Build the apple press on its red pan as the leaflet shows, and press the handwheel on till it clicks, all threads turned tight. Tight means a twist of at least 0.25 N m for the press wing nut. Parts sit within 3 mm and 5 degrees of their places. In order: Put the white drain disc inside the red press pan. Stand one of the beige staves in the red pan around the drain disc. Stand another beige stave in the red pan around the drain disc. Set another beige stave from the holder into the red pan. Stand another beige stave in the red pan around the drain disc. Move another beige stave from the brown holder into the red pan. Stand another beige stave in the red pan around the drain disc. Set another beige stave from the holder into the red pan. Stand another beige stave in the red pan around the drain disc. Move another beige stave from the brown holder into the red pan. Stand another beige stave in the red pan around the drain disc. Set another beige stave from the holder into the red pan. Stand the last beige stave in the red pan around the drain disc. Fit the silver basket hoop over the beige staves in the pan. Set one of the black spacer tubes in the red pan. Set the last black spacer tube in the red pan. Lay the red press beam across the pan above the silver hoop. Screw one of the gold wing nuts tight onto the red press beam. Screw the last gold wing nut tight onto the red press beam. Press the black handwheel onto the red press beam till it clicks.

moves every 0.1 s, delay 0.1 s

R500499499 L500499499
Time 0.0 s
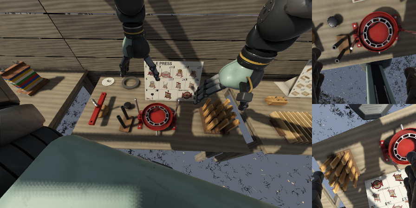C554 R552572306500600500405500530126t500425645i523574647m500574647r477574647e605486251 L483571342501600500595499469126t500576645i523426647m500426647r477426647e415487309

R505502501
R512505506
R521509512
R530514517
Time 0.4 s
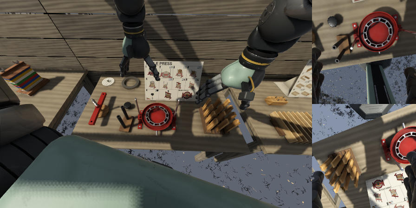C554 R555573308500600500405500530126t500425645i523574647m500574647r477574647e606487251 L483570342501600500595499469126t500576645i523426647m500426647r477426647e415487309

R535518521
R536519523e507511508
R534519524e505510510
R531519523e504511512
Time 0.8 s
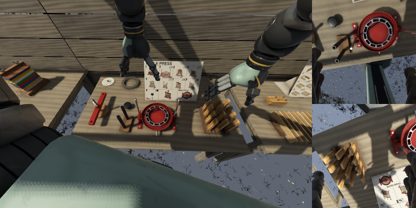C554 R570582317499600499405500530126t500425645i523574647m500574647r477574647e610491254 L483570342501600500595499469126t500576645i523426647m500426647r477426647e415487309

R524517519e503510511
R517512513
R509506507
hold
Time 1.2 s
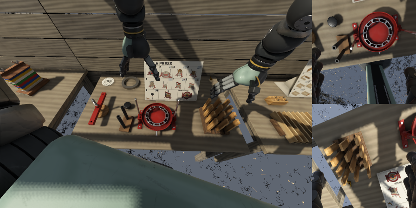C554 R580588325500600499405500530126t500425645i523574647m500574647r477574647e611496258 L483570342501600500595499469126t500576645i523426647m500426647r477426647e415487308

R500499499
R499499498501500500500
hold
hold
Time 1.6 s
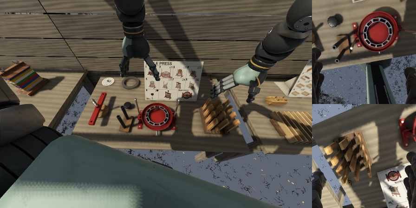C554 R580589325500600500405500530126t500425645i523574647m500574647r477574647e612496258 L483570342501600500595499469126t500576645i523426647m500426647r477426647e415487309

R500497499e498497502 L500497499e502497501
R500490499e498490502 L499490499e501490501
R500481499e499483502 L499481498e501483501
R499475499e499479502 L499476498e502479501
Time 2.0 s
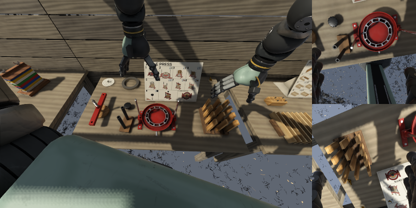C554 R580588325500600500405500530126t500425645i523574647m500574647r477574647e611497258 L483570342501600499595499469126t500576645i523426647m500426647r477426647e415488308

R499475498e498478502 L500475498e502478501
R500478499e499479502 L500478499e502479501
R500484499e500483504 L500484499e502482503
Re500491504 Le502490503
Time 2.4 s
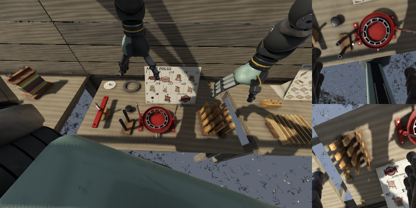C554 R580588326500600500405500530126t500425645i523574647m500574647r477574647e611496258 L483569342501600500595499469126t500576645i523426647m500426647r477426647e415488308

hold
hold
hold
hold
B500501499
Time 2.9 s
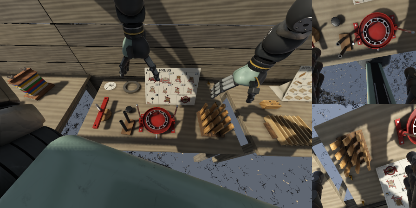C554 R580589325500600500405500530126t500425645i523574647m500574647r477574647e611496258 L483571342501600499595499469126t500576645i523426647m500426647r477426647e415487308

B502508495
B505521486
B509535476
B512546469
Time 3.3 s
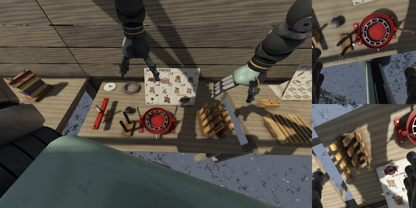C554 R580589326499600500405499530126t500425645i523574647m500574647r477574647e610496259 L483570342500600500595500469126t500576645i523426647m500426647r477426647e413487310

B515554464
B516556462
B515554463
B513548467
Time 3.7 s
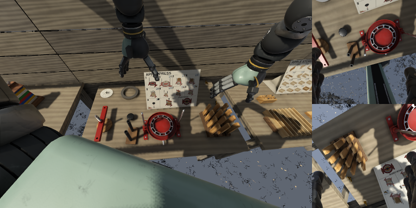C554 R580589326500600500405500530126t500425645i523574647m500574647r477574647e612496258 L483571342501600499595499469126t500576645i523426647m500426647r477426647e416487309

B510537474
B506524483
B503511492
hold
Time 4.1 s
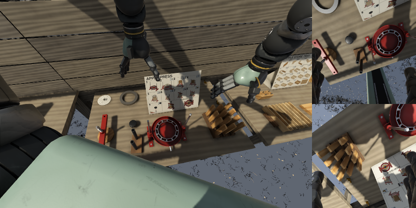C554 R581589325500600500405500530126t500425645i523574647m500574647r477574647e613496257 L484571341501600499595499469126t500576645i523426647m500426647r477426647e417487307

hold
hold
hold
hold
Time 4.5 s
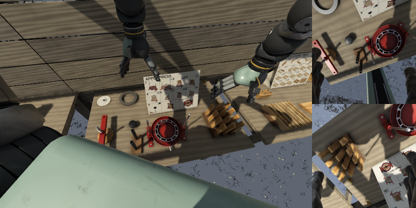C554 R580589325499600500405499530126t500425645i523574647m500574647r477574647e611496258 L483570342500600500595500469126t500576645i523426647m500426647r477426647e414487309

hold
L499499499
hold
hold
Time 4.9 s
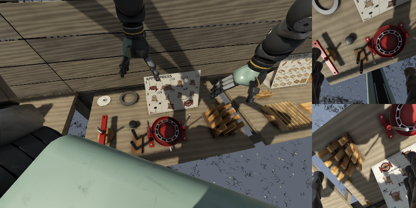C554 R580589325500600500405500530126t500425645i523574647m500574647r477574647e612496258 L483571342501600499595499469126t500576645i523426647m500426647r477426647e415487308

hold
Li500496498r500496498
Li500487494r500487494
Li500482490r500482490
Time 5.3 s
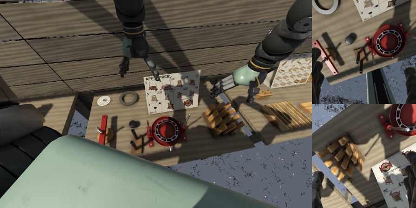C554 R580589325500600500405500530126t500425645i523574647m500574647r477574647e611496258 L483571342501600500595499469126t500576645i523425646m500426647r477425646e415487308

Li500476485r500476485
Li500484489r500484489
Li500489491r500489491
hold
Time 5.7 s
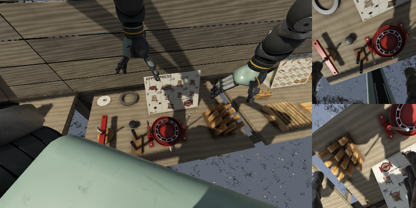C554 R580589325500600500405500530126t500425645i523574647m500574647r477574647e611496258 L483571342501600500595499469126t500576645i523402633m500426647r477402633e415487308

hold
hold
Ri500504498r500504498 Li500499500r500499500
Ri500513494r500513494
Ri500518490r500518490
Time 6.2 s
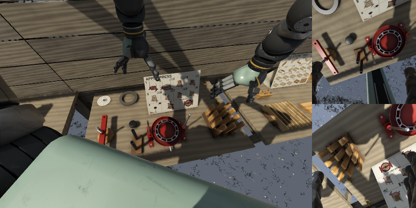C554 R580589325500600500405500530126t500425645i523574646m500574647r477574646e611496258 L483571342501600500595499469126t500576645i523397629m500426647r477397629e415487308

Ri500524485r500524485
Ri500516489r500516489
Ri500512491r500512491
hold
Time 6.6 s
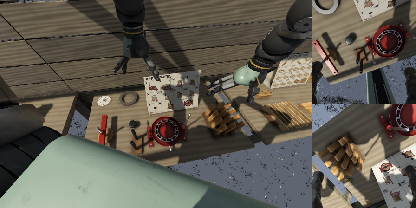C554 R580589325500600500405500530126t500424645i523597633m500574647r477597633e611496258 L483571342501600500595499469126t500576645i523397629m500426647r477397629e415487308

hold
L494508502500499500500t500499500m500502500
L487517507500497500500t500495500m500505500
L478527512500493500500t500492500m500508500
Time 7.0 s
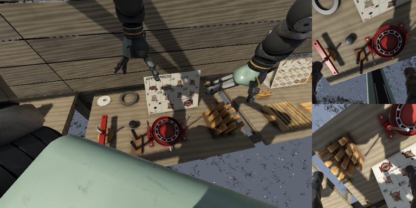C554 R580589325500600500405500530126t500424645i523602629m500574647r477602629e611496258 L482572343501600500595499469126t500575645i523397629m500426647r477397629e414488309

Rt500502500m500499500 L472534515500489500500t500490500m500510500
Rt500505500m500495500 L468538516500486500500t500490500m500510500
Rt500508500m500492500 L467537517501485500500t500491500m500510500
Rt500510500m500490500 L466536517501484500500t500493500m500511500e483521507
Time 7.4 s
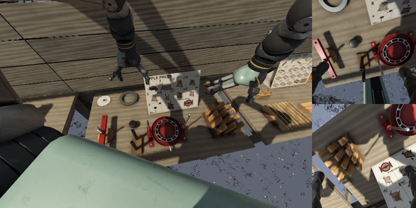C554 R580589325500600500405500530126t500427645i523602629m500572647r477602629e612496258 L472586349501600499599499484110t500565645i523397629m500438647r477397629e407497313

Rt500510500m500490500 L466535517500484500500t500494500m500511500e482526508
Rt500509500m500489500 L466535517501484500500t500494499m500511499e480532509
Rt500507499m500489499 L464535517501484501500t500493499m500511500e482531507
Rt500506499m500489499 L464534518501483501500t500492499m500511500e483530505
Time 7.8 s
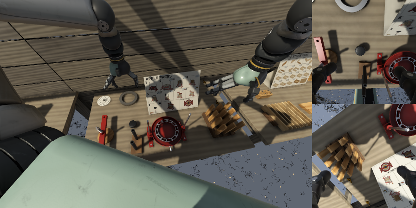C554 R580589325500600500405500530104t500438646i523602629m500559647r477602629e612496258 L457602358501600499600499508089t500557646i523397629m500451647r477397629e397509317

Rt500506500m500490500 L464533518500483500500t500492499m500512500e483532504
Rt500507500m500489500 L464532517500483500500t500491500m500512500e485528502
Rt500508500m500489500 L463532516501483501500t500491500m500512500e486529501
Rt500509500m500488500 L463533516501483501500t500491500m500512500e488529501
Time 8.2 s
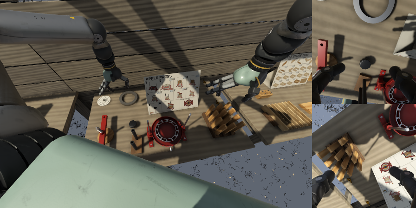C554 R580589325500600500405500530085t500444645i523602629m500547647r477602629e612496258 L441617366501600499594499534068t500549645i523397629m500464647r477397629e390521317

Rt500509500m500488500 L463533516501483500500t500491500m500511500e490529501
Rt500509500m500488500 L464532517501483500500t500491500m500505500e492527501
Rt500509500m500488500 L463532517501483501500t500489500m500504500e495526502
Rt500509500m500488500 L463532516501483501500t500488500e499524504
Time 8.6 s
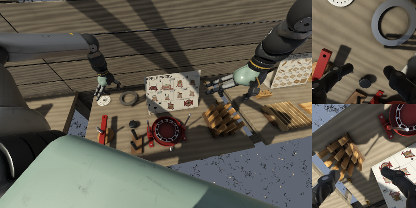C554 R580589325500600500405500530062t500453645i523602629m500533647r477602629e612496258 L424632374501600499582500557046t500540645i523397629m500476647r477397629e384534317

Rt500509500m500495500 L463533516501484500500t500488500e500523504
Rt500510500m500495500 L464533516501485500500t500497499m500507498e503521506
Rt500511500m500497500 L464533515501485500500t500485496i500502502m500524491r500502502e505522507
Rt500512499m500497500 L464532515501485500500t500498500i500500499m500499500r500500499e509522509
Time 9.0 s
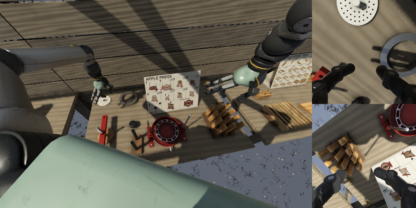C554 R580589325500600500405500530042t500463645i523602629m500523647r477602629e612496258 L408648382500600500566500575032t500528645i523397629m500479646r477397629e384545319

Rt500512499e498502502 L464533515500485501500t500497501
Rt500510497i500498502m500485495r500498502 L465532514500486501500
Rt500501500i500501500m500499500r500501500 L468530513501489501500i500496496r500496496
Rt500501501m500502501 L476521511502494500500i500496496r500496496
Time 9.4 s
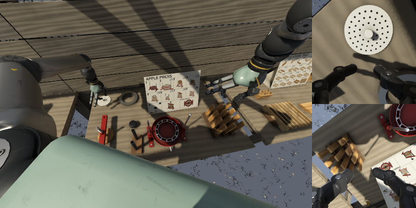C554 R580589325500600500405500530025t500476644i523602629m500518646r477602629e612496258 L392663389500600499547501588027t500524645i523401632m500480646r477401632e389554323

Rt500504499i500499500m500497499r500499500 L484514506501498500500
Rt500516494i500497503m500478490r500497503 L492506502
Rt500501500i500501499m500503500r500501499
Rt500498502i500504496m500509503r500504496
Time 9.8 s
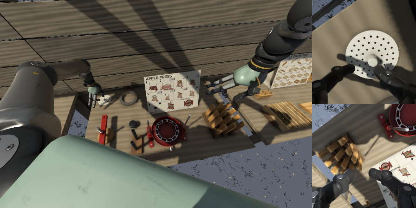C554 R580589325500600500405500530013t500480643i523600632m500511643r477600632e612496257 L384670392500600500542500591029t500524645i523401632m500478646r477401632e395561327

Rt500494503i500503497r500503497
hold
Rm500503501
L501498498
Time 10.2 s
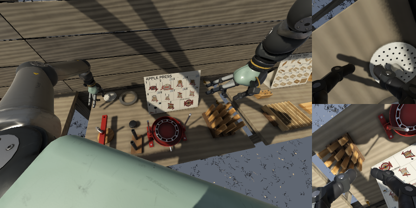C554 R580589325500600500405500530022t500479645i523602629m500519646r477602629e612496258 L384670392500600500543500591029t500524645i523401632m500478646r477401632e394561327

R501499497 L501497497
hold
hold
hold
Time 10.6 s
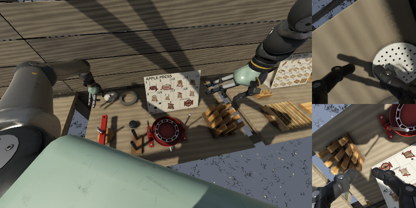C554 R580589325500600500405500530023t500479645i523602629m500520647r477602629e612496257 L384670392500600500543500590029t500524645i523401632m500478646r477401632e394560326

hold
R509498503 L493491500
R517497507 L485481502
R523503511 L485471502
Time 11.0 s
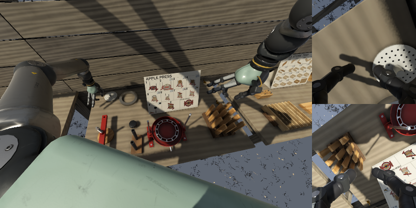C554 R583588326500600500405500530023t500479645i523602629m500520647r477602629e612496257 L381667393500600500543500591029t500524645i523401632m500478646r477401632e394560326

R525511514 L491466500
R521514511 L505474497
R515511506e506514509 L517489495
R508506501e506512506 L516505494
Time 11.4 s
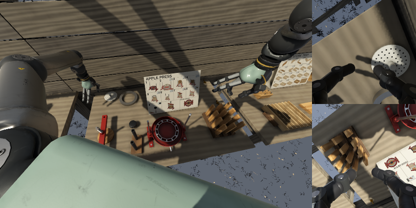C554 R592593332500600500405500530023t500479645i523602629m500520647r477602629e613499260 L380657393500600500543500590029t500524645i523401632m500478646r477401632e391554325

R503502499 L510513496
L505511498
hold
hold
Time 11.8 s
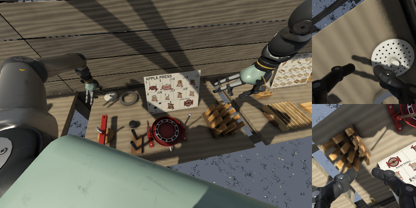C554 R593594332500600500405500530023t500479645i523602629m500520647r477602629e615502261 L384661392500600500543500591029t500524645i523401632m500478646r477401632e391555324

hold
L501498498
hold
R500502499 L500501498
R500508499e499509503 L500507498e503511502
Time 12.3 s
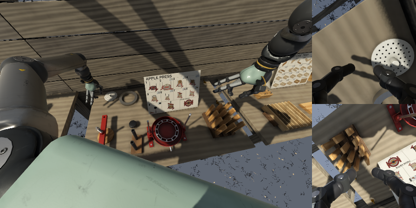C554 R593594332500600500405500530023t500479645i523602629m500520647r477602629e615502261 L384661392500600500543500591029t500524645i523401632m500478646r477401632e391555324

R501516498e499518503 L501516499e503519502
R501523498e499523503 L501522499e504524503
R501524499e499523503 L501522499e504524503
R501522499e499522503 L501520498e503523502
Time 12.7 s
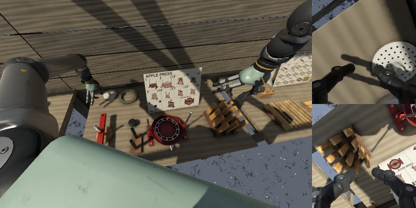C554 R593595332500600500405500530023t500479645i523602629m500520647r477602629e615501261 L384662392500600500543500590029t500524645i523401632m500478646r477401632e391555325

R501515498e498519501 L500514498e502519501
R500506498e498511501 L500505499e502511501
hold
hold
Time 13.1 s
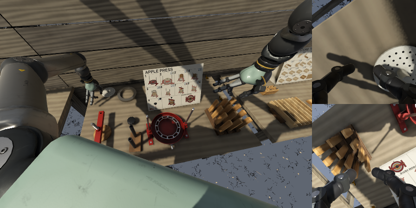C554 R593594332500600500405500530023t500479645i523602629m500520647r477602629e615502261 L384661392500600500542500591029t500524645i523401632m500478646r477401632e391555324

hold
hold
L504494503
L508488508500499500500
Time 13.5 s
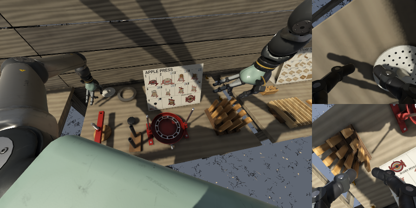C554 R593594332500600500405500530023t500479645i523602629m500520647r477602629e615502261 L384661392500600500542500591029t500524645i523401632m500478646r477401632e391556324

L514484513500492500500
L518484516500485501500
L521490518500483501500
L521497518500485500500
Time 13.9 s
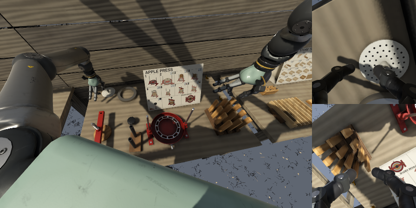C554 R593594332500600500405500530023t500479645i523602629m500520647r477602629e615502261 L390655399500600500529500596029t500524645i523401632m500478646r477401632e397555329

L517502514500491500500
L512503509
L506502503
L502500499
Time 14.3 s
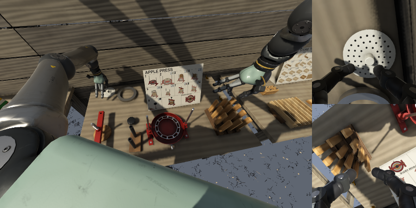C554 R593594332500600500405500530023t500479645i523602629m500520647r477602629e615502261 L396656405500600499518501598029t500524645i523401632m500478646r477401632e409558335

hold
hold
L501498498
hold
L501500499
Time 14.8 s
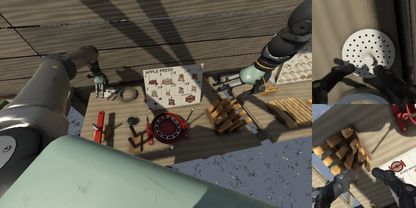C554 R593594332500600500405500530023t500479645i523602629m500520647r477602629e615502261 L396656405500600500518500598029t500524645i523401632m500478646r477401632e410559335

L501503500
L500505501
L501505502
L501507501
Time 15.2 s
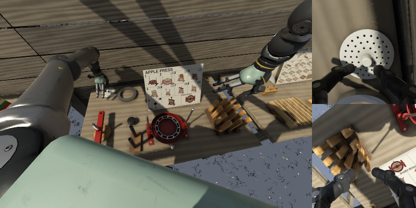C554 R593594332500600500405500530023t500479645i523602629m500520647r477602629e615502261 L396658406500600500518500598029t500524645i523401632m500478646r477401632e414561337

L501511500501500500500
L501512497t500496500i500496497m500503500r500496497
L501508497t500495500m500504500
L501504497t500495500m500504500
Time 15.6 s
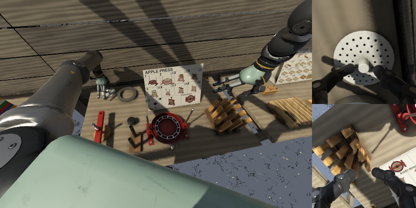C554 R593594332500600500405500530023t500479645i523602629m500520647r477602629e615502261 L396663407500600500518500598028t500524645i523401632m500478646r477401632e418567337

L501501497t500495500m500504500
L501500497t500495500m500504500
Lt500495500m500504500
Lt500495500m500504500
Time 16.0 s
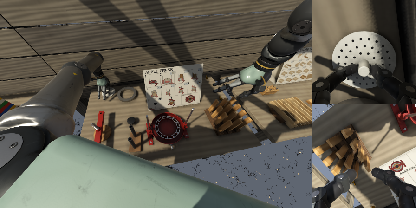C554 R593594332500600500405500530023t500479645i523602629m500520647r477602629e615502261 L396664407500600500518500598017t500518645i523397629m500483646r477397629e419568337

Lt500497499i500501500m500505499r500501500
Lt500492496i500504503m500514494r500504503
Lt500486493i500506505m500522489r500506505
Lt500485493i500506505m500523489r500506505
L501498496t500485493i500506505m500523489r500506505
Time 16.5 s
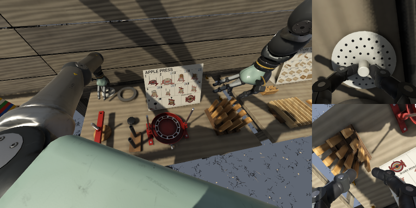C554 R593594332500600500405500530023t500479645i523602629m500520647r477602629e615502261 L396664407500600500518500598012t500515644i523402632m500485646r477402632e419568337

Li500506505r500506505
Li500507505r500507505
Li500507504r500507504
L501498497i500507504r500507504
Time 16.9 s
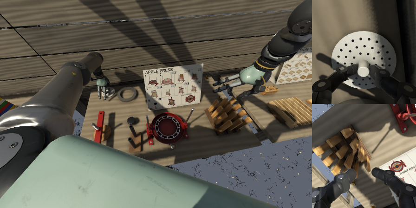C554 R593594332500600500405500530023t500479645i523602629m500520647r477602629e615502261 L396664407500600500518500598012t500515644i523409638m500485646r477409638e419568337

L501497496i500507504r500507504
L503488494i500507504r500507504
L507479491i500507504r500507504
L514475485
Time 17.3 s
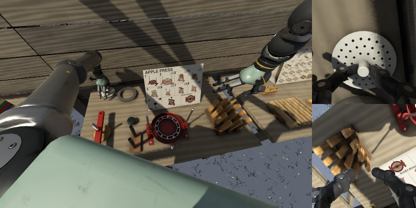C554 R593594332500600500405500530023t500479645i523602629m500520647r477602629e615502261 L397662406500600500518500598012t500515644i523417643m500485646r477417643e416565336

L521475479
L527474476500501500500
L534475473500502500500
Re498501504 L539476469500503500500e481482487
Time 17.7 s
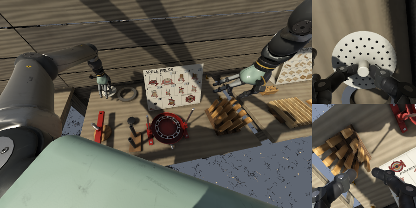C554 R593594332500600500405500530023t500479645i523602629m500520647r477602629e615502261 L406651398500600501518499598012t500515644i523421645m500485646r477421645e398555329

L543478467499503500500e487479492
L544481467499503500500e494483495
L545483468499503500500e500484499
L545484469499503500500e504485502
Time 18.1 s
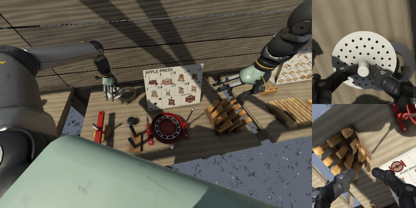C554 R593594332500600500405500530023t500479645i523602629m500520647r477602629e615501261 L424642385499600501522499597012t500515644i523421645m500485646r477421645e390546324

L547484471499503499500e508484505
L547487472499503499500e514487509
L549488474499503500500e518489512
L549489475500503500500e524486514
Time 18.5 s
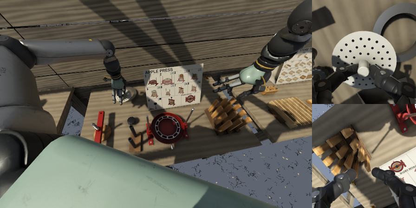C554 R593594332500600500405500530023t500479645i523602629m500520647r477602629e615502261 L445637372499600500527500596012t500515644i523421645m500485646r477421645e392540325

L550490476500503500500e527487515
L550492477e530491516
L551493477499503500500e535492517
L551494477e541487516
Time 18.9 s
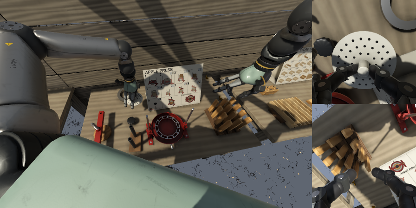C554 R593594332500600500405500530023t500479645i523602629m500520647r477602629e615502261 L466633362499600500530500595012t500515644i523421645m500485646r477421645e403535331

L551496477500503499500e542488514
L550498477500503499500e543495513
L549500476500503500500e543500512
L548502474500503500500e544502510
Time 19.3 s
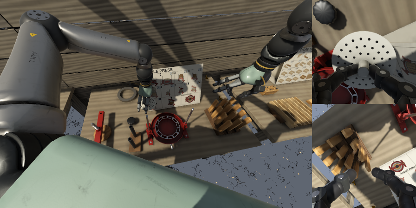C554 R593594332500600500405500530023t500479645i523602629m500520647r477602629e614502261 L489632352499600500535500594012t500515644i523421645m500485646r477421645e421531337

L546504471500503500500e544504508
L543507467500503500500e543506506
L538512463500503499500e540511504
L531515460500503499500e536513502
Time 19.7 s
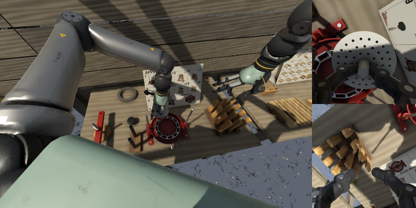C554 R592594332500600500405500530023t500479645i523602629m500520647r477602629e614502261 L508635338499600500539500592012t500515644i523421645m500485646r477421645e440532341

L523517457e534513500
L515518460500502500500
L508515468
L502510479
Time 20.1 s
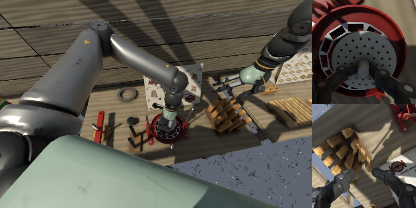C554 R592594332500600500405500530023t500479645i523602629m500520647r477602629e614502261 L518643321498600500542501591012t500515644i523421645m500485646r477421645e455537341

L500505491500501499500
L499501497
hold
hold
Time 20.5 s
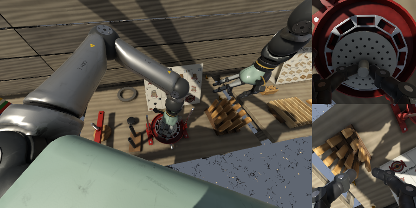C554 R592594332500600500405500530023t500479645i523602629m500520647r477602629e614502261 L518645317499600500543500590012t500515644i523421645m500485646r477421645e458540341

hold
hold
L498500501
L497500502
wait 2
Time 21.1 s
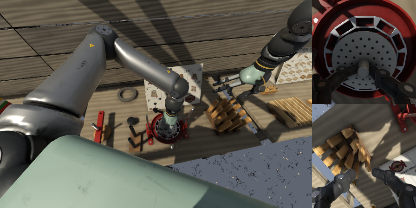C554 R592594332500600500405500530023t500479645i523602629m500520647r477602629e614502261 L518645318499600500543500590012t500515644i523421645m500485646r477421645e457540341

hold
L500497500
L500497501
L499503501
L499510500
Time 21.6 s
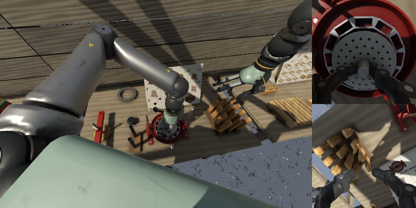C554 R592594332500600500405500530023t500479645i523602629m500520647r477602629e614502261 L518644318499600500543500590012t500515644i523421645m500485646r477421645e457540341

R499499499 L499513499
L499513499
L499512498
L499509499
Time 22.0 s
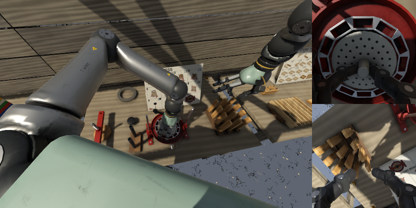C554 R593594332500600500405500530023t500479645i523602629m500520647r477602629e614502261 L518650318499600500543500590012t500515644i523421645m500485646r477421645e458543341

hold
L499501500
hold
hold
R507502495499497500500 Lt500493497i500501500m500512495r500501500
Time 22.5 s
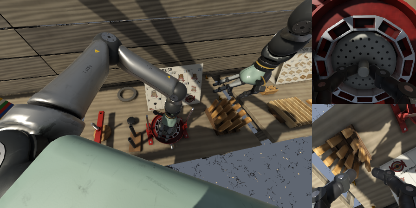C554 R593594332500600500405500530023t500479645i523602629m500520647r477602629e614502261 L518652318499600500543501590012t500515644i523419644m500485646r477419644e458545341

R515507490497494499500 Lt500499500i500501500m500501500r500501500
R521517488493488499500 Lt500501500i500501500m500499500r500501500
R521527490489482500500 L499497500i500501501r500500501
R514536497487479500500 L499489501t500501500m500499500r500501501
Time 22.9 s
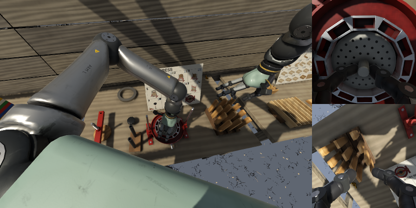C554 R598598329500600495402502521023t500479645i523602629m500520647r477602629e615503262 L518652319499600500542501591015t500516645i523418643m500484646r477419644e458545342

R504542504487480500500 L498479503
R498543505489483500500e481529541 L495471514t500503499m500498499r500501500
R498542503492487501500e486531533 L491467527t500504500i500495497m500498500r500495497
R499533500496493501500 L485470537i500488493r500487493
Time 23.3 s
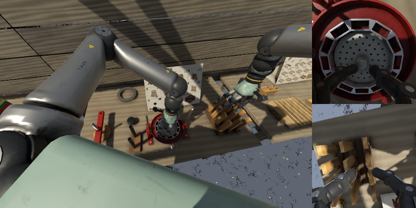C554 R602616329503597476400501491023t500479645i523602629m500520647r477602629e608512277 L517644321499600500543500590017t500517645i523419644m500483646r477420645e455540341

R499521499 L478477540i500487492r500484490
R499510498 L470484541t500502500i500488492m500499500r500485489e467487498
R499502499 L463491538i500492494r500491493
L458496535i500493494m500499500r500493494
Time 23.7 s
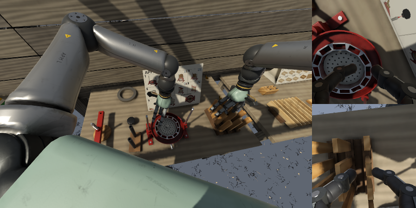C554 R602627329504596473401500485023t500479645i523602629m500520647r477602629e607518282 L508634339499600500543500590022t500520645i523406637m500481646r477405636e441532341

L454500531i500495495
L453501527
L452501524i500497498e465500491
L451499522500500501500i500495496r500499499e465497489
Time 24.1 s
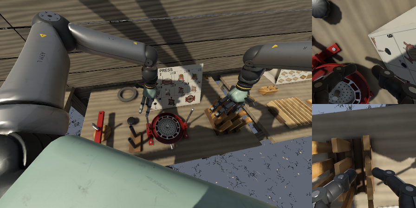C554 R602627329504596473401500485023t500479645i523602629m500520647r477602629e607519282 L489634353500600500543500590024t500521644i523402633m500480646r477398630e424532338

L451497520i500496496
L450495518i500497497
L454494515i500498498
L464495511i500497498
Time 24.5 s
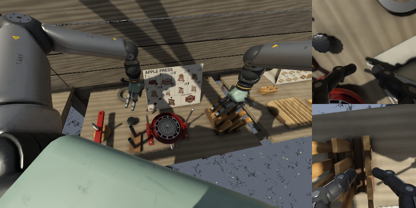C554 R602627329504596473401500485023t500479645i523602629m500520647r477602629e607519282 L468633363499600500543500590024t500521644i523400632m500480646r477398629e408532333

L475496507
L489497503
L498499500
L501499499500500500500i500499499
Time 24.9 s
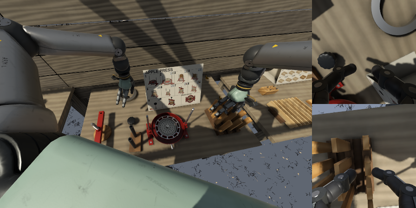C554 R602627329504596473401500485023t500479645i523602629m500520647r477602629e608519282 L457631367499600500543500590024t500521644i523398630m500480646r477398629e400532329

hold
Rt500501500m500498500 L500499498
R497501500t500502500i500499501m500496499r500499501
R495502501t500506498i500496503m500491497r500496504
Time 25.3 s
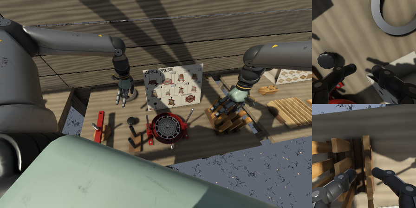C554 R602627329504596473401500485023t500479645i523602629m500520647r477602629e607519282 L456631367499600500543500590024t500521644i523398629m500480646r477398629e400532329

R495503501t500501500i500501500m500499500r500501500
R495503501i500501499m500502501r500501499
R497509500
R499514500t500500501m500500501e502517506
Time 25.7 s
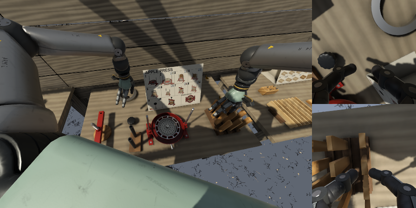C554 R600628330504596473401500485017t500481644i523602630m500516646r477602630e607520283 L456631367499600500543500590024t500521644i523397629m500480646r477398629e400532329

R500512499t500504500m500495500e503517505
R501508498t500504500
R501504499t500505500m500495500
Rt500504500m500495500
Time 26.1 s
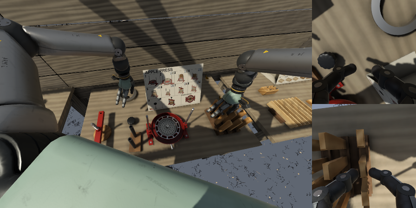C554 R600633330504596473401500485013t500483645i523602629m500514647r477600632e608525284 L456631367499600500543500590024t500521644i523397629m500480646r477398629e400532329

R500500498t500504500m500495500
Rt500502499m500496498
Rt500505497i500496503m500490495r500500499
R500500499t500509496i500494505m500485492r500497503
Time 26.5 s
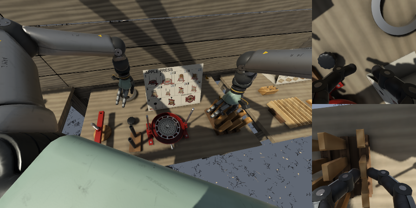C554 R600634330504596473401500485009t500485645i523602629m500512647r477600632e608525284 L456631367499600500543500590024t500521644i523397629m500480646r477398629e400532329

R500498499t500510496i500494505m500485493r500494505
R500488499i500494505r500494505
R499476498500498500500i500494505r500494504
R494466494502488503500i500493505r500495503
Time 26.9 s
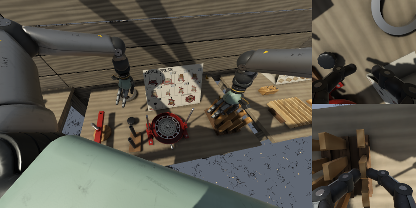C554 R600632330504596473401500485007t500486644i523596634m500510646r477595636e608524284 L456631367499600500543500590024t500521644i523397629m500480646r477398629e400532328

R488461489503478506500i500493504r500496503
R482462485503472507500i500493504r500494504
R476466483504470507500i500493504
R471473482504470507500i500493504r500498501e502476480
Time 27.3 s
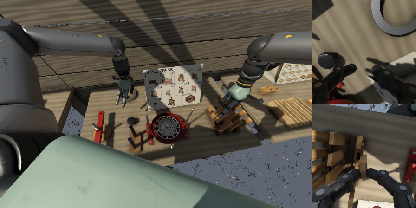C554 R595616327504597478410494457007t500486644i523588640m500510646r477589640e610513276 L456631367499600500543500590024t500521644i523397629m500480646r477398629e400532329

R469477482504469507500i500493504
R468481483503469506500i500494503r500500499
R466484485504469505500r500498501
R465488486504469504500i500497501r500496502
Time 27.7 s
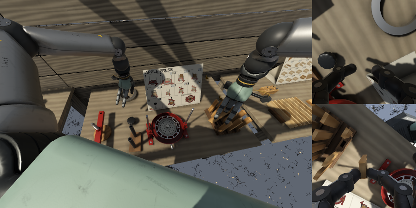C554 R582606320503599486440491421007t500486644i523580644m500510646r477586642e611503267 L456631367499600500543500590024t500521644i523397629m500480646r477398629e400532329

R464491487504469503500r500495502
R463493489504469503500e490489500
R463495491505469503500r500497501e488490502
R463497492505469502500r500497501e487492505
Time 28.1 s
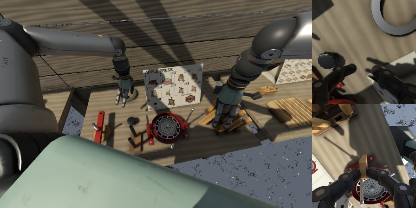C554 R566602315503600494483495402007t500486644i523577645m500510646r477581644e609498265 L456631367499600500543500590024t500521644i523397629m500480646r477398629e400532329

R464499492504469501500e485493508
R464501494505469500500e482494510
R463502495505469500500e480494512
R463503495505469499500e478495513
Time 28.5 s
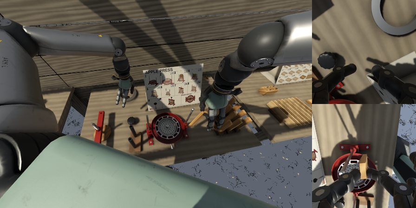C554 R550601313502600503531502405007t500486644i523577645m500510646r477578645e602494268 L457631367499600500543500590024t500521644i523397629m500480646r477398629e400532329

R463504496505469499500e475495514
R463506496505469498500
R462507497505469497500
R462509498505469496500
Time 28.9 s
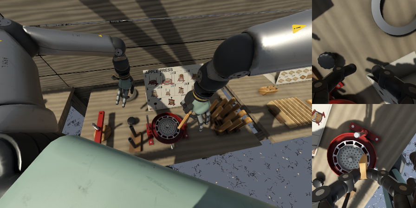C554 R533603312501599512571508430007t500486644i523577645m500510646r477578645e591492274 L457631367499600500543500590024t500521644i523397629m500480646r477398629e400532329

R462510499505469496500
R463512499505470496500e461501514
R463514500506470495500
R464515501506470494500
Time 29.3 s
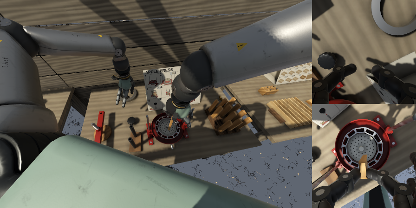C554 R516608311500598519595506471007t500486644i523577645m500510646r477578645e574491281 L457632367499600500543500590024t500521644i523397629m500480646r477398629e401532329

R466516501505473494500
R475513502504479495500
R484509501503486497500
R493504500502493499500
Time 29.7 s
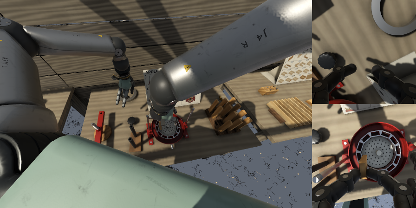C554 R502615312499597526599498510007t500486644i523577645m500510646r477578645e558494286 L457631367499600500543500590024t500521644i523397629m500480646r477398629e401532329

hold
hold
R501499498
hold
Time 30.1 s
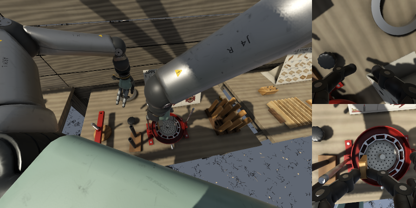C554 R499616313499596528599497516007t500486644i523577645m500510646r477578645e555494286 L457631367499600500543500590024t500521644i523397629m500480646r477398629e401532329

R499499498500500503500
R498498498499500505500
R499498498
hold
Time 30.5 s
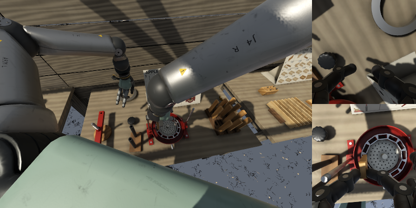C554 R499616312495596527599501516007t500486644i523577645m500510646r477578645e558495287 L457631367499600500543500590024t500521644i523397629m500480646r477398629e401532329

hold
hold
R500500499
hold
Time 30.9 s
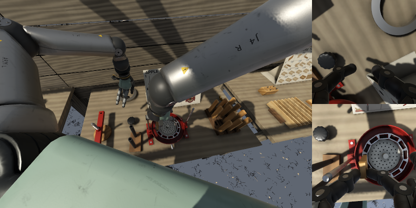C554 R498616312494596527599501516007t500486644i523577645m500510646r477578645e558495287 L457631367499600500543500590024t500521644i523397629m500480646r477398629e401532329

R501502499
R501504499
R501505499
R501505499
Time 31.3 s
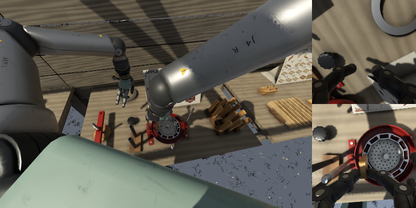C554 R498617312494596527599501516007t500486644i523577645m500510646r477578645e557496287 L457631367499600500543500590024t500521644i523397629m500480646r477398629e401532329

R500505499e497502502
R500505498
R501505498
R501505498
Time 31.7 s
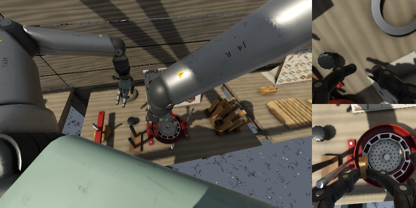C554 R498619312494596527599501516007t500486644i523577645m500510646r477578645e556497288 L457631367499600500543500590024t500521644i523397629m500480646r477398629e401532329

R501505499
R501505499
R501504499t500508497m500489496
R501504499t500503499m500496499
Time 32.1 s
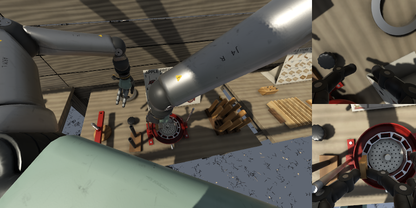C554 R498622312494596527599501516007t500486644i523577645m500510646r477578645e555499289 L457631367499600500543500590024t500521644i523397629m500480646r477398629e401532329

R500504499t500499500m500500499
R500502499m500500499
Rt500499500m500500499
Rt500499500m500501500
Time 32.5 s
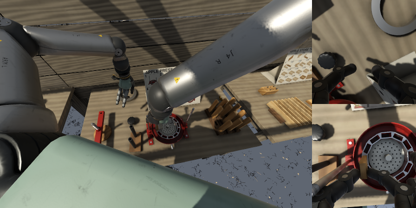C554 R498624313494596527599501516010t500485644i523577645m500512646r477578645e555500290 L457631367499600500543500590024t500521644i523397629m500480646r477398629e401532329

Rt500498500i500502499m500502500r500502499
hold
R501491498t500495500i500504498m500505500r500504498
R501481498i500514493m500506500r500511494
R507475496i500517490r500513492
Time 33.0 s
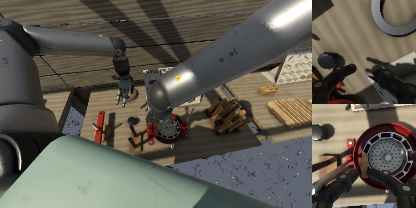C554 R498621312494596527599501516016t500482645i523580644m500516646r477581643e555499290 L457631367499600500543500590024t500521644i523397629m500480646r477398629e401532329

R517473494i500516490r500517490
R529472493i500511491r500513492
R539474492499500500500t500499500i500508494r500508494e543482477
R546479492497500500500i500505496r500504496e548487475
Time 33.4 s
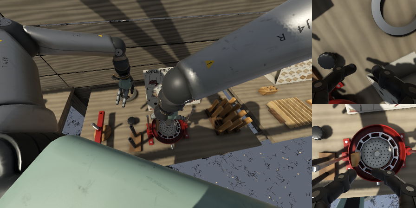C554 R508610311494596527599501516023t500479645i523598633m500519646r477599633e566492283 L457631367499600500543500590024t500521644i523397629m500480646r477398629e401532329

R548486494496500500500r500503497e549494477
R550493496496500500500i500501499e547501480
R550499498495500499500e544506482
R551505500495500499500r500501499e541510483
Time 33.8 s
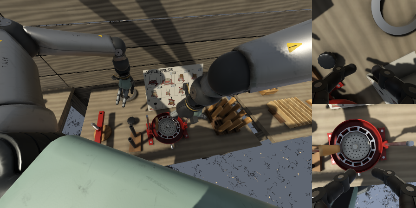C554 R529605309495597522599502516023t500478645i523602630m500520646r477602630e586488272 L457632367499600500543500590024t500521644i523397629m500480646r477398629e400532329

R550508501496500499500e539513485
R549510502496500499500i500502498e543524489
R550513502495500499500e547536492
R550514503495500499500e543538491 L501499499
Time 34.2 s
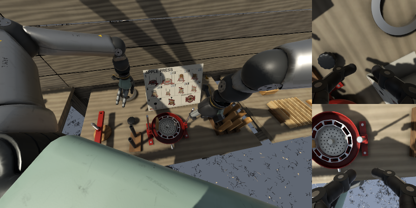C554 R551609311496599515599502516023t500478645i523601631m500520646r477602629e605495265 L457631367499600500543500590024t500521644i523397629m500480646r477398629e400532329

R549514504496500499500e536535489
R548515503496500499500e530534489
R547514504496500499500e527533489
R548513505496500499500e522530489
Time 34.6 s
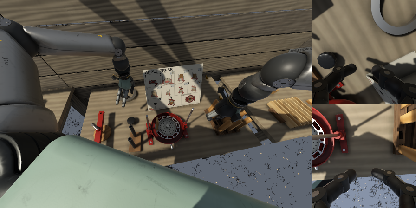C554 R572616312497600508599502516023t500478645i523601631m500520646r477602629e622511259 L456631367499600500543500590024t500521644i523397629m500480646r477398629e400532329

R549513505496500499500
R546512505496500498500
R542509505497500498500
R533507503
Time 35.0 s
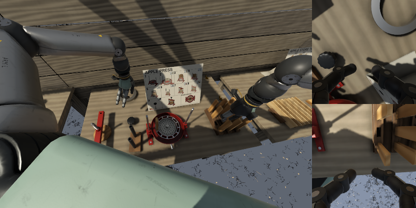C554 R593621315498600502599502516023t500478645i523601631m500520646r477602629e629520254 L456631367499600500543500590024t500521644i523397629m500480646r477398629e400532329

R524505502499500499500
R512502501
hold
R499499499
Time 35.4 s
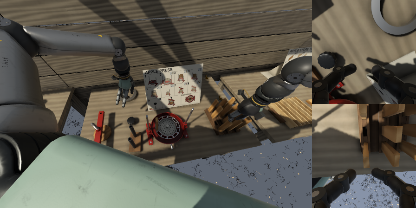C554 R602624316499600500599501516023t500478645i523601631m500520646r477602629e631522252 L456631367499600500543500590024t500521644i523397629m500480646r477398629e400532329

hold
hold
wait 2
R499499499
hold
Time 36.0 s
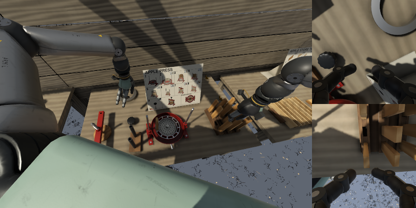C554 R602624316499600500599501516023t500478645i523601631m500520646r477602629e631522252 L456631367499600500543500590024t500521644i523397629m500480646r477398629e400532329

hold
R499499499
hold
R500501500t500502500i500502498m500498500
R502504502m500497499r500499501
R504507504500501500500t500501500m500501500r500501500
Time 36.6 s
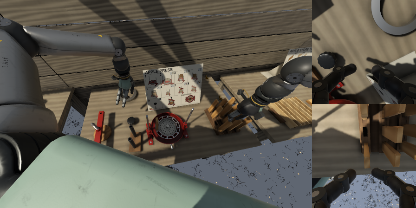C554 R601624316499600500599501516023t500479645i523601631m500519646r477602629e631522253 L456631367499600500543500590024t500521644i523397629m500480646r477398629e400532329

R504508505t500501500m500499500
R503510503t500505499i500501499m500494499r500497502
R501514501t500501500i500503498m500499501r500499501e501511506
R500514500t500503499i500502498m500497499r500499501e502515506
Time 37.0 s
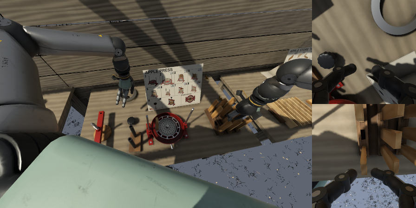C554 R603628318499600500599501515019t500481645i523600632m500517646r477602629e631524255 L456631367499600500543500590024t500521644i523397629m500480646r477398629e400532329

R500510499t500499501i500503497m500502501r500502499e501510504
R500505499t500503501m500498501e500505503
R499503498t500503501i500501499m500498501
Rt500505500m500496500
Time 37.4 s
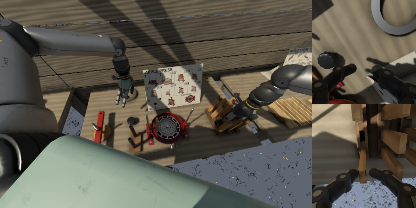C554 R603632318499600500599501515016t500482645i523602629m500516646r477603629e631528256 L456631367499600500543500590024t500521644i523397629m500480646r477398629e400532329

Rt500505500m500495500
Rt500505500m500495500
Rt500502499m500497499
R500500499t500505497i500497503m500491496r500499501
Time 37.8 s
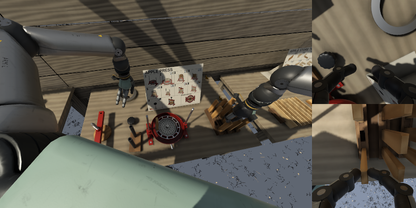C554 R603633318499600500599501515009t500486646i523602629m500513647r477602630e632529256 L456632367499600500543500590024t500521644i523397629m500480646r477398629e400532329

Rt500509496i500494505m500486493r500496504
Rt500510496m500485493r500493506
Rt500511495i500494505m500485493r500492506
R500500499i500494505r500493505
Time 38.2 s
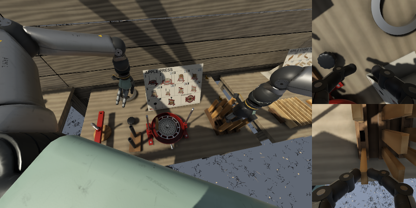C554 R603633318499600500599501515007t500487645i523597634m500511646r477597634e632529256 L456632367499600500543500590024t500521644i523397629m500480646r477398629e400532329

Rt500510496i500493505r500494504
Ri500493505r500493504
Rr500493504
R500498499i500495503r500493504
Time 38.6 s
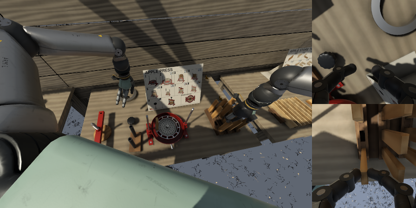C554 R603633318499600500599501515007t500487644i523590639m500512646r477588640e632529256 L456632367499600500543500590024t500521644i523397629m500480646r477398629e400532329

R500490499r500493504
R498480499
R490473497500501500500i500497502r500496502
R481469496500503500500
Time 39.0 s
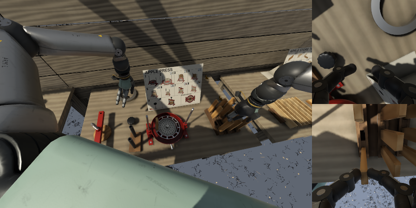C554 R602628318499600500599501515007t500487645i523586642m500512646r477581644e631527255 L456632367499600500543500590024t500521644i523397629m500480646r477398629e400532329

R469470495499506499500
R459473495499507499500r500498501
R453478495499508500500i500501499
R452482496500509500500e481486521
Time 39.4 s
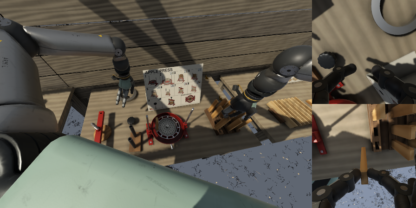C554 R588616316500600500600500506007t500487645i523584643m500512646r477579645e629521257 L456631367499600500543500590024t500521644i523397629m500480646r477398629e400532329

R451485496500509499500e475479523
R451486496500509499500i500498501e471476523
R450487497500509500500e470481524
R450490499500509500500
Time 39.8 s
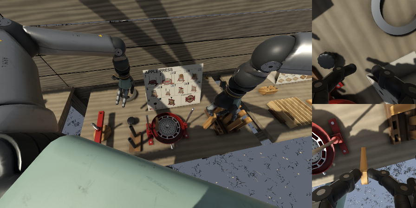C554 R566609315501600500600499493007t500487645i523584643m500512646r477578645e619512266 L457631367499600500543500590024t500521644i523397629m500480646r477398629e400532329

R450493500500509500500
R451495501500509500500
R450497502500509499500
R449499503500508499500e458497528
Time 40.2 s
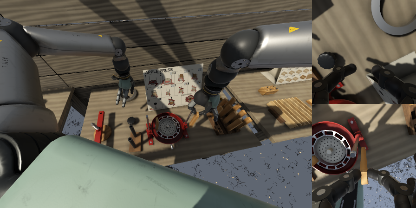C554 R544606316502600500598498479007t500487645i523583643m500512646r477578645e605509277 L457631367499600500543500590024t500521644i523397629m500480646r477398629e400532329

R449501504500507500500e457499525
R450504506501507500500
R452507508501506500500
R454510509
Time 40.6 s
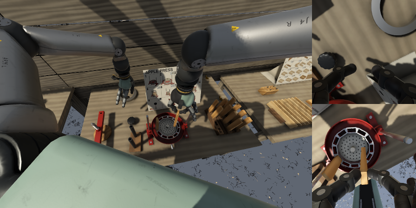C554 R522608318503600499595497469007t500487645i523583643m500512646r477578645e587508289 L457631367499600500543500590024t500521644i523397629m500480646r477398629e401532329

R456512510
R459513510
R469511508
R480509506501500500500
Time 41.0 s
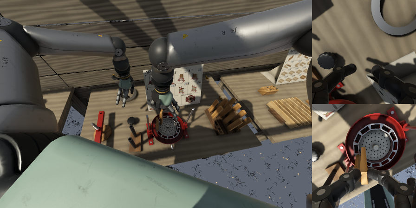C554 R503613323502600499594497467007t500487645i523583643m500512646r477578645e568513297 L457631367499600500543500590024t500521644i523397629m500480646r477398629e401532329

R491504503
hold
hold
hold
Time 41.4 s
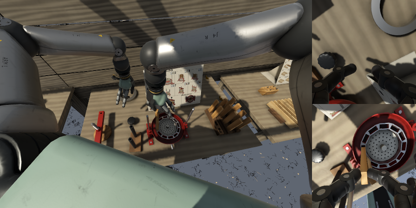C554 R499615324503600499594497467007t500487645i523583643m500512646r477578645e562515299 L457631367499600500543500590024t500521644i523397629m500480646r477398629e401532329

hold
hold
hold
R501498498
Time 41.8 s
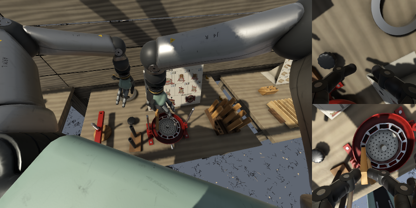C554 R499615324502600499594497467007t500487645i523583643m500512646r477578645e562515299 L457631367499600500543500590024t500521644i523397629m500480646r477398629e401532329

hold
hold
hold
R501500499
R502502500
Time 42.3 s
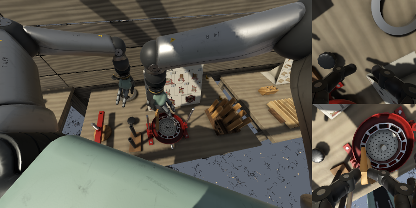C554 R499615324502600499594497467007t500487645i523583643m500512646r477578645e562515299 L457631367499600500543500590024t500521644i523397629m500480646r477398629e401532329

R502504501500501501500
R502505500
R501505499
R501505498
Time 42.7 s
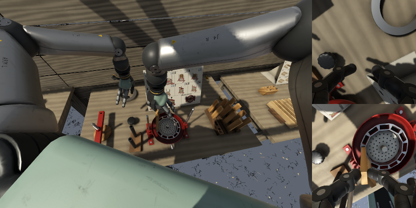C554 R499617325502600499594498466007t500487645i523583643m500512646r477578645e563516299 L457631367499600500543500590024t500521644i523397629m500480646r477398629e401532329

R500505498
R500505499
R501504499
R501504499
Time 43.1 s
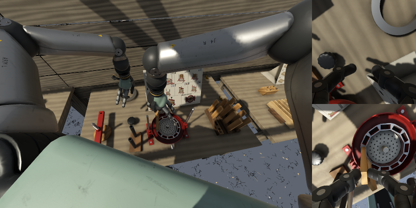C554 R499619325502600499594498466007t500487645i523583643m500512646r477578645e563518300 L457631367499600500543500590024t500521644i523397629m500480646r477398629e401532329

R501505499
R501505498
R501505498t500509496i500499500m500486494
R501505499t500504499m500494498
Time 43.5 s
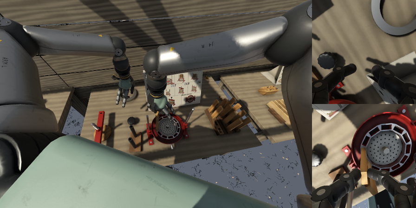C554 R499622325502600499594498466007t500487645i523582643m500512646r477578645e563519300 L457631367499600500543500590024t500521644i523397629m500480646r477398629e401532329

R501504499t500499500i500501500m500500501
R501502499i500501500m500501500
Rt500499500
Rt500499500m500501499
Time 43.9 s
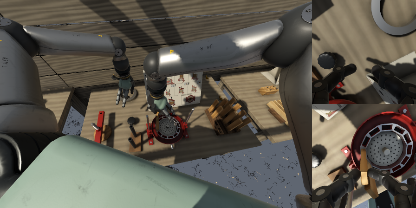C554 R500624325502600499594498466010t500486645i523583643m500513647r477578645e562520301 L457631367499600500543500590024t500521644i523397629m500480646r477398629e401532329

Rt500498500m500502500
Rt500500499m500500499
R500492498t500497500m500502500
R500482498t500494500i500510494m500505500r500512493
R506471498501507500500i500514490r500514492
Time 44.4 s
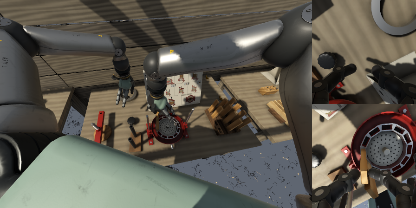C554 R499622325502600499594498466012t500485644i523583644m500514646r477578645e562520301 L457631367499600500543500590024t500521644i523397629m500480646r477398629e401532329

R514463497501519500500i500513491r500515491e514477489
R524462498501527500500r500513491e521470483
R533466498501530501500i500506496m500501500r500511492e528477483
R540475499500531501500i500505496e532482482
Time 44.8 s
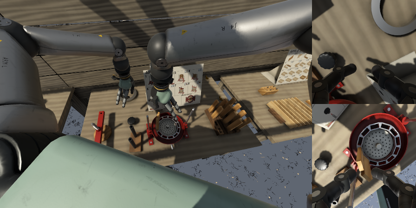C554 R505608325502600500583499445022t500479645i523594637m500519646r477594636e569510295 L457632367499600500543500590024t500521644i523397629m500480646r477398629e401532329

R544482501500531501500r500505496e532486482
R545489501501531500500i500506495e533494485
R545495502501531500500
R544499502500530500500e529499487
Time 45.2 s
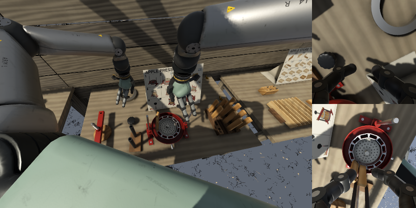C554 R523600326501600500549500413023t500479645i523599633m500520646r477602629e584504287 L457631367499600500543500590024t500521644i523397629m500480646r477398629e401532329

R544501503500531500500e525497485
R544502503501531500500e526502486
R543504503501531500500e527509488
R543506504501530500500e525511490
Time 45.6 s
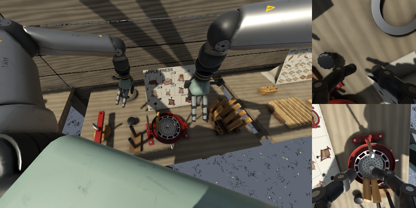C554 R543601327501600500504500400023t500479645i523602630m500520646r477603629e597504281 L457632367499600500543500590024t500521644i523397629m500480646r477398629e400532329

R544508506501531500500e524512490
R543510506500531500500
R542511506500531500500
R541512508501530500500
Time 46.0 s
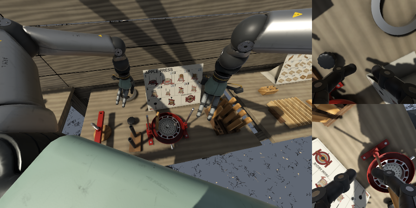C554 R561605330501600500458500409023t500479645i523602630m500520646r477603629e608509276 L457631367499600500543500590024t500521644i523397629m500480646r477398629e400532329

R542515509501530500500
R542517510501530500500
R541519511501531500500
R541521513501530500500e507517502
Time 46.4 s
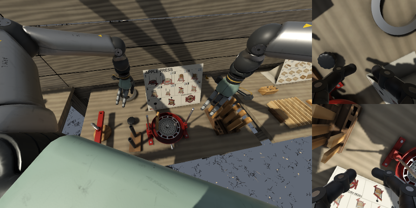C554 R580611335501600500422501438023t500479645i523602630m500520646r477603629e616517273 L456631367499600500543500590024t500521644i523397629m500480646r477398629e400532329

R539523514500528500500e505518504
R530520512501523500500e502516506
R520515508501517500500
R511507504501510499500
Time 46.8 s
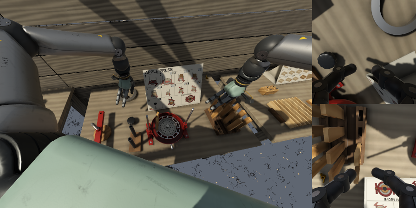C554 R596621340500600500403500476023t500479645i523602630m500520646r477603629e619524273 L456631367499600500543500590024t500521644i523397629m500480646r477398629e400532329

R504502500
R500499499500501500500
hold
hold
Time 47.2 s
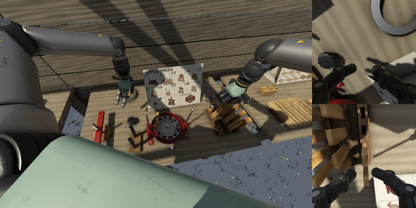C554 R599623342501600500401501485023t500479645i523602630m500520646r477603629e619526274 L456631367499600500543500590024t500521644i523397629m500480646r477398629e400532329

R500502497t500501500m500498500
R500506495t500504499i500499501m500493498r500499501
R499509494500500501500t500501500i500500499m500499500r500499500
R499510494500500502500t500503499m500497499
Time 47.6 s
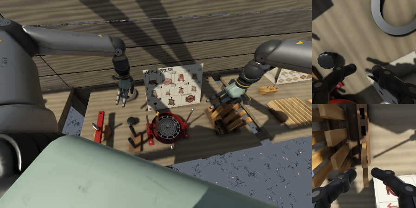C554 R599625341501600500401501485021t500479645i523602630m500518646r477603629e619526273 L456631367499600500543500590024t500521644i523397629m500480646r477398629e400532329

R500512495t500500501m500502501r500501499
R500514497t500499501
R500513498t500502501m500498501
R500509499t500505500m500496500
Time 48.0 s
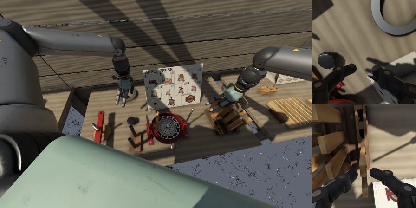C554 R598630340499600500401499485019t500481645i523598633m500517646r477600632e621529273 L456631367499600500543500590024t500521644i523397629m500480646r477398629e400532329

R500505499t500506500
R500502499t500506500m500495500
R500501499t500505500m500496500
Rt500501500m500500501
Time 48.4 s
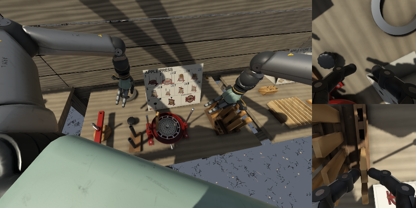C554 R598633339499600500401499485011t500485645i523598633m500513646r477601631e621531274 L456631367499600500543500590024t500521644i523397629m500480646r477398629e400532329

Rt500504498i500504497m500494497r500501499
Rt500508496i500501499m500487494r500498502
Rt500510495i500497503m500483492r500494505
R500492498i500493505m500485493r500492506
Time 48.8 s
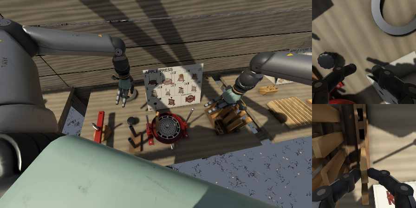C554 R598633340499600500401499485007t500487645i523599632m500512646r477600632e621531274 L456631367499600500543500590024t500521644i523397629m500480646r477398629e400532329

R500482498t500510496i500494505m500484493r500492506
R495473497500495500500i500493505r500493505
R487468494500488500500i500493504r500493504
R476464492500480500500e491476500
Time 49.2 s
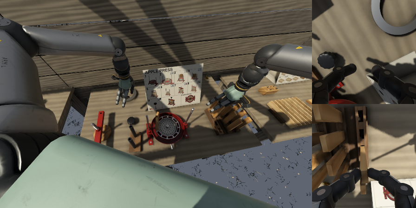C554 R597625339499600500402499479007t500487644i523592638m500512646r477591639e621528272 L456631367499600500543500590024t500521644i523397629m500480646r477398629e400532329

R467462490499474500500i500494503r500495503e487473502
R460465490499471499500i500493504r500494503e483475505
R455469491499469499500e480478508
R452476493499468500500i500493503e477481512
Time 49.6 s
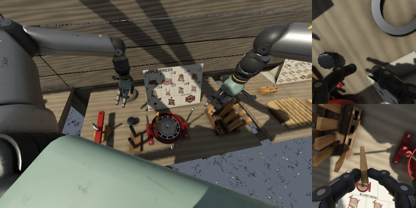C554 R582610336500600499418500443007t500487644i523584642m500512646r477584643e617517272 L456631367499600500543500590024t500521644i523397629m500480646r477398629e400532329

R450483496499468500500r500496502e474484515
R451491497499469500500e472489518
R450496499499469500500e470492520
R450501499499468500500e467494521
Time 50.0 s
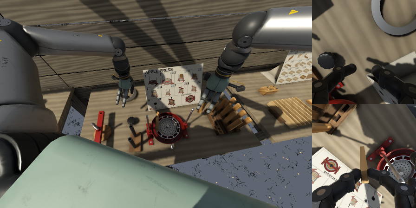C554 R561604334501600498454499411007t500487644i523578645m500512646r477579645e606510277 L457631367499600500543500590024t500521644i523397629m500480646r477398629e400532329

R450504500499468501500e465496521
R450506500499468501500
R450508500500469501500
R450510499500469500500
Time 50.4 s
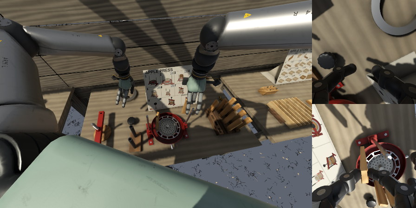C554 R538606334501600497501497400007t500487644i523578645m500512646r477579645e591507286 L457632367499600500543500590024t500521644i523397629m500480646r477398629e400532329

R449511498500468500500
R449513496499470501500
R452514494499472501500
R460512493500476501500
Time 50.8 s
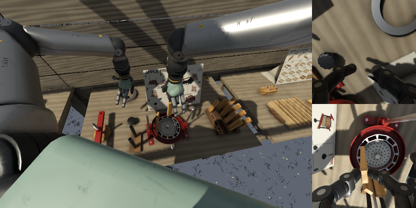C554 R515612334502600497546496411007t500487644i523578645m500512646r477579645e573509294 L457632367499600500543500590024t500521644i523397629m500480646r477398629e401532329

R473508493500483500500
R486504496500490500500
R495501497
Re498498499
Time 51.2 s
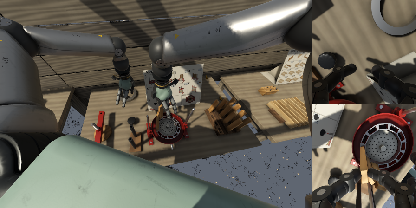C554 R505615332503600497565496424007t500487644i523578645m500512646r477579645e562511297 L457632367499600500543500590024t500521644i523397629m500480646r477398629e401532329

hold
R501499499
hold
R501501498500500501500
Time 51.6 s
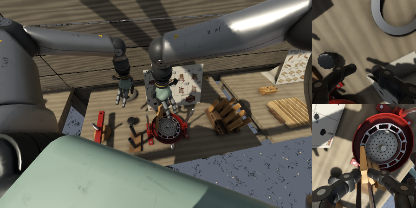C554 R504615332502600497565496424007t500487644i523578645m500512646r477579645e561510296 L457632367499600500543500590024t500521644i523397629m500480646r477398629e401532329

R501502497
R502503497
R502503497500500501500
R501503498
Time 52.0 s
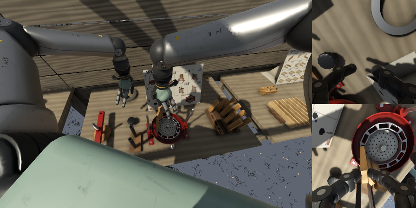C554 R505617331501600497565497424007t500487644i523578645m500512646r477579645e562510296 L457632367499600500543500590024t500521644i523397629m500480646r477398629e401532329

R501504499
R501504499
R501505498
R501505498
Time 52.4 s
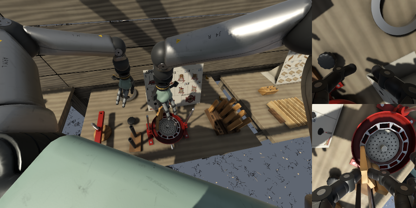C554 R505619331501600497565497424007t500487644i523578645m500512646r477579645e563512297 L457632367499600500543500590024t500521644i523397629m500480646r477398629e401532329

R501505499
R500505499
R500505499
R501505499
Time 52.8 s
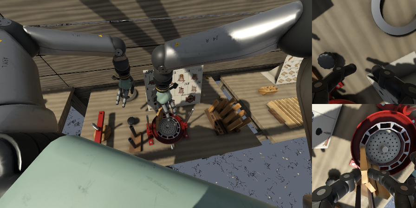C554 R505621331501600497565497424007t500487644i523578645m500512646r477579645e563513298 L457632367499600500543500590024t500521644i523397629m500480646r477398629e401532329

R501504498
R501505498t500507498m500488495r500499500
R501505498t500502499m500496498
R500504499t500499500m500501500r500501500
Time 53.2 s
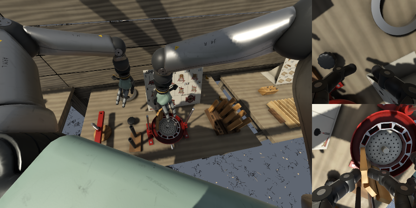C554 R505624331501600497565497424007t500487645i523578645m500512646r477578645e563515299 L457632367499600500543500590024t500521644i523397629m500480646r477398629e401532329

Rr500501500
Rt500499500m500501500
Rt500499500
Rt500497500i500502499m500502500r500501499
R501498498m500502500
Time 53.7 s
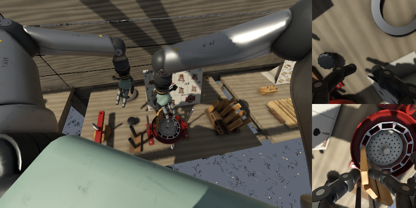C554 R505625331501600497565497424011t500486645i523578645m500514646r477579645e562516299 L457632367499600500543500590024t500521644i523397629m500480646r477398629e401532329

R501490498i500503499r500503499
R502481499t500498500i500513493r500512493
R507476501500505500500t500495500i500516491m500504500r500515491
R514475504500512500500i500516490r500516489
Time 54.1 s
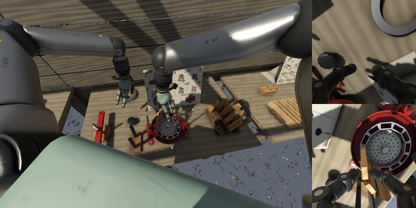C554 R505621331501600497565497424015t500483645i523582643m500516646r477583643e563513298 L457632367499600500543500590024t500521644i523397629m500480646r477398629e401532329

R525472508500519500500i500512491r500512491
R535472510501524500500i500508494r500508493
R541473511501528500500i500505496r500505496
R544478511501529500500
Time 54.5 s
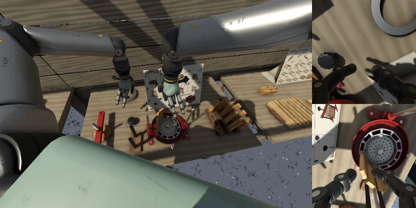C554 R515609335500600497543498410023t500479645i523599632m500519646r477599632e572508294 L457632367499600500543500590024t500521644i523397629m500480646r477398629e401532329

R546483511501529500500i500501499r500502499e527496489
R547489509501529500500
R546494508500529499500
R547499507500530499500i500502498
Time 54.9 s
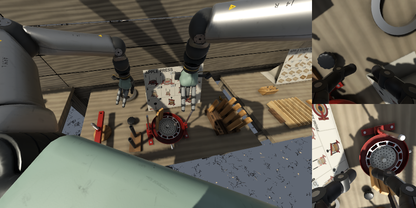C554 R535602340499600499500499400023t500479645i523601631m500520646r477603629e586506288 L457631367499600500543500590024t500521644i523397629m500480646r477398629e400532329

R547503506501530500500
R546506505501529500500
R546509505501529500500
R546512506501529500500
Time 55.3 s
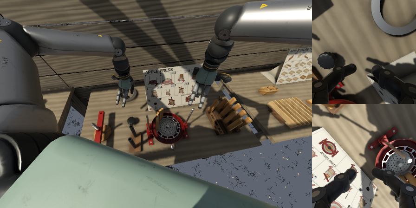C554 R555603344499600499456499410023t500479645i523601631m500520646r477602629e597510285 L457631367499600500543500590024t500521644i523397629m500480646r477398629e400532329

R546514506501529500500e519514494
R545517506501529500500e516514496
R546520507501530500500
R544522508501528500500
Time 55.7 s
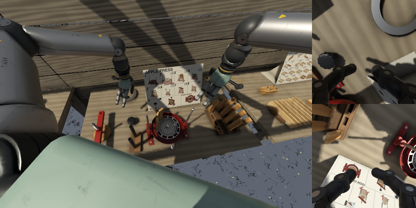C554 R575610347499600500422499438023t500479645i523601631m500520646r477602629e607517281 L457631367499600500543500590024t500521644i523397629m500480646r477398629e400532329

R542523509501526499500
R536522509501523500500
R527518507501518500500
R518512504501512500500
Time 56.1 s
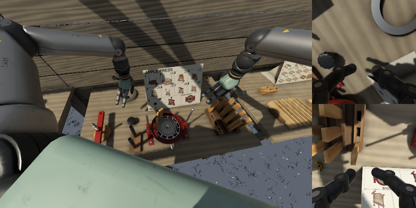C554 R593620351499600501404499474023t500479645i523601631m500520646r477602629e612525281 L456632367499600500543500590024t500521644i523397629m500480646r477398629e400532329

R508505501500506499500
R502501499
hold
hold
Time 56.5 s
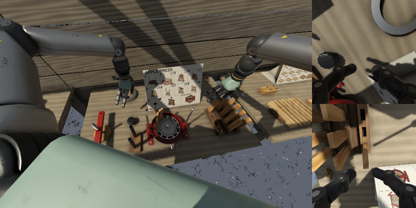C554 R597624352500600501401500485023t500479645i523601631m500520646r477602629e612528282 L456632367499600500543500590024t500521644i523397629m500480646r477398629e400532329

hold
hold
R499503498500500501500t500501500i500502498m500499500
R498507497t500504499i500501499m500494499r500499501
R498510497t500501500i500502498m500499500r500500499
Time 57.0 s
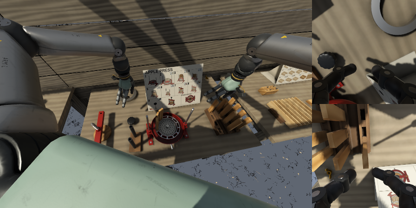C554 R597624352499600501401500485023t500479645i523601631m500520646r477602629e612529282 L456632367499600500543500590024t500521644i523397629m500480646r477398629e400532329

R499511497499501501500t500503499m500497499
R499513497t500500501i500504497m500501501
R500515498500500500500t500501501i500503497m500500501
R500512499t500504501m500497501
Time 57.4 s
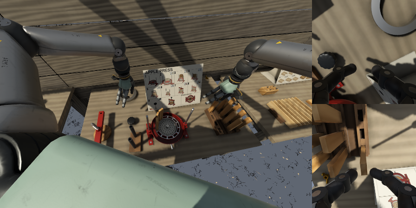C554 R597629352498600500401498486018t500481644i523600631m500517646r477599632e613532282 L456632367499600500543500590024t500521644i523397629m500480646r477398629e400532329

R500507499t500505500i500501499m500495500
R500503499t500506500m500494500r500504496
R500502498t500506500m500494500
Rt500506500m500495500
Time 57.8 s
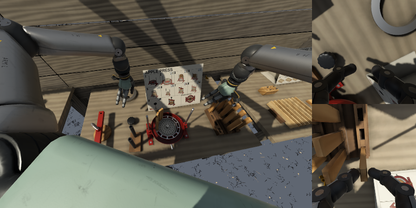C554 R597633352499600500401499486011t500485645i523603629m500513647r477598633e613534283 L456632367499600500543500590024t500521644i523397629m500480646r477398629e400532329

Rt500503499i500499501m500495498
Rt500506496i500495504m500489494r500502498
Rt500510495i500494505m500483491r500498501
Rt500510495i500494505r500495504
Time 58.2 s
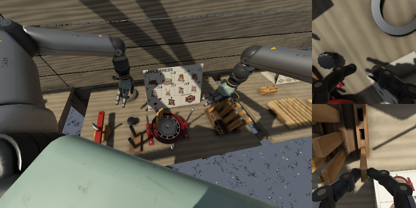C554 R597634352499600500401499486007t500487645i523600631m500512647r477597634e613534283 L456632367499600500543500590024t500521644i523397629m500480646r477398629e400532329

Rt500511496i500494505m500484493r500495504
R500493499i500494505r500497502
R500483498i500493505r500498501
R495472497500495500500i500493504r500498501e495482499
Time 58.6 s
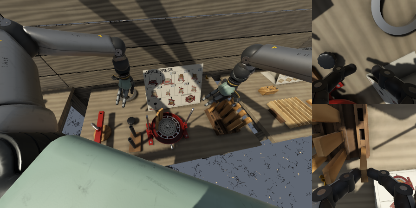C554 R597632352499600500401499486007t500487645i523594637m500511646r477590639e613534283 L456632367499600500543500590024t500521644i523397629m500480646r477398629e400532329

R485463496500486500500i500495503r500497502
R474460494499478500500i500494503r500495503
R465463492499474500500i500493504
R458468491499472500500
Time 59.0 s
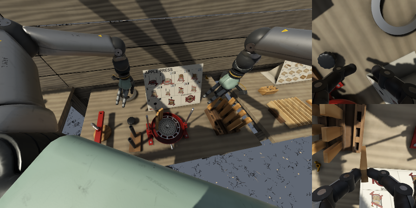C554 R589617350499600499407498462007t500487645i523586641m500511646r477587641e611524281 L456631367499600500543500590024t500521644i523397629m500480646r477398629e400532329

R454474489499472500500i500494503r500498501e479478506
R450478489499470500500e473473506
R450483488499470500500r500498501e471476506
R449488488499470500500e472484508
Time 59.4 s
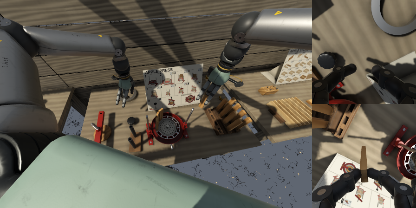C554 R568606346500600498433498426007t500487645i523580645m500511646r477584643e603513282 L456632367499600500543500590024t500521644i523397629m500480646r477398629e400532329

R448493488498470501500e472490511
R448498488498471501500i500498500r500498501e471493512
R449504489499471501500
R449509489499472501500
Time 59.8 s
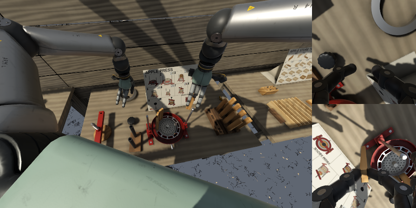C554 R545604341501600496472496404007t500487645i523578645m500511646r477583643e591507286 L457631367499600500543500590024t500521644i523397629m500480646r477398629e400532329

R450513489499474501500
R451517489500476501500
R455520491500480501500
R463518493500487501500
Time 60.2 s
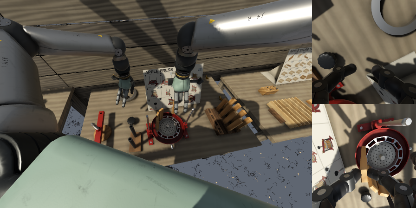C554 R523610337501600495510495401007t500487645i523577645m500511646r477582644e577508292 L457631367499600500543500590024t500521644i523397629m500480646r477398629e401532329

R474514494
R486508496
R495503497
hold
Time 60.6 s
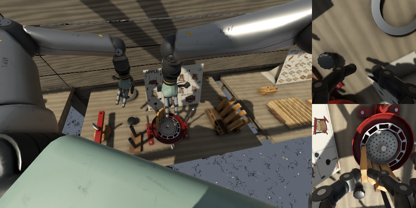C554 R513616335501600495518495402007t500487645i523577645m500511646r477582644e569512296 L457631367499600500543500590024t500521644i523397629m500480646r477398629e401532329

hold
R501499499
R501500499
R500502499501500500500
R500503499
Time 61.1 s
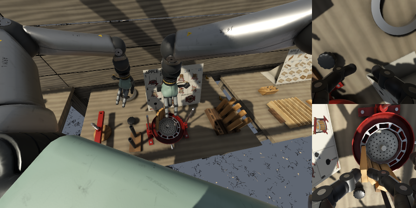C554 R513616336501600495518495402007t500487645i523577645m500511646r477582644e568512297 L457631367499600500543500590024t500521644i523397629m500480646r477398629e401532329

R501504498
R501505498
R501505499
R501505499
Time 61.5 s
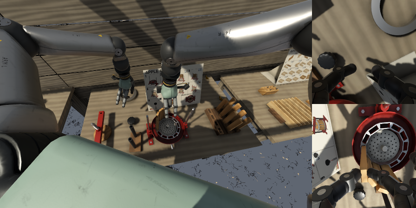C554 R513618335501600496518496402007t500487645i523577645m500511646r477582644e568513297 L457631367499600500543500590024t500521644i523397629m500480646r477398629e401532329

R501505499
R501505498
R501504498
R501504498
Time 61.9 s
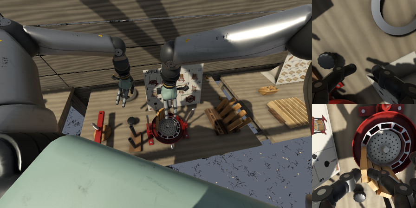C554 R513621336501600496518496402007t500487645i523577645m500511646r477582644e568515298 L457631367499600500543500590024t500521644i523397629m500480646r477398629e401532329

R500505499
R500505499t500508496m500487494r500499500
R501504499t500503499m500495498
R501504498t500499500m500501500r500501500
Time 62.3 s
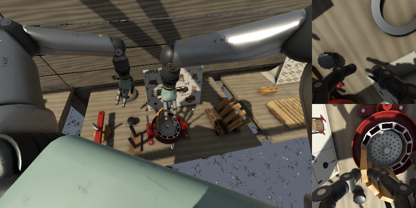C554 R513623336501600496518496402007t500487645i523577645m500511646r477581644e568516299 L457631367499600500543500590024t500521644i523397629m500480646r477398629e401532329

Rr500501500
Rt500499500
Rt500499500m500501500
Rt500497500i500505498m500502500r500503498
Rt500496500m500503500
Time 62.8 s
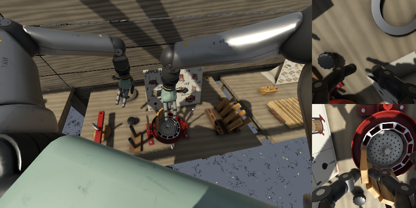C554 R513624335501600496518496402011t500485645i523577645m500514647r477582644e568517299 L457631367499600500543500590024t500521644i523397629m500480646r477398629e401532329

Ri500505498r500504497
Ri500511494r500511493
Rt500500499i500516490m500500499r500513491
R500492499t500497500i500516490m500503500r500513491
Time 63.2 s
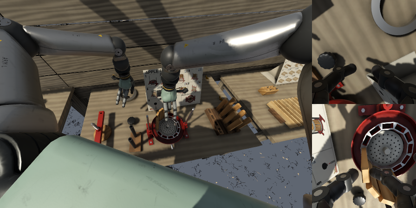C554 R513624335501600496518496402017t500482645i523584642m500516647r477587641e568517299 L457631367499600500543500590024t500521644i523397629m500480646r477398629e401532329

R501481499i500512492m500504500r500509493
R508473500i500507495r500506495
R519469502501501500500t500498500i500503497r500504497
R532469504501508500500
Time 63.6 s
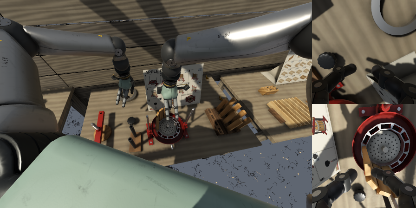C554 R514618336501600496518496402022t500480645i523601631m500519647r477600631e570513297 L457631367499600500543500590024t500521644i523397629m500480646r477398629e401532329

R542471506500517500500
R549477507500522500500
R553483509501524500500
R553489508501525500500
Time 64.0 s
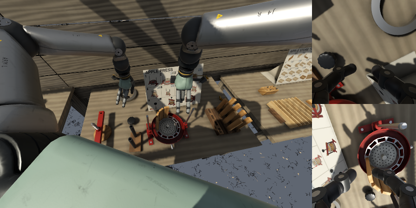C554 R531606339500600497496497400024t500479645i523602630m500520647r477603629e582508291 L457631367499600500543500590024t500521644i523397629m500480646r477398629e401532329

R554495508501526500500
R555501507501527499500
R555505508501527499500e524508491
R554509508501527500500e522510492
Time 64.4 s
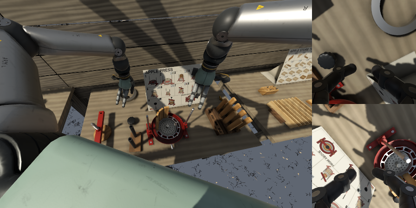C554 R554603343500600498458498409024t500479645i523602629m500520647r477603629e596509285 L457631367499600500543500590024t500521644i523397629m500480646r477398629e400532329

R553511508501527500500e521513493
R553514508501527500500e519516495
R552515508501526499500
R551518508501525499500
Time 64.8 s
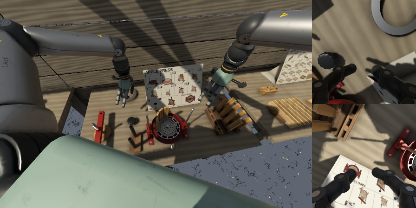C554 R578609348499600499425499434024t500479645i523602629m500520647r477602629e606515281 L456632367499600500543500590024t500521644i523397629m500480646r477398629e400532329

R550519509501525500500
R549520509502524500500
R546520508502521500500
R537517506501517500500
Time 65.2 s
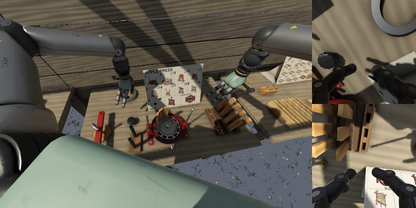C554 R600617352499600500406499466024t500479645i523602629m500520647r477602629e612523280 L456632367499600500543500590024t500521644i523397629m500480646r477398629e400532329

R525512505501511499500
R514507503501506499500
hold
R500499499500500500500
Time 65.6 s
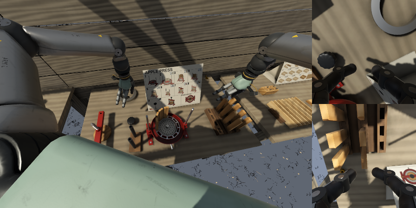C554 R612624354500600501401500485024t500479645i523602629m500520647r477602629e613529281 L456632367499600500543500590024t500521644i523397629m500480646r477398629e400532329

hold
hold
hold
hold
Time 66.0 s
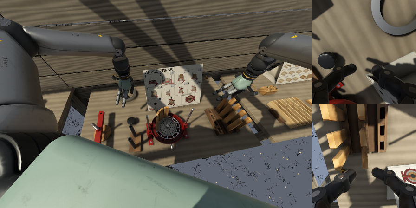C554 R612624354500600501401500485024t500479645i523602629m500520647r477602629e613529281 L456632367499600500543500590024t500521644i523397629m500480646r477398629e400532329

hold
R499499498
hold
R499499499
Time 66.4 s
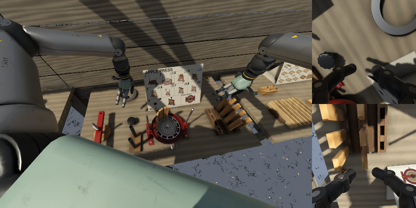C554 R612624354500600501401500485024t500479645i523602629m500520647r477602629e613529281 L456632367499600500543500590024t500521644i523397629m500480646r477398629e400532329

hold
hold
R500508497499500500500t500502500m500498500
R499517496498501501500t500504499i500499501m500495499
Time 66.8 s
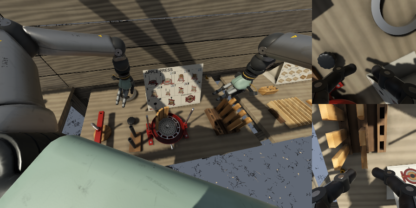C554 R612624354500600501401500485024t500479645i523602629m500520647r477602629e613529281 L456632367499600500543500590024t500521644i523397629m500480646r477398629e400532329

R499520497t500501500i500501500m500499500
R500518498500500500500t500503499i500500501m500497499
R500512499t500506498i500496503m500492497r500498502
R500507498t500502500i500499500m500498500r500500499
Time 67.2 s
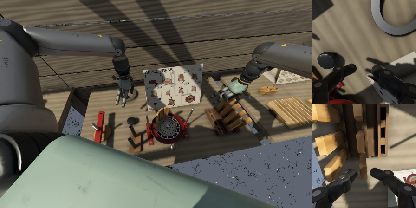C554 R611633354499600499401499485018t500481644i523602630m500517646r477602629e613533283 L456632367499600500543500590024t500521644i523397629m500480646r477398629e400532329

R500503499t500503501i500502499m500498501
R500502498t500502501m500499502r500501499
Rt500503501m500497501
Rt500504500m500496500
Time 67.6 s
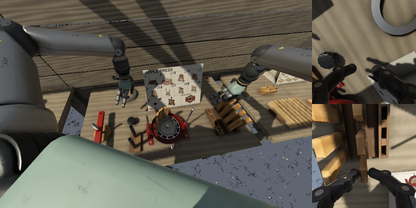C554 R611634354499600499401499485011t500485645i523602629m500514647r477600632e613535283 L456632367499600500543500590024t500521644i523397629m500480646r477398629e400532329

R500499499t500501500m500499500
Rt500504498i500498502m500493497r500501499
R500498499t500507496i500494505m500487494r500498502
R500489498t500510495m500483492r500494505e496494502
R499479498i500494505m500485493r500493506e495487501
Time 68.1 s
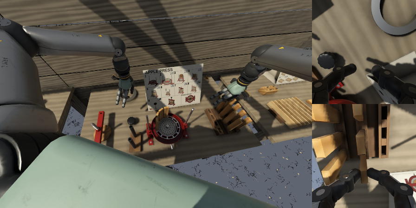C554 R611634354499600499401499485007t500486644i523599632m500512646r477599632e613535283 L456632367499600500543500590024t500521644i523397629m500480646r477398629e400532329

R492473497i500494505r500492506
R483471495i500493505
R472469493500497500500i500493505r500496502
R462469491499494500500t500509497i500493504
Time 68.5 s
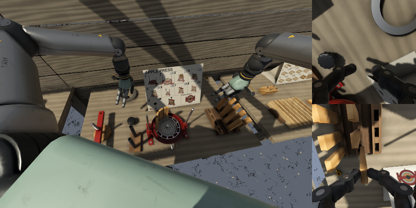C554 R607622353499600500401499485007t500487644i523592638m500511646r477589640e612528281 L456631367499600500543500590024t500521644i523397629m500480646r477398629e400532329

R457471489499489500500i500493504
R455474488499484500500i500493504r500503498
R454477487499482500500i500493504e487482502
R453480486499481500500e481475502
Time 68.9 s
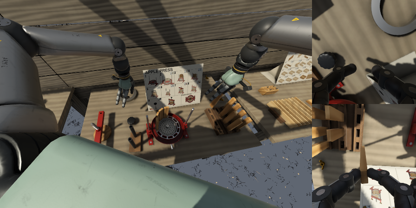C554 R588610349500600499406499466007t500487644i523584642m500511646r477585643e610519280 L456631367499600500543500590024t500521644i523397629m500480646r477398629e400532329

R452484485499480500500e480476502
R451487485499480501500e481484505
R449492485499480501500
R449496486499479500500
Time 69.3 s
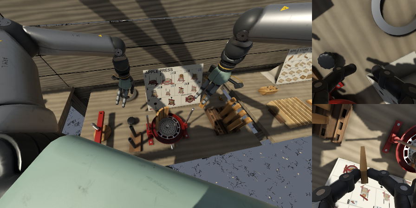C554 R566603343500600498420499440007t500487644i523580644m500511646r477586642e603510280 L457631367499600500543500590024t500521644i523397629m500480646r477398629e400532329

R450502487499479500500
R450507488499480501500
R452513489500481501500
R453517490500481501500e470504517
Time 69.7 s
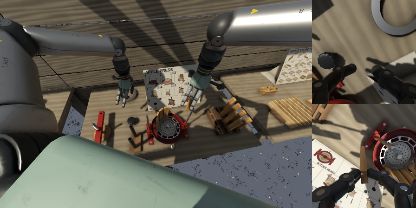C554 R544605338501600497443498418007t500487644i523580644m500511646r477586642e593508286 L457632367499600500543500590024t500521644i523397629m500480646r477398629e400532329

R456520492500483500500
R461520494500485500500
R470517495500490501500e480516515
R481512496500496501500e488515511
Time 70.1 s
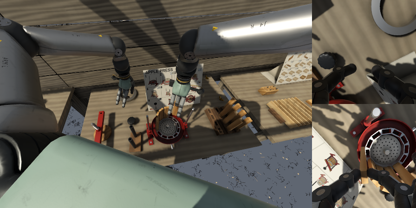C554 R525614335501600497465498407007t500487644i523580644m500511646r477586642e581511293 L457632367499600500543500590024t500521644i523397629m500480646r477398629e401532329

R491506497
hold
R501499499
hold
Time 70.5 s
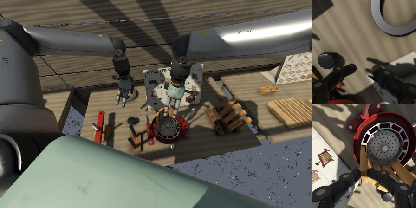C554 R521616334501600497466497406007t500487644i523580644m500511646r477586642e578514295 L457631367499600500543500590024t500521644i523397629m500480646r477398629e400532329

hold
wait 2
R502499499
hold
hold
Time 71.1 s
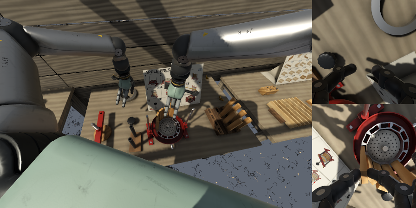C554 R522616335500600497466497406007t500487644i523580644m500511646r477587642e578514295 L457631367499600500543500590024t500521644i523397629m500480646r477398629e401532329

R501499498
hold
R500499497
R500500495
R500501495500501500500
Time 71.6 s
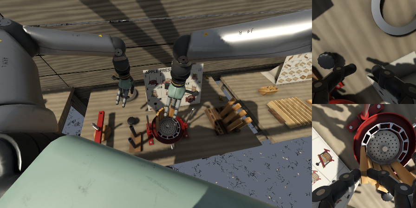C554 R522616334500600497466497406007t500487644i523580644m500511646r477587642e578514295 L457631367499600500543500590024t500521644i523397629m500480646r477398629e400532329

R500503496
R500505498
R501506498
R501505498
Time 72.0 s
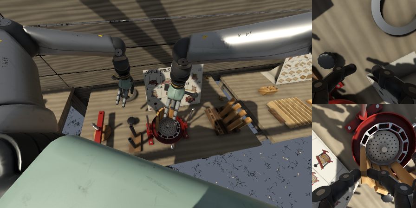C554 R522618334500600497465497406007t500487644i523580644m500511646r477587641e578515296 L457631367499600500543500590024t500521644i523397629m500480646r477398629e401532329

R501505498
R501505499
R501499499
hold
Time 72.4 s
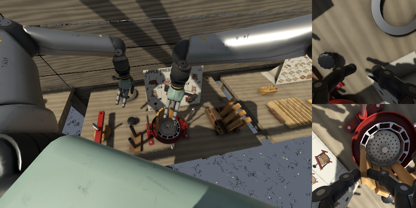C554 R522619334500600497465497406007t500487644i523580644m500511645r477587641e579516297 L457631367499600500543500590024t500521644i523397629m500480646r477398629e401532329

hold
R501499498
hold
hold
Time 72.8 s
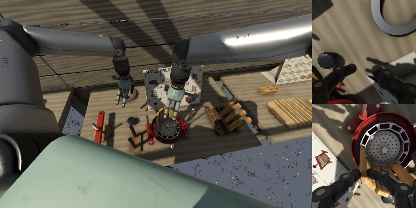C554 R522619333500600497465497406007t500487645i523580644m500511645r477587641e578516296 L457631367499600500543500590024t500521644i523397629m500480646r477398629e401532329

hold
R501497499
R501494499
R500491499
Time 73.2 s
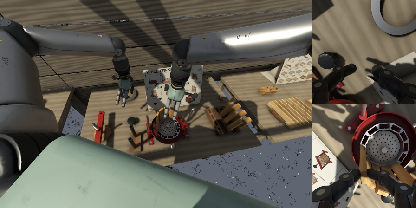C554 R522618334500600497465497406007t500487645i523580644m500511646r477587641e579516296 L457631367499600500543500590024t500521644i523397629m500480646r477398629e400532329

hold
R500497498t500510496i500499500m500486495r500502499
hold
hold
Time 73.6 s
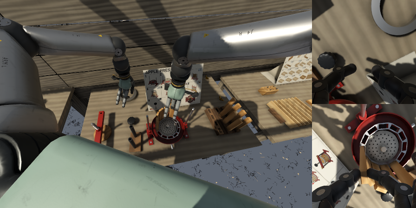C554 R522617333500600497465497406007t500487645i523580645m500511646r477588641e579515296 L457631367499600500543500590024t500521644i523397629m500480646r477398629e401532329

R501499499500500501500i500498501
R501499499500501502500
R502500498500501503500
R502502498
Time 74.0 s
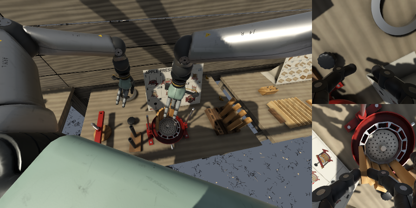C554 R522617334499600497464496407007t500487645i523578645m500511646r477589640e580515295 L457631367499600500543500590024t500521644i523397629m500480646r477398629e401532329

R501504498
R500505499
R500505499
R501505499
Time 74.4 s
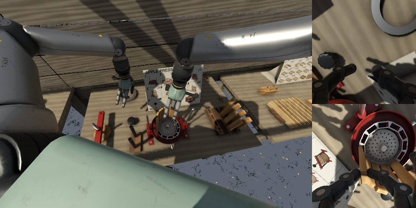C554 R522619334497600497464496407007t500487645i523577646m500511646r477589640e581516296 L457631367499600500543500590024t500521644i523397629m500480646r477398629e400532329

R501505498
R501499498
hold
hold
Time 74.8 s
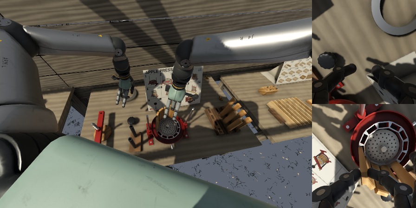C554 R522619333497600497464496407007t500487644i523577646m500511646r477589640e581517296 L457631367499600500543500590024t500521644i523397629m500480646r477398629e400532329

hold
hold
hold
R501498499
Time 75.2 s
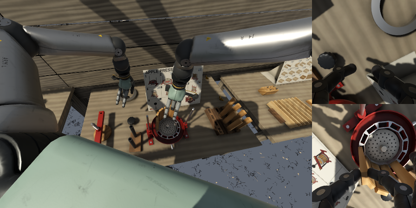C554 R522619333497600497464496407007t500487644i523577646m500512646r477589640e581517296 L457631367499600500543500590024t500521644i523397629m500480646r477398629e400532329

R501497499
R501494499
R501492498
R501494498
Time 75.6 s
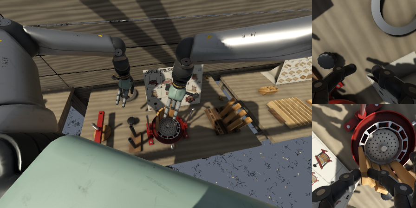C554 R522618334497600497464496407007t500487644i523577646m500512646r477589640e581516295 L457631367499600500543500590024t500521644i523397629m500480646r477398629e400532329

hold
hold
R501500499497500501500
R501501499495500502500
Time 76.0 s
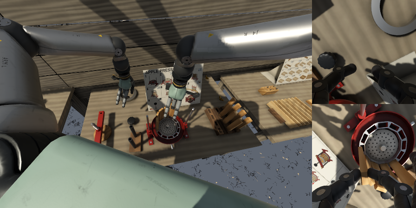C554 R522617333497600496464495407007t500487644i523577646m500512646r477589640e581516295 L457631367499600500543500590024t500521644i523397629m500480646r477398629e400532329

R501500499496500502500
R501499499
hold
hold
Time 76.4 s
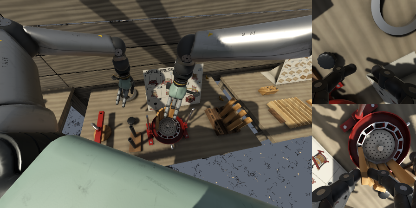C554 R522617333495599491465490407007t500487644i523577646m500512646r477589640e581517296 L457632367499600500543500590024t500521644i523397629m500480646r477398629e400532329

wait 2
R501500499
R501501500
R501503499
R501504499
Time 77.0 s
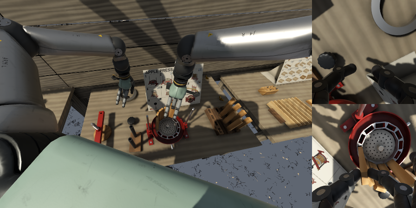C554 R522617334495600491465490407007t500487644i523577646m500512646r477589640e581517296 L457631367499600500543500590024t500521644i523397629m500480646r477398629e400532329

R501505499
R501505498
R501505498
R501505499
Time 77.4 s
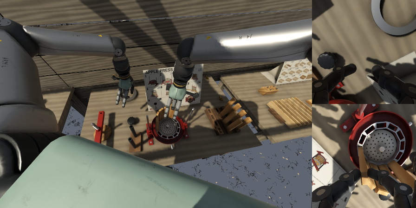C554 R522620334495600491465490407007t500487644i523577646m500512646r477589640e581519296 L457631367499600500543500590024t500521644i523397629m500480646r477398629e400532329

R501505499
R501505499
R501505498
R501505498
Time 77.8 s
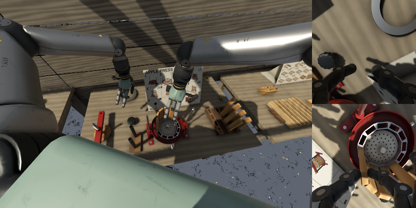C554 R522622334495600491465490407007t500487644i523577646m500512646r477589640e581520297 L457631367499600500543500590024t500521644i523397629m500480646r477398629e400532329

R501504499t500505498m500491497
R500504499t500501500m500499500
R500503499t500499500m500501500
hold
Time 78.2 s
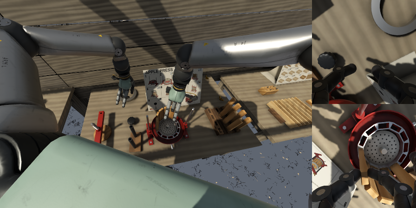C554 R522625334495599491465490407008t500487645i523577646m500512647r477589640e581522298 L457631367499600500543500590024t500521644i523397629m500480646r477398629e400532329

Rt500499500m500500499
Rt500498500m500501500
Rt500497500m500502500
Rt500497500m500503500
R501498498t500499500i500506497m500501500r500503498
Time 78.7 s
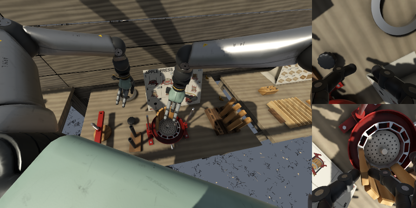C554 R522625334495600491465490407013t500484645i523577646m500515647r477589640e581522298 L457631367499600500543500590024t500521644i523397629m500480646r477398629e400532329

R501490498t500496500i500514492m500504500r500507495
R502481499t500496500i500514492m500504500r500510493
R508475499t500496500i500513492r500508493
R517473499500501500500i500512491r500507494
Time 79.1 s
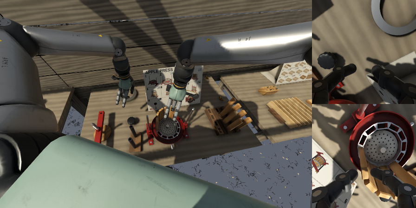C554 R523620334495600491465490407020t500481645i523590639m500518647r477595636e582520297 L457631367499600500543500590024t500521644i523397629m500480646r477398629e400532329

R530472501500507499500i500511492r500507494
R540473502501513499500t500499500e523484483
R546477503501516499500r500504496
R548482503501518498500i500501499r500502498
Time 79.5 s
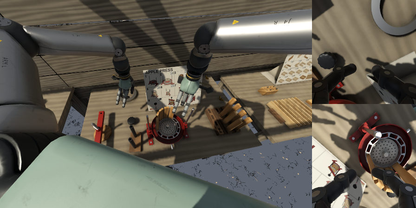C554 R537609335495600493453492412023t500479645i523602630m500520647r477601631e590513290 L457632367499600500543500590024t500521644i523397629m500480646r477398629e401532329

R550490504501519498500r500502498
R550497505501520498500
R550504504501520498500i500502498
R550509504501521498500
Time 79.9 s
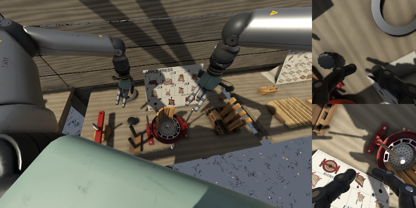C554 R558605338497600495429494430023t500479645i523601631m500520647r477600631e602512283 L457632367499600500543500590024t500521644i523397629m500480646r477398629e400532329

R550513504501521499500e519510489
R549515503501520499500
R548516502502519498500
R547517502502518498500
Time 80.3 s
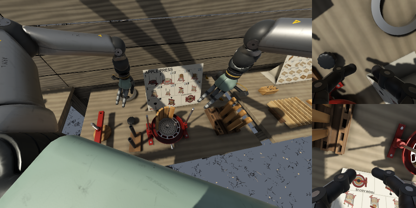C554 R580611340497600497411497455023t500479645i523601631m500520647r477601631e611516277 L456631367499600500543500590024t500521644i523397629m500480646r477398629e400532329

R548517502502518499500
R548516501501517500500
R546515501501513499500
R542514500501509499500
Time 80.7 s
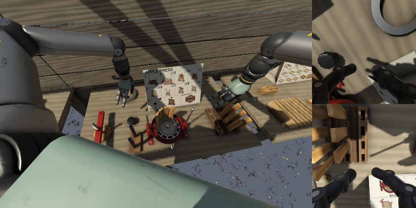C554 R601619341498600499402498480023t500479645i523601631m500520647r477601631e619522272 L456631367499600500543500590024t500521644i523397629m500480646r477398629e400532329

R532510500e504506498
R522507499
R510503499
hold
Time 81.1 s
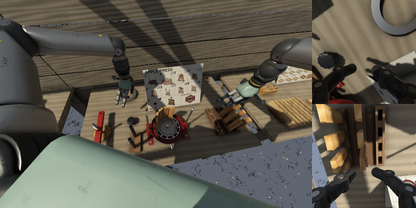C554 R614624341499600500401499485023t500479645i523601631m500520647r477601631e622526270 L456631367499600500543500590024t500521644i523397629m500480646r477398629e400532329

R500499499
hold
R499500499t500502500i500502498m500498500r500502498
R499506500500501500500t500502499m500495498r500501499
R499513501t500506498i500499500m500490497r500499500
R499517501t500501500i500502498m500498500r500502498
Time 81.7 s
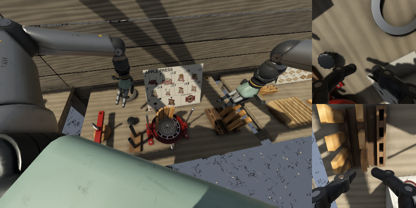C554 R614625341499600500401499485021t500479645i523600631m500518647r477600631e622527271 L456631367499600500543500590024t500521644i523397629m500480646r477398629e400532329

R499517500m500501501
R500512499500500500500t500502501m500500501
R500507498t500503501m500497501
R500503498t500504500
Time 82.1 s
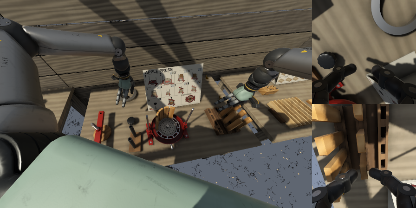C554 R613632342499600500401499486016t500481644i523599632m500515646r477599632e622531272 L456631367499600500543500590024t500521644i523397629m500480646r477398629e400532329

R500501499t500505500m500496500
Rt500505500m500495500
Rt500501500m500498499
Rt500503499i500502498m500492497r500502498
Rt500507497i500499501m500486494r500499501
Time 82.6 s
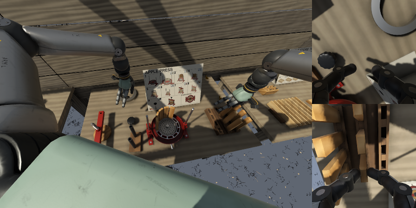C554 R614633342499600500401499486009t500485645i523600632m500512647r477599632e622531273 L456631367499600500543500590024t500521644i523397629m500480646r477398629e400532329

Rt500510495i500495504m500483492r500496504
Ri500494505m500485493r500494505
R499500498t500511496i500493505m500484493r500493505
Ri500494504r500494505
hold
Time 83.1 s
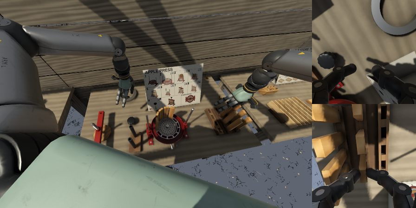C554 R613633342499600500401499486006t500486644i523592638m500510646r477592638e622531272 L456631367499600500543500590024t500521644i523397629m500480646r477398629e400532329

Ri500495503r500496502
Ri500494503r500498501
hold
R499494499i500495503
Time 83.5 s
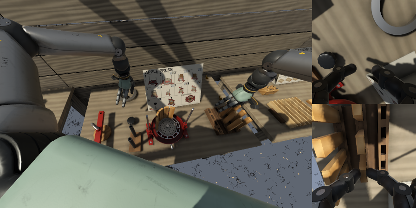C554 R613633342499600500401499486006t500486645i523586641m500510646r477585643e622531272 L456631367499600500543500590024t500521644i523397629m500480646r477398629e400532329

R499484499i500495503
R494472497
R485464494
R474462492499497500500e494478497
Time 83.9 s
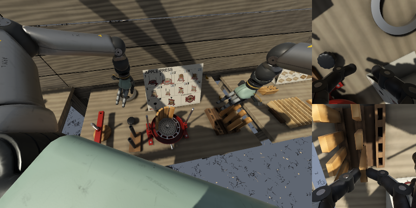C554 R611625341499600500401499486006t500486645i523581644m500510647r477584643e622528271 L456631367499600500543500590024t500521644i523397629m500480646r477398629e400532329

R463466491499493500500e490478501
R455473491499490500500e489482504
R452478491499488500500e487486507
R450481492499487501500e484486510
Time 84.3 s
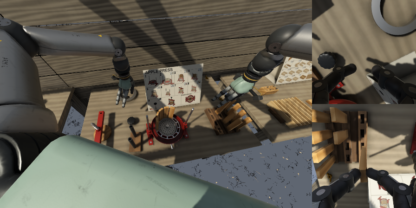C554 R595612338499600499403499474006t500486645i523580645m500510647r477584643e619519270 L456632367499600500543500590024t500521644i523397629m500480646r477398629e400532329

R449484492499487501500e479480510
R448488492499487501500e477481512
R448492491499487501500e478489514
R448497492500488501500e479495516
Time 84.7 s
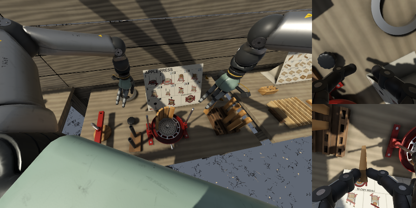C554 R573606335499600498410498456006t500486645i523580645m500510647r477584643e612511273 L457631367499600500543500590024t500521644i523397629m500480646r477398629e400532329

R448502492500488501500
R448507492499489501500
R450511492499490501500
R452515492500493500500
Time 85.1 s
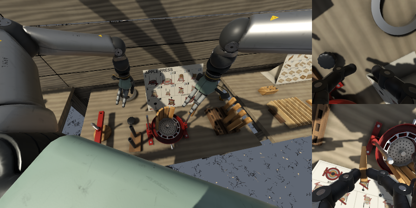C554 R550607332498600497419497441006t500486645i523580645m500510647r477584643e602510281 L457631367499600500543500590024t500521644i523397629m500480646r477398629e400532329

R455518492e472508521
R463517494
R474513495
R486508496
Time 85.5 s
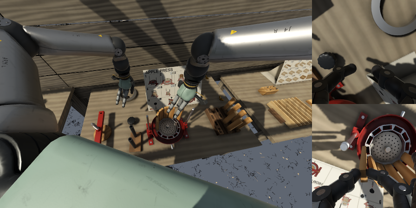C554 R532614330499600497422497438006t500486645i523580645m500510647r477584643e591513290 L457631367499600500543500590024t500521644i523397629m500480646r477398629e401532329

R496503498
hold
hold
hold
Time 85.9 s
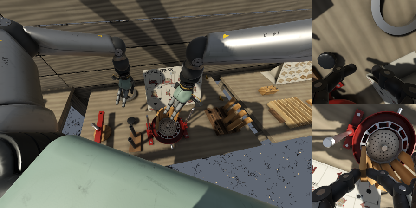C554 R529616329498600497422496438006t500486645i523580645m500510647r477584643e588515292 L457631367499600500543500590024t500521644i523397629m500480646r477398629e400532329

hold
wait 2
R502499499
hold
hold
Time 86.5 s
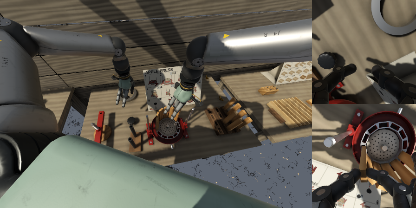C554 R529616329498600497422496438006t500486645i523580645m500510647r477584643e588515292 L457631367499600500543500590024t500521644i523397629m500480646r477398629e400532329

hold
R500497497501496500500
R499495495502492499500
R500495496502494499500
hold
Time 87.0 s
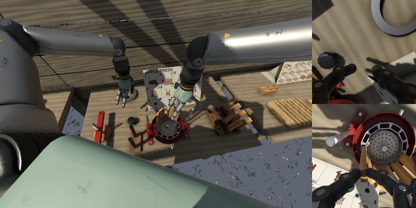C554 R529615329499600498426498433006t500486645i523580645m500510647r477584643e588514291 L457631367499600500543500590024t500521644i523397629m500480646r477398629e400532329

hold
hold
R501501499
R501502498500499500500
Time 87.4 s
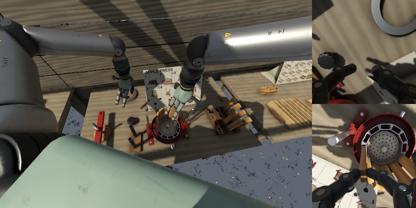C554 R529615329499600499427499432006t500486645i523580645m500510647r477584643e588513291 L457631367499600500543500590024t500521644i523397629m500480646r477398629e400532329

R500504498
R500505499
R501505499
R501504499
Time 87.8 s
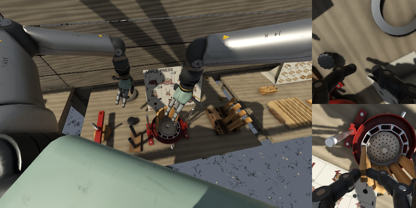C554 R529617329499600499428498431006t500486645i523580645m500510647r477584643e588514292 L457631367499600500543500590024t500521644i523397629m500480646r477398629e400532329

R501504499
R501505499
R501505498
R501505498
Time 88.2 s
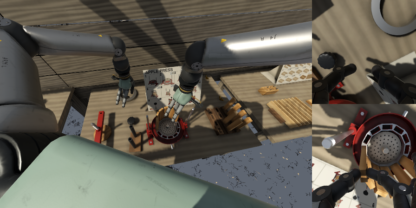C554 R529619329499600499428499431006t500486645i523580645m500510647r477584643e588516292 L457631367499600500543500590024t500521644i523397629m500480646r477398629e400532329

R501505498
R501505499
R500505499t500509496m500487495
R500505499t500503499m500495499r500502499
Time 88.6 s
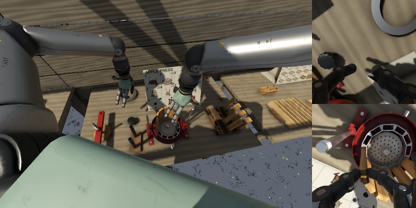C554 R529621329499600499427498431006t500486645i523580645m500510647r477584643e588517293 L457631367499600500543500590024t500521644i523397629m500480646r477398629e400532329

R501504499t500499500m500501500r500501500
R501502498
R501501498t500499500
Rt500499500m500500499r500499500
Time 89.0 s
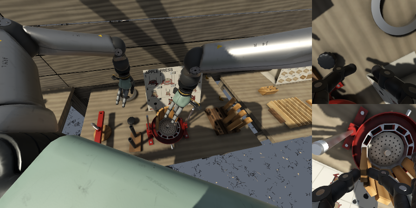C554 R529623329499600499427499431009t500485645i523580645m500512647r477585643e588518294 L457631367499600500543500590024t500521644i523397629m500480646r477398629e400532329

Rt500497500i500504498m500503500r500503498
Rt500495500m500505500r500502499
Rt500496500r500501500
R500493498i500510494r500508495
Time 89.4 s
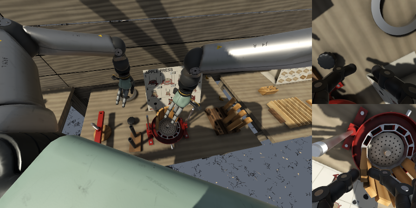C554 R529623329499600499428498431014t500483645i523582644m500515647r477586642e588519294 L457631367499600500543500590024t500521644i523397629m500480646r477398629e400532329

R500483498t500496500i500514491m500504500r500508494
R507473501500501500500t500498500i500514490r500513490e503483491
R518465504499503500500i500511491r500510492
R530466507498505500500i500504496r500508493
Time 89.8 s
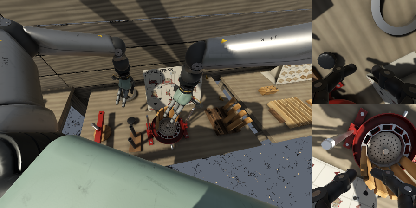C554 R530617329499600499427499431022t500479645i523595635m500519647r477594636e589515291 L457631367499600500543500590024t500521644i523397629m500480646r477398629e400532329

R541475509497508500500i500507494
R549483509495510499500i500506495r500503498
R552489508495511498500
R553494506495512498500e512497490
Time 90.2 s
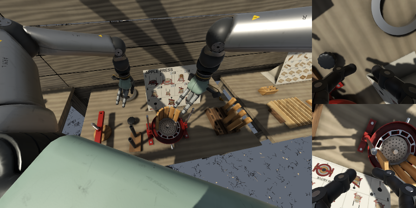C554 R547606333499600494420496440024t500479645i523600632m500520647r477602630e596510285 L457631367499600500543500590024t500521644i523397629m500480646r477398629e400532329

R553499504495512498500e506493491
R554502502496512498500e505495494
R554505501496512497500
R553509499495512497500
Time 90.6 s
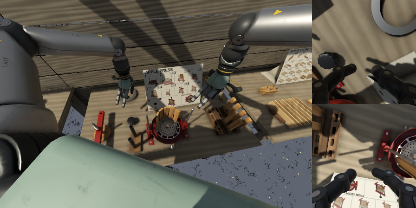C554 R570605335500599486411494456024t500479645i523603629m500520647r477603629e601507280 L457631367499600500543500590024t500521644i523397629m500480646r477398629e400532329

R552514498495511497500
R551517497496511497500
R550520495496511496500
R548521494496510496500
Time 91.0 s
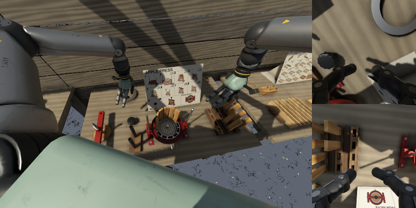C554 R593612335501598479404495472024t500479645i523603629m500520647r477603629e605512280 L456632367499600500543500590024t500521644i523397629m500480646r477398629e400532329

R544523493497508497500
R536521493498505498500
R526516495
R515509496500501499500
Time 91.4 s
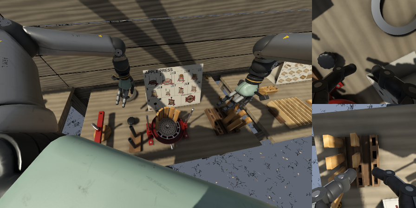C554 R611621332502596473401498485024t500479645i523603629m500520647r477603629e608520282 L456632367499600500543500590024t500521644i523397629m500480646r477398629e400532329

R505503497
hold
hold
hold
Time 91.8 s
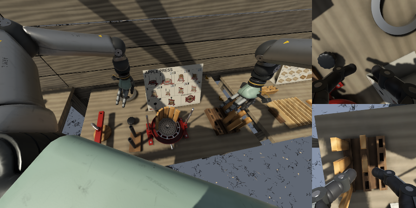C554 R615624332502596473401498486024t500479645i523603629m500520647r477603629e609522282 L456632367499600500543500590024t500521644i523397629m500480646r477398629e400532329

hold
hold
R499499499
hold
hold
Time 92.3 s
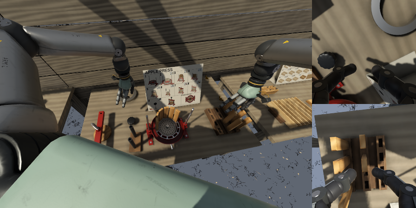C554 R615624332503596473401498485024t500479645i523603629m500520647r477603629e609522282 L456632367499600500543500590024t500521644i523397629m500480646r477398629e400532329

R500500498
R500501498t500501500m500499500
R499508499500499500500t500504499i500499501m500494498r500499501
R499515500t500502500i500500499m500498500r500500499
R499517500499500499500t500501500r500500499
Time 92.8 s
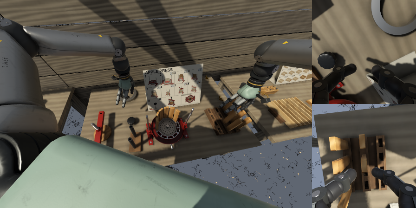C554 R615626332503596473401498485022t500479645i523603629m500519647r477602629e609523282 L456632367499600500543500590024t500521644i523397629m500480646r477398629e400532329

R500517500t500501500i500501499m500500501r500501499
R500512499t500505500m500496500
R500507498i500503497m500494500
R500503498t500505500m500494500
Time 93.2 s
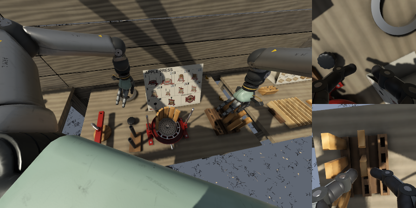C554 R615633332503596472401499485018t500482645i523600631m500517647r477603628e609527284 L456632367499600500543500590024t500521644i523397629m500480646r477398629e400532329

R500502498t500505500m500495500
Rt500505500m500494500
Rt500502499m500496498r500499501
Rt500505497i500502499m500489495r500496504
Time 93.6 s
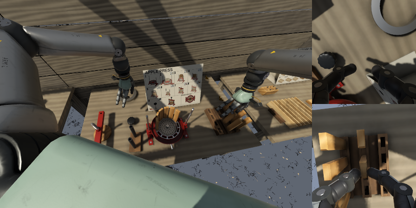C554 R615634332503596472401499485008t500486645i523599632m500512648r477603629e609528285 L456632367499600500543500590024t500521644i523397629m500480646r477398629e400532329

Rt500509496i500498502m500484492r500494505
Rt500510495i500495504m500484492r500494505
Rt500510496i500494505m500484493r500494505
Ri500493505r500494505
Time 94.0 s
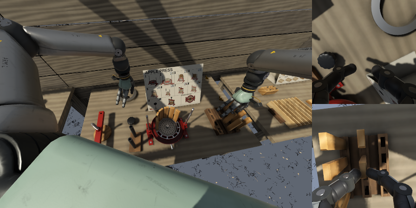C554 R615634332503596472401499485006t500487644i523597634m500510646r477597634e609528285 L456632367499600500543500590024t500521644i523397629m500480646r477398629e400532329

R500500498i500494504r500493505
Rr500494504
Ri500495503r500496503
Ri500494503r500495503
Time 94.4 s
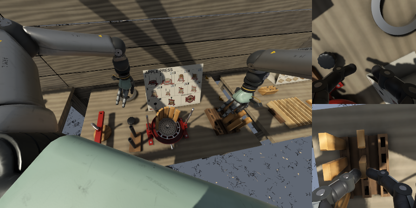C554 R615634332503596472401499485006t500487644i523590639m500510646r477590639e609528284 L456632367499600500543500590024t500521644i523397629m500480646r477398629e400532329

hold
R500494499i500495503r500498501
R500484498i500494503r500498501
R494475499m500487494r500497501
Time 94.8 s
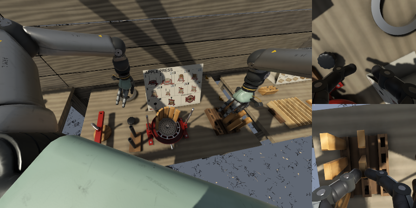C554 R615632332503596472401499485000t500490643i523583643m500505644r477586642e609528284 L456632367499600500543500590024t500521644i523397629m500480646r477398629e400532329

R483470501i500497501r500497501
R470470503t500507498i500498501m500490496r500497501
R468479504t500499502i500523484m500503503r500520486
R482491502t500501502m500501503r500520486
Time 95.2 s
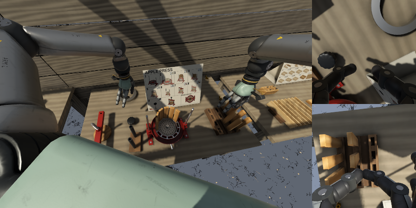C554 R606620333504596472401499485000t500491643i523579644m500504644r477583643e607521283 L456632367499600500543500590024t500521644i523397629m500480646r477398629e400532329

R496499499t500502501i500520486m500500502
R501501499500500501500t500504500
Rt500504499i500502499m500494498r500501499
Rt500508496i500497503m500488494r500496504
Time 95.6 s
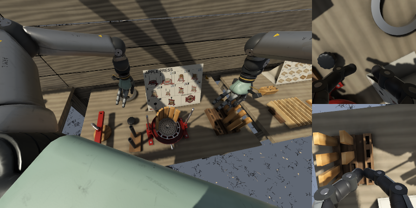C554 R603619334503596472401499485000t500491645i523602629m500506647r477602629e605520284 L456632367499600500543500590024t500521644i523397629m500480646r477398629e400532329

R500499498t500505497i500494505m500491496r500494505
Rt500504499i500494505m500494498r500494505
Rt500503499i500494505r500495504
Ri500494505m500495498r500495504
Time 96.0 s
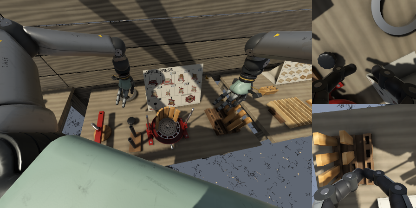C554 R603619334503596472401499485000t500491645i523597634m500505647r477596634e605520284 L457632367499600500543500590024t500521644i523397629m500480646r477398629e400532329

Rt500503498i500495503
Ri500499501r500498501
hold
Ri500499500
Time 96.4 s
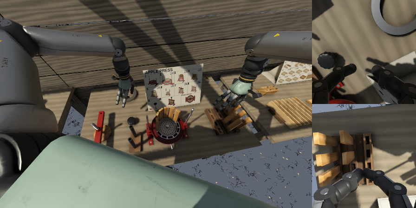C554 R603619334503596472401499485000t500491645i523593637m500505647r477592638e605520284 L456632367499600500543500590024t500521644i523397629m500480646r477398629e400532329

R502499498t500503499i500499500m500496498r500499500
R509498496t500498499i500502498m500502499r500503498
R517497493t500491500i500508494m500511500r500507495
R524501491t500487500i500510493m500516500r500510492
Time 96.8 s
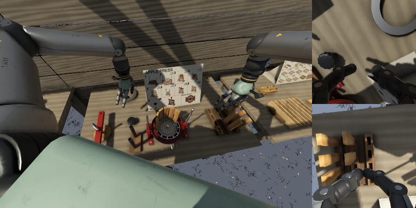C554 R606619333503596472401499485000t500490645i523594636m500506646r477593636e606520283 L457632367499600500543500590024t500521644i523397629m500480646r477398629e400532329

R526507492r500508494
R518512495
R509513498i500501499m500503500
R503508499i500502498
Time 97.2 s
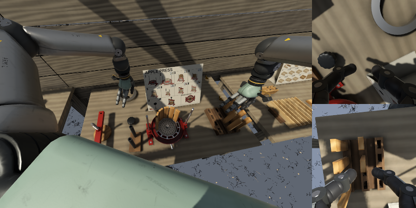C554 R614623331503596472401498485024t500479645i523601631m500520647r477603629e609522282 L456632367499600500543500590024t500521644i523397629m500480646r477398629e400532329

Rt500500501m500499500
Rt500501500
hold
R500500499
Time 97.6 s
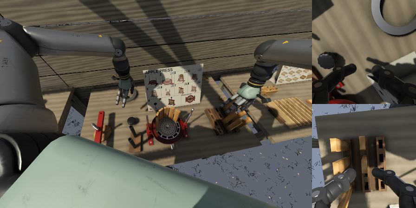C554 R615624331503596472401499485024t500478645i523601631m500520647r477603629e610523282 L456632367499600500543500590024t500521644i523397629m500480646r477398629e400532329

Rt500501500i500502498
R500502500501501500500t500502499m500497499
R499506500501502500500t500501500m500499500
R499509500500502500500t500502499i500502498m500497499
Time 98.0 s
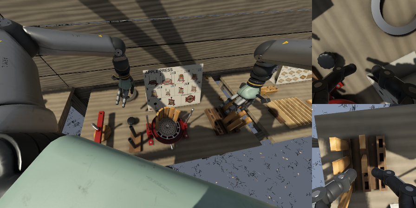C554 R615625332503596473401499486022t500479645i523600631m500519646r477603629e610523282 L456632367499600500543500590024t500521644i523397629m500480646r477398629e400532329

R499509501500502500500t500506499i500500499m500492498r500498502
R499511501t500510497i500497502m500486495r500494505
R500515500t500499501m500502501r500497502
R500514499t500500501i500505495m500503502r500502498
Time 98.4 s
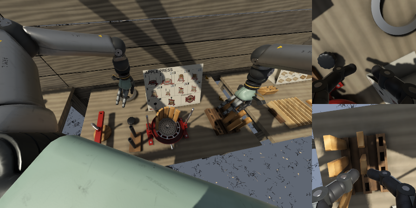C554 R615630332502596472401499488007t500485643i523596635m500510644r477600632e610526283 L456632367499600500543500590024t500521644i523397629m500480646r477398629e400532329

R500508498t500501502i500508493m500502503
R500504498
R500502498t500504500m500496500r500501499
Rt500505500m500495500
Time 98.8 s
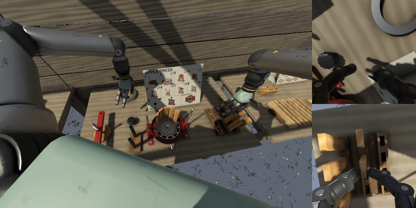C554 R615634332502596472401499488010t500485645i523598633m500513647r477602629e610529284 L456632367499600500543500590024t500521644i523397629m500480646r477398629e400532329

Rt500503499m500496499
R500500499t500506497i500501499m500490495r500496504
Rt500510495i500498502m500484492r500494505
Ri500495504r500494505
R500492498i500494504r500494505
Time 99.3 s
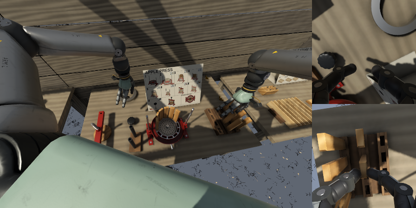C554 R615634332502596472401499488007t500487645i523597634m500511646r477598633e610529284 L456632367499600500543500590024t500521644i523397629m500480646r477398629e400532329

R499481498t500510496i500494504m500485493r500494505
R491472500i500494504r500493505
R481468501i500493504r500494504e490481500
R468471503i500493504e485483505
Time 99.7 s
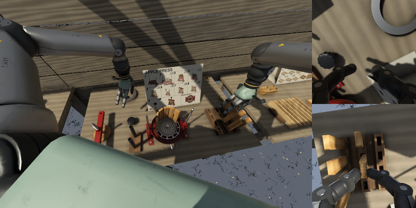C554 R612626333502596473401499488007t500487645i523590639m500511646r477591638e610525283 L456632367499600500543500590024t500521644i523397629m500480646r477398629e400532329

R457478507r500495503e480487509
R451484510i500495503r500495503e473488514
R449488511e469490516
R449490512500499500500i500496502r500496502e469495517
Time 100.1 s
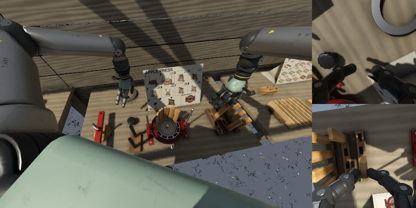C554 R594617337503596473401499488007t500487645i523583643m500511646r477586642e602518285 L456632367499600500543500590024t500521644i523397629m500480646r477398629e400532329

R450492511e467495516
R449493509500499501500e466494514
R449495505500499501500i500499500r500497501e470498512
R449497498500499500500
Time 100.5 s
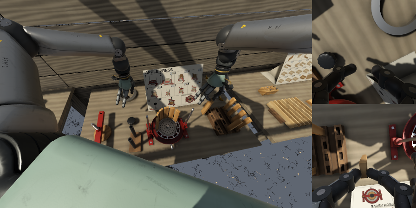C554 R571614341503596472401499486007t500487645i523580645m500511646r477583643e589514291 L457632367499600500543500590024t500521644i523397629m500480646r477398629e400532329

R449500490500499500500i500498500r500497501
R452502482500499501500r500497501e488499504
R454504475500499501500e490495501
R459505470e493496500
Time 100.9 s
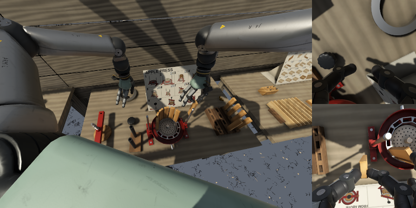C554 R549614337503596472401499485007t500487645i523577645m500511646r477579645e582514294 L457632367499600500543500590024t500521644i523397629m500480646r477398629e400532328

R463505468
R472505473
R481504480
R490502488
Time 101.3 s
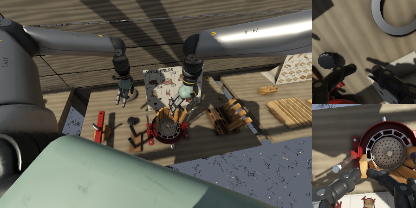C554 R534616325503596473401499484007t500487645i523577645m500511646r477578645e581513294 L457631367499600500543500590024t500521644i523397629m500480646r477398629e401532329

R497500495500499500500
R500499498
hold
hold
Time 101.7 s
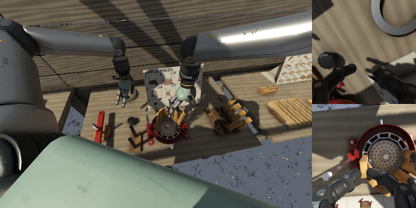C554 R532616323503596473401499483007t500487645i523577645m500511646r477578645e580513294 L457632367499600500543500590024t500521644i523397629m500480646r477398629e401532329

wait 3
R502499499
hold
R501499498
hold
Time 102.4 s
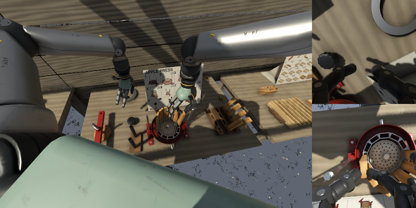C554 R533616323503596473401499483007t500487645i523577645m500511646r477578645e581513294 L457632367499600500543500590024t500521644i523397629m500480646r477398629e400532329

R500500498
R499501497
R499502496
R500503497
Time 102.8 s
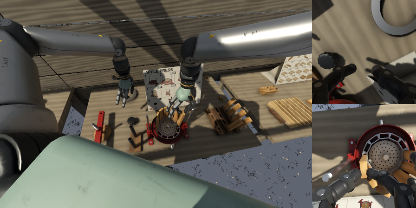C554 R532617323503596473401499483007t500487645i523577645m500511646r477578645e581514294 L457632367499600500543500590024t500521644i523397629m500480646r477398629e400532329

R501504498
R501505499
R501505499
R500505499
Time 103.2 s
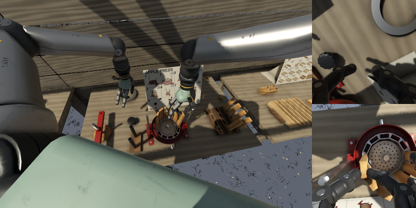C554 R532619323503596473401499483007t500487645i523577645m500511646r477578645e581515295 L457632367499600500543500590024t500521644i523397629m500480646r477398629e400532329

R500505499
R501505498
R501505498
R501505498
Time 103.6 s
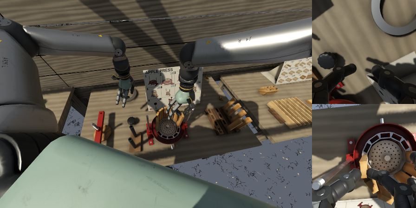C554 R532621323503596473401499483007t500487645i523577645m500511646r477578645e581517296 L457632367499600500543500590024t500521644i523397629m500480646r477398629e400532329

R501505499m500485494
R501505499t500505498m500493497
R501504499t500499500m500500501
R501503499m500501500
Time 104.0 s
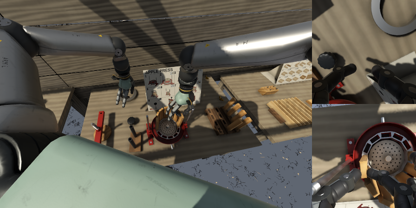C554 R532624323503596473401499483007t500487645i523577645m500512646r477578645e581518296 L457632367499600500543500590024t500521644i523397629m500480646r477398629e400532329

Rt500499500
Rt500499500m500500499
Rt500498500i500503499m500501499r500503499
R500499498t500499500m500500499
R500493498t500497500m500503500
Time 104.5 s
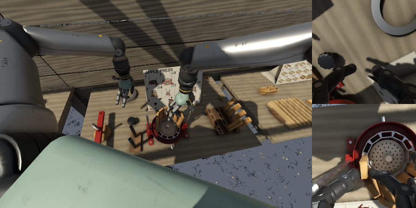C554 R532624323503596473401499483011t500485645i523578645m500513646r477578645e581519297 L457632367499600500543500590024t500521644i523397629m500480646r477398629e400532329

R500483498t500494500i500510494m500506500r500510495
R502471498i500514492m500506501r500514492
R506461498t500496500i500514492r500513492e500475488
R515458496i500511493r500511492e505470482
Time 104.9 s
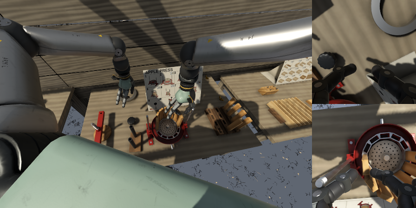C554 R533618323503596473401499483020t500480645i523587640m500518646r477588640e581515295 L457632367499600500543500590024t500521644i523397629m500480646r477398629e400532329

R526461495502501500500i500509493r500509493e512466475
R538471494503501500500i500508494r500507494e522473473
R546482493504501501500r500505496e530485474
R550493493504500501500e534494475
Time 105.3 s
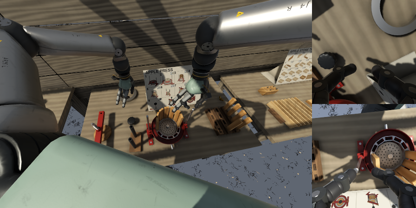C554 R543602322503597476401499484023t500479645i523599632m500519647r477601631e588502284 L457632367499600500543500590024t500521644i523397629m500480646r477398629e401532329

R551500493504500501500r500503497e533499477
R550505494504501500500r500502498e535506479
R549508494505501500500r500502498
R549511494505500500500r500503497
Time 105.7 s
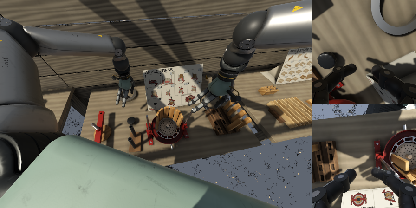C554 R565601320502598482401499485023t500479645i523602629m500519647r477601631e603501273 L457632367499600500543500590024t500521644i523397629m500480646r477398629e400532329

R549513494505500501500r500503497
R548516495505500501500
R547518496505501500500
R546520497505501500500e524521483
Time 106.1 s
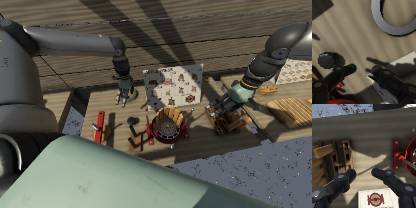C554 R586607318500599490401499485023t500479645i523602629m500520647r477601631e617506262 L456632367499600500543500590024t500521644i523397629m500480646r477398629e400532329

R545523498505500500500e526529484
R542524498504500500500e522528486
R539524499504501500500e519528488
R532520499503500500500e514524491
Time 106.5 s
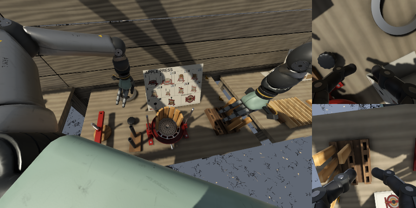C554 R606617317500600496401499486023t500479645i523602629m500520647r477600631e628517254 L456632367499600500543500590024t500521644i523397629m500480646r477398629e400532329

R522515499502500500500
R512508500
hold
hold
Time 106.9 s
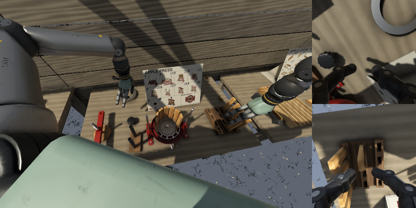C554 R616624317499600499401499486023t500479645i523602629m500520647r477600631e632524250 L456632367499600500543500590024t500521644i523397629m500480646r477398629e400532329

hold
hold
hold
hold
R498499499
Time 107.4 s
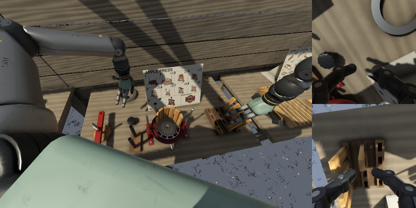C554 R617624318499600499401499487023t500479645i523602629m500520647r477600631e633524250 L456632367499600500543500590024t500521644i523397629m500480646r477398629e400532329

hold
hold
hold
R501503499t500501500m500498500r500502498
R502506499t500505499i500499501m500493498r500501499e502508502
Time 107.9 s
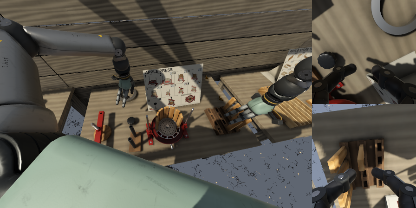C554 R616624318499600499401499487023t500479645i523602629m500520647r477600631e633524250 L456632367499600500543500590024t500521644i523397629m500480646r477398629e400532329

R503507499t500501500i500500499m500498500r500502498e504513501
R503508499t500501500r500504496
R502512499m500502501r500504496
R500515499t500501500m500499500r500503497
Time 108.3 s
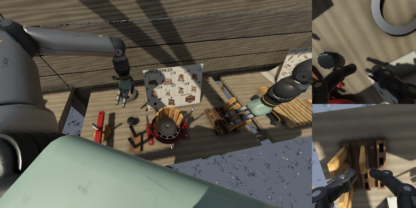C554 R617627317499600499401499487018t500481645i523600631m500516646r477600632e634528250 L456632367499600500543500590024t500521644i523397629m500480646r477398629e400532329

R499512499t500504500m500495500
R499507499
R500503499t500504500m500495500
R500502499t500504500m500495500
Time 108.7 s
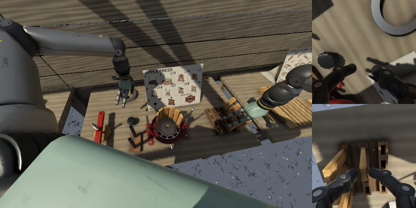C554 R618633317499600499401499487013t500483645i523598633m500514647r477599632e634530251 L456632367499600500543500590024t500521644i523397629m500480646r477398629e400532329

Rt500504500m500495500
Rt500502499i500504496m500496498
Rt500505497i500502498m500490495r500501499
Rt500509496i500498501m500485492r500498502
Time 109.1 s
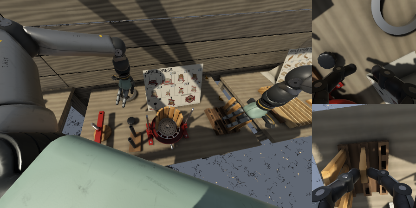C554 R618633318499600499401499487009t500485645i523598633m500511647r477599632e634531252 L456632367499600500543500590024t500521644i523397629m500480646r477398629e400532329

R500497499t500510496i500496503m500485493r500495504
R499489498i500495504r500494505
R497480498i500497502r500494504
R490475497500499501500i500498501r500495503
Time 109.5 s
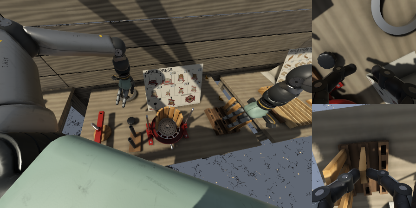C554 R618632317499600499401499487007t500486644i523591638m500510646r477595636e634530251 L456632367499600500543500590024t500521644i523397629m500480646r477398629e400532329

R480475496500497501500r500497502
R467476494500495500500i500497502
R455477493500494500500i500495503e491484509
R449481493500493500500e488484514
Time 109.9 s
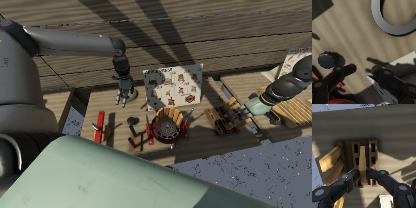C554 R609621316499600500402499482007t500486644i523589640m500510646r477586642e633526250 L456632367499600500543500590024t500521644i523397629m500480646r477398629e400532329

R446485493500492500500e487488518
R446489493499492500500e485489522
R446492493499492500500i500498501e482489525
R446495494500492500500e480490527
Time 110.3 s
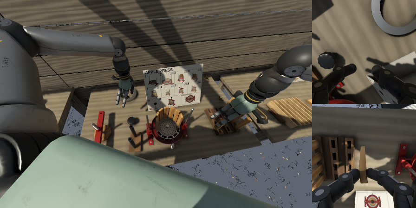C554 R586615314499600499404499471007t500486644i523585642m500510646r477587642e628519256 L456632367499600500543500590024t500521644i523397629m500480646r477398629e400532329

R446497494500491500500e478492529
R446498495500491501500i500498501r500502499e474493531
R446500495500491501500e470494532
R446501495500491500500e466495533
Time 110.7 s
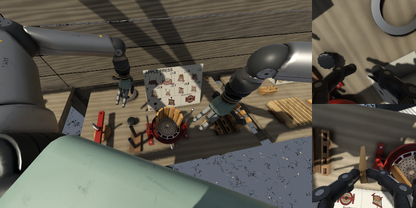C554 R563613312499600499409499459007t500486644i523583643m500510646r477587641e618515269 L457632367499600500543500590024t500521644i523397629m500480646r477398629e400532329

R446501495500491500500e463497532
R446502495500492500500e461499531
R446502495500492501500e459499528
R446502495500492501500
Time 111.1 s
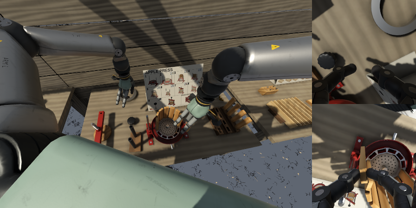C554 R539614310500600499415499447007t500486644i523582644m500510646r477588640e602513283 L457632367499600500543500590024t500521644i523397629m500480646r477398629e400532329

R447503495500492500500
R449503495500493500500
R452502495500493500500
R463501496500495501500
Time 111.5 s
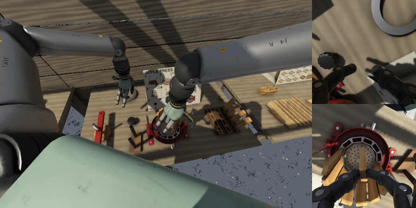C554 R515615308500600498422499438007t500486644i523582644m500510646r477588640e582514294 L457632367499600500543500590024t500521644i523397629m500480646r477398629e401532329

R476501496501497501500e478500505
R489500497
hold
hold
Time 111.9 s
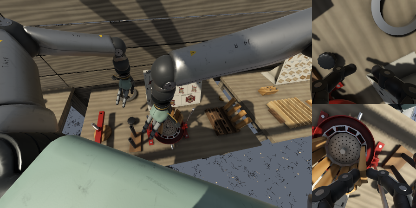C554 R503616307499600499425499433007t500486644i523582644m500510646r477588640e571514297 L457632367499600500543500590024t500521644i523397629m500480646r477398629e401532329

hold
hold
hold
hold
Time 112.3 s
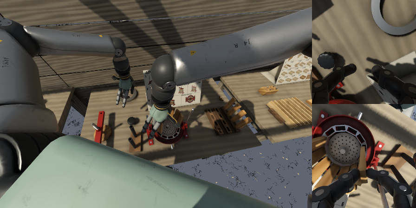C554 R503616307499600499425498434007t500486644i523582644m500510646r477588640e571514297 L457632367499600500543500590024t500521644i523397629m500480646r477398629e401532329

R502500498
hold
hold
R501499499
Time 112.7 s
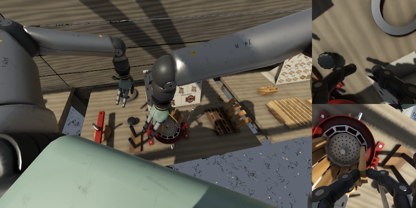C554 R503616307499600499425498434007t500486644i523582644m500510646r477588640e571514297 L457632367499600500543500590024t500521644i523397629m500480646r477398629e401532329

hold
R500499498
R499499496500501500500
R499500495
R500502497
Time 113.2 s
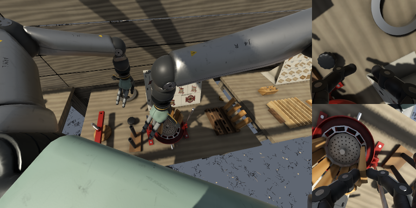C554 R503616306499600499425498434007t500486644i523582644m500510646r477588640e571514297 L457632367499600500543500590024t500521644i523397629m500480646r477398629e401532329

R501504498
R501505499
R501506499
R500505499
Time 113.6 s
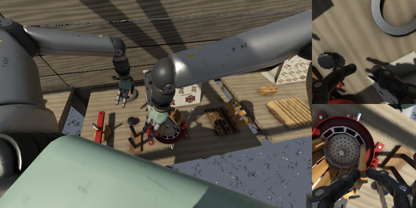C554 R503618306499600499425498434007t500486644i523582644m500510646r477588640e571515298 L457632367499600500543500590024t500521644i523397629m500480646r477398629e401532329

R500505498
R501505498
R501505499
R501505499
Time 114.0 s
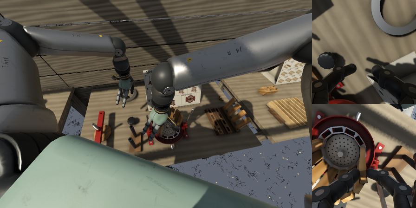C554 R503621306499600499425498434007t500486644i523582644m500510646r477588640e571517298 L457632367499600500543500590024t500521644i523397629m500480646r477398629e401532329

R501505499t500508497i500499500m500489495
R501504499t500503499m500496498
R501504499t500499500i500501500m500501500
Ri500501500
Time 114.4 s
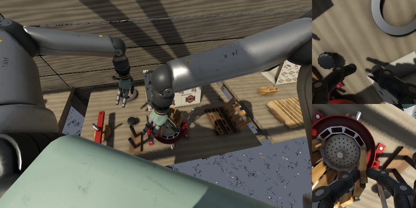C554 R503623306499600499425498434008t500486644i523581644m500511646r477588640e570518299 L457632367499600500543500590024t500521644i523397629m500480646r477398629e401532329

R500500498t500499500
Rt500499500m500500499
Rt500498500m500502500
R501498499t500498500m500502500
R501491499
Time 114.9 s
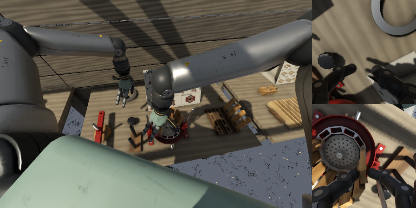C554 R503624306499600499425498434012t500483644i523582644m500513646r477588640e570519299 L457632367499600500543500590024t500521644i523397629m500480646r477398629e401532329

R501482499i500508495m500503500r500506496
R507478499t500495500i500511493m500506500r500507495
R516479499t500496500i500512492
R530480500500502500500i500512492r500506496
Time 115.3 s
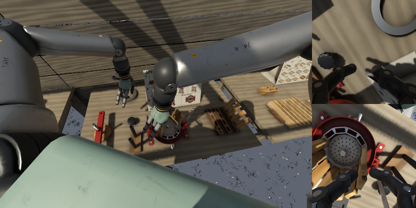C554 R505616306499600499425499434019t500481645i523590639m500517646r477593637e572515297 L457632367499600500543500590024t500521644i523397629m500480646r477398629e401532329

R542480501499503500500i500510492r500505496e539486481
R548483502500504500500i500508494
R551487502500506500500r500504497
R551491502500507500500r500504496
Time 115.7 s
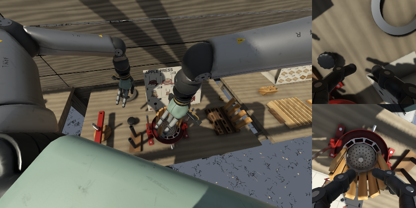C554 R523609308499600499421499438023t500478645i523601631m500520646r477598633e588510289 L457632367499600500543500590024t500521644i523397629m500480646r477398629e401532329

R551495502500507500500i500501499r500504496
R552500502500507500500
R552503502500507500500r500502498e535506474
R552506502500507500500e532507474
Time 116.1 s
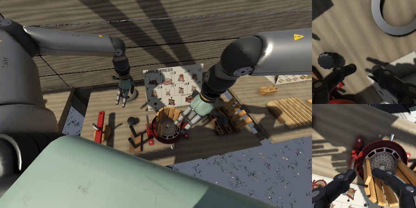C554 R546608309498600499415498447024t500478645i523602629m500520646r477598633e607511278 L457632367499600500543500590024t500521644i523397629m500480646r477398629e400532329

R551508502500507500500e529510475
R551510503500508500500r500505495
R550510503500508499500
R551510504500508499500
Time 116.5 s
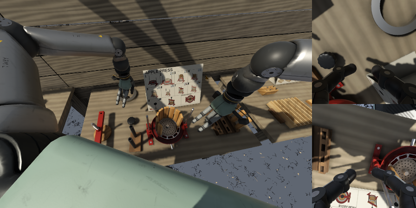C554 R568612311498600499410498457024t500478645i523602629m500520646r477597634e621515266 L456632367499600500543500590024t500521644i523397629m500480646r477398629e400532329

R551511504501507500500
R551511504501507500500e516512479
R550511504500508500500e512508482
R550509506501508499500
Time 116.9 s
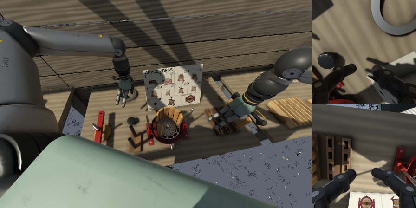C554 R590617313498600499405498467024t500478645i523602629m500520646r477598633e629521255 L456632367499600500543500590024t500521644i523397629m500480646r477398629e400532329

R550509507501507499500
R551509507500507499500
R550508507500507500500
R548506507501506500500
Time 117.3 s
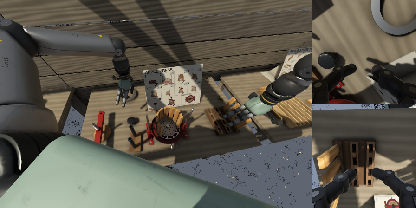C554 R613621316498600499402498478024t500478645i523602629m500520646r477598633e634526249 L456632367499600500543500590024t500521644i523397629m500480646r477398629e400532329

R545505507501505499500
R535504506501504499500e499501504
R523502504
R511500502500501499500
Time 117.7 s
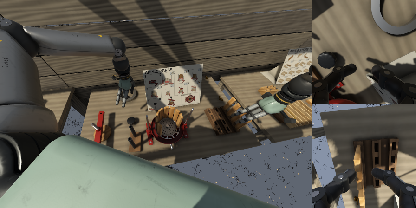C554 R630624319498600500401498485024t500478645i523602629m500520646r477598633e634528248 L456632367499600500543500590024t500521644i523397629m500480646r477398629e400532329

R503499499
hold
R499499499
hold
hold
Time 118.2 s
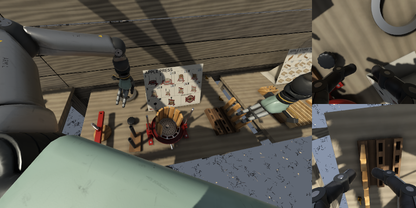C554 R632624319499600499401499486024t500478645i523602629m500520646r477598633e634528249 L456632367499600500543500590024t500521644i523397629m500480646r477398629e400532329

hold
R498499500
hold
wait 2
R500506498t500502500m500498500
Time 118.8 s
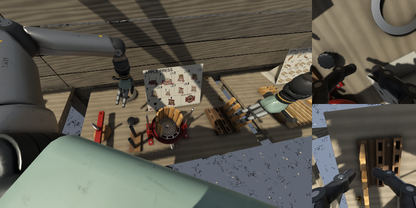C554 R632624320499600499401499486024t500478645i523602629m500520646r477598633e634528249 L456632367499600500543500590024t500521644i523397629m500480646r477398629e400532329

R501513498i500499501m500496499r500504496
R501517498t500501500i500501500m500500501r500505496
R500517498t500501500m500499500
R499512499t500504499i500498502m500494498r500503497
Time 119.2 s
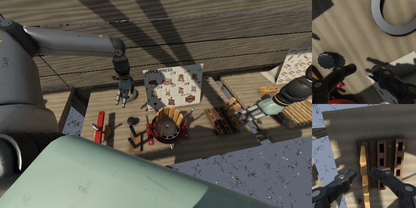C554 R632629319499600499401499486020t500480645i523602629m500517646r477598633e635530250 L456632367499600500543500590024t500521644i523397629m500480646r477398629e400532329

R499507499t500502500i500499500m500498500r500503497
R499503499t500504501m500497501
R500502499t500503501m500498502
Rt500504501m500496501
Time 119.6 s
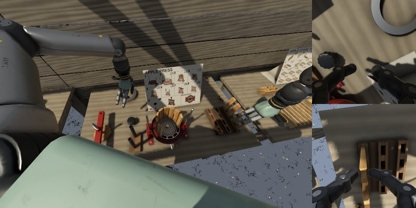C554 R632633319499600499401499486016t500482644i523600632m500515646r477599632e635532250 L456632367499600500543500590024t500521644i523397629m500480646r477398629e400532329

Rt500505500m500495500
R499499499t500506500m500494500
Rt500502499m500496498
Rt500505497i500503497m500490495r500502498
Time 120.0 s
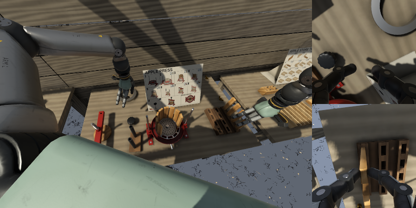C554 R632634319499600500401499486009t500486646i523598633m500512648r477599632e635533250 L456632367499600500543500590024t500521644i523397629m500480646r477398629e400532329

Rt500509495i500499500m500484492r500498501
R499497499t500511495i500496503m500483492r500495504
R499489499i500495503r500494504
R498481498i500497502r500496503
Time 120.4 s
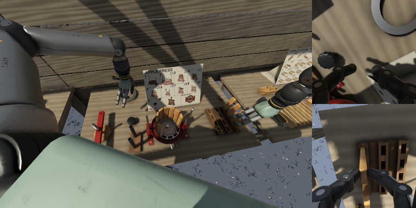C554 R632634319499600499401499486007t500486645i523594636m500511646r477595636e635532250 L456632367499600500543500590024t500521644i523397629m500480646r477398629e400532329

R492479497500499500500i500499501r500498502
R483481497500498500500i500501500
R469482496500495500500e496489502
R457483495500491500500r500499500e495487503
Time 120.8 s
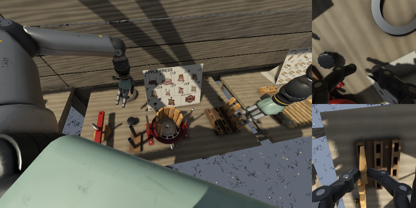C554 R629626319499600500401499484007t500486645i523588640m500511646r477589640e635529248 L456632367499600500543500590024t500521644i523397629m500480646r477398629e400532329

R450484493499488500500i500499501r500498501
R448485492499487500500i500498501r500497502
R448487492500487500500r500495503
R448488492500487500500
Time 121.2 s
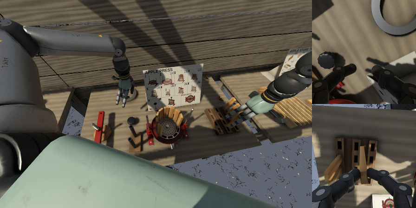C554 R609619317499600499405499468007t500486645i523588640m500511646r477588641e633524250 L456632367499600500543500590024t500521644i523397629m500480646r477398629e400532329

R447489491499486501500i500498501r500498501e486487519
R447491491499486501500i500497502r500499500e484486521
R446492491499485500500e482488524
R447494491500485500500i500497501r500498501e480490525
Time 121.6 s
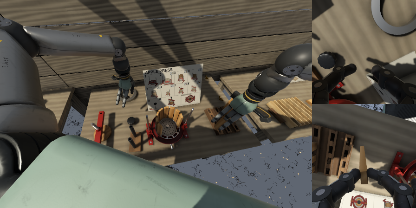C554 R585614313499600499414499449007t500486645i523586642m500511646r477584643e628519257 L456632367499600500543500590024t500521644i523397629m500480646r477398629e400532329

R447495491500485501500i500499500r500496502e478491526
R448496490499485501500e476491527
R447499489499485501500i500497501e471492530
R448500490500485500500
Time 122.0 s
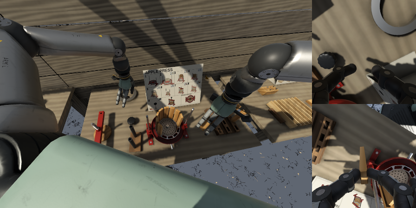C554 R562612310500600498428498431007t500486645i523583643m500511646r477581644e618514268 L457632367499600500543500590024t500521644i523397629m500480646r477398629e400532329

R448501490500485500500
R448503490500485500500i500497501r500499500
R449504491500486501500
R448504491500486501500e457499526
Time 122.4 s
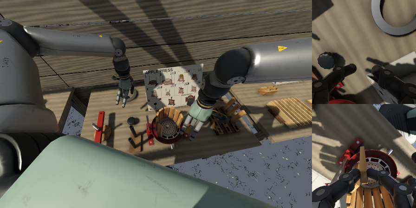C554 R539613306500600498445498416007t500486645i523580644m500511646r477579645e603512282 L457632367499600500543500590024t500521644i523397629m500480646r477398629e400532329

R450504491500487501500r500499500e455498522
R454504492500488500500
R464504494500491500500
R476503496500494501500
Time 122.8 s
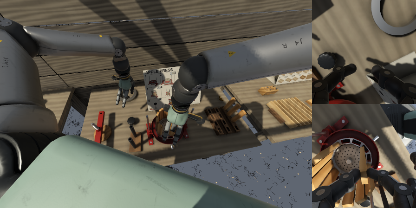C554 R517615302500600498463498407007t500486645i523578645m500511646r477578645e584511292 L457632367499600500543500590024t500521644i523397629m500480646r477398629e401532329

R490502498
R499500499
R501499498
hold
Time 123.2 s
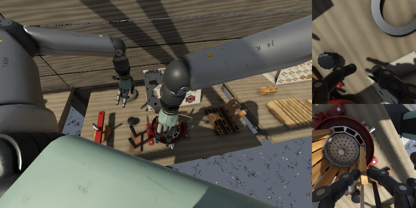C554 R510616302500600497468497405007t500486645i523578645m500511646r477578645e578512295 L457632367499600500543500590024t500521644i523397629m500480646r477398629e401532329

hold
R500500498500502500500
R500501498500503501500
R501503498500502501500
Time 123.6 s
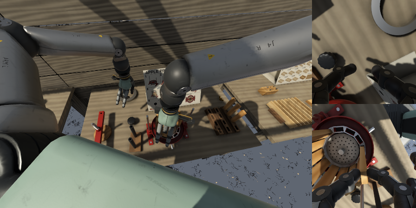C554 R510616301499600497467497406007t500486645i523578645m500511646r477578645e578512295 L457632367499600500543500590024t500521644i523397629m500480646r477398629e401532329

R501504498500501500500
R501504499
R501505499
R501505499
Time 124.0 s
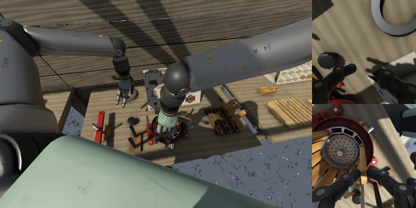C554 R510618301499600497465497406007t500486645i523578645m500511646r477578645e578514295 L457632367499600500543500590024t500521644i523397629m500480646r477398629e401532329

R501505498
R501505498
R500505499
R500505499
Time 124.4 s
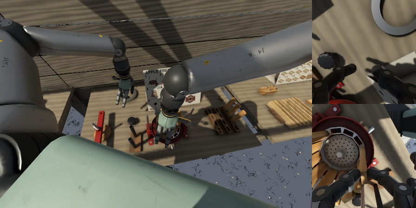C554 R510620301499600497465497406007t500486645i523578645m500511646r477578645e578516296 L457632367499600500543500590024t500521644i523397629m500480646r477398629e401532329

R501505499
R501505499t500506498m500491497
R501504499t500501500m500499500
R501503498t500499500m500501500
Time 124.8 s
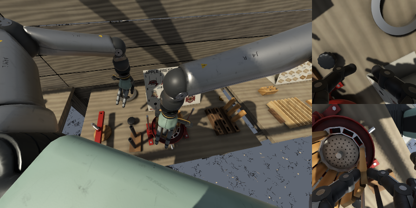C554 R510623301499600497465497406007t500486645i523578645m500511646r477578645e577517297 L457632367499600500543500590024t500521644i523397629m500480646r477398629e401532329

hold
Rt500499500m500500499
Rt500499500m500501500
Rt500497500m500503500
Rt500496500
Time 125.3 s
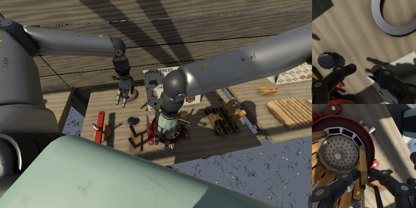C554 R510624301499600497465497406011t500484645i523578645m500513647r477578645e577518297 L457632367499600500543500590024t500521644i523397629m500480646r477398629e401532329

Rt500498500i500503499r500503499
Ri500512494r500514493
R502499498i500514492m500501500r500517491
Ri500514492r500516490
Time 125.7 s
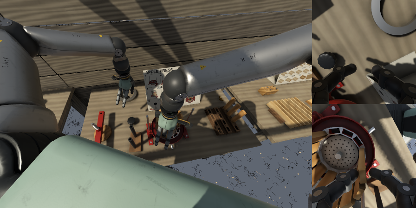C554 R510624301499600497465497406016t500482645i523584642m500516647r477585642e577518297 L457632367499600500543500590024t500521644i523397629m500480646r477398629e401532329

Ri500513491r500511492
Ri500511492r500507494
R500499499t500499500i500507494m500501500r500506495
R500491499t500496500m500504500
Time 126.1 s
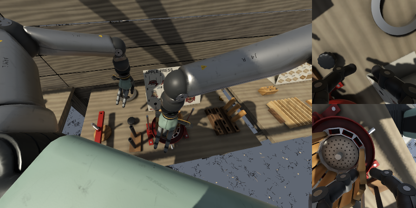C554 R510624301499600497465497406017t500482645i523600632m500516647r477599632e578518297 L457632367499600500543500590024t500521644i523397629m500480646r477398629e401532329

R501481499
R510474499t500497500r500501499
R520472501500501500500e522482484
R534476504500504500500e532484479
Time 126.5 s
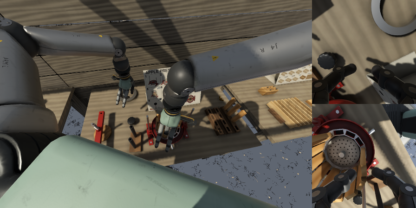C554 R513616301499600497465497406024t500479645i523602630m500520647r477602630e580514295 L457632367499600500543500590024t500521644i523397629m500480646r477398629e401532329

R545480507500507500500
R551487509500511500500
R551494509500513500500
R552500510500514500500
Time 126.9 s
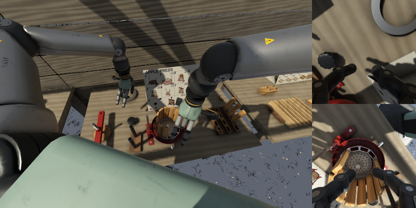C554 R533608306499600498453497412024t500478645i523602629m500520647r477603629e597509284 L457632367499600500543500590024t500521644i523397629m500480646r477398629e400532329

R551503510500514500500
R551505511501514500500e531508477
R551507511501515499500e527508478
R551508511501515499500e525511479
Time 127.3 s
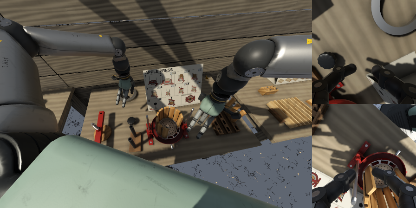C554 R555611311498600498435497424024t500478645i523602629m500520647r477603629e613513273 L457632367499600500543500590024t500521644i523397629m500480646r477398629e400532329

R551509511501515500500e522512480
R551509512501515500500
R550509512500515499500
R550509512500515499500
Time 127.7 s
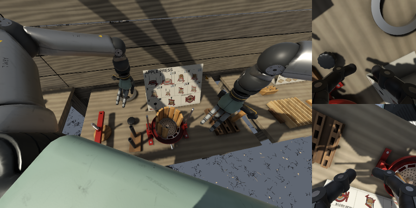C554 R578615316498600499419498441024t500478645i523602629m500520647r477603629e623518263 L456632367499600500543500590024t500521644i523397629m500480646r477398629e400532329

R550509513501516499500
R550509514501515499500
R550509514501514500500e506508494
R551508514501514500500
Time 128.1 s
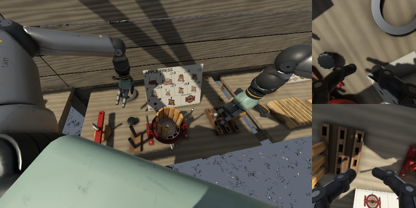C554 R600619322498600499408498461024t500478645i523602629m500520647r477603629e629523258 L456632367499600500543500590024t500521644i523397629m500480646r477398629e400532329

R550506514501514499500
R547506514501513499500
R544506514501511499500
R535504511501507499500
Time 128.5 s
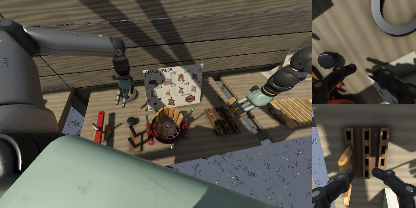C554 R621623329498600500402498481024t500478645i523602629m500520647r477603629e630526257 L456631367499600500543500590024t500521644i523397629m500480646r477398629e400532329

R525502507501503499500
R512500503
hold
R499499499
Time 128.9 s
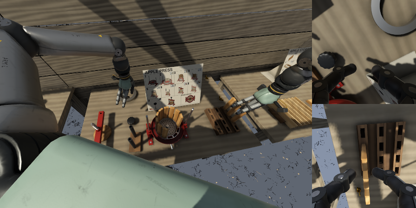C554 R631624332499600501401499485024t500478645i523602629m500520647r477603629e629528259 L456632367499600500543500590024t500521644i523397629m500480646r477398629e400532329

R499499499500501500500
hold
R499500499t500502500m500498500
R499506499t500503499m500495498r500499500
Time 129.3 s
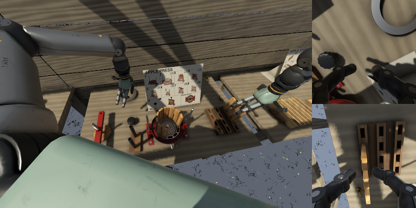C554 R631624332499600501401499486024t500478645i523602629m500520647r477603629e629528260 L456632367499600500543500590024t500521644i523397629m500480646r477398629e400532329

R498514499499500500500t500501500m500498500r500500499
R499518498t500501500r500501500e496506510
R500517499t500501500m500500501
R499512499t500504500m500496500
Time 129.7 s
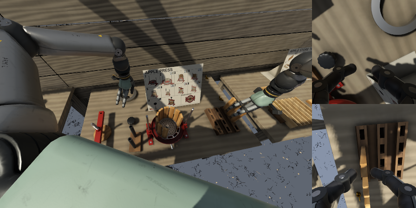C554 R630630332499600499401499486020t500480645i523602629m500518647r477603629e629530261 L456632367499600500543500590024t500521644i523397629m500480646r477398629e400532329

R499507499t500505500m500495500
R500503499m500495500
R500501499t500505500m500495500
Rt500505500m500495500
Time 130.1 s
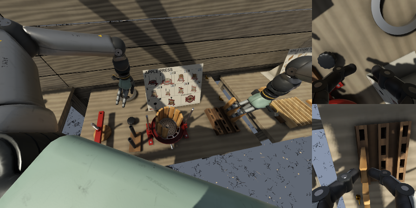C554 R630634332499600499401499486011t500484645i523602629m500513647r477603629e629532262 L456631367499600500543500590024t500521644i523397629m500480646r477398629e400532329

Rt500501500m500499500
Rt500503499i500499501m500493497r500498502
Rt500507497i500494505m500487494r500495504
Rt500510495m500483492r500494505
Ri500494505r500494505
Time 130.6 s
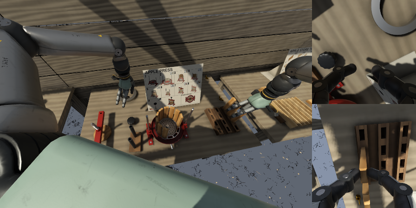C554 R630634332499600500401499486008t500486645i523599632m500511646r477600631e629532262 L456631367499600500543500590024t500521644i523397629m500480646r477398629e400532329

R499499499t500510496i500494505m500484493r500494505
Ri500493505r500494505
Ri500493505r500493505
R499499499r500493504
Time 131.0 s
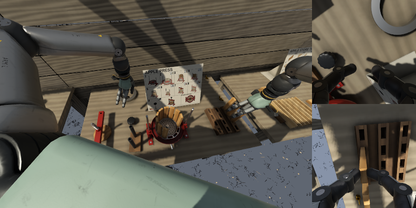C554 R630634332499600500401499486007t500486644i523592638m500511646r477593637e629532262 L456631367499600500543500590024t500521644i523397629m500480646r477398629e400532329

Ri500494503r500493504
Rr500493504
R499495498i500496502r500493504
R499485498i500494503r500494503
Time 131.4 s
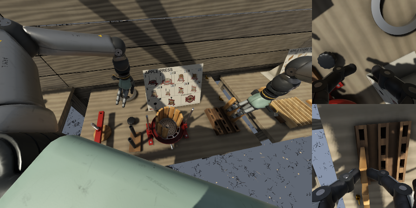C554 R630634332499600499401499486007t500486644i523585642m500511646r477585642e629532262 L456631367499600500543500590024t500521644i523397629m500480646r477398629e400532329

R495477498
R486475496500499500500i500495502r500497501
R474476492499494500500t500510496i500496502r500497501
R461478489499487500500
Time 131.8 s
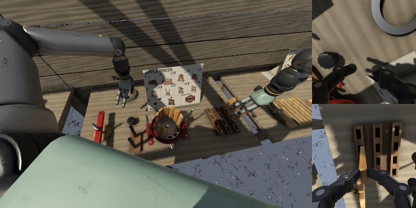C554 R626625331499600500401499484007t500486644i523579644m500511646r477579644e629528260 L456631367499600500543500590024t500521644i523397629m500480646r477398629e400532329

R453480486499481500500
R450483484499478500500e494485501
R448486483499476500500e492485504
R447489483499475501500e492488506
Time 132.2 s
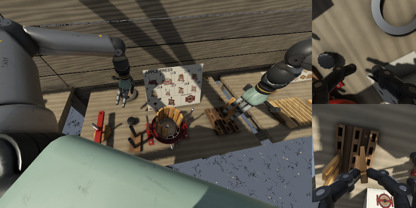C554 R606617325500600498410499456007t500486644i523578645m500511646r477578645e628522258 L456632367499600500543500590024t500521644i523397629m500480646r477398629e400532329

R448492482499474501500e491491509
R449495481499474501500e489492512
R449496481499474500500e486491515
R448498480499474500500e483491518
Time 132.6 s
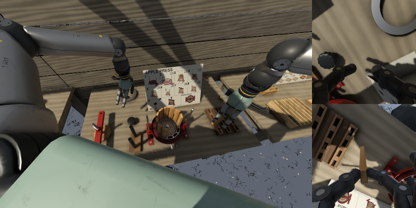C554 R583614318500600498434498425007t500486644i523578645m500511646r477578645e625518261 L456632367499600500543500590024t500521644i523397629m500480646r477398629e400532329

R448500481499474501500e481492520
R448501481499474501500e478493523
R449502482499475501500e474494526
R448502483499475501500e471494527
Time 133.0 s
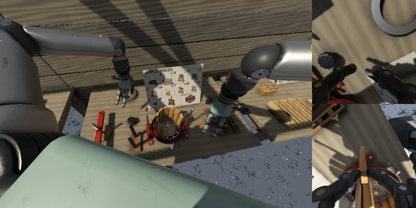C554 R560614310501600497468497405007t500486644i523578645m500511646r477578645e617513269 L457632367499600500543500590024t500521644i523397629m500480646r477398629e400532329

R448502485499476501500e466495528
R447503486499477501500
R448503487499480500500
R450503490500484500500
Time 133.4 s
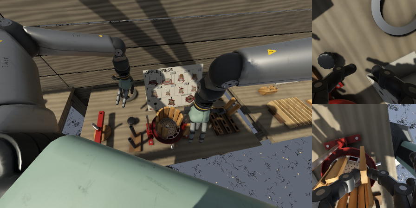C554 R537615304502600496504496400007t500486644i523578645m500511646r477578645e602511282 L457632367499600500543500590024t500521644i523397629m500480646r477398629e400532329

R456502492500489501500
R468502494
R481501496e482500507
R493500498
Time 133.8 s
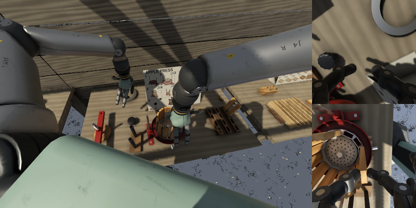C554 R520616301502600496517496402007t500486644i523578645m500511646r477578645e586511291 L457632367499600500543500590024t500521644i523397629m500480646r477398629e401532329

hold
hold
hold
hold
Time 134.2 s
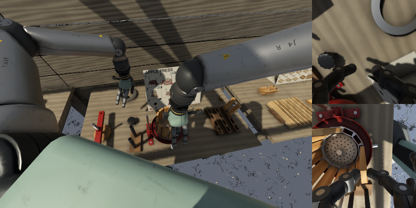C554 R519616301501600496517496401007t500486644i523578645m500511646r477578645e584511292 L457632367499600500543500590024t500521644i523397629m500480646r477398629e401532329

R501500499
hold
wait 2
R501499500
R502499502500501501500
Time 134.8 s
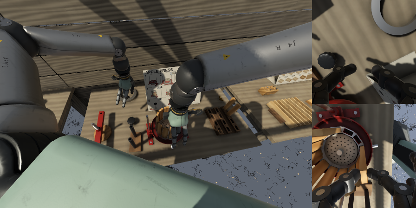C554 R519616301501600496517496401007t500486644i523578645m500511646r477578645e584511292 L457632367499600500543500590024t500521644i523397629m500480646r477398629e401532329

R502500502500502501500
R501503501
R501504499
R500505498
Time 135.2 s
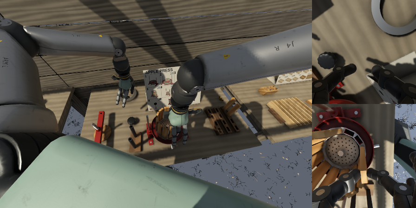C554 R519617302500600496515496401007t500486644i523578645m500511646r477578645e585512292 L457632367499600500543500590024t500521644i523397629m500480646r477398629e400532329

R500505498
R501505499
R501505499
R501505499
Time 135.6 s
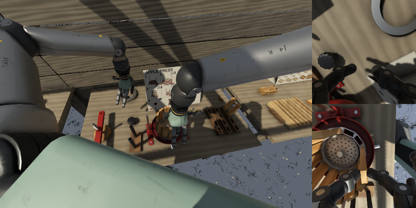C554 R519620302500600496515496401007t500486644i523578645m500511646r477578645e585513293 L457632367499600500543500590024t500521644i523397629m500480646r477398629e401532329

R501505499
R501505498
R501505498t500509497m500487495
R501504499t500504499m500494498
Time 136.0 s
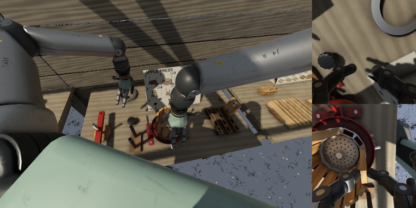C554 R519622302500600496515496401007t500486644i523578645m500511646r477578645e584515294 L457632367499600500543500590024t500521644i523397629m500480646r477398629e401532329

R500504499t500499500m500500499
Rm500501500
Rt500499500
R501500499t500499500m500501500
Rt500497500m500502500
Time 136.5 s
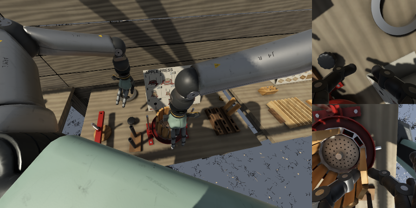C554 R519624302500600496515496401010t500485645i523578645m500513647r477578645e584516294 L457632367499600500543500590024t500521644i523397629m500480646r477398629e401532329

hold
Rt500500499m500499500
R501492498t500497500i500512493m500504500r500512494
R501481498t500495500i500517490m500506500r500514492
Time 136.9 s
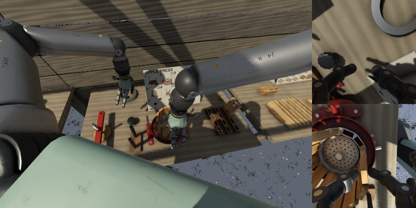C554 R519624302500600496515496401013t500483645i523578645m500514647r477578645e584516294 L457632367499600500543500590024t500521644i523397629m500480646r477398629e401532329

R509472500500505500500t500496500i500517490r500514492
R522467502501512500500t500497500i500513491r500513491
R535471506501517500500i500510493r500510493
R546479509501521500500r500509494e539492473
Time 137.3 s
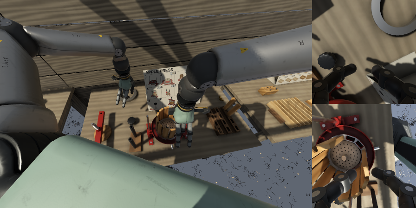C554 R526612303500600497503497400023t500479645i523597634m500520647r477595635e590510289 L457632367499600500543500590024t500521644i523397629m500480646r477398629e401532329

R551488512501523500500i500504496r500506495e539498472
R553495514500523500500i500502498e537504474
R552500516501523500500
R552503516501524499500
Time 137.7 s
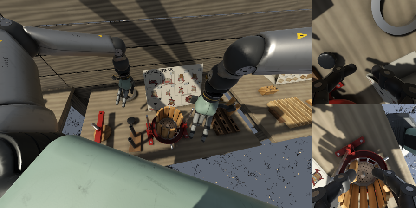C554 R548607310499600497469497405024t500479645i523602630m500520647r477600632e607509276 L457632367499600500543500590024t500521644i523397629m500480646r477398629e400532329

R552505516501524499500r500503498
R552507516501524499500
R551508517501524499500r500504496
R551509518501524500500r500502498e515511487
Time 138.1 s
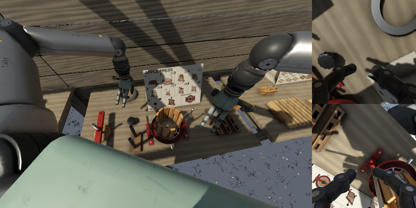C554 R571610317499600498437498422024t500479645i523602629m500520647r477601631e619515267 L456632367499600500543500590024t500521644i523397629m500480646r477398629e400532329

R551510519502524500500e512510490
R550509520502523499500
R549510520501522499500
R550511521501522499500
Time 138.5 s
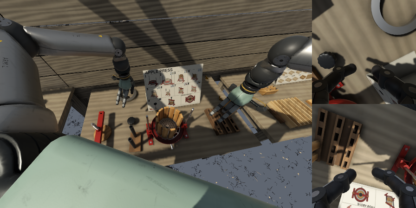C554 R593615326499600500414499449024t500478645i523602629m500520647r477603629e625520262 L456632367499600500543500590024t500521644i523397629m500480646r477398629e400532329

R550510522501521500500
R548510523501519500500
R546510523502515499500
R544509523502510499500
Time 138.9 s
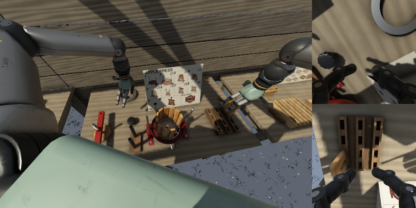C554 R614621336499600500403499478024t500478645i523602629m500520647r477603629e626525264 L456632367499600500543500590024t500521644i523397629m500480646r477398629e400532329

R536507519501505499500e489508519
R525505514e488503517
R514502507e492502511
Re497503505
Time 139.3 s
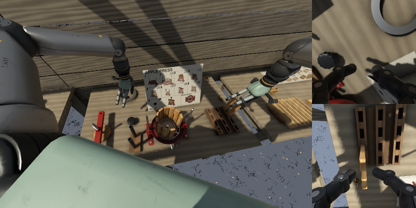C554 R629624343499600501401499485024t500478645i523602629m500520647r477603629e622528270 L456632367499600500543500590024t500521644i523397629m500480646r477398629e400532329

R500499499
hold
Rm500499500
R498504499500501500500t500501500m500498499
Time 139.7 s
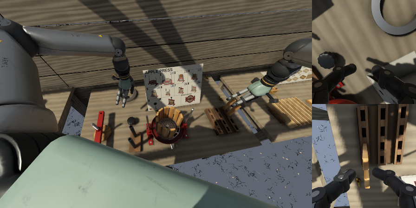C554 R629624344499600501401500484024t500478645i523602629m500520647r477603629e622529271 L456632367499600500543500590024t500521644i523397629m500480646r477398629e400532329

R496511498499501500500t500504499i500498502m500493498r500498502
R497516498t500502500i500501500m500499500r500500501
R499517498499500500500t500502499i500500501m500497499r500499501
R500514498t500499501i500501499m500502501r500500499
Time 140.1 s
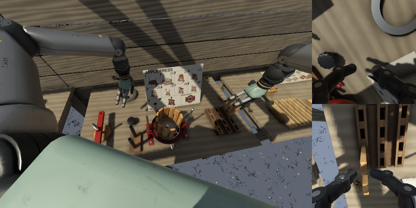C554 R628630344499600500401499485018t500481644i523603629m500517646r477602629e622531272 L456632367499600500543500590024t500521644i523397629m500480646r477398629e400532329

R500508499t500502501m500498501
R499504499t500503501m500497501
R499502499t500505500m500496500
Rt500505500m500495500
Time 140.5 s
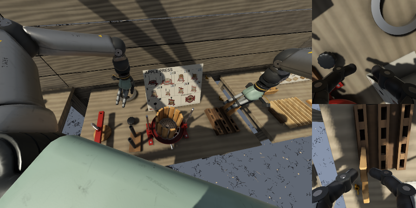C554 R628633344499600500401499485015t500482645i523603629m500515647r477598633e622533273 L456632367499600500543500590024t500521644i523397629m500480646r477398629e400532329

Rt500505500m500495500
R500499498t500505500m500495500
Rt500502499m500497499
Rt500505497i500497503m500491496r500503498
Rt500509496i500494505m500485493r500499501
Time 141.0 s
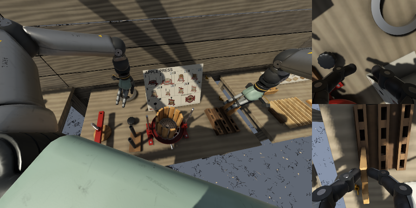C554 R628633344499600500401499485008t500486645i523603629m500512647r477598633e622534273 L456632367499600500543500590024t500521644i523397629m500480646r477398629e400532329

Rt500510495i500494505m500484492r500496503
R499499498t500511496i500494505r500493506
Ri500494505m500485493r500493505
Ri500494505r500494504
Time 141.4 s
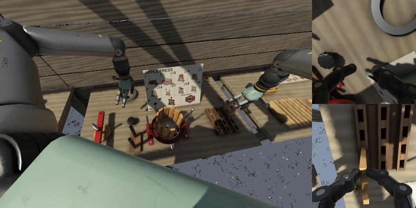C554 R628634343499600500401499485006t500487645i523597634m500510646r477595636e622534273 L456632367499600500543500590024t500521644i523397629m500480646r477398629e400532329

Ri500493505
hold
R500497499
R499488499i500498501r500503498
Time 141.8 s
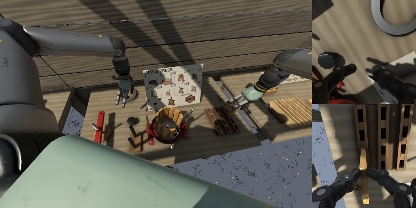C554 R628633343499600500401499485005t500487645i523589640m500510646r477585642e622534273 L456632367499600500543500590024t500521644i523397629m500480646r477398629e400532329

R496479498500498500500i500497502
R489474495500491500500t500505498i500498501m500493498r500505497
R478473491499484500500t500506498i500498501m500492497
R470477488499481500500t500499502i500516488m500504503r500517487
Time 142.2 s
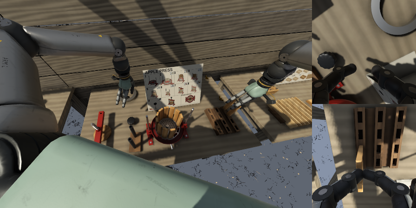C554 R625624342500600500403499476000t500491643i523586641m500504644r477586642e622529271 L456632367499600500543500590024t500521644i523397629m500480646r477398629e400532329

R478487491500487500500t500502501m500501502r500515488
R492496496t500503501m500499502
Rt500501500m500499500
Rt500506498i500500499m500492497r500503497
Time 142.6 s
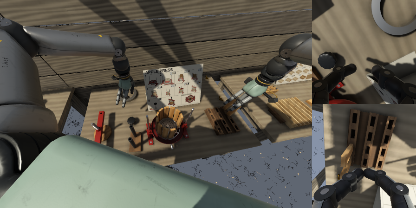C554 R618619340500600500408500462000t500491645i523602630m500506647r477598633e623525268 L457632367499600500543500590024t500521644i523397629m500480646r477398629e400532329

R500499499t500507497i500494505m500490496r500498502
Rt500504498i500494505m500495498r500497502
Ri500494505
Ri500494505
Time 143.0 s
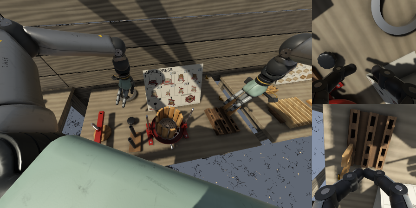C554 R618619340500600499407499462000t500492645i523597634m500505646r477595635e623525268 L456632367499600500543500590024t500521644i523397629m500480646r477398629e400532329

Ri500496503r500497502
Rr500496503
R503499500500501500500t500502499i500501499m500497499
R510497502500504500500t500497499i500502498m500503499r500502498
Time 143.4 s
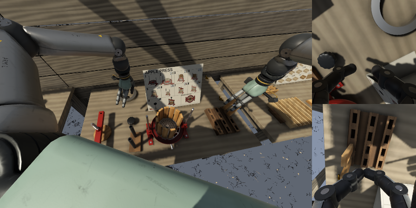C554 R618620340500600499407499462000t500492645i523590639m500506646r477592637e623525268 L456632367499600500543500590024t500521644i523397629m500480646r477398629e400532329

R518498505500508500500t500490500i500512491m500511500r500508494
R523502508500513500500t500487500i500511491m500514500r500511492
R522507508500515501500m500512501
R514512505501511501500i500507494
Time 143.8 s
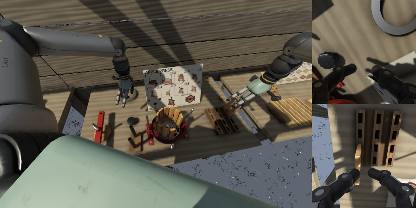C554 R626620343499600499403499476015t500483645i523597634m500516646r477601631e622526271 L456632367499600500543500590024t500521644i523397629m500480646r477398629e400532329

R506512502501506500500t500497500i500507494
R502506499i500504496m500501500r500502498
R499500499500501500500i500502498
R499499499
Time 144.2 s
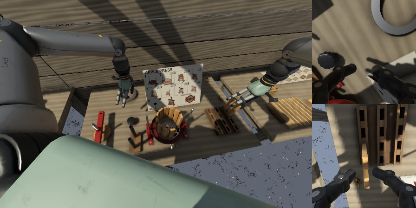C554 R629624344498600500401498485024t500478645i523602630m500520647r477601631e621530272 L456632367499600500543500590024t500521644i523397629m500480646r477398629e400532329

hold
R499501498m500499500r500502498
R499503497t500504499i500499501m500494498r500501499
R498505496500500499500t500502500i500501500m500498500r500502498
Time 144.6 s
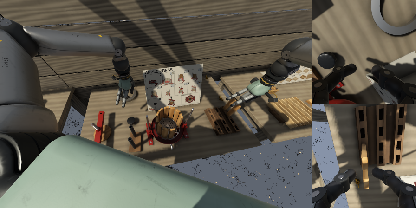C554 R629625344498600499401498485024t500478645i523602629m500520647r477601631e621530273 L456632367499600500543500590024t500521644i523397629m500480646r477398629e400532329

R498506496t500504499i500499501m500495498r500501499
R498508497t500500501i500500499m500502501r500503497
R499513498m500501501
R500515498t500499500i500503498m500502501
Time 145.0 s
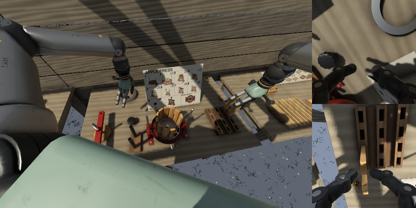C554 R628628343499600499401499485018t500481645i523600631m500517646r477600632e622531272 L456632367499600500543500590024t500521644i523397629m500480646r477398629e400532329

R500511499i500502498
R500506499t500503500i500503497m500498500r500503498
Rt500505500m500495500
R499501498
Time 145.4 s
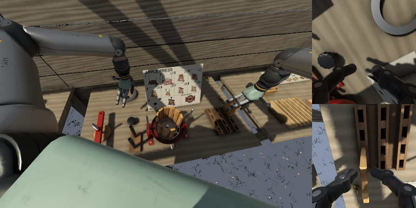C554 R628633343499600499401499485018t500481645i523602630m500517647r477601631e622534273 L456632367499600500543500590024t500521644i523397629m500480646r477398629e400532329

Rt500505500m500495500
Rt500505500m500495500
Rt500505500m500495500
Rt500501499m500498499
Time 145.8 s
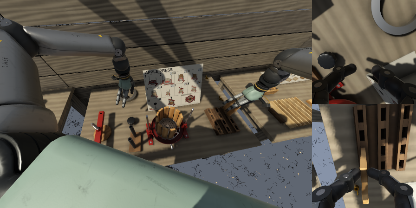C554 R628633343499600499401499485008t500486645i523602629m500512647r477602629e622534273 L456632367499600500543500590024t500521644i523397629m500480646r477398629e400532329

Rt500504498i500498502m500492496r500498502
Rt500508496i500494505m500486493r500494505
R500497499t500510496m500484493
R500487498t500510496i500494505m500486494r500494505
R498476497500498500500i500494505m500489495r500494505
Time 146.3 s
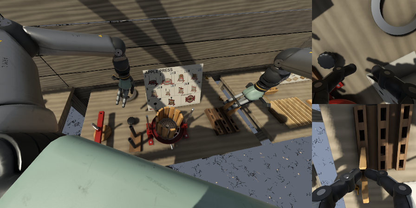C554 R628632343499600499401499485000t500489644i523598633m500506644r477597633e622534273 L456632367499600500543500590024t500521644i523397629m500480646r477398629e400532329

R494469496500493500500t500505498i500493505m500494498r500493505
R486466493500487500500t500506498i500493505m500493497r500493505e496478496
R476470489500483500500t500498502i500509492m500504503r500509492
R481482491499488500500t500501502m500501503
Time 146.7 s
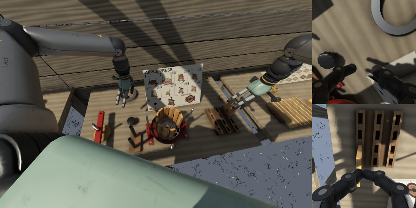C554 R624619341499600499404499471000t500491643i523591639m500504644r477590639e622527270 L456631367499600500543500590024t500521644i523397629m500480646r477398629e400532329

Rt500502501m500500502
R500500500500500500500t500504500i500505496m500498501
R501501500t500504499i500501499m500495498r500501499
Rt500508497i500497503m500488495r500497503
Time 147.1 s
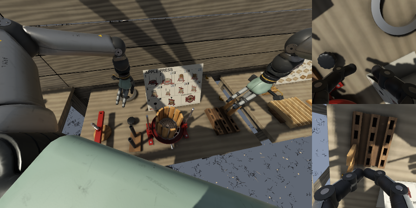C554 R621616340500600499407499465000t500491645i523603629m500506647r477602629e622523268 L456631367499600500543500590024t500521644i523397629m500480646r477398629e400532329

Rt500504498i500494505m500494497r500494505
Ri500494505r500494505
Ri500494505m500495498r500494505
Ri500494505r500494504
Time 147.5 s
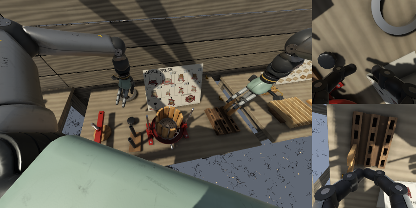C554 R621616340500600499406499465000t500492645i523597634m500506647r477597634e622523268 L456631367499600500543500590024t500521644i523397629m500480646r477398629e400532329

Ri500494504r500494504
Ri500497502m500495498
Rt500503499
Ri500499500
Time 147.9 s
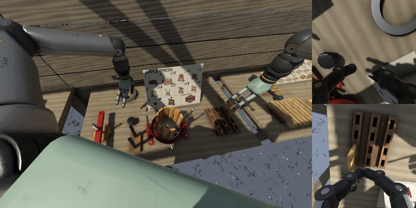C554 R621616340500600499406499465000t500492645i523591638m500506647r477591638e622523268 L456631367499600500543500590024t500521644i523397629m500480646r477398629e400532329

Ri500499500
R506500502500501500500t500500499i500501499m500498499r500502499
R514501506500504500500t500493500i500507495m500506500r500507495
R517508508500509500500t500487500i500509494m500514500r500510493
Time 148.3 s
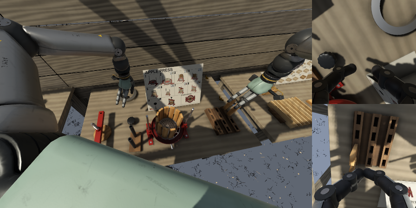C554 R623616341499600499406499466000t500491645i523591638m500506647r477592637e622524269 L456631367499600500543500590024t500521644i523397629m500480646r477398629e400532329

R515517508501515500500t500487500i500509494m500515500r500510492
R509520505501514500500i500507495m500511500
R503518502501508500500t500495500m500505500
R500512500500504500500r500503497
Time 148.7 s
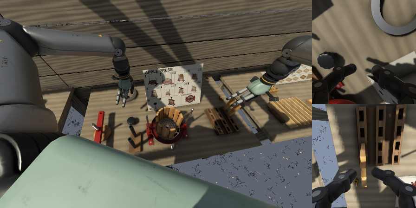C554 R628624344499600499401499484023t500479645i523601630m500520647r477600631e621529272 L456631367499600500543500590024t500521644i523397629m500480646r477398629e400532329

Rt500500499r500503497
Rt500501500r500503497
hold
hold
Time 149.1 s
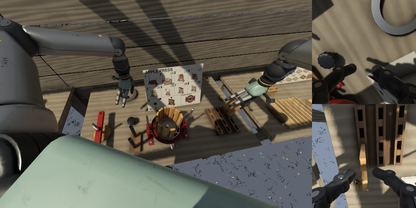C554 R628626344499600499401499486024t500478645i523602629m500521647r477599632e621531273 L456631367499600500543500590024t500521644i523397629m500480646r477398629e400532329

Rr500503498
hold
R500501498t500502500m500498500r500503497
R500508498t500503499m500496499r500501499
R500514498501499500500t500501500m500499500r500501499
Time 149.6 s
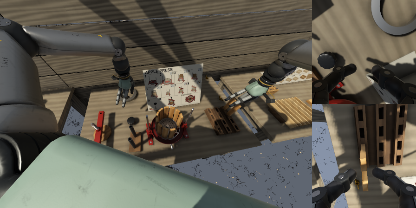C554 R628627344499600499401499486023t500479645i523602629m500520647r477602630e621531273 L456631367499600500543500590024t500521644i523397629m500480646r477398629e400532329

R500517498t500501500m500499500
R500516498
R500511499
R500506499t500502500m500498500
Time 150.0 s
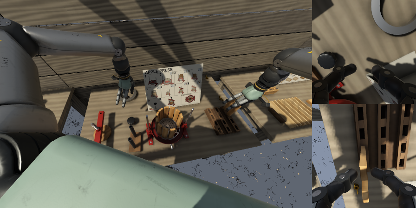C554 R628634344499600500401499485020t500481645i523602629m500518646r477602629e622535273 L456631367499600500543500590024t500521644i523397629m500480646r477398629e400532329

R500502499t500505500m500496500
R500501498m500496500
Rt500505500m500496500
R499500499t500505500m500495500
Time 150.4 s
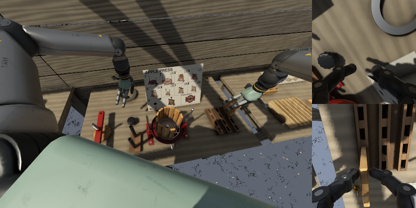C554 R628635344499600500401499485013t500484645i523602629m500515646r477602629e622536274 L456631367499600500543500590024t500521644i523397629m500480646r477398629e400532329

Rt500505500
Rt500501500m500499500
Rt500504498i500499501m500493497r500498502
Rt500507496i500496504m500486494r500494505
R500496498t500510495i500494505m500484492
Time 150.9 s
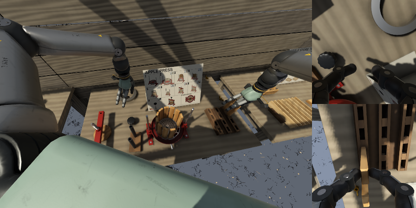C554 R628635344499600500401499485009t500487645i523602629m500513647r477602629e622536274 L456631367499600500543500590024t500521644i523397629m500480646r477398629e400532329

R500487498i500493506m500485493r500494505
R499478498t500510496i500494505m500485493r500494505
R497476497500498500500i500494505r500493505
R492477494499495500500i500494505r500493505
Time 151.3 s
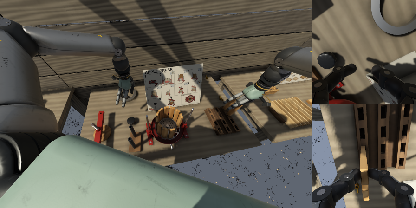C554 R628631344499600500401499485007t500488644i523596635m500512646r477596635e622533273 L456631367499600500543500590024t500521644i523397629m500480646r477398629e400532329

R482477487499488500500e500482493
R472477481500481500500i500497502r500495503
R464477476499476500500
R460478474499474500500
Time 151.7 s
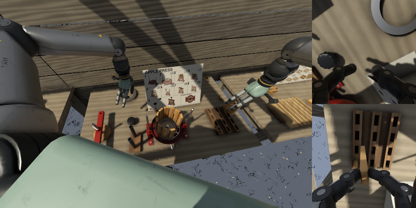C554 R621621340499600500405499468007t500488644i523589640m500512646r477589640e624526267 L456631367499600500543500590024t500521644i523397629m500480646r477398629e400532328

R457481474499472500500i500501499r500496502
R455483475499471500500
R455486476498471500500e495485497
R455490477498471501500r500497502e492485501
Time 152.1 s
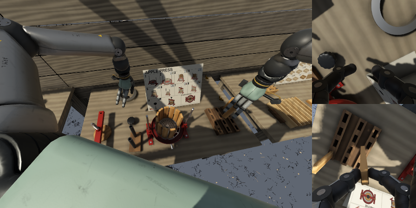C554 R603612329500600499427500432007t500488644i523586642m500512646r477584642e625519262 L456631367499600500543500590024t500521644i523397629m500480646r477398629e400532329

R454492478498470501500e491489505
R454494479499470501500e490491508
R455497480499470501500
R453500481499470500500r500501499
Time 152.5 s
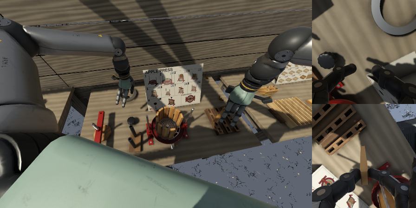C554 R583608320501600497464498407007t500488644i523584643m500512646r477582644e622513262 L457631367499600500543500590024t500521644i523397629m500480646r477398629e400532329

R452502481499470500500
R452503483499471501500
R452506484498471501500r500499500e475494523
R452508485498471501500e470494526
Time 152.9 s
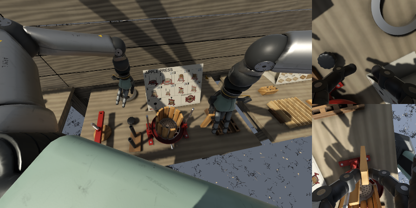C554 R562609313502600497509497400007t500488644i523584643m500512646r477582643e615510270 L457632367499600500543500590024t500521644i523397629m500480646r477398629e400532329

R451509487499473501500r500497501
R452510489500474501500r500497501
R454512490499476501500
R460511492499481501500
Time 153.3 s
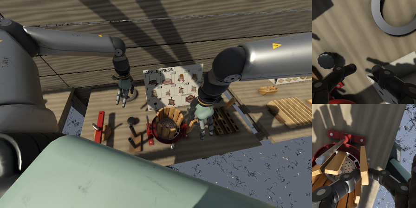C554 R541614307503600497549496413007t500488644i523584643m500512646r477579644e600509282 L457632367499600500543500590024t500521644i523397629m500480646r477398629e400532329

R470509494500489500500
R481506496
R492502498
hold
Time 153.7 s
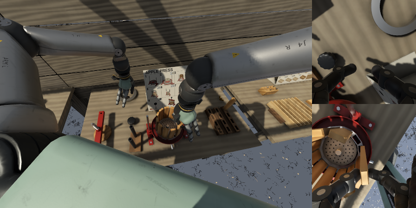C554 R527618305503600496565495424007t500488644i523584643m500512646r477578645e589511290 L457632367499600500543500590024t500521644i523397629m500480646r477398629e401532329

hold
R501500498500500501500
hold
hold
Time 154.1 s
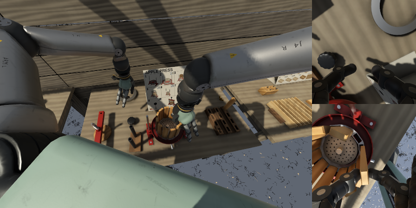C554 R526618305503600496564495424007t500488644i523584643m500512646r477578645e588511290 L457632367499600500543500590024t500521644i523397629m500480646r477398629e400532329

R501499499
hold
R502498499
hold
R501499499
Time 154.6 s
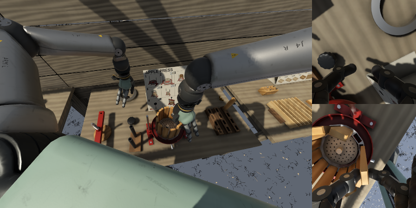C554 R526618305502600496564496424007t500488644i523584643m500512646r477578645e589511290 L457632367499600500543500590024t500521644i523397629m500480646r477398629e400532329

hold
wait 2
R501500500
R500501501
R500502501
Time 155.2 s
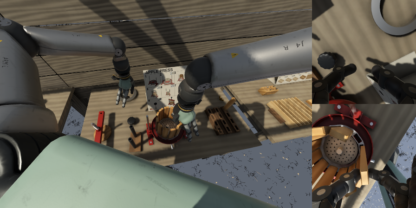C554 R526618305502600496564496424007t500488644i523584643m500512646r477578645e589511290 L457632367499600500543500590024t500521644i523397629m500480646r477398629e400532329

R501504500e498501501
R501505499
R500505498
R500505498
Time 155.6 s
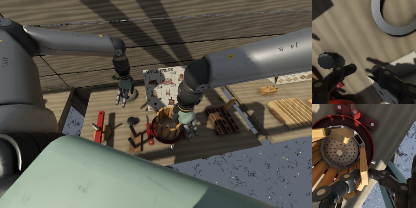C554 R526619306502600496564495424007t500488644i523584643m500512646r477578645e588511290 L457631367499600500543500590024t500521644i523397629m500480646r477398629e400532329

R501505499
R501505499
R501505499
R501505499
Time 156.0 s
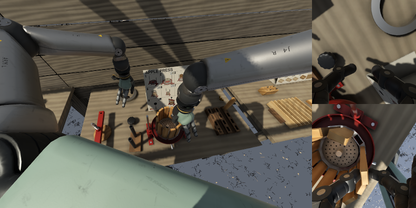C554 R526622306502600496564496424007t500488644i523584643m500512646r477578645e588513291 L457631367499600500543500590024t500521644i523397629m500480646r477398629e400532329

R501505499
R501505499t500507498i500503498m500489496
R500504498t500502499i500501499m500497499
R500503498t500499500i500501500m500501500
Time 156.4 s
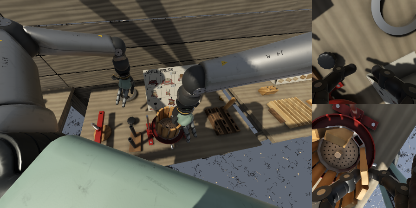C554 R526625306502600496564496424007t500487644i523584643m500512646r477578645e588515292 L457631367499600500543500590024t500521644i523397629m500480646r477398629e400532329

hold
R501501499t500499500i500502499
Rt500499500m500501500
Rt500497500i500504498m500502500r500505498
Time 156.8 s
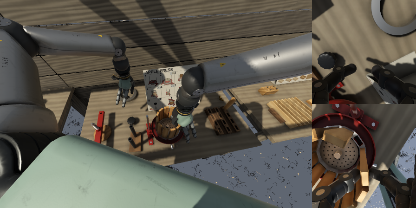C554 R526626306502600496564496424010t500486645i523585643m500514646r477578645e587516293 L457631367499600500543500590024t500521644i523397629m500480646r477398629e400532329

R501497498
R500488498t500494500i500504497m500504500r500506497
R503477499501501500500i500506496m500504500r500512493
R513467502501507500500t500495500i500512491r500513492
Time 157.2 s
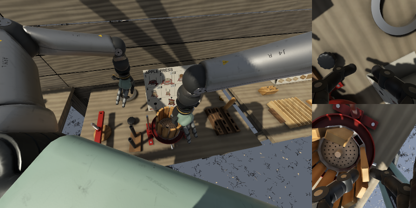C554 R526622306502600496564496423017t500482645i523586642m500517646r477583642e588514292 L457631367499600500543500590024t500521644i523397629m500480646r477398629e400532329

R525464504501515500500i500511492m500502500r500513491
R537469508501521501500i500507494r500511492e532486472
R545477511501524500500i500511491m500501500r500508494
R549484514501527500500r500505496
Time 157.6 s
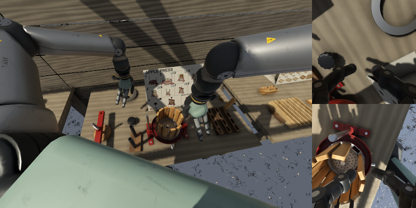C554 R539609309501600498544497410023t500479645i523593637m500519646r477599632e598507282 L457631367499600500543500590024t500521644i523397629m500480646r477398629e401532329

R550491516501528500500r500502498
R550498517501528500500
R549502518501529499500
R549507520502530499500r500502498e517511489
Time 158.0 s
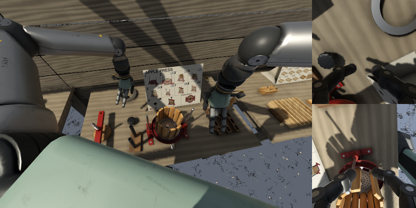C554 R561606317500600498502498400024t500478645i523602629m500520646r477601631e612509271 L457631367499600500543500590024t500521644i523397629m500480646r477398629e400532329

R548510521502530499500r500503497e514512492
R547512521502530500500e512514495
R546513522502529500500
R546514523501529499500
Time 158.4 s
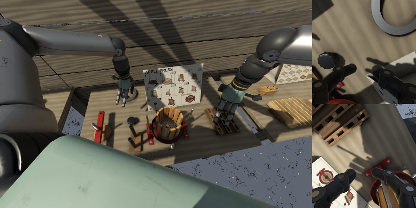C554 R581611326500600499458500409024t500478645i523603629m500520646r477600631e619514267 L457631367499600500543500590024t500521644i523397629m500480646r477398629e400532329

R545515523501530499500r500504497
R544515524502529500500
R544515525502529500500r500502498
R544514527502528500500
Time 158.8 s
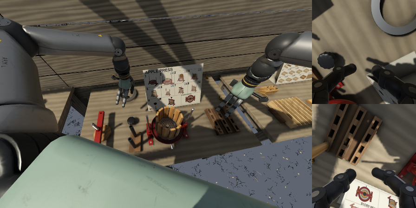C554 R601618337500600500423500437024t500478645i523603629m500520646r477603629e622521268 L456631367499600500543500590024t500521644i523397629m500480646r477398629e400532329

R542513529501527499500
R540511529501525499500
R535509528502522500500
R526506521502516500500
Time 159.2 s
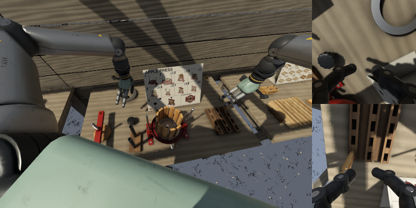C554 R620624350500600500404500472024t500478645i523603629m500520646r477603629e618529276 L456631367499600500543500590024t500521644i523397629m500480646r477398629e400532329

R517502514501511499500
R508500506
R501499501
hold
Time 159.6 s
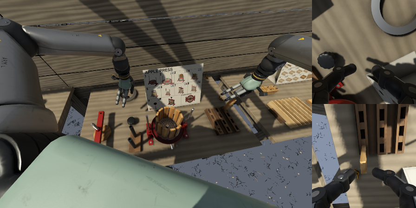C554 R626626355501600501401501486024t500478645i523603629m500520646r477603629e613533282 L456631367499600500543500590024t500521644i523397629m500480646r477398629e400532328

hold
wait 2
R499500498
hold
hold
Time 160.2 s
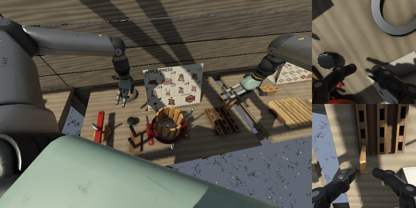C554 R626626355501600501401501485024t500478645i523603629m500520646r477603629e613533282 L456631367499600500543500590024t500521644i523397629m500480646r477398629e400532329

hold
R500502500500500501500t500501500m500499500
R500505501t500504499i500499501m500494498r500498502
R501506501499501501500t500501500i500499500m500499500r500500501
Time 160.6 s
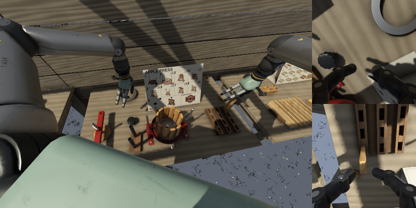C554 R626627355500600501401500485023t500479645i523603629m500520646r477603629e613534283 L456631367499600500543500590024t500521644i523397629m500480646r477398629e400532329

R501507500499501502500t500502500m500497500
R500511500t500505499i500498501m500493498r500498501
R500514499t500501500i500503498m500499500r500500499
R500512498t500499501m500502501r500502498
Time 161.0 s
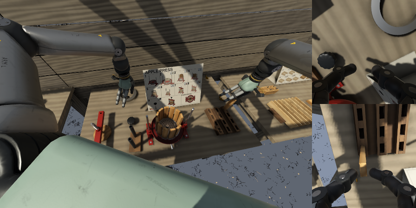C554 R626631356498600500401498486014t500482644i523597634m500514645r477600632e611537285 L456631367499600500543500590024t500521644i523397629m500480646r477398629e400532329

R500508498t500500501m500502502
R500503498t500504501m500497501r500504496
R500502498t500505500
Rt500505500m500495500
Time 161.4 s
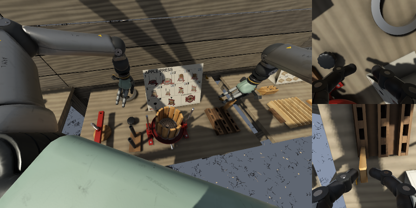C554 R626634356498600500401498486014t500483645i523601631m500515647r477599632e611539285 L456631367499600500543500590024t500521644i523397629m500480646r477398629e400532329

Rt500506500m500495500
Rt500502499m500497499
Rt500505498i500500499m500491496r500503498
Rt500508496i500497503m500485493r500499500
Rt500510495i500494505m500484492r500496503
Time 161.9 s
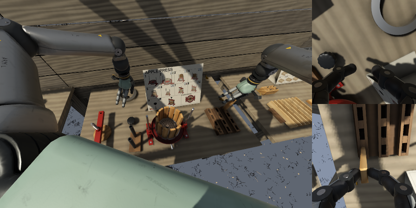C554 R626635356498600500401498486009t500486645i523600631m500512647r477598633e611540285 L456631367499600500543500590024t500521644i523397629m500480646r477398629e400532329

R499497498t500511496i500493505m500484493r500494505
R499488498i500493505r500493505e495493503
R499477498500499500500r500493505e495487502
R497467496500492500500t500510496i500494504m500484493r500494504e496480499
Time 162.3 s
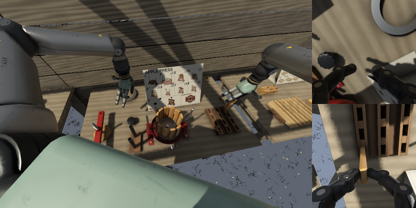C554 R626633356498600500401498486007t500487645i523592638m500511646r477594637e611538285 L456631367499600500543500590024t500521644i523397629m500480646r477398629e400532328

R493463492500484499500i500494504r500493504
R486464485499476499500
R478468478499470500500
R473476473499469500500r500496502
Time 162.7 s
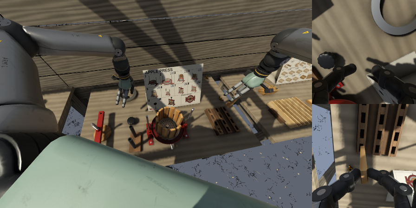C554 R623619353499600499407499464007t500487645i523586642m500511646r477585642e613527281 L456632367499600500543500590024t500521644i523397629m500480646r477398629e400532329

R470483471499469500500r500495502
R468490470499468500500
R467495470499468500500r500496502
R466498470499469500500e503488487
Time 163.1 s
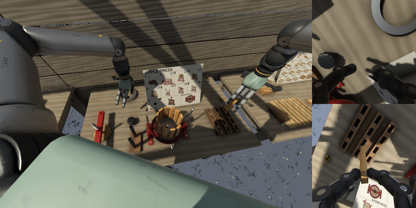C554 R610610342500600499434500425007t500487645i523585642m500511646r477580644e618517270 L456631367499600500543500590024t500521644i523397629m500480646r477398629e400532329

R466499471499469500500
R465501472498469500500
R465503473498468500500
R464505474499468500500
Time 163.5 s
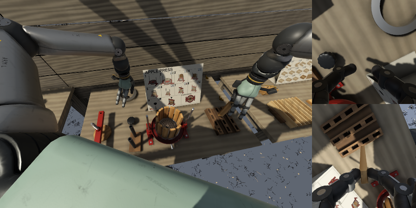C554 R596610330502600498476499403007t500487645i523585642m500511646r477578645e620512264 L456631367499600500543500590024t500521644i523397629m500480646r477398629e400532329

R463505474499469500500
R463506475499469500500e492493505
R462506476498468501500
R460507478498469501500
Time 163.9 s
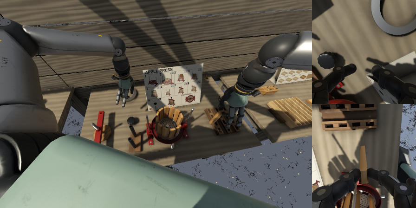C554 R579612319503600498525498403007t500487645i523585642m500511646r477578645e618510264 L456631367499600500543500590024t500521644i523397629m500480646r477398629e400532329

R458507480499469500500
R455507482499468500500
R453506485498469500500e471494525
R450506491498470500500e463494529
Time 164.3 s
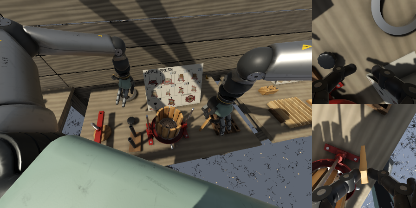C554 R561615311504600498567496426007t500487645i523585642m500511646r477578645e611508272 L457631367499600500543500590024t500521644i523397629m500480646r477398629e400532329

R449504498499471501500e460497529
R457502504499478501500e465499523
R466501506499485501500
R475500507500493500500
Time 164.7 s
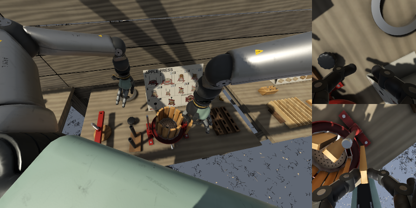C554 R540617309505600498591495460007t500487645i523585642m500511646r477578645e595506283 L457632367499600500543500590024t500521644i523397629m500480646r477398629e401532329

R482499506
R490499502
R497499500
R501499499500500501500
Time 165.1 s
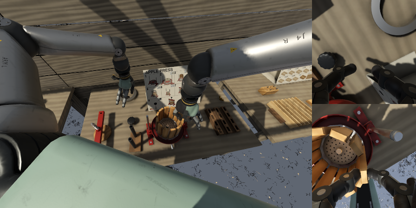C554 R531618312505600498594495466007t500487645i523585642m500511646r477578645e587506288 L457631367499600500543500590024t500521644i523397629m500480646r477398629e401532329

hold
hold
hold
hold
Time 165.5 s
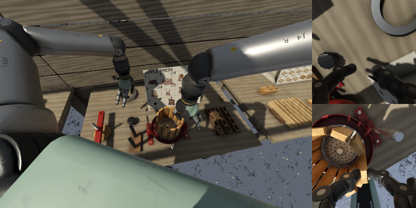C554 R531617312504600498594495466007t500487645i523585642m500511646r477578645e587506287 L457631367499600500543500590024t500521644i523397629m500480646r477398629e400532329

hold
hold
R502499498
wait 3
R500499500
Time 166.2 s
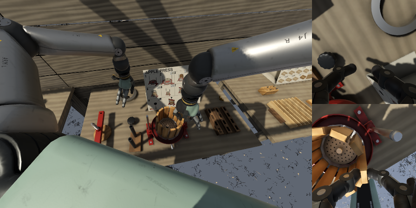C554 R531617312504600498594495466007t500487645i523585642m500511646r477578645e588506287 L457631367499600500543500590024t500521644i523397629m500480646r477398629e400532329

R500499500501500501500
R501500500501500502500
R501503499
R501505499
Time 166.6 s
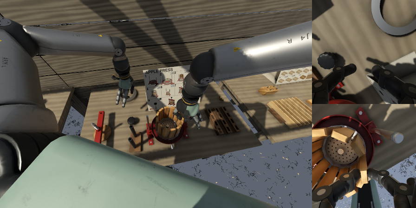C554 R531618313503600498594497466007t500487645i523585642m500511646r477578645e589506287 L457631367499600500543500590024t500521644i523397629m500480646r477398629e400532329

R500505499
R500505499
R501505499
R501505499
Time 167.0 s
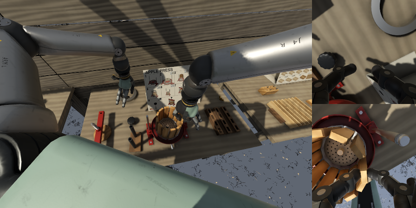C554 R531620313502600498594497466007t500487645i523585642m500511646r477578645e589508288 L457631367499600500543500590024t500521644i523397629m500480646r477398629e400532329

R501505498
R501505498
R501505499
R500505499t500508497m500487495
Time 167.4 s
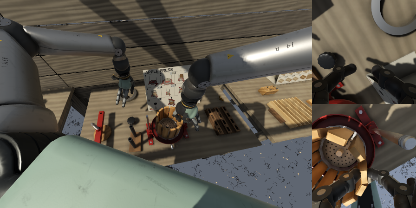C554 R531623313502600498594497465007t500487645i523585642m500511646r477578645e588510289 L457631367499600500543500590024t500521644i523397629m500480646r477398629e400532329

R500504499t500503499m500495498
R501504499t500499500m500501500
R501503498
Rt500499500
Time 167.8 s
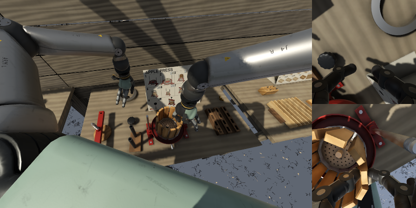C554 R531625313502600498594497465009t500486645i523585642m500513647r477578645e588511290 L457631367499600500543500590024t500521644i523397629m500480646r477398629e400532329

Rt500499500m500500499
Rt500497500m500502500
Rt500496500m500503500
hold
Rt500498500i500508495r500511494 Lt500505502i500502502m500495502r500502502
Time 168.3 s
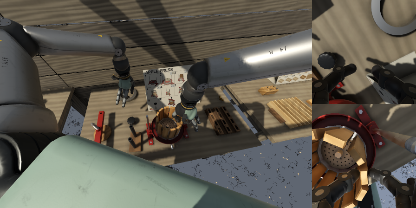C554 R531625313502600498594497465013t500483645i523585642m500515647r477578645e588511290 L457631367499600500543500590024t500521644i523397629m500480646r477398629e400532329

Ri500509494r500514492 Lt500520506i500510508m500481505r500510508
Ri500508494r500517489 Lt500537505i500520514m500464504r500520514
Ri500505496r500513491 Lt500544501i500524515m500459500r500525515
Ri500505496r500511492 Lt500538496i500520511m500463496r500520511
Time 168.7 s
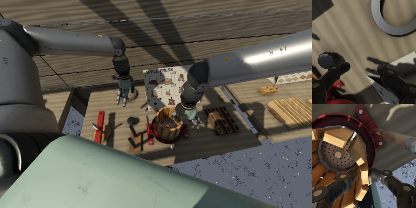C554 R531625313502600498594497466017t500482645i523592638m500516647r477591638e588511290 L457631367499600500543500590056t500536650i523406636m500463651r477406636e400532329

Ri500512490r500507494 Lt500525494
Lt500514495i500506502m500488497r500505502
Rr500501499
Ri500504496r500504496 Lt500503499m500499499r500502500
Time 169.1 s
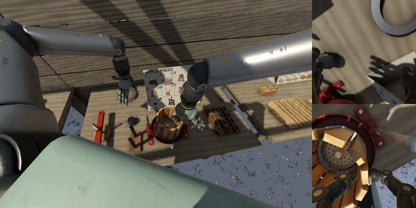C554 R531625313502600498594497465017t500482645i523599633m500516647r477600632e588511290 L457631367499600500543500590126t500572646i523425647m500428647r477425646e400532329

R501492499i500503497r500504496 L496502503t500498499i500504500m500504499r500504500
R501482499r500504496 L490507508t500493500i500507500m500507500r500507500
R508475498 L485511513500498500500t500490500i500510500m500509500r500510500
R519472497 L482512515500496500500t500489500i500510500m500510500r500511500
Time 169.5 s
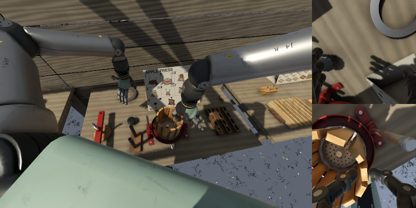C554 R531621313502600499594497466017t500482645i523600632m500516647r477599632e589509289 L455633369499600500543500590123t500572645i523430647m500431647r477430647e400533329

R533477497e526485475 L481513516500493500500t500491500i500511500m500511500r500511500
R544487498e531492474 L481515515501490500500t500493500i500511500m500511500r500510500
R550497498e534500476 L483518514501488500500t500494500i500511500m500511500r500511500
R552504499e533506478 L484521512500488499500t500494500i500511500m500511500r500511500
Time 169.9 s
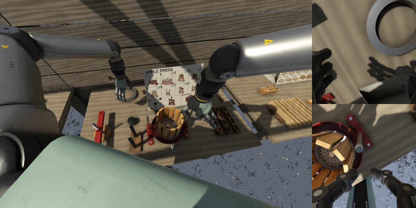C554 R544612313503600499594497466017t500482645i523600631m500516647r477599632e600503278 L446639377500600500533500594100t500561646i523443647m500443647r477443647e399537329

R551508500500500500500e531508479 L486523510500488499500t500493499i500511500m500511500r500511500
R549511500e530514481 L487525506501488500500t500492499i500511500m500511500r500511500
R549513500500500500500e532522482 L490523504501491500500t500492499i500511500m500511500r500511500
R549514500e530526482 L493518502500494500500t500491500i500511500m500511500r500512500
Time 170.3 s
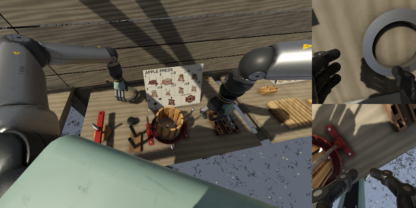C554 R566616313502600499594497466017t500482645i523600631m500516647r477599632e614507268 L440650381500600500515500599080t500553645i523456647m500456647r477456647e399543330

R549514500e528527482 L496511501500496500500t500490500i500512500m500511500r500512500
R548514501 Lt500490500i500505500m500505500r500505500
R548515501 Lt500490500i500505500m500505500r500505500
R548515501e517521484 Lt500490500
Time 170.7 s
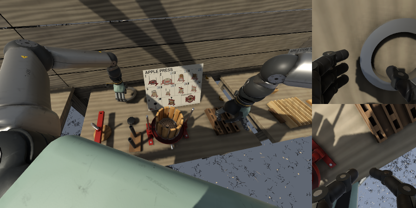C554 R588622314502600498594497466017t500482645i523600631m500516647r477599632e626518259 L437656383501600499509501600058t500544645i523468647m500468647r477469647e399546330

R546514502501500500500e516523485 Lt500489500
R544513502 Lt500497499i500503499m500503499r500503499
R536510502 Lt500499500i500501500m500501500r500500499
R524508501 Lt500498500
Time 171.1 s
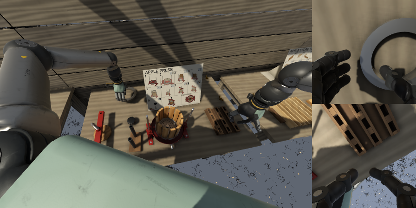C554 R608629315502600499594498465017t500482645i523600631m500516647r477599632e633526252 L437656383501600500509500600046t500534645i523471647m500471647r477471647e399546330

R512504500 Lt500495500i500502500m500502500r500501500
R504500500 Lt500499500i500499500m500500499r500499501
Lt500498500m500499500
R499499499 Li500499500m500499500r500499500
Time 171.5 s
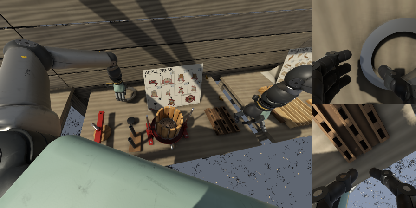C554 R615631315502600499594497465017t500482645i523600631m500516647r477599632e634528251 L437656383501600500509500600042t500532645i523472647m500472647r477472646e399546330

hold
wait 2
R499499499 L501499499
hold
hold
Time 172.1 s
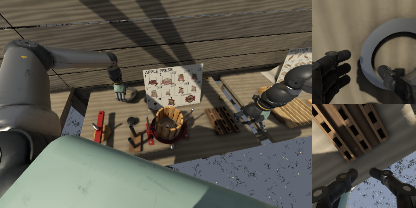C554 R615631315502600499594497465017t500482645i523600631m500516647r477599632e634528251 L437656383501600500509500600042t500531645i523471647m500471647r477471646e399546330

L499506499t500499500i500501500m500501500
L499512500m500501500e502513503
L498514501t500493498i500504499m500504499r500503499
L498514501t500498500i500502500m500501500r500501500
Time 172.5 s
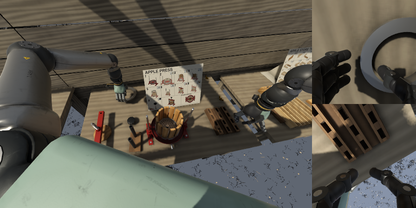C554 R615631315502600499594497465017t500482645i523600631m500516647r477599632e633528251 L437658383500600499509500600042t500531645i523471647m500472647r477471646e399548331

L499513500t500497500m500501500r500501500
L500512499t500491498i500505499m500505499r500505499
L500509499t500499500i500501500m500501500r500501500
L500505500t500498500i500504500m500504500r500503500
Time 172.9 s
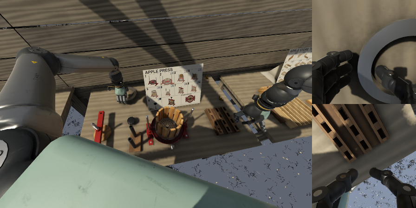C554 R615631315503600499594497465017t500482645i523600631m500516647r477599632e634528251 L437665383500600499509501600035t500526644i523474647m500474646r477473646e401552332

L500503499t500498501i500504500m500503501r500503501
L500502498m500504501
Lt500496500i500505500m500504500r500504500
Lt500496500i500504500m500505500r500505500
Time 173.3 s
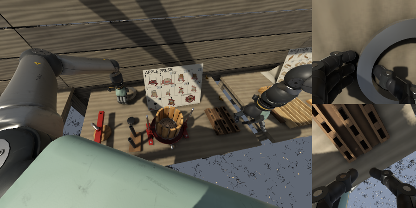C554 R615631315503600499594497465017t500482645i523600631m500516647r477599632e634528251 L437667383501600499509500600028t500523645i523478646m500478647r477476647e401553332

Lt500496500i500504500m500506500r500505500
Lt500499500i500504500m500505500r500505500
Lt500501500i500504500m500505500r500505500
Lt500502500i500504500m500501499r500505500
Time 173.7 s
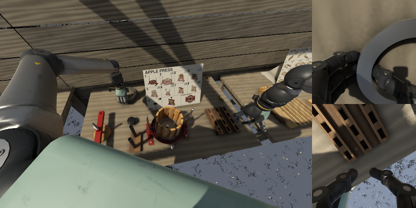C554 R615631315502600499594497465017t500482645i523600631m500516647r477599632e634528251 L437667383501600500509500600020t500520645i523483646m500483647r477482647e401553332

Li500504500r500505500
Li500504500r500505500
Li500505500r500505500
Li500499500m500499500r500505500
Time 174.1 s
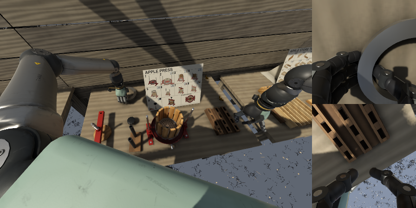C554 R615631315502600499594497465017t500482645i523600631m500516647r477599632e634528251 L437667383500600499509500600021t500522645i523487647m500484646r477487647e401553332

Lt500496499i500502499m500501500r500502499
Lt500485495i500506497m500506498r500506497
Lt500477490i500512495m500511496r500510495
Lt500482493i500509496m500508497r500509496
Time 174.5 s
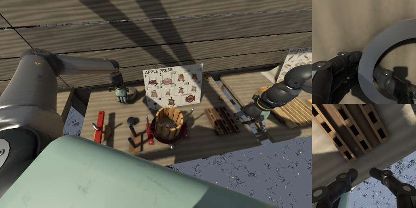C554 R615631315502600499594497465017t500482645i523600631m500516647r477599632e634528251 L437667383501600500509500600017t500520644i523488646m500485646r477489646e401553332

L500499499t500483493i500510496m500508497r500510496
Lt500482493
Li500511496
L500497499t500481492m500509497r500511496
L500488498
L501477496t500480492r500511495
L503465490t500480491i500512496m500509497
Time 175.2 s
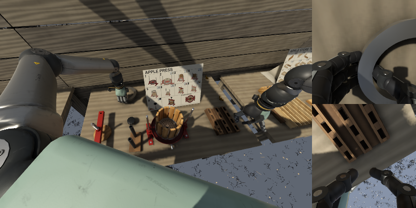C554 R615631315503600499594497465017t500482645i523600631m500516647r477599632e634528251 L437665383500600499509501600016t500520644i523489646m500486645r477489646e401552331

L506455482t500479490r500511495
L512453476t500476489i500512495m500510497r500512495
L517455474t500475488i500513494m500510496
L520458472
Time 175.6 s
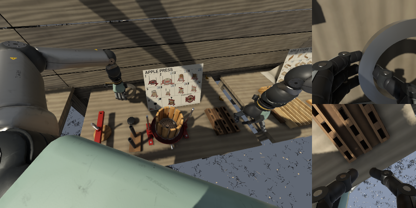C554 R615631315503600499594497465017t500482645i523600631m500516647r477599632e634528251 L440648376501600500509500600016t500520645i523489646m500486645r477490646e394545327

L521459471e497481495
L521461471e500475496
L519464473e503476497
L515472478e502480497
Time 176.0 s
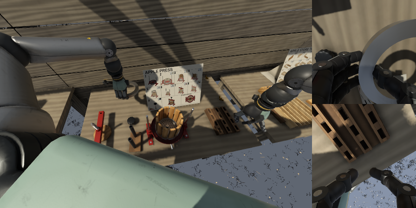C554 R615631315502600499594497465017t500482645i523600631m500516647r477599632e634528251 L449631364501600500509500600016t500520645i523490646m500487645r477490646e391536324

L510481485e503483498
L505490492e504489500
Le503496501
hold
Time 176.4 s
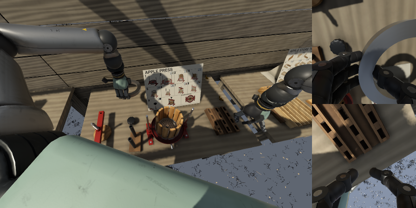C554 R615631315502600499594497465017t500482645i523600631m500516647r477599632e633528251 L453622358501600499509501600016t500520645i523490646m500487645r477490646e392529323

hold
B500499501
L500498499501500500500 B499495507
B497486518
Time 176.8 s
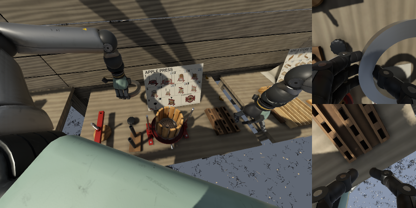C554 R615631315503600499594497465017t500482645i523600631m500516647r477599632e634528251 L453622358501600499509501600016t500520645i523490646m500487645r477490646e392529323

B495475532
B493464545
B492456555
B492450563
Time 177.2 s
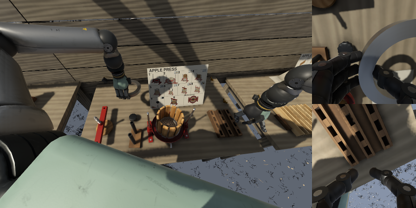C554 R616631315503600499594497465017t500482645i523600631m500516647r477599632e635528250 L454622357501600499509501600016t500520645i523490646m500487645r477490646e394529322

B491445570
B491442574
L500499499 B491442574
B492443574
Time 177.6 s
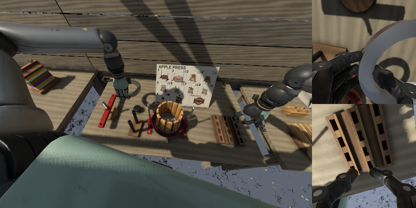C554 R615631315503600499594497465017t500482645i523600631m500516647r477599632e634528251 L453622358500600499509501600016t500520645i523490646m500487645r477490646e392529323

B492446570
B492452561
B492458553
B494466544
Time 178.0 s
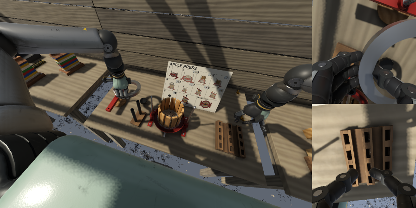C554 R615631316502600499594497465017t500482645i523600631m500516647r477599632e633528252 L453622358500600499509501600016t500520645i523490646m500487645r477490646e392529323

B496476531
B497487518
hold
hold
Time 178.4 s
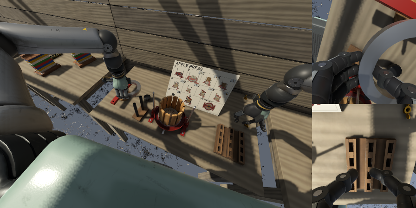C554 R615631316502600499594498465017t500482645i523600631m500516647r477599632e632528252 L453622358500600499509501600016t500520645i523490646m500487645r477490646e391529323

hold
hold
L501498498501500500500
hold
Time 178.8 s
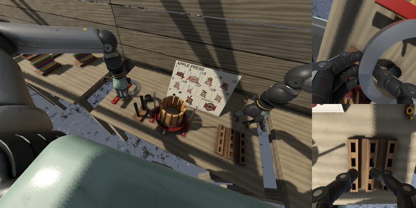C554 R615631315503600499594497465017t500482645i523600631m500516647r477599632e634528251 L453622358501600499509501600016t500520645i523490646m500487645r477490646e393529322

hold
hold
hold
L504491495
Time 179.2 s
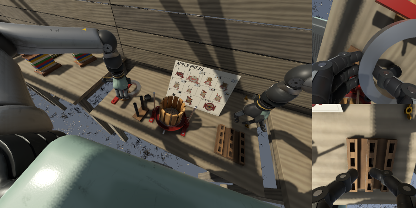C554 R615631315502600499594497465017t500482645i523600631m500516647r477599632e633528251 L453622358501600500509500600016t500520645i523490646m500487645r477490646e392529323

L510483489
L518474484e511479500
L524470480e516473501
L530469478e521470502
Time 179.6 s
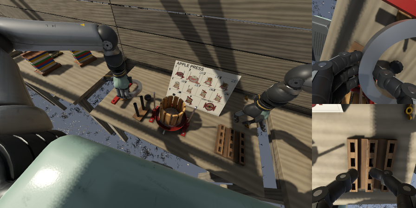C554 R615631315503600499594497465017t500482645i523600631m500516647r477599632e634528251 L458616354501600500509500600016t500520645i523490646m500487645r477490646e394524322

L534471478e526470503
L538475478500501500500e530474505
L541480478500504500500e533481508
L543486479500513500500e537484509
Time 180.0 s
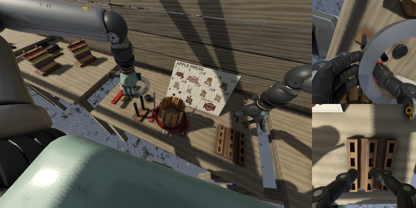C554 R615631315502600499594497465017t500482645i523600631m500516647r477599632e633528251 L472604345500600500510500600016t500520645i523490646m500487645r477490646e404512323

L545491480500521500500e540486510
L545496480500526499500e542489509
L544500480500527499500e544493509
L543508480500526500500e545497509
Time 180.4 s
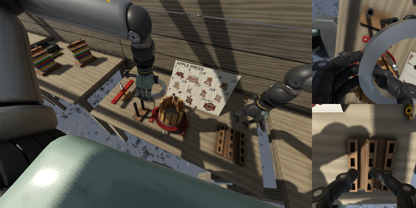C554 R615631315502600499594497465017t500482645i523600631m500516647r477599632e633528251 L491600336500600499537501593016t500520645i523490646m500487645r477490646e421506327

L540516481500523500500e545502509
L532524483500514499500e539509510
L524528486
L512526491e518521512
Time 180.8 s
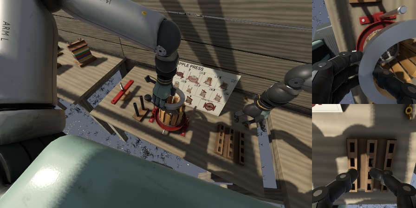C554 R615631315502600499594497465017t500482645i523600631m500516647r477599632e633528251 L509607327499600499564502576016t500520645i523490646m500487645r477490646e440506331

L503519496
L499509499
hold
L499499499
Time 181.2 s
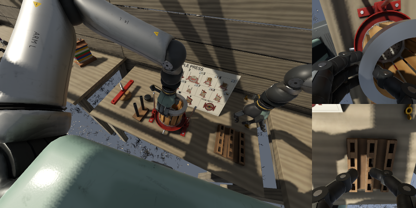C554 R615631315502600499594497465017t500482645i523600631m500516647r477599632e633528251 L513616325500600499564501576016t500520645i523490646m500487645r477490646e446513334

hold
hold
hold
L497498500
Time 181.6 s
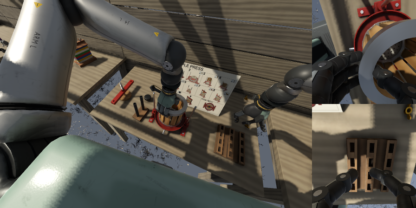C554 R615631315502600499594497465017t500482645i523600631m500516647r477599632e633528251 L513616325500600499564501577016t500520645i523490646m500487645r477490646e446513334

L497498500
hold
hold
L499499498504500497500
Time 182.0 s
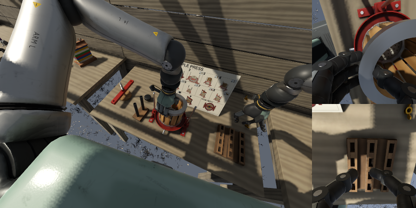C554 R615631315502600499594497465017t500482645i523600631m500516647r477599632e633528251 L512616325500600499564501577016t500520645i523490646m500487645r477490646e445513334

L499498497507500494500
L498497497t500474487i500512495m500509497r500511496
hold
hold
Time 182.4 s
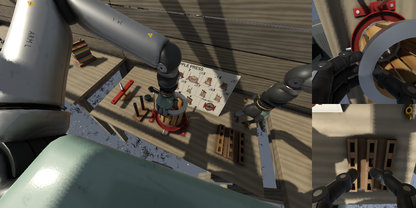C554 R615631315502600499594497465017t500482645i523600631m500516647r477599632e633528251 L512616325505600505564493577016t500520644i523490646m500487645r477490646e443512334

hold
hold
L499499498
hold
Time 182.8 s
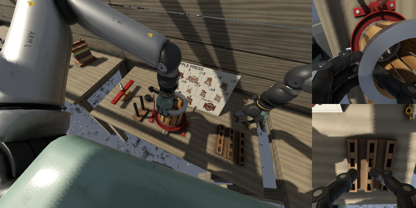C554 R615631315502600499594497465017t500482645i523600631m500516647r477599632e633528251 L512616325505600504564494577016t500520644i523490646m500486645r477489646e443512334

hold
hold
L499500499
L498501500
L498502500
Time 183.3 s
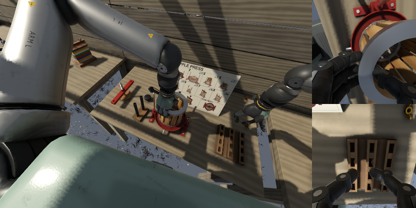C554 R615631315502600499594497465017t500482645i523600631m500516647r477599632e633528251 L513616325505600504564494577016t500520644i523490646m500486645r477489646e443512334

L499503500
L499504499
L499505499
L498505499
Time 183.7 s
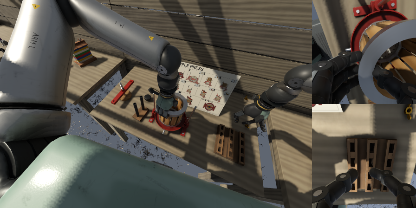C554 R615631315502600499594497465017t500482645i523600631m500516647r477599632e633528251 L512618325505600504564494577016t500520644i523490646m500486645r477489646e443514335

L498504499
L499504499
L499504499
L499504500
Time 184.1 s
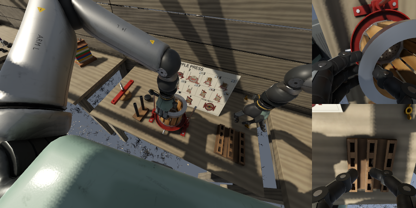C554 R615631315502600499594497465017t500482645i523600631m500516647r477599632e633528251 L512621325505600504564494577016t500520644i523490646m500486645r477489646e444515335

L499504500
L499505499
L498505499
hold
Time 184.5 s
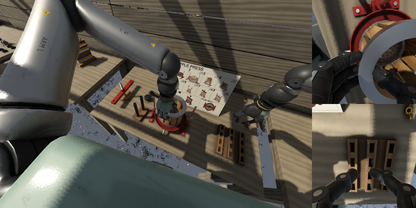C554 R615631315502600499594497465017t500482645i523600631m500516647r477599632e633528251 L512623325505600504564494577016t500520644i523490646m500486645r477489646e445517336

L499499499
L499499499
hold
hold
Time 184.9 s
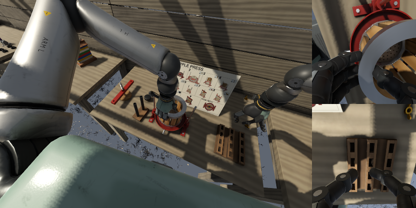C554 R615631315502600499594497465017t500482645i523600631m500516647r477599632e633528251 L512623325505600504564494577016t500520644i523489646m500486645r477489646e445517336

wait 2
Lt500477489i500511496m500509497r500511496
Lt500489496i500505498m500504499r500505498
Lt500501500i500501500m500500501r500500501
Li500499500m500499500r500499500
Lr500499500
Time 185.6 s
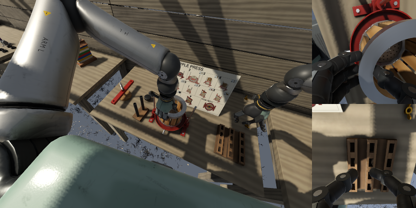C554 R615631315502600499594497465017t500482645i523600631m500516647r477599632e633528251 L512623325505600504564494577019t500522645i523489646m500486646r477489647e445517336

Lt500500499i500499499m500499499r500499499
Lt500501500i500498500m500498500r500498500
L498497499t500505500i500493500m500493500r500493500
L498488499t500510500i500485501m500490501r500486500
L499478499t500511500m500490501r500486500
L499468499t500506500
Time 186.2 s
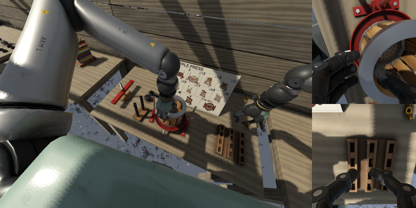C554 R615631315502600499594497465017t500482645i523600631m500516647r477599632e633528251 L512621325505600505564493577029t500526645i523482646m500480646r477482646e444516336

L498462499t500501500m500496500
L495463502
L492469507t500498500
L489487513t500498500m500499500
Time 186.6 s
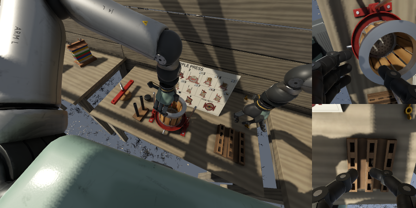C554 R615631315502600499594497465017t500482645i523600631m500516647r477599632e633528251 L512607325505600505564493576041t500532645i523473647m500473646r477472646e439508332

L489505515e492503501
L497520505e504509505
L506526492e516513508
L509523485e519512508
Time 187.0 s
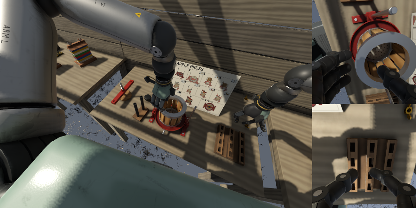C554 R615631315502600499594497465017t500482645i523600631m500516647r477599632e634528251 L509607330505600505564493577040t500530645i523472647m500472646r477472646e436508332

L508516486
L504508491
hold
L498500499
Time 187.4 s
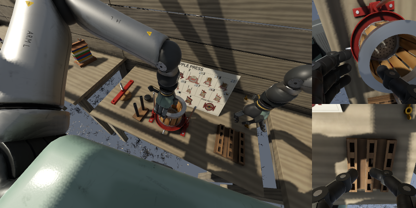C554 R615632315502600499594497465017t500482645i523600631m500516647r477599632e633528251 L512615325505600505564493577040t500530645i523472647m500472646r477472646e442512334

hold
Li500499500r500499500
Lt500506502i500489502m500493502r500490502
L499499499t500521505i500467503m500478504r500469503
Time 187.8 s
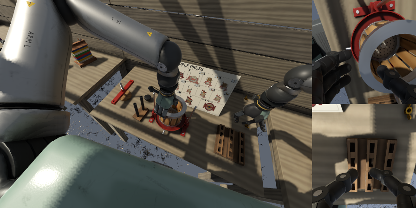C554 R615631315502600499594497465017t500482645i523600631m500516647r477599632e633528251 L512615325505600505564493577040t500530645i523472647m500472646r477472647e442512334

Lt500537502i500441492m500464502r500440491
Lt500536499i500444486m500462498r500444486
Lt500530496i500462484m500473496r500461485
Li500484490r500482490
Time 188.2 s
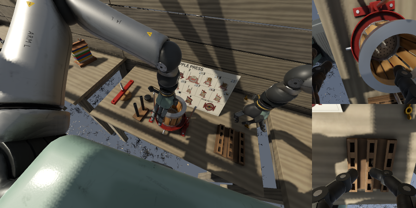C554 R615631315502600499594497465017t500482645i523600631m500516647r477599632e633528251 L512615325505600505564493577110t500563648i523414641m500435649r477415641e442512334

Li500488491r500490493
Lr500492493
L498498500t500500499i500493495m500501500r500494495
L492492504t500495500m500505500
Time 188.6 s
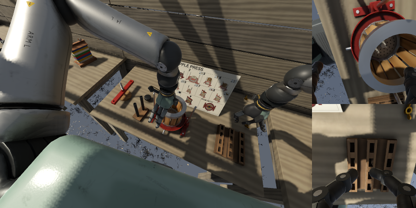C554 R615631315502600499594497465017t500482645i523600631m500516647r477599632e633528251 L512615325505600505564493577126t500575645i523399631m500427647r477400631e442512334

L486484508t500492500m500509500
L479479512500499500500t500490500m500510500
L473478516500497500500t500490499m500511499
L469480518499492500500t500492499m500511499
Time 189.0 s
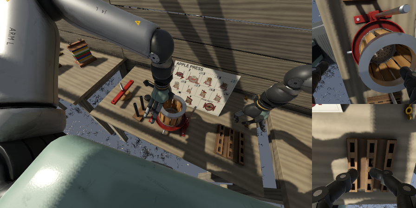C554 R615631315502600499594497465017t500482645i523600631m500516647r477599632e633528251 L506608329505600505563493577112t500566646i523398629m500437647r477398629e435510332

L467485518498486500500t500493499m500511500
L466493518498483500500t500494499m500510500e470502492
L465501517499482501500t500493500m500511501
L465508515499481501500t500493500m500512500
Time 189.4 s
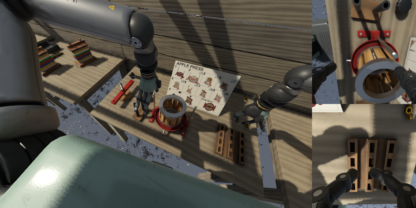C554 R615631315502600499594497465017t500482645i523600631m500516647r477599632e633528251 L492603338504600503546495589090t500558645i523398629m500450647r477398629e420509329

L466514513499480501500t500492500m500512500
L468520511499480501500t500491500m500511500
L470523508499481501500t500491500m500511500
L472527505499482500500t500491500m500512500
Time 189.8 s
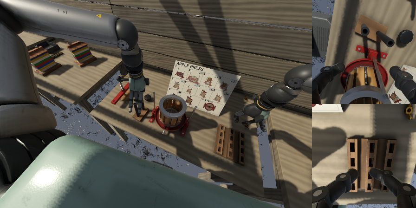C554 R615631315502600499594497465017t500482645i523600631m500516647r477599632e633528251 L478610344502600502518498598069t500550645i523398629m500463647r477398629e408515327

L475529503499483500500t500491500m500510500e485517499
L480525500499486501500t500491500m500505500
L487518499500490501500t500490500m500504500
L493510499t500489500m500502500
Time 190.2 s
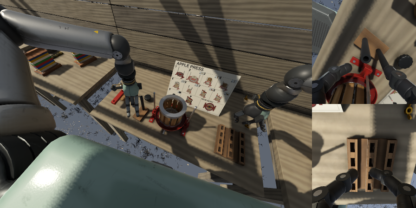C554 R615631315502600499594497465017t500482645i523600631m500516647r477599632e634528251 L468622345501600500494500600049t500540645i523398629m500473647r477398629e402523327

L498502499500499500500t500488500
Lt500497499m500506498
Lt500490497i500502502m500518494r500504504
Lt500498500i500500499m500499500r500499500
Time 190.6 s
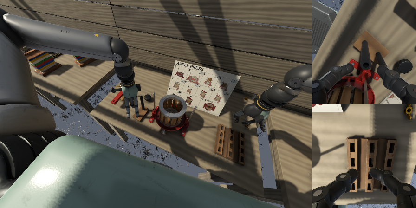C554 R615631315502600499594497465017t500482645i523600631m500516647r477599632e633528251 L467624345501600500492500600036t500531645i523398630m500478646r477398629e400525327

Lt500496500m500501500r500501500
Lt500499501i500498498m500490503r500499499
Li500496496r500498498
L500499499i500496496r500497498
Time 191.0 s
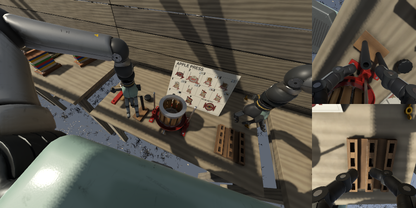C554 R615631315502600499594497465017t500482645i523600631m500516647r477599632e633528251 L467624345501600500492500600031t500527644i523401632m500479646r477400632e400525327

L501499499r500496497
Li500496496r500498498
Li500496496
hold
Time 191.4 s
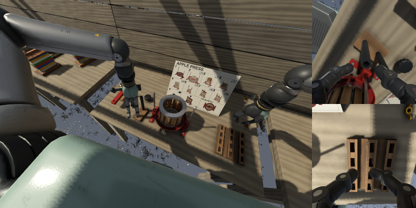C554 R615631315502600499594497465017t500482645i523600631m500516647r477599632e633528251 L468623345501600500492500600034t500526645i523401632m500475647r477398630e401524327

Lr500498498
L499501500
L499504502
L499510502499500500500
L500518501
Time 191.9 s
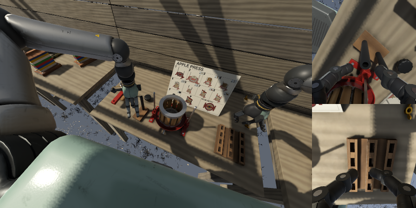C554 R615631315502600499594497465017t500482645i523600631m500516647r477599632e633528251 L467624346501600500492500600034t500526645i523401632m500475647r477400631e401525327

L500523500
L499525499
L499520499t500497500i500497497m500503500r500498498
L500512498t500496500m500505500
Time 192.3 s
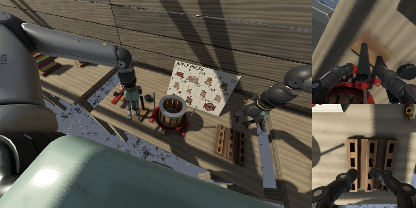C554 R615631315502600499594497465017t500482645i523600631m500516647r477599632e633528251 L467634346500600499492501600034t500526645i523401632m500475647r477400631e402530330

L500505498t500496500
L500503499t500496500m500505500
Lt500496500m500505500
L499500499t500496500m500505500
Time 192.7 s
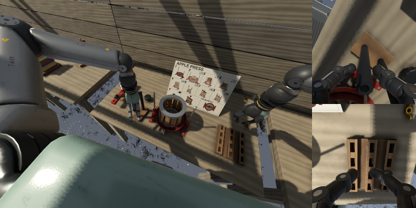C554 R615631315502600499594497465017t500482645i523600631m500516647r477599632e633528251 L467638346501600499492501600025t500523645i523401633m500480647r477400632e403532331

Lt500496500m500505500
Lt500496500m500505500
Lt500500501m500501500
Lt500497499i500497497m500506498r500498498
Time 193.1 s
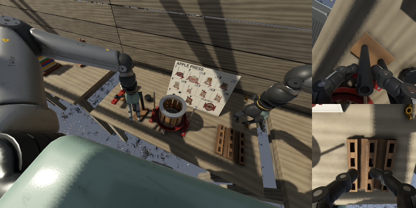C554 R615631315502600499594497465017t500482645i523600631m500516647r477599632e633528251 L467638346501600499492501600017t500519645i523401633m500484647r477400632e403532331

Lt500494497i500500499m500510495r500501501
L500494499t500492496i500503503m500513494r500505504
L500484499t500492497i500505504m500512495r500507505e500489497
L500474499i500505504r500507505
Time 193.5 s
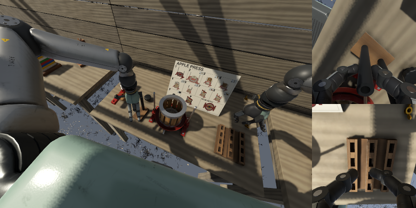C554 R615631315502600499594497465017t500482645i523600631m500516647r477599632e633528251 L467637346501600499492501600015t500518644i523404635m500486646r477402633e403532330

L500467499t500492498i500505503r500507505
L501461500500501500500i500504503r500507504
L505454501500505500500r500507504
L509451501500509500500e507473493
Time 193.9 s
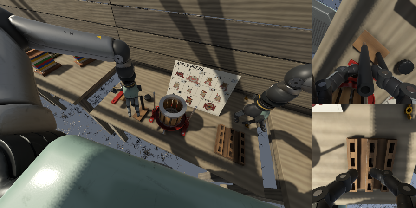C554 R615631315502600499594497465017t500482645i523600631m500516647r477599632e633528251 L468623346501600500492500600014t500518644i523411640m500486646r477411640e401524327

L514450501500512501500t500492497r500505503e515465493
L519451501500514501500r500505503e521462492
L523453501500515500500e525466493
L528456502500515500500e530463491
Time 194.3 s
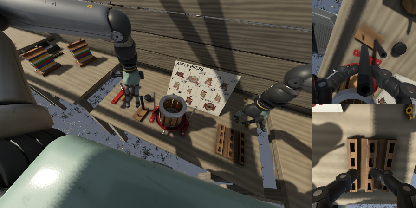C554 R615631315503600499594497465017t500482645i523600631m500516647r477599632e634528251 L474602347500600500510500600014t500518645i523411640m500486646r477417643e406511323

L532460503499514500500e536466493
L535464504499514500500e538475496
L537468505500513500500e539481498
L532475504500510500500
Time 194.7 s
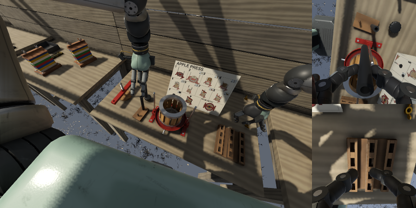C554 R615631315503600499594497465017t500482645i523600631m500516647r477599632e633528251 L488584348500600499532501595014t500518644i523411640m500486646r477420645e419497320

L524483503500507500500
L513490502500504500500
L504496500
L499499499501500499500
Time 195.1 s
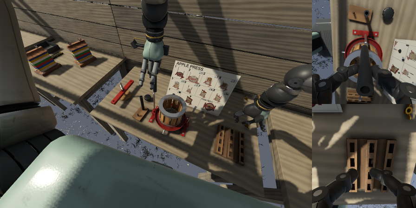C554 R615631315502600499594497465017t500482645i523600631m500516647r477599632e633528251 L499576350499600499542502591014t500518644i523411640m500486646r477420645e431492319

hold
hold
L498501500
L497503500
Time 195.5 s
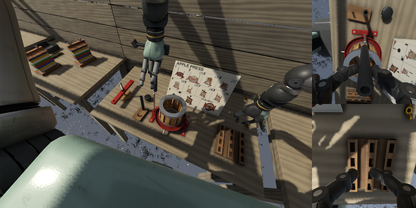C554 R615631315502600499594497465017t500482645i523600631m500516647r477599632e633528251 L499576350500600499542500591014t500518644i523411640m500486646r477420645e431492319

L496504501
L495503501
L495503501
L496504501
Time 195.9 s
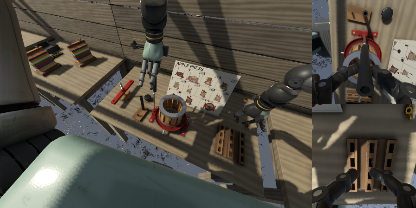C554 R615631315502600499594497465017t500482645i523600631m500516647r477599632e633528251 L498578351500600499542501591014t500518644i523411640m500486646r477420645e430493320

L497504501
L498504500
L498505499
L498505499
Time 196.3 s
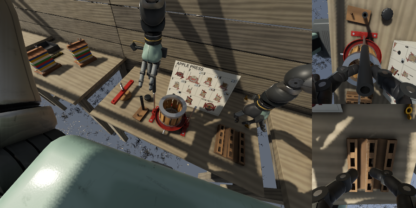C554 R615631315502600499594497465017t500482645i523600631m500516647r477599632e633528251 L497580351500600499542500591014t500518644i523411640m500486646r477420645e429494320

L499505499
L499505499
L499505499
L499504499
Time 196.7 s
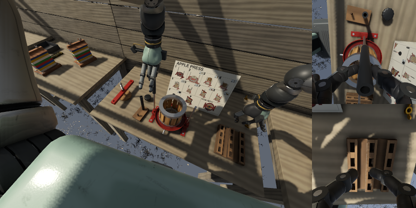C554 R615631315502600499594497465017t500482645i523600631m500516647r477599632e633528251 L497582351500600499542501591014t500518644i523411640m500486646r477420645e429495321

hold
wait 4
L498500499
hold
hold
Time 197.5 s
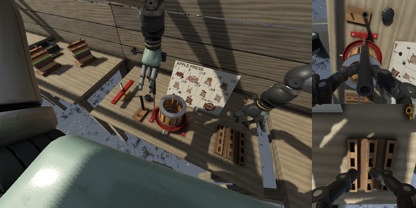C554 R615631315502600499594497465017t500482645i523600631m500516647r477599632e633528251 L497584351500600499542500591014t500518644i523411640m500486646r477420645e429496322

hold
L499510498
L499522498
L499533498
L500539499e506517513
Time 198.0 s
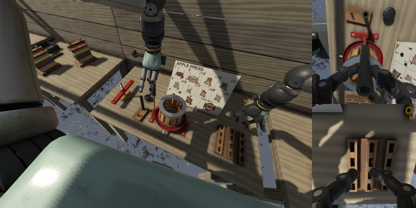C554 R615631315502600499594497465017t500482645i523600631m500516647r477599632e633528251 L497588351500600499542501591014t500518644i523411640m500486646r477420645e429498324

L500542499e507518514
L499542499e506521515
L499542498e506523515
L498542498e508523513
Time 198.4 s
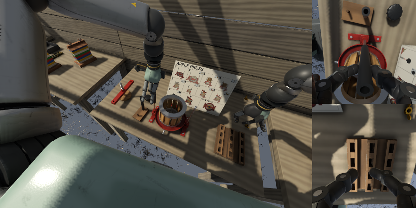C554 R615631315502600499594497465017t500482645i523600631m500516647r477599632e633528251 L497607351500600499542501591014t500518644i523411640m500486646r477420645e431506330

L499536499
L499528499
L499519499
L499512499
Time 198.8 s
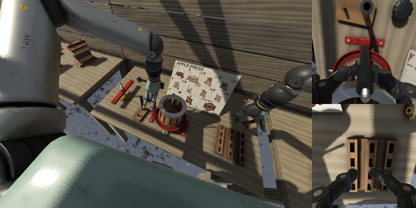C554 R615631315502600499594497465017t500482645i523600631m500516647r477599632e633528251 L497623351500600499542501591014t500518644i523411640m500486646r477420645e433514334

L499505499
Lt500491497i500501500m500511497
hold
hold
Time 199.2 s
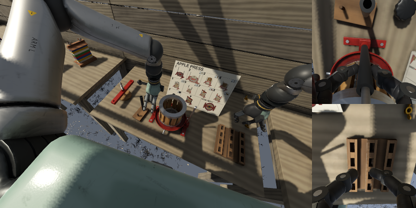C554 R615631315502600499594497465017t500482645i523600631m500516647r477599632e633528251 L497626351500600500542500591014t500518644i523411640m500486646r477420645e434516335

Lt500496499m500506498
Lt500501500i500499500m500500499
L499499499
L499498499t500501500m500499500
L499490499t500501500m500499500
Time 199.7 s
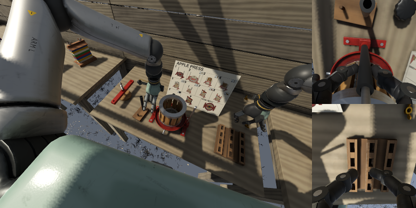C554 R615631315502600499594497465017t500482645i523600631m500516647r477599632e633528251 L497626351500600499542500591017t500519645i523411640m500485646r477420645e434516335

L499480499t500501500m500499500
L499472499t500505500i500499500m500495500r500499499
L499468499t500505500i500494496m500494500r500488493
L499466499i500495496m500494500r500487492
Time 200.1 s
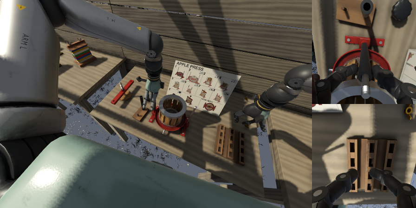C554 R615631315502600499594497465017t500482645i523600631m500516647r477599632e633528251 L497619351500600500542500591020t500521645i523411640m500483646r477420644e432513333

L498467499t500501500i500490492m500498500r500487491e499482490
L494470501t500503500i500491493m500496500r500489492
L489475503500497500500i500492494r500490492
L476488508500491500500
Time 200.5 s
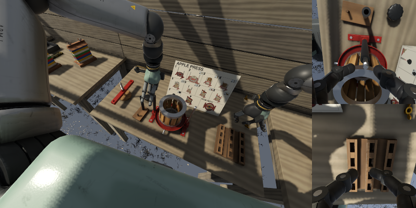C554 R615631315502600499594497465017t500482645i523600631m500516647r477599632e633528251 L496605351500600500542500591029t500524645i523406636m500478646r477405635e429505329

L465502512500485500500i500496496
L463519513500480500500i500496496r500498498
L468532511500478500500e480520505
L476539507500479500500e486524508
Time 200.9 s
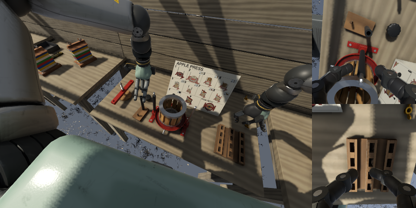C554 R615631315502600499594497465017t500482645i523600631m500516647r477599632e633528251 L484605356500600500523500597034t500527645i523402633m500475646r477398630e419508328

L484538505500482500500e488531511
L490531503501487500500e492529510
L493521501501492500500e496518506
L497509499
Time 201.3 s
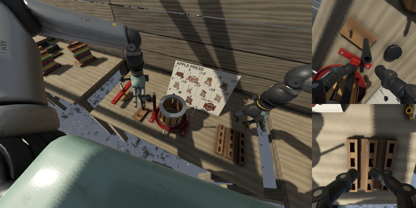C554 R615631315502600499594497465017t500482645i523600631m500516647r477599632e633528251 L477621359501600499496501600034t500527645i523402633m500475646r477398629e413519331

L499502499500499500500
hold
hold
hold
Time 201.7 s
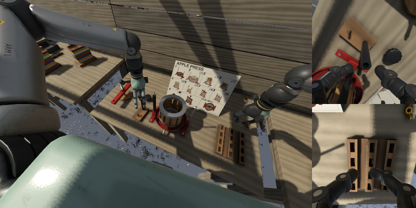C554 R615631315502600499594497465017t500482645i523600631m500516647r477599632e633528251 L476624359501600500492500600034t500527645i523402633m500475646r477398629e413521332

hold
L500502500
L501505501500499499500
L500513501
L499521500
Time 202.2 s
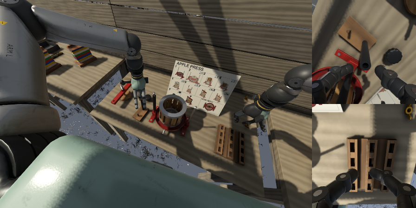C554 R615631315502600499594497465017t500482645i523600631m500516647r477599632e633528251 L476625360501600500492501600034t500527645i523402633m500475646r477398629e413522332

L499525499
L500524499t500498500m500501500e501521507
L500516499t500495500m500505500e502520506
L499508499e501509503
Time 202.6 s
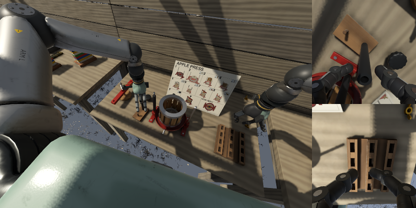C554 R615631315502600499594497465017t500482645i523600631m500516647r477599632e633528251 L476635360501600499491501600034t500526645i523402633m500475646r477398629e414529335

L499503499t500495500m500505500
L499502499t500495500m500505500
Lt500495500m500505500
Lt500495500m500505500
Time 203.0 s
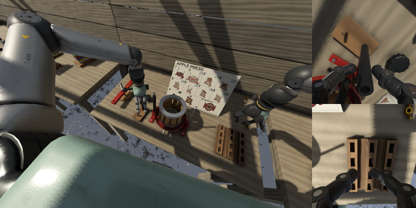C554 R615631315502600499594497465017t500482645i523600631m500516647r477599632e633528251 L476638360501600500491501600023t500521645i523402633m500481646r477398629e414531335

Lt500495500m500505500
Lt500499500m500502500
Lt500497498i500497497m500507497r500502502
Lt500494497i500501500m500512495r500505504
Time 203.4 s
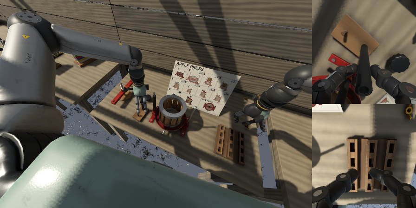C554 R615631315502600499594497465017t500482645i523600631m500516647r477599632e633528251 L476638360501600500491501600017t500518645i523402633m500484647r477398629e414531335

L499498499t500492497i500504503m500513495r500506505
L499490499t500491497i500505504r500506505
L500479499i500504503r500506505
L500471498r500507505
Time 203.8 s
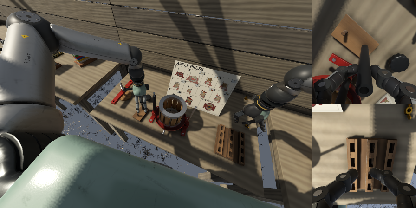C554 R615631315502600499594497465017t500482645i523600631m500516647r477599632e633528251 L476636360501600500491501600014t500517644i523408638m500486646r477403634e414531335

L501467496i500502501r500507504
L506462490r500507504
L511459483i500501501r500507504
L516457478i500504502r500507504e508477494
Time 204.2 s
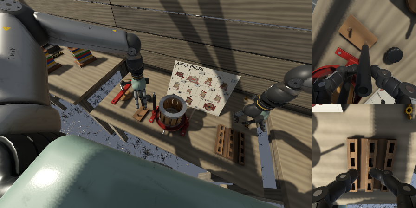C554 R615631315502600499594497465017t500482645i523600631m500516647r477599632e633528251 L477623358502600500491500600014t500517644i523411640m500485646r477411639e412524332

L520459476r500507504e515469492
L524462475i500503501r500507503e521466491
L527464476i500503502r500505503e523470492
L531467478i500504502e529469491
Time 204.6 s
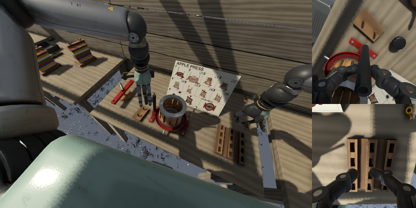C554 R615631315502600499594497465017t500482645i523600631m500516647r477599632e633528251 L486605348501600500492500600014t500517644i523415642m500485646r477419644e416511329

L535471479e533473492
L539474482500500500500
L542478484i500502501
L545481486500500500500
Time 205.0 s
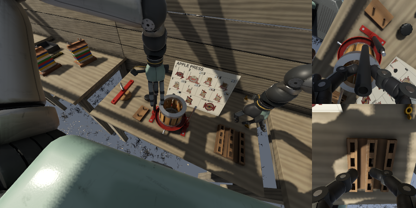C554 R615631315502600499594497465017t500482645i523600631m500516647r477599632e633528251 L501592339501600500492500600014t500517644i523419644m500485646r477422645e429500325

L546484487
L546485488e546492494
L547486488e547493491
L547487489e547494488
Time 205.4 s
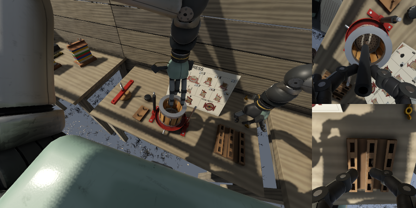C554 R615631315502600499594497465017t500482645i523600631m500516647r477599632e633528251 L522584333500600499492501600014t500517644i523420645m500485646r477422645e448496323

L547488489500500500500e547491480
L544488489e545492478
L540488489e540498481
L530491491e530502486
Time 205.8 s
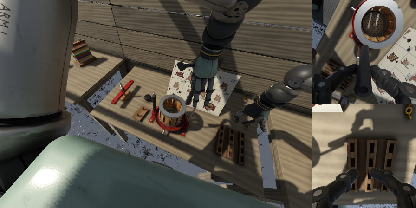C554 R615631315502600499594497465017t500482645i523600631m500516647r477599632e633528251 L543579329500600499492501600014t500517644i523420645m500485646r477422645e468492315

L519494495e521502490
L508496498
hold
hold
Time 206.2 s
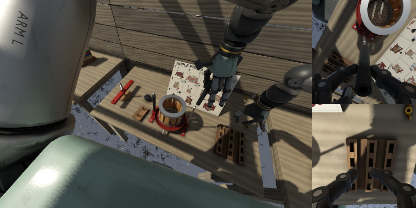C554 R614631315502600499594497465017t500482645i523600631m500516647r477599632e633528251 L553577326500600499492501600014t500517644i523420645m500485646r477422645e477492310

hold
hold
L498501498
L496503497
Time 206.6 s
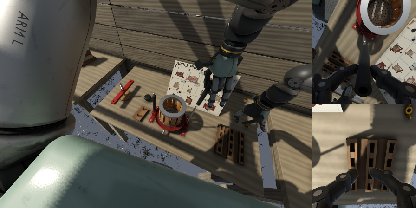C554 R615631315502600499594497465017t500482645i523600631m500516647r477599632e633528251 L553577326500600499492501600014t500517644i523420645m500485646r477422645e477492310

L495504497
L495504498
L495503498
L497504498
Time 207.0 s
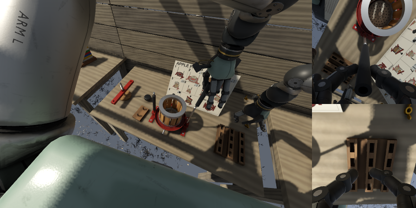C554 R615631315502600499594497465017t500482645i523600631m500516647r477599632e633528251 L552578325500600499492501600014t500517644i523420645m500485646r477422645e476493312

L498505499
L498505499
L498505499
L498505499
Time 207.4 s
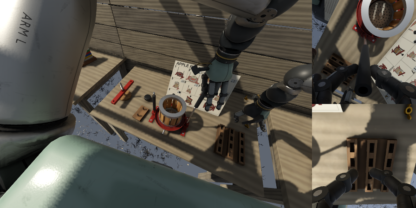C554 R615631315502600499594497465017t500482645i523600631m500516647r477599632e633528251 L551581325500600499492501600014t500517644i523420645m500485646r477422645e476494313

L498505499
L498504499
L499502499
hold
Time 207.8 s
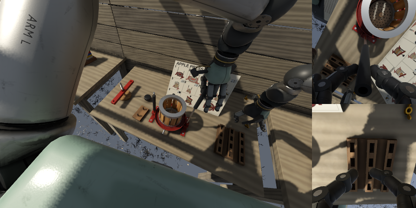C554 R615631315502600499594497465017t500482645i523600631m500516647r477599632e633528251 L551583325500600499492501600014t500517644i523420645m500485646r477422645e476495314

hold
L498500499
L498501500
L497509500
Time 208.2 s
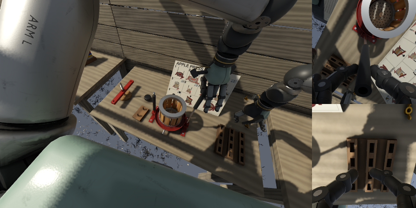C554 R615631315502600499594497465017t500482645i523600631m500516647r477599632e633528251 L551584325500600499492501600014t500517644i523420645m500485646r477422645e476495314

L497520501
L497531502
L497539502
L497543501
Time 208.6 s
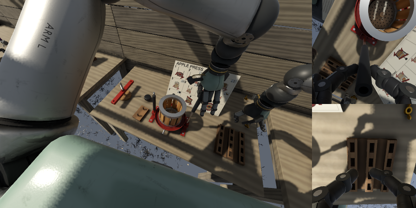C554 R615631315502600499594497465017t500482645i523600631m500516647r477599632e633528251 L551594326500600499492501600014t500517644i523420645m500485646r477422645e477499318

L498542500
L498542499e509523510
L498541499e509522508
L498537499e509521507
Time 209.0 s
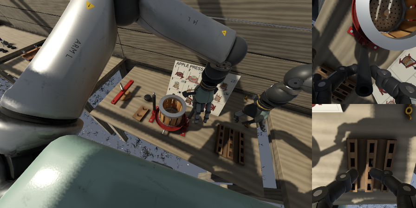C554 R615631315502600499594497465017t500482645i523600631m500516647r477599632e633528251 L550613326500600499492501600014t500517644i523420645m500485646r477422645e480509323

L498530499
L498521499
L498512499
L498505499
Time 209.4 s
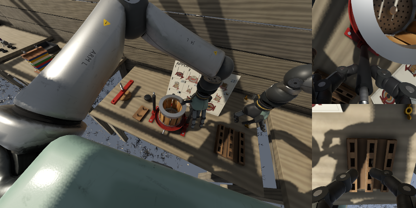C554 R615631315502600499594497465017t500482645i523600631m500516647r477599632e633528251 L550626326500600499492501600014t500517644i523420645m500485646r477422645e482517326

L498501499
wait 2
Lt500496499m500507498
L498499499t500499500m500501500
Lt500501500m500499500
L498498500
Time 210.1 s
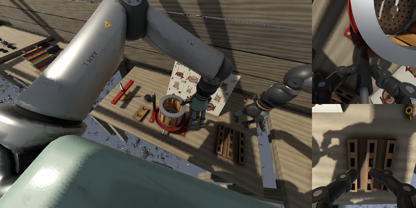C554 R615631315502600499594497465017t500482645i523600631m500516647r477599632e633528251 L550626326500600499492501600016t500517645i523420645m500484647r477422645e483518326

L499489499t500501500m500499500
L499479499t500501500
L499471499t500505500m500496500
L499467499t500506500i500489494m500494500r500488493
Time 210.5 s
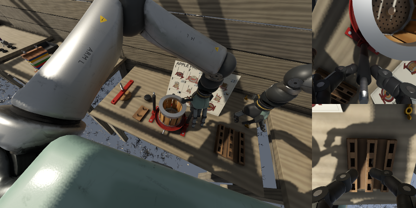C554 R615631315502600499594497465017t500482645i523600631m500516647r477599632e633528251 L550620326500600499492501600018t500519645i523420645m500483647r477422645e482516325

L499465499i500484490r500483490
L498465499i500483489r500482489
L498463499i500487490r500487491e495479489
L497461500i500492493r500491493e495478487
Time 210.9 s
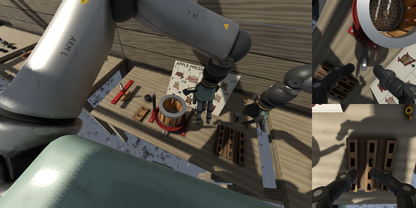C554 R615631315502600499594497465017t500482645i523600631m500516647r477599632e633528251 L550605326500600499492501600029t500524645i523404635m500477647r477405636e478508323

L495465503i500496496r500494495
L491474508i500498498
L489491513r500498498
L490509514i500498498
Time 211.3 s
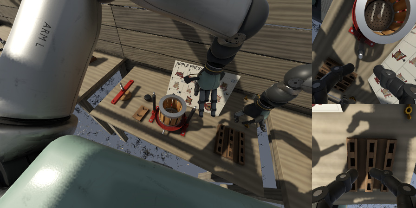C554 R615631315502600499594497465017t500482645i523600631m500516647r477599632e633528251 L548592329500600500492500600030t500524645i523403634m500477647r477398630e474499319

L498522503
L506527491r500498498
L509523484
L508514486
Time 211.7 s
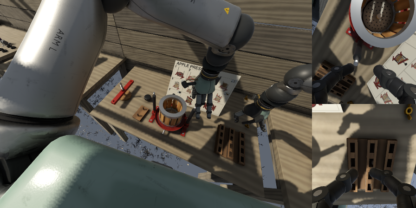C554 R615631315502600499594497465017t500482645i523600631m500516647r477599632e633528251 L549602329500600499492501600030t500524645i523404635m500477647r477400631e476503321

L503507492
L499502497
hold
Lr500497497
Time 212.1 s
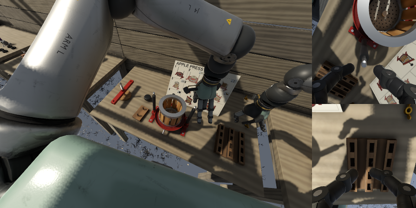C554 R615631315502600499594497465017t500482645i523600631m500516647r477599632e633528251 L550605326500600499492501600030t500524645i523405635m500477647r477400631e478506322

Lt500501500i500491492
Lt500508503i500495496m500493502r500501501
Lt500524505i500505503m500477504r500510507
Lt500537503i500515510m500460502r500518512
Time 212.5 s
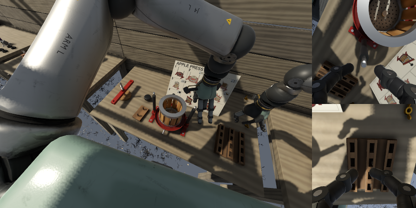C554 R615631315502600499594497465017t500482645i523600631m500516647r477599632e633528251 L550605326500600499492501600036t500528646i523401632m500474648r477401632e478506322

Lt500541499i500520512m500458498r500523513
Li500519510m500472497r500518509
Lt500520495m500484496
Lt500511497
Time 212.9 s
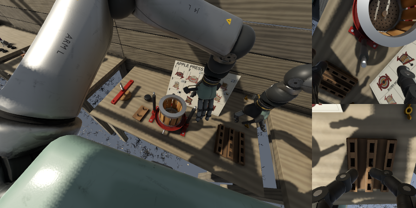C554 R615631315502600499594497465017t500482645i523600631m500516647r477599632e633528251 L550605326500600499492501600119t500567648i523422645m500431648r477424646e478506322

Li500502501
L497498500t500502498i500502500m500500499r500502500
L489497505500499500500t500496499i500505500m500505500r500505500
L479496512500497500500t500492499i500509500m500508500r500508500
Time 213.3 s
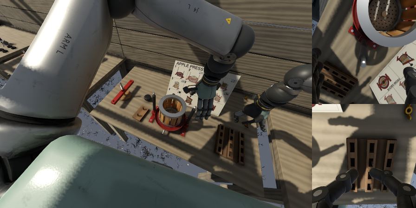C554 R615631315502600499594497465017t500482645i523600631m500516647r477599632e633528251 L549604326500600499492501600126t500574646i523427647m500428647r477427647e478506322

L467494520500493500500t500490500i500510500m500510500r500510500e472495509
L458493525500490500500t500490500i500510500m500511500r500511500e464494510
L454494527500489499500t500492500i500510500m500511500r500511500e460497510
L453496527500488500500t500494500i500510500m500511500r500511500e460499509
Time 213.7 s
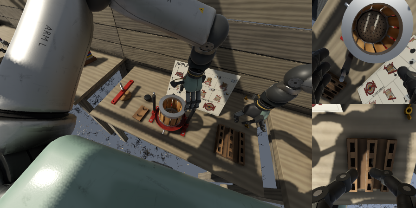C554 R615631315502600499594497465017t500482645i523600631m500516647r477599632e633528251 L535602336501600499480501598105t500563645i523439647m500440647r477440647e466504325

L452497527500488500500t500494500i500510500m500511500r500511500e461500507
L452497527500488500500t500494500i500510500m500511500r500511500
L452499527500487500500t500493500i500510500m500511500r500511500
L452501527501487501500t500492499i500510499m500512500r500511500
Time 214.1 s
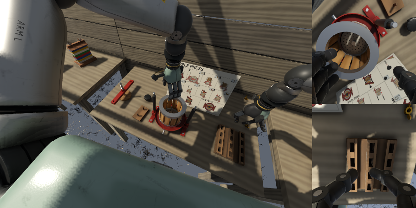C554 R615631315502600499594497465017t500482645i523600631m500516647r477599632e633528251 L515601349501600499462501593086t500556646i523451647m500453647r477453647e447503329

L451502527501487501500t500491500i500511500m500511500r500512500
L453503526500487500500t500490500i500510500m500505500r500505500e469505499
L452505526500486500500t500490500i500505500m500505500r500505500
L453506526500486500500t500490500i500504500
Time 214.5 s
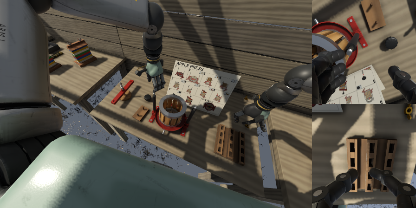C554 R615631315502600499594497465017t500482645i523600631m500516647r477599632e633528251 L494603361501600500444501583066t500547646i523463647m500463647r477463647e431505329

L453508526500487500500t500491500
L452510526501487500500t500500499i500503500m500502500r500502500
L453513525501487500500t500497499i500504499m500503499r500504499
L454515525500487500500i500501500m500500499r500501500
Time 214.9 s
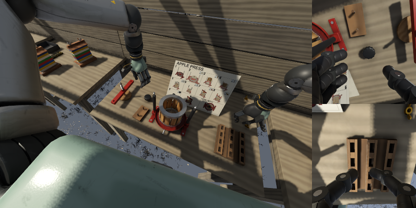C554 R615631315502600499594497465017t500482645i523600631m500516647r477599632e633528251 L474607373501600500429501570056t500540645i523466647m500466647r477466647e418510329

L455517524500488500500t500498500i500501500m500501500r500501500
L455519524501488501500t500495500i500501500m500501500r500501500
L456520524501488501500t500497500i500499500m500499500r500499500
L458521523500489500500e489526505
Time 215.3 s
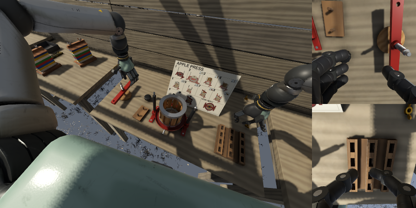C554 R615631315502600499594497465017t500482645i523600631m500516647r477599632e633528251 L455615385501600500417501556052t500537645i523467647m500468646r477467647e410517329

L459523522500490500500e491527506
L462523520501491500500
L472517515501495500500
L481511509e500515504
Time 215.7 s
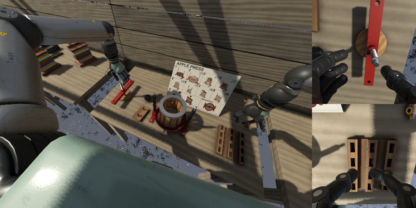C554 R615631315503600499594497465017t500482645i523600631m500516647r477599632e634528251 L438625394501600500410501543052t500536645i523466647m500466646r477466647e405528330

L491505504e501513504
Le501507502
hold
hold
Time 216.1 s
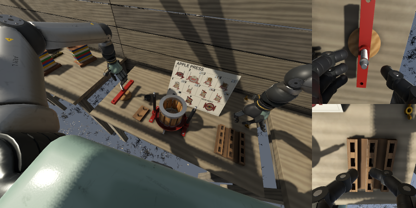C554 R615631315503600499594497465017t500482645i523600631m500516647r477599632e634528251 L434627397501600501410501543052t500536645i523466647m500466646r477466647e404532331

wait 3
L501499498
hold
L501499499
hold
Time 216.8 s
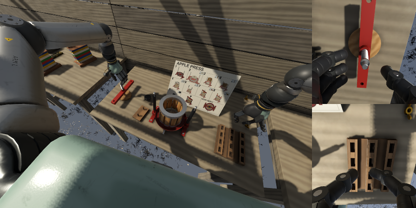C554 R615631315503600499594497465017t500482645i523600631m500516647r477599632e634528251 L434627396501600501410501543052t500536645i523466647m500466646r477466647e404532331

hold
L500517500t500497500i500503500m500503500r500503500
L500534501i500502500m500501500r500502500
L500542502499500500500t500489498i500506499m500506499r500506499e510528510
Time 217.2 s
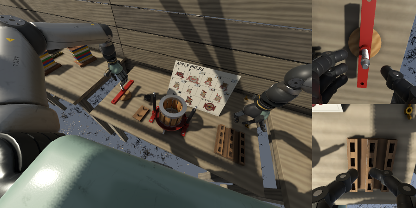C554 R615631315502600499594497465017t500482645i523600631m500516647r477599632e634528251 L434630397501600501410501543052t500536645i523466647m500466646r477466647e405533332

L500540502t500498500i500502500m500502500r500502500
L500535500t500495499i500503500m500503500r500503500e507528506
L500528499t500488498i500507499m500506500r500507499
L499518499t500498501i500502500m500502501r500502500
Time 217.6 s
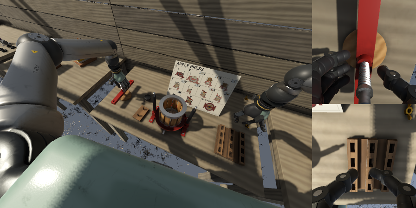C554 R615631315503600499594497465017t500482645i523600631m500516647r477599632e634528251 L435648397501600499410501543043t500530644i523470646m500470646r477470646e408545335

L500508499t500497501i500504500m500504500r500504500
L501503499t500503502i500503501m500504501r500503501
L500502499
Lt500502500i500504500m500505500r500504500
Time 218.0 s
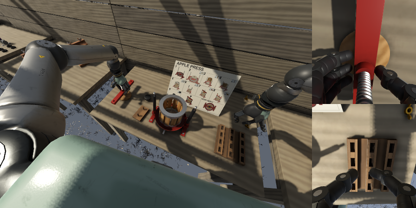C554 R615631315503600499594497465017t500482645i523600631m500516647r477599632e634528251 L435653398501600500410501543034t500526645i523475646m500474646r477475646e408548335

Li500505500m500506500r500505500
Li500505500m500506500r500505500
Lt500499500i500501500m500501500r500501500
L499499499t500489497i500504498m500505498r500504498
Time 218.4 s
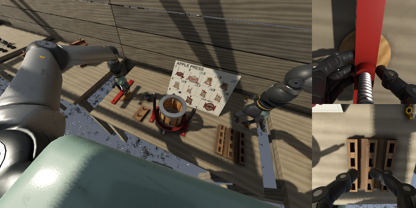C554 R615631315502600499594497465017t500482645i523600631m500516647r477599632e633528251 L435654398501600500410501543032t500528645i523479647m500479647r477479647e408548335

Lt500480493i500509496m500510496r500509496
Lt500474489i500513495m500514494r500513495
Lt500476490i500513496m500514495r500513496
L500497499i500514496m500515495r500514496
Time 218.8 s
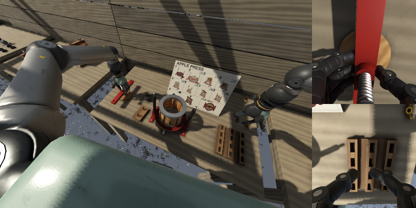C554 R615631315502600499594497465017t500482645i523600631m500516647r477599632e634528251 L435654398501600500410501543027t500524644i523480646m500480646r477480646e408548335

L501490498
L504481497
L513470495501501500500
L522461490500504500500
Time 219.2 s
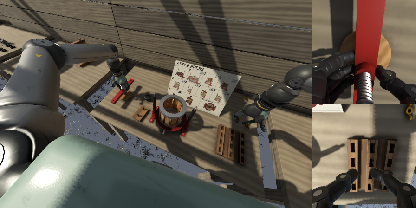C554 R615631315503600499594497465017t500482645i523600631m500516647r477599632e634528250 L436650397501600500410501543026t500524644i523480646m500480647r477480646e408547334

L531458487500510500500
L537459486500515500500
L539462486500518501500
L539464486500519501500
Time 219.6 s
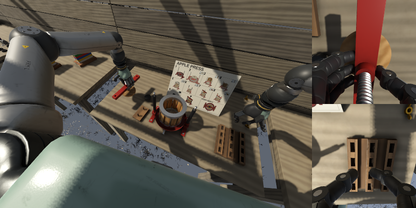C554 R615631315503600499594497465017t500482645i523600631m500516647r477599632e634528250 L449634392501600500418501557026t500524644i523480646m500480647r477480646e408539334

L542465486500520500500e522480505
L542468486499521500500e527475504
L543470486499521500500e531472503
L544471485500521500500e532477503
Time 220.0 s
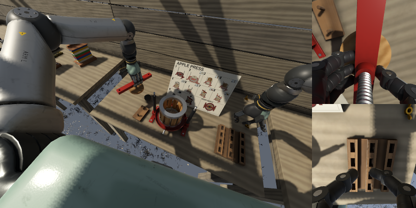C554 R615631315503600499594497465017t500482645i523600631m500516647r477599632e634528250 L467621386500600499440501580026t500524644i523480646m500480647r477480646e416529335

L544473485500521500500e530482502
L544476484500522500500e533482501
L544477482500521500500e536478498
L543478480500521500500e536478496
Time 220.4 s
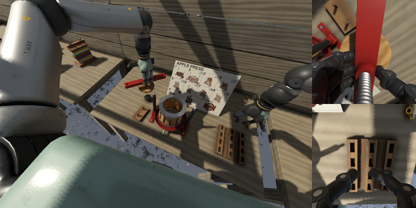C554 R615631315503600499594497465017t500482645i523600631m500516647r477599632e633528250 L487611380500600500469500595026t500524644i523480646m500480647r477480646e428520335

L543479476500522500500e533483496
L541482473500521500500e530488496
L539484468499521499500e528488495
L536486464499521500500
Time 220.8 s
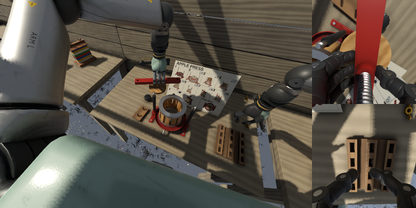C554 R615631315502600499594497465017t500482645i523600631m500516647r477599632e633528250 L506604369499600499501501600026t500524644i523480647m500480647r477480646e441512333

L531489459500520500500
L527492455500519500500
L521494455500518499500
L517496457500516499500
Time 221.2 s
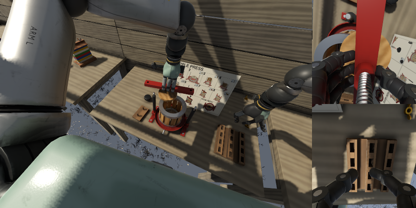C554 R615631315502600499594497465017t500482645i523600631m500516647r477599632e633528251 L519600351499600499531501595026t500524644i523480647m500480647r477480646e449508331

L510497466500510500500
L506497476
L502498488
L499498496
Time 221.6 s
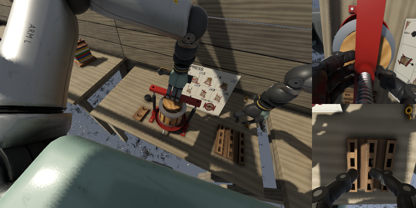C554 R615631315502600499594497465017t500482645i523600631m500516647r477599632e633528251 L524600338499600500542501591026t500524644i523480647m500480647r477480646e452506330

hold
hold
hold
L499496499500501500500
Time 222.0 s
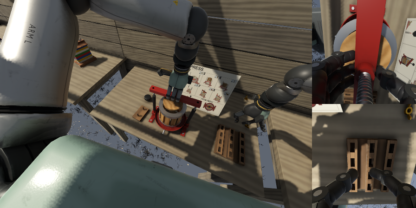C554 R615631315502600499594497465017t500482645i523600631m500516647r477599632e633528251 L524601338499600499542501591026t500524644i523480647m500480647r477480646e453506330

hold
L500496498499501500500
L500498497
L500501498
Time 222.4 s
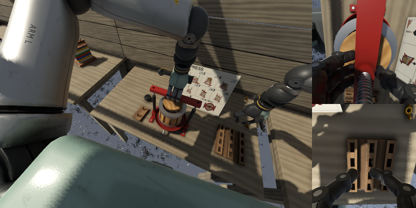C554 R615631315502600499594497465017t500482645i523600631m500516647r477599632e633528251 L524601338499600498543502590026t500524644i523480647m500480647r477480646e453506330

L499502499
L498502499e503501500
L498502499e503500500
L498502499e503502501
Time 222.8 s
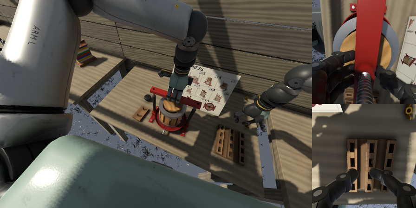C554 R615631315502600499594497465017t500482645i523600631m500516647r477599632e633528251 L524603337499600498543502590026t500524644i523480647m500480647r477480646e453507330

L499502498e503503501
L499502498e503503501
L499502499e503503501
L498503499e503503501
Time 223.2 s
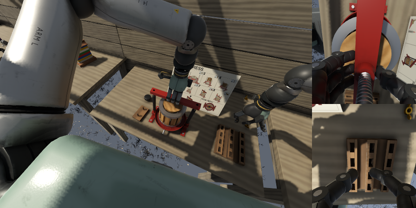C554 R615631315502600499594497465017t500482645i523600631m500516647r477599632e633528251 L524605337499600498543502590026t500524644i523480647m500480647r477480646e454508331

L498505499e503504502
L499505498e504504502
L499503498e503503501
L498502498e503503501
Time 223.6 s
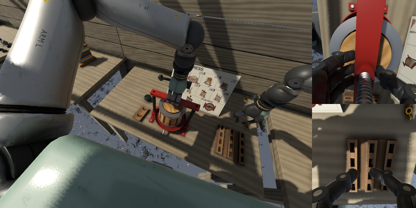C554 R615631315502600499594497465017t500482645i523600631m500516647r477599632e633528251 L524608337499600498543502590026t500524644i523480647m500480647r477480646e454510331

L498502498e503503501
L498502498e503503501
L498503498e503504501
L498503498e503504502
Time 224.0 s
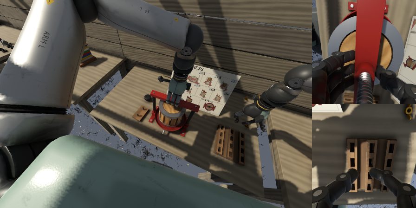C554 R615631315502600499594497465017t500482645i523600631m500516647r477599632e633528251 L524610337499600498543502590026t500524644i523480647m500480647r477480646e455511332

L498503498e503504502
L498502498e503503501
Le503502500
hold
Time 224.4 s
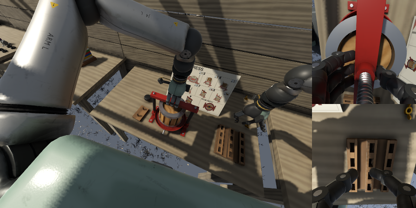C554 R615631315502600499594497465017t500482645i523600631m500516647r477599632e633528251 L524612337499600498543502590026t500524644i523480647m500480647r477480646e455512333

hold
R506504501t500498500m500503500 L498499498t500485495i500509497m500508497r500508497
R515511504500502500500t500495500m500505500e502513504 Lt500497500i500502500m500501500r500501500
R525518507500506501500e503520505 Lt500501500i500499500m500499500r500499500
R533522509501509501500e502521506 L499497499
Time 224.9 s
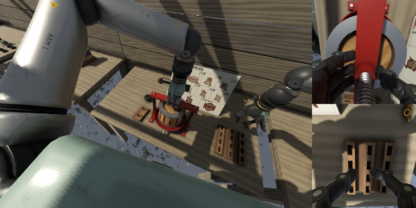C554 R618634316502600499593497464020t500480645i523600631m500518647r477599632e634530251 L524612337499600498543502590028t500525644i523480647m500480647r477480646e455512333

R537524511501511501500e502524506 L499488499t500500499i500499500m500499500r500499500
R539523511501512501500 L499477499i500499500m500499500r500499500
R540523510501513501500 L498469499t500503500i500496500m500496500r500496500
R540523511501511500500e495522516 L497465499t500506501i500491500m500491500r500491500
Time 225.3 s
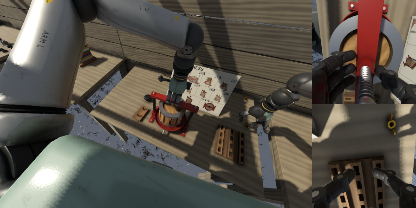C554 R634645321499600499586500450026t500477645i523600631m500521647r477599632e634540254 L524607337499600498543502590030t500526644i523479647m500479647r477479647e454510332

R536524511501507500500e492525520 L498463500
R531523509e490523521 L499464500t500503501e501475484
R524519506501501499500 L497464502t500501500e501471480
R515513503 L493466506e498478483
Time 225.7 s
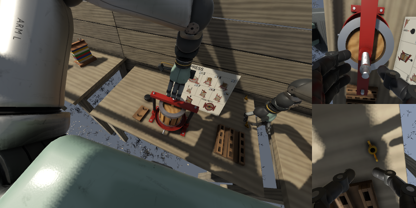C554 R650656325498600499580502440027t500477645i523600631m500521647r477599632e631549261 L524592338499600498544502590043t500531645i523471647m500471647r477471647e452501326

R506505501 L484473520e493488491
L475483535e491495497
L471497543
L470508545
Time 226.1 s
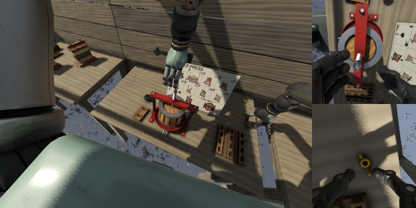C554 R654660326498600500580501440027t500477645i523600631m500521647r477599632e629552265 L518581347499600498544502590044t500531645i523470647m500470647r477470647e448494322

L471514544
L473517543
L473520543
L473522543
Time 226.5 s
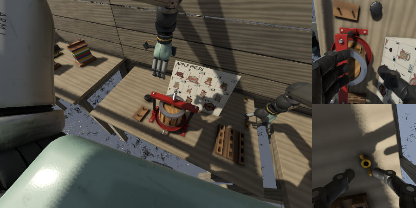C554 R655660326498600500580501440027t500477645i523600631m500521647r477599632e630552264 L507586366499600498544502590044t500531645i523470647m500470647r477470647e445498325

L473523542
L473523541
R499499499 L474523540
L477522536e512528514
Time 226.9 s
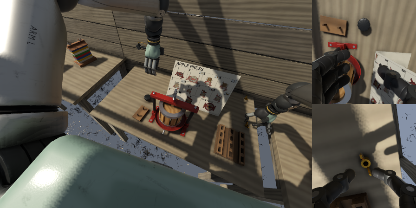C554 R655660326498600500580501440027t500477645i523600631m500521647r477599632e630552264 L496596386499600498544502590044t500531645i523470647m500470647r477470647e446506330

L483518527e511528513
L488513518e510523510
L493505508e507513506
hold
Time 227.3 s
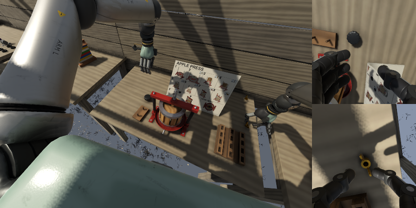C554 R655660326498600500580501440027t500477645i523600631m500521647r477599632e630552263 L488604399499600498544502590044t500531645i523470647m500470647r477470647e449516335

hold
L499500498500500500500
L499500499
hold
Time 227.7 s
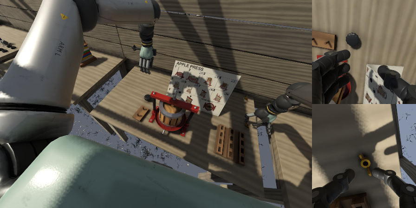C554 R655660326498600500580501440027t500477645i523600631m500521647r477599632e630552264 L488605399499600498544502590044t500531645i523470647m500470647r477470647e449517336

hold
hold
R498498499 L497499498
R498498499
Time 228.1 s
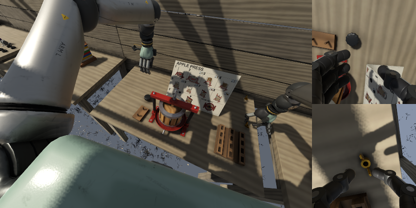C554 R655660326498600500580501440027t500477645i523600631m500521647r477599632e630552264 L488605399499600498544502590044t500531645i523470647m500470647r477470647e450517335

R498498499
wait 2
R499499499
R500502499
R500504499
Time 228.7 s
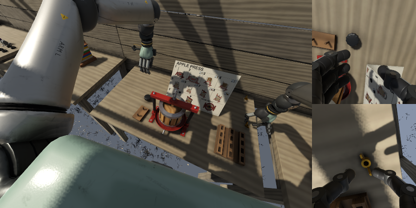C554 R655660326498600500580501440027t500477645i523600631m500521647r477599632e630552264 L487605399499600498544502590044t500531645i523470647m500470647r477470647e449517335

R500504499
R500504499500500499500
R500504498
R500503499
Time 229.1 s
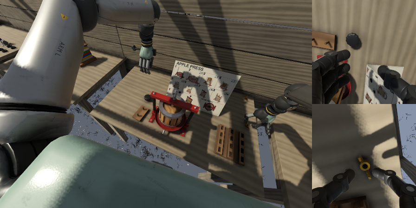C554 R655663326499600500580501440027t500477645i523600631m500521647r477599632e629554264 L487605399499600498544502590044t500531645i523470647m500470647r477470647e449517335

R500503499
R500504499
R500505499
R499504499
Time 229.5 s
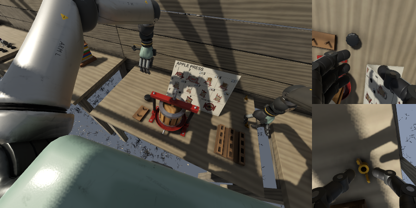C554 R656665326499600500580501440027t500477645i523600631m500521647r477599632e629555265 L487605399499600498544502590044t500531645i523470647m500470647r477470647e449517335

R498504499
R499503499
R499504499
R499504499
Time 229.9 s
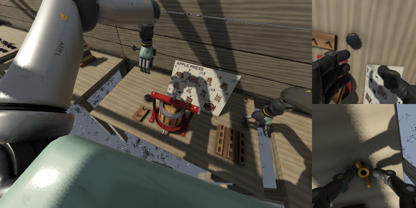C554 R656667326499600500580501440027t500477645i523600631m500521647r477599632e628557266 L487605399499600498544502590044t500531645i523470647m500470647r477470647e449517335

R498504499
R498504499
R499498499
R499498499
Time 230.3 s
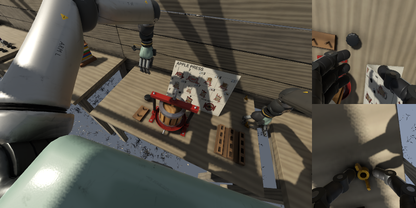C554 R656669326499600500580501439027t500477645i523600631m500521646r477599632e628558267 L488605399499600498544502590044t500531645i523470647m500470647r477470647e449517336

hold
hold
hold
hold
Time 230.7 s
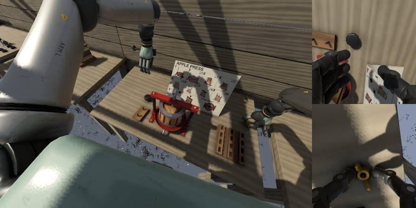C554 R656669326499600500580501439027t500477645i523600631m500521647r477599632e628557266 L487605399499600498544502590044t500531645i523470647m500470647r477470647e449517335

Rt500503500i500502498m500497500r500503497
Rt500505500m500495500
Rt500505500m500495500
Rt500505500m500495500
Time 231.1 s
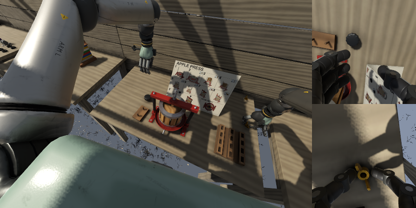C554 R656669326499600500580501439021t500480645i523600632m500518647r477599633e628558266 L487605399499600498544502590044t500531645i523470647m500470647r477470647e449517335

Rt500505500m500495500
Rt500505500i500503497m500495500
Rt500502499m500498499
Rt500504498i500502498m500493497r500503498
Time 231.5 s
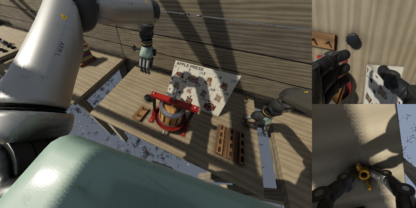C554 R656668326499600500580501439015t500483646i523599632m500515647r477599633e628557266 L487605399499600498544502590044t500531645i523470647m500470647r477470647e449517336

Rt500507497i500499501m500488495r500499500
Rt500508497i500496503m500486495r500496503
Rt500509497i500494505r500494505
Ri500494505m500487495r500494505
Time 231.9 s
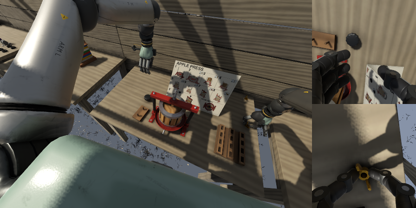C554 R656669326499600500580501439013t500484645i523596635m500514646r477597634e628558266 L487605399499600498544502590044t500531645i523470647m500470647r477470647e449517335

Ri500493505r500493505
Ri500496503
hold
R497495499r500495503
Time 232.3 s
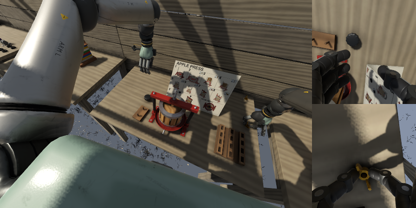C554 R656669326499600500580501440013t500484645i523588640m500514646r477589639e628557266 L487605399499600498544502590044t500531645i523470647m500470647r477470647e449517335

R496488498
R490480498r500495503
R480474497
R470469497499499500500
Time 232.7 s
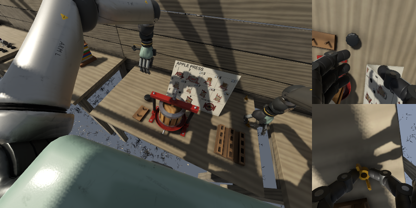C554 R653663326499600500580501440013t500484645i523589640m500514646r477585642e630554264 L487605399499600498544502590044t500531645i523470647m500470647r477470647e449517335

R463466496499498500500
R459465496500497501500
R458466496500495501500
R457466497499493500500
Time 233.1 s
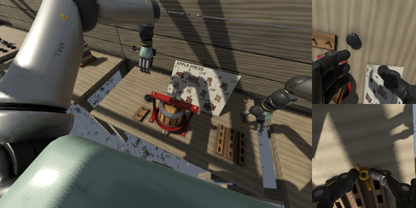C554 R638648325499600500582501443013t500484645i523589640m500514646r477584643e633546257 L487605399499600498544502590044t500531645i523470647m500470647r477470647e449517335

R457467497499492500500
R456468497500491501500
R455470496500491501500e494481506
R454471496499491500500e491475509
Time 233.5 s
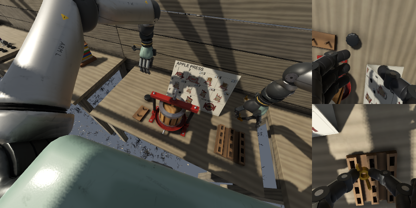C554 R620634324499600500589501454013t500484645i523589640m500514646r477584643e634539255 L487605399499600498544502590044t500531645i523470647m500470647r477470647e449517335

R454471497499491500500e489477512
R454473497499491500500e486475514
R453473497500490500500e485475514
R453474497500490501500e484480515
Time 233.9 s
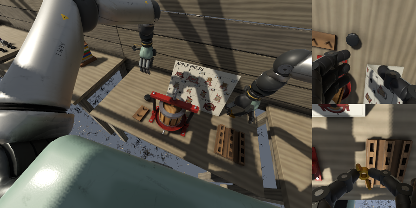C554 R600622323500600500594500466013t500484645i523589640m500514646r477584643e630528258 L487605399499600498544502590044t500531645i523470647m500470647r477470647e449517336

R452475498499490501500e480475516
R452477498499490500500e476473518
R451478499500491500500
R450480499500491500500
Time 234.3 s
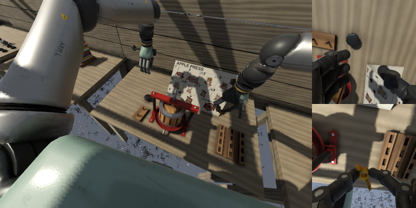C554 R579612323500600499598500481013t500484645i523589640m500514646r477584643e622517265 L488605399499600498544502590044t500531645i523470647m500470647r477470647e449517336

R450482500500491500500
R451484501500491501500e470483520
R453487502500492501500e466479518
R459490502500493500500e469485517
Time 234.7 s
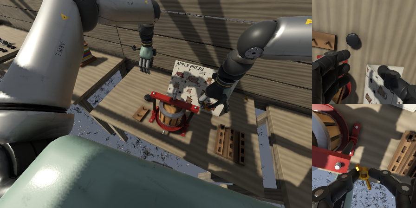C554 R557605323500600499600500495013t500484645i523589640m500514646r477584643e611510273 L488605399499600498544502590044t500531645i523470647m500470647r477470647e450517335

R469494502500496500500e478494514
R481497501500498501500
R493498500
R499499499
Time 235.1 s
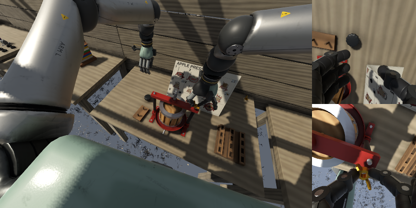C554 R546603324500600499600500500013t500484645i523589640m500514646r477584643e601505278 L488605399499600498544502590044t500531645i523470647m500470647r477470647e450517335

hold
hold
hold
hold
R502500499
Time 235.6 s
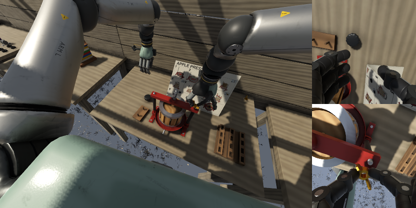C554 R546603325499600499600501500013t500484645i523589640m500514646r477584643e601505279 L488605399499600498544502590044t500531645i523470647m500470647r477470647e450517335

hold
hold
hold
hold
R501500500
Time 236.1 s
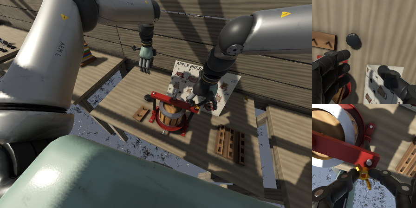C554 R546603325499600499600501500013t500484645i523589640m500514646r477584643e601505278 L488605399499600498544502590044t500531645i523470647m500470647r477470647e450517335

R503501501
R504502502
R505502502
R505501502
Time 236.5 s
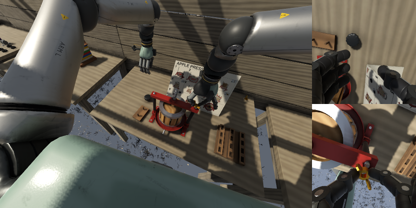C554 R547604326499600499600501500013t500484645i523589640m500514646r477584643e601506279 L488605399499600498544502590044t500531645i523470647m500470647r477470647e450517335

R504501501
R502502500
R500503499
R500504499
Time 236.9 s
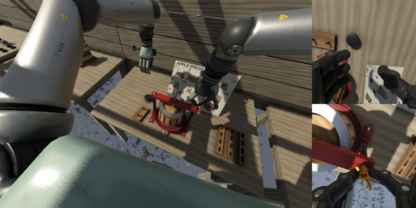C554 R549605327499600499600501500013t500484645i523589640m500514646r477584643e602507279 L488605399499600498544502590044t500531645i523470647m500470647r477470647e450517335

R500504499
R500503499
R500503498
R500504498
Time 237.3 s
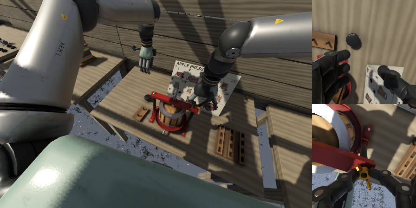C554 R549607327499600499600501500013t500484645i523589640m500514646r477584643e602508279 L488605399499600498544502590044t500531645i523470647m500470647r477470647e450517335

R500504499
R500499499
hold
hold
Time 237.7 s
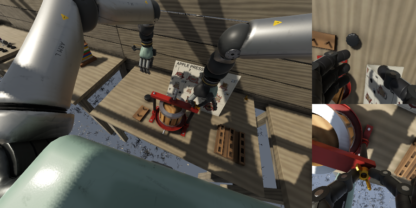C554 R549607327499600499600501500013t500484645i523589640m500514646r477584643e602508280 L488605399499600498544502590044t500531645i523470647m500470647r477470647e450517336

hold
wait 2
R500500499501504500500t500507497i500499500m500489496r500499500
R500500499501509500500t500503499i500499500m500495499
R500499499500512500500t500499500i500501500m500501500r500501500
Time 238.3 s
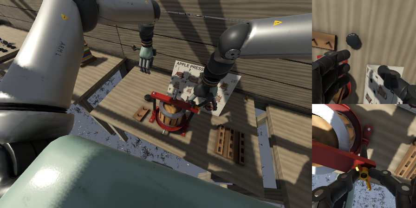C554 R549607327499600500600501498013t500484645i523589640m500514646r477583643e602508280 L488605399499600498544502590044t500531645i523470647m500470647r477470647e450517336

R500500499500512500500r500501500
R500500499501511500500t500499500
R500499498501511500500m500501500
R500499498501512500500t500498500m500502500
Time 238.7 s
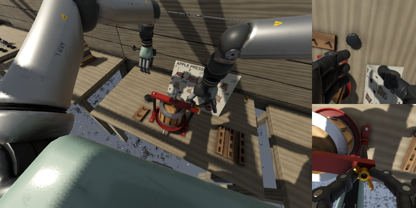C554 R549607327499600500598501481016t500482645i523589639m500516647r477584643e603509280 L488605399499600498544502590044t500531645i523470647m500470647r477470647e450517335

R501499499501511500500t500494500i500502499m500507500r500505497
R508497503500506500500t500491500i500508494m500510500r500509494
R515496507500502500500t500489500i500510493m500511500r500509494
R519497507t500491500i500508493r500509493
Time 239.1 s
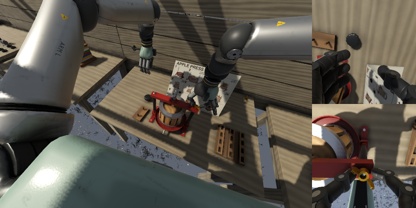C554 R550607327499600501594501467026t500477645i523593637m500521647r477587641e604510279 L488605399499600498544502590044t500531645i523470647m500470647r477470647e450517336

R520499504t500494499i500507494r500510493
R519499497r500509492
R517499490i500503497r500507494
R513500484t500502499
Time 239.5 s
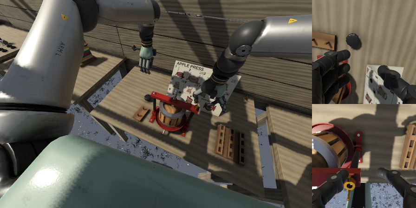C554 R558606329499600501594501466045t500466645i523601631m500528647r477598633e608510276 L488605399499600498544502590044t500531645i523470647m500470647r477470647e450517335

R508500480t500504499
R500500478t500505499
R493500479t500506499e501497496
R487500483
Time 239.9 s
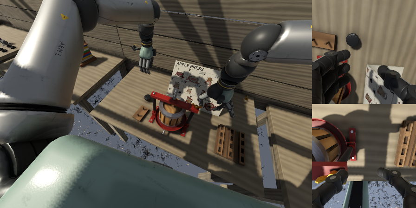C554 R562607322500600502594501466045t500466645i523602629m500529647r477602629e613511271 L488605399499600498544502590044t500531645i523470647m500470647r477470647e449517335

R482499489t500504500
R479499496
R479500503t500499501
R483500510t500497501
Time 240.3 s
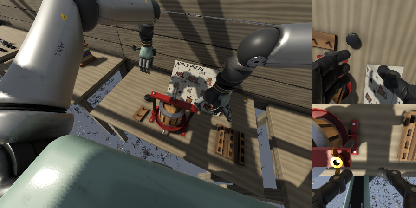C554 R555606318500600502594501466038t500473644i523602629m500529647r477602629e611509273 L488605399499600498544502590044t500531645i523470647m500470647r477470647e449517336

R487500515t500496501
R494499518t500495501
R501499519t500495501
R508499517t500495501
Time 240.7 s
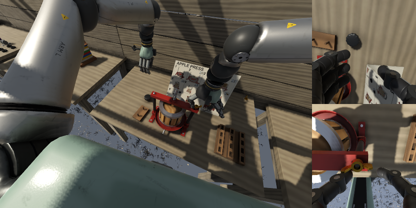C554 R550607323499600501594501467039t500472644i523602629m500529647r477602629e605509278 L488605399499600498544502590044t500531645i523470647m500470647r477470647e450517336

R514499513
R519499507
R520499500
R519499492
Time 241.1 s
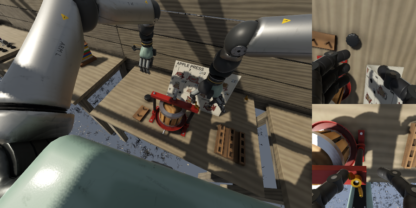C554 R555607329499600501594501467045t500466645i523602629m500529647r477602629e606510278 L488605399499600498544502590044t500531645i523470647m500470647r477470647e450517335

R515500486t500503500
R510500482t500504499
R504500479t500505499e508497490
R497500479t500506499
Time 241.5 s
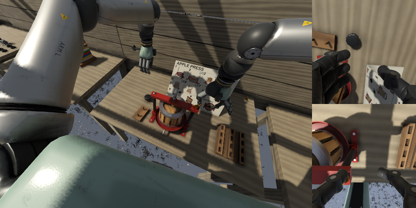C554 R562607325500600502594501466046t500465646i523602629m500529647r477602629e612511272 L488605399499600498544502590044t500531645i523470647m500470647r477470647e450517335

R490500481
R484500486t500504499
R480499492
R479499500
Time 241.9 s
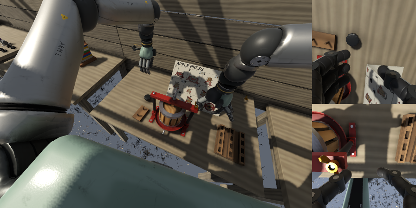C554 R558607318500600502594501466039t500472644i523602629m500529647r477602629e612509271 L487605399499600498544502590044t500531645i523470647m500470647r477470647e449517336

R480500506t500498501
R485500512t500497501
R491499517t500495501
R498499519t500495501
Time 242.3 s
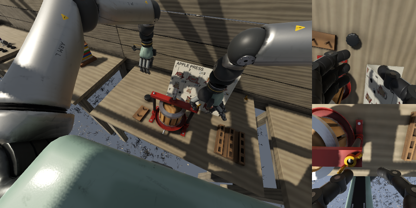C554 R551607320500600501594501466037t500473644i523602629m500529647r477602629e607509276 L488605399499600498544502590044t500531645i523470647m500470647r477470647e450517336

R504499518t500495501
R511499515t500496501
R517499510t500497501
R520499503
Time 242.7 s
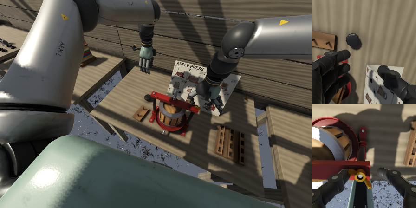C554 R552607328499600501594501467043t500468645i523602629m500529647r477602629e605510279 L488605399499600498544502590044t500531645i523470647m500470647r477470647e450517335

R520499497
R517500490t500502500
R513500484t500503499e511498488
R507500480t500504499
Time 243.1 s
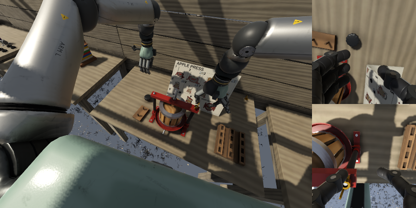C554 R560607328499600501594501467046t500465646i523602629m500529647r477602629e609510275 L488605399499600498544502590044t500531645i523470647m500470647r477470647e450517335

R500500478t500505499
R493500480t500506499
R487500483t500505499
R482500488t500504499
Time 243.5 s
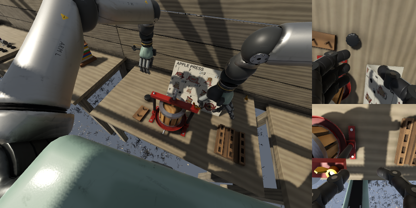C554 R561607320500600502594501466042t500468645i523602629m500529647r477602629e613510270 L487605399499600498544502590044t500531645i523470647m500470647r477470647e449517335

R480500495
R480499503t500499500
R482499510t500497501
R487499515t500496501
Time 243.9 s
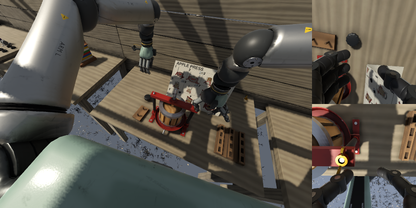C554 R553607318500600501594501466037t500474644i523602629m500529647r477602629e609509274 L488605399499600498544502590044t500531645i523470647m500470647r477470647e449517336

R493499518t500495501
R501499519t500495501
R508500517t500495501
R514500513t500496501
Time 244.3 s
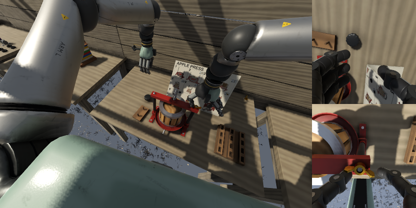C554 R550607326499600501594501467040t500471645i523602629m500529647r477602629e605510279 L488605399499600498544502590044t500531645i523470647m500470647r477470647e450517336

R518499507t500497500
R520499500t500499500
R519499493e510498490
R516499486t500503500
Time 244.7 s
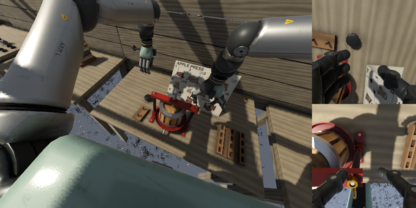C554 R557607329499600501594501467046t500465645i523602629m500529647r477602629e607510277 L488605399499600498544502590044t500531645i523470647m500470647r477470647e450517335

R511500482
R504500480t500505499
R497500479t500506499
R490500481t500506499
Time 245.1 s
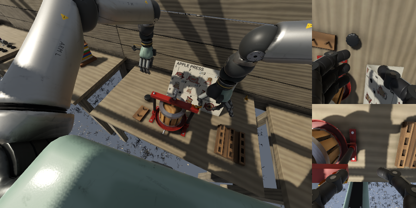C554 R562607323500600502594501466045t500466646i523602629m500529647r477602629e612510271 L488605399499600498544502590044t500531645i523470647m500470647r477470647e450517335

R485500485499501500500t500505499
R480499490500506500500
R478500496500512500500
R478500503500515500500
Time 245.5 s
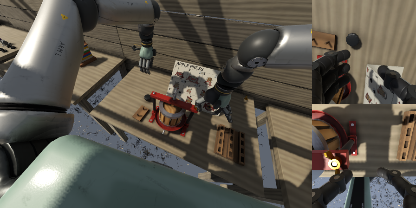C554 R556607317500600501593501462038t500473644i523602629m500529647r477602629e611509272 L487605399499600498544502590044t500531645i523470647m500470647r477470647e449517336

R482500509500515500500t500497501
R488499513500515500500t500495501
R495499515500516500500
R503499513500516500500t500494501e494501505
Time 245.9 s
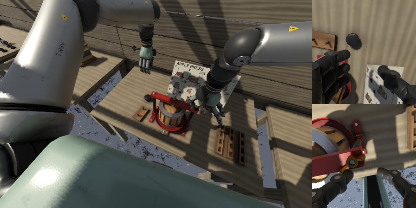C554 R549607321500600501582501442037t500474644i523602629m500529647r477602629e606510278 L488605399499600498544502590044t500531645i523470647m500470647r477470647e450517336

R508499510501514500500t500494501
R507499505501509500500t500495501
hold
hold
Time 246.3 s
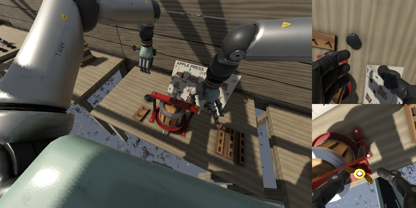C554 R551607325500600501569501427043t500468645i523602629m500529647r477602629e605510279 L488605399499600498544502590044t500531645i523470647m500470647r477470647e450517336

hold
R499500499500502500500m500498500
R498500500500504500500m500495500
R498500500500504500500t500501500m500495500
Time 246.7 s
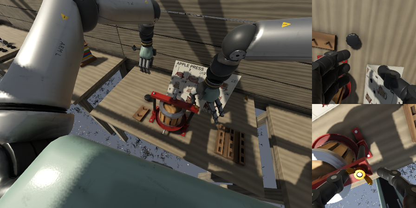C554 R551607325500600501567501426044t500467645i523602629m500528647r477602629e605511279 L488605399499600498544502590044t500531645i523470647m500470647r477470647e450517336

R497500500500504500500m500495500
R497500500500505500500m500495500
R497500500500508500500t500503499m500497499
R498500499501522500500t500510498i500498502m500487496r500498502e495497502
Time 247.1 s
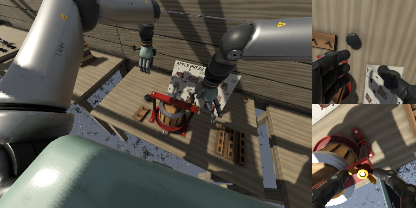C554 R550607326500600501561501421037t500467645i523602629m500522647r477602629e604511280 L488605399499600498544502590044t500531645i523470647m500470647r477470647e450517335

R499500499501538500500t500503500i500501500m500498500r500501500e495494501
R500499499501545500500t500501500
R500499498501547500500t500508498i500497502m500491497r500498502
R500500498501548500500t500512497i500494505m500485494r500494505e497499501
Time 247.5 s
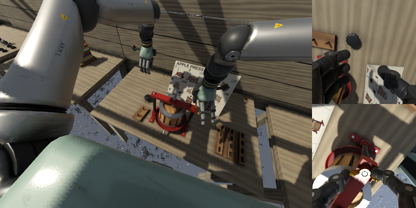C554 R549608326501600502510502401031t500470645i523603629m500518646r477603629e604510280 L488605399499600498544502590044t500531645i523470647m500470647r477470647e450517336

R500500499501546501500t500514496i500494505m500482492e495495500
R499499499501540500500t500515496i500494505m500481492r500494505
R497498499501534501500t500516495i500494505m500478490r500494505
R496498500501526501500t500518494i500493505m500476489r500494505
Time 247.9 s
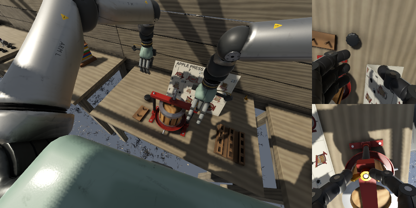C554 R550608326502600501449502414023t500474644i523596635m500514644r477596635e603510280 L487605399499600498544502590044t500531645i523470647m500470647r477470647e449517336

R496498503501518501500t500513495i500493504m500480490r500493505e496498501
R496498505501510500500t500506498i500493504r500496503
Rt500492505i500512491m500511504r500511491
Ri500513491m500514505
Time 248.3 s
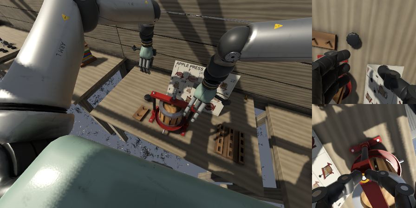C554 R550608325502600500431502427002t500488639i523588640m500508643r477590639e603510281 L488605400499600499544502590044t500531645i523470647m500470647r477470647e450517337

Rt500492505i500512491m500515505
Ri500505495m500513503r500504496
Ri500502498m500511503r500502498
Ri500503497m500510502r500502498
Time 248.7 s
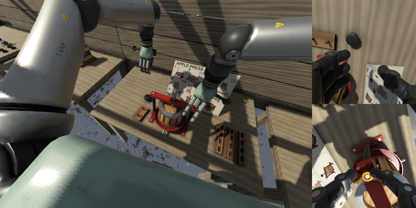C554 R550608326502600501431502428021t500480645i523600631m500518646r477600631e602510280 L487605400499600498544502590044t500531645i523470647m500470647r477470647e449517336

R497499499500500500500m500509502r500504496
Rt500499500 L498500499
R497499500i500502498
Ri500502498
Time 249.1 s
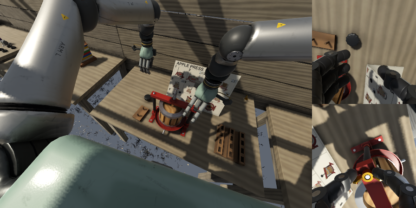C554 R551608325502600501431502428024t500479645i523600631m500521647r477600632e603510279 L488605399499600498544502590044t500531645i523470647m500470647r477470647e449517336

Rm500506501
R496496500500499500500t500498500m500506500
R497491499500497501500m500502499
R498486499500495502500m500500499
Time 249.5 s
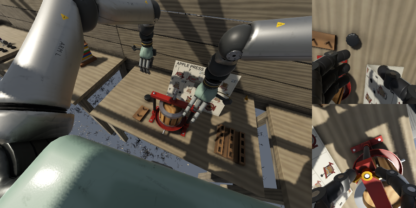C554 R551607325502600500431502427030t500478645i523599632m500526648r477600632e603510279 L488605399499600498544502590044t500531645i523470647m500470647r477470647e449517335

R499484500501494502500r500503497
R496485501501494502500t500506498i500502498m500489497r500502498
R493489501t500512496i500499500m500479493r500499500
R492493502t500518493i500497503m500471488r500497503
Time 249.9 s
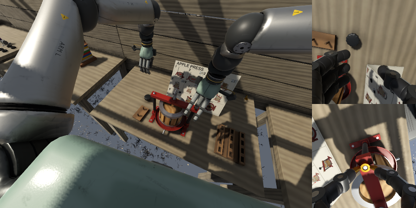C554 R550601326499600501437500422024t500479644i523599632m500521646r477599632e604507277 L488605399499600498544502590044t500531645i523470647m500470647r477470647e450517336

R495497501t500496501i500503498m500504501r500504496
R498499499i500504497m500513505r500504497
Ri500504496r500506495
Ri500504496
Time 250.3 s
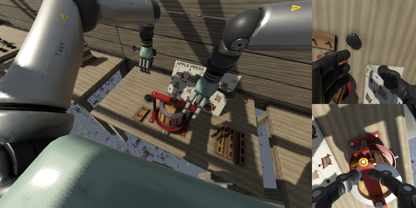C554 R548600326499600501437500422018t500481644i523599633m500517645r477600632e603506278 L488605399499600498544502590044t500531645i523470647m500470647r477470647e450517335

hold
R500499499500499500500t500499501m500500501
R501500499500490500500t500501500m500498500
R503500499500478500500t500507498i500498502m500489497r500498501
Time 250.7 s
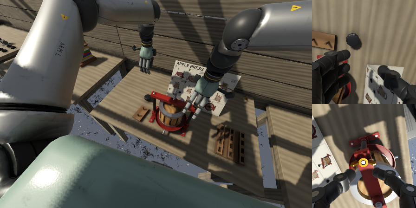C554 R548600326499600501439500420026t500478645i523602629m500521647r477603629e603506278 L488605399499600498544502590044t500531645i523470647m500470647r477470647e450517335

R503500498500480500500t500502500i500501500m500499500r500500499
R501499498500490500500r500501499
R500499499
hold
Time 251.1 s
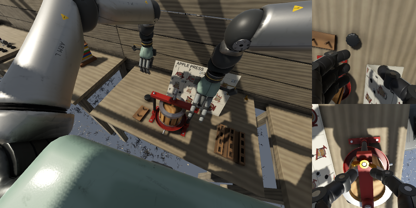C554 R549600326499600501459500409020t500480645i523602629m500518646r477603629e603506277 L488605399499600498544502590044t500531645i523470647m500470647r477470647e450517335

hold
R500500498500490500500e497497500
R500500498500476500500
R500499498500469500500
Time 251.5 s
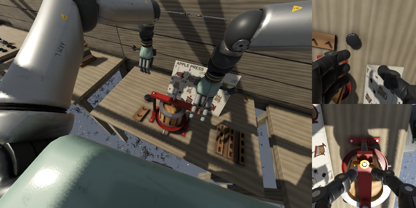C554 R549601326499600500469500405022t500480645i523601630m500519647r477603629e603505277 L488605399499600498544502590044t500531645i523470647m500470647r477470647e450517335

R501499498500468500500
R501504498500476500500
R500512499500490500500
R500515499
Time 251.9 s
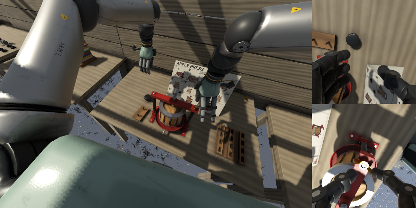C554 R549602326499600500508500400022t500480645i523601631m500519647r477603629e602504276 L488605399499600498544502590044t500531645i523470647m500470647r477470647e450517336

R500514499
R500509499
hold
hold
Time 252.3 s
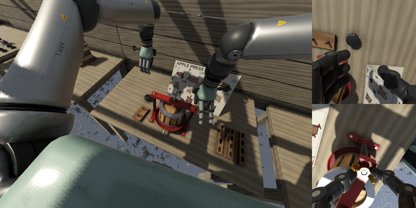C554 R549607326499600500508500400022t500480645i523601631m500519647r477603629e602507278 L488605399499600498544502590044t500531645i523470647m500470647r477470647e450517335

hold
hold
R500500499500502500500
R500501499500506500500e498500501
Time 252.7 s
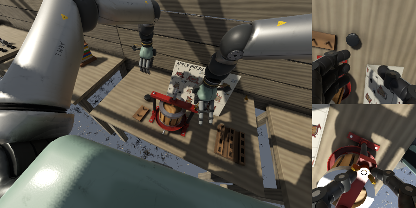C554 R549607326499600500508500400022t500480645i523601631m500519647r477603629e603507278 L488605399499600498544502590044t500531645i523470647m500470647r477470647e450517335

R500501498500517500500
R500500498500529500500
R500499498500535500500
R501499498500535499500
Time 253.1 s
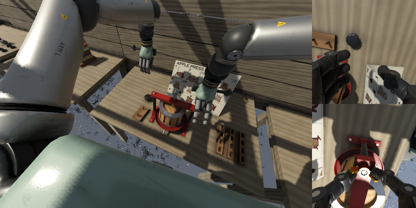C554 R549607326498600500477500403023t500479645i523601631m500519647r477603629e603508279 L488605399499600498544502590044t500531645i523470647m500470647r477470647e450517335

R502500498500531499500e500504503
R501500498500526500500m500499500
R501500498500521500500
R502500498500516500500m500498499
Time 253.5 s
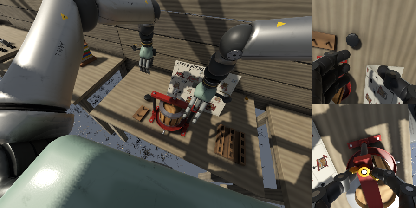C554 R549607326499600500439500421024t500478645i523601631m500520647r477603629e604510279 L488605399499600498544502590044t500531645i523470647m500470647r477470647e450517335

Rt500502499
R501500498500504500500m500497499
Rt500503499
hold
R501500498500501499500t500505499m500494498r500499501
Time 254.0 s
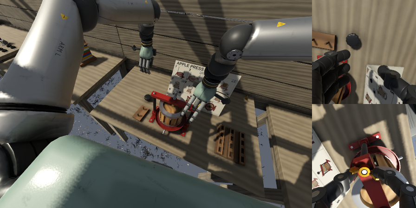C554 R549607326499600501432500427025t500478645i523601631m500521647r477603629e604511279 L488605399499600498544502590044t500531645i523470647m500470647r477470647e450517335

R501500498500497499500t500503499m500496499
R501499498500492500500t500499500m500500499
R501499498500488500500t500497500m500502500
R501498498500488500500t500497500m500503500
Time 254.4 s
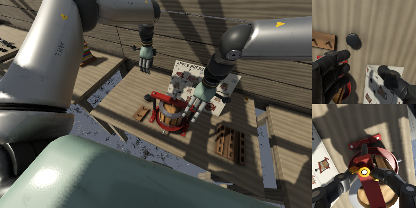C554 R549607326499600500440500420024t500478645i523601631m500520646r477602630e604510280 L488605399499600498544502590044t500531645i523470647m500470647r477470647e450517335

R501489498500493500500t500497500r500500499
R502479498t500497500
R509474496r500501499e504486487
R519476493t500499500e507481479
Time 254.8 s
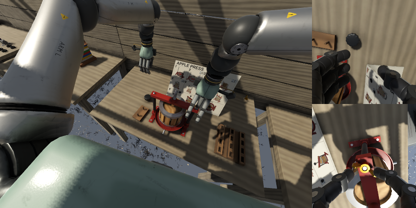C554 R550602325499600501447500415030t500475645i523601631m500523646r477601630e604508278 L488605399499600498544502590044t500531645i523470647m500470647r477470647e450517335

R533487489t500501500e515485474
R543501486e524498474
R546514485500500501500e528510477
R543523486e528518482
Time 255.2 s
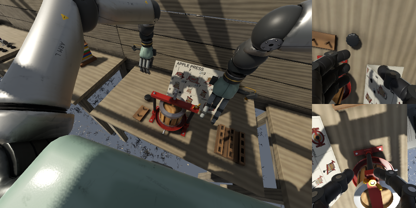C554 R565599321500600501447500415030t500475645i523601631m500523646r477603629e611503267 L488605399499600498544502590044t500531645i523470647m500470647r477470647e450517336

R538527487e526523487
R532528487
R524523490
R515515493
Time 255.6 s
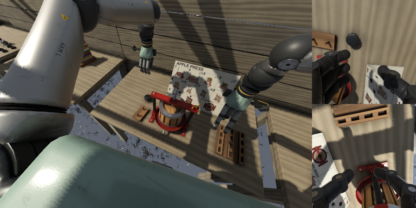C554 R581611316499600501447500415030t500475645i523601631m500523646r477603629e622512259 L488605399499600498544502590044t500531645i523470647m500470647r477470647e449517336

R506507496
hold
R499499499
hold
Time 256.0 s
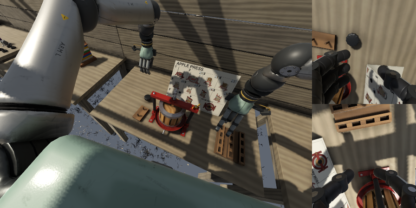C554 R584614315499600501447500415030t500475645i523601631m500523646r477603629e625515257 L488605399499600498544502590044t500531645i523470647m500470647r477470647e449517336

B501499501
B504497508
B511492522
B519486539
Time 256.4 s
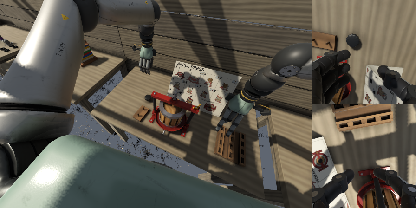C554 R584614315499600501447500415030t500475645i523601631m500523646r477603629e625515256 L488605400499600499544502590044t500531645i523470647m500470647r477470647e450517336

B526481552
B531477562
B534476567
B535476569
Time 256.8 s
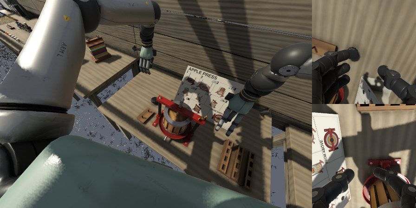C554 R584614315499600501447500415030t500475645i523601631m500523646r477603629e624515253 L488606400499600498544502590044t500531645i523470647m500470647r477470647e451518336

B533477566
B529479559
B524483549
B518487536
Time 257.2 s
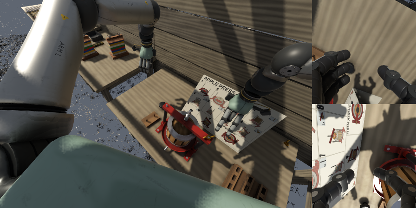C554 R584614314499600500447500415030t500475645i523601631m500523646r477603629e624514253 L487605399499600498544502590044t500531645i523470647m500470647r477470647e450517335

B510493521
hold
hold
hold
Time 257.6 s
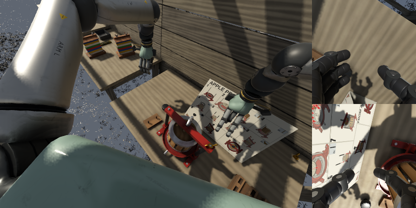C554 R584614314499600500447500415030t500475645i523601631m500523646r477603629e625514256 L487605399499600498544502590044t500531645i523470647m500470647r477470647e448517335

hold
hold
hold
hold
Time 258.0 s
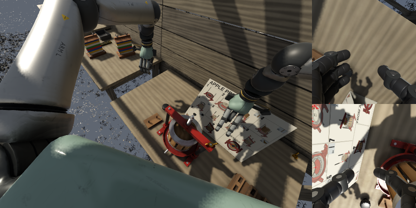C554 R584614315499600501447500415030t500475645i523601631m500523646r477603629e625514257 L488605399499600498544502590044t500531645i523470647m500470647r477470647e450517336

hold
hold
hold
R500488500t500501500
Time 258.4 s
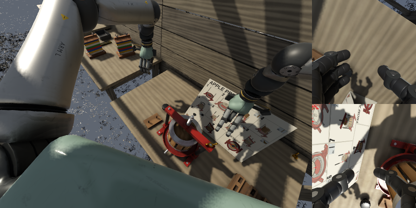C554 R584614315499600501447500415030t500475645i523601631m500523646r477603629e625514257 L488605399499600498544502590044t500531645i523470647m500470647r477470647e449517336

R503475500500501500500t500505498i500500499m500493498r500498502
R510463501500506500500t500501500i500501499m500499500r500500501
R518457503501511500500t500504499m500495499r500499501
R530460506501516499500t500499501m500502501r500500499e499486485
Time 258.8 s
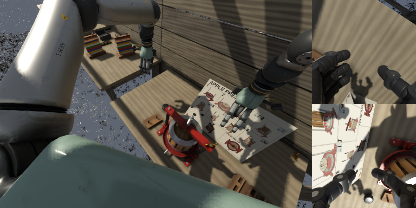C554 R587602315499600501442500419025t500478644i523599632m500520646r477603629e625511253 L488605399499600498544502590044t500531645i523470647m500470647r477470647e450517336

R540468508501519499500i500504496e495482486
R548479509501520499500r500503497e497488489
R552487510502521499500r500502498e502499494
R553495509502522499500e504506499
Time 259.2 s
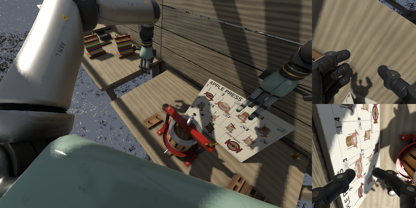C554 R606590320501600503421502438026t500477645i523600631m500521646r477599632e625505246 L488605399499600498544502590044t500531645i523470647m500470647r477470647e450517336

R553501508502523499500e504507502
R554504507502524498500
R554506505502525498500r500503498
R552510502503525499500
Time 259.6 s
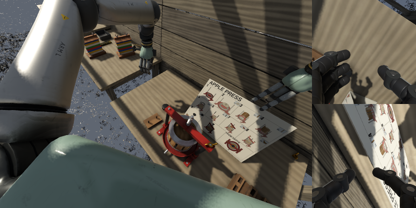C554 R630591323503600504405504470027t500477645i523600632m500521646r477598633e627508245 L488605399499600498544502590044t500531645i523470647m500470647r477470647e449517336

R551513498503525499500r500504496
R548517491503525499500
R545522484504525499500
R542525477504525499500
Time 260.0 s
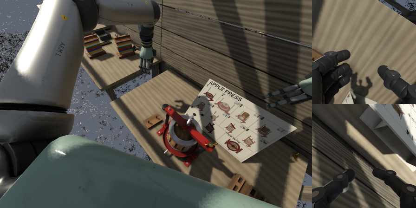C554 R652598321506600507400505508027t500477645i523600632m500521646r477602630e631515244 L488605399499600498544502590044t500531645i523470647m500470647r477470647e449517336

R539527473503524500500
R535528471503523500500
R533529470503522500500
R531530469503521500500e511529479
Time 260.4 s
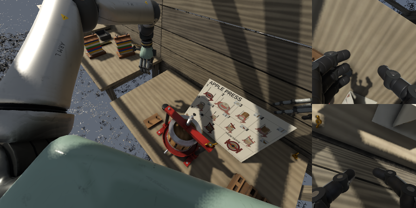C554 R670611310509599509410504543027t500477645i523600632m500521646r477602629e637525236 L487605399499600498544502590044t500531645i523470647m500470647r477470647e449517336

R531531468503521500500
R530532467503520500500
R528532469503518500500e505524481
R527534470503513500500e504525484
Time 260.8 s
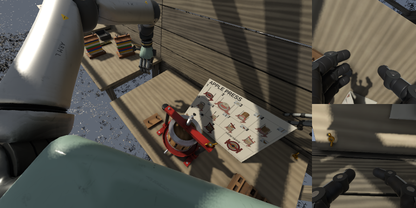C554 R683624296511599510427501569027t500477645i523600632m500521646r477602629e641536226 L487605399499600498544502590044t500531645i523470647m500470647r477470647e449517336

R526537469502509500500e503523490
R524538472501505500500e502520496
R522540474
R518542479500500499500
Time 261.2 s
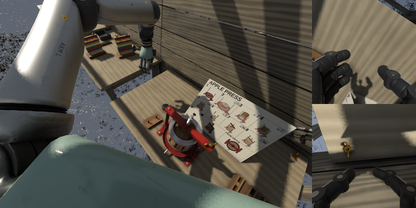C554 R695642283511599511437499577027t500477645i523600632m500521646r477602629e642546220 L487605400499600498544502590044t500531645i523470647m500470647r477470647e449517336

R513542484
R507534490
R502523496
R499510498
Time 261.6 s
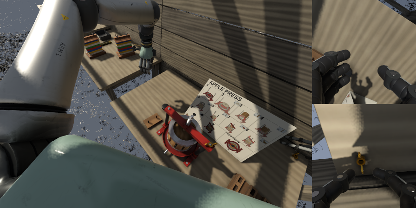C554 R700659277512599511437499577027t500477645i523600632m500521646r477602629e642552223 L487605400499600498544502590044t500531645i523470647m500470647r477470647e449517336

R498502499
hold
hold
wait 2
R498497500
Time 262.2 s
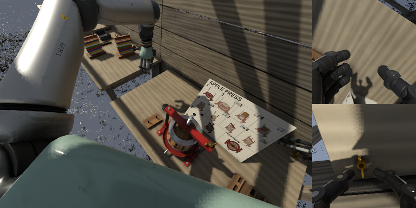C554 R700661277512599511437499577027t500477645i523600632m500521646r477602629e642554224 L487605400499600498544502590044t500531645i523470647m500470647r477470647e449517336

hold
hold
hold
R499499499500499500500
R500501499500498500500
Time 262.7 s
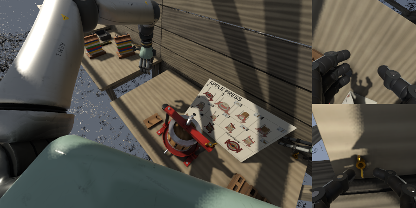C554 R700660277512599511436499577027t500477645i523600632m500521646r477602629e642554224 L487605400499600498544502590044t500531645i523470647m500470647r477470647e449517336

R501503499500498500500
R501504499499498500500
R501504499499498500500
R501503499500498500500
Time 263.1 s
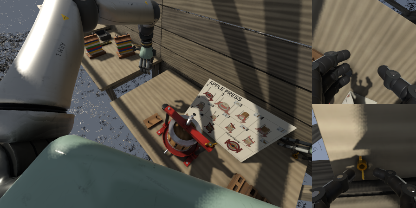C554 R701662277511599510434500575027t500477645i523600632m500521646r477602629e642554226 L487605400499600498544502590044t500531645i523470647m500470647r477470647e449517336

R501503499500497500500
R501503499
R499503500
R499504499
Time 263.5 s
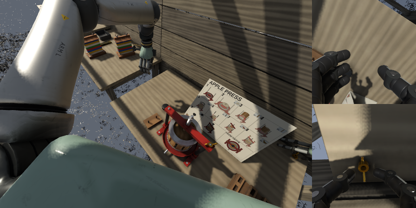C554 R702665277511599511432500573027t500477645i523600632m500521646r477602629e641556228 L487605399499600498544502590044t500531645i523470647m500470647r477470647e449517336

R499504499
R499504499
R499503500
R498503500
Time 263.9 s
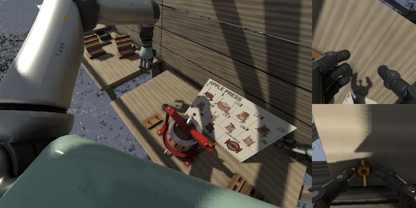C554 R702667277511599511432499573027t500477645i523600632m500521646r477602629e641557229 L487605399499600498544502590044t500531645i523470647m500470647r477470647e449517336

R498504499
R499504499
R498498499
hold
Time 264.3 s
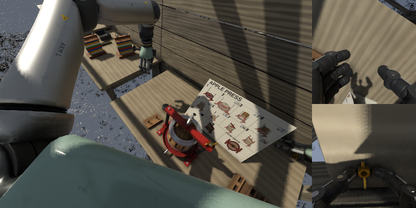C554 R702668277511599510432500573026t500477645i523600632m500521646r477602629e642558230 L488605400499600498544502590044t500531645i523470647m500470647r477470647e450517336

hold
hold
hold
hold
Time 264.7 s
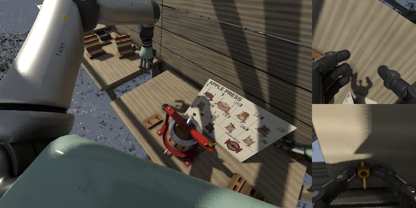C554 R702668277511599510432500573027t500477645i523600632m500521646r477602629e641557229 L487605399499600498544502590044t500531645i523470647m500470647r477470647e449517336

Rt500503500i500503497m500497500
Rt500505500m500495500
Rt500506500
Rt500506500i500503497m500495500
Rt500506500m500495500
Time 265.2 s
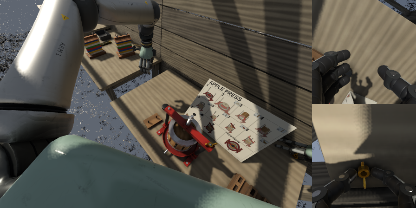C554 R702668277511599511432500573020t500480645i523599632m500518646r477602629e641558229 L487605400499600498544502590044t500531645i523470647m500470647r477470647e449517336

Rt500501500m500495500
Rt500503498i500503497m500496498r500500501
Rt500506497i500501499m500491496r500497503
Rt500510496i500497502m500488494r500494505
Rt500508497i500495504m500490496r500494505
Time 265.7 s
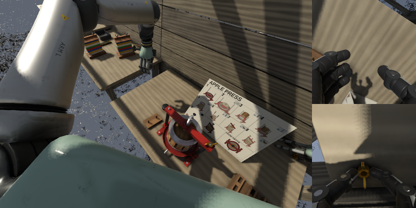C554 R702668277511599511432500573015t500483645i523598633m500515646r477602630e641558229 L487605400499600498544502590044t500531645i523470647m500470647r477470647e449517336

Rt500505498i500495504m500495498r500494505
Rt500503499i500499500m500496499r500494505
Ri500501499r500493505
Ri500502498r500496503
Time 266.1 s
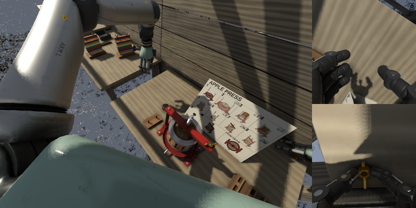C554 R702668277511599511432500573015t500483645i523591638m500516646r477595635e641558229 L487605399499600498544502590044t500531645i523470647m500470647r477470647e449517336

Ri500504497r500499500
R499494500m500494498r500499500
R498483500
R495471502r500497502
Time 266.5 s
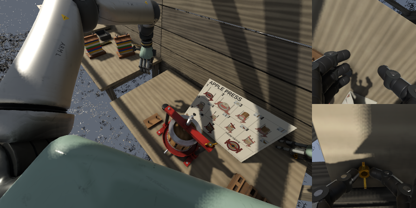C554 R702667277511599511432499573015t500483645i523590639m500516646r477591638e641557229 L487605399499600498544502590044t500531645i523470647m500470647r477470647e449517336

R491459505
R485453510
R479452516t500504499
R475455520m500492497r500498501
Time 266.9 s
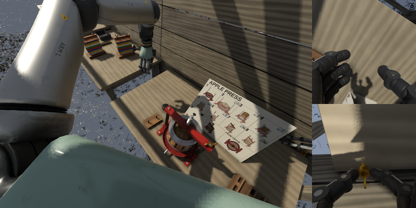C554 R699651280511599511432500573015t500483645i523591639m500516646r477588640e642551222 L487605399499600498544502590044t500531645i523470647m500470647r477470647e449517336

R472458523499501501500t500505498i500502499m500491497r500497502
R470461524t500506498i500501500m500490496r500495502
R467463526t500507497i500499500m500489496r500495503
R466466526t500508497i500498501m500488495r500495502
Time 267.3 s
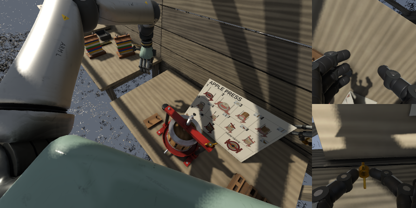C554 R688633290511599510432500573014t500483645i523592638m500515646r477585642e642546221 L487605400499600498544502590044t500531645i523470647m500470647r477470647e449517336

R464467526t500506498m500492497r500495502
R463468526t500504499m500493498e497482519
R462469527t500503499i500505497m500495499r500502499e495476521
R462469527500497501500i500507495r500506498e493473522
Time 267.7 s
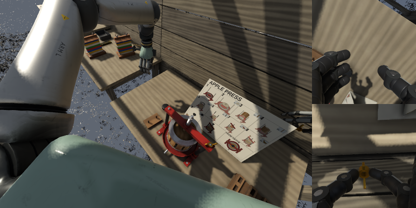C554 R673619302511599510432500573014t500483645i523585642m500515646r477579644e641540226 L487605399499600498544502590044t500531645i523470647m500470647r477470647e449517336

R461471525499492501500i500508495r500507497e491473525
R460471524498487500500r500505497e489472527
R459472524497483500500e487473528
R458473523497479500500e484471529
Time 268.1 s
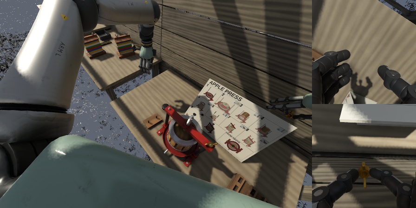C554 R657606314509599510424501565015t500483645i523590639m500516647r477585642e638528234 L487605399499600498544502590044t500531645i523470647m500470647r477470647e449517336

R458474521496477501500e482472528
R456473520497476501500e480471526
R455474519497475501500i500503498r500502499e479473524
R454475516497474501500e479477523
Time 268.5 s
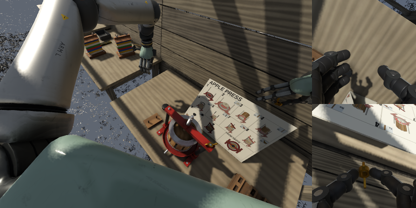C554 R638596324506600507407503536015t500483645i523592638m500516647r477587640e631516244 L487605399499600498544502590044t500531645i523470647m500470647r477470647e449517336

R452476514498473501500e476474521
R451478512498473501500e475475519
R450479510498472502500e477480518
R449481508498471502500e479485517
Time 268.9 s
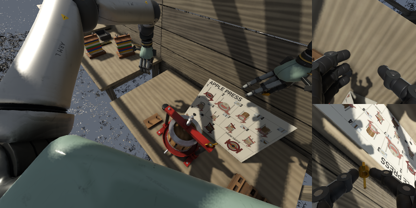C554 R618586331502600505400502497015t500483645i523594636m500516647r477588640e621504252 L488605399499600498544502590044t500531645i523470647m500470647r477470647e449517336

R449483505499471502500e480486515
R448485502499472502500
R447486500499471503500
R447488498500471503500
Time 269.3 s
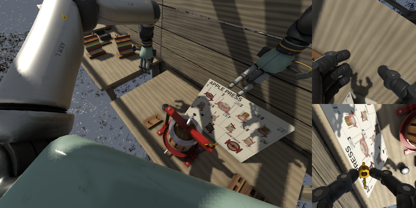C554 R595579334497600502411499454015t500483645i523594636m500516647r477588640e613498258 L488605399499600498544502590044t500531645i523470647m500470647r477470647e449517336

R447491497500472503500m500493497
R447493495500472503500m500494498e482491510
R446495493501472503500e482492509
R446496492501473503500m500494498e484494510
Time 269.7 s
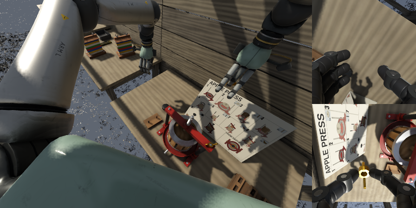C554 R572575333493600500439495421015t500483645i523594636m500515646r477588640e606494262 L488605399499600498544502590044t500531645i523470647m500470647r477470647e449517336

R447499491501474504500e485497512
R447502490502474504500t500505498i500499500m500493497r500498501e485499513
R448506489502475504500t500504499m500494498e486504516
R449510489502477503500r500499501e487506519
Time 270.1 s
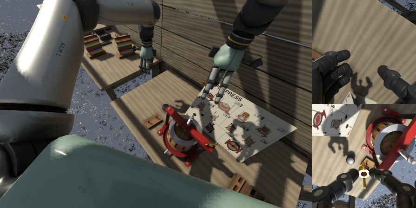C554 R549574330488599498476495403015t500483645i523594637m500515646r477588640e599491266 L488605399499600498544502590044t500531645i523470647m500470647r477470647e450517336

R450515488502477503500t500503499i500496503m500495498e485507520
R453521489502480503500i500494503e485509521
R458528489502485503500t500504499m500494498e485513522
R465535491501490502500t500505498i500496502m500492497r500498501e486516524
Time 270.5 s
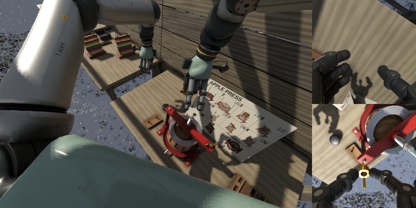C554 R527581325485599496509498400015t500483645i523590639m500515646r477587640e593494274 L488605399499600498544502590044t500531645i523470647m500470647r477470647e450517336

R475541493t500506498i500496503m500491497r500497502e488520524
R485539495t500507497i500496503m500490496r500495502
R493531496t500508497i500494503m500489495r500495502
R499518498m500488495r500496502
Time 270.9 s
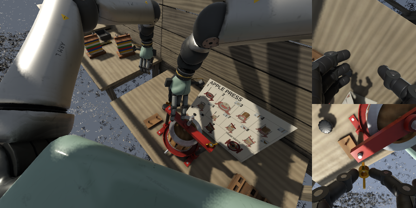C554 R515598322484599496518499402014t500483645i523585642m500515646r477585642e587501284 L488605399499600498544502590044t500531645i523470647m500470647r477470647e450517335

R501507498t500507498i500496502m500490497r500496502
R501501498t500504499m500495499
Rt500503499i500502499m500496499r500502499
Ri500505497r500505497
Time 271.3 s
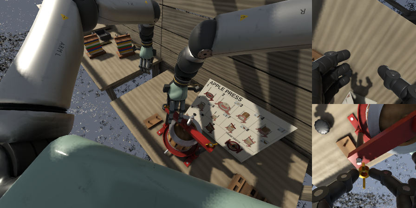C554 R514603322483598496518499402014t500483645i523580644m500515646r477579644e587504286 L488605399499600498544502590044t500531645i523470647m500470647r477470647e450517335

Ri500506497r500507497
Ri500505497r500506497
R502500499
R502500498
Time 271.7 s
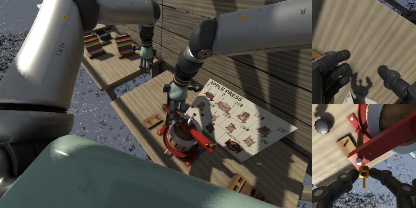C554 R514603322483598496518499402015t500483645i523585641m500515646r477586641e587504286 L488605399499600498544502590044t500531645i523470647m500470647r477470647e450517335

Ri500502499r500501499
hold
hold
R501499500
R501500502
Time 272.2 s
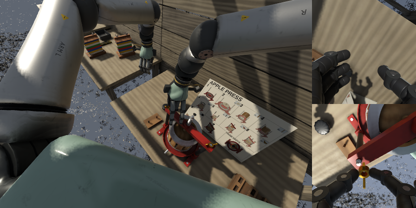C554 R515603322483598496518499402015t500483645i523588640m500515646r477587640e588504286 L488605399499600498544502590044t500531645i523470647m500470647r477470647e450517335

R501501503
R501501504
R502501504
R501502502
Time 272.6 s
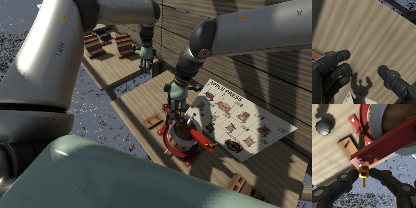C554 R515603323483598496518499402015t500483645i523588640m500515646r477588640e587505286 L488605399499600498544502590044t500531645i523470647m500470647r477470647e450517335

R500503499
R500504498
R501504498
R501504499
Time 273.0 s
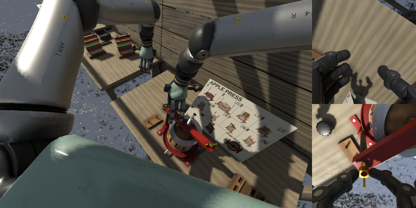C554 R515605324483598496518499402015t500483645i523588640m500515646r477588640e587506287 L488605399499600498544502590044t500531645i523470647m500470647r477470647e450517335

R501503499
R500503499
R500504498
Rm500494498
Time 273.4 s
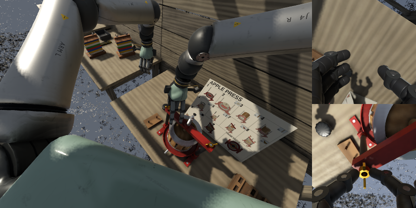C554 R515607324483598496518499402014t500483645i523588640m500515646r477588640e587507288 L488605399499600498544502590044t500531645i523470647m500470647r477470647e450517335

R500498499t500504499i500499501m500492497r500499501
Ri500498501r500498501
Ri500497502r500497502
Ri500497502r500497502
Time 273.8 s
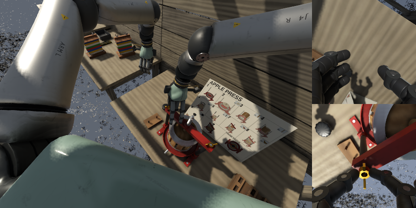C554 R515607324483598496518499402014t500484645i523587641m500515646r477586641e587507288 L488605399499600498544502590044t500531645i523470647m500470647r477470647e450517335

hold
hold
R499499499501505498500t500503499m500495498
R499499499501510495500t500501500i500501500m500499500r500501500
R499499498501511494500t500499500i500501499m500501500r500501499
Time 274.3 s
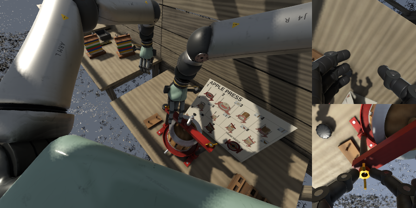C554 R515607324485599497513499401014t500484645i523584642m500516646r477584642e586506288 L488605399499600498544502590044t500531645i523470647m500470647r477470647e450517335

R499499499500511494500
R499499499500511494500t500498500m500501500
R500499499501512494500t500498500
R500499499501512494500t500495500m500503500
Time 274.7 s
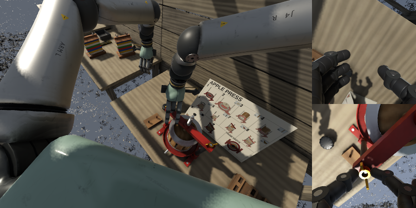C554 R515607324494600499496499400018t500482645i523585642m500518647r477585641e581505289 L488605399499600498544502590044t500531645i523470647m500470647r477470647e450517335

R501499498501511495500t500492500i500508495m500508500r500508495
R506498492500507497500t500489500i500511493m500513499r500511493
R511497485t500490500i500513491m500509500r500512492
R511497481i500510492r500510493
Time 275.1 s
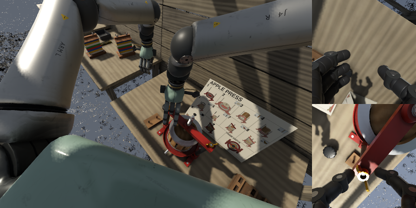C554 R517606322500600500483500402034t500474645i523593637m500526646r477593637e578504290 L488605399499600498544502590044t500531645i523470647m500470647r477470647e450517335

R508499479i500507494r500507494
R501500478r500505496
R494500479i500503498e497497499
R487500484t500502500r500503497
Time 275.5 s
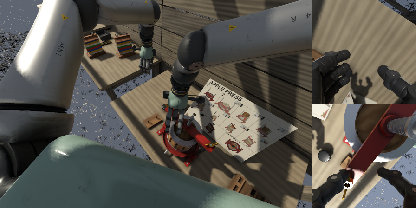C554 R518606314500600500483500401044t500467645i523601630m500529647r477600631e582503287 L488605399499600498544502590044t500531645i523470647m500470647r477470647e450517335

R482499489t500503499r500502498
R480499496t500504499
R480500503r500503498
R483500510500499500500t500504500
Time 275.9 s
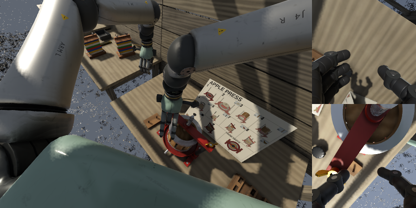C554 R511606311500600500483500402043t500468645i523603629m500529647r477601631e577503289 L488605399499600498544502590044t500531645i523470647m500470647r477470647e450517336

R487499516r500502498
R495499519
R502500520t500498501
R510500517
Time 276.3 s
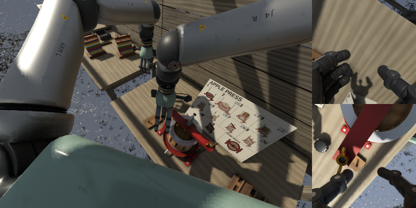C554 R508606318500600500483500401038t500474644i523603629m500529647r477603629e572504291 L488605399499600498544502590044t500531645i523470647m500470647r477470647e450517336

R516499512t500496501
R520499505t500495501
R521499498
R519499491t500495500
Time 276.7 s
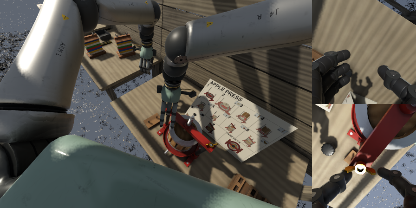C554 R514606322500600500484500401040t500471645i523603629m500529647r477603629e575504290 L488605399499600498544502590044t500531645i523470647m500470647r477470647e450517335

R515499485e515497493
R509500481e511497494
R503500479e507498496
R495500480t500502500
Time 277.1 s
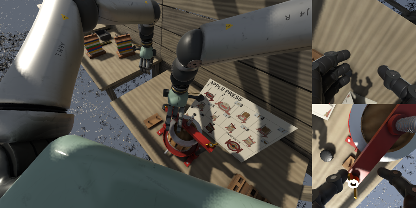C554 R519606317500600500483500401046t500465645i523603629m500529647r477603629e581503287 L488605399499600498544502590044t500531645i523470647m500470647r477470647e450517335

R489500482
R483500488t500504499
R480499494t500506499
R480499502t500506499
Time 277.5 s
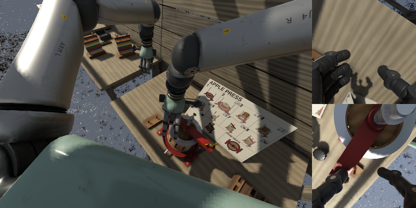C554 R514606311501600500483500401046t500466645i523603629m500529647r477603629e579502288 L488605399499600498544502590044t500531645i523470647m500470647r477470647e450517335

R481499508t500506499
R486499514
R492500519
R501500520t500499501
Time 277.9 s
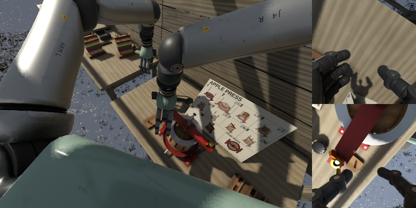C554 R508606315500600500483500401038t500473644i523603629m500529647r477603629e573503291 L488605399499600498544502590044t500531645i523470647m500470647r477470647e450517336

R509499518t500497501
R515499513t500496501
R519499507t500495501e511498496
R521500499t500495501
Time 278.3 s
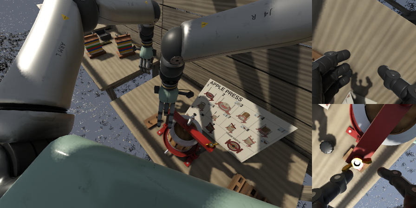C554 R511606322500600500483500401038t500473644i523603629m500529647r477603629e573504291 L488605399499600498544502590044t500531645i523470647m500470647r477470647e450517335

R520499492t500495501
R516500486t500496501
R511500482
R504500479
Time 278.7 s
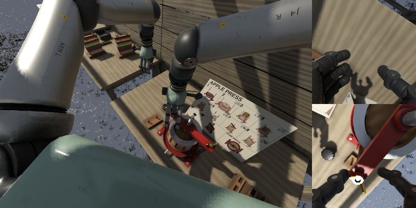C554 R518606319500600500484500401044t500467645i523603629m500529647r477603629e580503288 L488605399499600498544502590044t500531645i523470647m500470647r477470647e450517335

R497499479
R490499482t500502500
R485500486t500504499
R481500493t500505499
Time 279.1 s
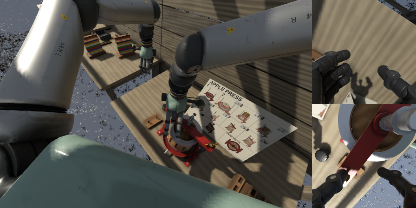C554 R516606312500600500483500401047t500465646i523603629m500529647r477603629e581502287 L488605399499600498544502590044t500531645i523470647m500470647r477470647e450517335

R479500499t500506499
R481499507
R484499513t500504499e484500505
R491499518
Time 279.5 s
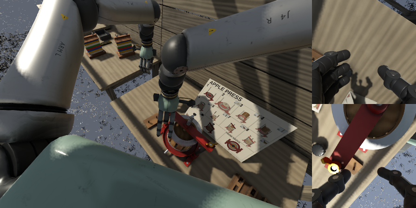C554 R509606313500600500483500401041t500471645i523603629m500529647r477603629e574503290 L488605399499600498544502590044t500531645i523470647m500470647r477470647e450517336

R498499520
R507500518t500498500
R513500515t500497501
R518499509t500496501
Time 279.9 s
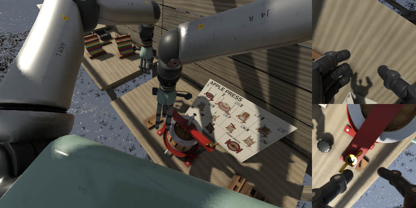C554 R509607321500600500483500401038t500474644i523603629m500529647r477603629e572503291 L488606399499600498544502590044t500531645i523470647m500470647r477470647e450517336

R521499501t500495501
R520499494t500495501
R518500488t500495501
R512500482
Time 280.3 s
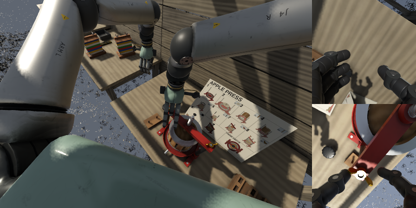C554 R517607321500600500484500401042t500469645i523603629m500529647r477603629e577503289 L488605399499600498544502590044t500531645i523470647m500470647r477470647e450517335

R506500479
R499500479t500501500
R491500481500501500500e496498499
R484500486500507500500t500504500
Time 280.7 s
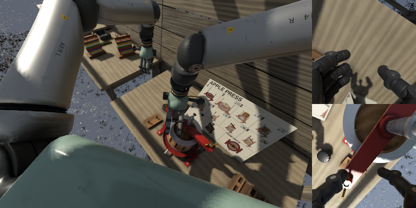C554 R518607314500600500483500401046t500465646i523603629m500529647r477603629e582503287 L488605399499600498544502590044t500531645i523470647m500470647r477470647e450517335

R478499491500514500500t500505499
R476499499500516500500t500506499
R476499507500517500500t500506499
R479499514500517501500t500505499
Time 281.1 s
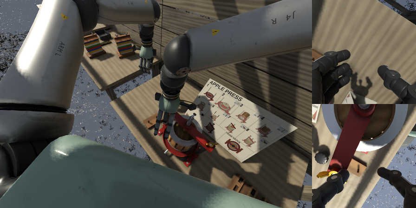C554 R510606312501600500464500407043t500468645i523603629m500529647r477603629e575503290 L488605399499600498544502590044t500531645i523470647m500470647r477470647e450517336

R485499519501516501500
R493499522501516500500
R501500521500517500500t500499500
R509500518500517501500t500497501
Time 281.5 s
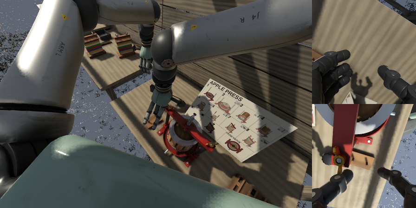C554 R505606320501600500441500419038t500474644i523603629m500529647r477603629e570506293 L488605399499600498544502590044t500531645i523470647m500470647r477470647e450517336

R514500514501516501500t500496501e508503501
R517499507501516500500t500495501
R517499499501517500500t500494501
R513500491500517500500
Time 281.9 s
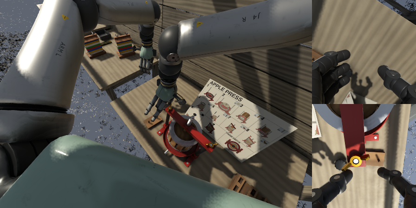C554 R510607325500600500423500436039t500472644i523603629m500529647r477603629e572508293 L488605399499600498544502590044t500531645i523470647m500470647r477470647e450517335

R509500487500516500500t500495501
R505500490500510500500t500496501
Rt500497501
hold
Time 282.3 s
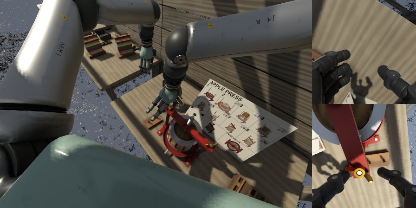C554 R513607322500600500412500452044t500468645i523603629m500529647r477603629e577509293 L488605399499600498544502590044t500531645i523470647m500470647r477470647e450517335

Rt500499500
R501499498m500498500
R502499499500502500500t500501499m500495500
R503500500500504500500m500492500
R503500500500505500500m500495500
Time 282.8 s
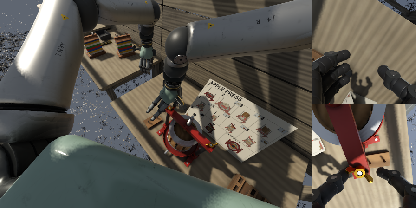C554 R513607322500600500412500453042t500467645i523603629m500526647r477603629e577509293 L488605399499600498544502590044t500531645i523470647m500470647r477470647e450517335

R503500500500505500500m500495500
R503500501501504500500t500502499m500497499r500499501
R503500501501507500500t500509498i500498502m500488496r500496504
R502499499500522500500t500518496i500495504m500477491r500494505
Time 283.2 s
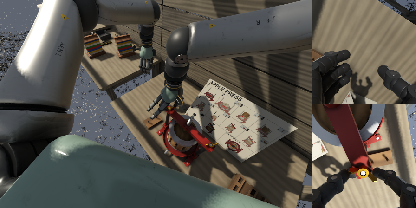C554 R514607323500600500408500460034t500468644i523603629m500521646r477603629e578510293 L488605399499600498544502590044t500531645i523470647m500470647r477470647e450517335

R501499499500538500500t500522494i500492506m500472487r500494505e499498499
R500499499501546500500i500493505m500478489r500494505e498496498
R501499499501548500500t500516494i500494505m500478489r500494505
R502499498501547500500t500515495i500493504m500476489r500494505e500500500
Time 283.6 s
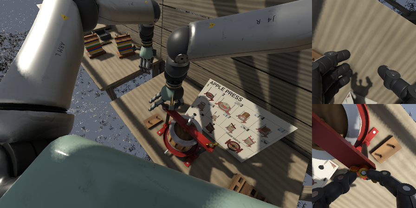C554 R514607323500600500401500515014t500480643i523595635m500511643r477596635e578509293 L488605399499600498544502590044t500531645i523470647m500470647r477470647e450517335

R502499498500546500500i500493504r500494504e498497499
R502500498500540500500i500493504r500496503
R502500498500534499500t500512496i500493504m500479490r500497502
R502501498500526499500t500509497i500493504m500485493r500496502e499505503
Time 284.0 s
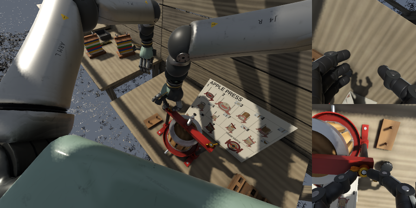C554 R514607323499600499428500570014t500480643i523587640m500512644r477590639e579510293 L488605399499600498544502590044t500531645i523470647m500470647r477470647e450517335

R502501498500519499500t500505498i500493504m500490496r500498501e497498500
R502500498500511499500t500502499i500494503m500494498r500498501
R502501498t500501500m500495499r500496502
Rt500502500i500498501m500498500r500497502
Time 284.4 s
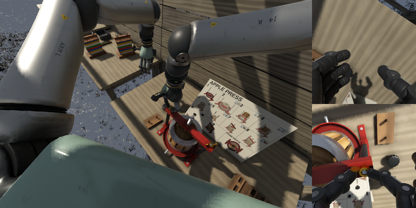C554 R514607323499600499445500584015t500479643i523579644m500512644r477587641e579510293 L488605399499600498544502590044t500531645i523470647m500470647r477470647e450517335

Ri500501500
R501499499500500500500t500502500i500502499m500499500r500499500
Ri500503498r500501499
Ri500503498
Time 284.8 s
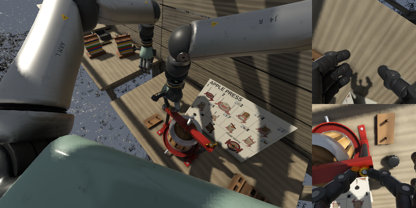C554 R514607323498600499444500583015t500479644i523580644m500512645r477583643e579510293 L488605399499600498544502590044t500531645i523470647m500470647r477470647e450517335

Rt500502499r500499500
Ri500502499r500499500
R501500498501499499500t500501500i500505498m500501500r500502498
R502501498501494499500t500499500i500513492m500506501r500512493 Lt500501500i500499500m500499500r500499500
R502501498500489499500t500496501i500516490m500510502r500516489 L503502493500505500500t500505500i500496500m500496500r500496500
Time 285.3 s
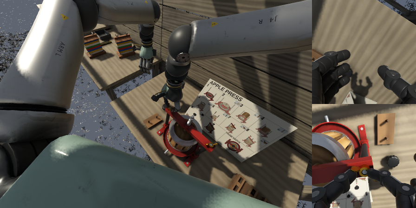C554 R514607323499600499443500582015t500480644i523583642m500512645r477583642e579510293 L488605399499600498544502590044t500531645i523470647m500470647r477470647e450517335

R501500499500488499500i500513491m500511502r500515489 L507507487500511500500t500508500i500492500m500492500r500492500
R500492499500492500500t500496501i500510492m500511503r500510492 L513512480500518500500t500511500i500490500m500490500r500490500
R501482499 L517516473500524499500t500509500i500491500m500491500r500491500e493505503
R509472500m500502500 L519517469500528499500e493506503
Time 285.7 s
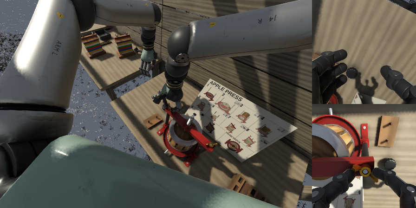C554 R515606323500600500431500572028t500477645i523600632m500522646r477600631e579509292 L491608395499600498557502582056t500537645i523463647m500464647r477464647e448516335

R519467501i500503497m500499500e511478482 L520517468500529499500e498506502
R532471504e517474476 L521516469500530500500e501508503
R544480506m500499500e524482477 L521516470499530500500
R551489507i500504497e529494481 L521518473499530499500
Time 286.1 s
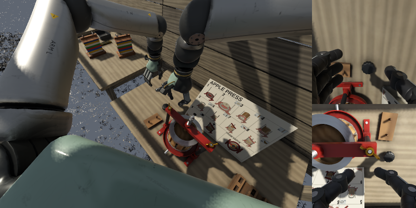C554 R523594325500600500431500572030t500475645i523600631m500523647r477603629e584500285 L499616382499600499587501550067t500543645i523458647m500458647r477458647e445518336

R552496506e530501483 L521520475500529499500
R551500506i500502498e528503485 L520521476500529500500e511512504
R550502506500500500500e526504486 L519522477500529500500e513516505
R551503506e525505486 L519527480500530499500e517515504
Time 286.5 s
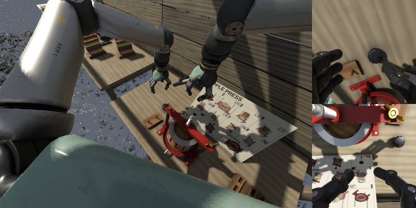C554 R544591328500600500431500572030t500475645i523603629m500523647r477603629e596499276 L508625371499600499600501507067t500543645i523458647m500458647r477458647e448521337

R551504505e522506487 L518530484500530499500
R551504505e520507488 L516533488500528500500e519521504
R550505505e518507489 L514534492500526500500e518527504
R547505505e515507490 L510528495500521499500
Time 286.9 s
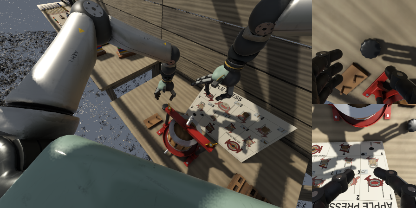C554 R567594331499600499431500572030t500475645i523603629m500523647r477603629e607501269 L516638364499600499593501463067t500543645i523458647m500458647r477458647e456528339

R545504504e512506492 L505520497500515499500e509517502
R536503503e509505495 L501510499500508500500e504512501
R524502502e505504498 L499503499
R512501500
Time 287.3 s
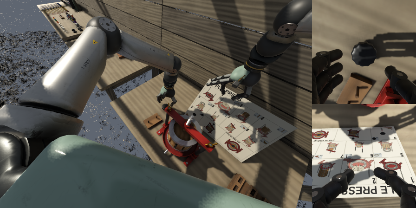C554 R587596333500600499431500572030t500475645i523603629m500523647r477603629e613504265 L518648363499600499582500442067t500543645i523458647m500458647r477458647e459535340

R503499499500500500500
L499499499
R498499499
hold
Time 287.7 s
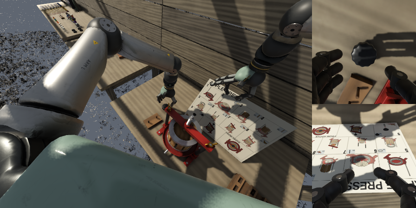C554 R590596334499600499431500572030t500475645i523603629m500523647r477603629e614504264 L519648363499600499582500442067t500543645i523458647m500458647r477458647e460535340

hold
R498499499
R497499499 L500499500
hold
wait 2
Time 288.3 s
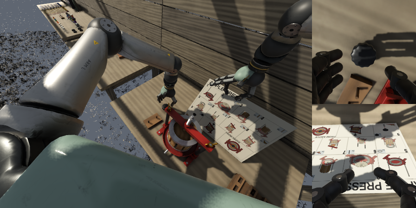C554 R590596334500600499431500572030t500475645i523603629m500523647r477603629e614504264 L519648363499600499582500442067t500543645i523458647m500458647r477458647e460535340

L498509499500500499500
L497519498
L496523498500500498500e498520503
L496522499e496524503
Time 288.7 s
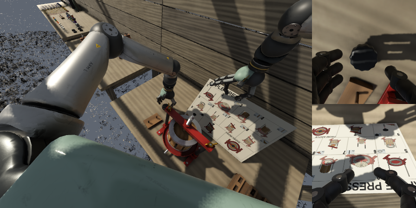C554 R590596334500600499431500572030t500475645i523603629m500523647r477603629e614504264 L518653363500600499582499442067t500543645i523458647m500458647r477458647e460538340

L497518499501500499500e498521502
R498499499 L499514499t500498500i500502500m500502500r500502500
L499510499t500495500i500505500m500505500r500505500
L499507499
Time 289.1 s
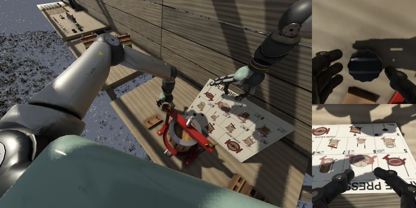C554 R590597334500600499431500572030t500475645i523603629m500523647r477603629e614504264 L518661362501600500582499442066t500542645i523459647m500459647r477459647e458546341

L499504500t500495500i500505500m500505500r500505500
Lt500495500i500505500m500505500r500505500
L499500499t500495500i500505500m500505500r500505500
Lt500495500i500505500m500505500r500505500
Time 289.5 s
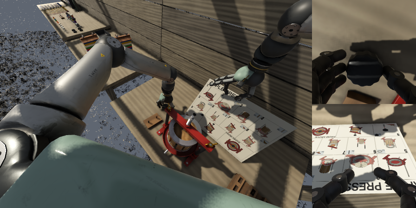C554 R590597334500600499431500572030t500475645i523603629m500523647r477603629e614504264 L518663363501600500582499442055t500537645i523465647m500464647r477465647e459548341

Lt500501500i500505500m500501500r500505500
Lt500501500i500505500r500505500
Li500506500r500505500
Li500506500r500505500
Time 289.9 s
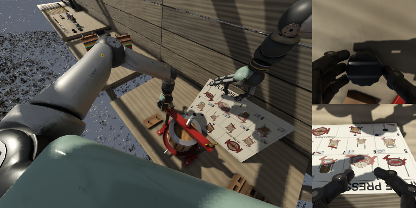C554 R590597334500600499431500572030t500475645i523603629m500523647r477603629e614504264 L518663363501600500582499442055t500537645i523470647m500465647r477470647e459548341

Li500506500r500505500
Li500501500r500505500
Lr500505500
Lr500505500
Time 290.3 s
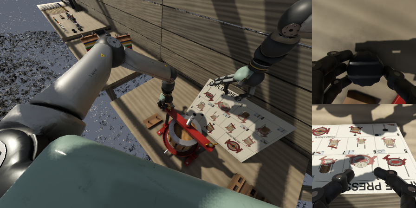C554 R590597334500600499431500572030t500475645i523603629m500523647r477603629e614504264 L518663363501600500582499442055t500538645i523473647m500465647r477476647e459548341

Lt500495499i500504499m500503499r500502499
Lt500485497i500510497m500508498r500506498
L499498499t500475493i500514496m500513497r500511496
L500489498t500472492i500515496m500514497r500513496
L501478497t500472492i500516496m500515497r500514496
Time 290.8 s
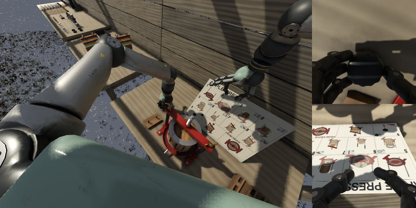C554 R590597334500600499431500572030t500475645i523603629m500523647r477603629e614504264 L518663362501600500582499442051t500536644i523475647m500467646r477478646e459548341

L504466492500501500500
L507458486500502500500
L510454482500504500500
L511454480500506500500
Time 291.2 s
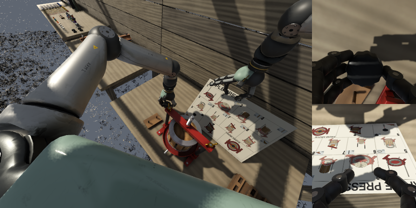C554 R590597334500600499431500572030t500475645i523603629m500523647r477603629e614504264 L520650359502600500581499441050t500535644i523475647m500467646r477478646e457539341

L511455478499506500500
L511455476499506500500
L512456474500507500500
L512457472500508500500
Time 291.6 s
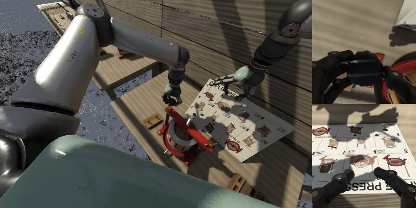C554 R590597334500600499431500572030t500475645i523603629m500523647r477603629e614504264 L525630350502600499575498434050t500535644i523475647m500467646r477478646e456527338

L511458471500508501500
L511459470499507501500
L510460469499507500500
L509461467500507500500e506475486
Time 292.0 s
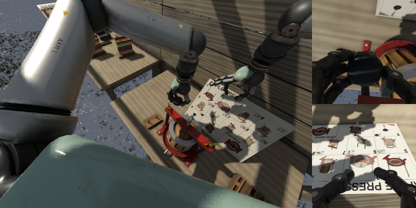C554 R590597334500600499431500572030t500475645i523603629m500523647r477603629e614504264 L530612338501600500567499426050t500535644i523475647m500467646r477478646e459515334

L508462466500507500500e507469481
L507463464500507500500e507467478
L506464462499508500500e505473480
L504467462499507500500e503480484
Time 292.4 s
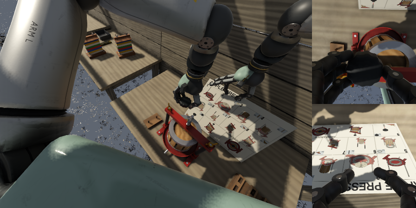C554 R590596334500600499431500572030t500475645i523603629m500523647r477603629e614504264 L534595323501600500558499419050t500535644i523475647m500467646r477478646e461502326

L503469463500506500500
L500473465500505500500
L499479472499504500500
L498486480
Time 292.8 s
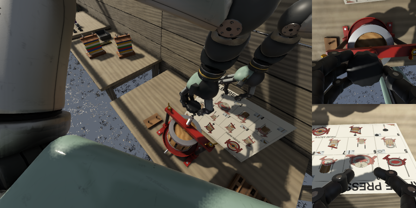C554 R590596334499600499431500572030t500475645i523603629m500523647r477603629e614504265 L536582307501600500550499414050t500535644i523475647m500467646r477478646e461493319

L498493490
hold
L499500500
hold
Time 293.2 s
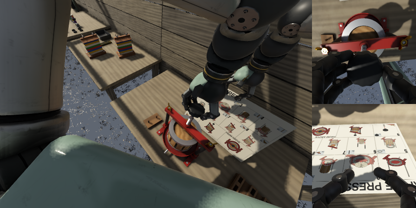C554 R590596334499600499431500572030t500475645i523603629m500523647r477603629e614504265 L535578302501600499549498413050t500535644i523475647m500467646r477478646e461492317

hold
hold
L498499498
L497499498
L496500498
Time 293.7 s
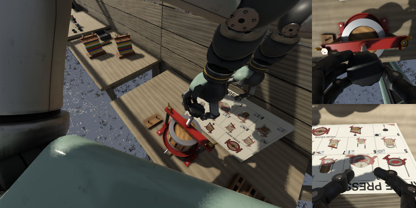C554 R590596334500600499431500572030t500475645i523603629m500523647r477603629e614504265 L535578302501600499549498413050t500535644i523475647m500467646r477478646e461492317

L497502498
L498504499
L499505499
L499505499
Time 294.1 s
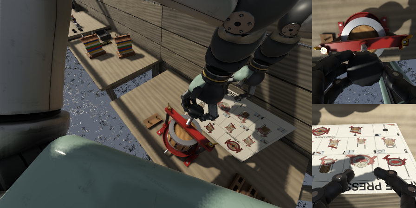C554 R590596334500600499431500572030t500475645i523603629m500523647r477603629e614504265 L535579302501600499549498413050t500535644i523475647m500467646r477478646e461492318

R499499499 L499505499
L498505499
L498505499
L498505499501500499500
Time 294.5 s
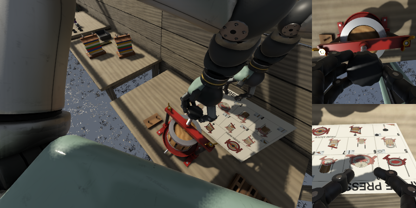C554 R590596334499600499431500572030t500475645i523603629m500523647r477603629e614504265 L535582301501600499549498413050t500535644i523475647m500467646r477478646e462493319

L499505499
L498505499
L498505499
L498504498
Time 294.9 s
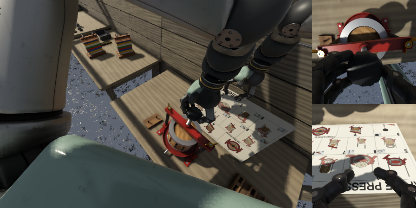C554 R590596334499600499431500572030t500475645i523603629m500523647r477603629e614504265 L535584302502600499549499413050t500535644i523475647m500467646r477478646e462495320

hold
hold
L498499499
hold
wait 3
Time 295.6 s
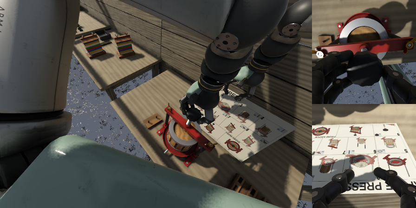C554 R590596334499600499431500572030t500475645i523603629m500523647r477603629e614504265 L535585302502600500549499413050t500535644i523475647m500467646r477478646e462495320

hold
L498500499t500463486i500522493m500521495r500520493
L498502499t500461484i500523492m500523494r500521492
L498504499t500460484i500524492r500522492
L498505499r500521492
L499507499
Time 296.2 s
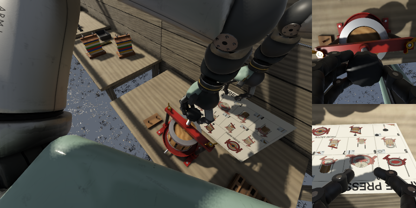C554 R590596334500600499431500572030t500475645i523603629m500523647r477603629e614504265 L535586302502600500549499413050t500535644i523475647m500468646r477479646e462495320

L499508499
L499510499
L498512499
L498513499
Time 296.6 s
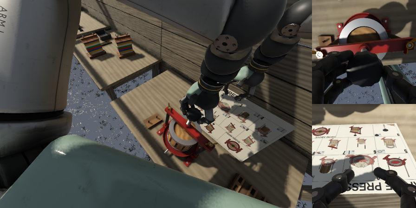C554 R590597334500600499431500572030t500475645i523603629m500523647r477603629e614504265 L535586302502600500549499413050t500535644i523475647m500468646r477479646e463496321

L498514499
L498516499
L498517499
R500500500 L499500500
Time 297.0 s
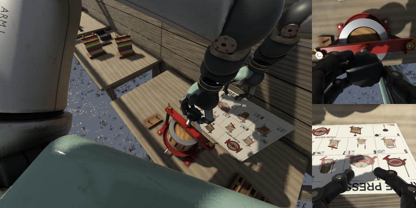C554 R590597334500600499431500572030t500475645i523603629m500523647r477603629e614504266 L535586302503600500549499413050t500534644i523475646m500467646r477479646e463496321

hold
L499501499
hold
hold
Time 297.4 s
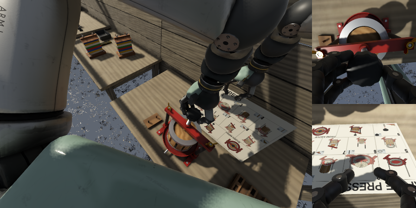C554 R590596334499600499431500572030t500475645i523603629m500523647r477603629e614504265 L535586302502600500549499413050t500535644i523475647m500468646r477479646e463495320

hold
L498500499
L498499499
L498498499
L498497499
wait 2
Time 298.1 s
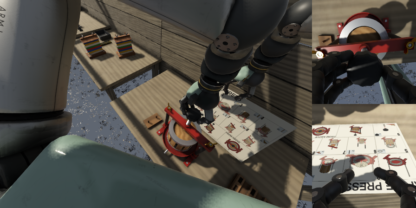C554 R590596334499600499431500572030t500475645i523603629m500523647r477603629e613504264 L535586302501600500549499413050t500535644i523475647m500468646r477479646e462495320

Lt500478494i500512497m500512498r500511497
R498499499 L498496499t500501500i500501500m500501500r500501500
Li500499500m500499500r500499500
L499495499
L499489498t500499500i500499500m500499500r500499500
L498482499t500500499m500499500
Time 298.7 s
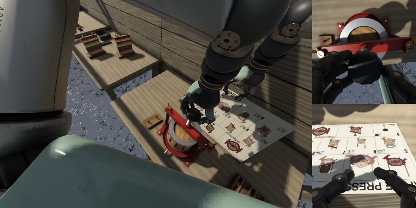C554 R590596334500600499431500572030t500475645i523603629m500523647r477603629e614504264 L535584302502600499549499413054t500537644i523473647m500466646r477477646e462495320

L496475501t500504500i500495500m500495500r500495500e491481485
L492471504t500508500i500489499m500492500r500488500e486477482
L483474513t500511501i500485499m500490500r500482500e478485490
L474480523t500508501m500493500r500484500e472493497
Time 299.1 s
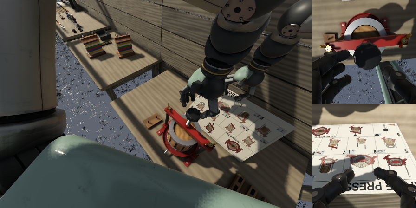C554 R590597334499600499431500572030t500475645i523603629m500523647r477603629e614504265 L533573303502600500549499413063t500541644i523467647m500461646r477470647e458488315

L468488530t500504501i500493500m500497500
L467494532t500501500e470497498
L469500530t500498500m500501500e473495494
L472502525t500498500e478498497
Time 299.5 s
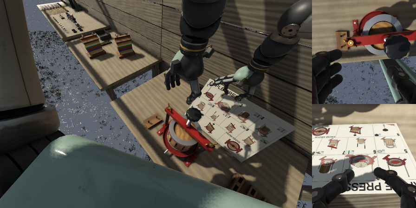C554 R590597334500600499431500572030t500475645i523603629m500523647r477603629e614504265 L520569317502600499549498413073t500546645i523458647m500456646r477457647e444485314

L478503518500500501500e484502501
L486503512e491503502
L493502506500500500500
hold
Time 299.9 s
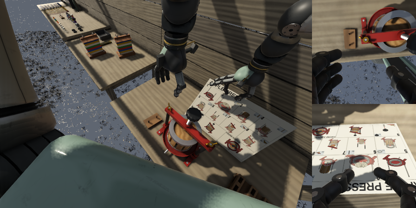C554 R590596334500600499431500572030t500475645i523603629m500523647r477603629e614504265 L512570325502600499549498413071t500545645i523457647m500457646r477457647e436485313

L499499499
hold
hold
hold
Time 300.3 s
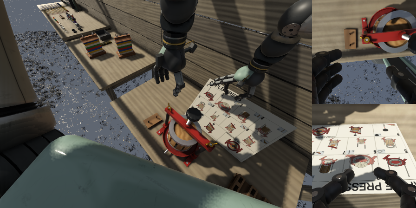C554 R590596334500600499431500572030t500475645i523603629m500523647r477603629e614504265 L512570325502600499549498413071t500545645i523457647m500457646r477457647e435485313

hold
hold
hold
hold
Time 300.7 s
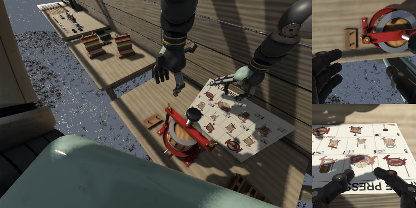C554 R590596334500600499431500572030t500475645i523603629m500523647r477603629e614504265 L512570325502600499549498413071t500545645i523457647m500457646r477457647e436485313

hold
hold
hold
hold
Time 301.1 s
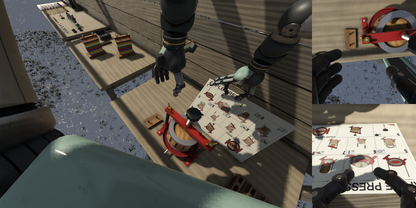C554 R590596334500600499431500572030t500475645i523603629m500523647r477603629e614504265 L512570325502600499549498413071t500545645i523457647m500457646r477457647e436485313

done
